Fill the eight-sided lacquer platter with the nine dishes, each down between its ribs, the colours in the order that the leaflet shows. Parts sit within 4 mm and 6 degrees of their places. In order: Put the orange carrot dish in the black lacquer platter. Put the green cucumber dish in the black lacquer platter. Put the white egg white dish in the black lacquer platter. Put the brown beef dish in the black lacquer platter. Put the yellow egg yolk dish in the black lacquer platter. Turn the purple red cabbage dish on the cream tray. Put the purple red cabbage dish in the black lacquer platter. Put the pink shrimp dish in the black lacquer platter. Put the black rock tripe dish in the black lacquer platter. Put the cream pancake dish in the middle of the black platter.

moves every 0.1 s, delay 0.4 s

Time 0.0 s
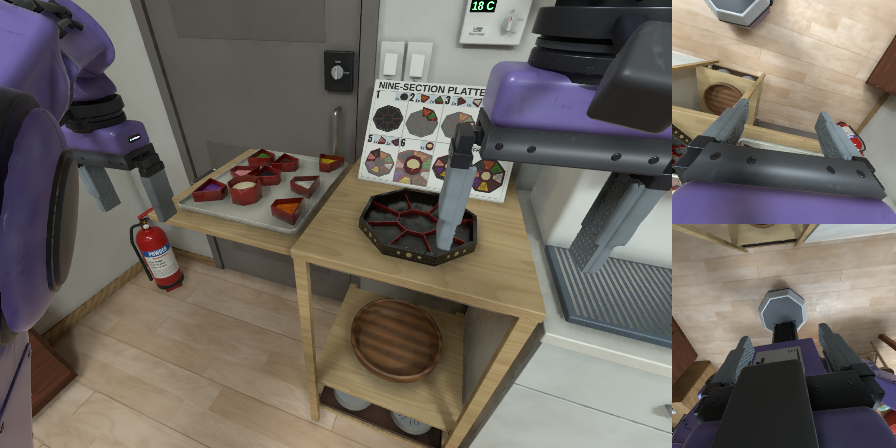C536 R538542298500600500597500474094e593519243 L427564346500600500403500526094e465514271 E515536

hold
R500499500
R500496500e500496500 L500501500e501496500
R500491500e500491500 Le503492501
R500487500e501486500 Le504488502
R500483500e501483500 Le505485502
R500481500e500481500 Le505483502
R500479500e500479500 Le505481503
R500479500e500478500 Le505481503
R500479500e501478500 Le505481504
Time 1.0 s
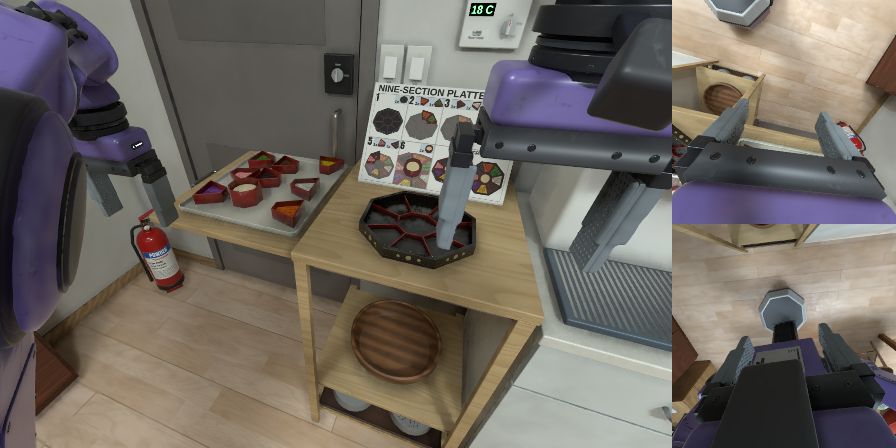C536 R538542298500600500597500474094e593519243 L427567346500600500403500526094e466515271 E515536

R500480499e501480500 Le505483504
R500483499e500483500 Le504485503
R500486500e500487500 L500499500e502488502
R500491500e500491500 Le501492501
R500495500
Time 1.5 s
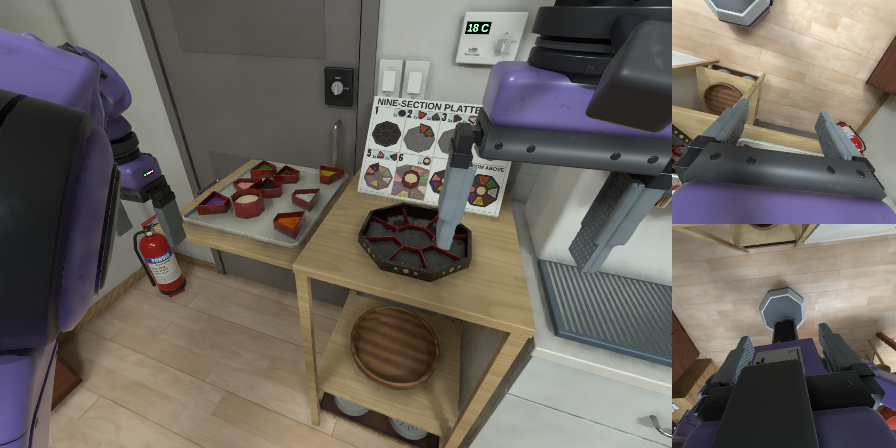C536 R538542298500600500597500474094e593519243 L427577346500600500403500526094e468516273 E515536

hold
hold
hold
Le497497498
Le488493494
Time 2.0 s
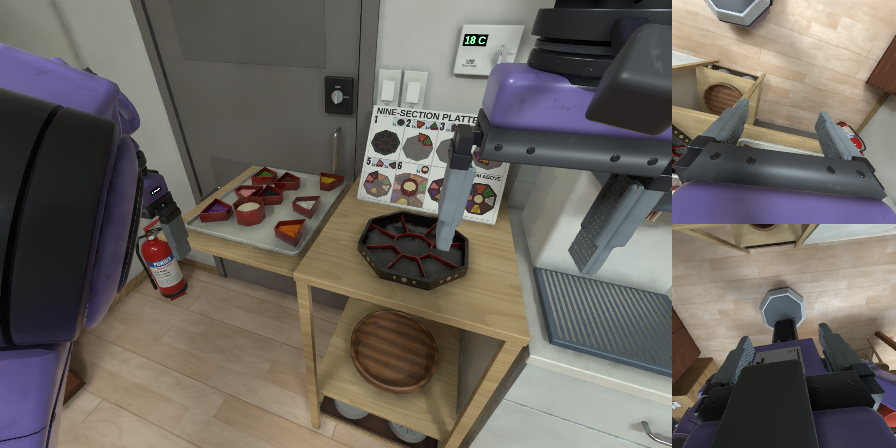C536 R538542298500600500597500474094e593519243 L427583346500600500403500526094e469517274 E515536

L500500499e479489490
Le478490490
hold
hold
hold
hold
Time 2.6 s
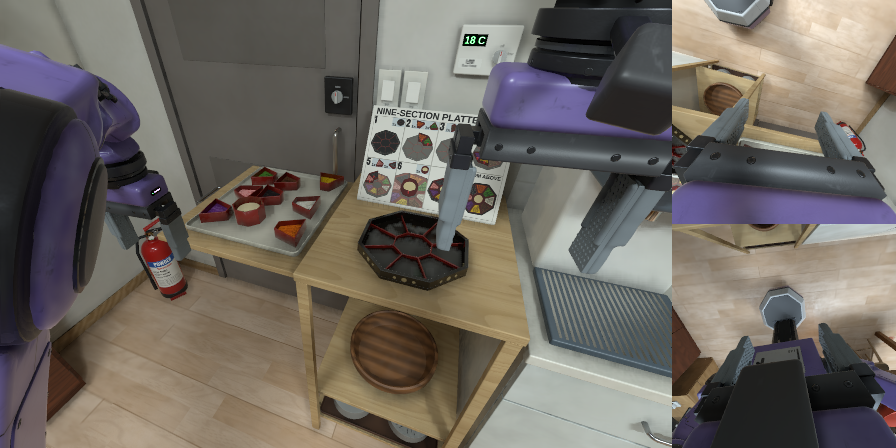C536 R538542298500600500597500474094e593519243 L427583346500600500403500526094e465515272 E515536

B500500503
B500500509
B500500519
B500500528
L499500500 B501500536
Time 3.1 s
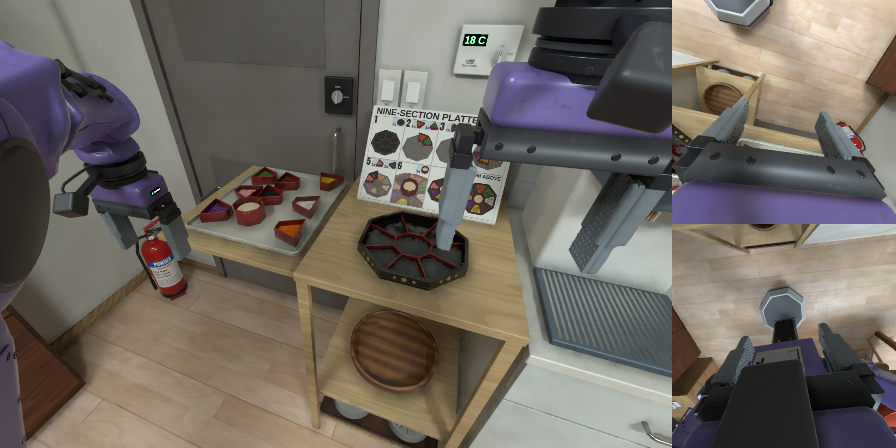C536 R538542298500600500597500474094e592519243 L427583346500600500403500526094e462513271 E515536

B501500543
R499500501 L499500500 B501500551
B500500558
L498500499 B500500564
B501500569
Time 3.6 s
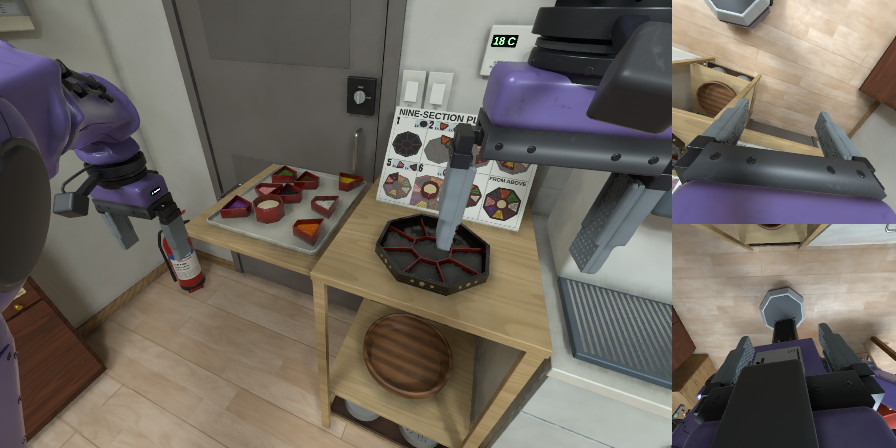C536 R538542298500600500597500474094e593519243 L427583346500600500403500526094e462513271 E515536

B501500573
B501500577
B501500580
R499499499 B501500582
B501500582
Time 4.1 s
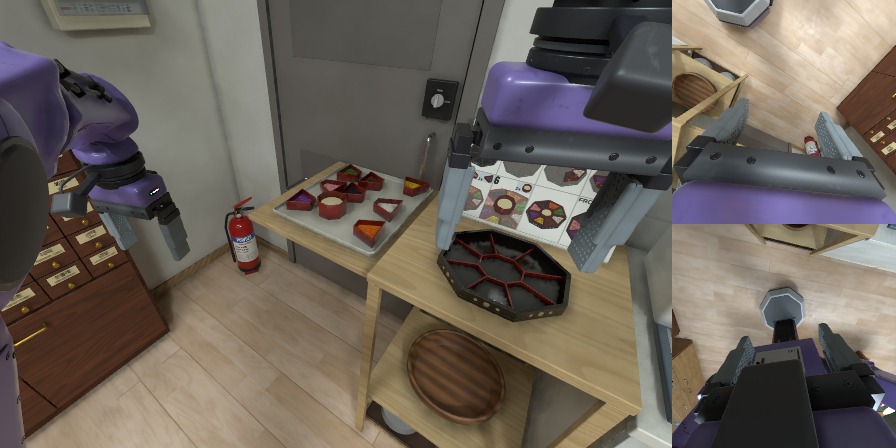C536 R538542298500600500597500474094e592519243 L427583345500600500403500526094e462513271 E515536

B501500583
B501500582
B501500580
B501500577
B501500573
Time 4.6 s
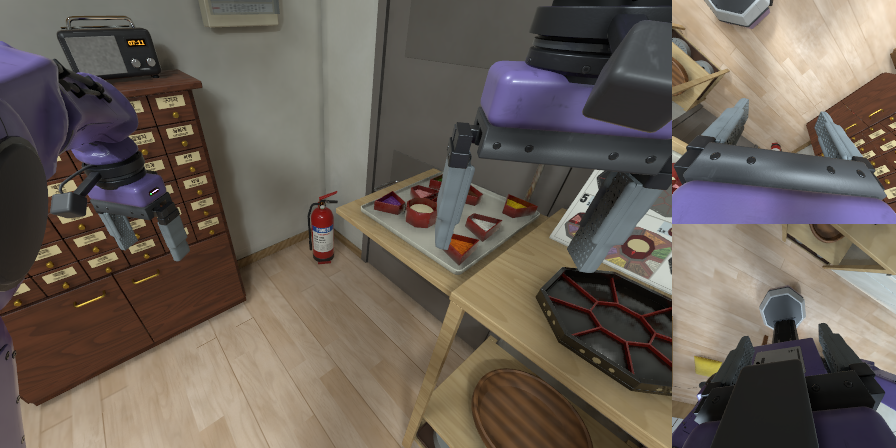C536 R537542298500600500597500474094e592519243 L427583345500600500403500526094e462513271 E515536

B501500568
B500500563
B500500557
R501500499 B501500550
L501499500 B501500542
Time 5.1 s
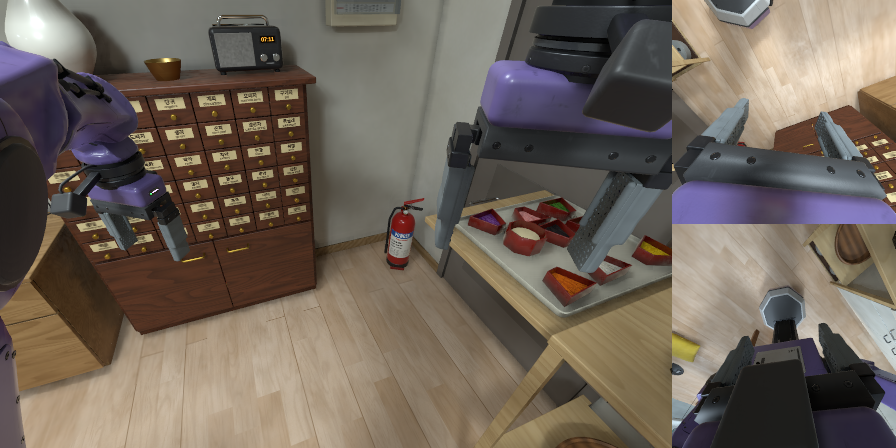C536 R537542298500600500597500474094e592519243 L427583345500600500403500526094e462513271 E515536

B500500535
B500500527
B500500518
R501500499 L502500500 B500500508
B503500499
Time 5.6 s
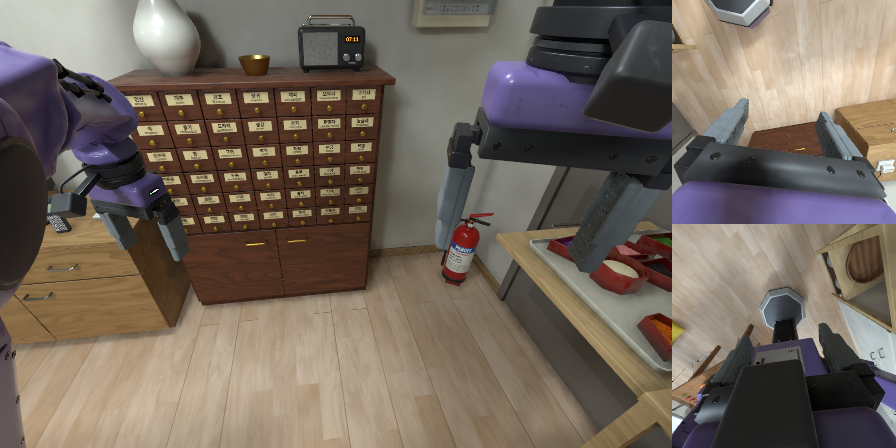C536 R538542298500600500597500474094e593519243 L427583345500600500403500526094e462513271 E515536

B509500489
L501500501 B516500478
B524499467
R502501503 L502501503 B532499457
B540498449
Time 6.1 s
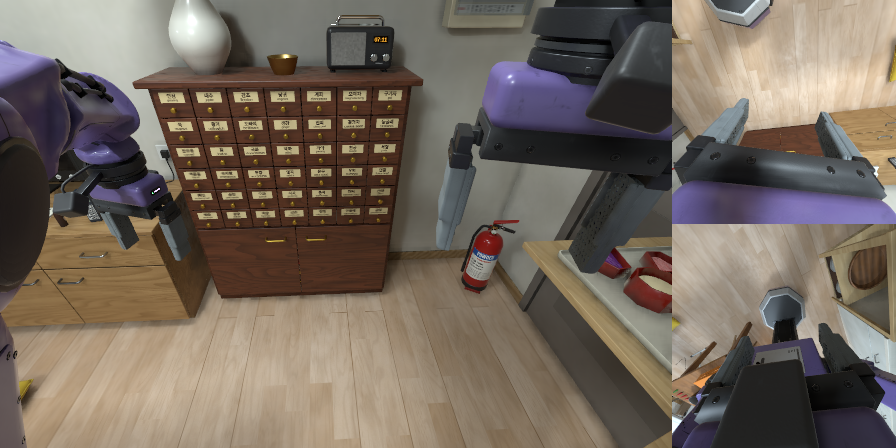C536 R538542298500600500597500474094e593519244 L427583346500600500403500526094e463513271 E515536

B546498440
R502500501 L502500502 B550497433
B554496428
R502500499 B558496425
B560496424
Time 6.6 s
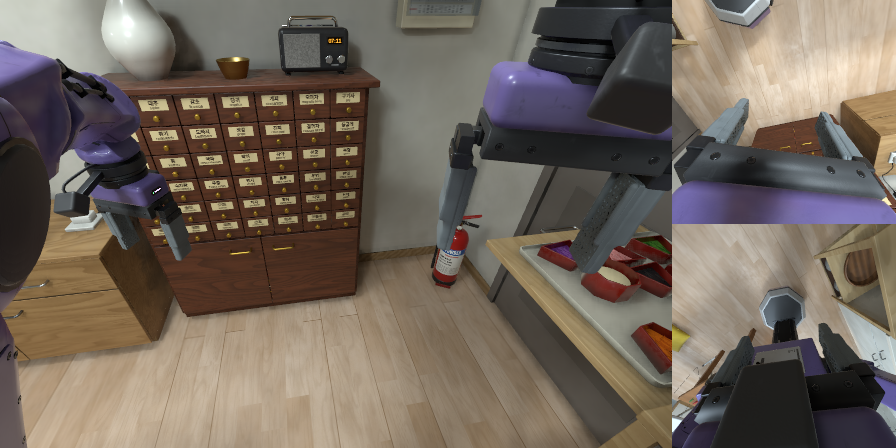C536 R538542298500600500597500474094e593519244 L427583346500600500403500526094e463513271 E515536

B560496421
B560495421
L502499499 B559496423
B556496428
B552496433
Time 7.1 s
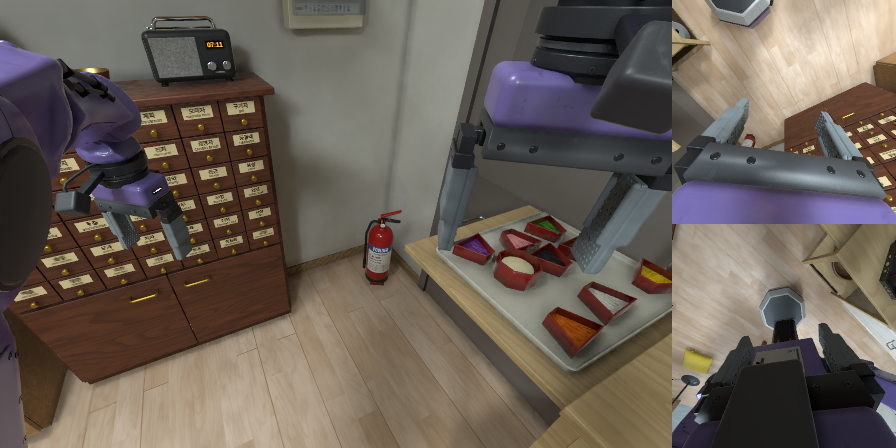C536 R538542298500600500597500474094e593519243 L428583346500600500403500526094e462513271 E515536

L499499498 B547497439
B541497448
B534498456
B527498466
R499499498 L499499497 B519499476
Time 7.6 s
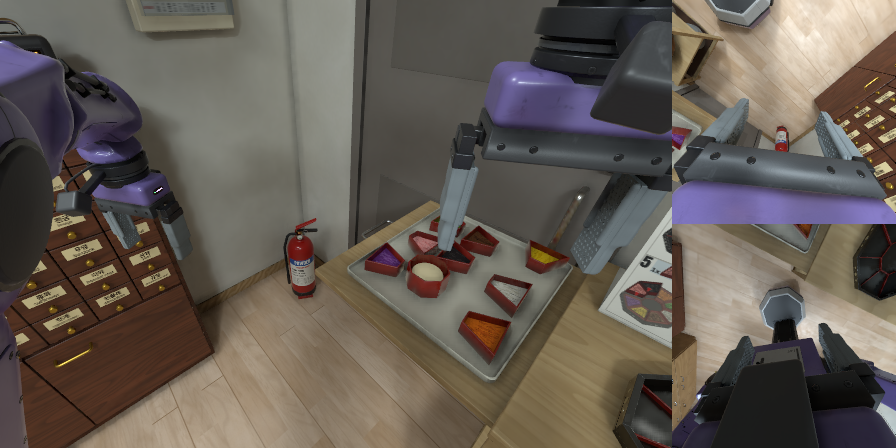C536 R538542298500600500597500474094e593519242 L428583346500600500403500526094e462513270 E515536

B511499486
R497499498 L497499497 B504499493
B500499491
B499499481
R501500499 L501500500 B500499470
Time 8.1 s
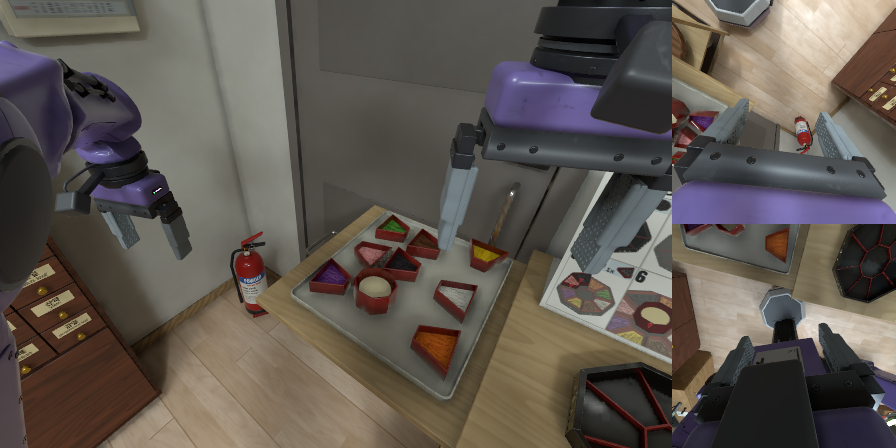C536 R538542298500600500597500474094e592519242 L427583346500600500403500526094e462513270 E515536

B500499460
L503500502 B500499452
R501500500 B500499445
L501499499 B500499438
R501499499 B499499432
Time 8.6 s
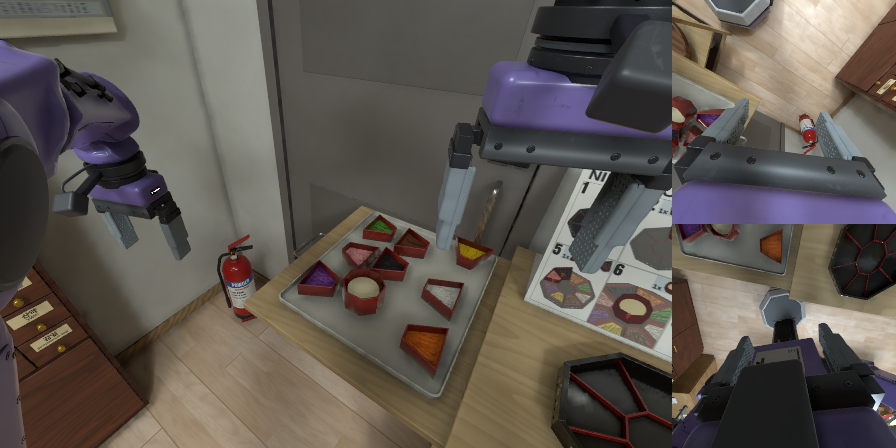C536 R538542298500600500597500474094e593519243 L427583346500600500403500526094e463513271 E515536

B499499427
B500499423
B500499420
B499499419
L500500500 B499499419
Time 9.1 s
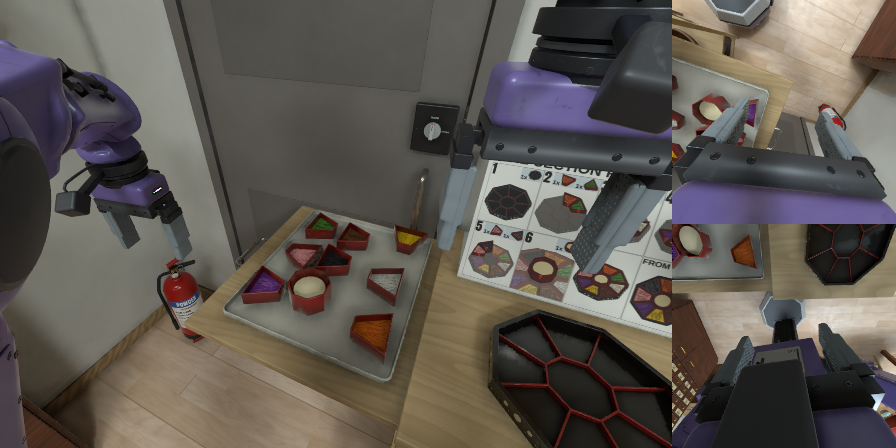C536 R538542298500600500597500474094e593519243 L428583346500600500403500526094e462513271 E515536

B499499421
R500500499 B499499424
B499499428
B500499433
L499500499 B500499439
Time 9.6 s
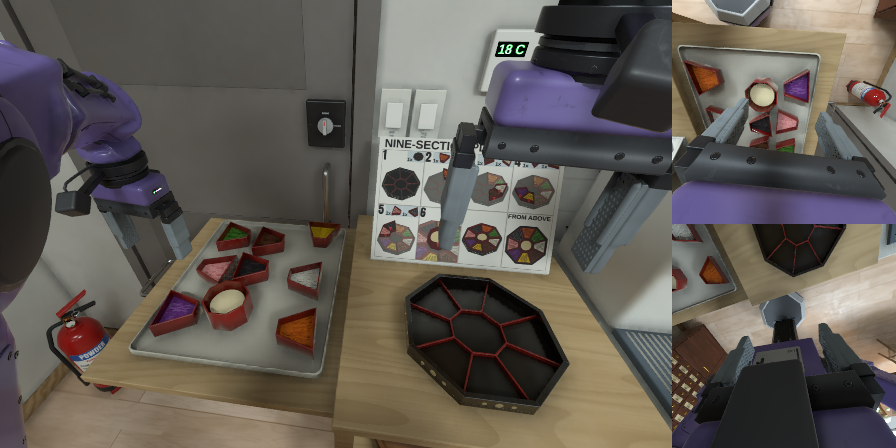C536 R538542298500600500597500474094e593519243 L428583346500600500403500526094e462513271 E515536

B499499447
R499500500 B499499456
B499499464
B499499474
L499500500 B499499484
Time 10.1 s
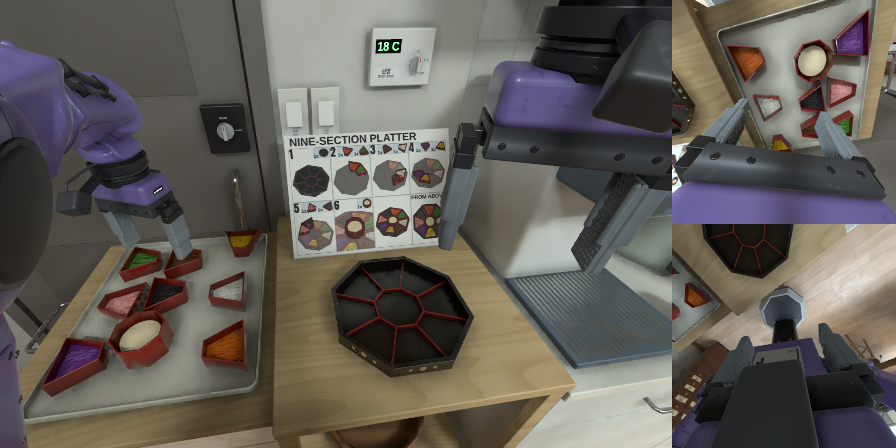C536 R538542298500600500597500474094e593519243 L428583346500600500403500526094e462513271 E515536

L498500499
R498500500
hold
R499500500
hold
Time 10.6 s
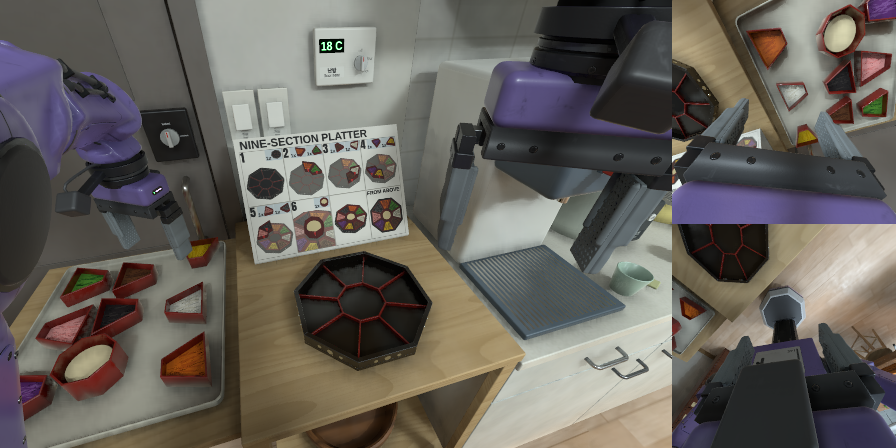C536 R538542298500600500597500474094e593519243 L427583346500600500403500526094e462513271 E515536

hold
B500500500 E503503
E517518
E536538
E548550
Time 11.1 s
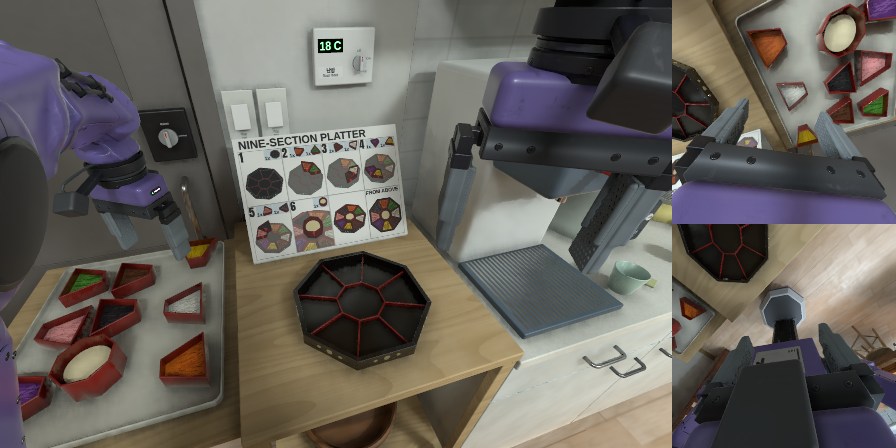C536 R538542298500600500597500474094e593519243 L427583346500600500403500526094e462513271 E515536

E541543
hold
hold
hold
hold
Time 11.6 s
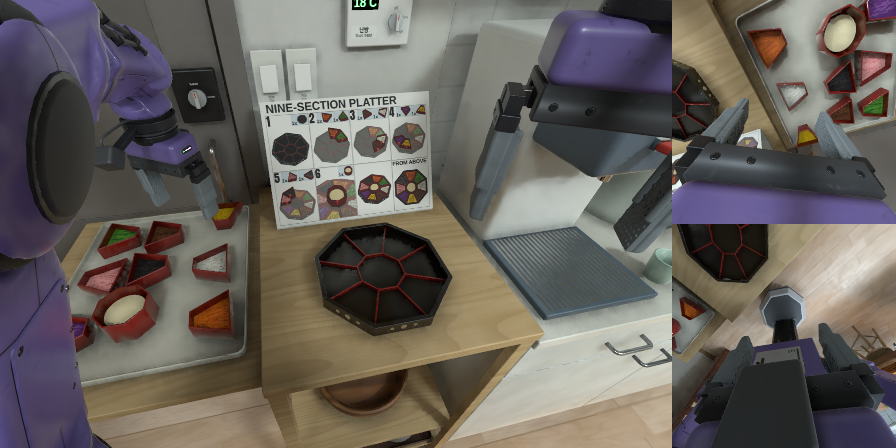C543 R545540294500600500593500463094e594517234 L441581354500600500407500537094e467511276 E522543

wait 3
L500501499499501500500
L502505498497506500500
L506511495493515500500e488498508
L510516493489526499500e479497512
L514519490486536497500e470498517
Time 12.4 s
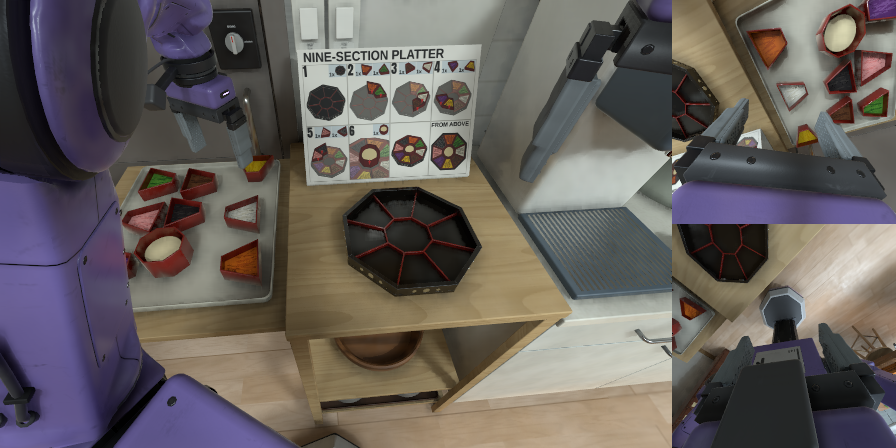C548 R551538291500600500590500455094e594515227 L452579360500600500410500545094e471509280 E527548

L517519489484545495500e464500521
L520516490484552493500e458502524
L521510493487558491500e452506525
L520502498490562488500e449510524
L518493504495564486500e447514523
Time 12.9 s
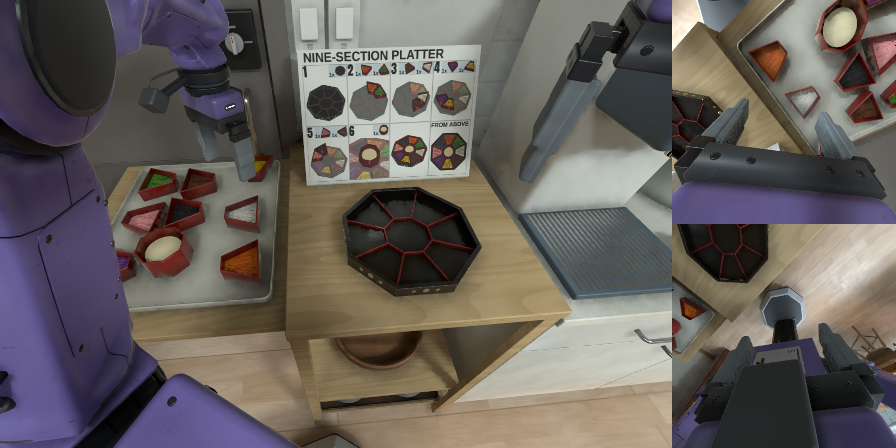C548 R551538291500600500590500455094e594515227 L455584358499599487428509569094e464508284 E527548

L515485510499562485500e447518522
L511478515504558485500e448522519
L506473520508552486500e452524516
L501470521510544488500e457525512
L496470521512536490500e464524509
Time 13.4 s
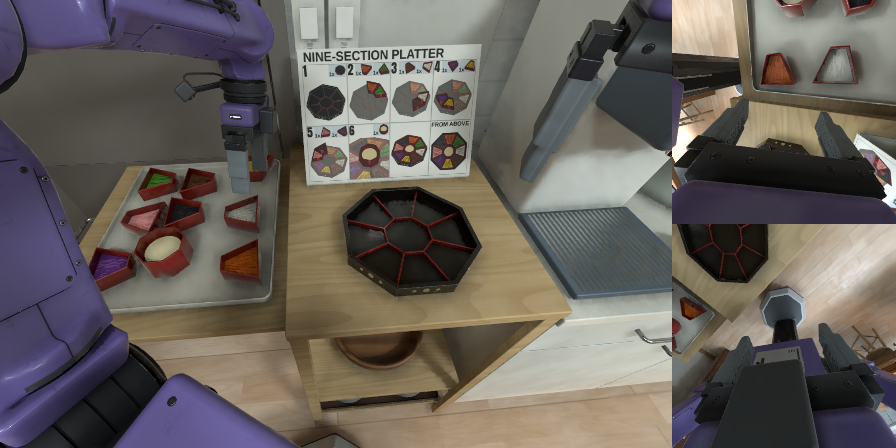C548 R551538291500600500590500455094e594515226 L465588355492595471518530594094e442512295 E527548

L493473519511528492500e470521506
L492479515509520494500e478517504
L494486510506513496500e486511503
L497493505504506498500e493506501
hold
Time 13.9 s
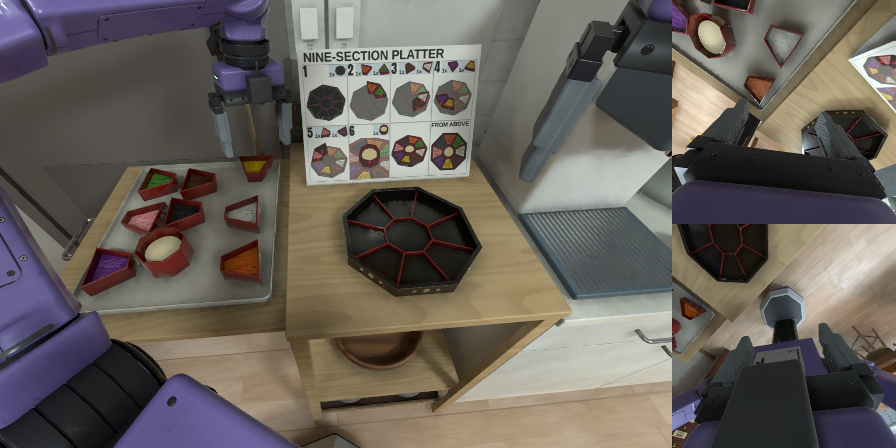C548 R551538291500600500590500455094e594515227 L467575364495599490586510550094e420523303 E527548

hold
hold
hold
hold
Le495509507
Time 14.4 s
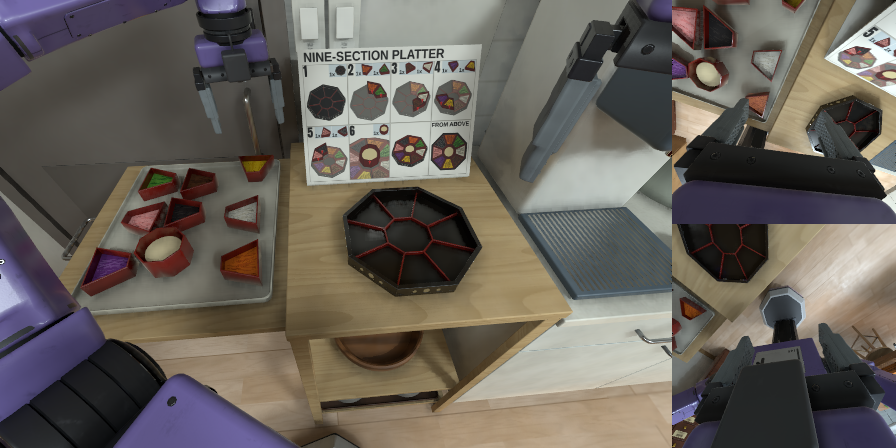C548 R551538291500600500590500455094e594515227 L465569369500600500595500532094e414528304 E527548

Le491518512
Le490522515
Le492522514
Le494521514
Le496518512
hold
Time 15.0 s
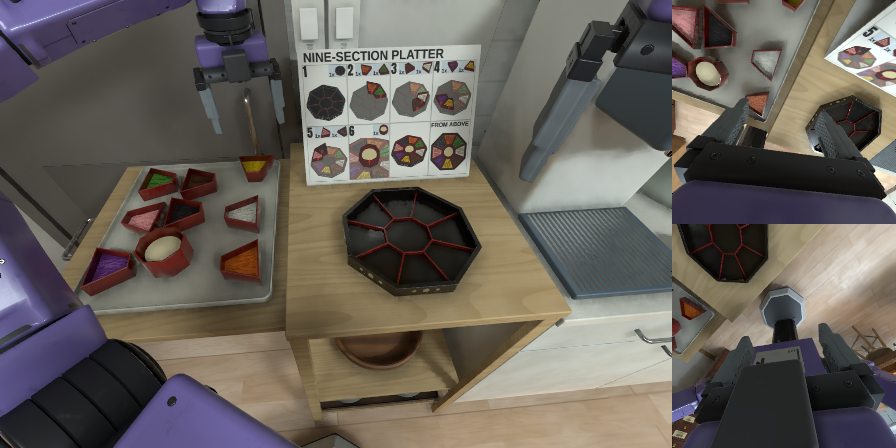C548 R551538291500600500590500455094e594515227 L465569369500600500595500532094e412531306 E527548

hold
hold
L499504496500501500500
L497509493
L494517487500502500500
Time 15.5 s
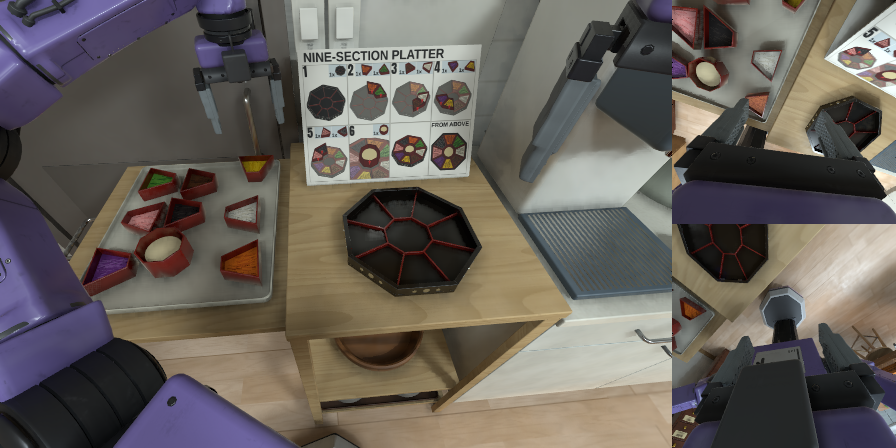C548 R551538291500600500590500455094e594515227 L465569369500600500595500532094e409539311 E527548

L492525481499503500500
L489533476499503500500
L488538473499503500500
L488540472500503500500e474541492
L489540472e476545492
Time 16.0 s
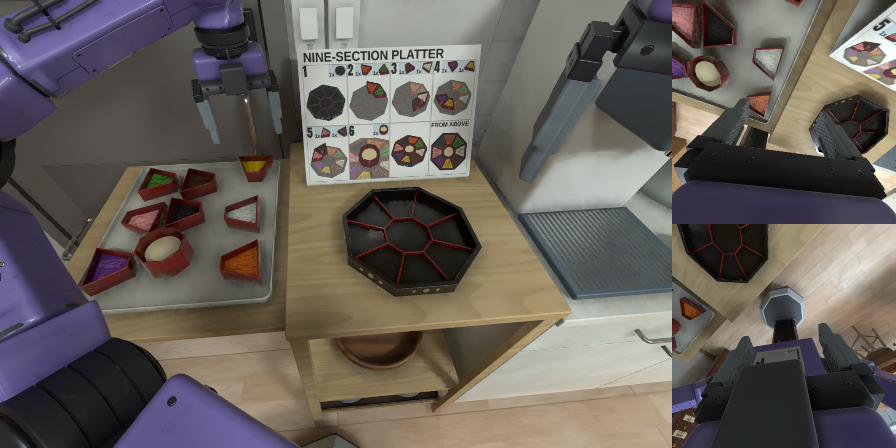C548 R551538291500600500590500455094e594515227 L463573365500600500595500530094e406542310 E527548

L488540472500502501500e479545490
L488540472499503501500
L489541472499503500500
L489540474499503500500
L490536478
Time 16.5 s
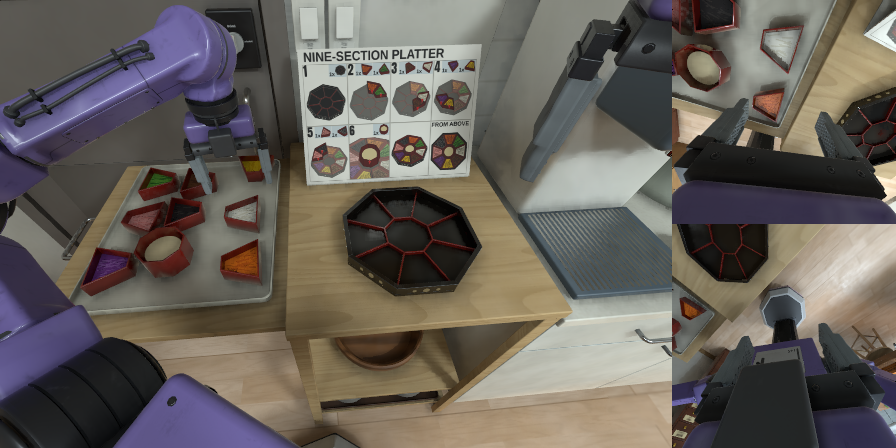C548 R551538291500600500590500455094e594515227 L458592353500600500597500526094e393559306 E527548

L492531482499502501500e491529483
L496523488
L498515493500502500500
L500507498500501500500
hold
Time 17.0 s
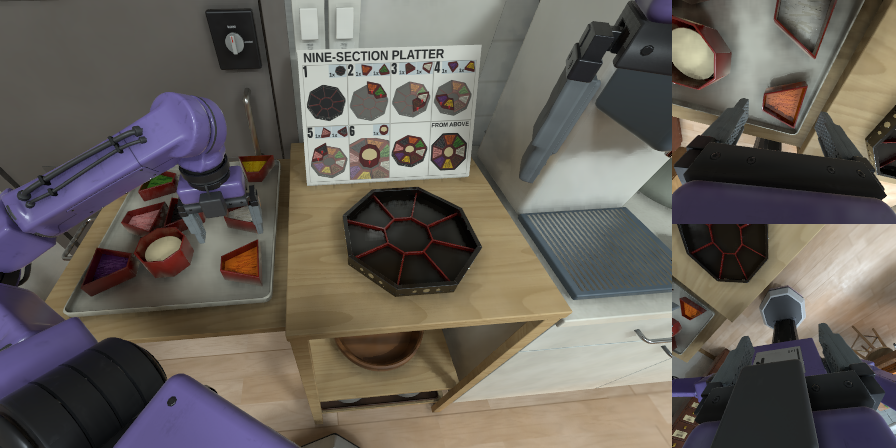C548 R551538291500600500590500455094e594515227 L453610341500600500598500522094e386580299 E527548

L500500500
hold
hold
L503506498
L505512496
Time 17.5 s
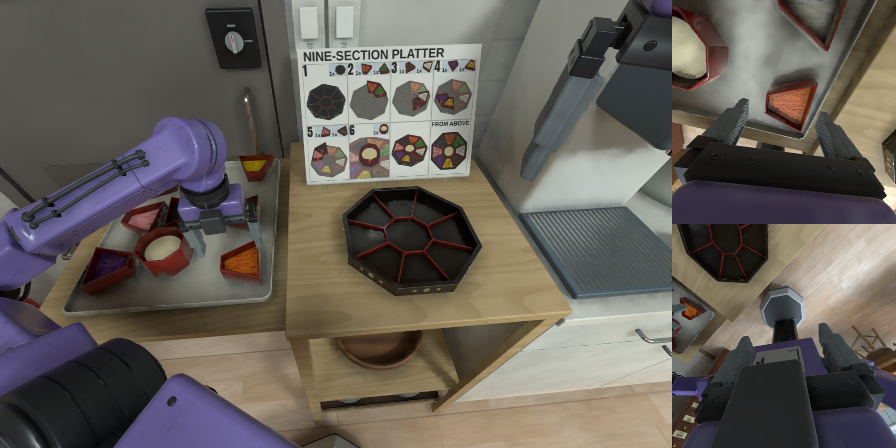C548 R551537291500600500590500455094e593515227 L452615338500600500598500520094e384585295 E527548

L506518496
L504520497
L502519498
L501516499
L500511500
L500507500
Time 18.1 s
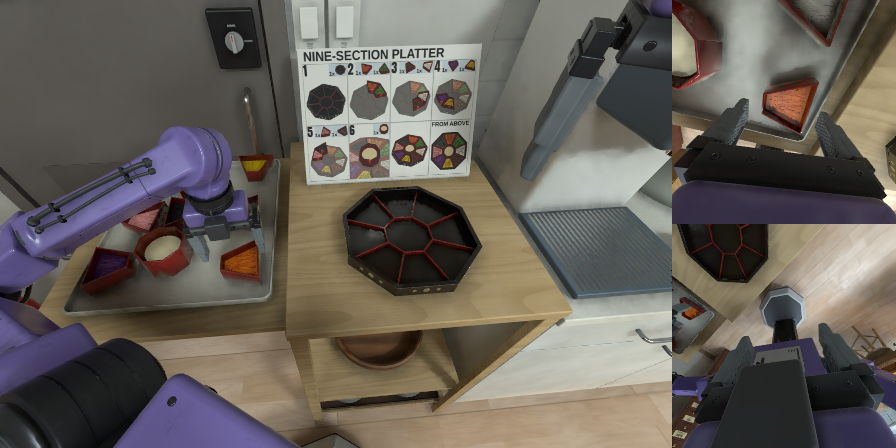C548 R551537291500600500590500455094e593515227 L453619337500600499598501520094e384586295 E527548

hold
hold
hold
L500500500500501500471
hold
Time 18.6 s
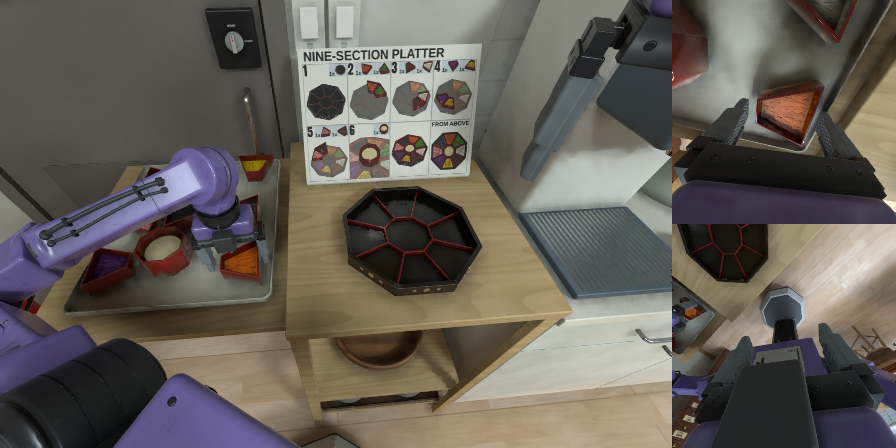C548 R551537291500600500590500455094e593515227 L454626337500600500598501520094e384588294 E527548

hold
hold
L500498500500500500490
L500493500500500500490
L501485500500499500500
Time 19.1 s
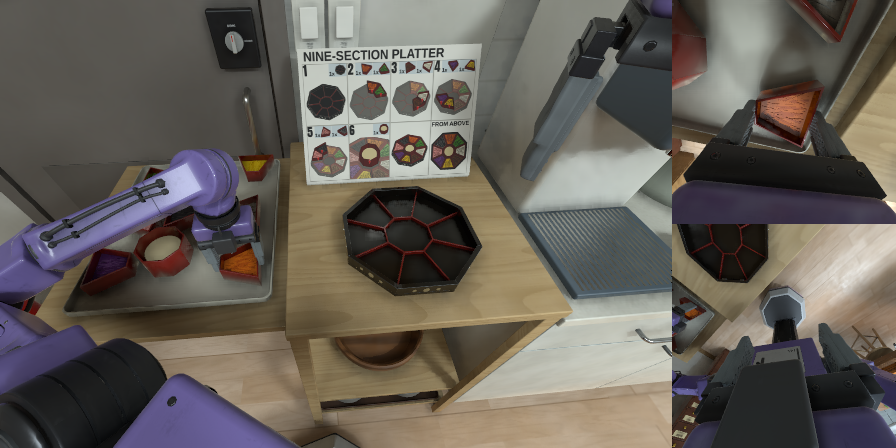C548 R551537291500600500590500455094e593515227 L454626337500600500598500519074e384588293 E527548

L503473501500497500500
L506462503500495500500
L515459507500490500500
L525461511500484500500
L535470515500481500500
L541479518500480500500
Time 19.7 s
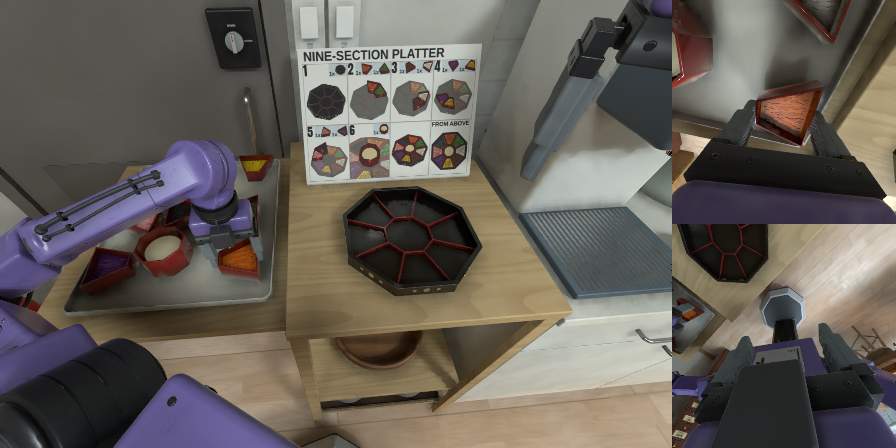C548 R551537291500600500590500455094e593515226 L454621337500600500598500521074e384586295 E527548

L545489519501480500500
L546496520501479499500
L546500520501479499500
L545501520501479499500
L545501520501480499500
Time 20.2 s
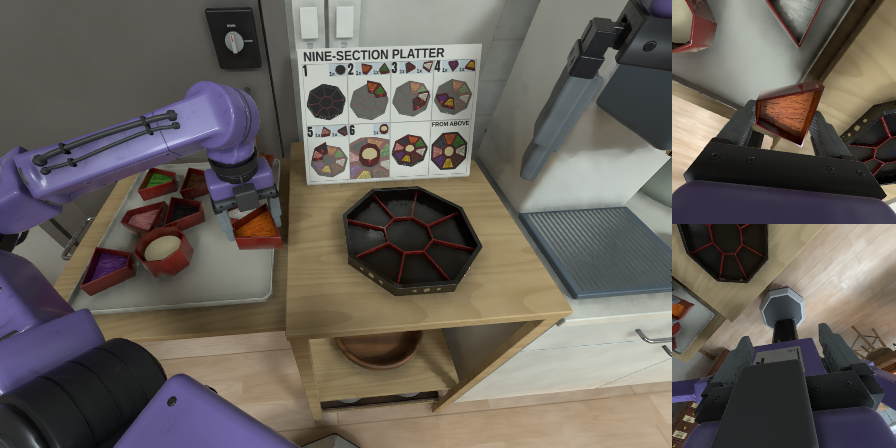C548 R551537291500600500590500455094e593515227 L466605342499600499590501544074e392564307 E527548

L546500520501480499500
L546500520501480499500
L546500520501479499500
L545501521501479499500
L545501521500479499500e548494511
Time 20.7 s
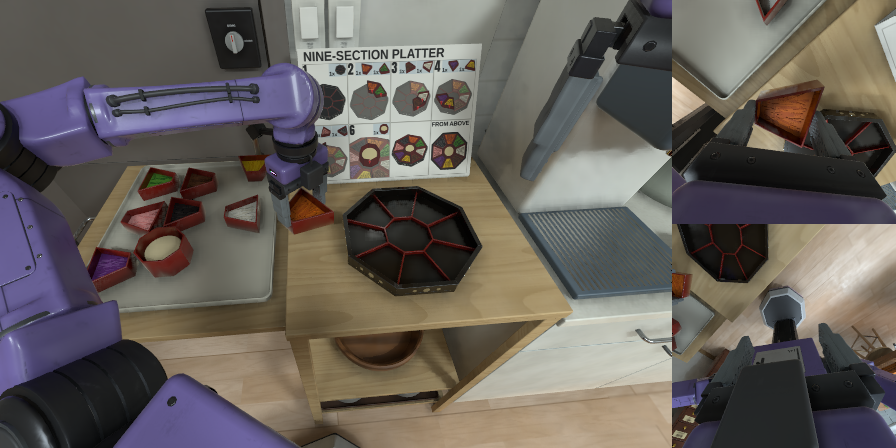C548 R551537291500600500590500455094e593515226 L488604352499600499570501572074e412546318 E527548

L545500521500480499500e549498509
L545500521501480499500e550501507
L545501520501479500500e552504503
L544501520501479500500e552508501
L539502518501479500500
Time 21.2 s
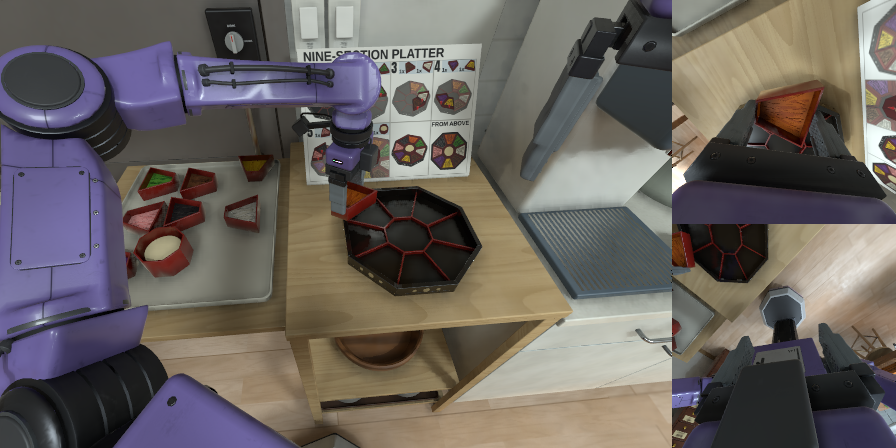C548 R551538291500600500590500455094e593515227 L510604361499600499542501591074e436539324 E527548

L533502516501480499500
L523503512501484499500
L514503508501488500500
hold
hold
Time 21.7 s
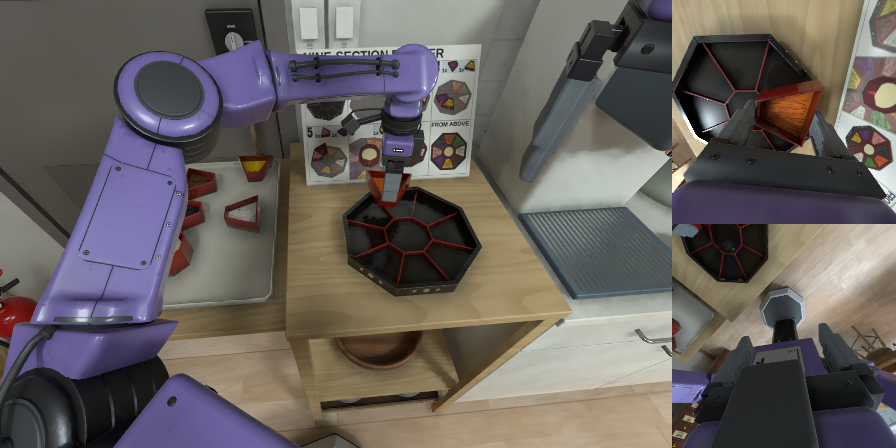C548 R551538291500600500590500455094e593515227 L531604370499600499509501600074e461541326 E527548

L500500501
hold
hold
hold
L500505499
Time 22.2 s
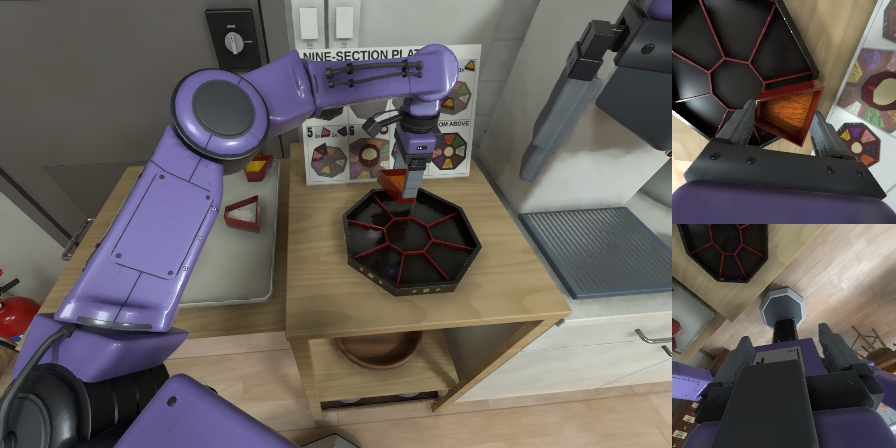C548 R551538291500600500590500455094e593515227 L538606374500600500492500600074e470544325 E527548

L500512499500499500500
L500518500
L500520501
L500519500
L500515499
L500511499
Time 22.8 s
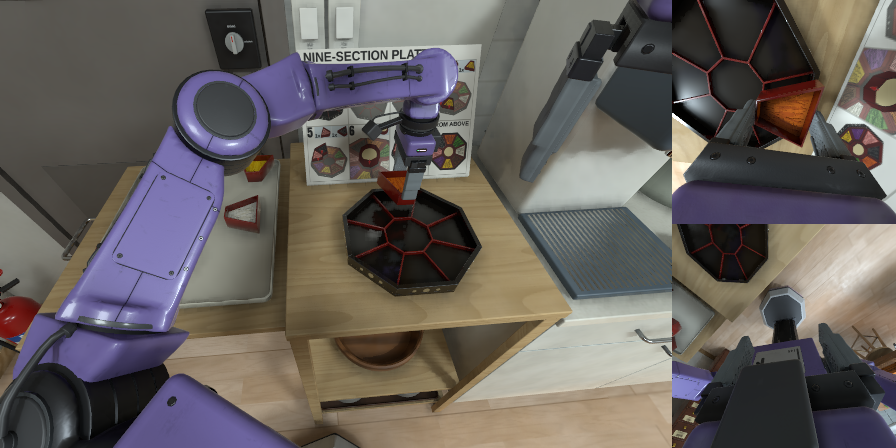C548 R551538291500600500590500455094e594515227 L538608374500600500491500600074e471545325 E527548

L500509500
L500507500
L500505500
hold
hold
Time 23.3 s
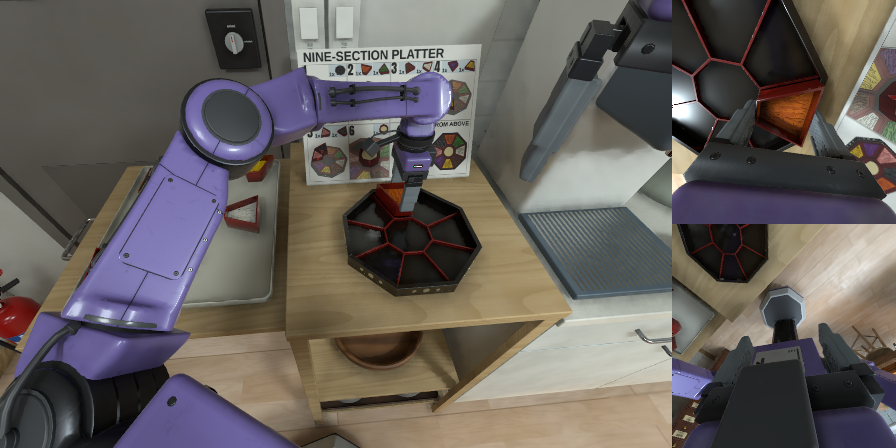C548 R551538291500600500590500455094e593515227 L538616374500600500491500600074e471547326 E527548

L500501500500500500520
hold
hold
hold
hold
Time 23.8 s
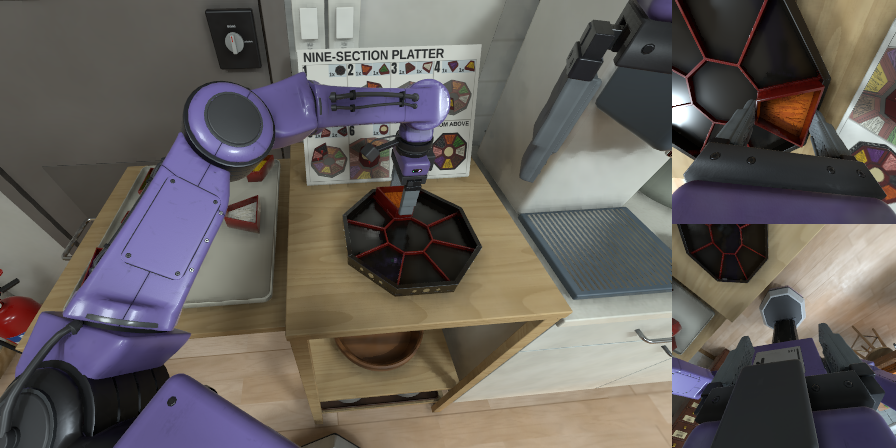C548 R551538291500600500590500455094e594515227 L538618374500600500491500600074e471548327 E527548

hold
L500492500
L499485500
L494480501500497500500
L487481502500494500500e487491500
L473486505500489500500
L459493507500485500500
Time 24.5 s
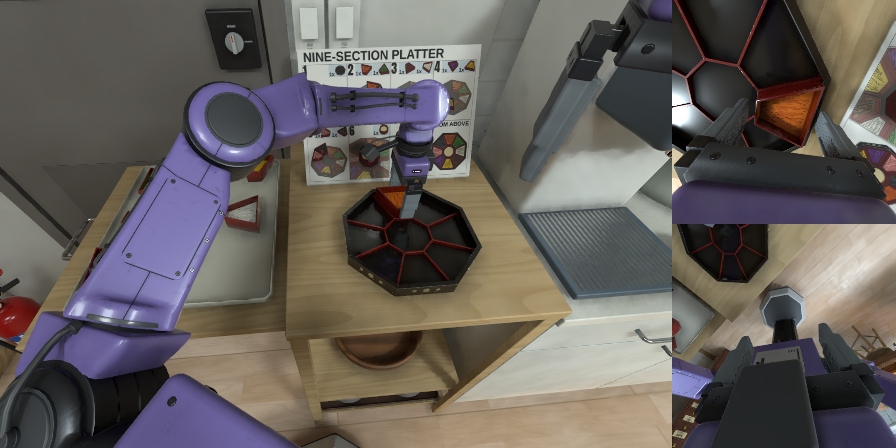C548 R551538291500600500590500455094e594515227 L538618374500600500491500600094e471548326 E527548

L447497509500483500500
L440499510500483500500
L437500511499483500500e451492497
L436500511499482500500e452496496
L436500511499482500500e454498494
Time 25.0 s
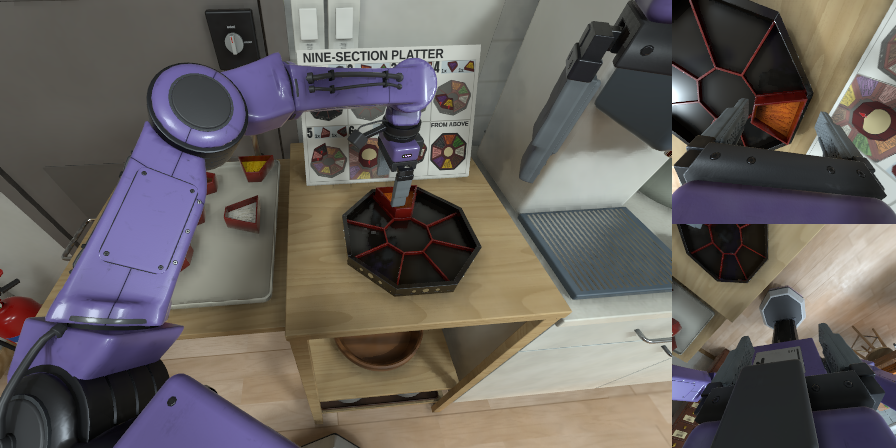C548 R551538291500600500590500455094e593515227 L529610376500600500478500598094e462543326 E527548

L436500511500482501500e457499492
L436500511500483501500
L436500511500483501500
L436500511499482501500
L436500511499482501500e466506489
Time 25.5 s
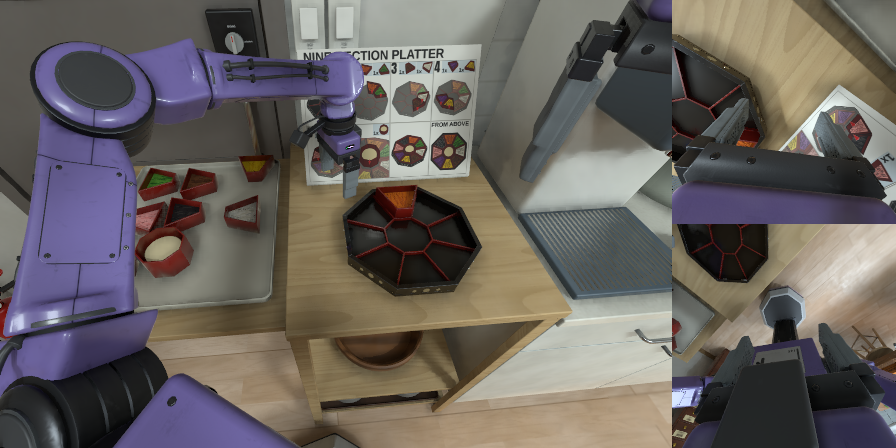C548 R551538291500600500590500455094e594515227 L500610381501600500451500587094e439538324 E527548

L435500512500482501500e467509489
L435500512500483501500
L435500511500483501500
L436500511500482501500
L436500511500482501500e480510491
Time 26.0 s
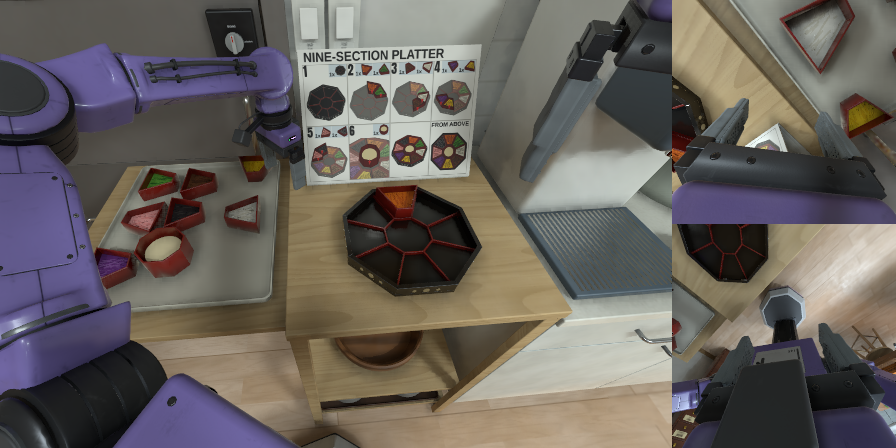C548 R551538291500600500590500455094e594515227 L470610386501600500428501569094e421539319 E527548

L436500512500482501500e483512494
L435500512500483501500e486512496
L435499512500483501500e490511498
L436499511500482501500e494510500
L436500511500482501500e498511504
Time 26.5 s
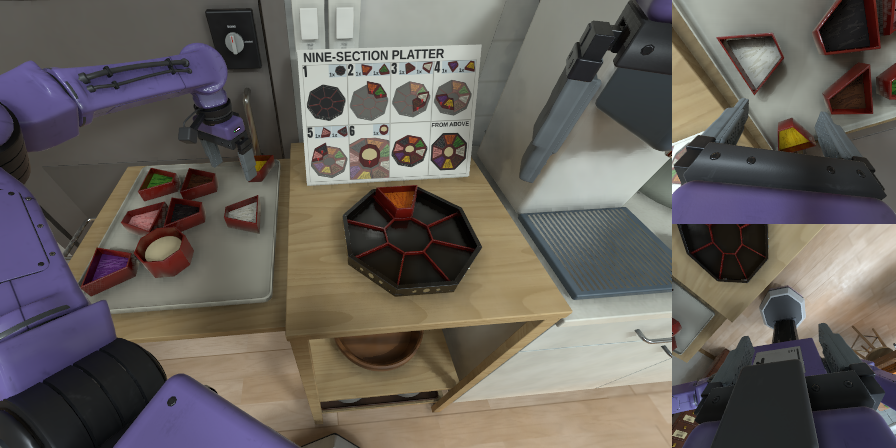C548 R551538291500600500590500455094e594515227 L439610391501600500411501545094e408544314 E527548

L437501511500482501500
L439504511500483501500
L448509510500483501500
L459513508500484501500
L474512506501488501500
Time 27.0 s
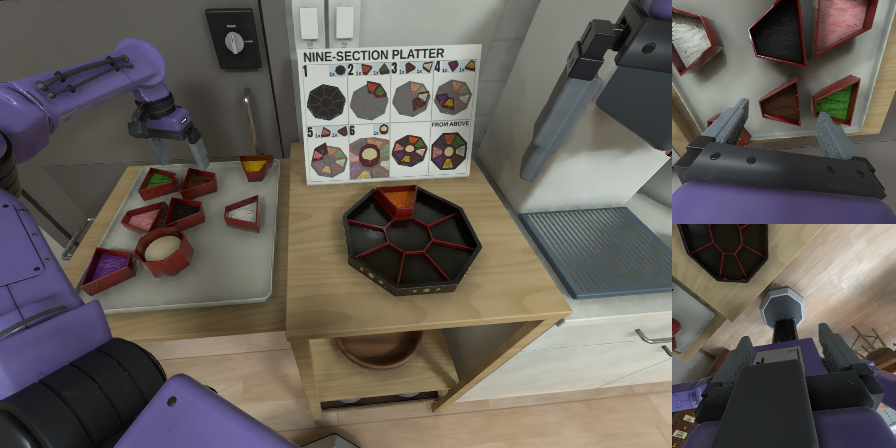C548 R551538291500600500590500455094e594515227 L409610396501600500402501518094e403549313 E527548

L486509504501493501500
hold
L498501500500499501500
hold
hold
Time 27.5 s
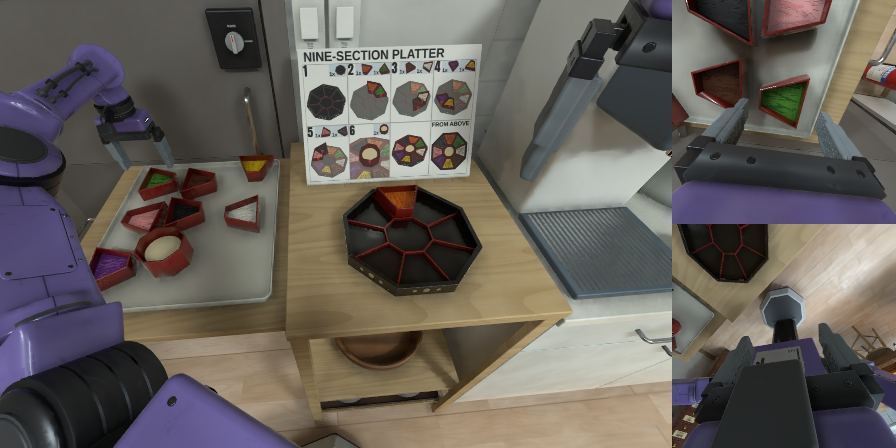C548 R551538291500600500590500455094e594515226 L387615400501600499400501492094e407556319 E527548

hold
L507501500500502500487
L513503500500503500500
L511509500
L506514500
L501521500
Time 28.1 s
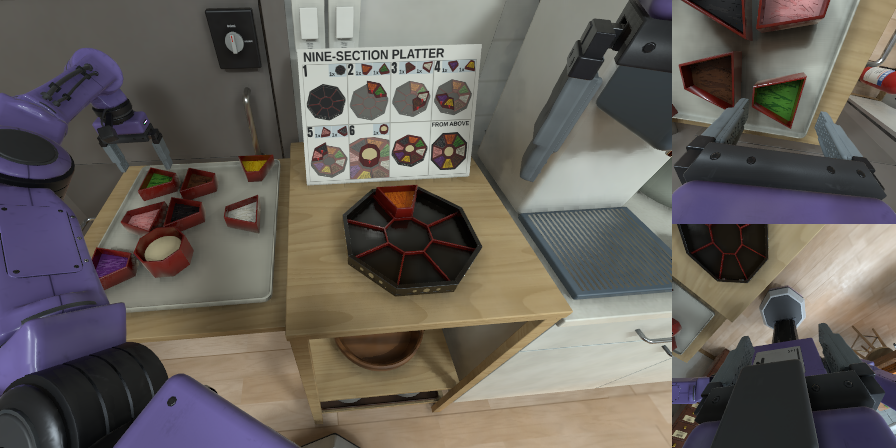C548 R551538291500600500590500455094e594515226 L385616400500600500401500489094e408557320 E527548

L500523500
L499519500
L500512500
L500505500
hold
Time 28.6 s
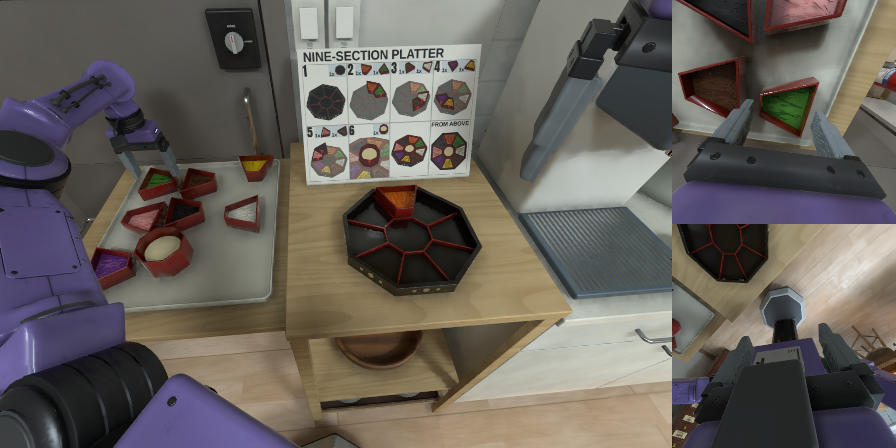C548 R551538291500600500590500455094e593515227 L389622401500600500400500492081e407557319 E527548

L500500500
hold
hold
L500500500500500500484
hold
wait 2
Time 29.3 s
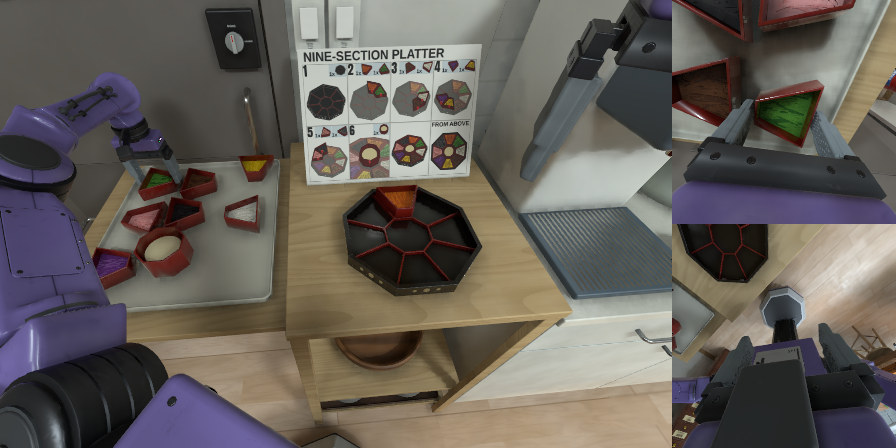C548 R551538291500600500590500455094e594515227 L388627401500600500400500492081e407559320 E527548

L500496500500500500490
L500489500
L502478500500501500500
L505466498500503500500
L513460497500508500500e497484490
L524461495500514500500e494484489
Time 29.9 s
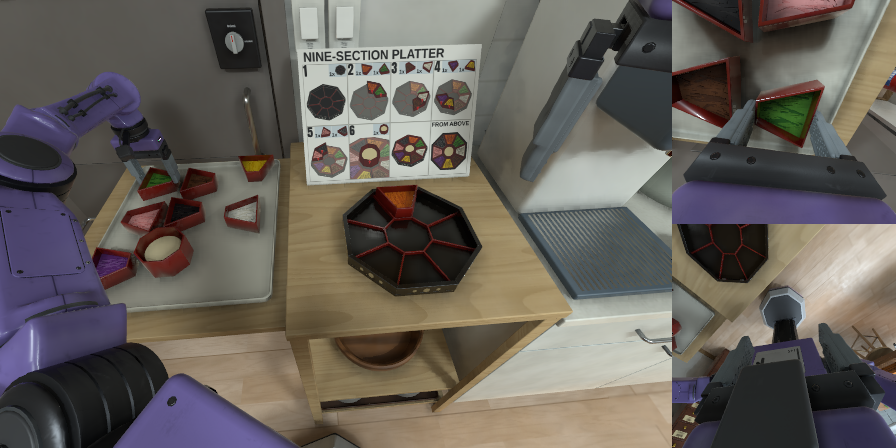C548 R551538291500600500590500455094e594515226 L388626401500600500400500492074e407559320 E527548

L537469493500519500500e493483487
L547478491500521500500
L553487489500521500500
L556494488499521500500
L556498488499521500500
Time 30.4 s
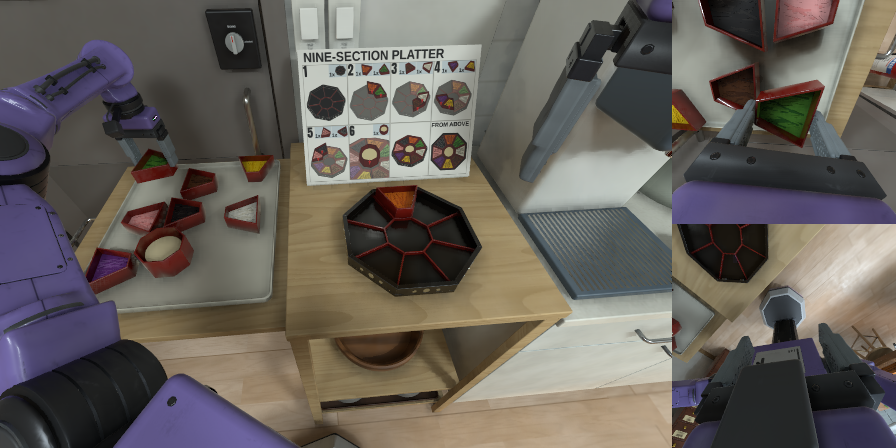C548 R551538291500600500590500455094e594515227 L395611400500600500400500504074e406554317 E527548

L556500489499522499500e503495500
L556501489500522499500
L556501489500521499500
L556500489500521499500
L556500489499521499500
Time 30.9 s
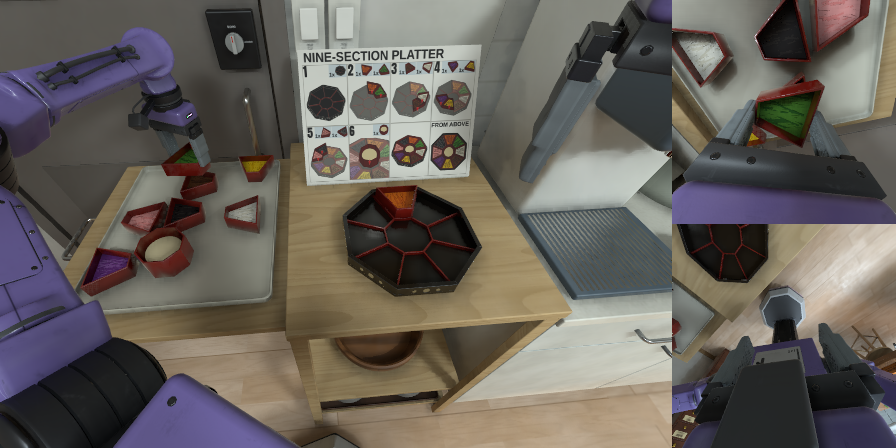C548 R551538291500600500590500455094e594515227 L420606395499600500408499538074e405547312 E527548

L556500489500521500500e517494509
L556500489500521500500e518495509
L555500489500521499500e520495510
L555500489500521499500e523494510
L555500489500522499500e525495511
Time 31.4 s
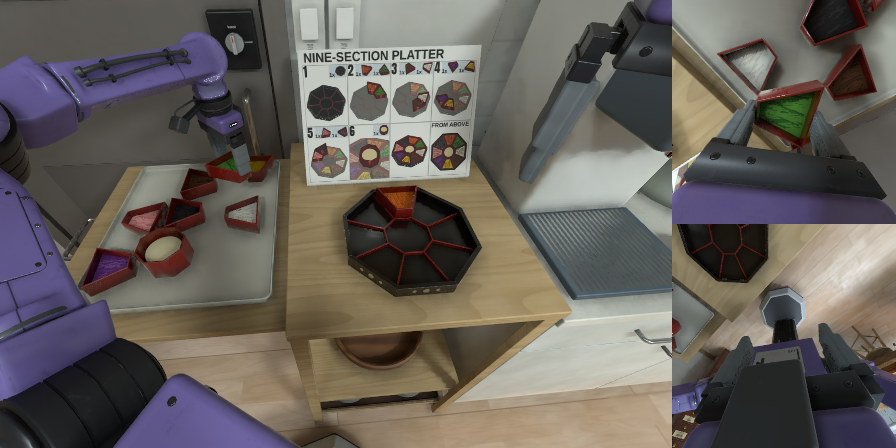C548 R551538291500600500590500455094e594515227 L446606390500600500427500568074e409543314 E527548

L556500489500522500500e528495511
L556500489500521499500e530496511
L556500489500521499500e531497511
L555500489500521499500e533499510
L555499489500521500500e535500510
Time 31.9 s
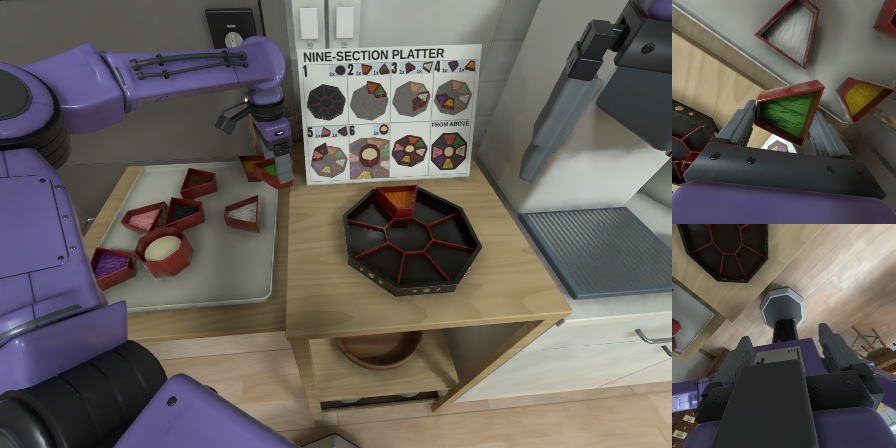C548 R551538291500600500590500455094e594515227 L470606385500600500452500588074e420540319 E527548

L555500489500521500500e536502508
L555499489500521499500e537503508
L555500490500521499500e539505506
L555500490500521499500e540508505
L555500489500521500500
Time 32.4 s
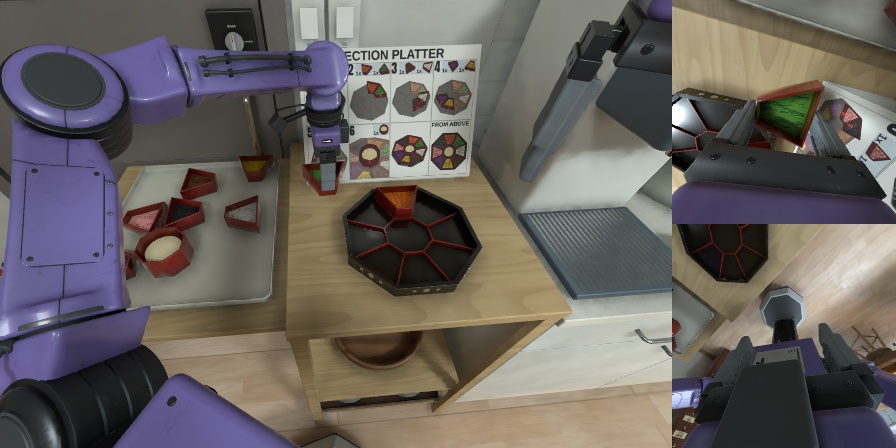C548 R551538291500600500590500455094e594515227 L499606379499600500489500599074e435539324 E527548

L555500489501521500500
L555499490501521499500
L554499490501521499500
L550500491500521499500
L545502492500521499500
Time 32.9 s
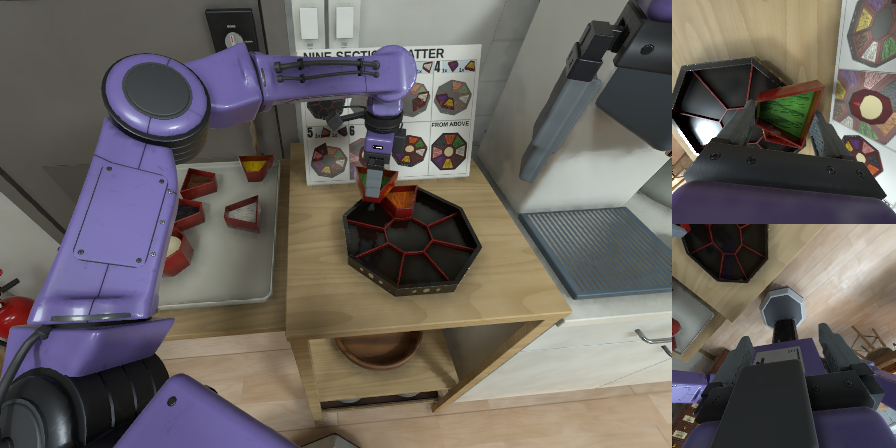C548 R551538291500600500590500455094e594515226 L525606374499600499524501597074e455542327 E527548

L535503494501518499500
L524503496501514499500
L512502498501509500500
L505501499
L501500500
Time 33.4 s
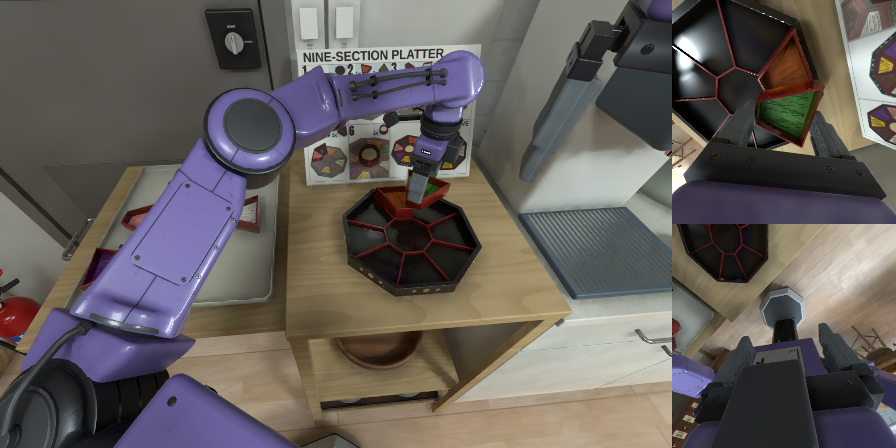C548 R551538291500600500590500455094e593515227 L549607370500600499556501583074e477549324 E527548

hold
hold
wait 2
L500505500
L500510500
L500515500
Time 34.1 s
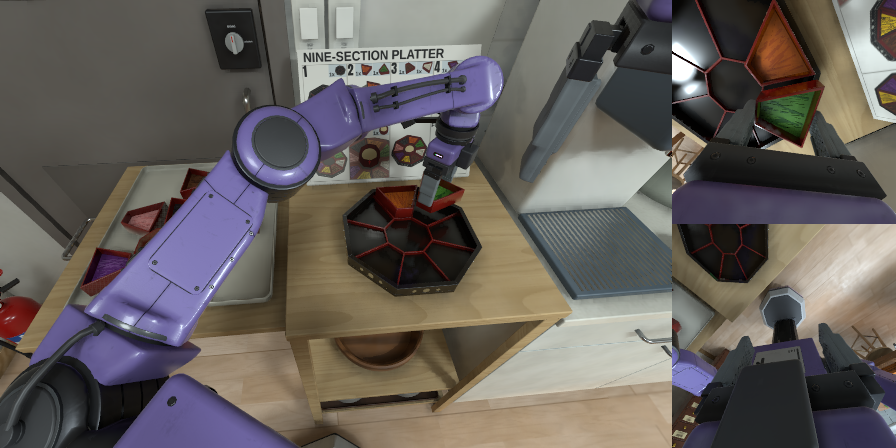C548 R551538291500600500590500455094e593515227 L554608369500600500565500576074e484553322 E527548

L500515500
L500514500e497508504
L500512500
L500510500
L500509500
L500506500
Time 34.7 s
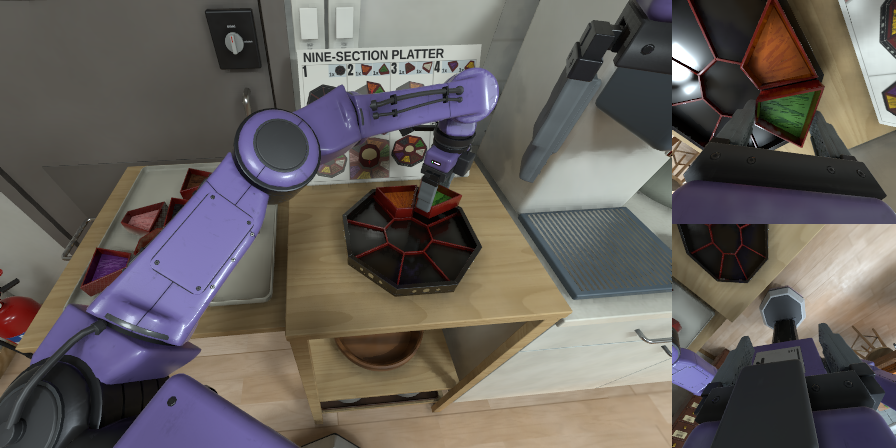C548 R551538291500600500590500455094e593515227 L554613369500600500564500576074e484554323 E527548

L500504499
L500502500
L500501500
hold
hold
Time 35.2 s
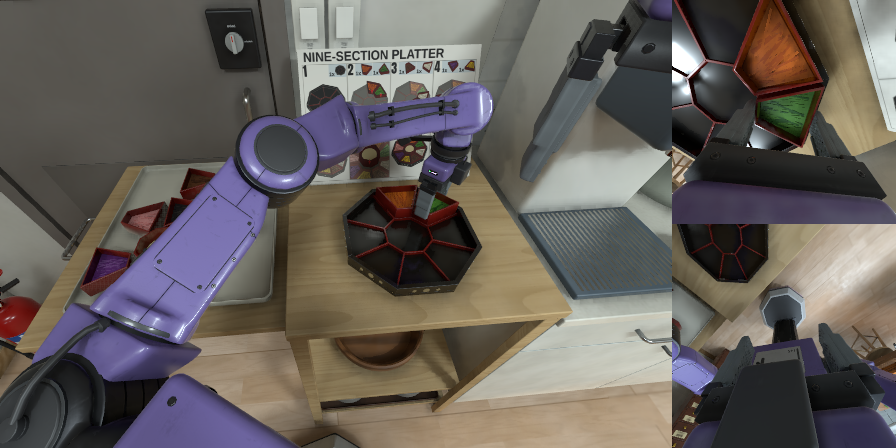C548 R551538291500600500590500455094e593515227 L554617369500600500564500576074e483557324 E527548

L500500500500500500520
hold
hold
hold
hold
hold
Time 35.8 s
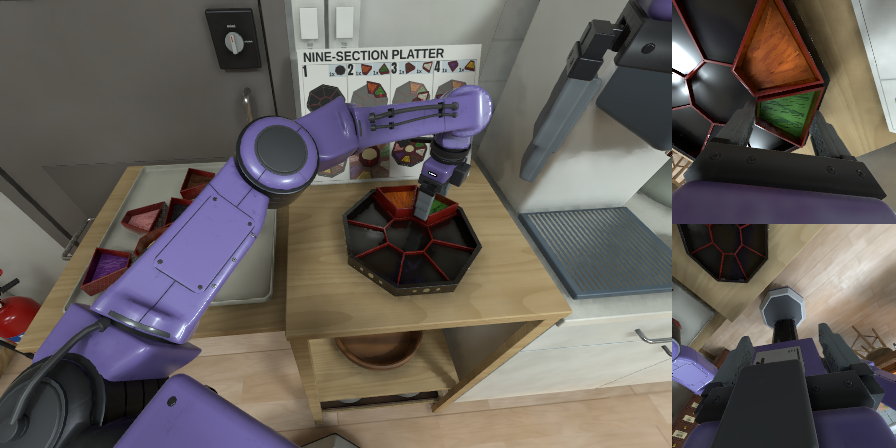C548 R551538291500600500590500455094e593515227 L554618369500600500564500576075e483557324 E527548

L500493499
L499486499500501500500
L495480500500502500500
L488480500500504500500
L475486501500506500500
L462492502500508500500
L451498502500509500500
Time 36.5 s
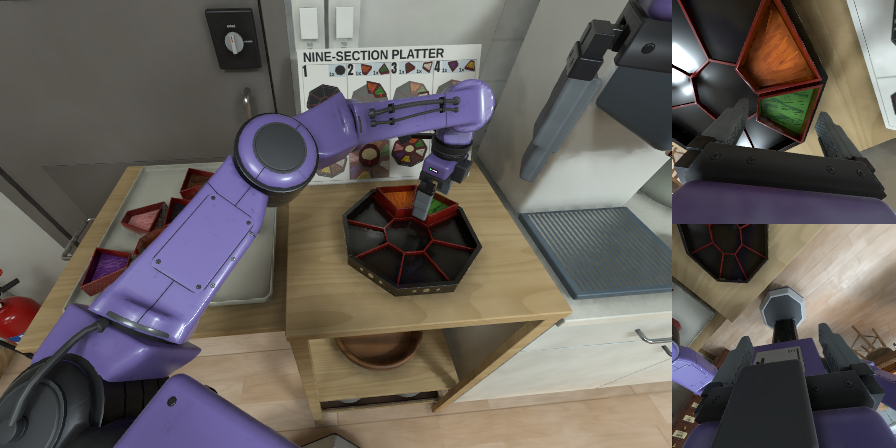C548 R551538291500600500590500455094e593515226 L554615369500600500565500576094e483556324 E527548

L444499502499510500500e441489511
L441500501499510500500
L441500501499510500500
L441500501499510500500
L441500502499510501500
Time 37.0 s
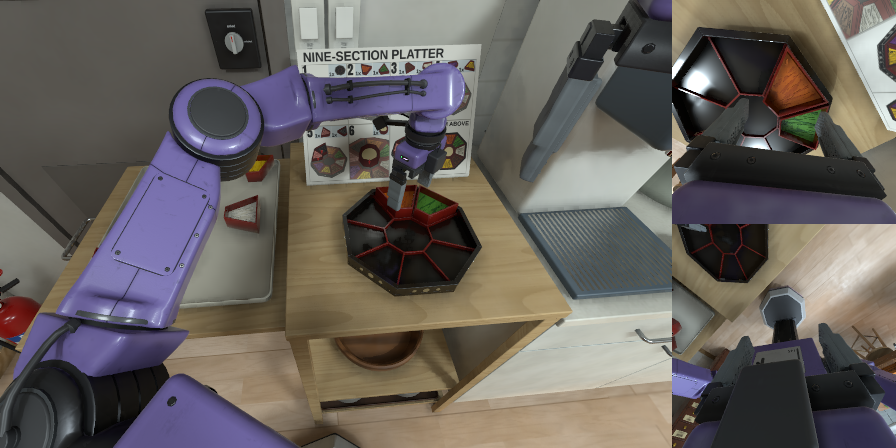C548 R551538291500600500590500455094e593515227 L538610369500600501573499568094e468548327 E527548

L440500502500510501500e446507495
L440500502500510501500
L440500502500510501500
L441501502499510501500
L441501501499510501500
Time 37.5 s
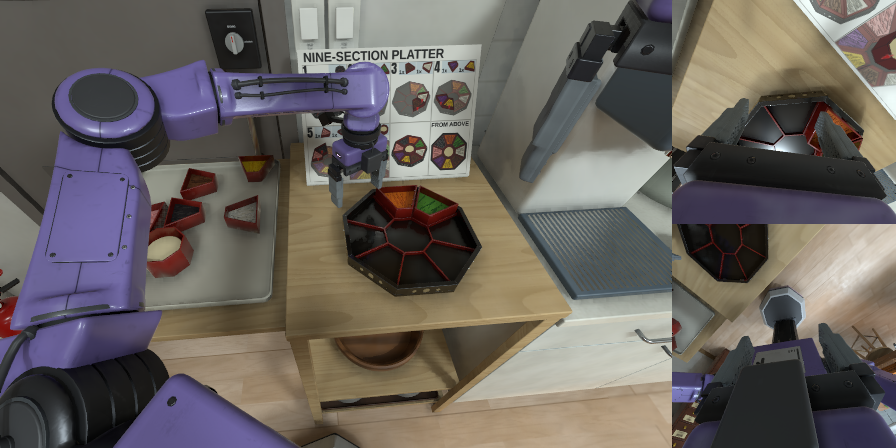C548 R551538291500600500590500455094e594515227 L510610370501600500584499555094e440546328 E527548

L441500501499510500500
L440500502500510501500e457523480
L440501502500510501500
L442502502500510501500
L445505502499510501500
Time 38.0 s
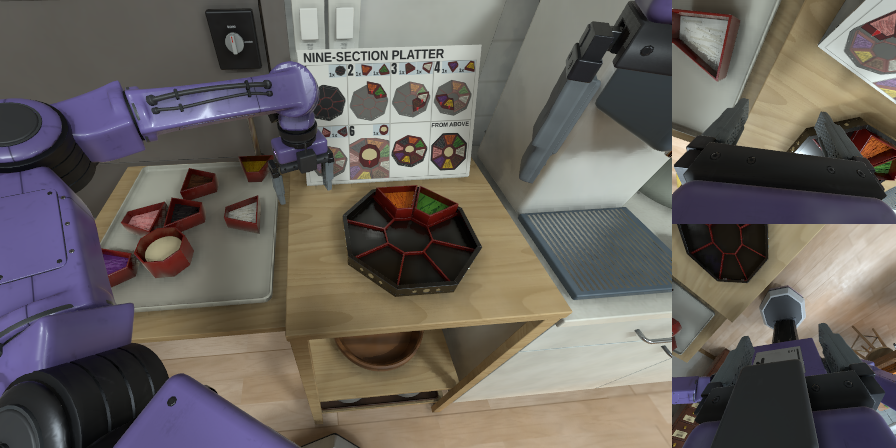C548 R551538291500600500590500455094e594515227 L482610371501600500592499540094e416551323 E527548

L453510501499509501500
L462514501499509501500
L475514501500507501500
L486511501
L494506500
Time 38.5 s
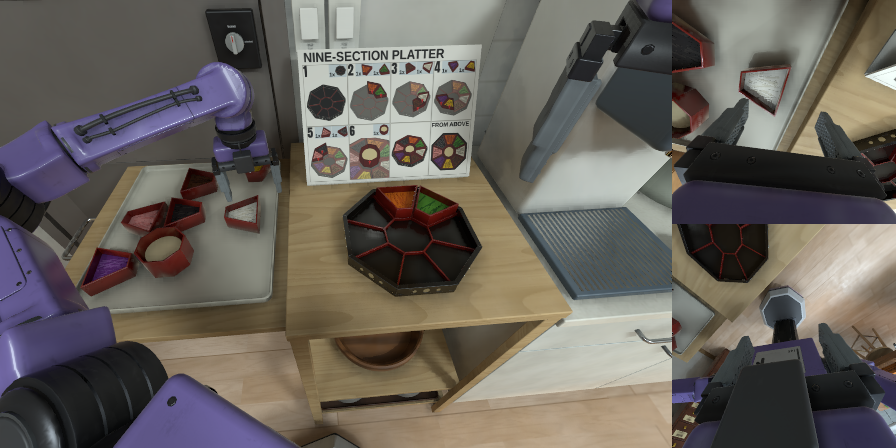C548 R551538291500600500590500455094e594515227 L455611372501600500597499524094e398562313 E527548

hold
hold
hold
L501506500500502500500
L502512500500503500500
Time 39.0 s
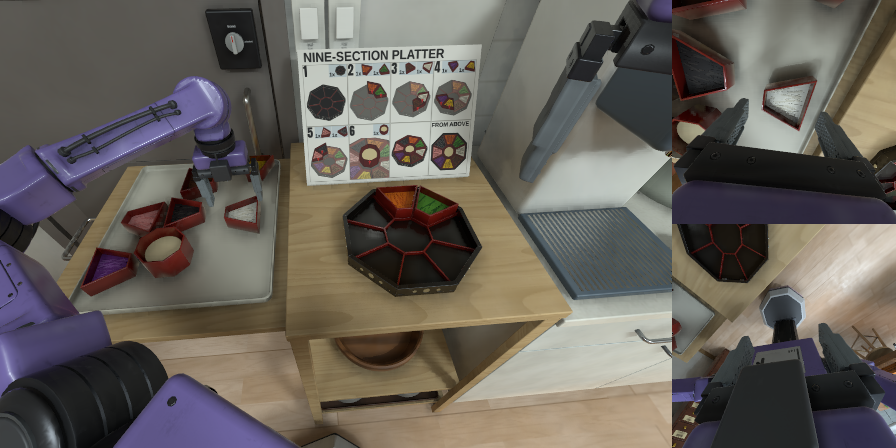C548 R551538291500600500590500455094e594515227 L446616372500600500599500517094e392568308 E527548

L503517499
L502519500500501500500
L501518500
L500515500
L500510499
L500507499
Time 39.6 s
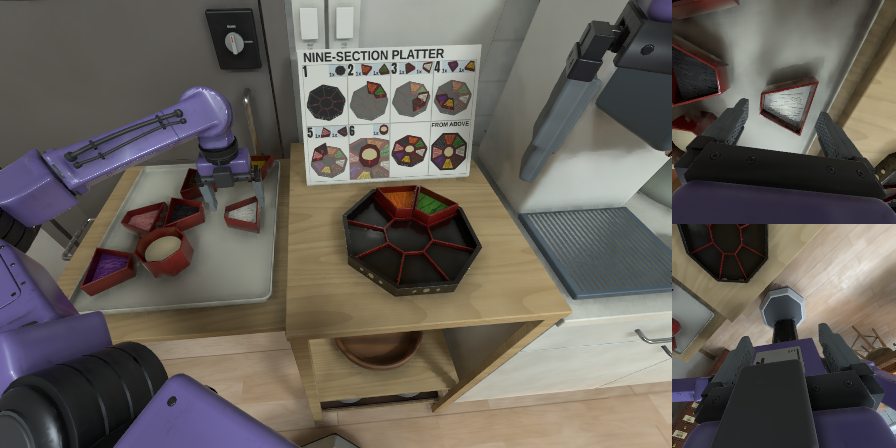C548 R551538291500600500590500455094e594515227 L447621372500600500599500514094e392569308 E527548

hold
hold
hold
L500500500500500500471
hold
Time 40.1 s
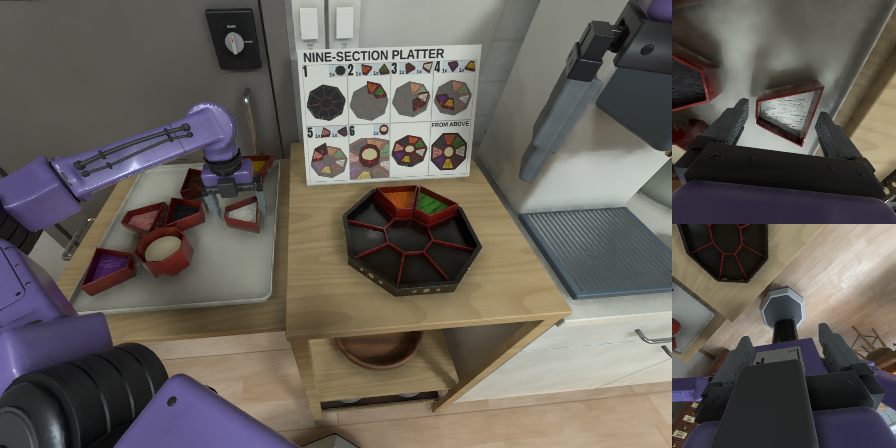C548 R551538291500600500590500455094e594515227 L447627372500600500599500514094e392570308 E527548

hold
hold
L500499500500500500490
L500493500500500500490
L501484500
L503471500
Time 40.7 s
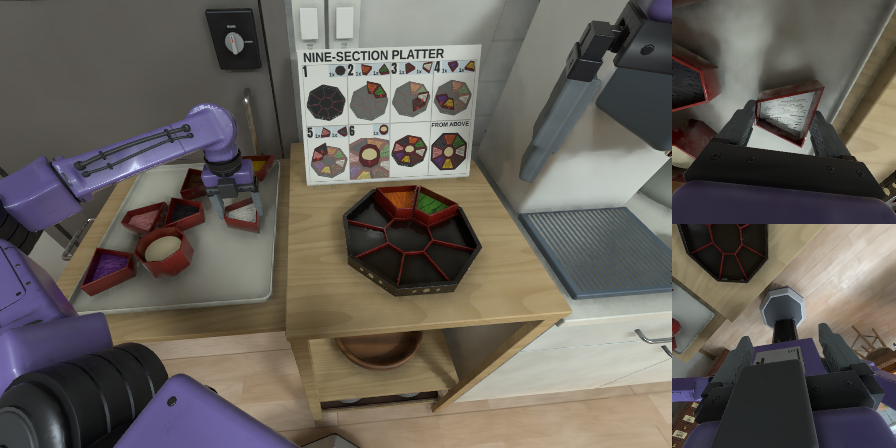C548 R551538291500600500590500455094e594515227 L447627372500600500599500514074e392570308 E527548

L508462499
L520460496500501500500
L534464494
L548474493
L557483491e529475521
L561492490500501500500
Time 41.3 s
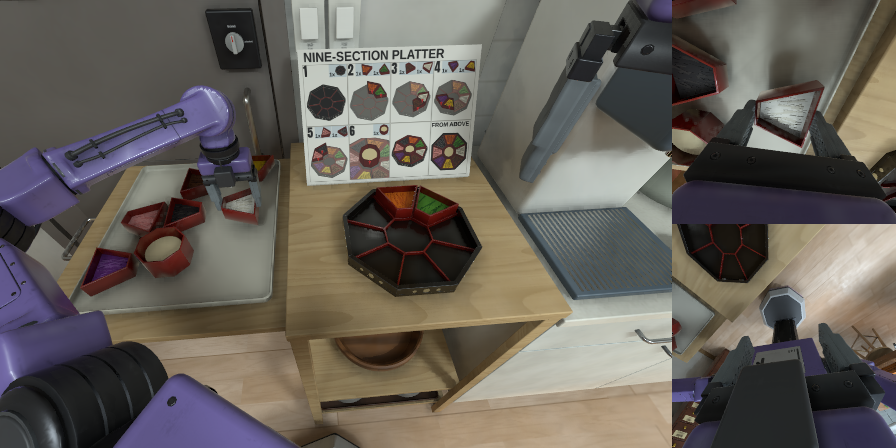C548 R551538291500600500590500455094e594515227 L448618372500600500599500514074e393568308 E527548

L562497490
L562499490500501499500
L562500490
L562500490500501499500
L562500490e548489516
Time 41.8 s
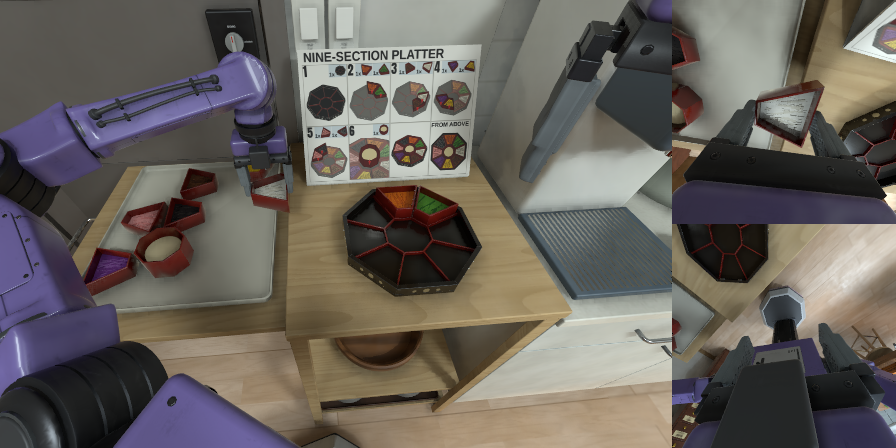C548 R551538291500600500590500455094e593515227 L470606368499600500599501513074e404556317 E527548

L562500490
L562500490500501499500
L562500491
L562500490
L562500490501501499500e555502502
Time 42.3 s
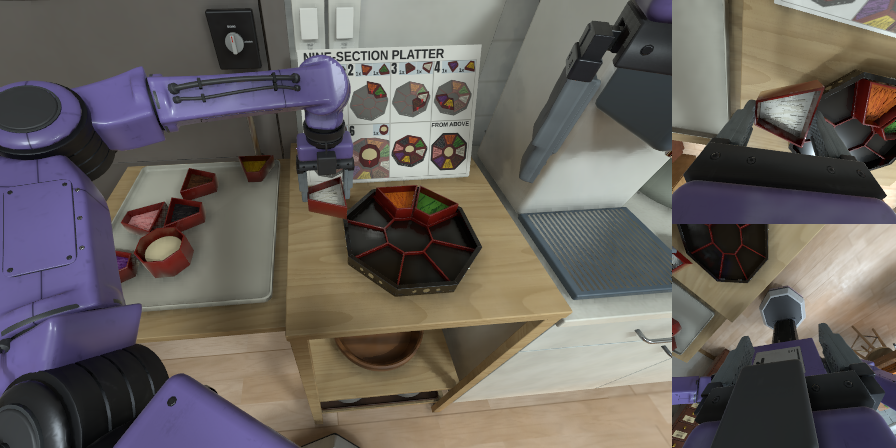C548 R551538291500600500590500455094e594515227 L500606363499600500599501511074e426547325 E527548

L562500490
L562500491
L561500491
L555501492501501499500
L546503493
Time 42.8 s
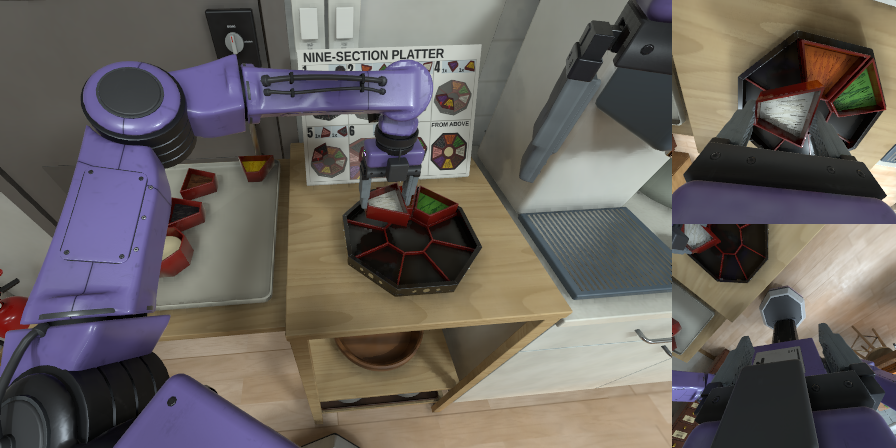C548 R551538291500600500590500455094e593515227 L529606359499600499600501510074e452544328 E527548

L533504495
L520504498
L509502500
L503501500
hold
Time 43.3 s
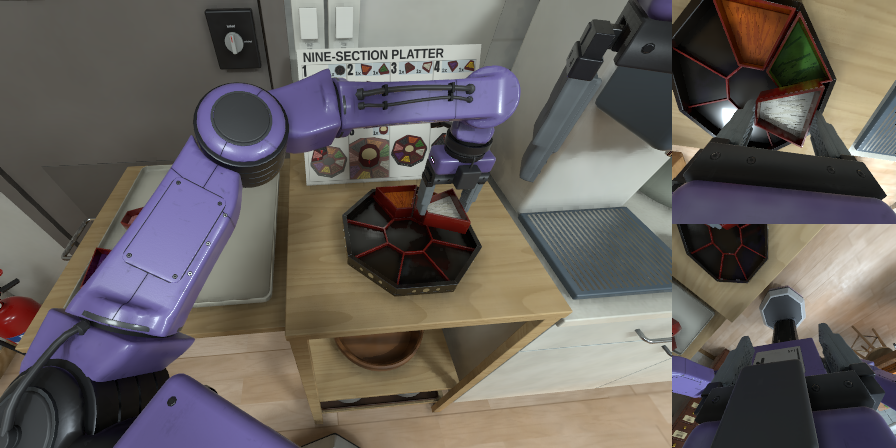C548 R551538291500600500590500455094e593515227 L556606354499600500600501509074e478548323 E527548

hold
L500505501
L500510502500501500500
L500515502e499510505
L500515501
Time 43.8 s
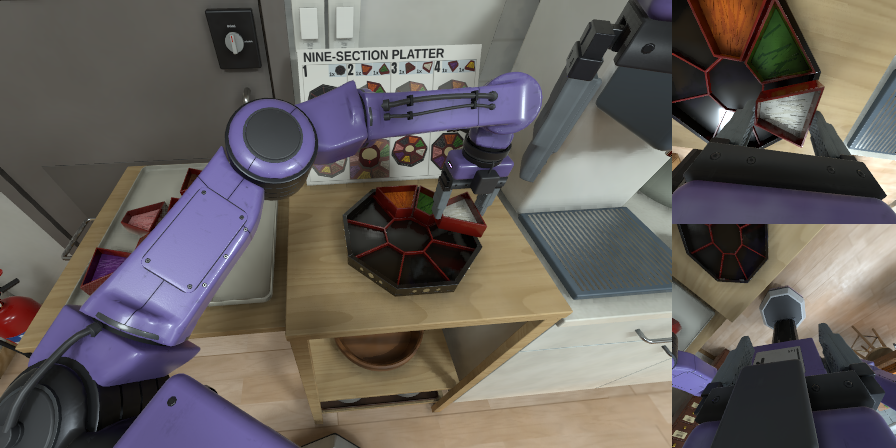C548 R551538291500600500590500455094e593515227 L562607354500600500600500509074e484550321 E527548

L499515500
L500512500
L500510500
L500508500
L500507500
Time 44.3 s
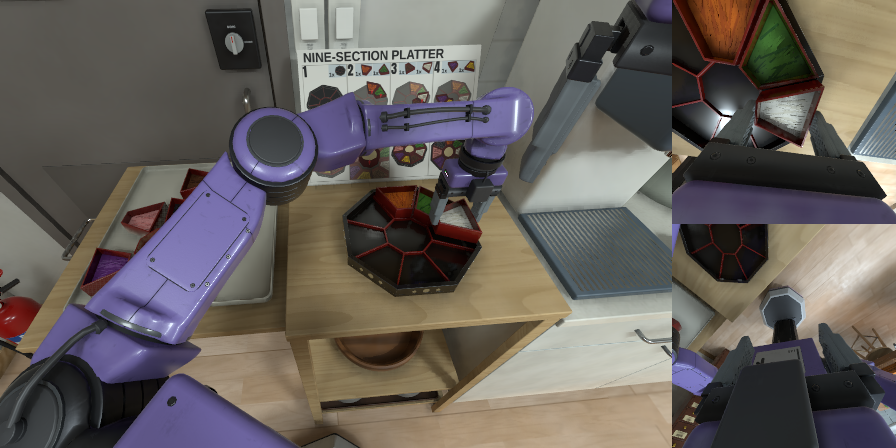C548 R551538291500600500590500455094e594515227 L562613354500600500600500508074e484554323 E527548

L500505500
L500503500
hold
hold
L500500500500500500520
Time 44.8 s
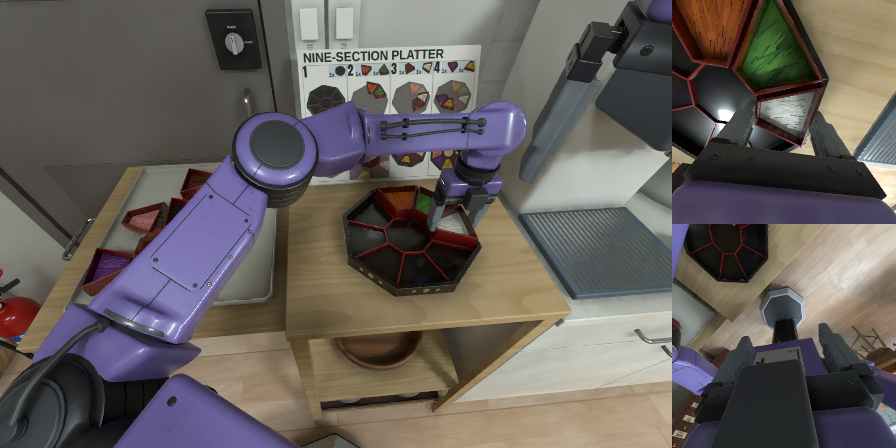C548 R551538291500600500590500455094e594515227 L562618354500600500600500508074e484555324 E527548

hold
hold
hold
hold
hold
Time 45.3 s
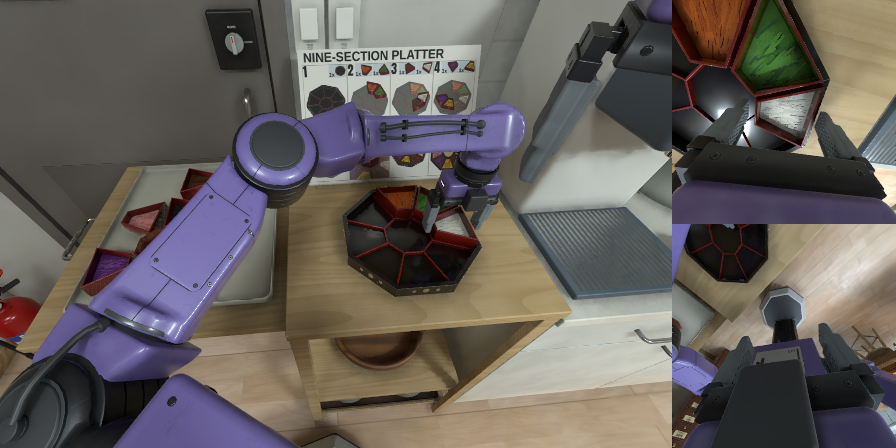C548 R551538291500600500590500455094e594515227 L562618354500600500600500508094e484556324 E527548

L500493500
L499486500
L495480501
L488480503
L475486508
L463493512
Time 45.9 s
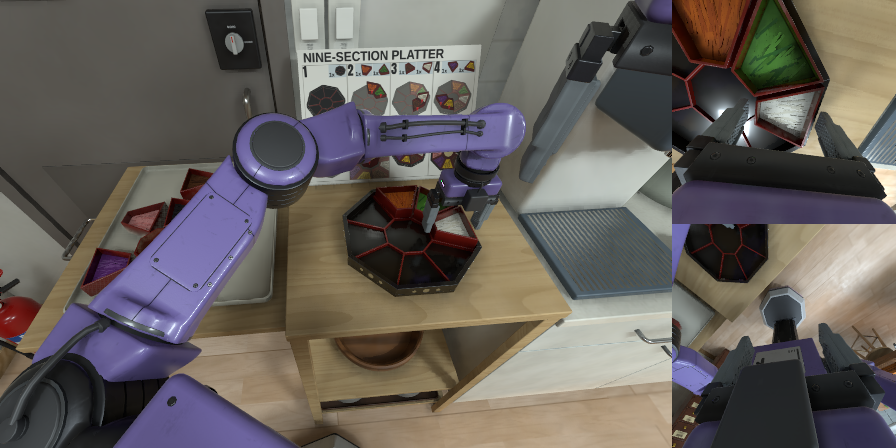C548 R551538291500600500590500455094e594515227 L562618354500600500600500508094e484555323 E527548

L452498516e454492514
L446499517499499500500e449495513
L443500518e448497511
L442500518e449497507
L442500518e450499504
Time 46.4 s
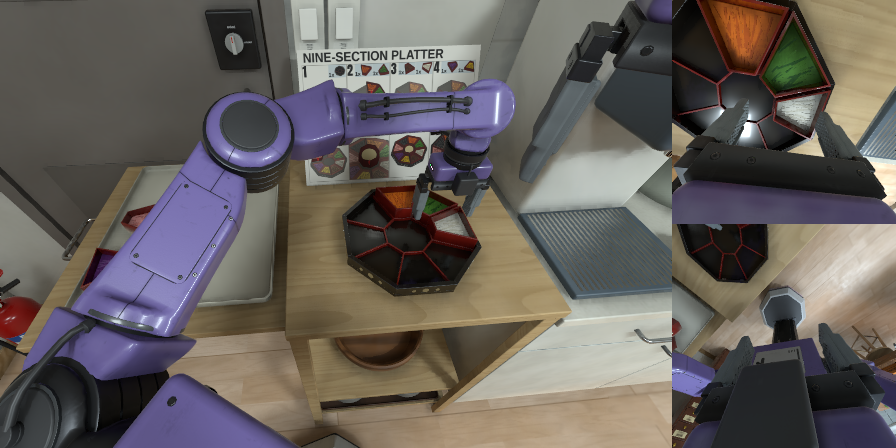C548 R551538291500600500590500455094e593515227 L553610357500600500600500508094e475550326 E527548

L442500518e451502501
L442500518e453504499
L442500519e455505496
L441501519e457506494
L441500519500499501500e459508492
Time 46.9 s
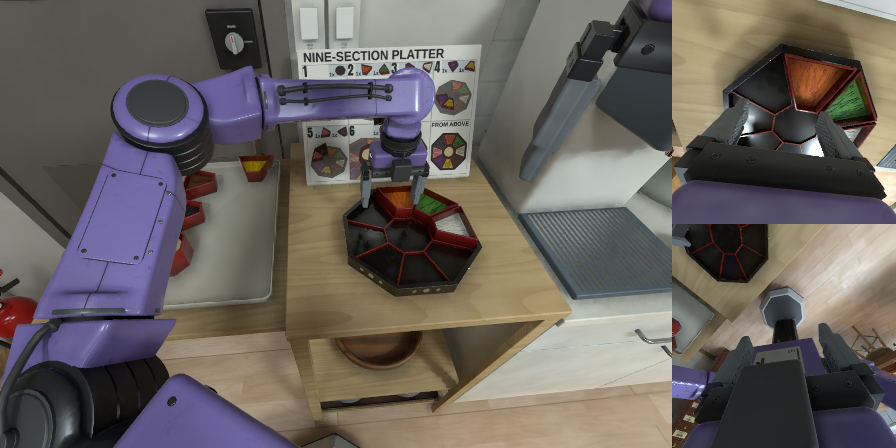C548 R551538291500600500590500455094e594515227 L527610365501600500600499509094e451548330 E527548

L442500518e461510491
L442500518
L442500519
L442500519
L442500518
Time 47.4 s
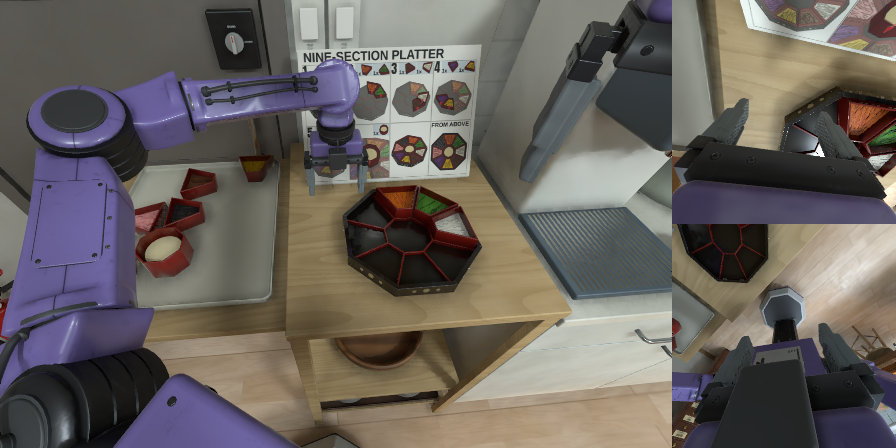C548 R551538291500600500590500455094e594515227 L499610374501600500600499509094e429550328 E527548

L443501518
L443500518
L443500518e481513491
L442500518e483513491
L442501518500499501500e487511493
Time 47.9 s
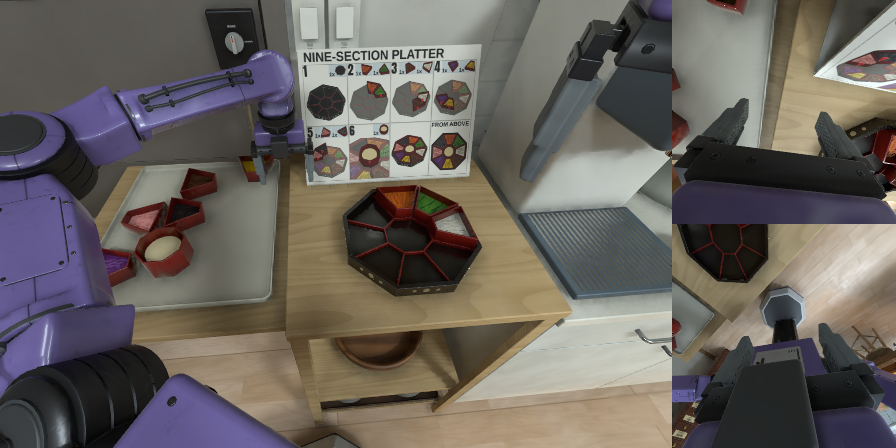C548 R551538291500600500590500455094e594515227 L472610383501600500600499510094e413555323 E527548

L443500518
L443500518
L444502518
L447504517
L455510515
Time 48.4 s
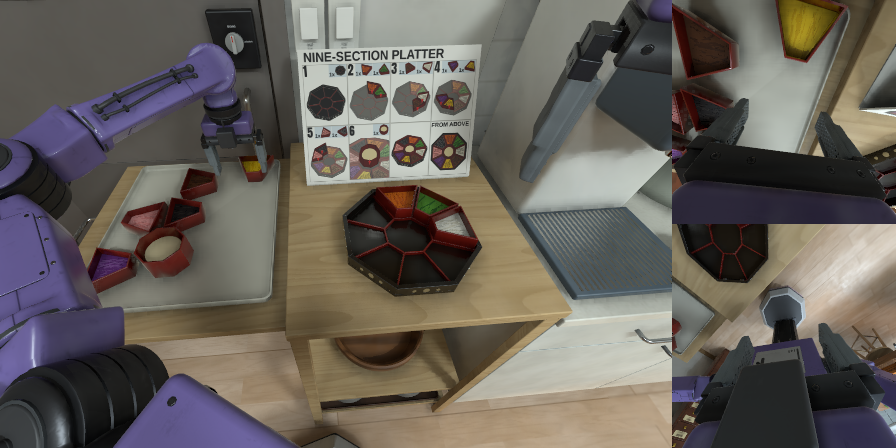C548 R551538291500600500590500455094e594515227 L444610391501600500600500510094e404561318 E527548

L465514512
L477513508
L488509504
L495505502
hold
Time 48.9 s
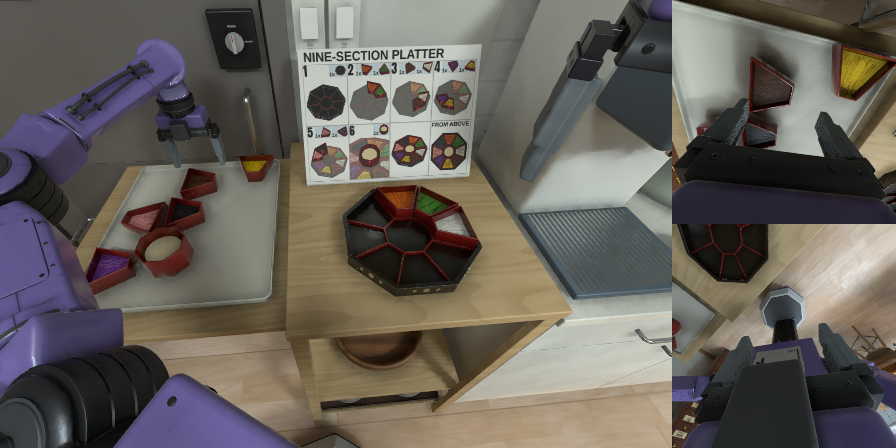C548 R551538291500600500590500455094e594515227 L419612399500600499599500510094e403563318 E527548

hold
hold
L505501497
L509502495
L508508495
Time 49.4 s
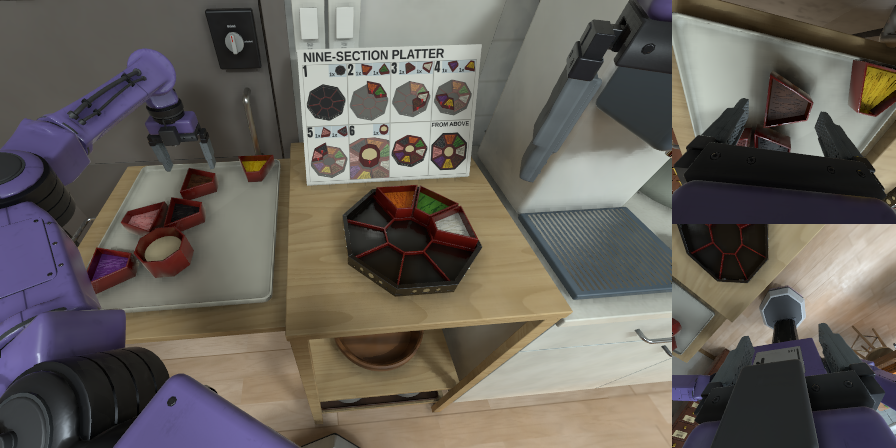C548 R551538291500600500590500455094e594515227 L412616402500600500599500510094e404564318 E527548

L504514498
L501520499
L500522500
L500518500
L500512500
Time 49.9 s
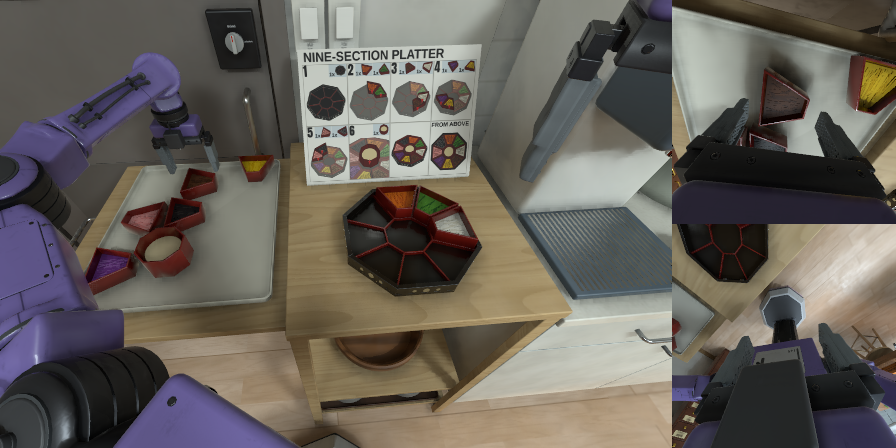C548 R551538291500600500590500455094e593515227 L414618400500600500599500510094e402565318 E527548

L500506500
hold
hold
hold
L500499499500501500471
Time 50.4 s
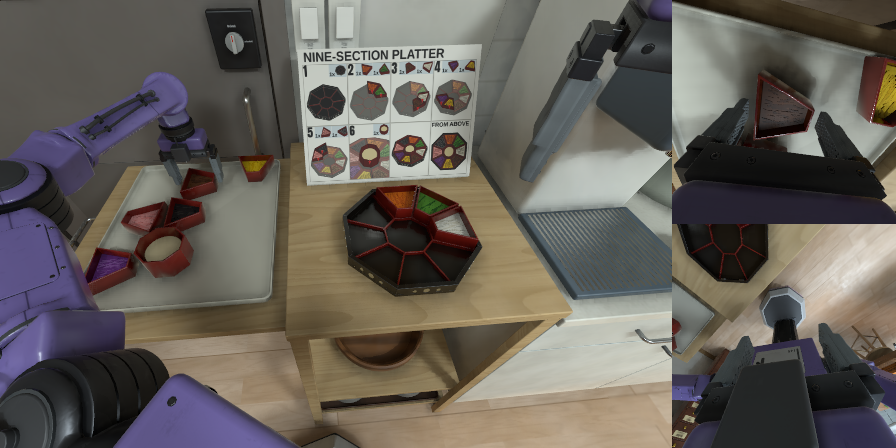C548 R551538291500600500590500455094e594515227 L414626400500600500599500510094e402567318 E527548

hold
hold
hold
L501499500500500500490
L501493500500500500490
L501484500500499500500
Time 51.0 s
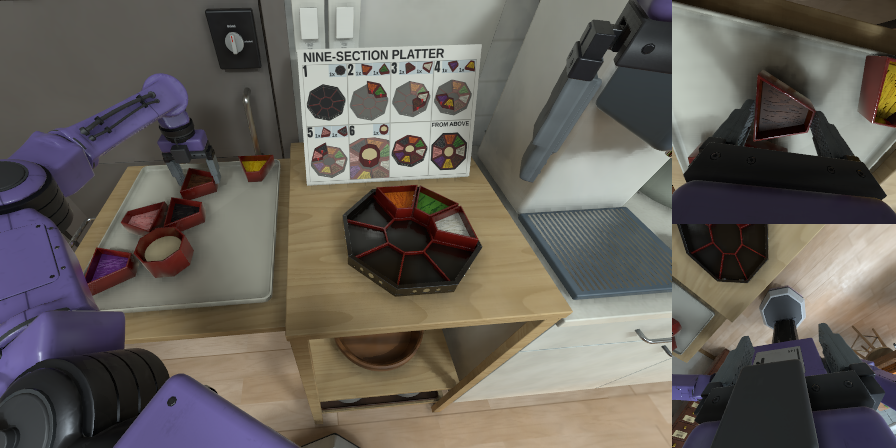C548 R551538291500600500590500455094e594515227 L414627400500600500600500510074e402567317 E527548

L502472499500497500500
L506462497500495500500e500493498
L516460493500490500500
L526464489500484500500
L537473485500480500500
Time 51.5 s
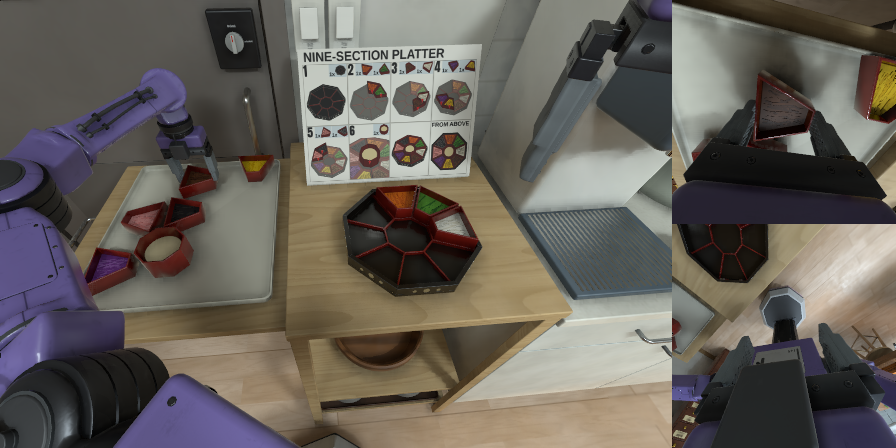C548 R551538291500600500590500455094e594515226 L415623400500600500599500510074e402566317 E527548

L543483481500479500500
L547492479499479500500
L548497479499479499500
L549499479499479499500
L549500479500478499500e505494503
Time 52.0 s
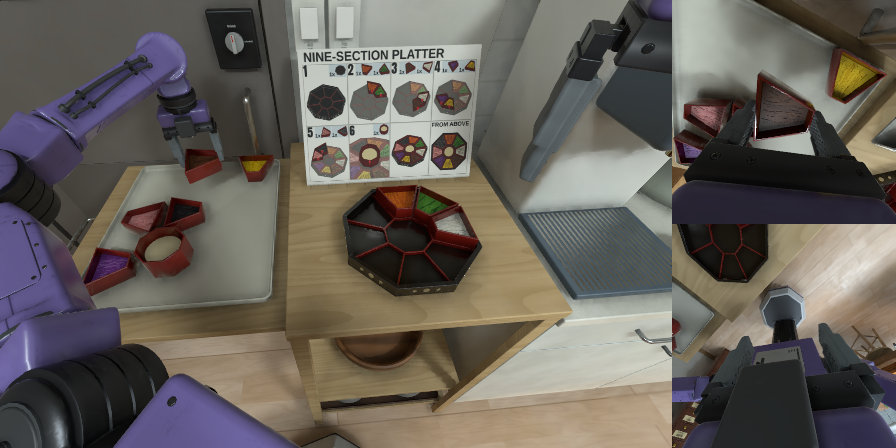C548 R551538291500600500590500455094e594515227 L425607396500600501595500532074e401562316 E527548

L548500478499478500500
L548500478499479500500
L548499479499479500500
L549499479500479499500
L548500479500479499500
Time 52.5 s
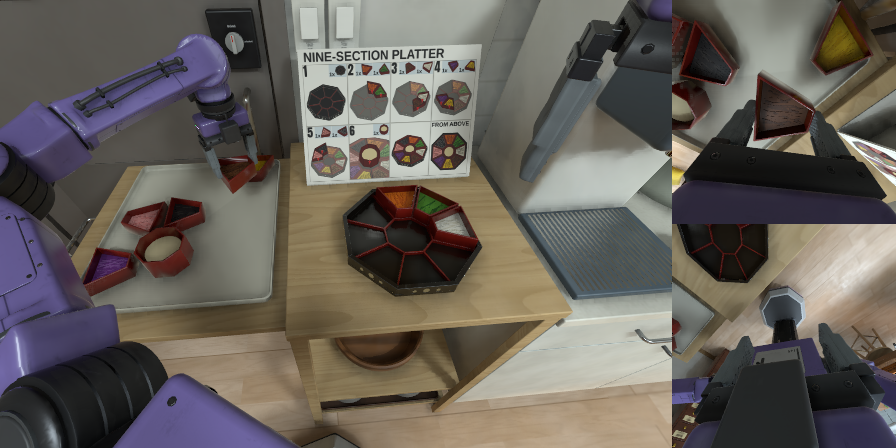C548 R551538291500600500590500455094e594515227 L448606386500600501577500563074e402559315 E527548

L548500479500479500500e520486508
L547500479500479500500
L548500479500479500500
L548499480500479499500
L548499479500479499500
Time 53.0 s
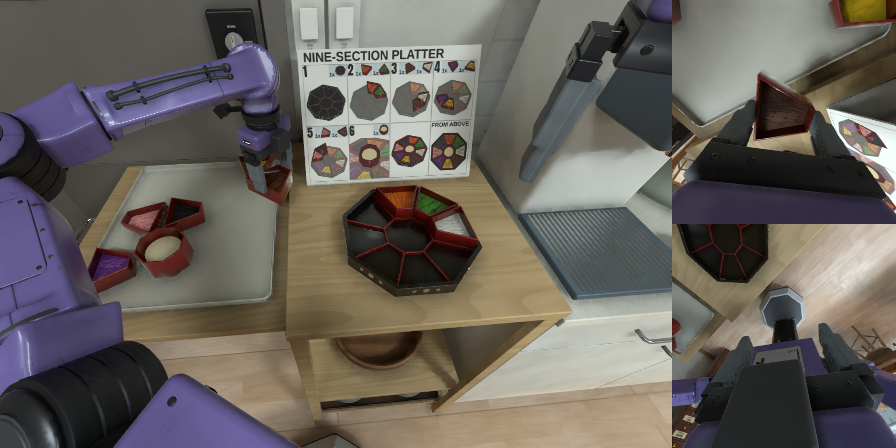C548 R551538291500600500590500455094e594515227 L471606376500600500551500586074e408552318 E527548

L547499479500479499500e532483505
L547499480500479500500e534485504
L547499480500479500500e536485503
L548499480500479499500
L548500479500480499500
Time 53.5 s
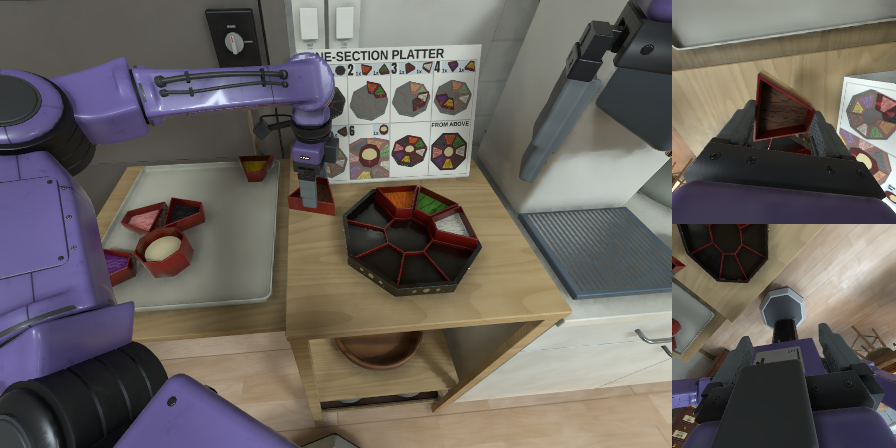C548 R551538291500600500590500455094e594515227 L494606366500600500518500598074e421543322 E527548

L548500479500480499500
L547499480500479499500e542490496
L547499480500479499500e542492494
L547499480500479500500e543494493
L548500479500479500500e544495490
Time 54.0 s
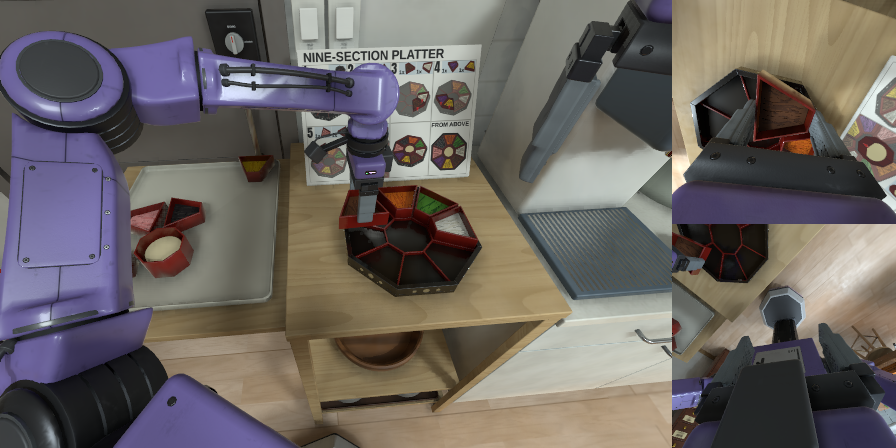C548 R551538291500600500590500455094e594515227 L514606357500600500487500599074e439536323 E527548

L548499479500479499500e544498489
L547500480500479499500
L541500483500479499500
L535502485500480499500
L525503490500484499500
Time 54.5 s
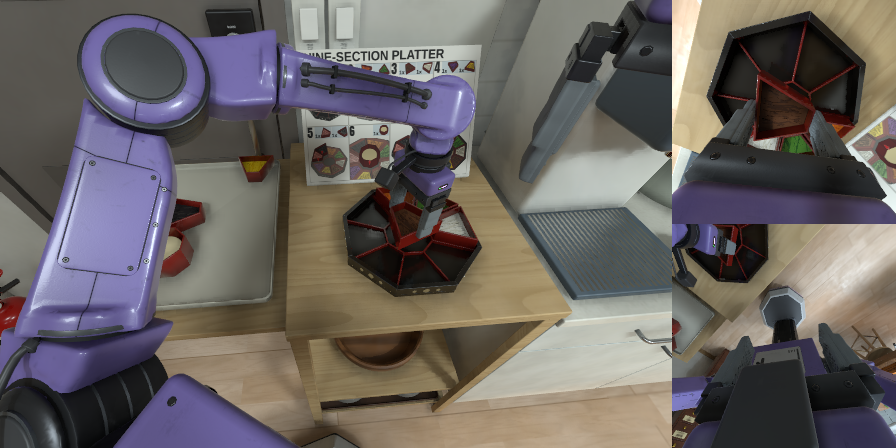C548 R551538291500600500590500455094e594515227 L539606347499600500450500587074e460532319 E527548

L516503493500488499500
L507502497
L502500499500497500500
hold
hold
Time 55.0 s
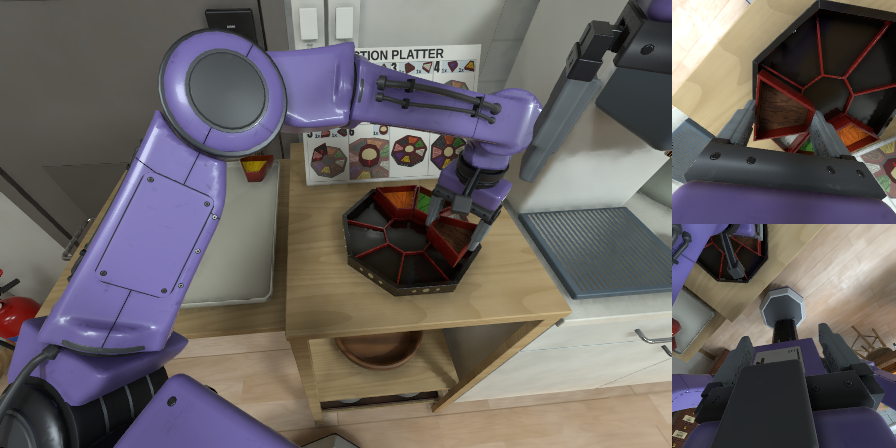C548 R551538291500600500590500455094e593515227 L556607340500600500426500567074e478532313 E527548

L500500500
hold
L498501498500501500500
L498504498
L498508499
L499513499
L500515499
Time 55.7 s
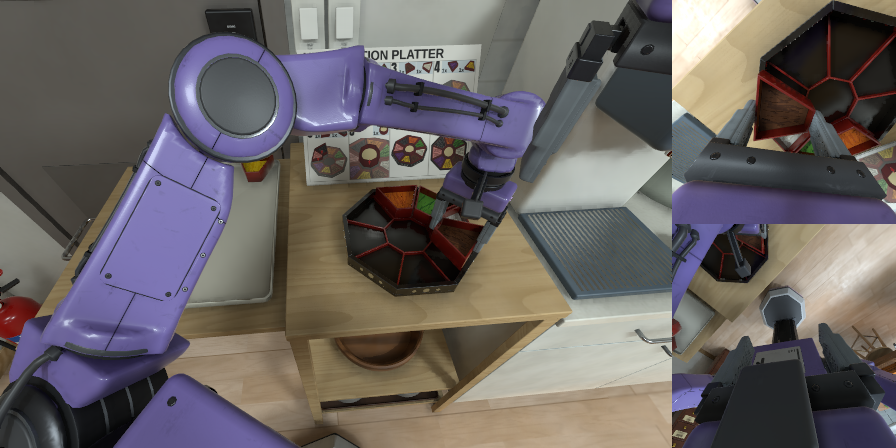C548 R551538291500600500590500455094e593515227 L557607339500600500423500564074e480532312 E527548

L500515500
L500513500
L500511500e500506504
L500509500
L500507500
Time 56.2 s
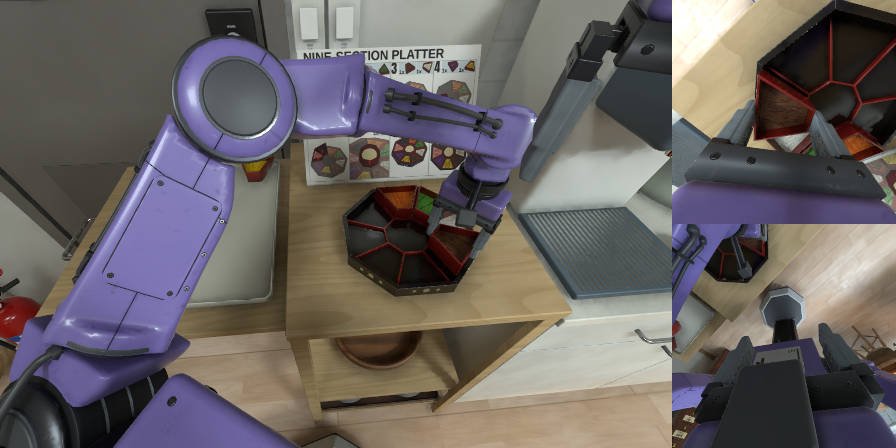C548 R551538291500600500590500455094e594515227 L556612338500600500423500564074e480533313 E527548

L500506500
hold
L500502500
hold
hold
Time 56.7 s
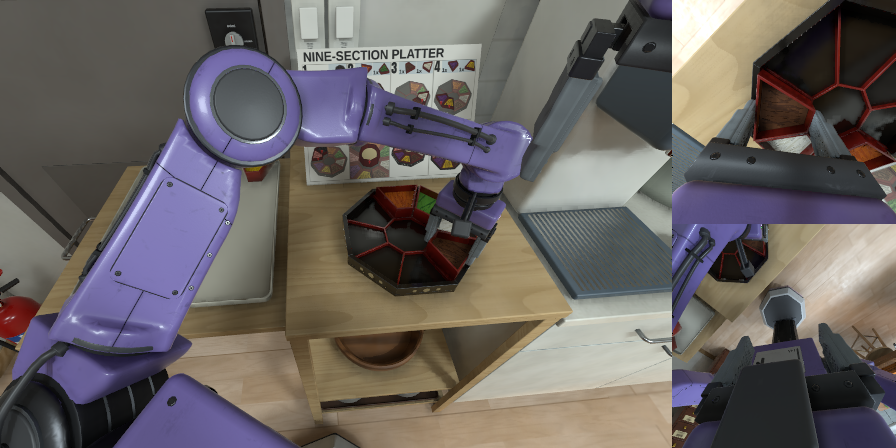C548 R551538291500600500590500455094e593515227 L557617338500600500424500564074e481535314 E527548

L500501500500500500520
hold
hold
hold
hold
hold
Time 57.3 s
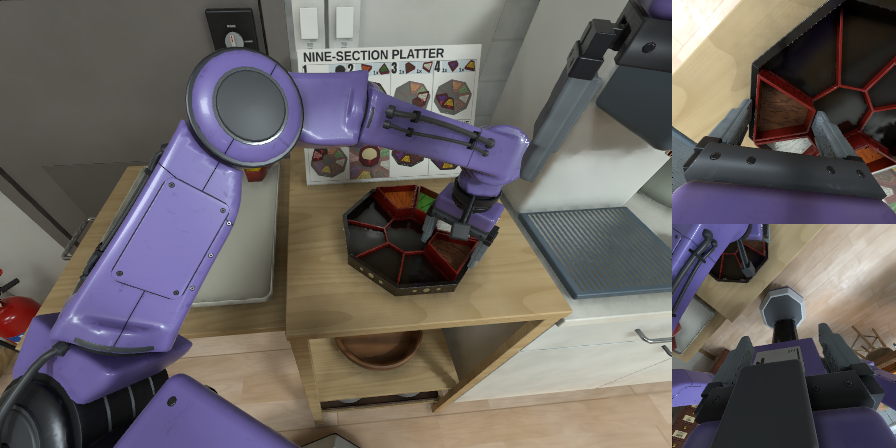C548 R551538291500600500590500455094e593515227 L557618338500600500424500564094e481536314 E527548

L500493500
L500486500
L500481500
L500482499
L500488499
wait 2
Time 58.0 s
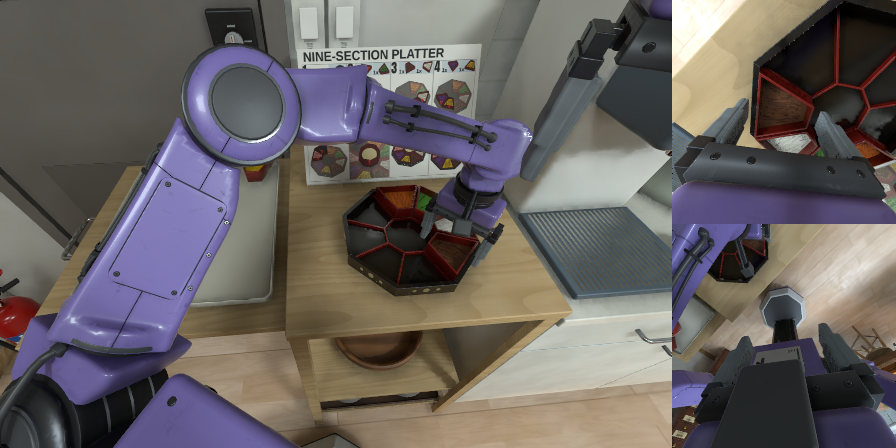C548 R551538291500600500590500455094e593515226 L557615338500600500423500564094e481535314 E527548

hold
Le497504506
Le493512515
Le489519521
Le489523522
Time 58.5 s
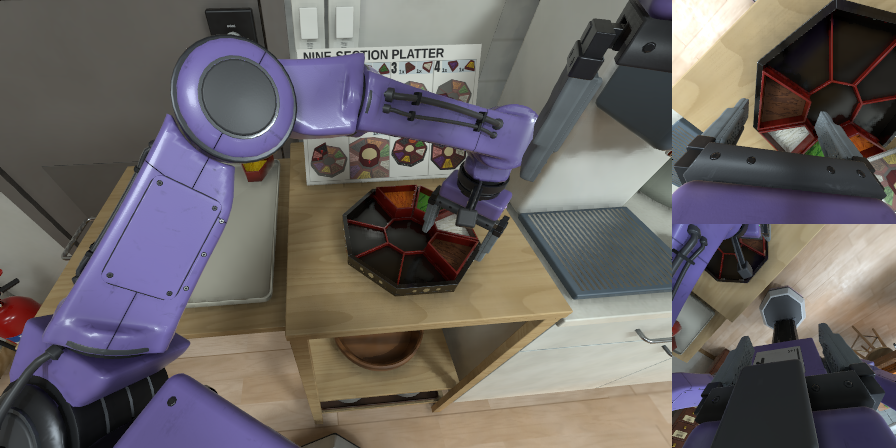C548 R551538291500600500590500455094e593515227 L557611338500600500423500564094e480533313 E527548

Le490524520
Le492524518
hold
hold
hold
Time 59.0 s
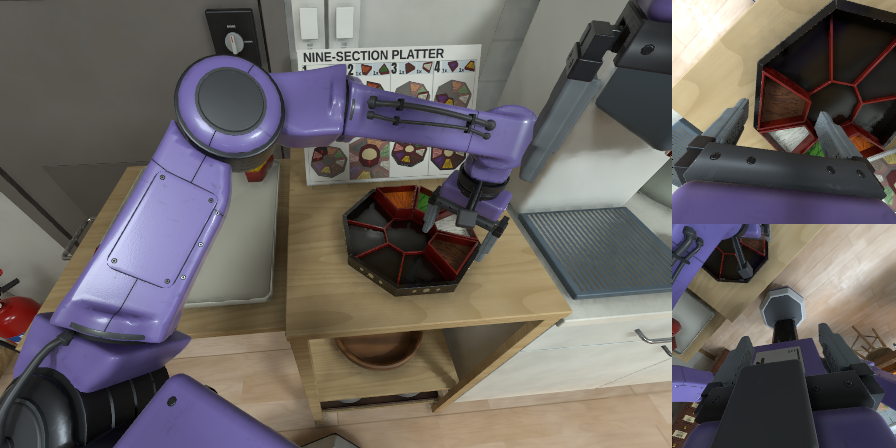C548 R551538291500600500590500455094e594515226 L557611338500600500424500564094e477539319 E527548

L495500503500503500500
L488500508500505500500
L476499517500507500500e478503509
L466499524500509500500e469505512
L457500530500510500500e462506513
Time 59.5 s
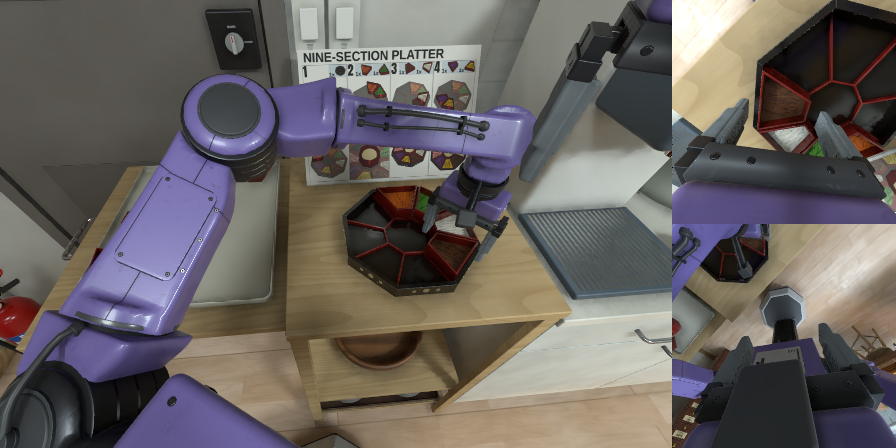C548 R551538291500600500590500455094e594515227 L556611338500600500424500565094e474545324 E527548

L453500534500510500500e459506511
L451500535500509501500e459508509
L451500535500510501500
L451500534500510501500
L451500535500510500500
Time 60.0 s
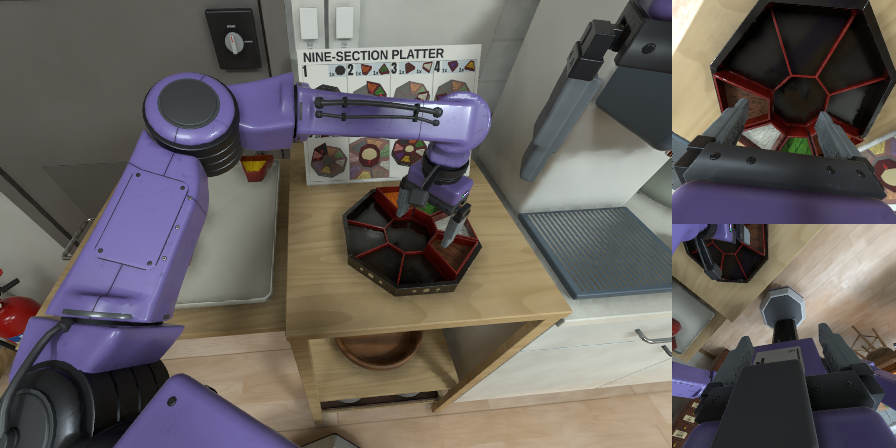C548 R551538291500600500590500455094e594515227 L542611348500600500433500574094e463547328 E527548

L451500535500510500500e465511501
L451500535500510500500e467513500
L451500535500510501500e471513499
L451500535500510501500e475511498
L451500534500510501500e477511497
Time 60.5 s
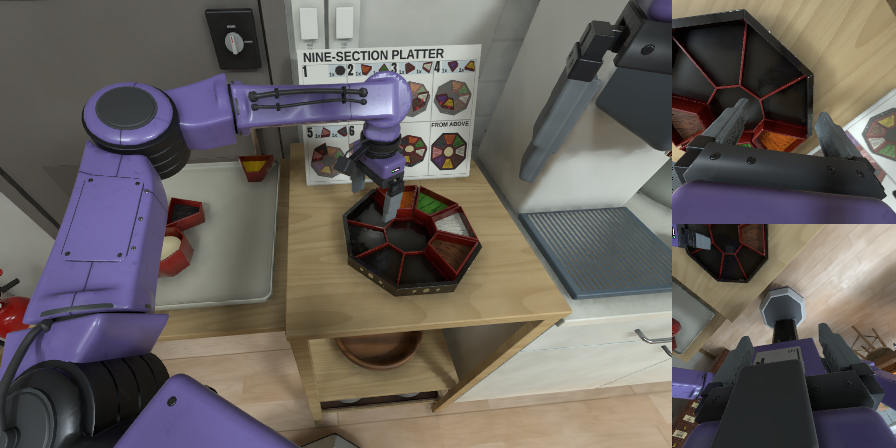C548 R551538291500600500590500455094e594515227 L519611365501600500446500584094e444550331 E527548

L451499534501509501500e480510497
L451500535501509501500e483510497
L451500535500510500500e487509498
L451500535500510500500e491508499
L451500535500510500500e495507500
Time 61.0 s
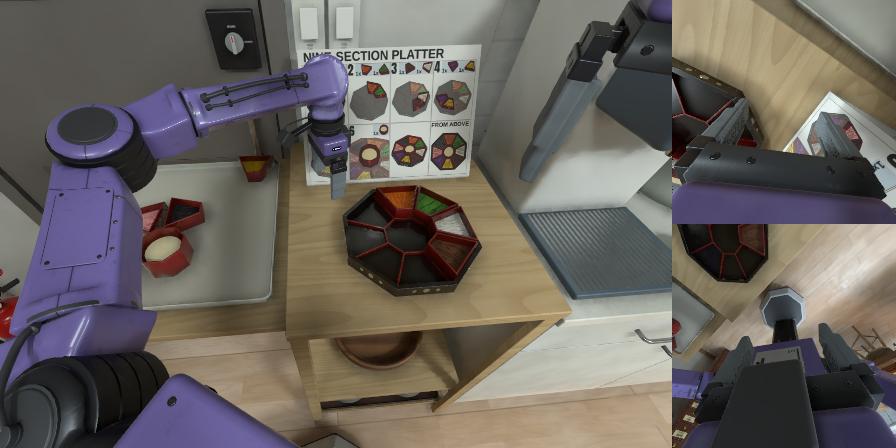C548 R551538291500600500590500455094e594515227 L495611382500600500462501592094e430556330 E527548

L451501535501510501500e498509501
L452500535501510501500
L452501534501509501500
L455502532501509500500
L461507528501509500500
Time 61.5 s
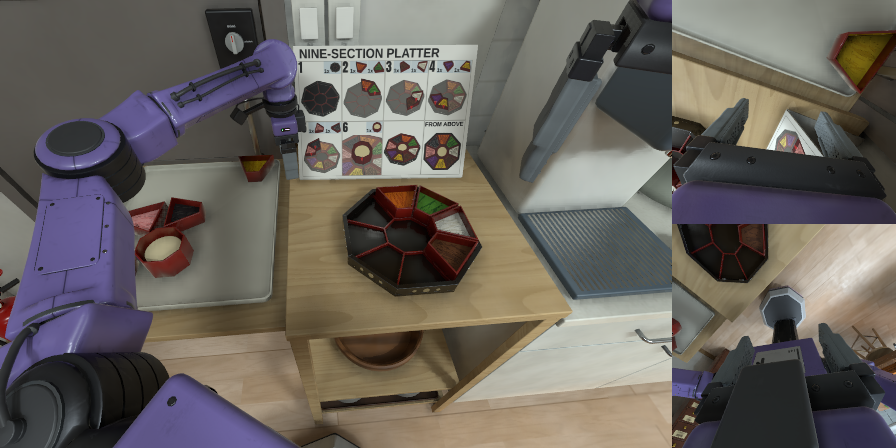C548 R551538291500600500590500455094e594515227 L472611399501600499477501597094e424560330 E527548

L470512522501509500500
L481512515501507501500
L491509508501504501500
L497504504
hold
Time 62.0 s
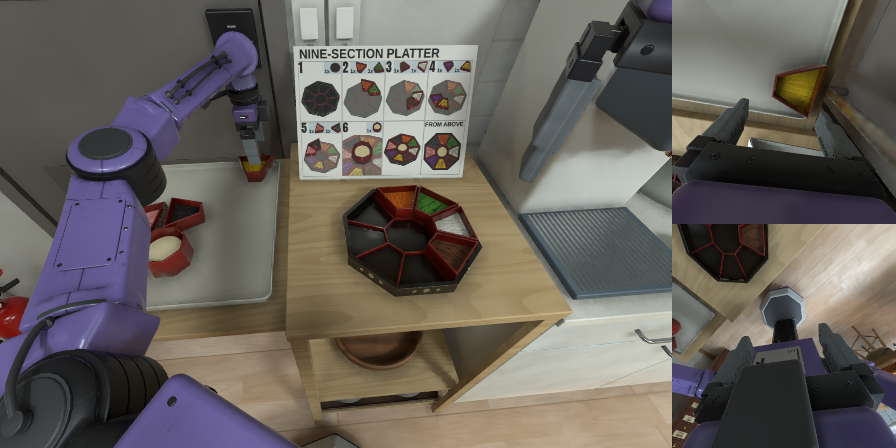C548 R551538291500600500590500455094e594515227 L450613414501600500493501600094e429564332 E527548

hold
L501500500
hold
L501503500500499500500
L502508499500497500500
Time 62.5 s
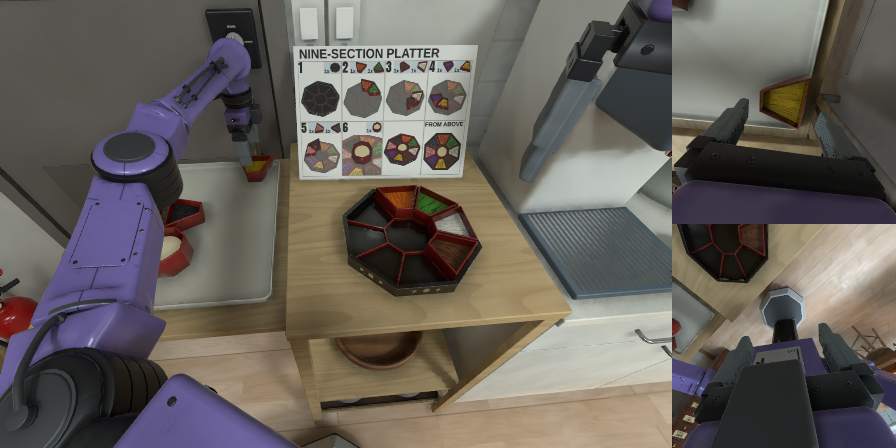C548 R551538291500600500590500455094e594515227 L446616417500600500498500600094e434567334 E527548

L502515498500496500500
L501519498
L500520499500498500500
L500517500
L500513500
L500509500
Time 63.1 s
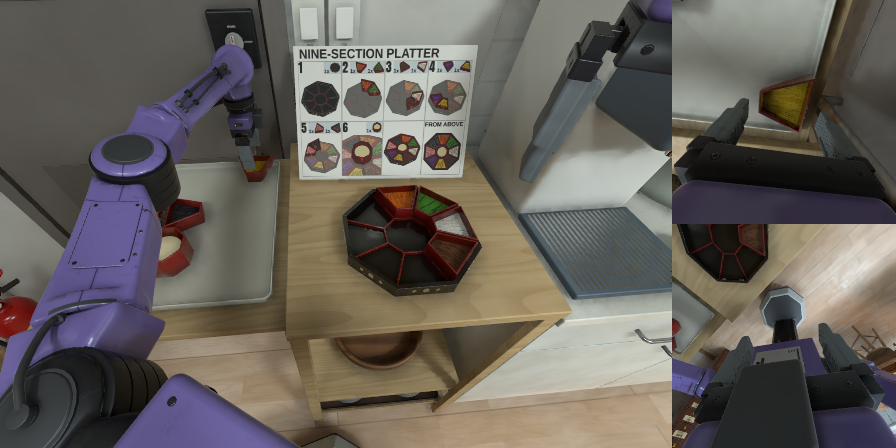C548 R551538291500600500590500455094e594515227 L447620416500600500495500600094e433568334 E527548

hold
hold
L500500500
hold
hold
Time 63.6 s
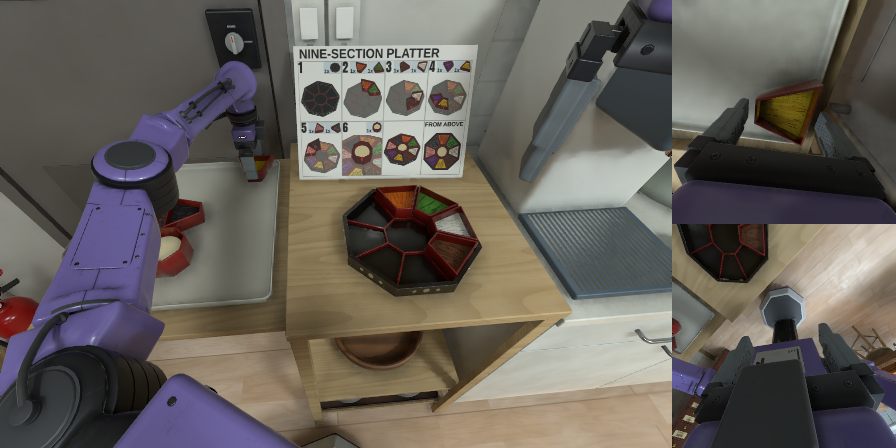C548 R551538291500600500590500455094e594515227 L447627416500600500493500600094e432570333 E527548

L500500500500500500471
hold
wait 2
L501496500500500500490
L501489499500500500490
L501478499500502500500
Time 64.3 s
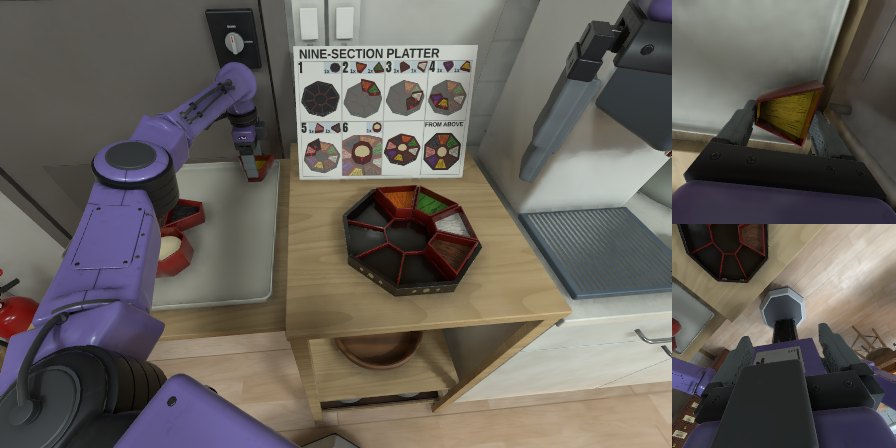C548 R551538291500600500590500455094e594515227 L447627416500600500493500600074e432570334 E527548

L501466498500504500500e501490499
L505460495500508500500e499488498
L511461490500514500500
L516469485500519500500
L520479481499521500500
L523488479499521500500
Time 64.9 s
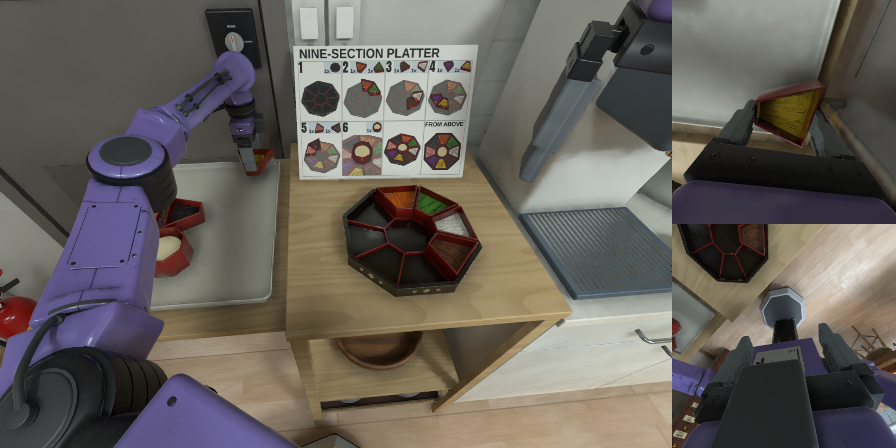C548 R551538291500600500590500455094e594515226 L447620416500600500496500600074e432568333 E527548

L524495478499521500500
L524499478500522500500
L525501478499522500500
L524500478499522499500e492504498
L525500478499521499500
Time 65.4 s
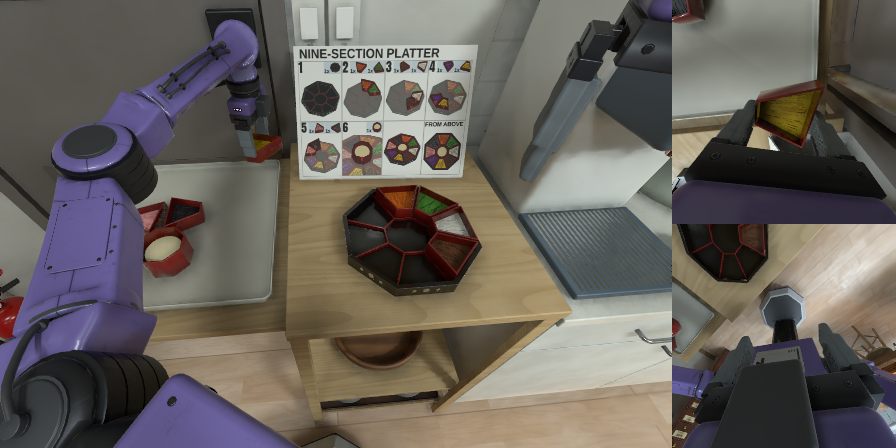C548 R551538291500600500590500455094e594515227 L455606409500600500524500597074e426562331 E527548

L524500478500521500500
L524500478500522500500
L524500478500522500500
L524500478499521500500
L524500478499521500500
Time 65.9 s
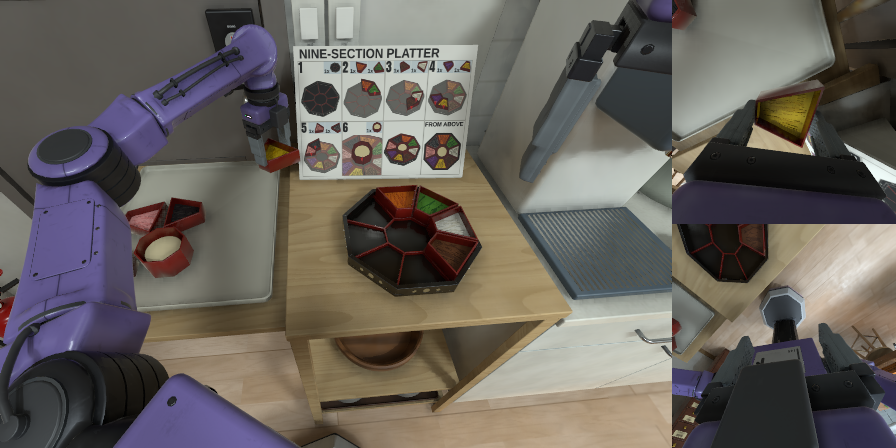C548 R551538291500600500590500455094e594515227 L466606399500600500557500582074e421563329 E527548

L524500478500521500500
L524500478500522500500e503502502
L524499478500522500500e503504502
L524499478499522500500
L524499478499521499500
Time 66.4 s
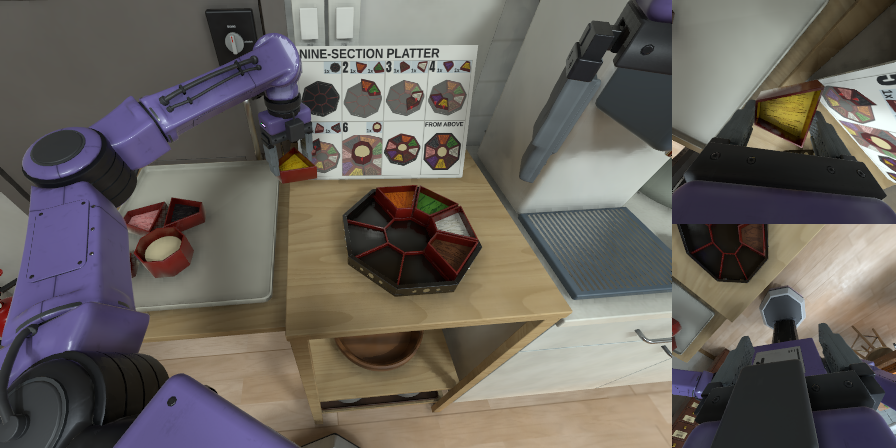C548 R551538291500600500590500455094e594515227 L478606388500600500582500557074e420563328 E527548

L524500478499521499500
L524500479500521500500
L524500479500521500500
L524500478500521500500
L524499478500521500500e510503504
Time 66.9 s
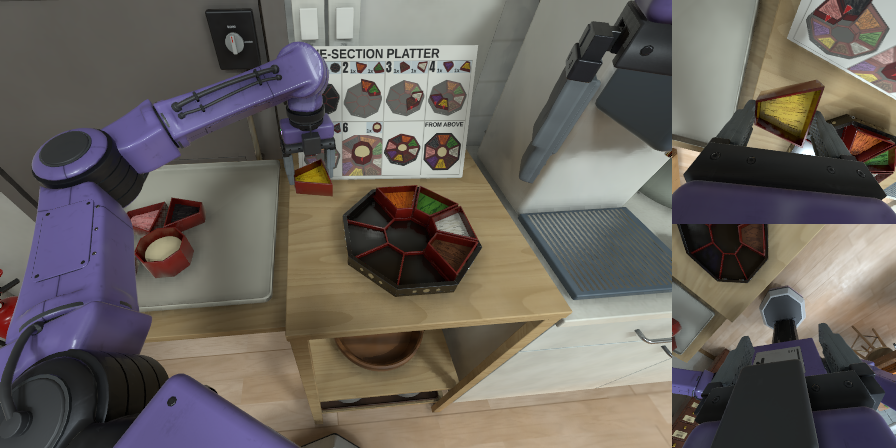C548 R551538291500600500590500455094e594515227 L489606378500600500597500524074e422564329 E527548

L524499478500522500500
L524500478500522500500
L524500479500521500500
L524500478500521500500
L524499478499521499500
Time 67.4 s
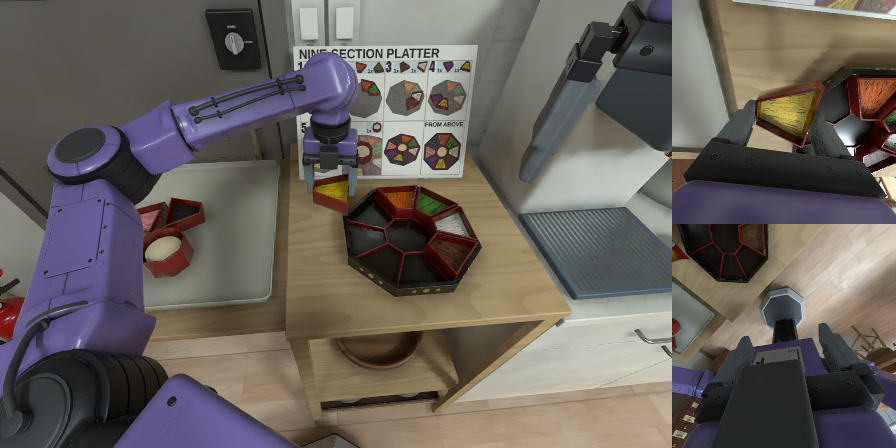C548 R551538291500600500590500455094e594515227 L501606368500600500599500489074e426563331 E527548

L524499478499521499500
L524500479500522500500e517505504
L524500479500522500500e519506504
L524500479500521500500
L524500478500521500500
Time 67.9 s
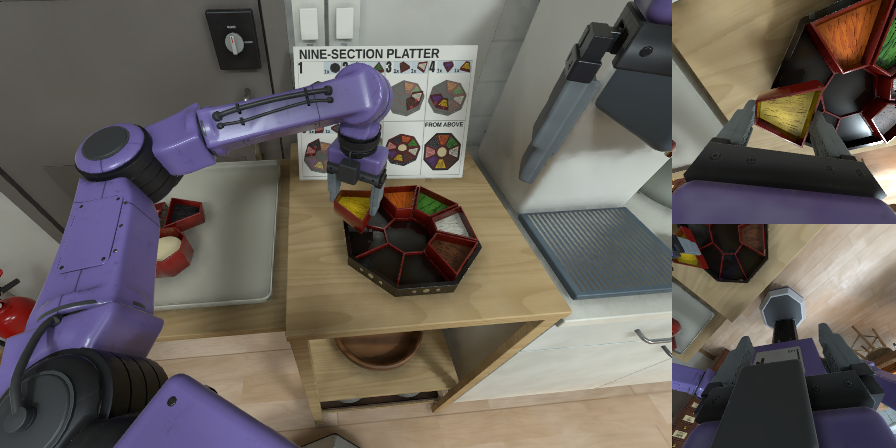C548 R551538291500600500590500455094e594515227 L512606357500600500589501454074e433564333 E527548

L524500478500521500500
L524499478500521500500
L524499478500521499500
L524500478500522499500e521506501
L523500479500522500500e523509501
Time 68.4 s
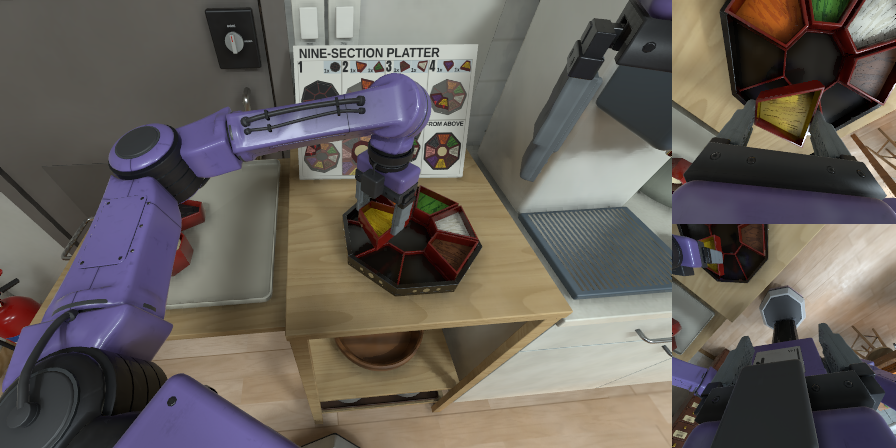C548 R551538291500600500589500455094e593515226 L524606347500600500567500426074e442565334 E527548

L522501480500521500500e523509500
L520502482500521500500e520507499
L515503486500519500500
L510503491499515500500
L505503495499509500500
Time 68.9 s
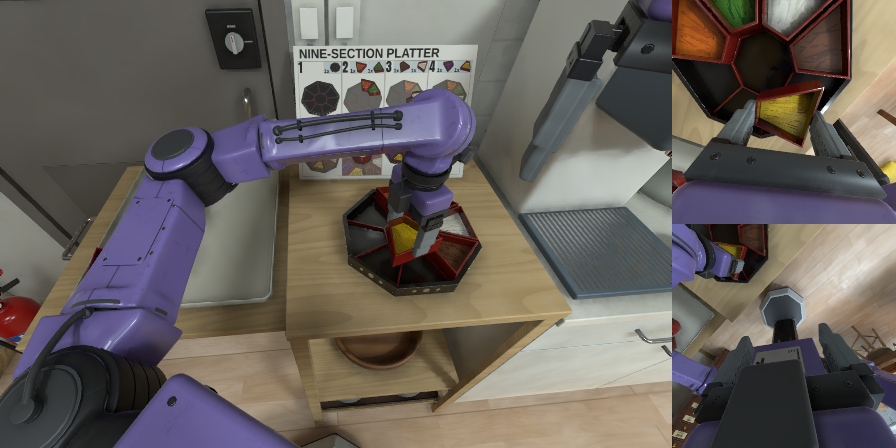C548 R551538291500600500590500455094e594515227 L535606337500600501536501407074e453567335 E527548

L502501498500504499500
hold
hold
hold
L499505500
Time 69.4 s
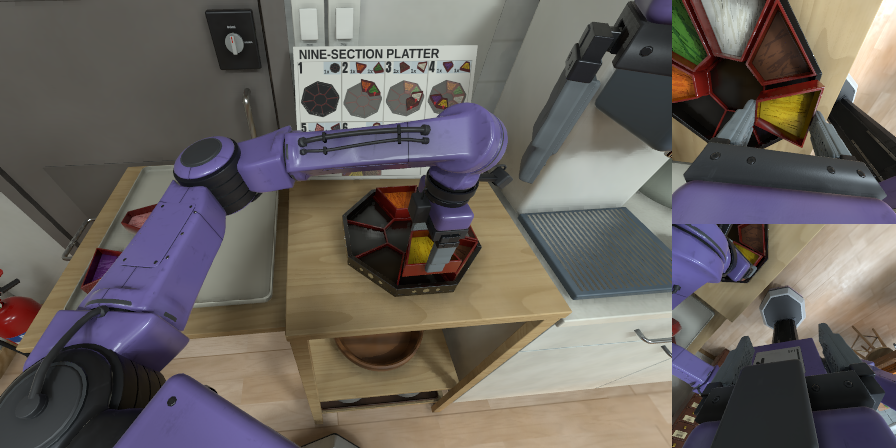C548 R551538291500600500590500455094e594515227 L542608331499600500510500400074e460570335 E527548

L499511499
L499515499
L499516500
L500514500
L500513500
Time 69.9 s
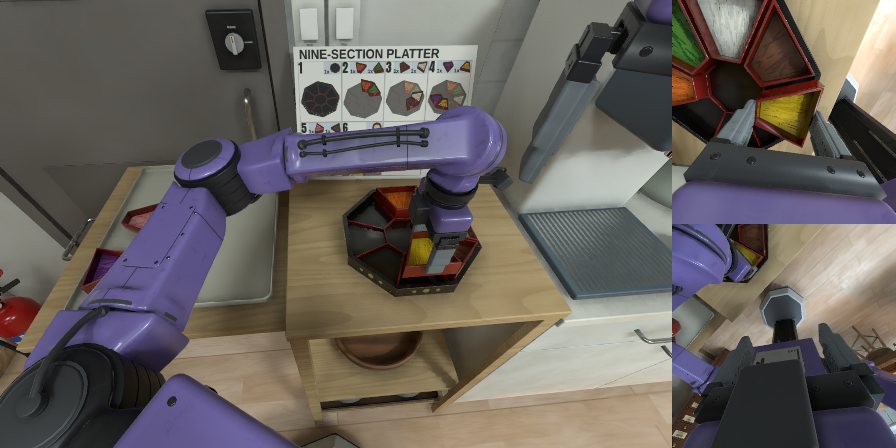C548 R551538291500600500590500455094e594515227 L542608331500600500509500400074e460570335 E527548

L500510500
L499509500
L500506500
L500504500
L500502500
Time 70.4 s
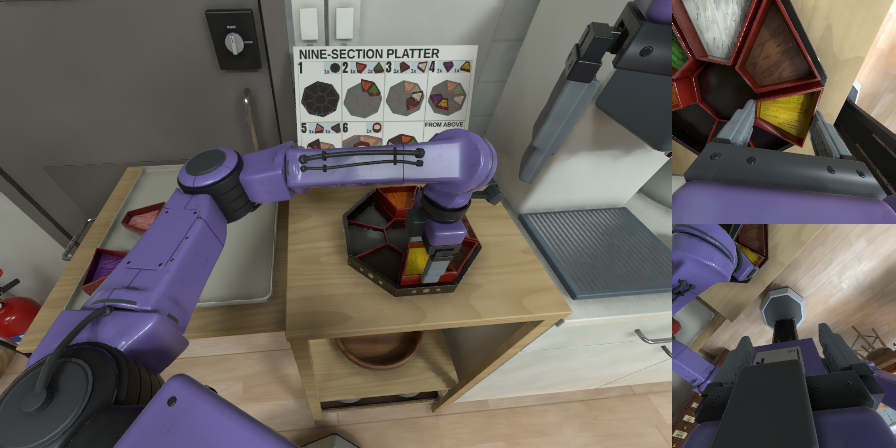C548 R551538291500600500590500455094e594515227 L542615330500600500509500400074e459575335 E527548

hold
hold
L500501500500500500520
hold
hold
hold
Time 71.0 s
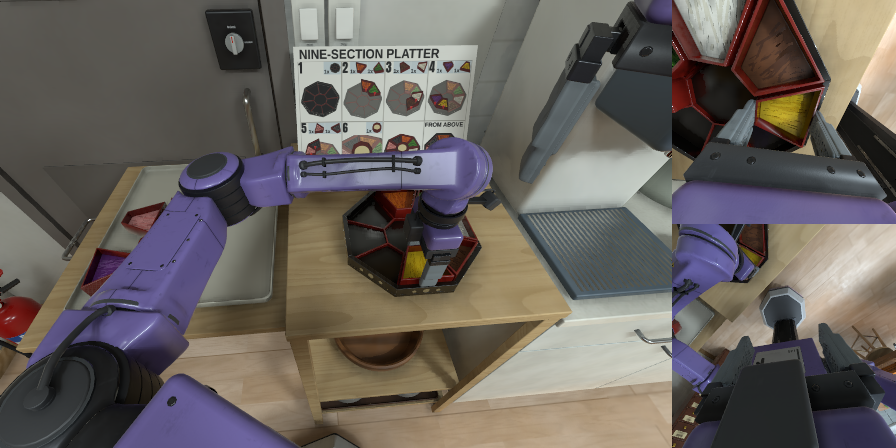C548 R551538291500600500590500455094e594515227 L542618331500600500509500400074e459576335 E527548

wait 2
L500492500500500500487e502499499
L499485500
L496480500500497500500
L490480501500494500500
L478486502500489501500
L467493504500485501500
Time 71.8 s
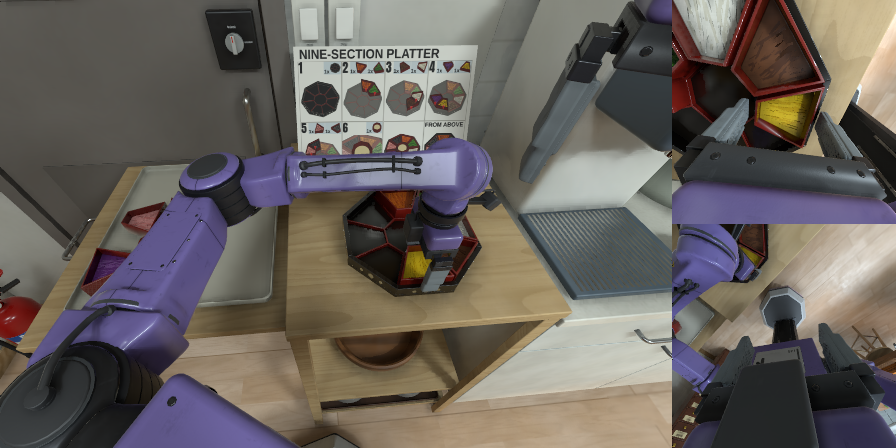C548 R551538291500600500590500455094e594515227 L542618331500600500509500400094e459576335 E527548

L456498506500483500500e457495500
L449500507499482500500e449498497
L445500507499482500500e447501494
L444500507500482501500
L443500506500482501500
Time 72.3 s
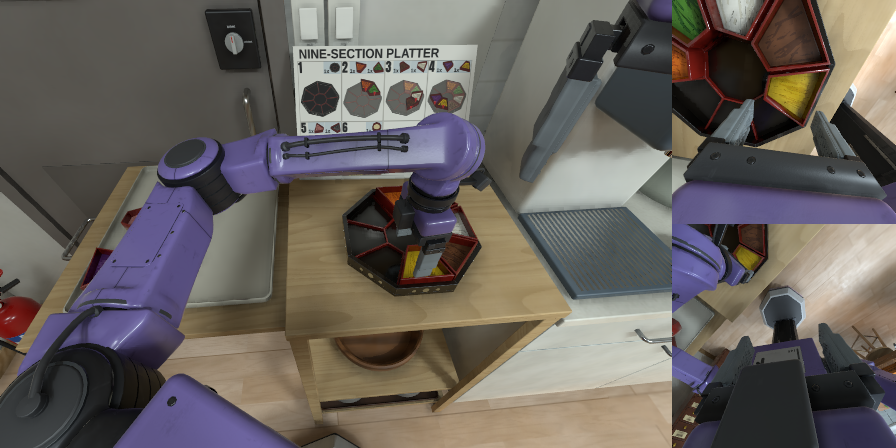C548 R551538291500600500590500455094e593515227 L534610332500600501521501402081e452570336 E527548

L442500506500482501500
L441500506499482501500
L440500506499483501500e447505471
L439500505500483501500
L438500505500482501500
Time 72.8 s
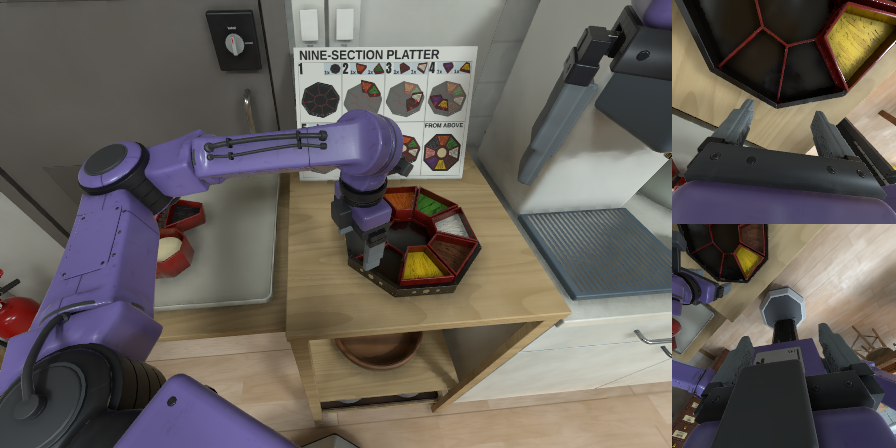C548 R551539291500600500590500455094e594515227 L509611335500600501549500413081e426570332 E527548

L437500504500482501500
L437500503499482501500
L436500502499482501500
L436500502500482501500
L436500500500483501500
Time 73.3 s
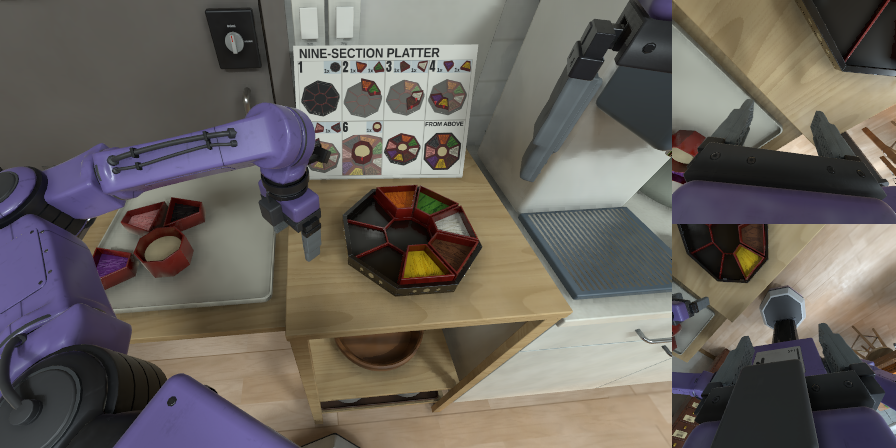C548 R551538291500600500590500455094e594515226 L481610338500600501572500431081e401571317 E527548

L436500499500483501500e477509448
L436500498499482501500e481507447
L436500497499482501500
L437500497500482501500
L439500496500482501500
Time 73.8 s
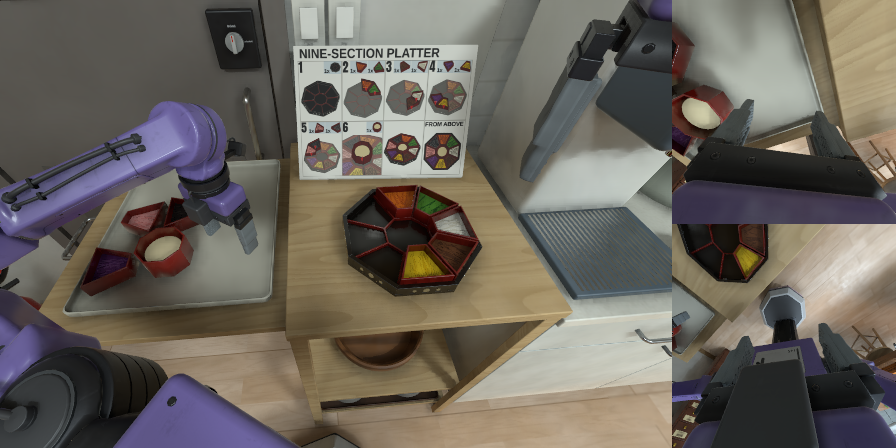C548 R551538291500600500590500455094e594515227 L451610339501600500589500455081e383576293 E527548

L440500495500482501500
L441500494500482501500
L443502495500482501500
L447504495499482501500
L455510495499483501500
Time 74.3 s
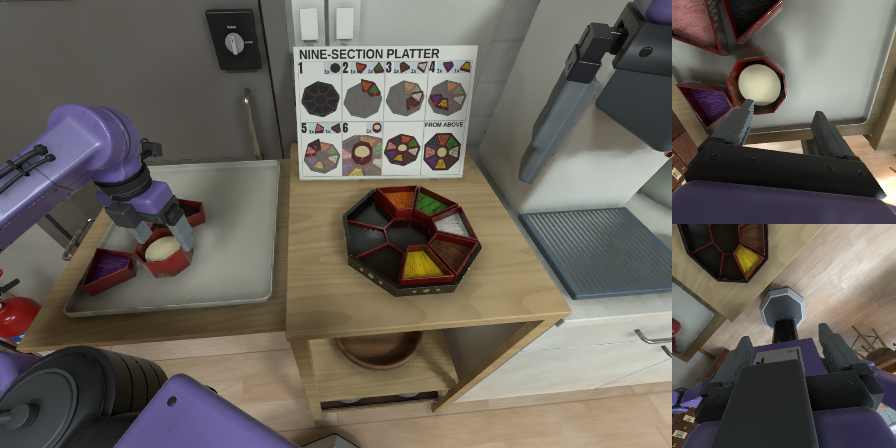C548 R551538291500600500590500455094e594515227 L421610337501600500598499483081e377581270 E527548

L465514496500484501500
L477513497500488501500
L488510499500493501500
L495505500
L499502500
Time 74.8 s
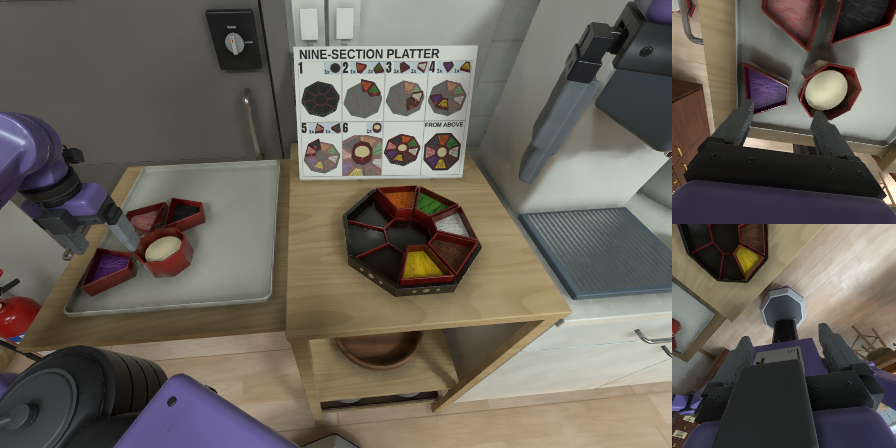C548 R551538291500600500590500455094e594515227 L396612335501600500599499512081e377583257 E527548

hold
hold
L491500499500501500460
L483500498500501500460
L479500497500501500460
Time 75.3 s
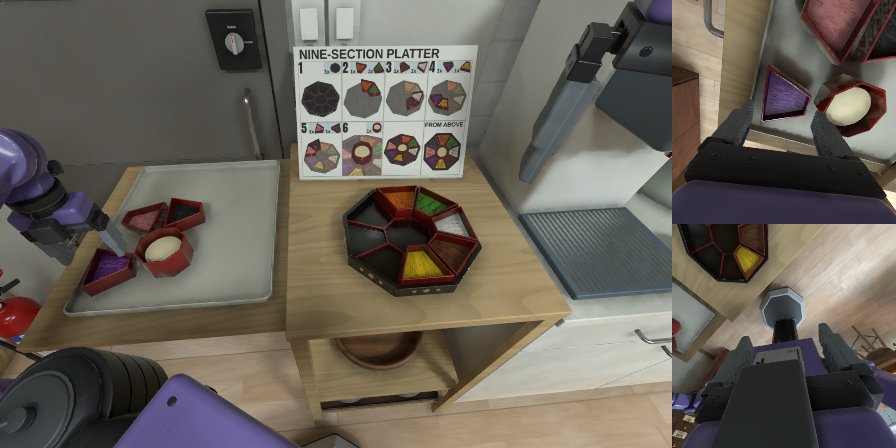C548 R551538291500600500590500455094e594515227 L389616334500600500597500523081e377585254 E527548

L481500498500501500479
L487499499
L494499499500501500500
hold
hold
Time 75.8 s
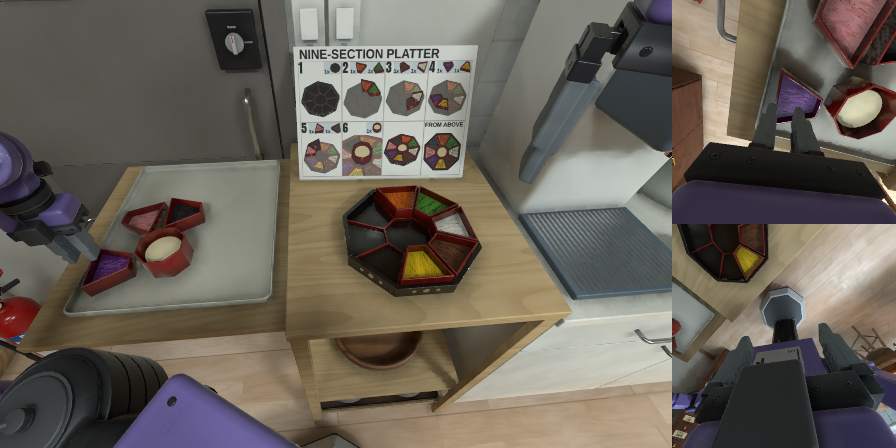C548 R551538291500600500590500455094e594515227 L383616333500600500598500522020e378586253 E527548

L501501500
L501503500
L500508500
L500514500
L500520500
L500522500
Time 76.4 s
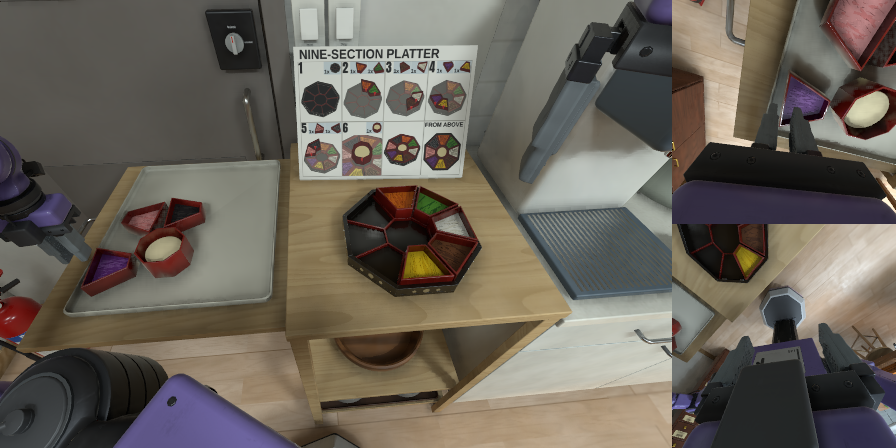C548 R551538291500600500590500455094e594515227 L381616333500600500598500521020e378587253 E527548

L500518500
L501512500
hold
L500502500
L500500500
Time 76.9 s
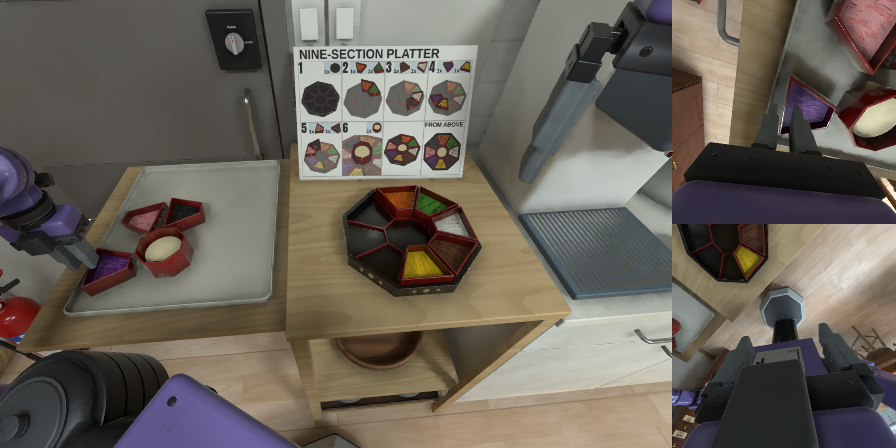C548 R551538291500600500590500455094e594515227 L381623333500600500598500521020e379591252 E527548

hold
hold
L500500500500500500480
hold
hold
hold
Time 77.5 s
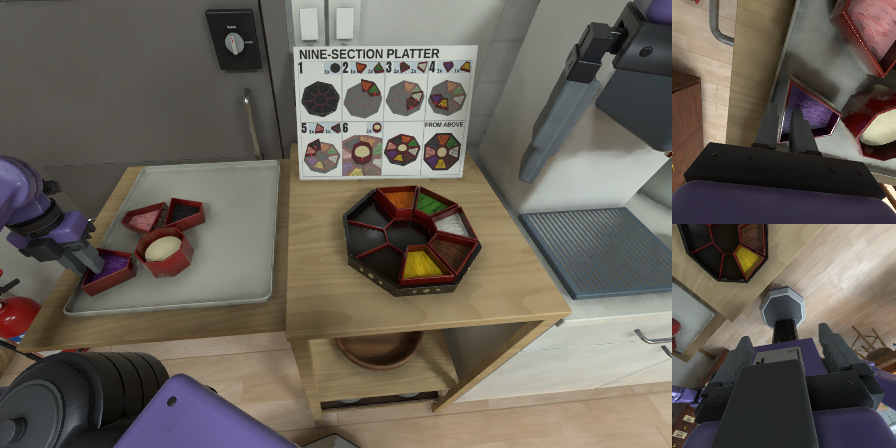C548 R551538291500600500590500455094e594515227 L381627333500600500598500521020e379593252 E527548

L500499500500501500500
L500499501500503500500
L500499502500506500500
L500499503500510500500
L501499504500514500500
L501500505501517500500
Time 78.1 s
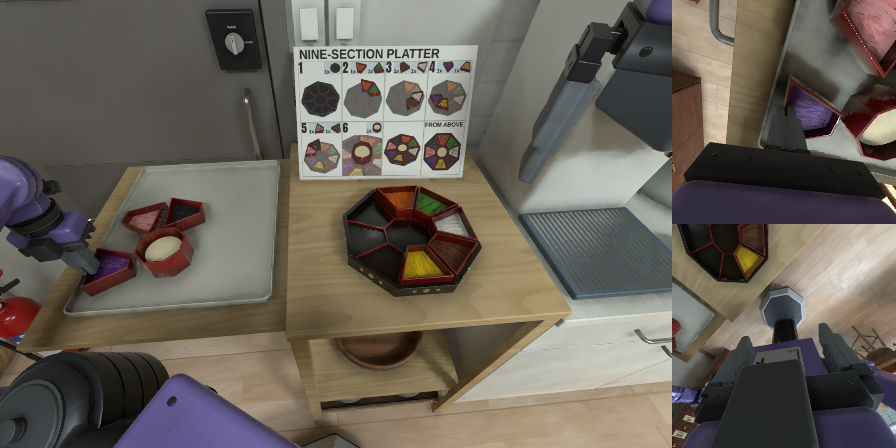C548 R551538291500600500590500455094e594515227 L381627333500600500598500520002e379593252 E527548

L501500506500519500500
L500500506500520500500
L500499505500519500500
L500499505501517500500e502509507
L500500504500513500500e501507505
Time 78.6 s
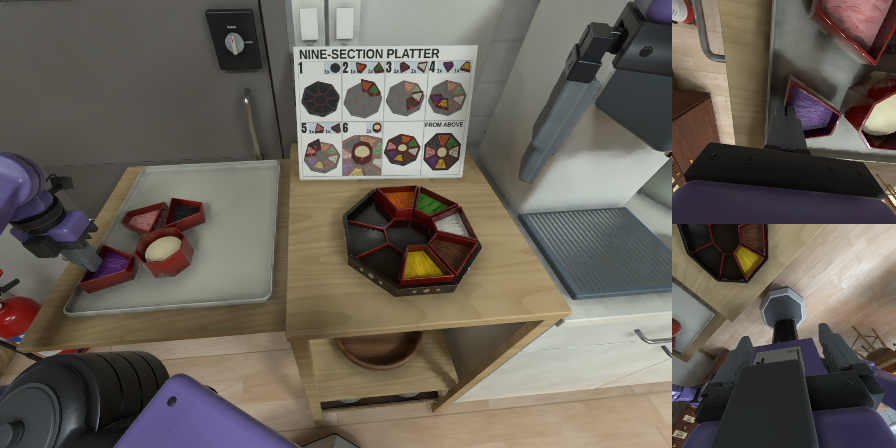C548 R551538291500600500590500455094e594515227 L381627335500600500600500500002e379594254 E527548

L501500503500509500500e501505505
L501500501500505500500
hold
hold
hold
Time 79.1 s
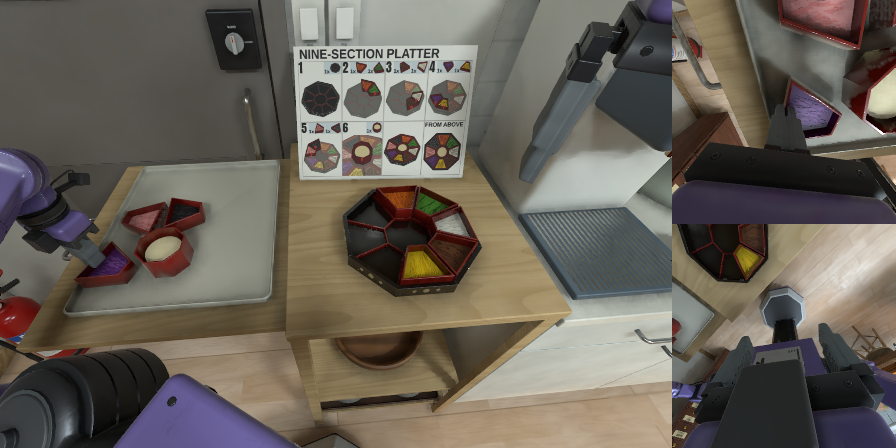C548 R551538291500600500590500455094e594515227 L381626337500600500596500472002e380597257 E527548

L500499500500500500518
hold
hold
hold
L500496500
L500489500
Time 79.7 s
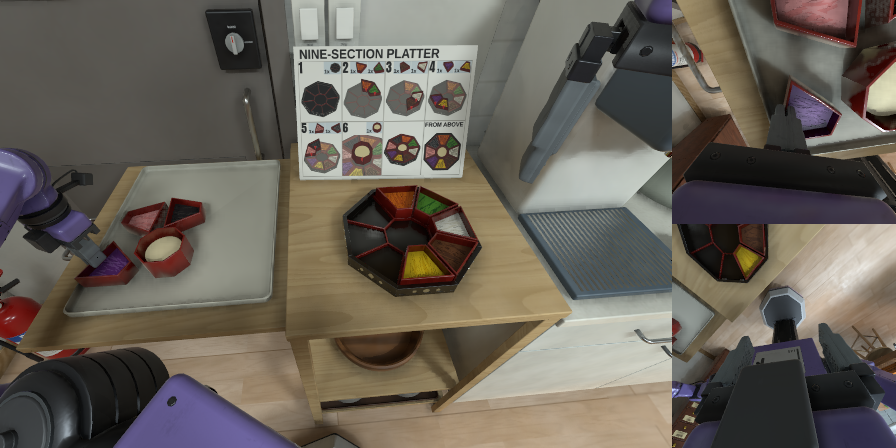C548 R551538291500600500590500455094e594515227 L381626338500600500595500469004e380598258 E527548

L500482500
L500476500
L503478499
L506485498
L512493496500500500540
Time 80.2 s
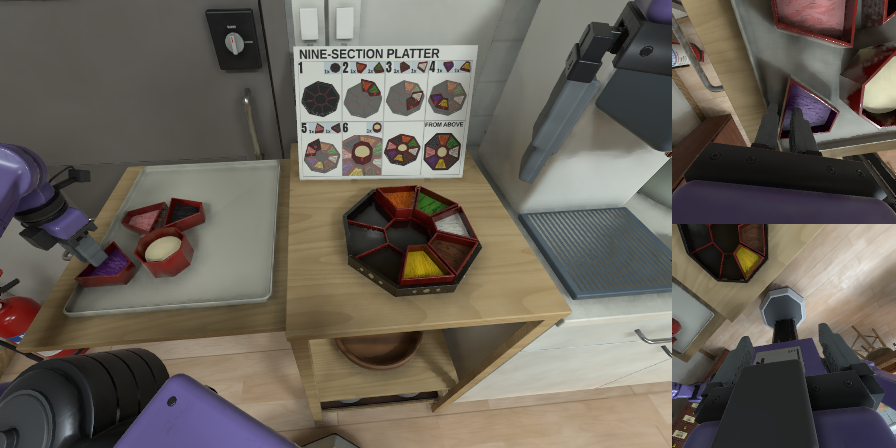C548 R551538291500600500590500455094e594515227 L381624338500600500595500469020e379596258 E527548

L518497494500500500540
L520499493500500500540
L516500495500500500536
L509500497
hold
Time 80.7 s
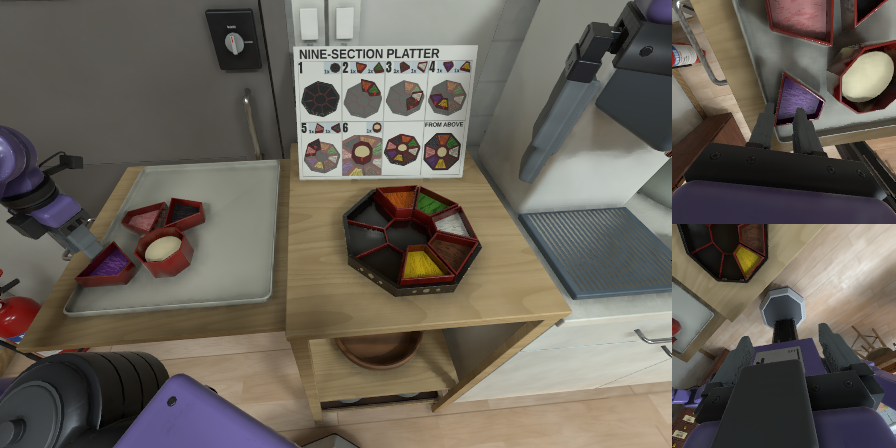C548 R551538291500600500590500455094e594515227 L383616337500600500595500469028e378591258 E527548

L501500499
hold
hold
hold
hold
L500506501
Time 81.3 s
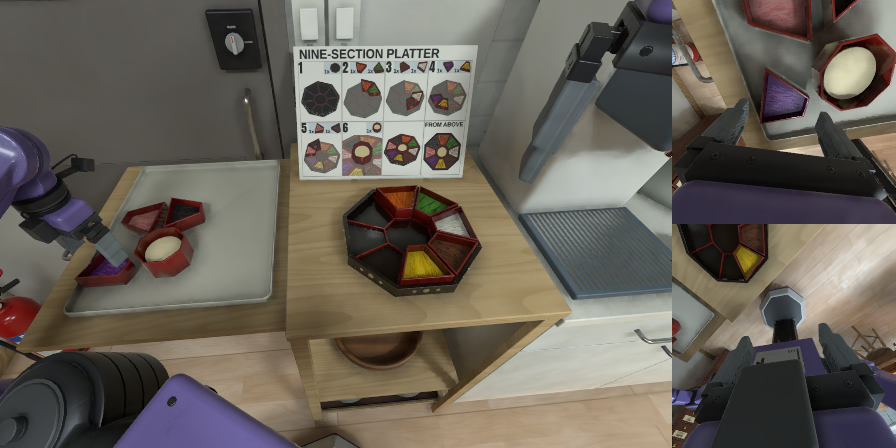C548 R551538291500600500590500455094e594515227 L390616335500600500595501469094e378590256 E527548

L501512501
L501517501
L500519500
L500519500
L500516500
L500511500
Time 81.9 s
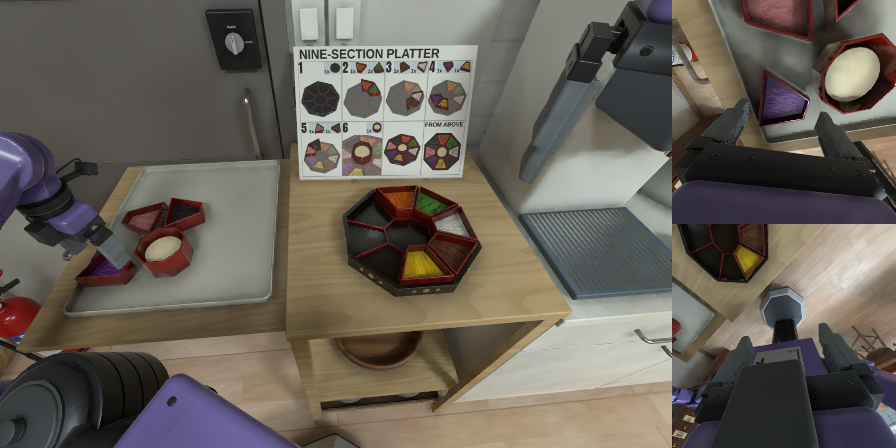C548 R551538291500600500590500455094e594515227 L390619335500600500595500469094e378591256 E527548

L500506500
hold
hold
L500500499499500500500
hold
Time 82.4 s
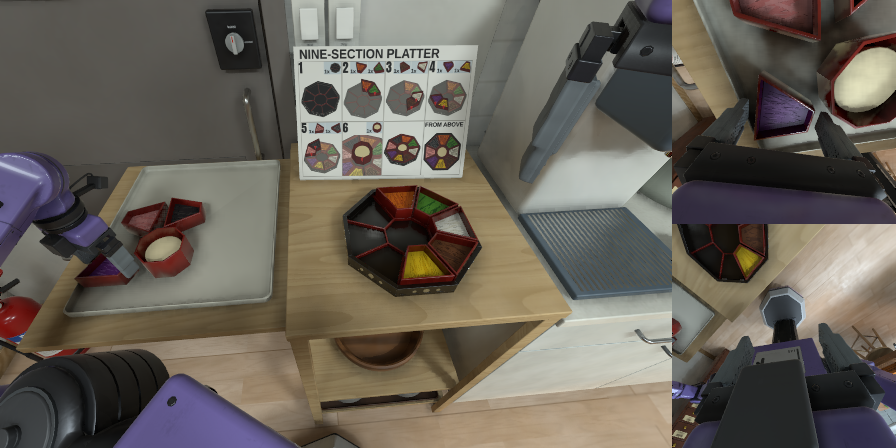C548 R551538291500600500590500455094e594515227 L390627335500600500595500469094e380596255 E527548

hold
hold
L501500500500500500471
hold
L500500500
hold
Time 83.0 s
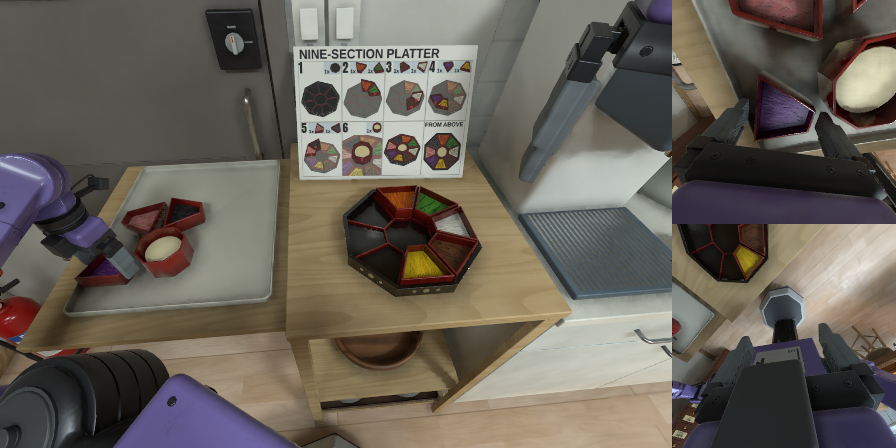C548 R551538291500600500590500455094e594515227 L390627335500600500595500469094e380596255 E527548

L500496500500500500490
L500490500
L500478500
L500467500
L501460500
L502461500500499500500
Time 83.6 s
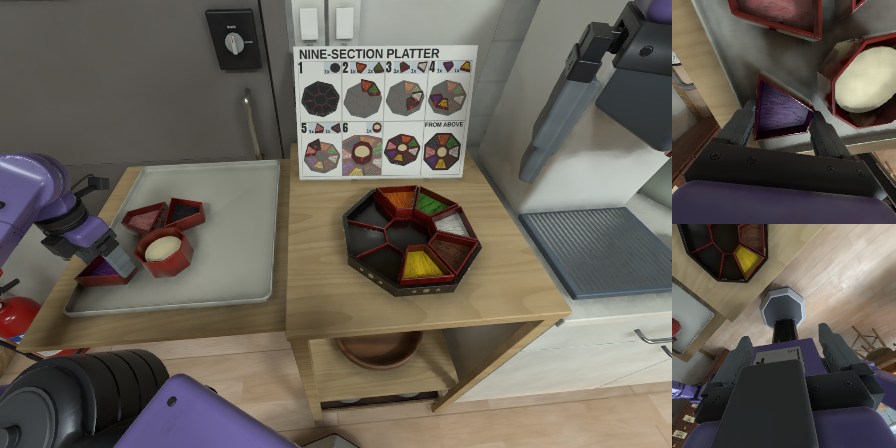C548 R551538291500600500590500455094e594515227 L390627335500600500595500469074e379596256 E527548

L507469501500497500500
L516479502500493500500e497477503
L529488503500490500500
L541494504500488500500
L550498504500487500500
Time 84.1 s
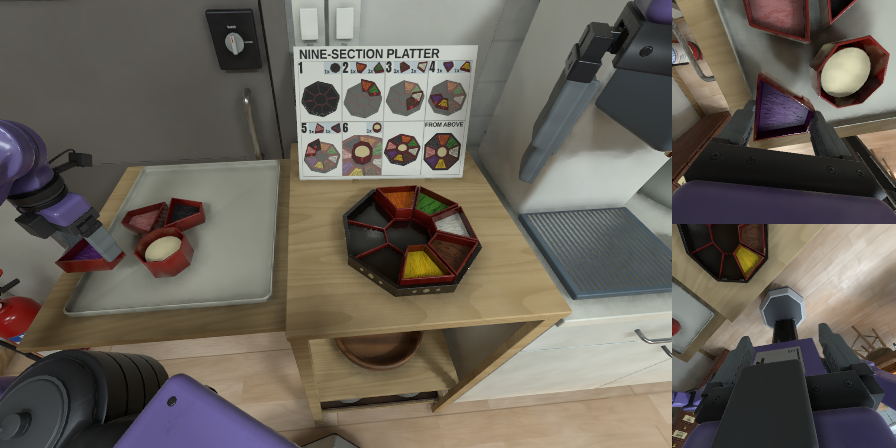C548 R551538291500600500590500455094e594515227 L390612335500600500595500470074e377586257 E527548

L555500504500487500500
L557500504500487499500
L558500504500487499500
L558500504500487499500
L559500503500487500500
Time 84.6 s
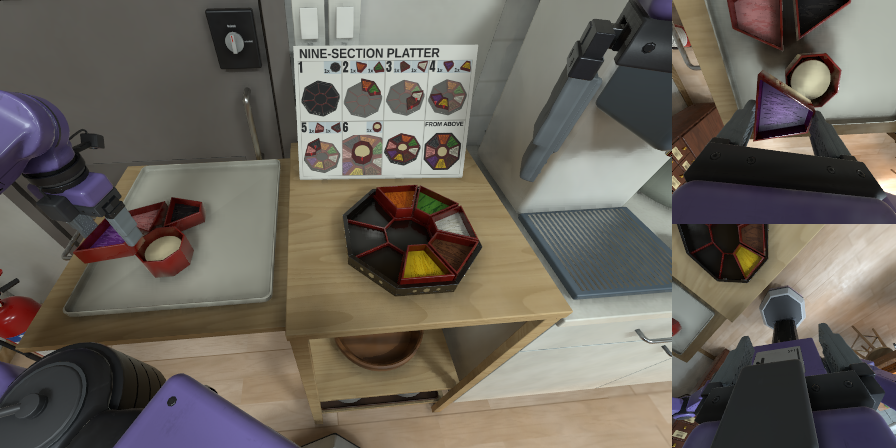C548 R551538291500600500589500455094e594515227 L405606337499600500599501486074e376577262 E527548

L559500503500487500500
L560500502501487500500
L560499502501487499500
L561499501501487499500
L561499501500487499500
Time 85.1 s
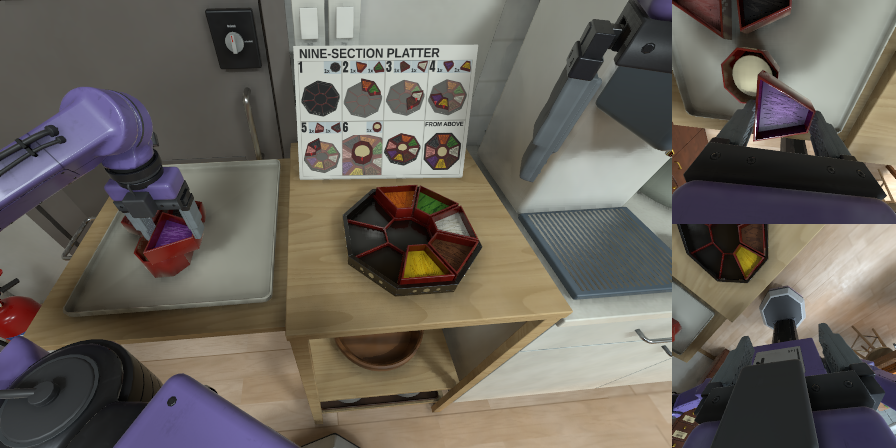C548 R551538291500600500590500455094e594515227 L432606338500600499600501507074e378572278 E527548

L560499500500487500500
L560499499500487500500
L560500499501487500500
L559499498501486499500
L558499498501486499500
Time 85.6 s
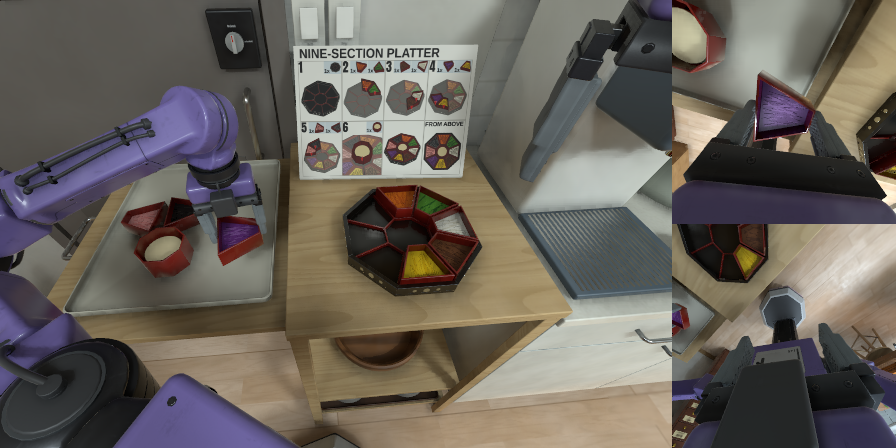C548 R551538291500600500590500455094e594515227 L461606339500600500596500529074e389574304 E527548

L557499498500487499500
L557499498500487499500e552497526
L557499497501487500500
L556500497501487500500
L551500497501487499500
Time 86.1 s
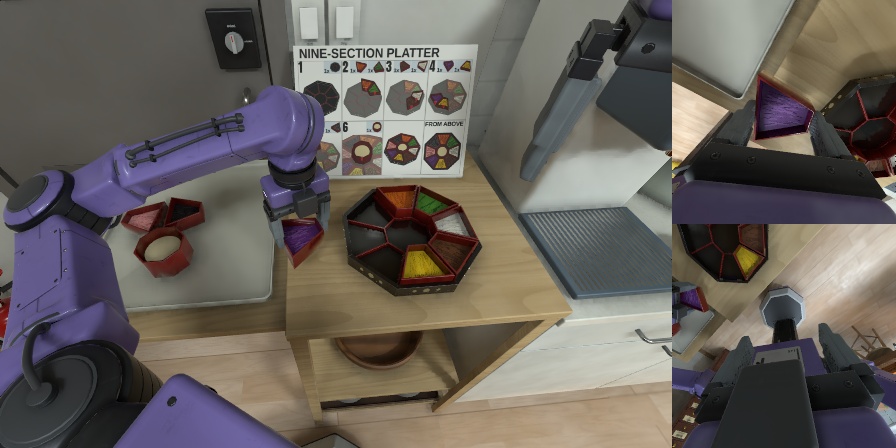C548 R551538291500600500590500455094e593515227 L489606338499600500587501550074e410575324 E527548

L544501498501487499500
L534502498501488499500e531497504
L523503500501491499500e521500502
L513502501501494499500e511501501
L505501501e506502501
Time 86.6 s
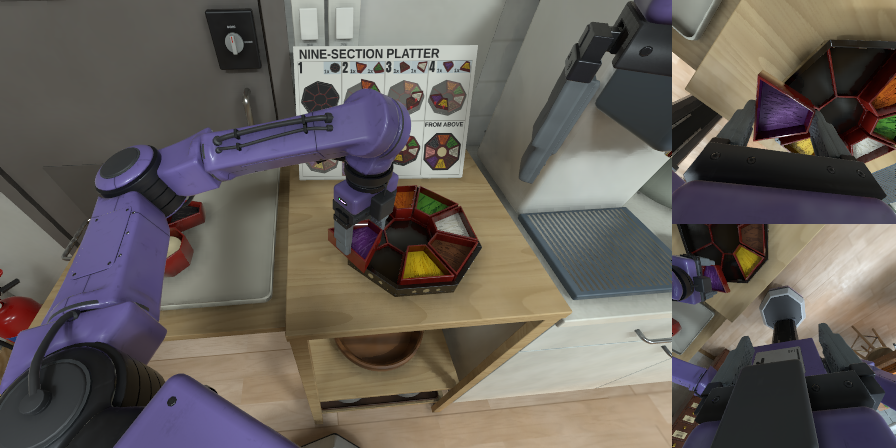C548 R551538291500600500590500455094e593515227 L515607337499600499574501567074e434572334 E527548

L501500500500499500500e501500500
hold
hold
hold
L500505499
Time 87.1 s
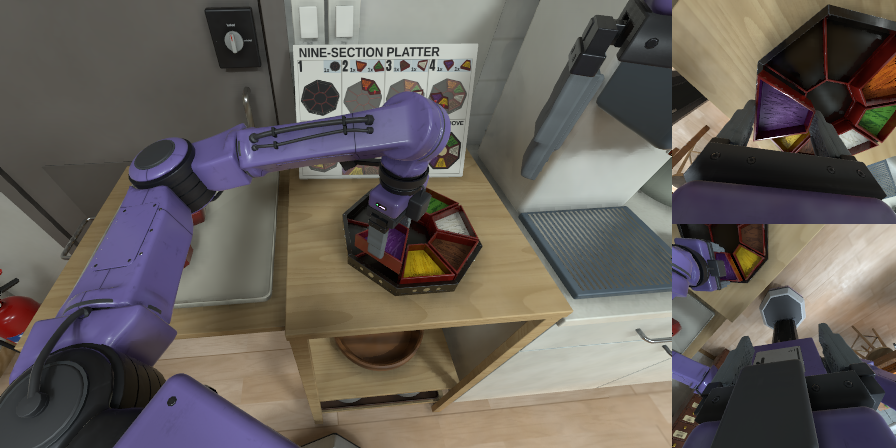C548 R551538291500600500590500455094e593515226 L526607336500600500564500577074e444571335 E527548

L500510498
L500515498
L500516499
L499515500
L499512500
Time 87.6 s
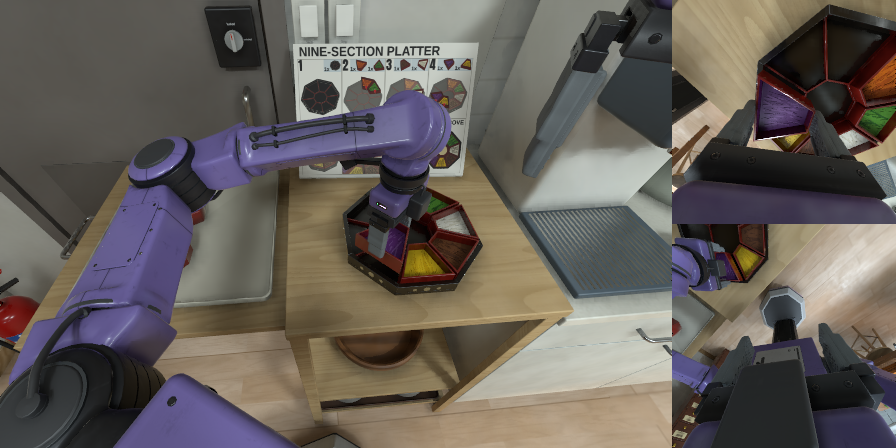C548 R551537291500600500590500455094e593514226 L526607336500600500564500577074e444570335 E527548

L500510500
L500508500
L500507499e500507501
L500504500e500507500
L500502500
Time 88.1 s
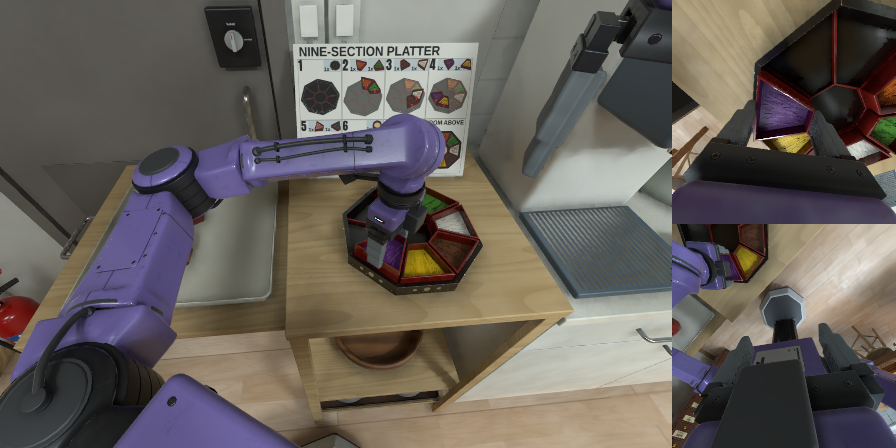C548 R551537291500600500590500455094e593514226 L526614336500600500564500577074e443574336 E527548

L500501500
hold
hold
L500500500500500500520
hold
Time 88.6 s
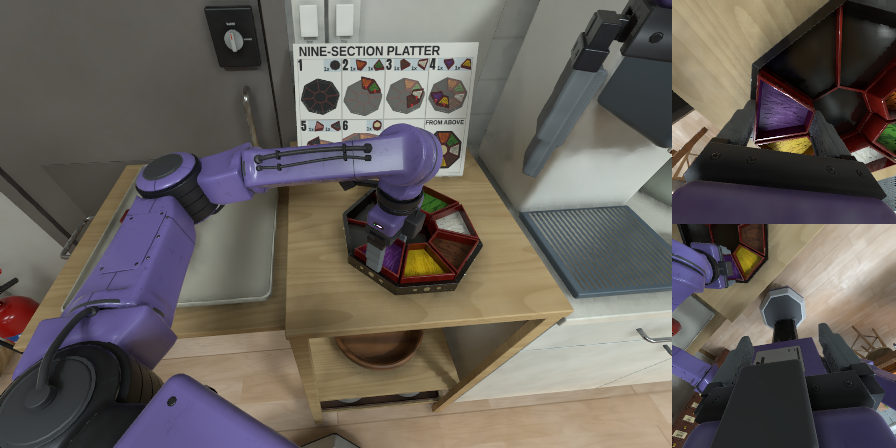C548 R551536291500600500590500455094e593514226 L526617336500600500564500577074e443577336 E527548

hold
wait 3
L500493499
L499485500
L495480501500502500500
L488481503500504500500
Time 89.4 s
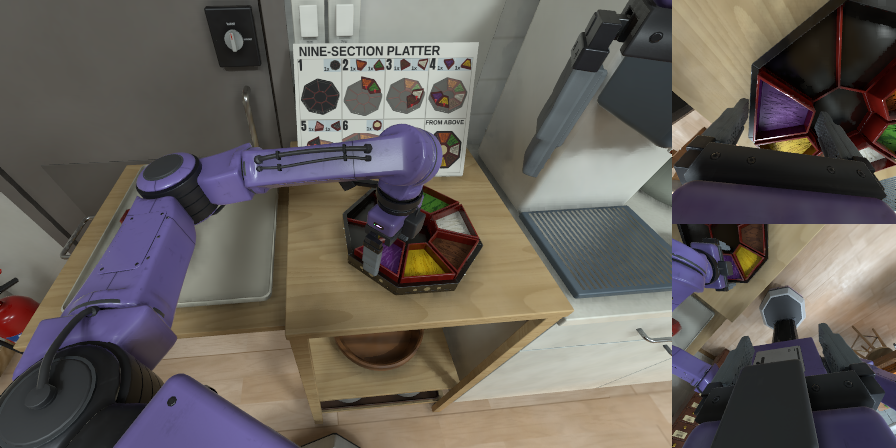C548 R551537291500600500590500455094e593514226 L526617336500600500564500577094e443577336 E527548

L474487506500506500500
L461493509500508500500e463502494
L448497512500510500500e453508490
L442499513500510500500e447509485
L439500514500510501500e445506480
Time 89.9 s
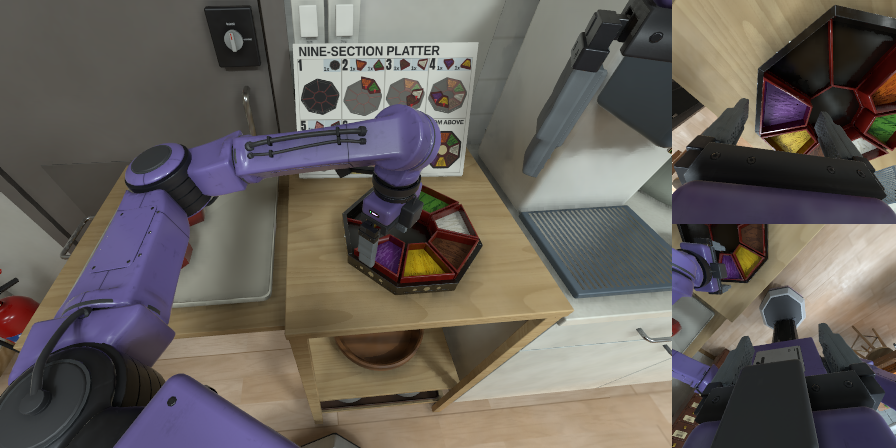C548 R551537291500600500590500455094e593514227 L523610336500600500567500575094e442573335 E527548

L438501514499510501500e447505476
L438501514499510501500e450504473
L438500514500510501500e453502469
L438500514500510501500e456500467
L438500514500510501500e460498464
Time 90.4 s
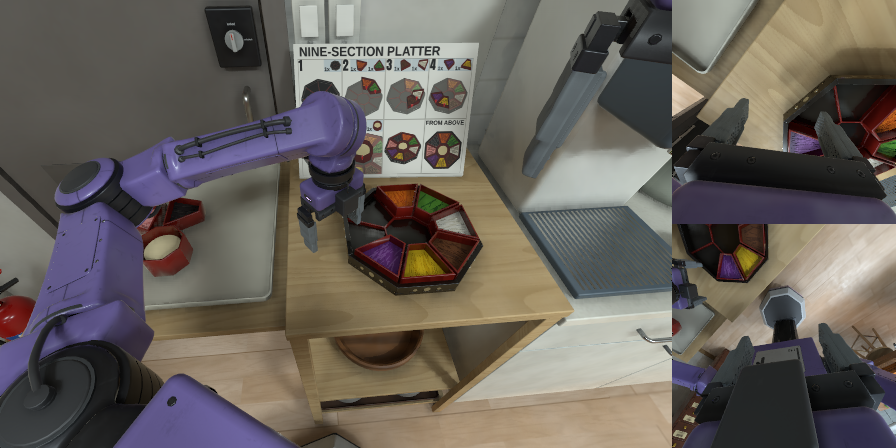C548 R551537291500600500590500455094e593514226 L498609342501600500578499563094e420575330 E527548

L437500514500510501500e463496462
L438500514500510501500
L438500514500510500500
L438500514500510500500
L438500514500509501500
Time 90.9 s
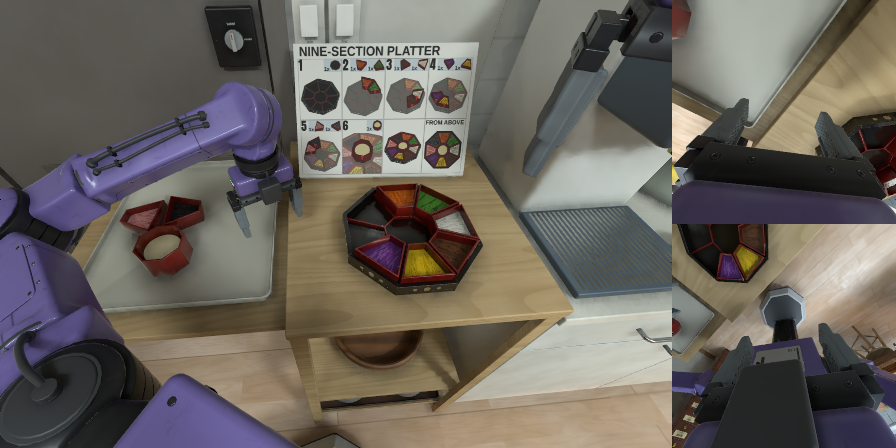C548 R551537291500600500590500455094e593514226 L471609348501600500586500551094e398576314 E527548

L438500514500509501500
L439500514500510501500e489495474
L439500514500510500500
L438500514500510501500
L438500514500510501500
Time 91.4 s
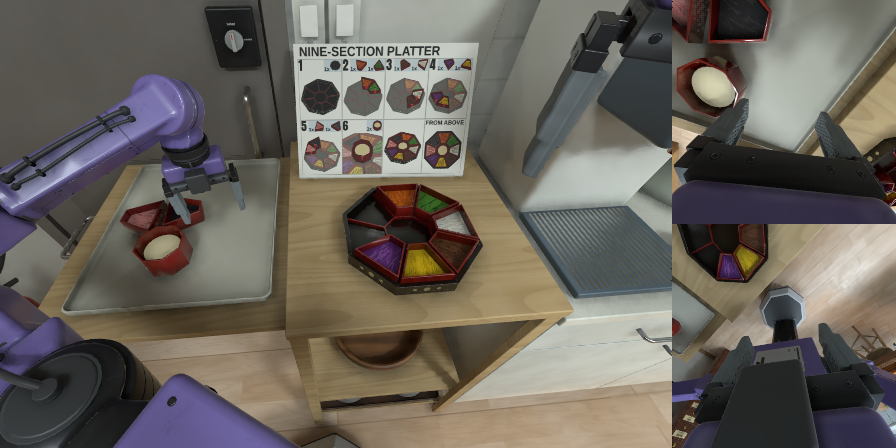C548 R551537291500600500590500455094e593515227 L439609356500600500594500534094e385574297 E527548

L440502514501510501500
L443505513501510500500
L451510511501509500500
L461514509500509501500
L476514506500506501500
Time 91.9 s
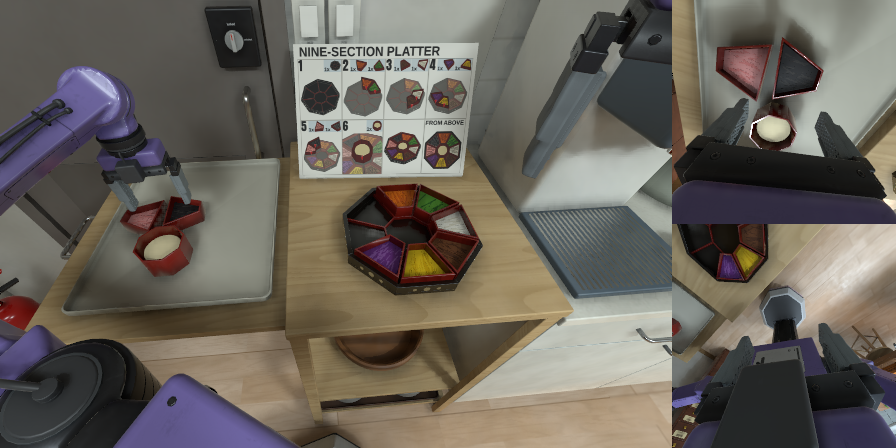C548 R551537291500600500590500455094e593515227 L409609362500600499598500518094e380573287 E527548

L488510504500504501500
L496505502
L499502500
hold
hold
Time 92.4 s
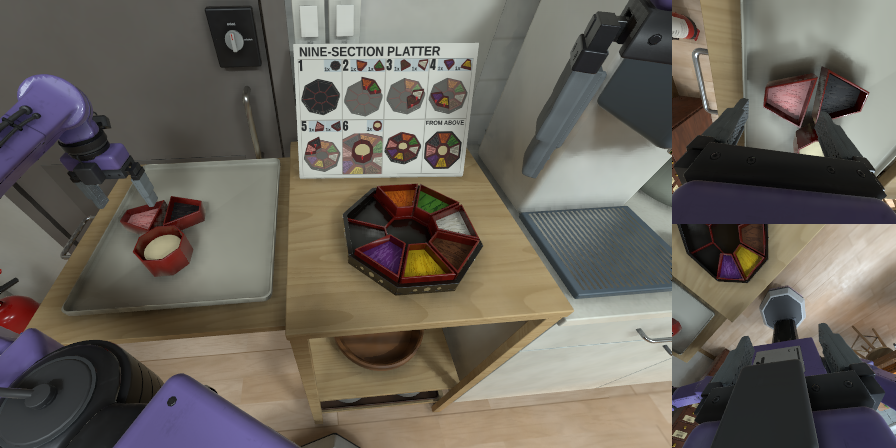C548 R551537291500600500590500455094e593515226 L390614367501600499600499505094e380574285 E527548

hold
L504505501500500500487
L507511501
L507517500
L504520500
L501519500501500500500
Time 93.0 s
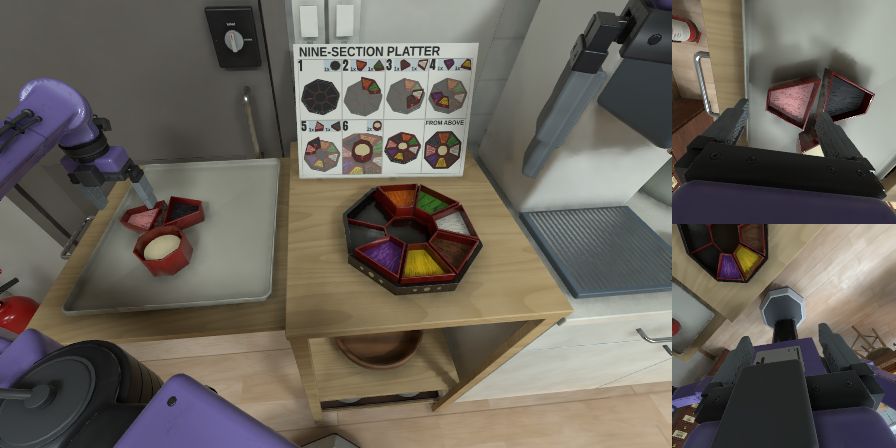C548 R551537291500600500590500455094e593515226 L389615367500600500600500504094e380575285 E527548

L500515500
L500510499
L501506499
hold
hold
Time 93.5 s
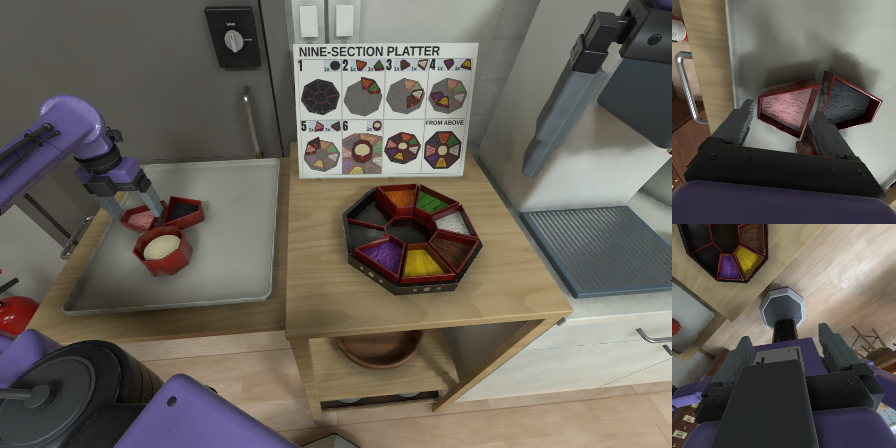C548 R551537291500600500590500455094e593514226 L391623367500600500600500504081e380575284 E527548

hold
L500500500500500500484
hold
hold
hold
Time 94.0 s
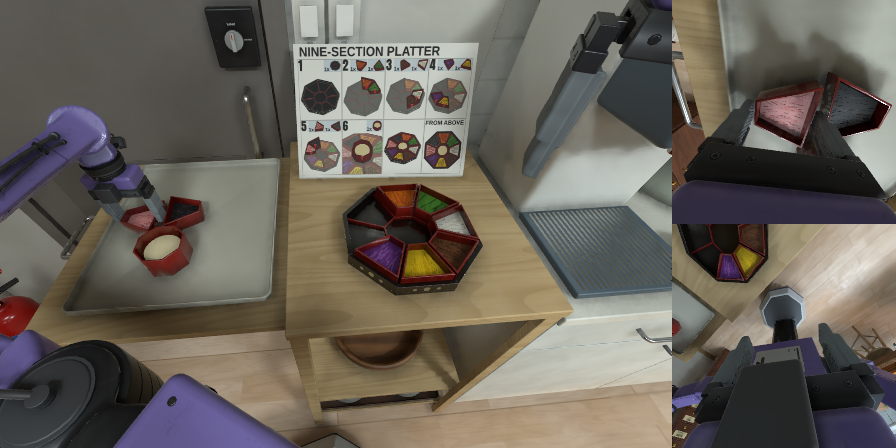C548 R551537291500600500590500455094e593515226 L392626367500600500600500504081e379576284 E527548

L500499500500500500490
L500493500
L500484500
L502472500500498500500
L504462499500495500500
L511460498500489500500
L517464498499483500500
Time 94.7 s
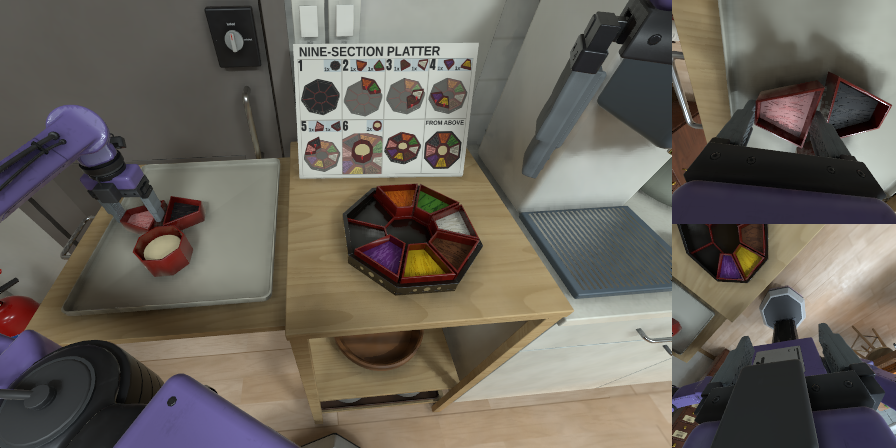C548 R551537291500600500590500455094e593515226 L391625367500600500600500504074e379575284 E527548

L525474497499479500500
L530483497499478500500
L532492496500478500500
L532497496500478500500
L532499495500478500500
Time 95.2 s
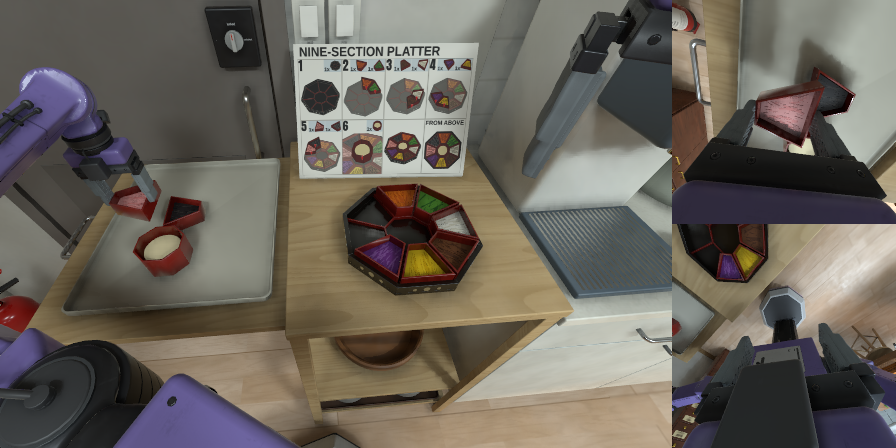C548 R551537291500600500590500455094e593515227 L395609366500600501599500517074e380574286 E527548

L532499495500478500500
L533500496500478499500
L533500496500478499500
L532500496500478499500
L532499495500478500500
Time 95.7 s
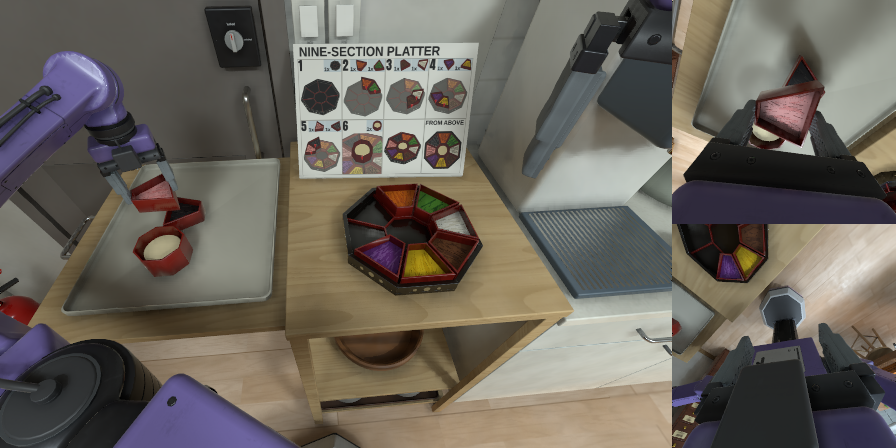C548 R551537291500600500590500455094e593514226 L410605365500600500586500551074e381573289 E527548

L532499495500478500500
L532500496499478500500
L532500496499478500500
L533500496500478500500
L532499496500478500500
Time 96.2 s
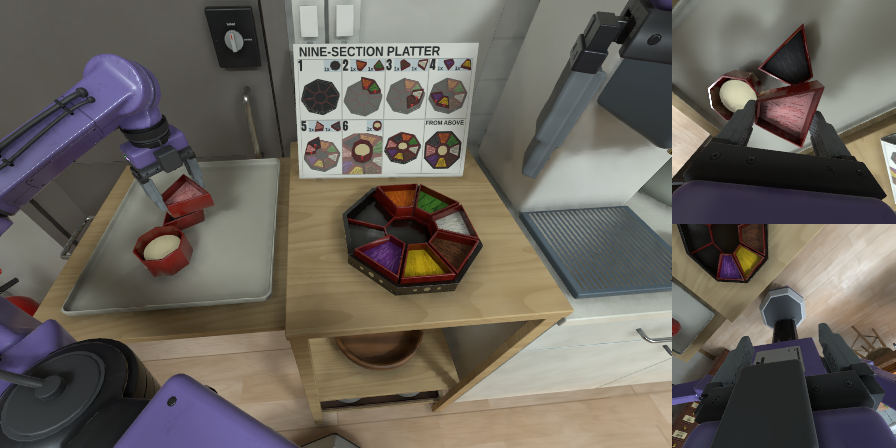C548 R551537291500600500590500455094e593514226 L425605363500600501562500579074e383573293 E527548

L532499496500478499500
L532499495500478499500
L532500495500478500500
L532500495500478500500e513505519
L532500496500479500500e514506519
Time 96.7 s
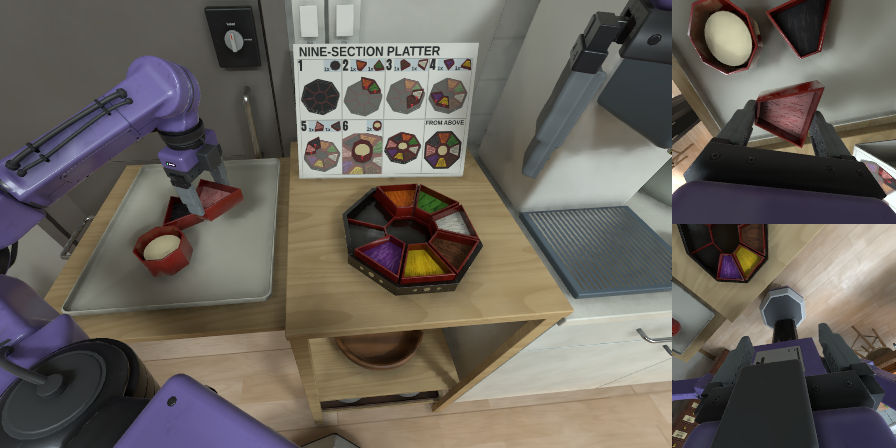C548 R551537291500600500590500455094e593514226 L440605361499600500529500596074e387574301 E527548

L533500496500478500500e515505519
L532499496500478500500e516503519
L532499495500478500500e517502517
L532500495500478499500e518502517
L532500496500478499500
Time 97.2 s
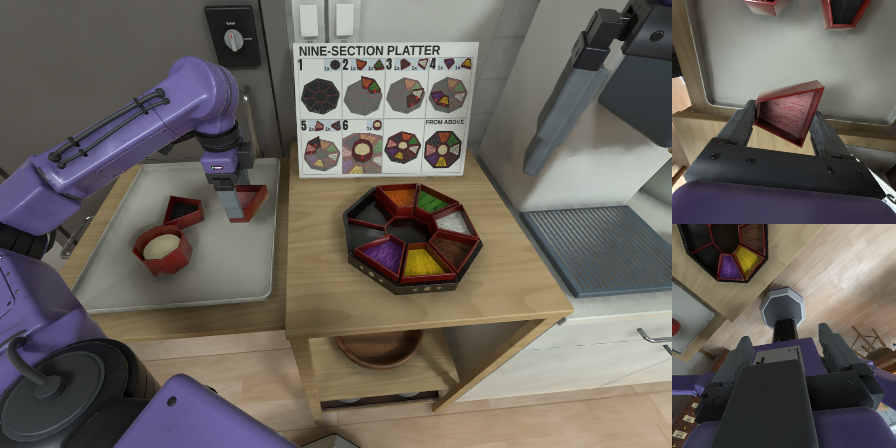C548 R551536291500600500590500455094e593514226 L456605359500600500493500600074e393575309 E527548

L532500496500478500500
L532499496500478500500
L532499495500478500500
L532499495500478499500
L532499496501478500500
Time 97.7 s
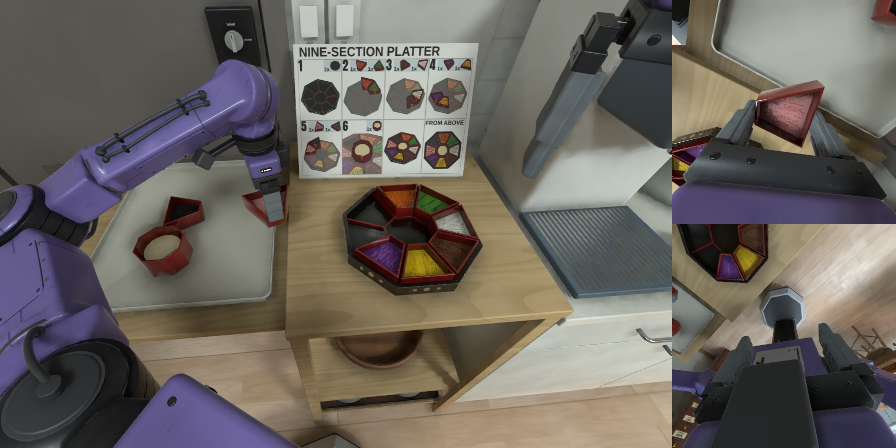C548 R551537291500600500590500455094e593515226 L471605357500600500457500590074e402577318 E527548

L532500496501478500500e524498514
L532500496500478500500
L532500495500479499500
L532499495500479499500
L532499495500478499500
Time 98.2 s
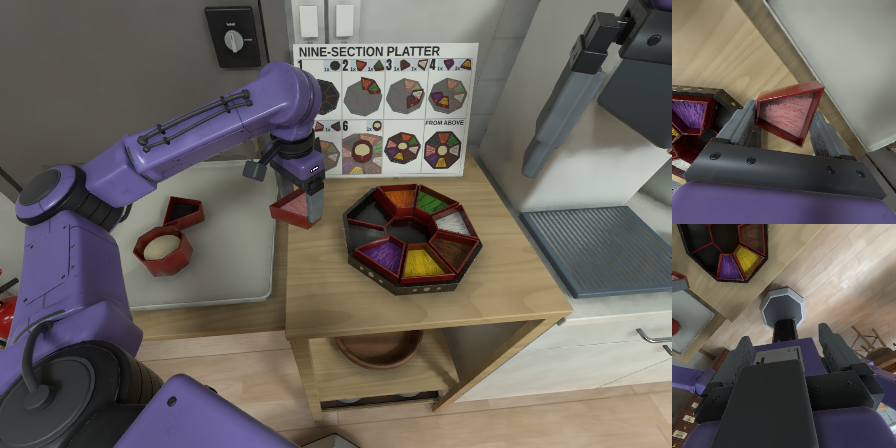C548 R551537291500600500590500455094e593515226 L486605355500600500428500569074e412574325 E527548

L532499496500478500500
L532499496501478500500e527493508
L531500496501478500500e527495507
L528502496500478499500
L523503497500479499500
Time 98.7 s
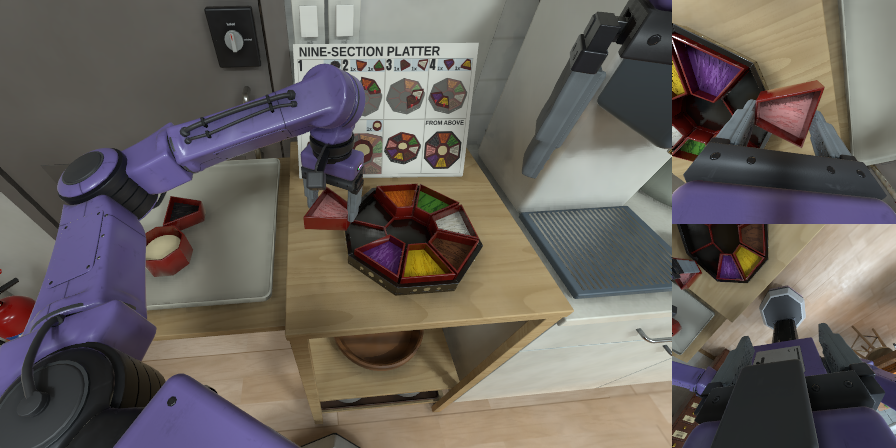C548 R551537291500600500590500455094e593514226 L502605353500600500408500539074e424571331 E527548

L516503498500483499500
L510502498500488500500
L505501499500494500500
hold
hold
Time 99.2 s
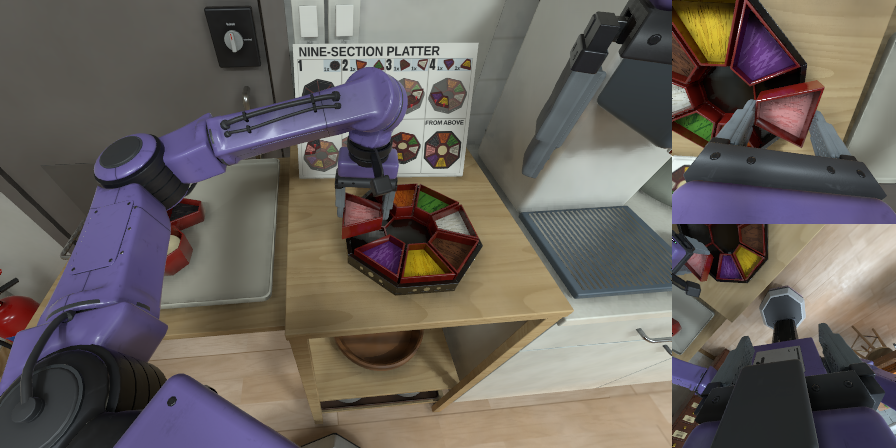C548 R551537291500600500590500455094e593514226 L516606351500600500400500503074e435568334 E527548

L500500500
hold
L500503499500499500500
L499508499
L499513499e498511501
L499516499
L499516500
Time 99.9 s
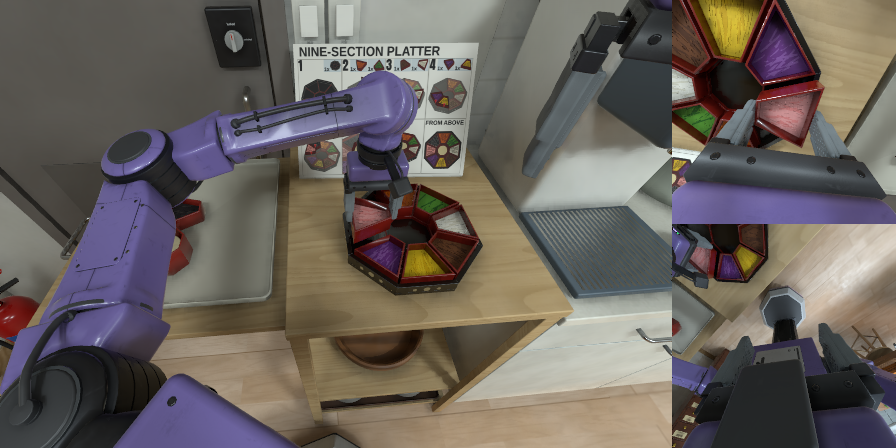C548 R551537291500600500590500455094e593515226 L519606351500600500400500492074e438567334 E527548

L500514500
L500511500
L500509499
L500507500
L500505500
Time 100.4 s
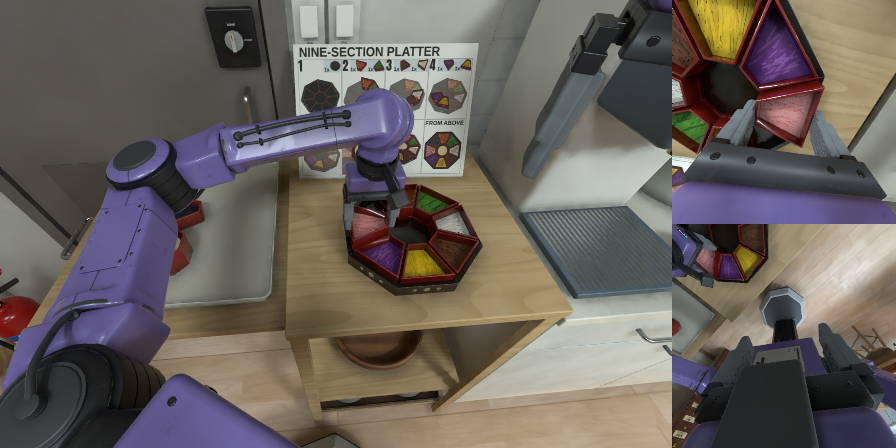C548 R551537291500600500590500455094e593515226 L518613350500600500400500491074e437571335 E527548

L500503500
hold
hold
L500500500500500500520
hold
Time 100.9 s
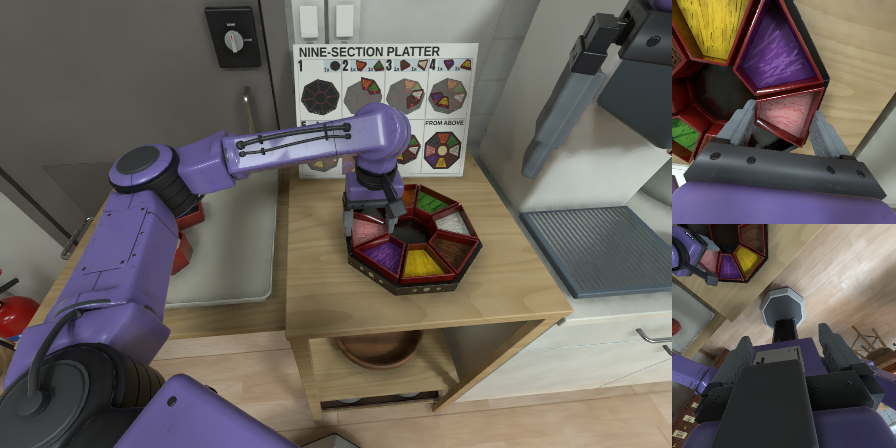C548 R551537291500600500590500455094e593515226 L518617350500600500400500491074e437573335 E527548

hold
hold
hold
hold
L500493499
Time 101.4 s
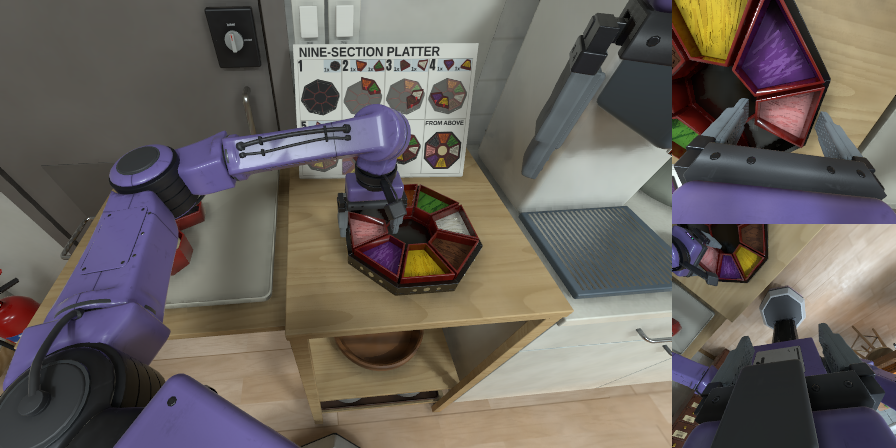C548 R551537291500600500590500455094e593515227 L518617350500600500400500491094e437573335 E527548

L499486500
L495481501e498491499
L489481502500499500500e492494498
L476486504
L464492507500499500500
L452498510500499500500e460502488
L446499511e455506484
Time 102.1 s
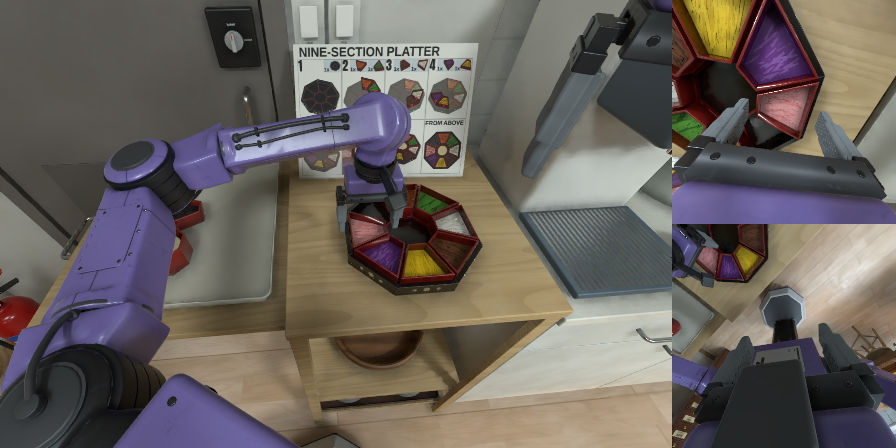C548 R551537291500600500590500455094e593514227 L517612351500600500400500491094e436571335 E527548

L444500512500499500500e455508481
L443500512500498501500
L443501511
L443500511
L443500511499499500500
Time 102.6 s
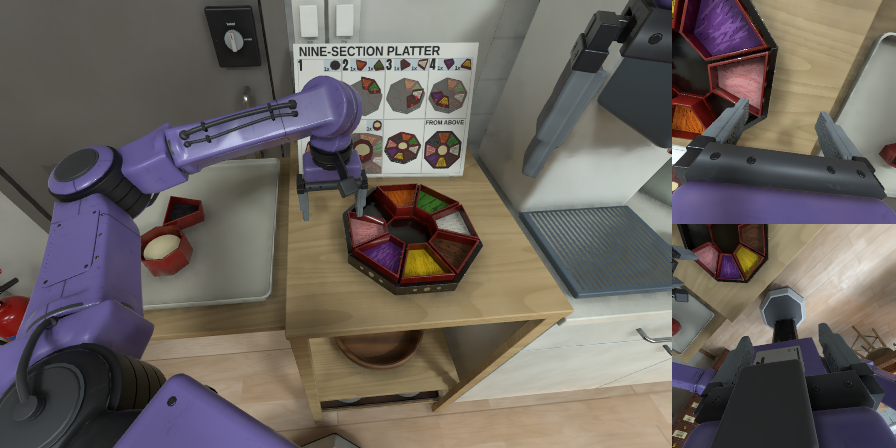C548 R551537291500600500590500455094e593515226 L498609355501600500401501489094e421570330 E527548

L443500512
L443500512500498501500
L443500512
L444500512
L444500512500499500500
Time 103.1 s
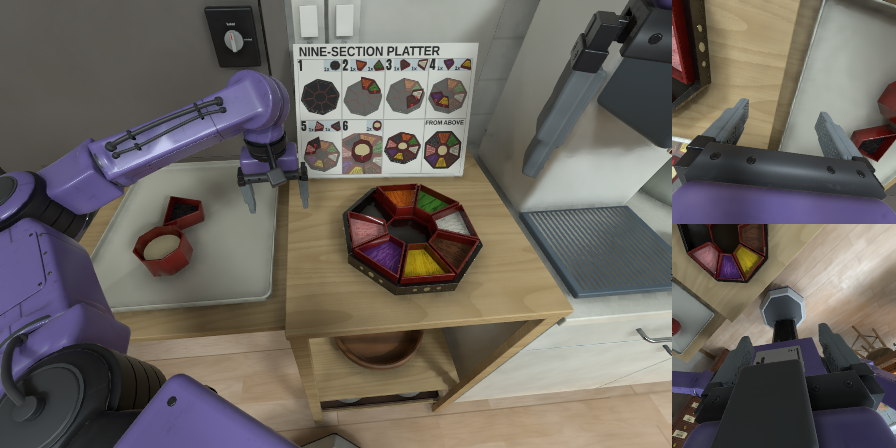C548 R551537291500600500590500455094e593515227 L470609360501600500401501487094e402572318 E527548

L443500512500498500500
L443500511
L445502511
L448505510500499501500
L455510509
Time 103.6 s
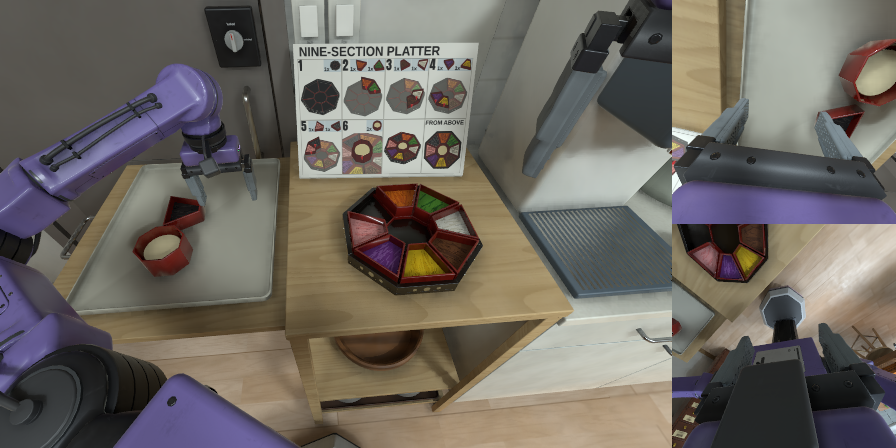C548 R551537291500600500590500455094e593515227 L443609366501600500401501485094e390574305 E527548

L464514507500498501500
L477514505
L488510503
L496505501
L499502500
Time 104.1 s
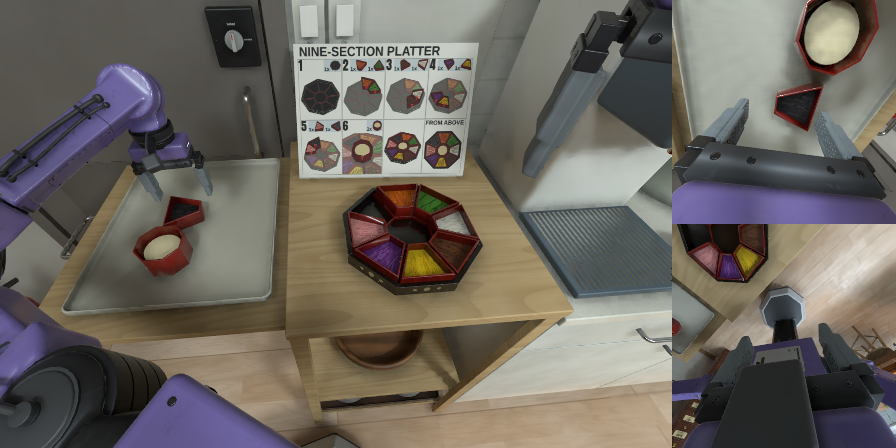C548 R551537291500600500590500455094e593515227 L419612371501600500401501483094e385576297 E527548

hold
hold
L500505501
L501511502
L501517502
L501519502
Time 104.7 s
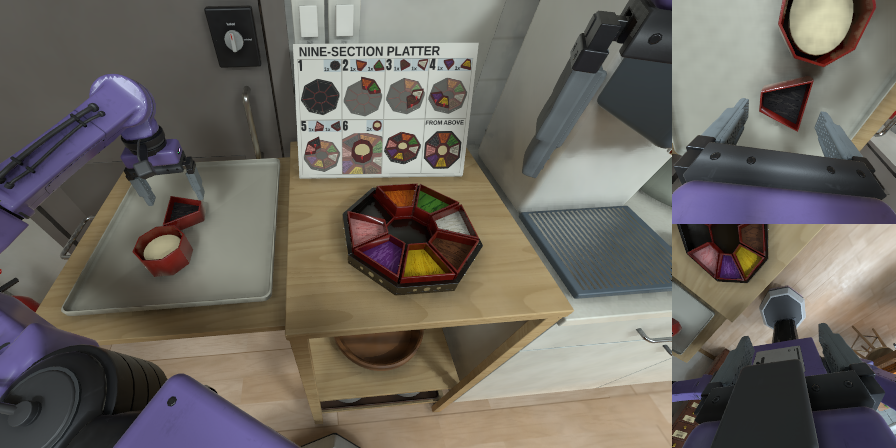C548 R551537291500600500590500455094e593514227 L414615372500600500402500482094e384576295 E527548

L500518501
L500515500
L500510500
L500506500
L500503500
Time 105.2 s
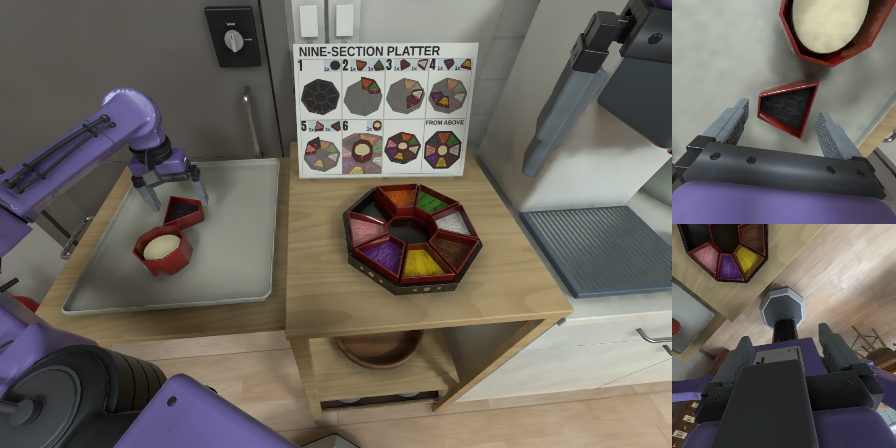C548 R551537291500600500590500455094e593514226 L414622373500600500402500482094e384577295 E527548

hold
hold
hold
L500500500500500500471
hold
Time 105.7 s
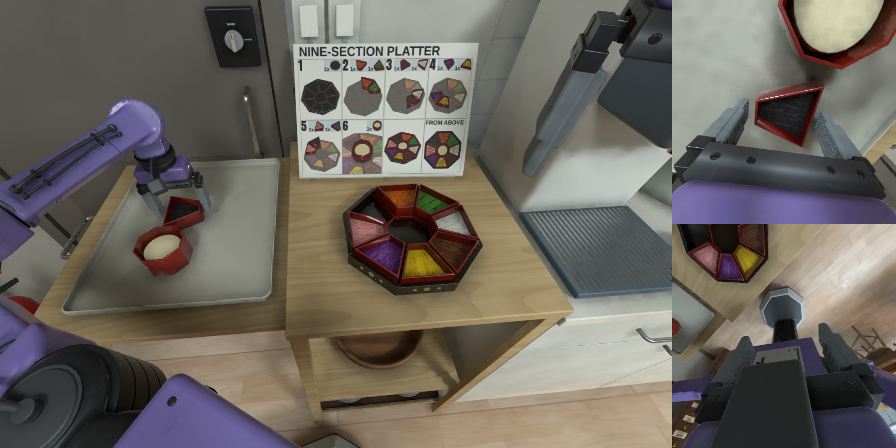C548 R551537291500600500590500455094e593514226 L414626373500600500402500482094e384577295 E527548

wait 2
L500496500500500500490
L500489500500500500490
L502478500
L505466499500502500500
L514460499500505500500
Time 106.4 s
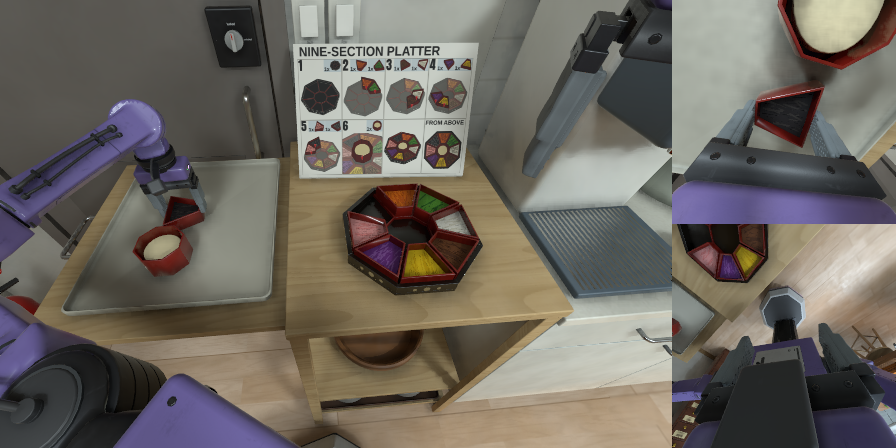C548 R551537291500600500590500455094e593514227 L414626373500600500402500482074e384577295 E527548

L526461498500508500500
L539468498500511500500
L550478497499512500500
L557487497500512500500
L559494496500512500500
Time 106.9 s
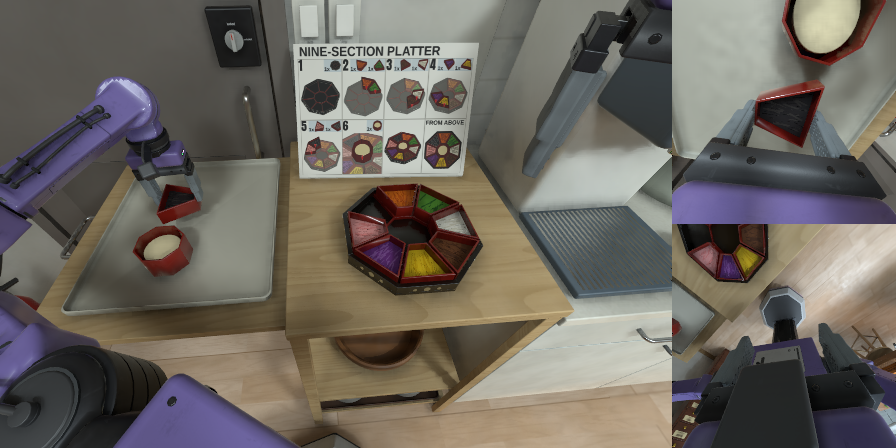C548 R551537291500600500590500455094e593514226 L416615372500600500401500485074e384576296 E527548

L559498496500513500500
L559500496500513500500
L559500497500512500500
L559500496500512499500e528496527
L559499496500512499500e531498527
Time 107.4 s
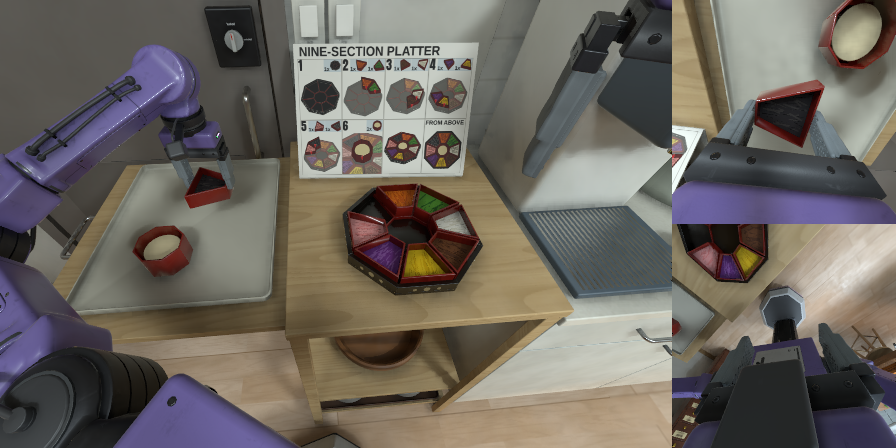C548 R551537291500600500590500455094e593514226 L439605371500600500400500503074e391573306 E527548

L559500496500513499500
L558500497500513500500
L558500497500512500500
L559499497501512499500e541496521
L559499496501512499500e543500519
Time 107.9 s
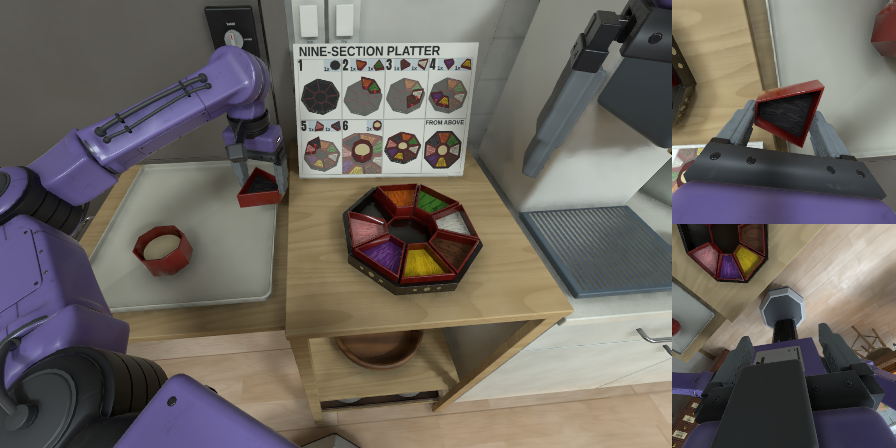C548 R551537291500600500590500455094e593514226 L467605369500600500403500524074e403570319 E527548

L559499496501512499500
L558500497500512499500
L555500497500513499500
L548502497501513500500e542502507
L537503498501511500500e533504504
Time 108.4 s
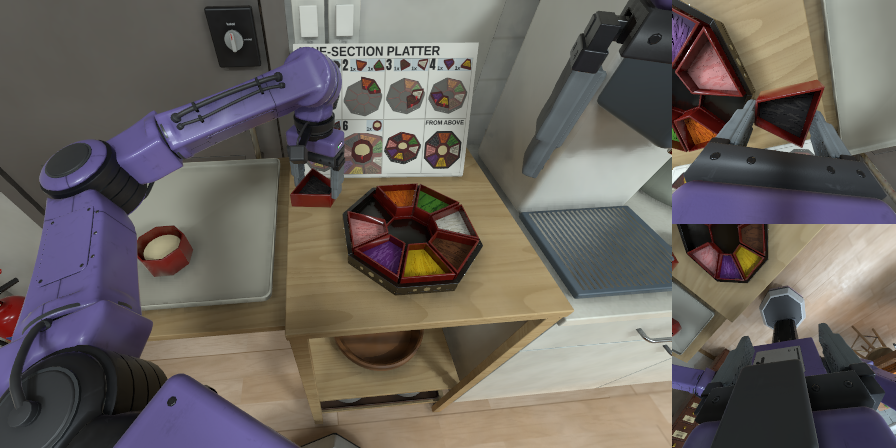C548 R551537291500600500590500455094e593514226 L495605368499600500410500543074e423568330 E527548

L525504499501508499500e524505503
L513502500500505499500
L505501501
hold
hold
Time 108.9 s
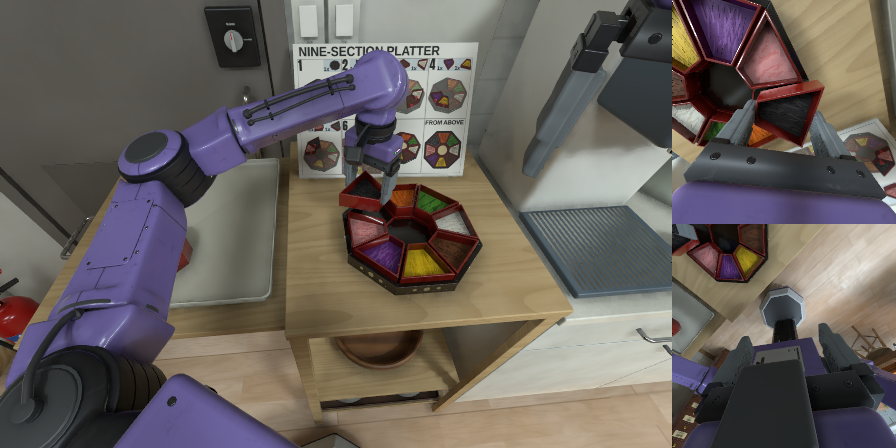C548 R551537291500600500590500455094e593514226 L518605366499600500420500559074e444568335 E527548

hold
L499505500
L499511500
L499515500
L500516500
L500514499
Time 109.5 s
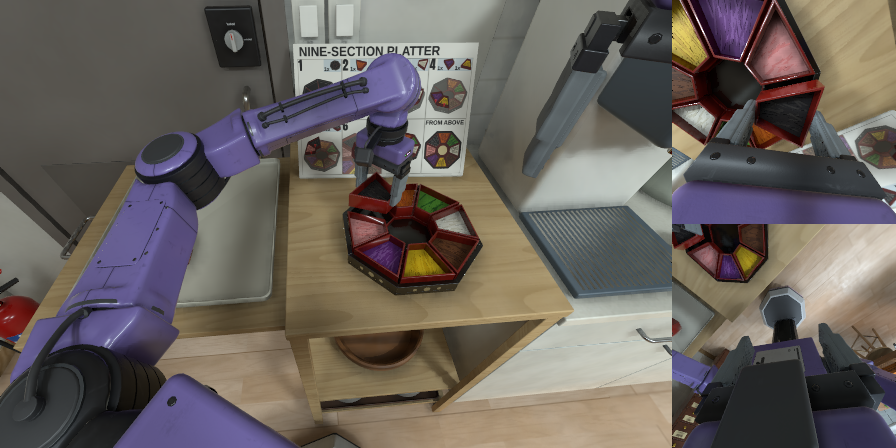C548 R551537291500600500590500455094e593514226 L523606366500600500423500564074e447568335 E527548

L500512499e500510501
L500511500
L500509500
L500507500
L500504500
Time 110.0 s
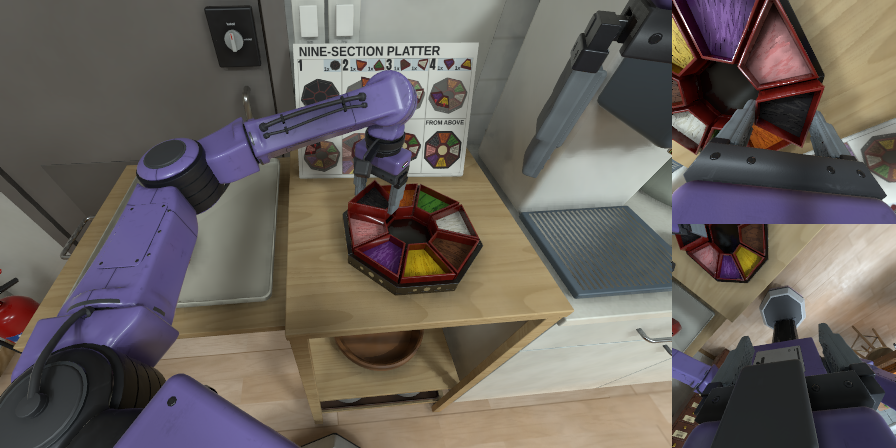C548 R551537291500600500590500455094e593514226 L523613366500600500423500564074e446571335 E527548

hold
hold
hold
L500500500500500500520
hold
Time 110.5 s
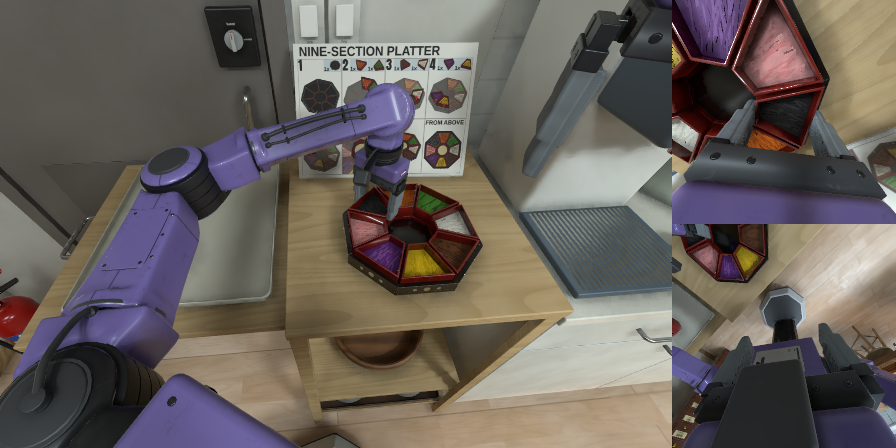C548 R551537291500600500590500455094e593514226 L523617366500600500423500564074e446574336 E527548

hold
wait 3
L500493500
L499486499
L495480499501502500500
L488481497500504500500
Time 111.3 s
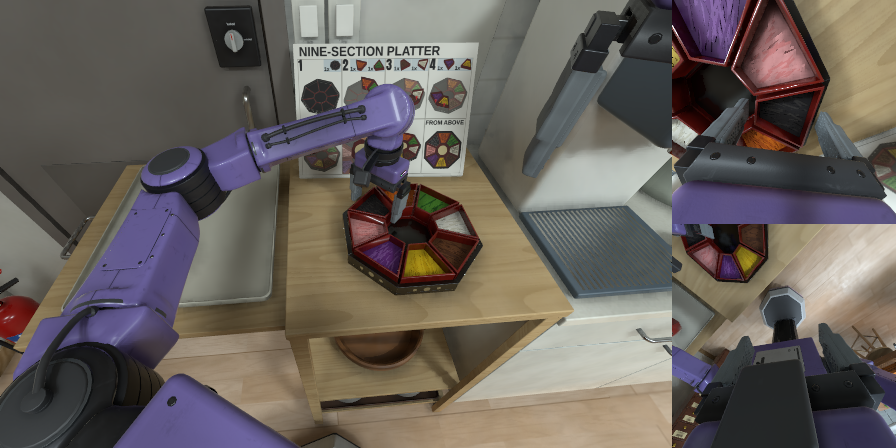C548 R551537291500600500590500455094e593514226 L523617366500600500423500564094e446574336 E527548

L475486495500507500500
L461493492500509500500e464503496
L450498490500511500500
L443500488500511500500
L440500487499511501500
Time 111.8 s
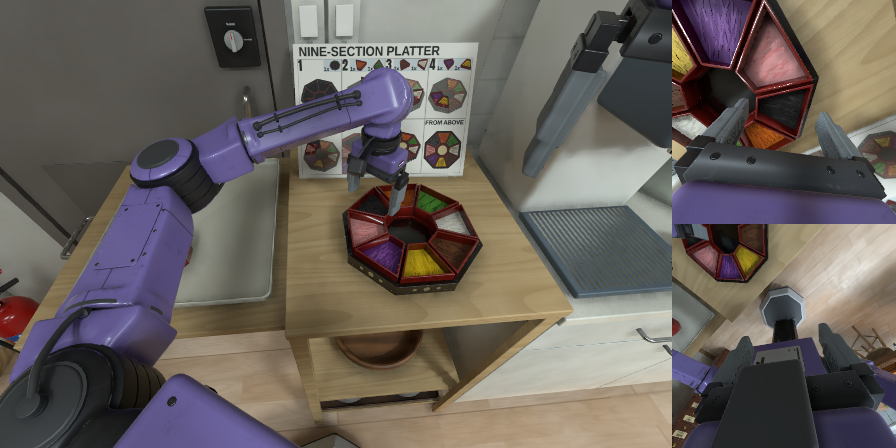C548 R551537291500600500590500455094e593514227 L520610366500600500426500567094e444571336 E527548

L440499487499511501500e447505478
L440500487499511501500e449507474
L440501487499511501500
L439501487499511501500
L439500487499511501500
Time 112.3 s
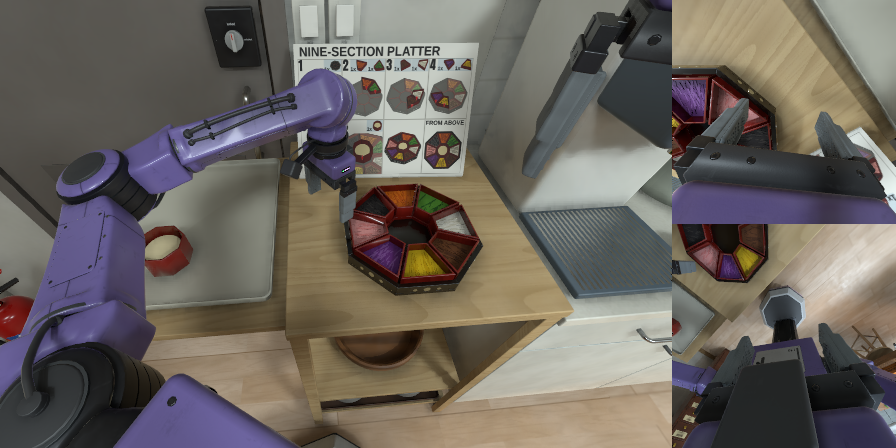C548 R551537291500600500590500455094e593515226 L496609360501600501438500579094e422572330 E527548

L440500487500510501500
L440500487500510501500
L440500487499511501500
L440500487499511501500
L440500487499511500500
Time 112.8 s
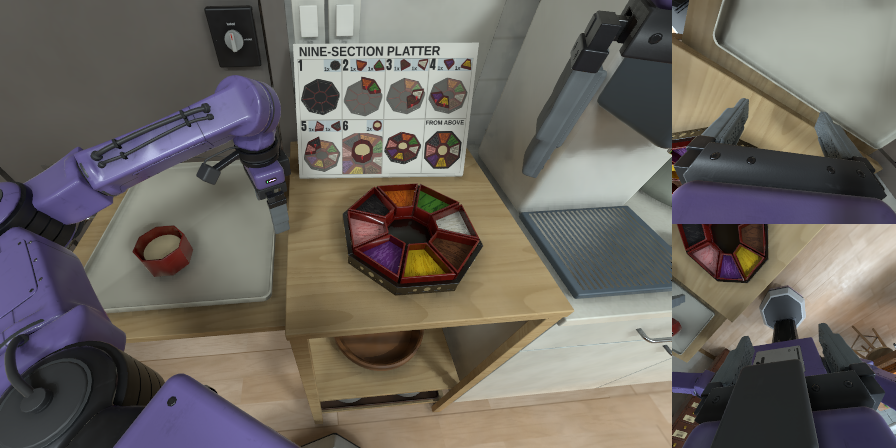C548 R551537291500600500590500455094e593514226 L470609355501600501452500588094e399574315 E527548

L440500488500511500500e479500448
L440500488500511501500
L443500488500511501500
L452502490499510501500
L462505492499509501500
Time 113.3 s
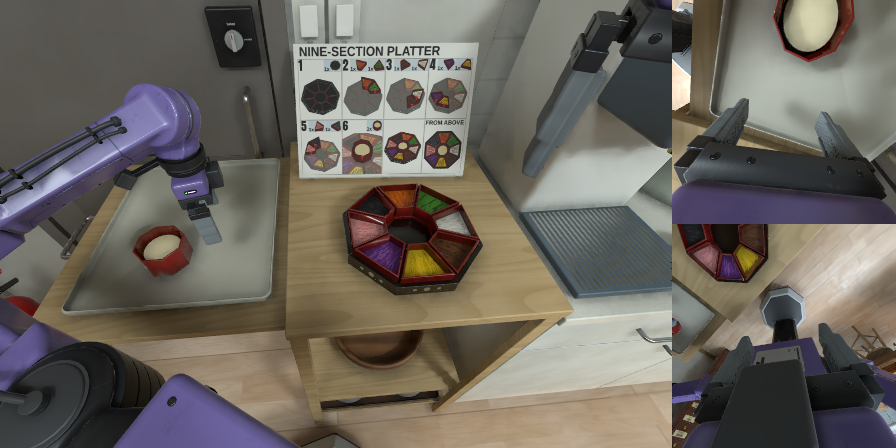C548 R551537291500600500590500455094e593514226 L439609348501600500470500595094e383575293 E527548

L475506495500507501500
L486505497500504500500
L494503499500502500500
hold
hold
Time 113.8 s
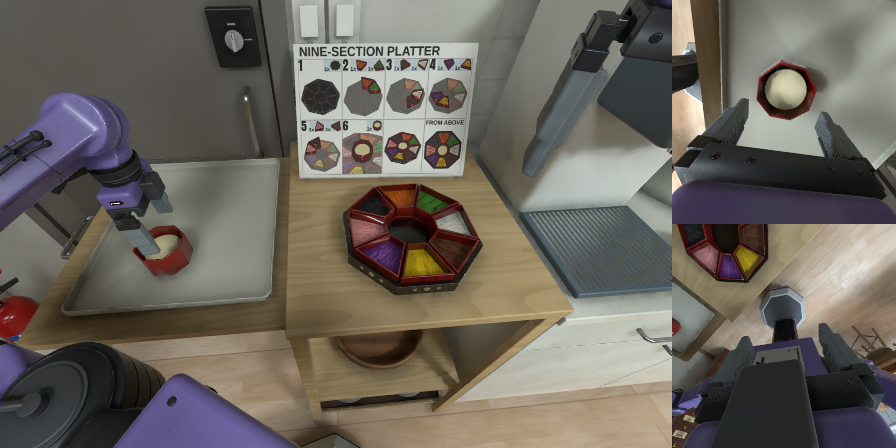C548 R551537291500600500590500455094e593514227 L418610344500600500485500599094e377576273 E527548

hold
L501506500
L501512500
L500517500
L500519500500501500500
L500518500
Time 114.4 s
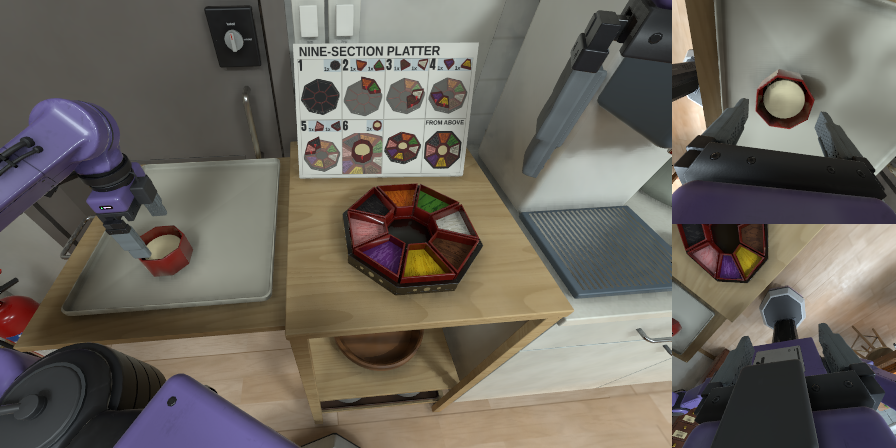C548 R551537291500600500590500455094e593514226 L414611343500600500489500599094e377577270 E527548

L501515500
L500511500
L500507500
hold
hold
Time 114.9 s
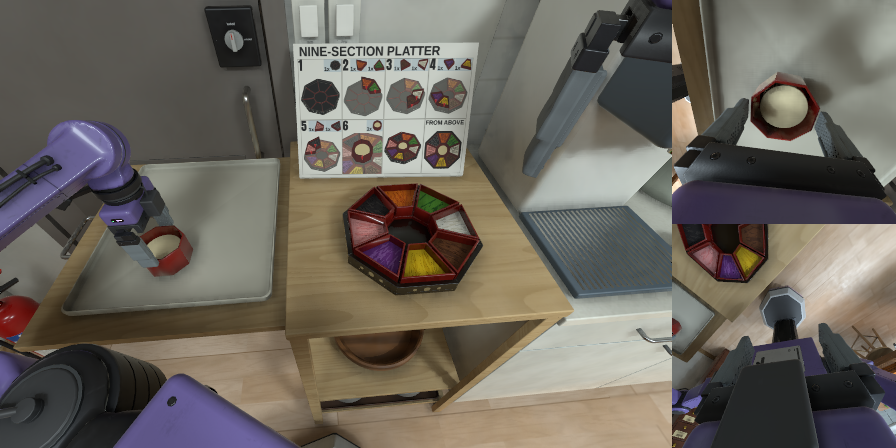C548 R551537291500600500590500455094e593514226 L414620343500600500490500600094e377579269 E527548

hold
L501499500500500500486
hold
L500500500
hold
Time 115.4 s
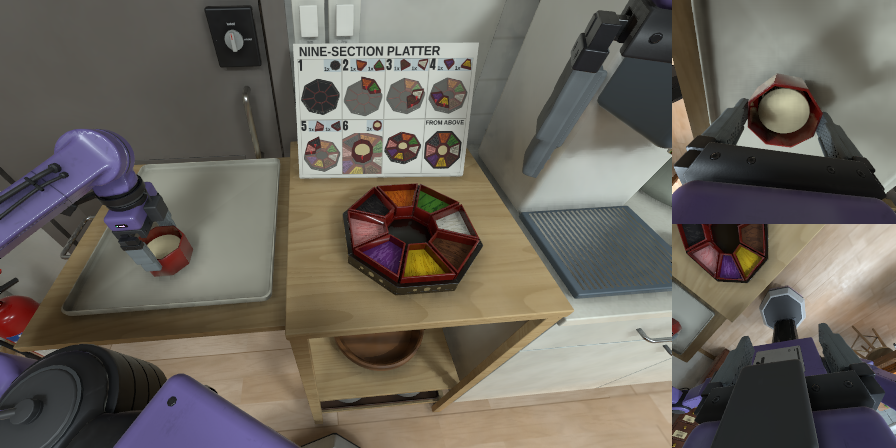C548 R551537291500600500590500455094e593514226 L414622343500600500490500600094e377580269 E527548

L500496500500500500490
L500489500
L502478500
L505467500
L514460501
L527460502
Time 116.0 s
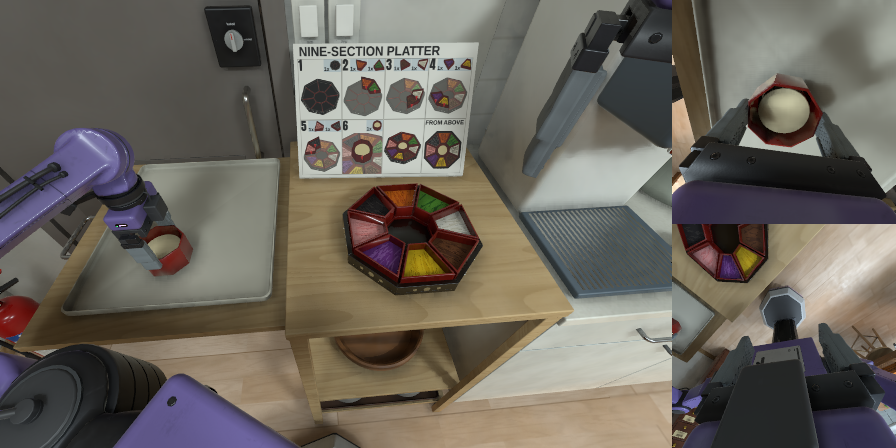C548 R551537291500600500590500455094e593514226 L414621343500600500490500600089e377580269 E527548

L541468503
L553478504
L559488504
L562495504500500500500
L562498504
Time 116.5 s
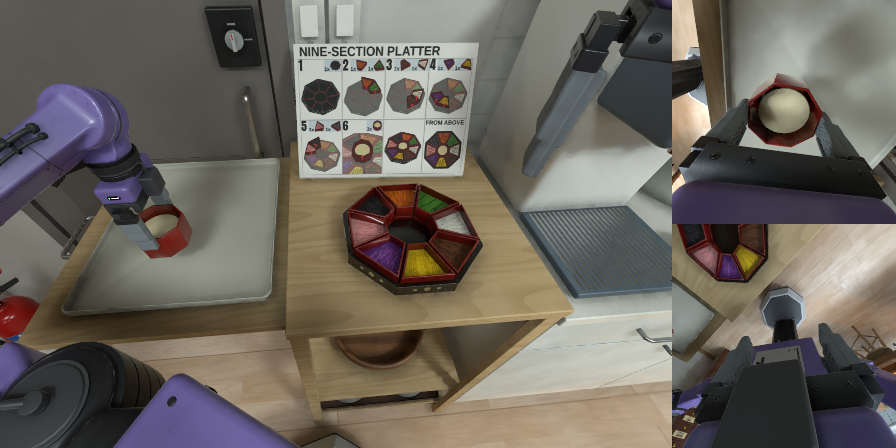C548 R551537291500600500590500455094e593514227 L421605344500600500490500600089e377576274 E527548

L562499504
L562500504
L562500504
L562500505
L562499505
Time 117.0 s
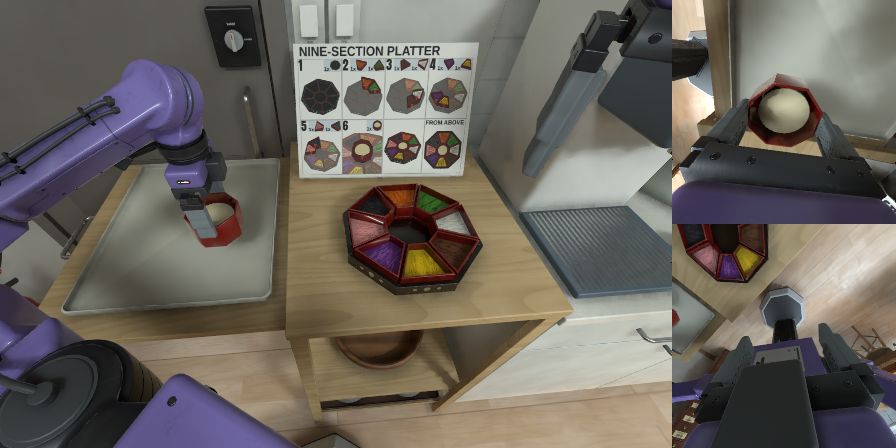C548 R551537291500600500590500455094e593514226 L449601346499600500490500600089e384573296 E527548

L562499504
L562499504e549501534
L562500504
L562500505
L562500505501501499500
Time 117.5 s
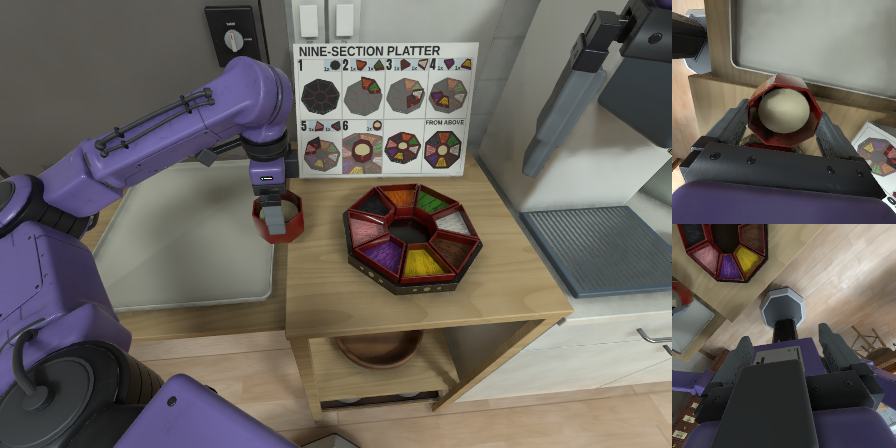C548 R551537291500600500590500455094e593514226 L478601348499600499490500600089e402574318 E527548

L561499505e556498516
L561499505e559501512
L561500505
L558501505
L551502504
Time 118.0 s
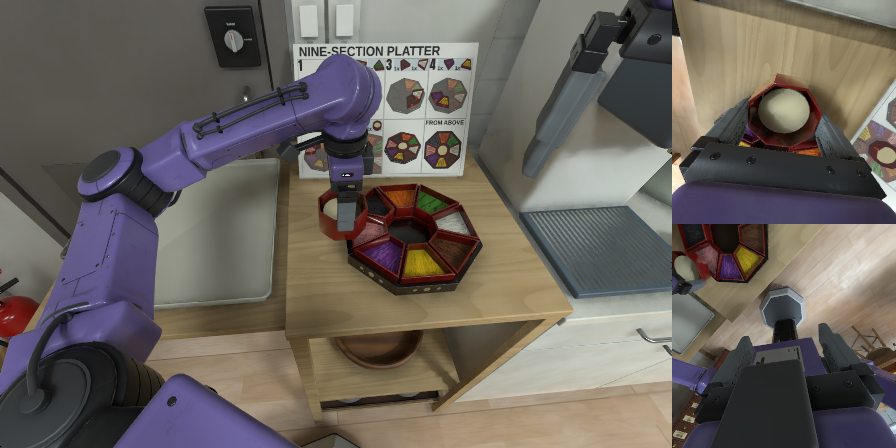C548 R551537291500600500590500455094e593514226 L508601350499600499491500600089e427573332 E527548

L539502503e538503497
L525503503e525503497
L514503503e515503498
hold
L501500501500500500500
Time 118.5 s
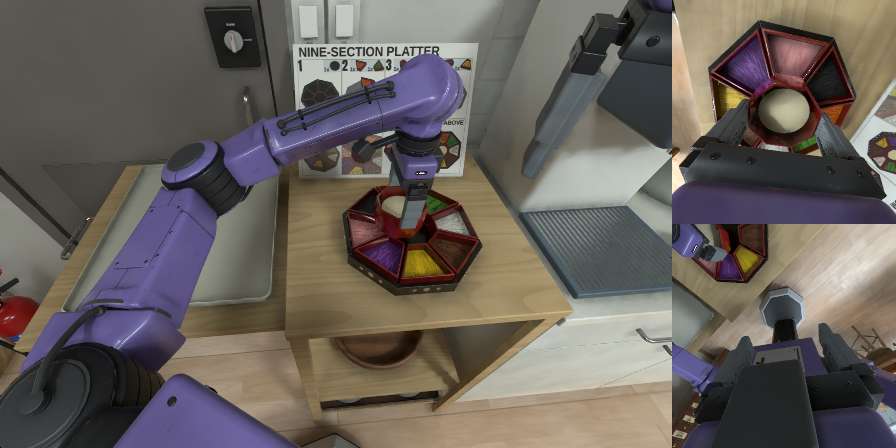C548 R551537291500600500590500455094e593515226 L535602352499600499491500600089e454572335 E527548

hold
hold
L500504500
L500510499500501500500
L499514499
L499515500
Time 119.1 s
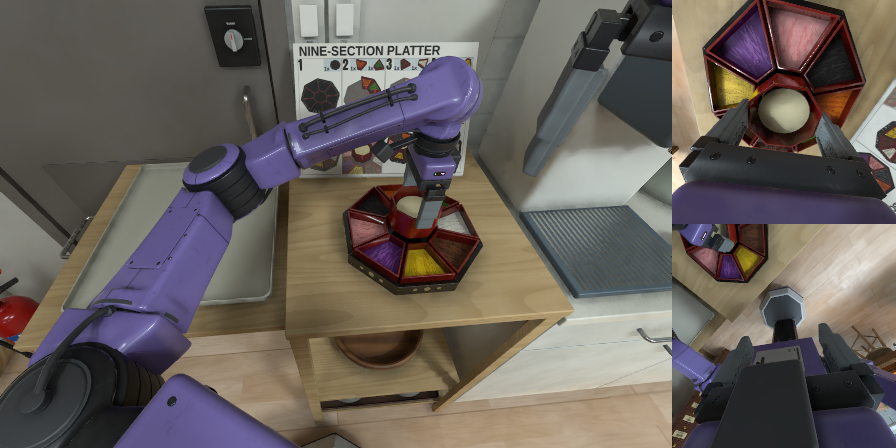C548 R551536291500600500590500455094e593514226 L540603352500600500491500600089e462572335 E527548

L499514501
L500512500e500510500
L500510499e501509500
L500508499e500507500
L500507500e500505500
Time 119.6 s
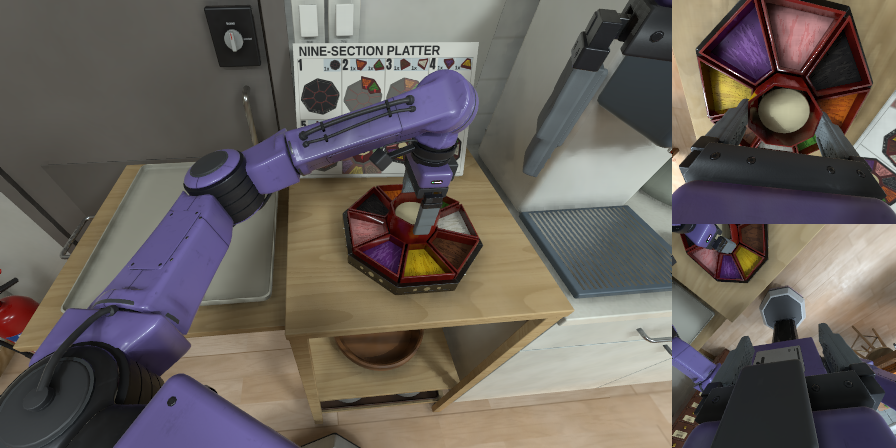C548 R551536291500600500590500455094e593514226 L540607352500600500492500600089e461575335 E527548

L500505500
hold
hold
L500500500500500500510
hold
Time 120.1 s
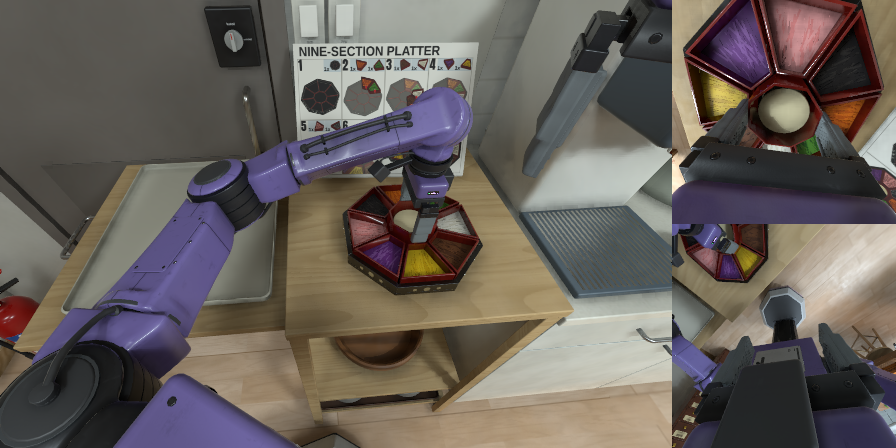C548 R551536291500600500590500455094e593514226 L540613352500600500492500600089e461579335 E527548

hold
hold
hold
hold
Re504496501 L499493500
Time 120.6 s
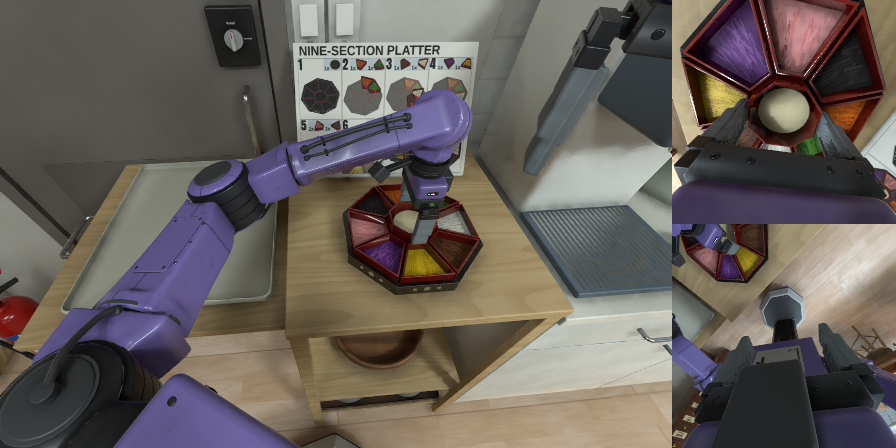C548 R551536291500600500590500455094e593514226 L540613352500600500492500600094e461579335 E527548

L499485500
L498472499
L496464498
L487457497e491473500
L476458495e479474500
L463465492e467480501
L453473491
L447483490
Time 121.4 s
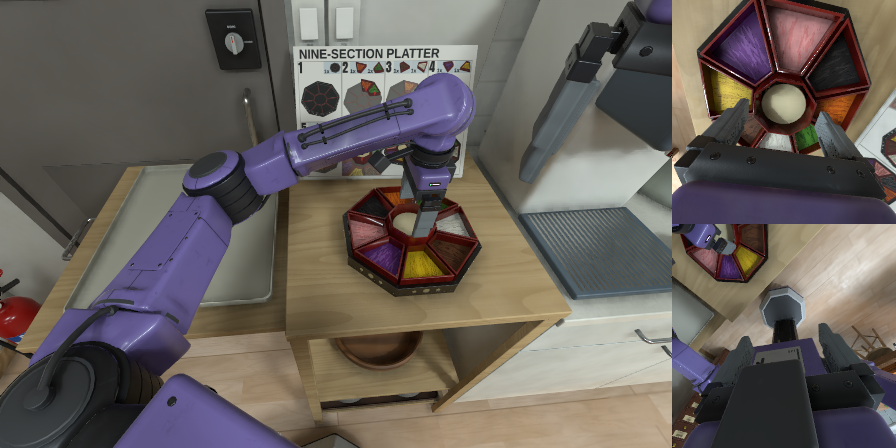C548 R551538291500600500590500455094e594515227 L539606352500600500492500600094e460574335 E527548

L445492489
L445497488e447500491
L446500489e449503488
L452500490e456504487
L459500492
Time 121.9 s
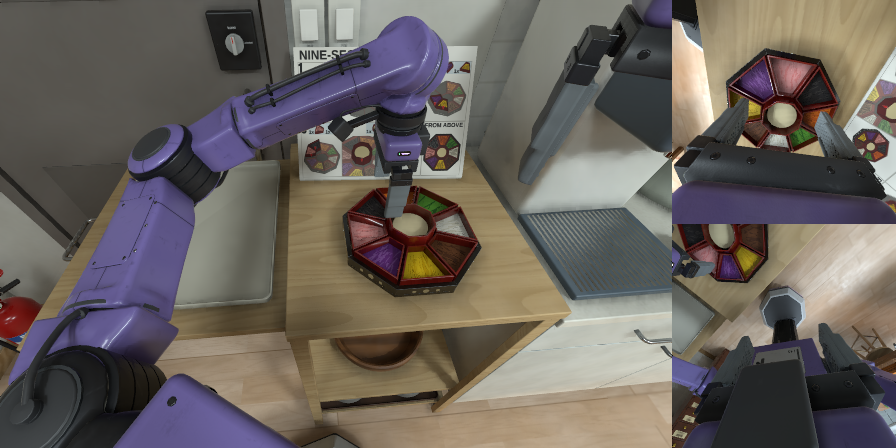C548 R551538291500600500590500455094e594515227 L522591349501600501492499600094e444565335 E527548

L471500493
L481500496
L491501498
hold
hold
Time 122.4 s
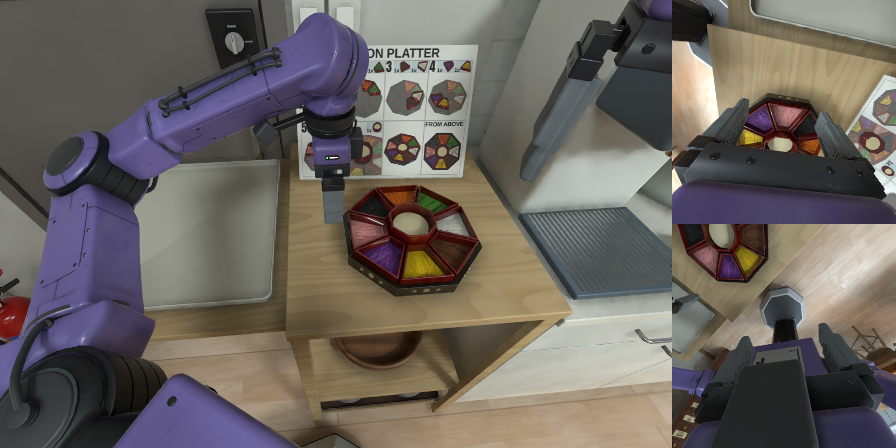C548 R551538291500600500590500455094e594515227 L498589344501600500492500600094e421565329 E527548

hold
hold
hold
hold
hold
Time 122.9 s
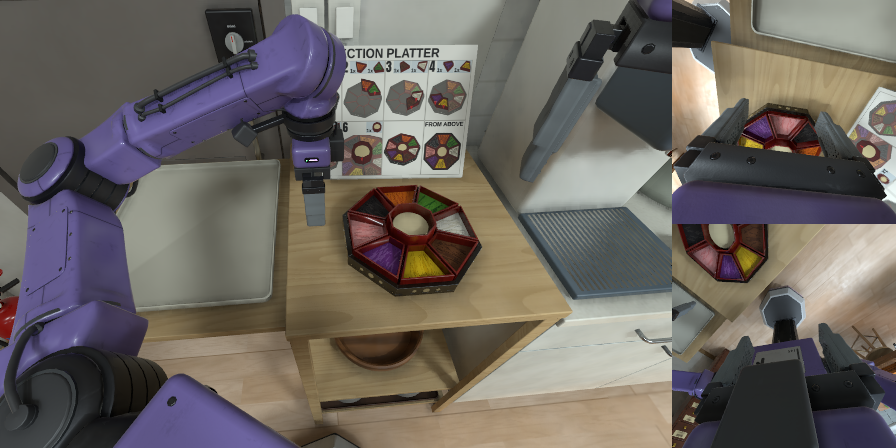C548 R551538291500600500590500455094e594515227 L493590343500600500492500600094e417566327 E527548

hold
hold
hold
hold
hold
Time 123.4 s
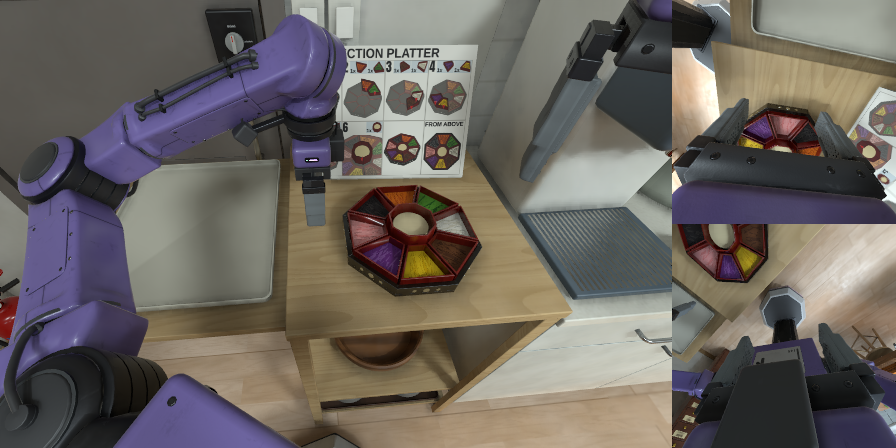C548 R551538291500600500590500455094e594515227 L493590343500600500492500600094e417565327 E527548

hold
hold
hold
hold
hold
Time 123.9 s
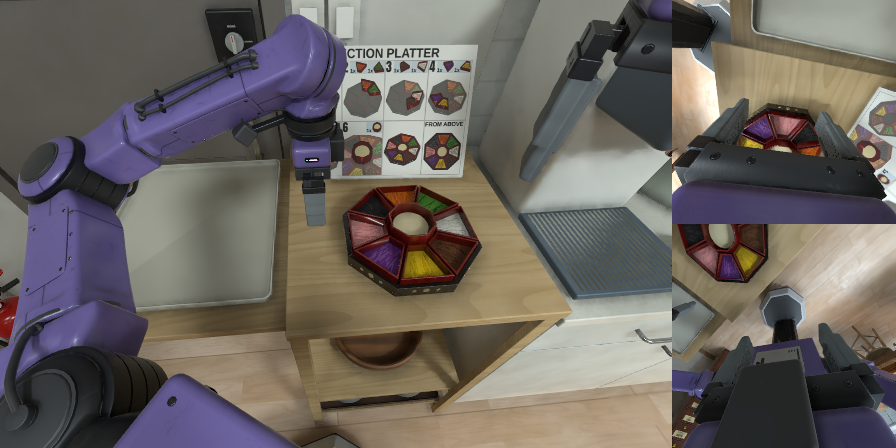C548 R551538291500600500590500455094e594515227 L493590343500600500492500600094e417565327 E527548

done
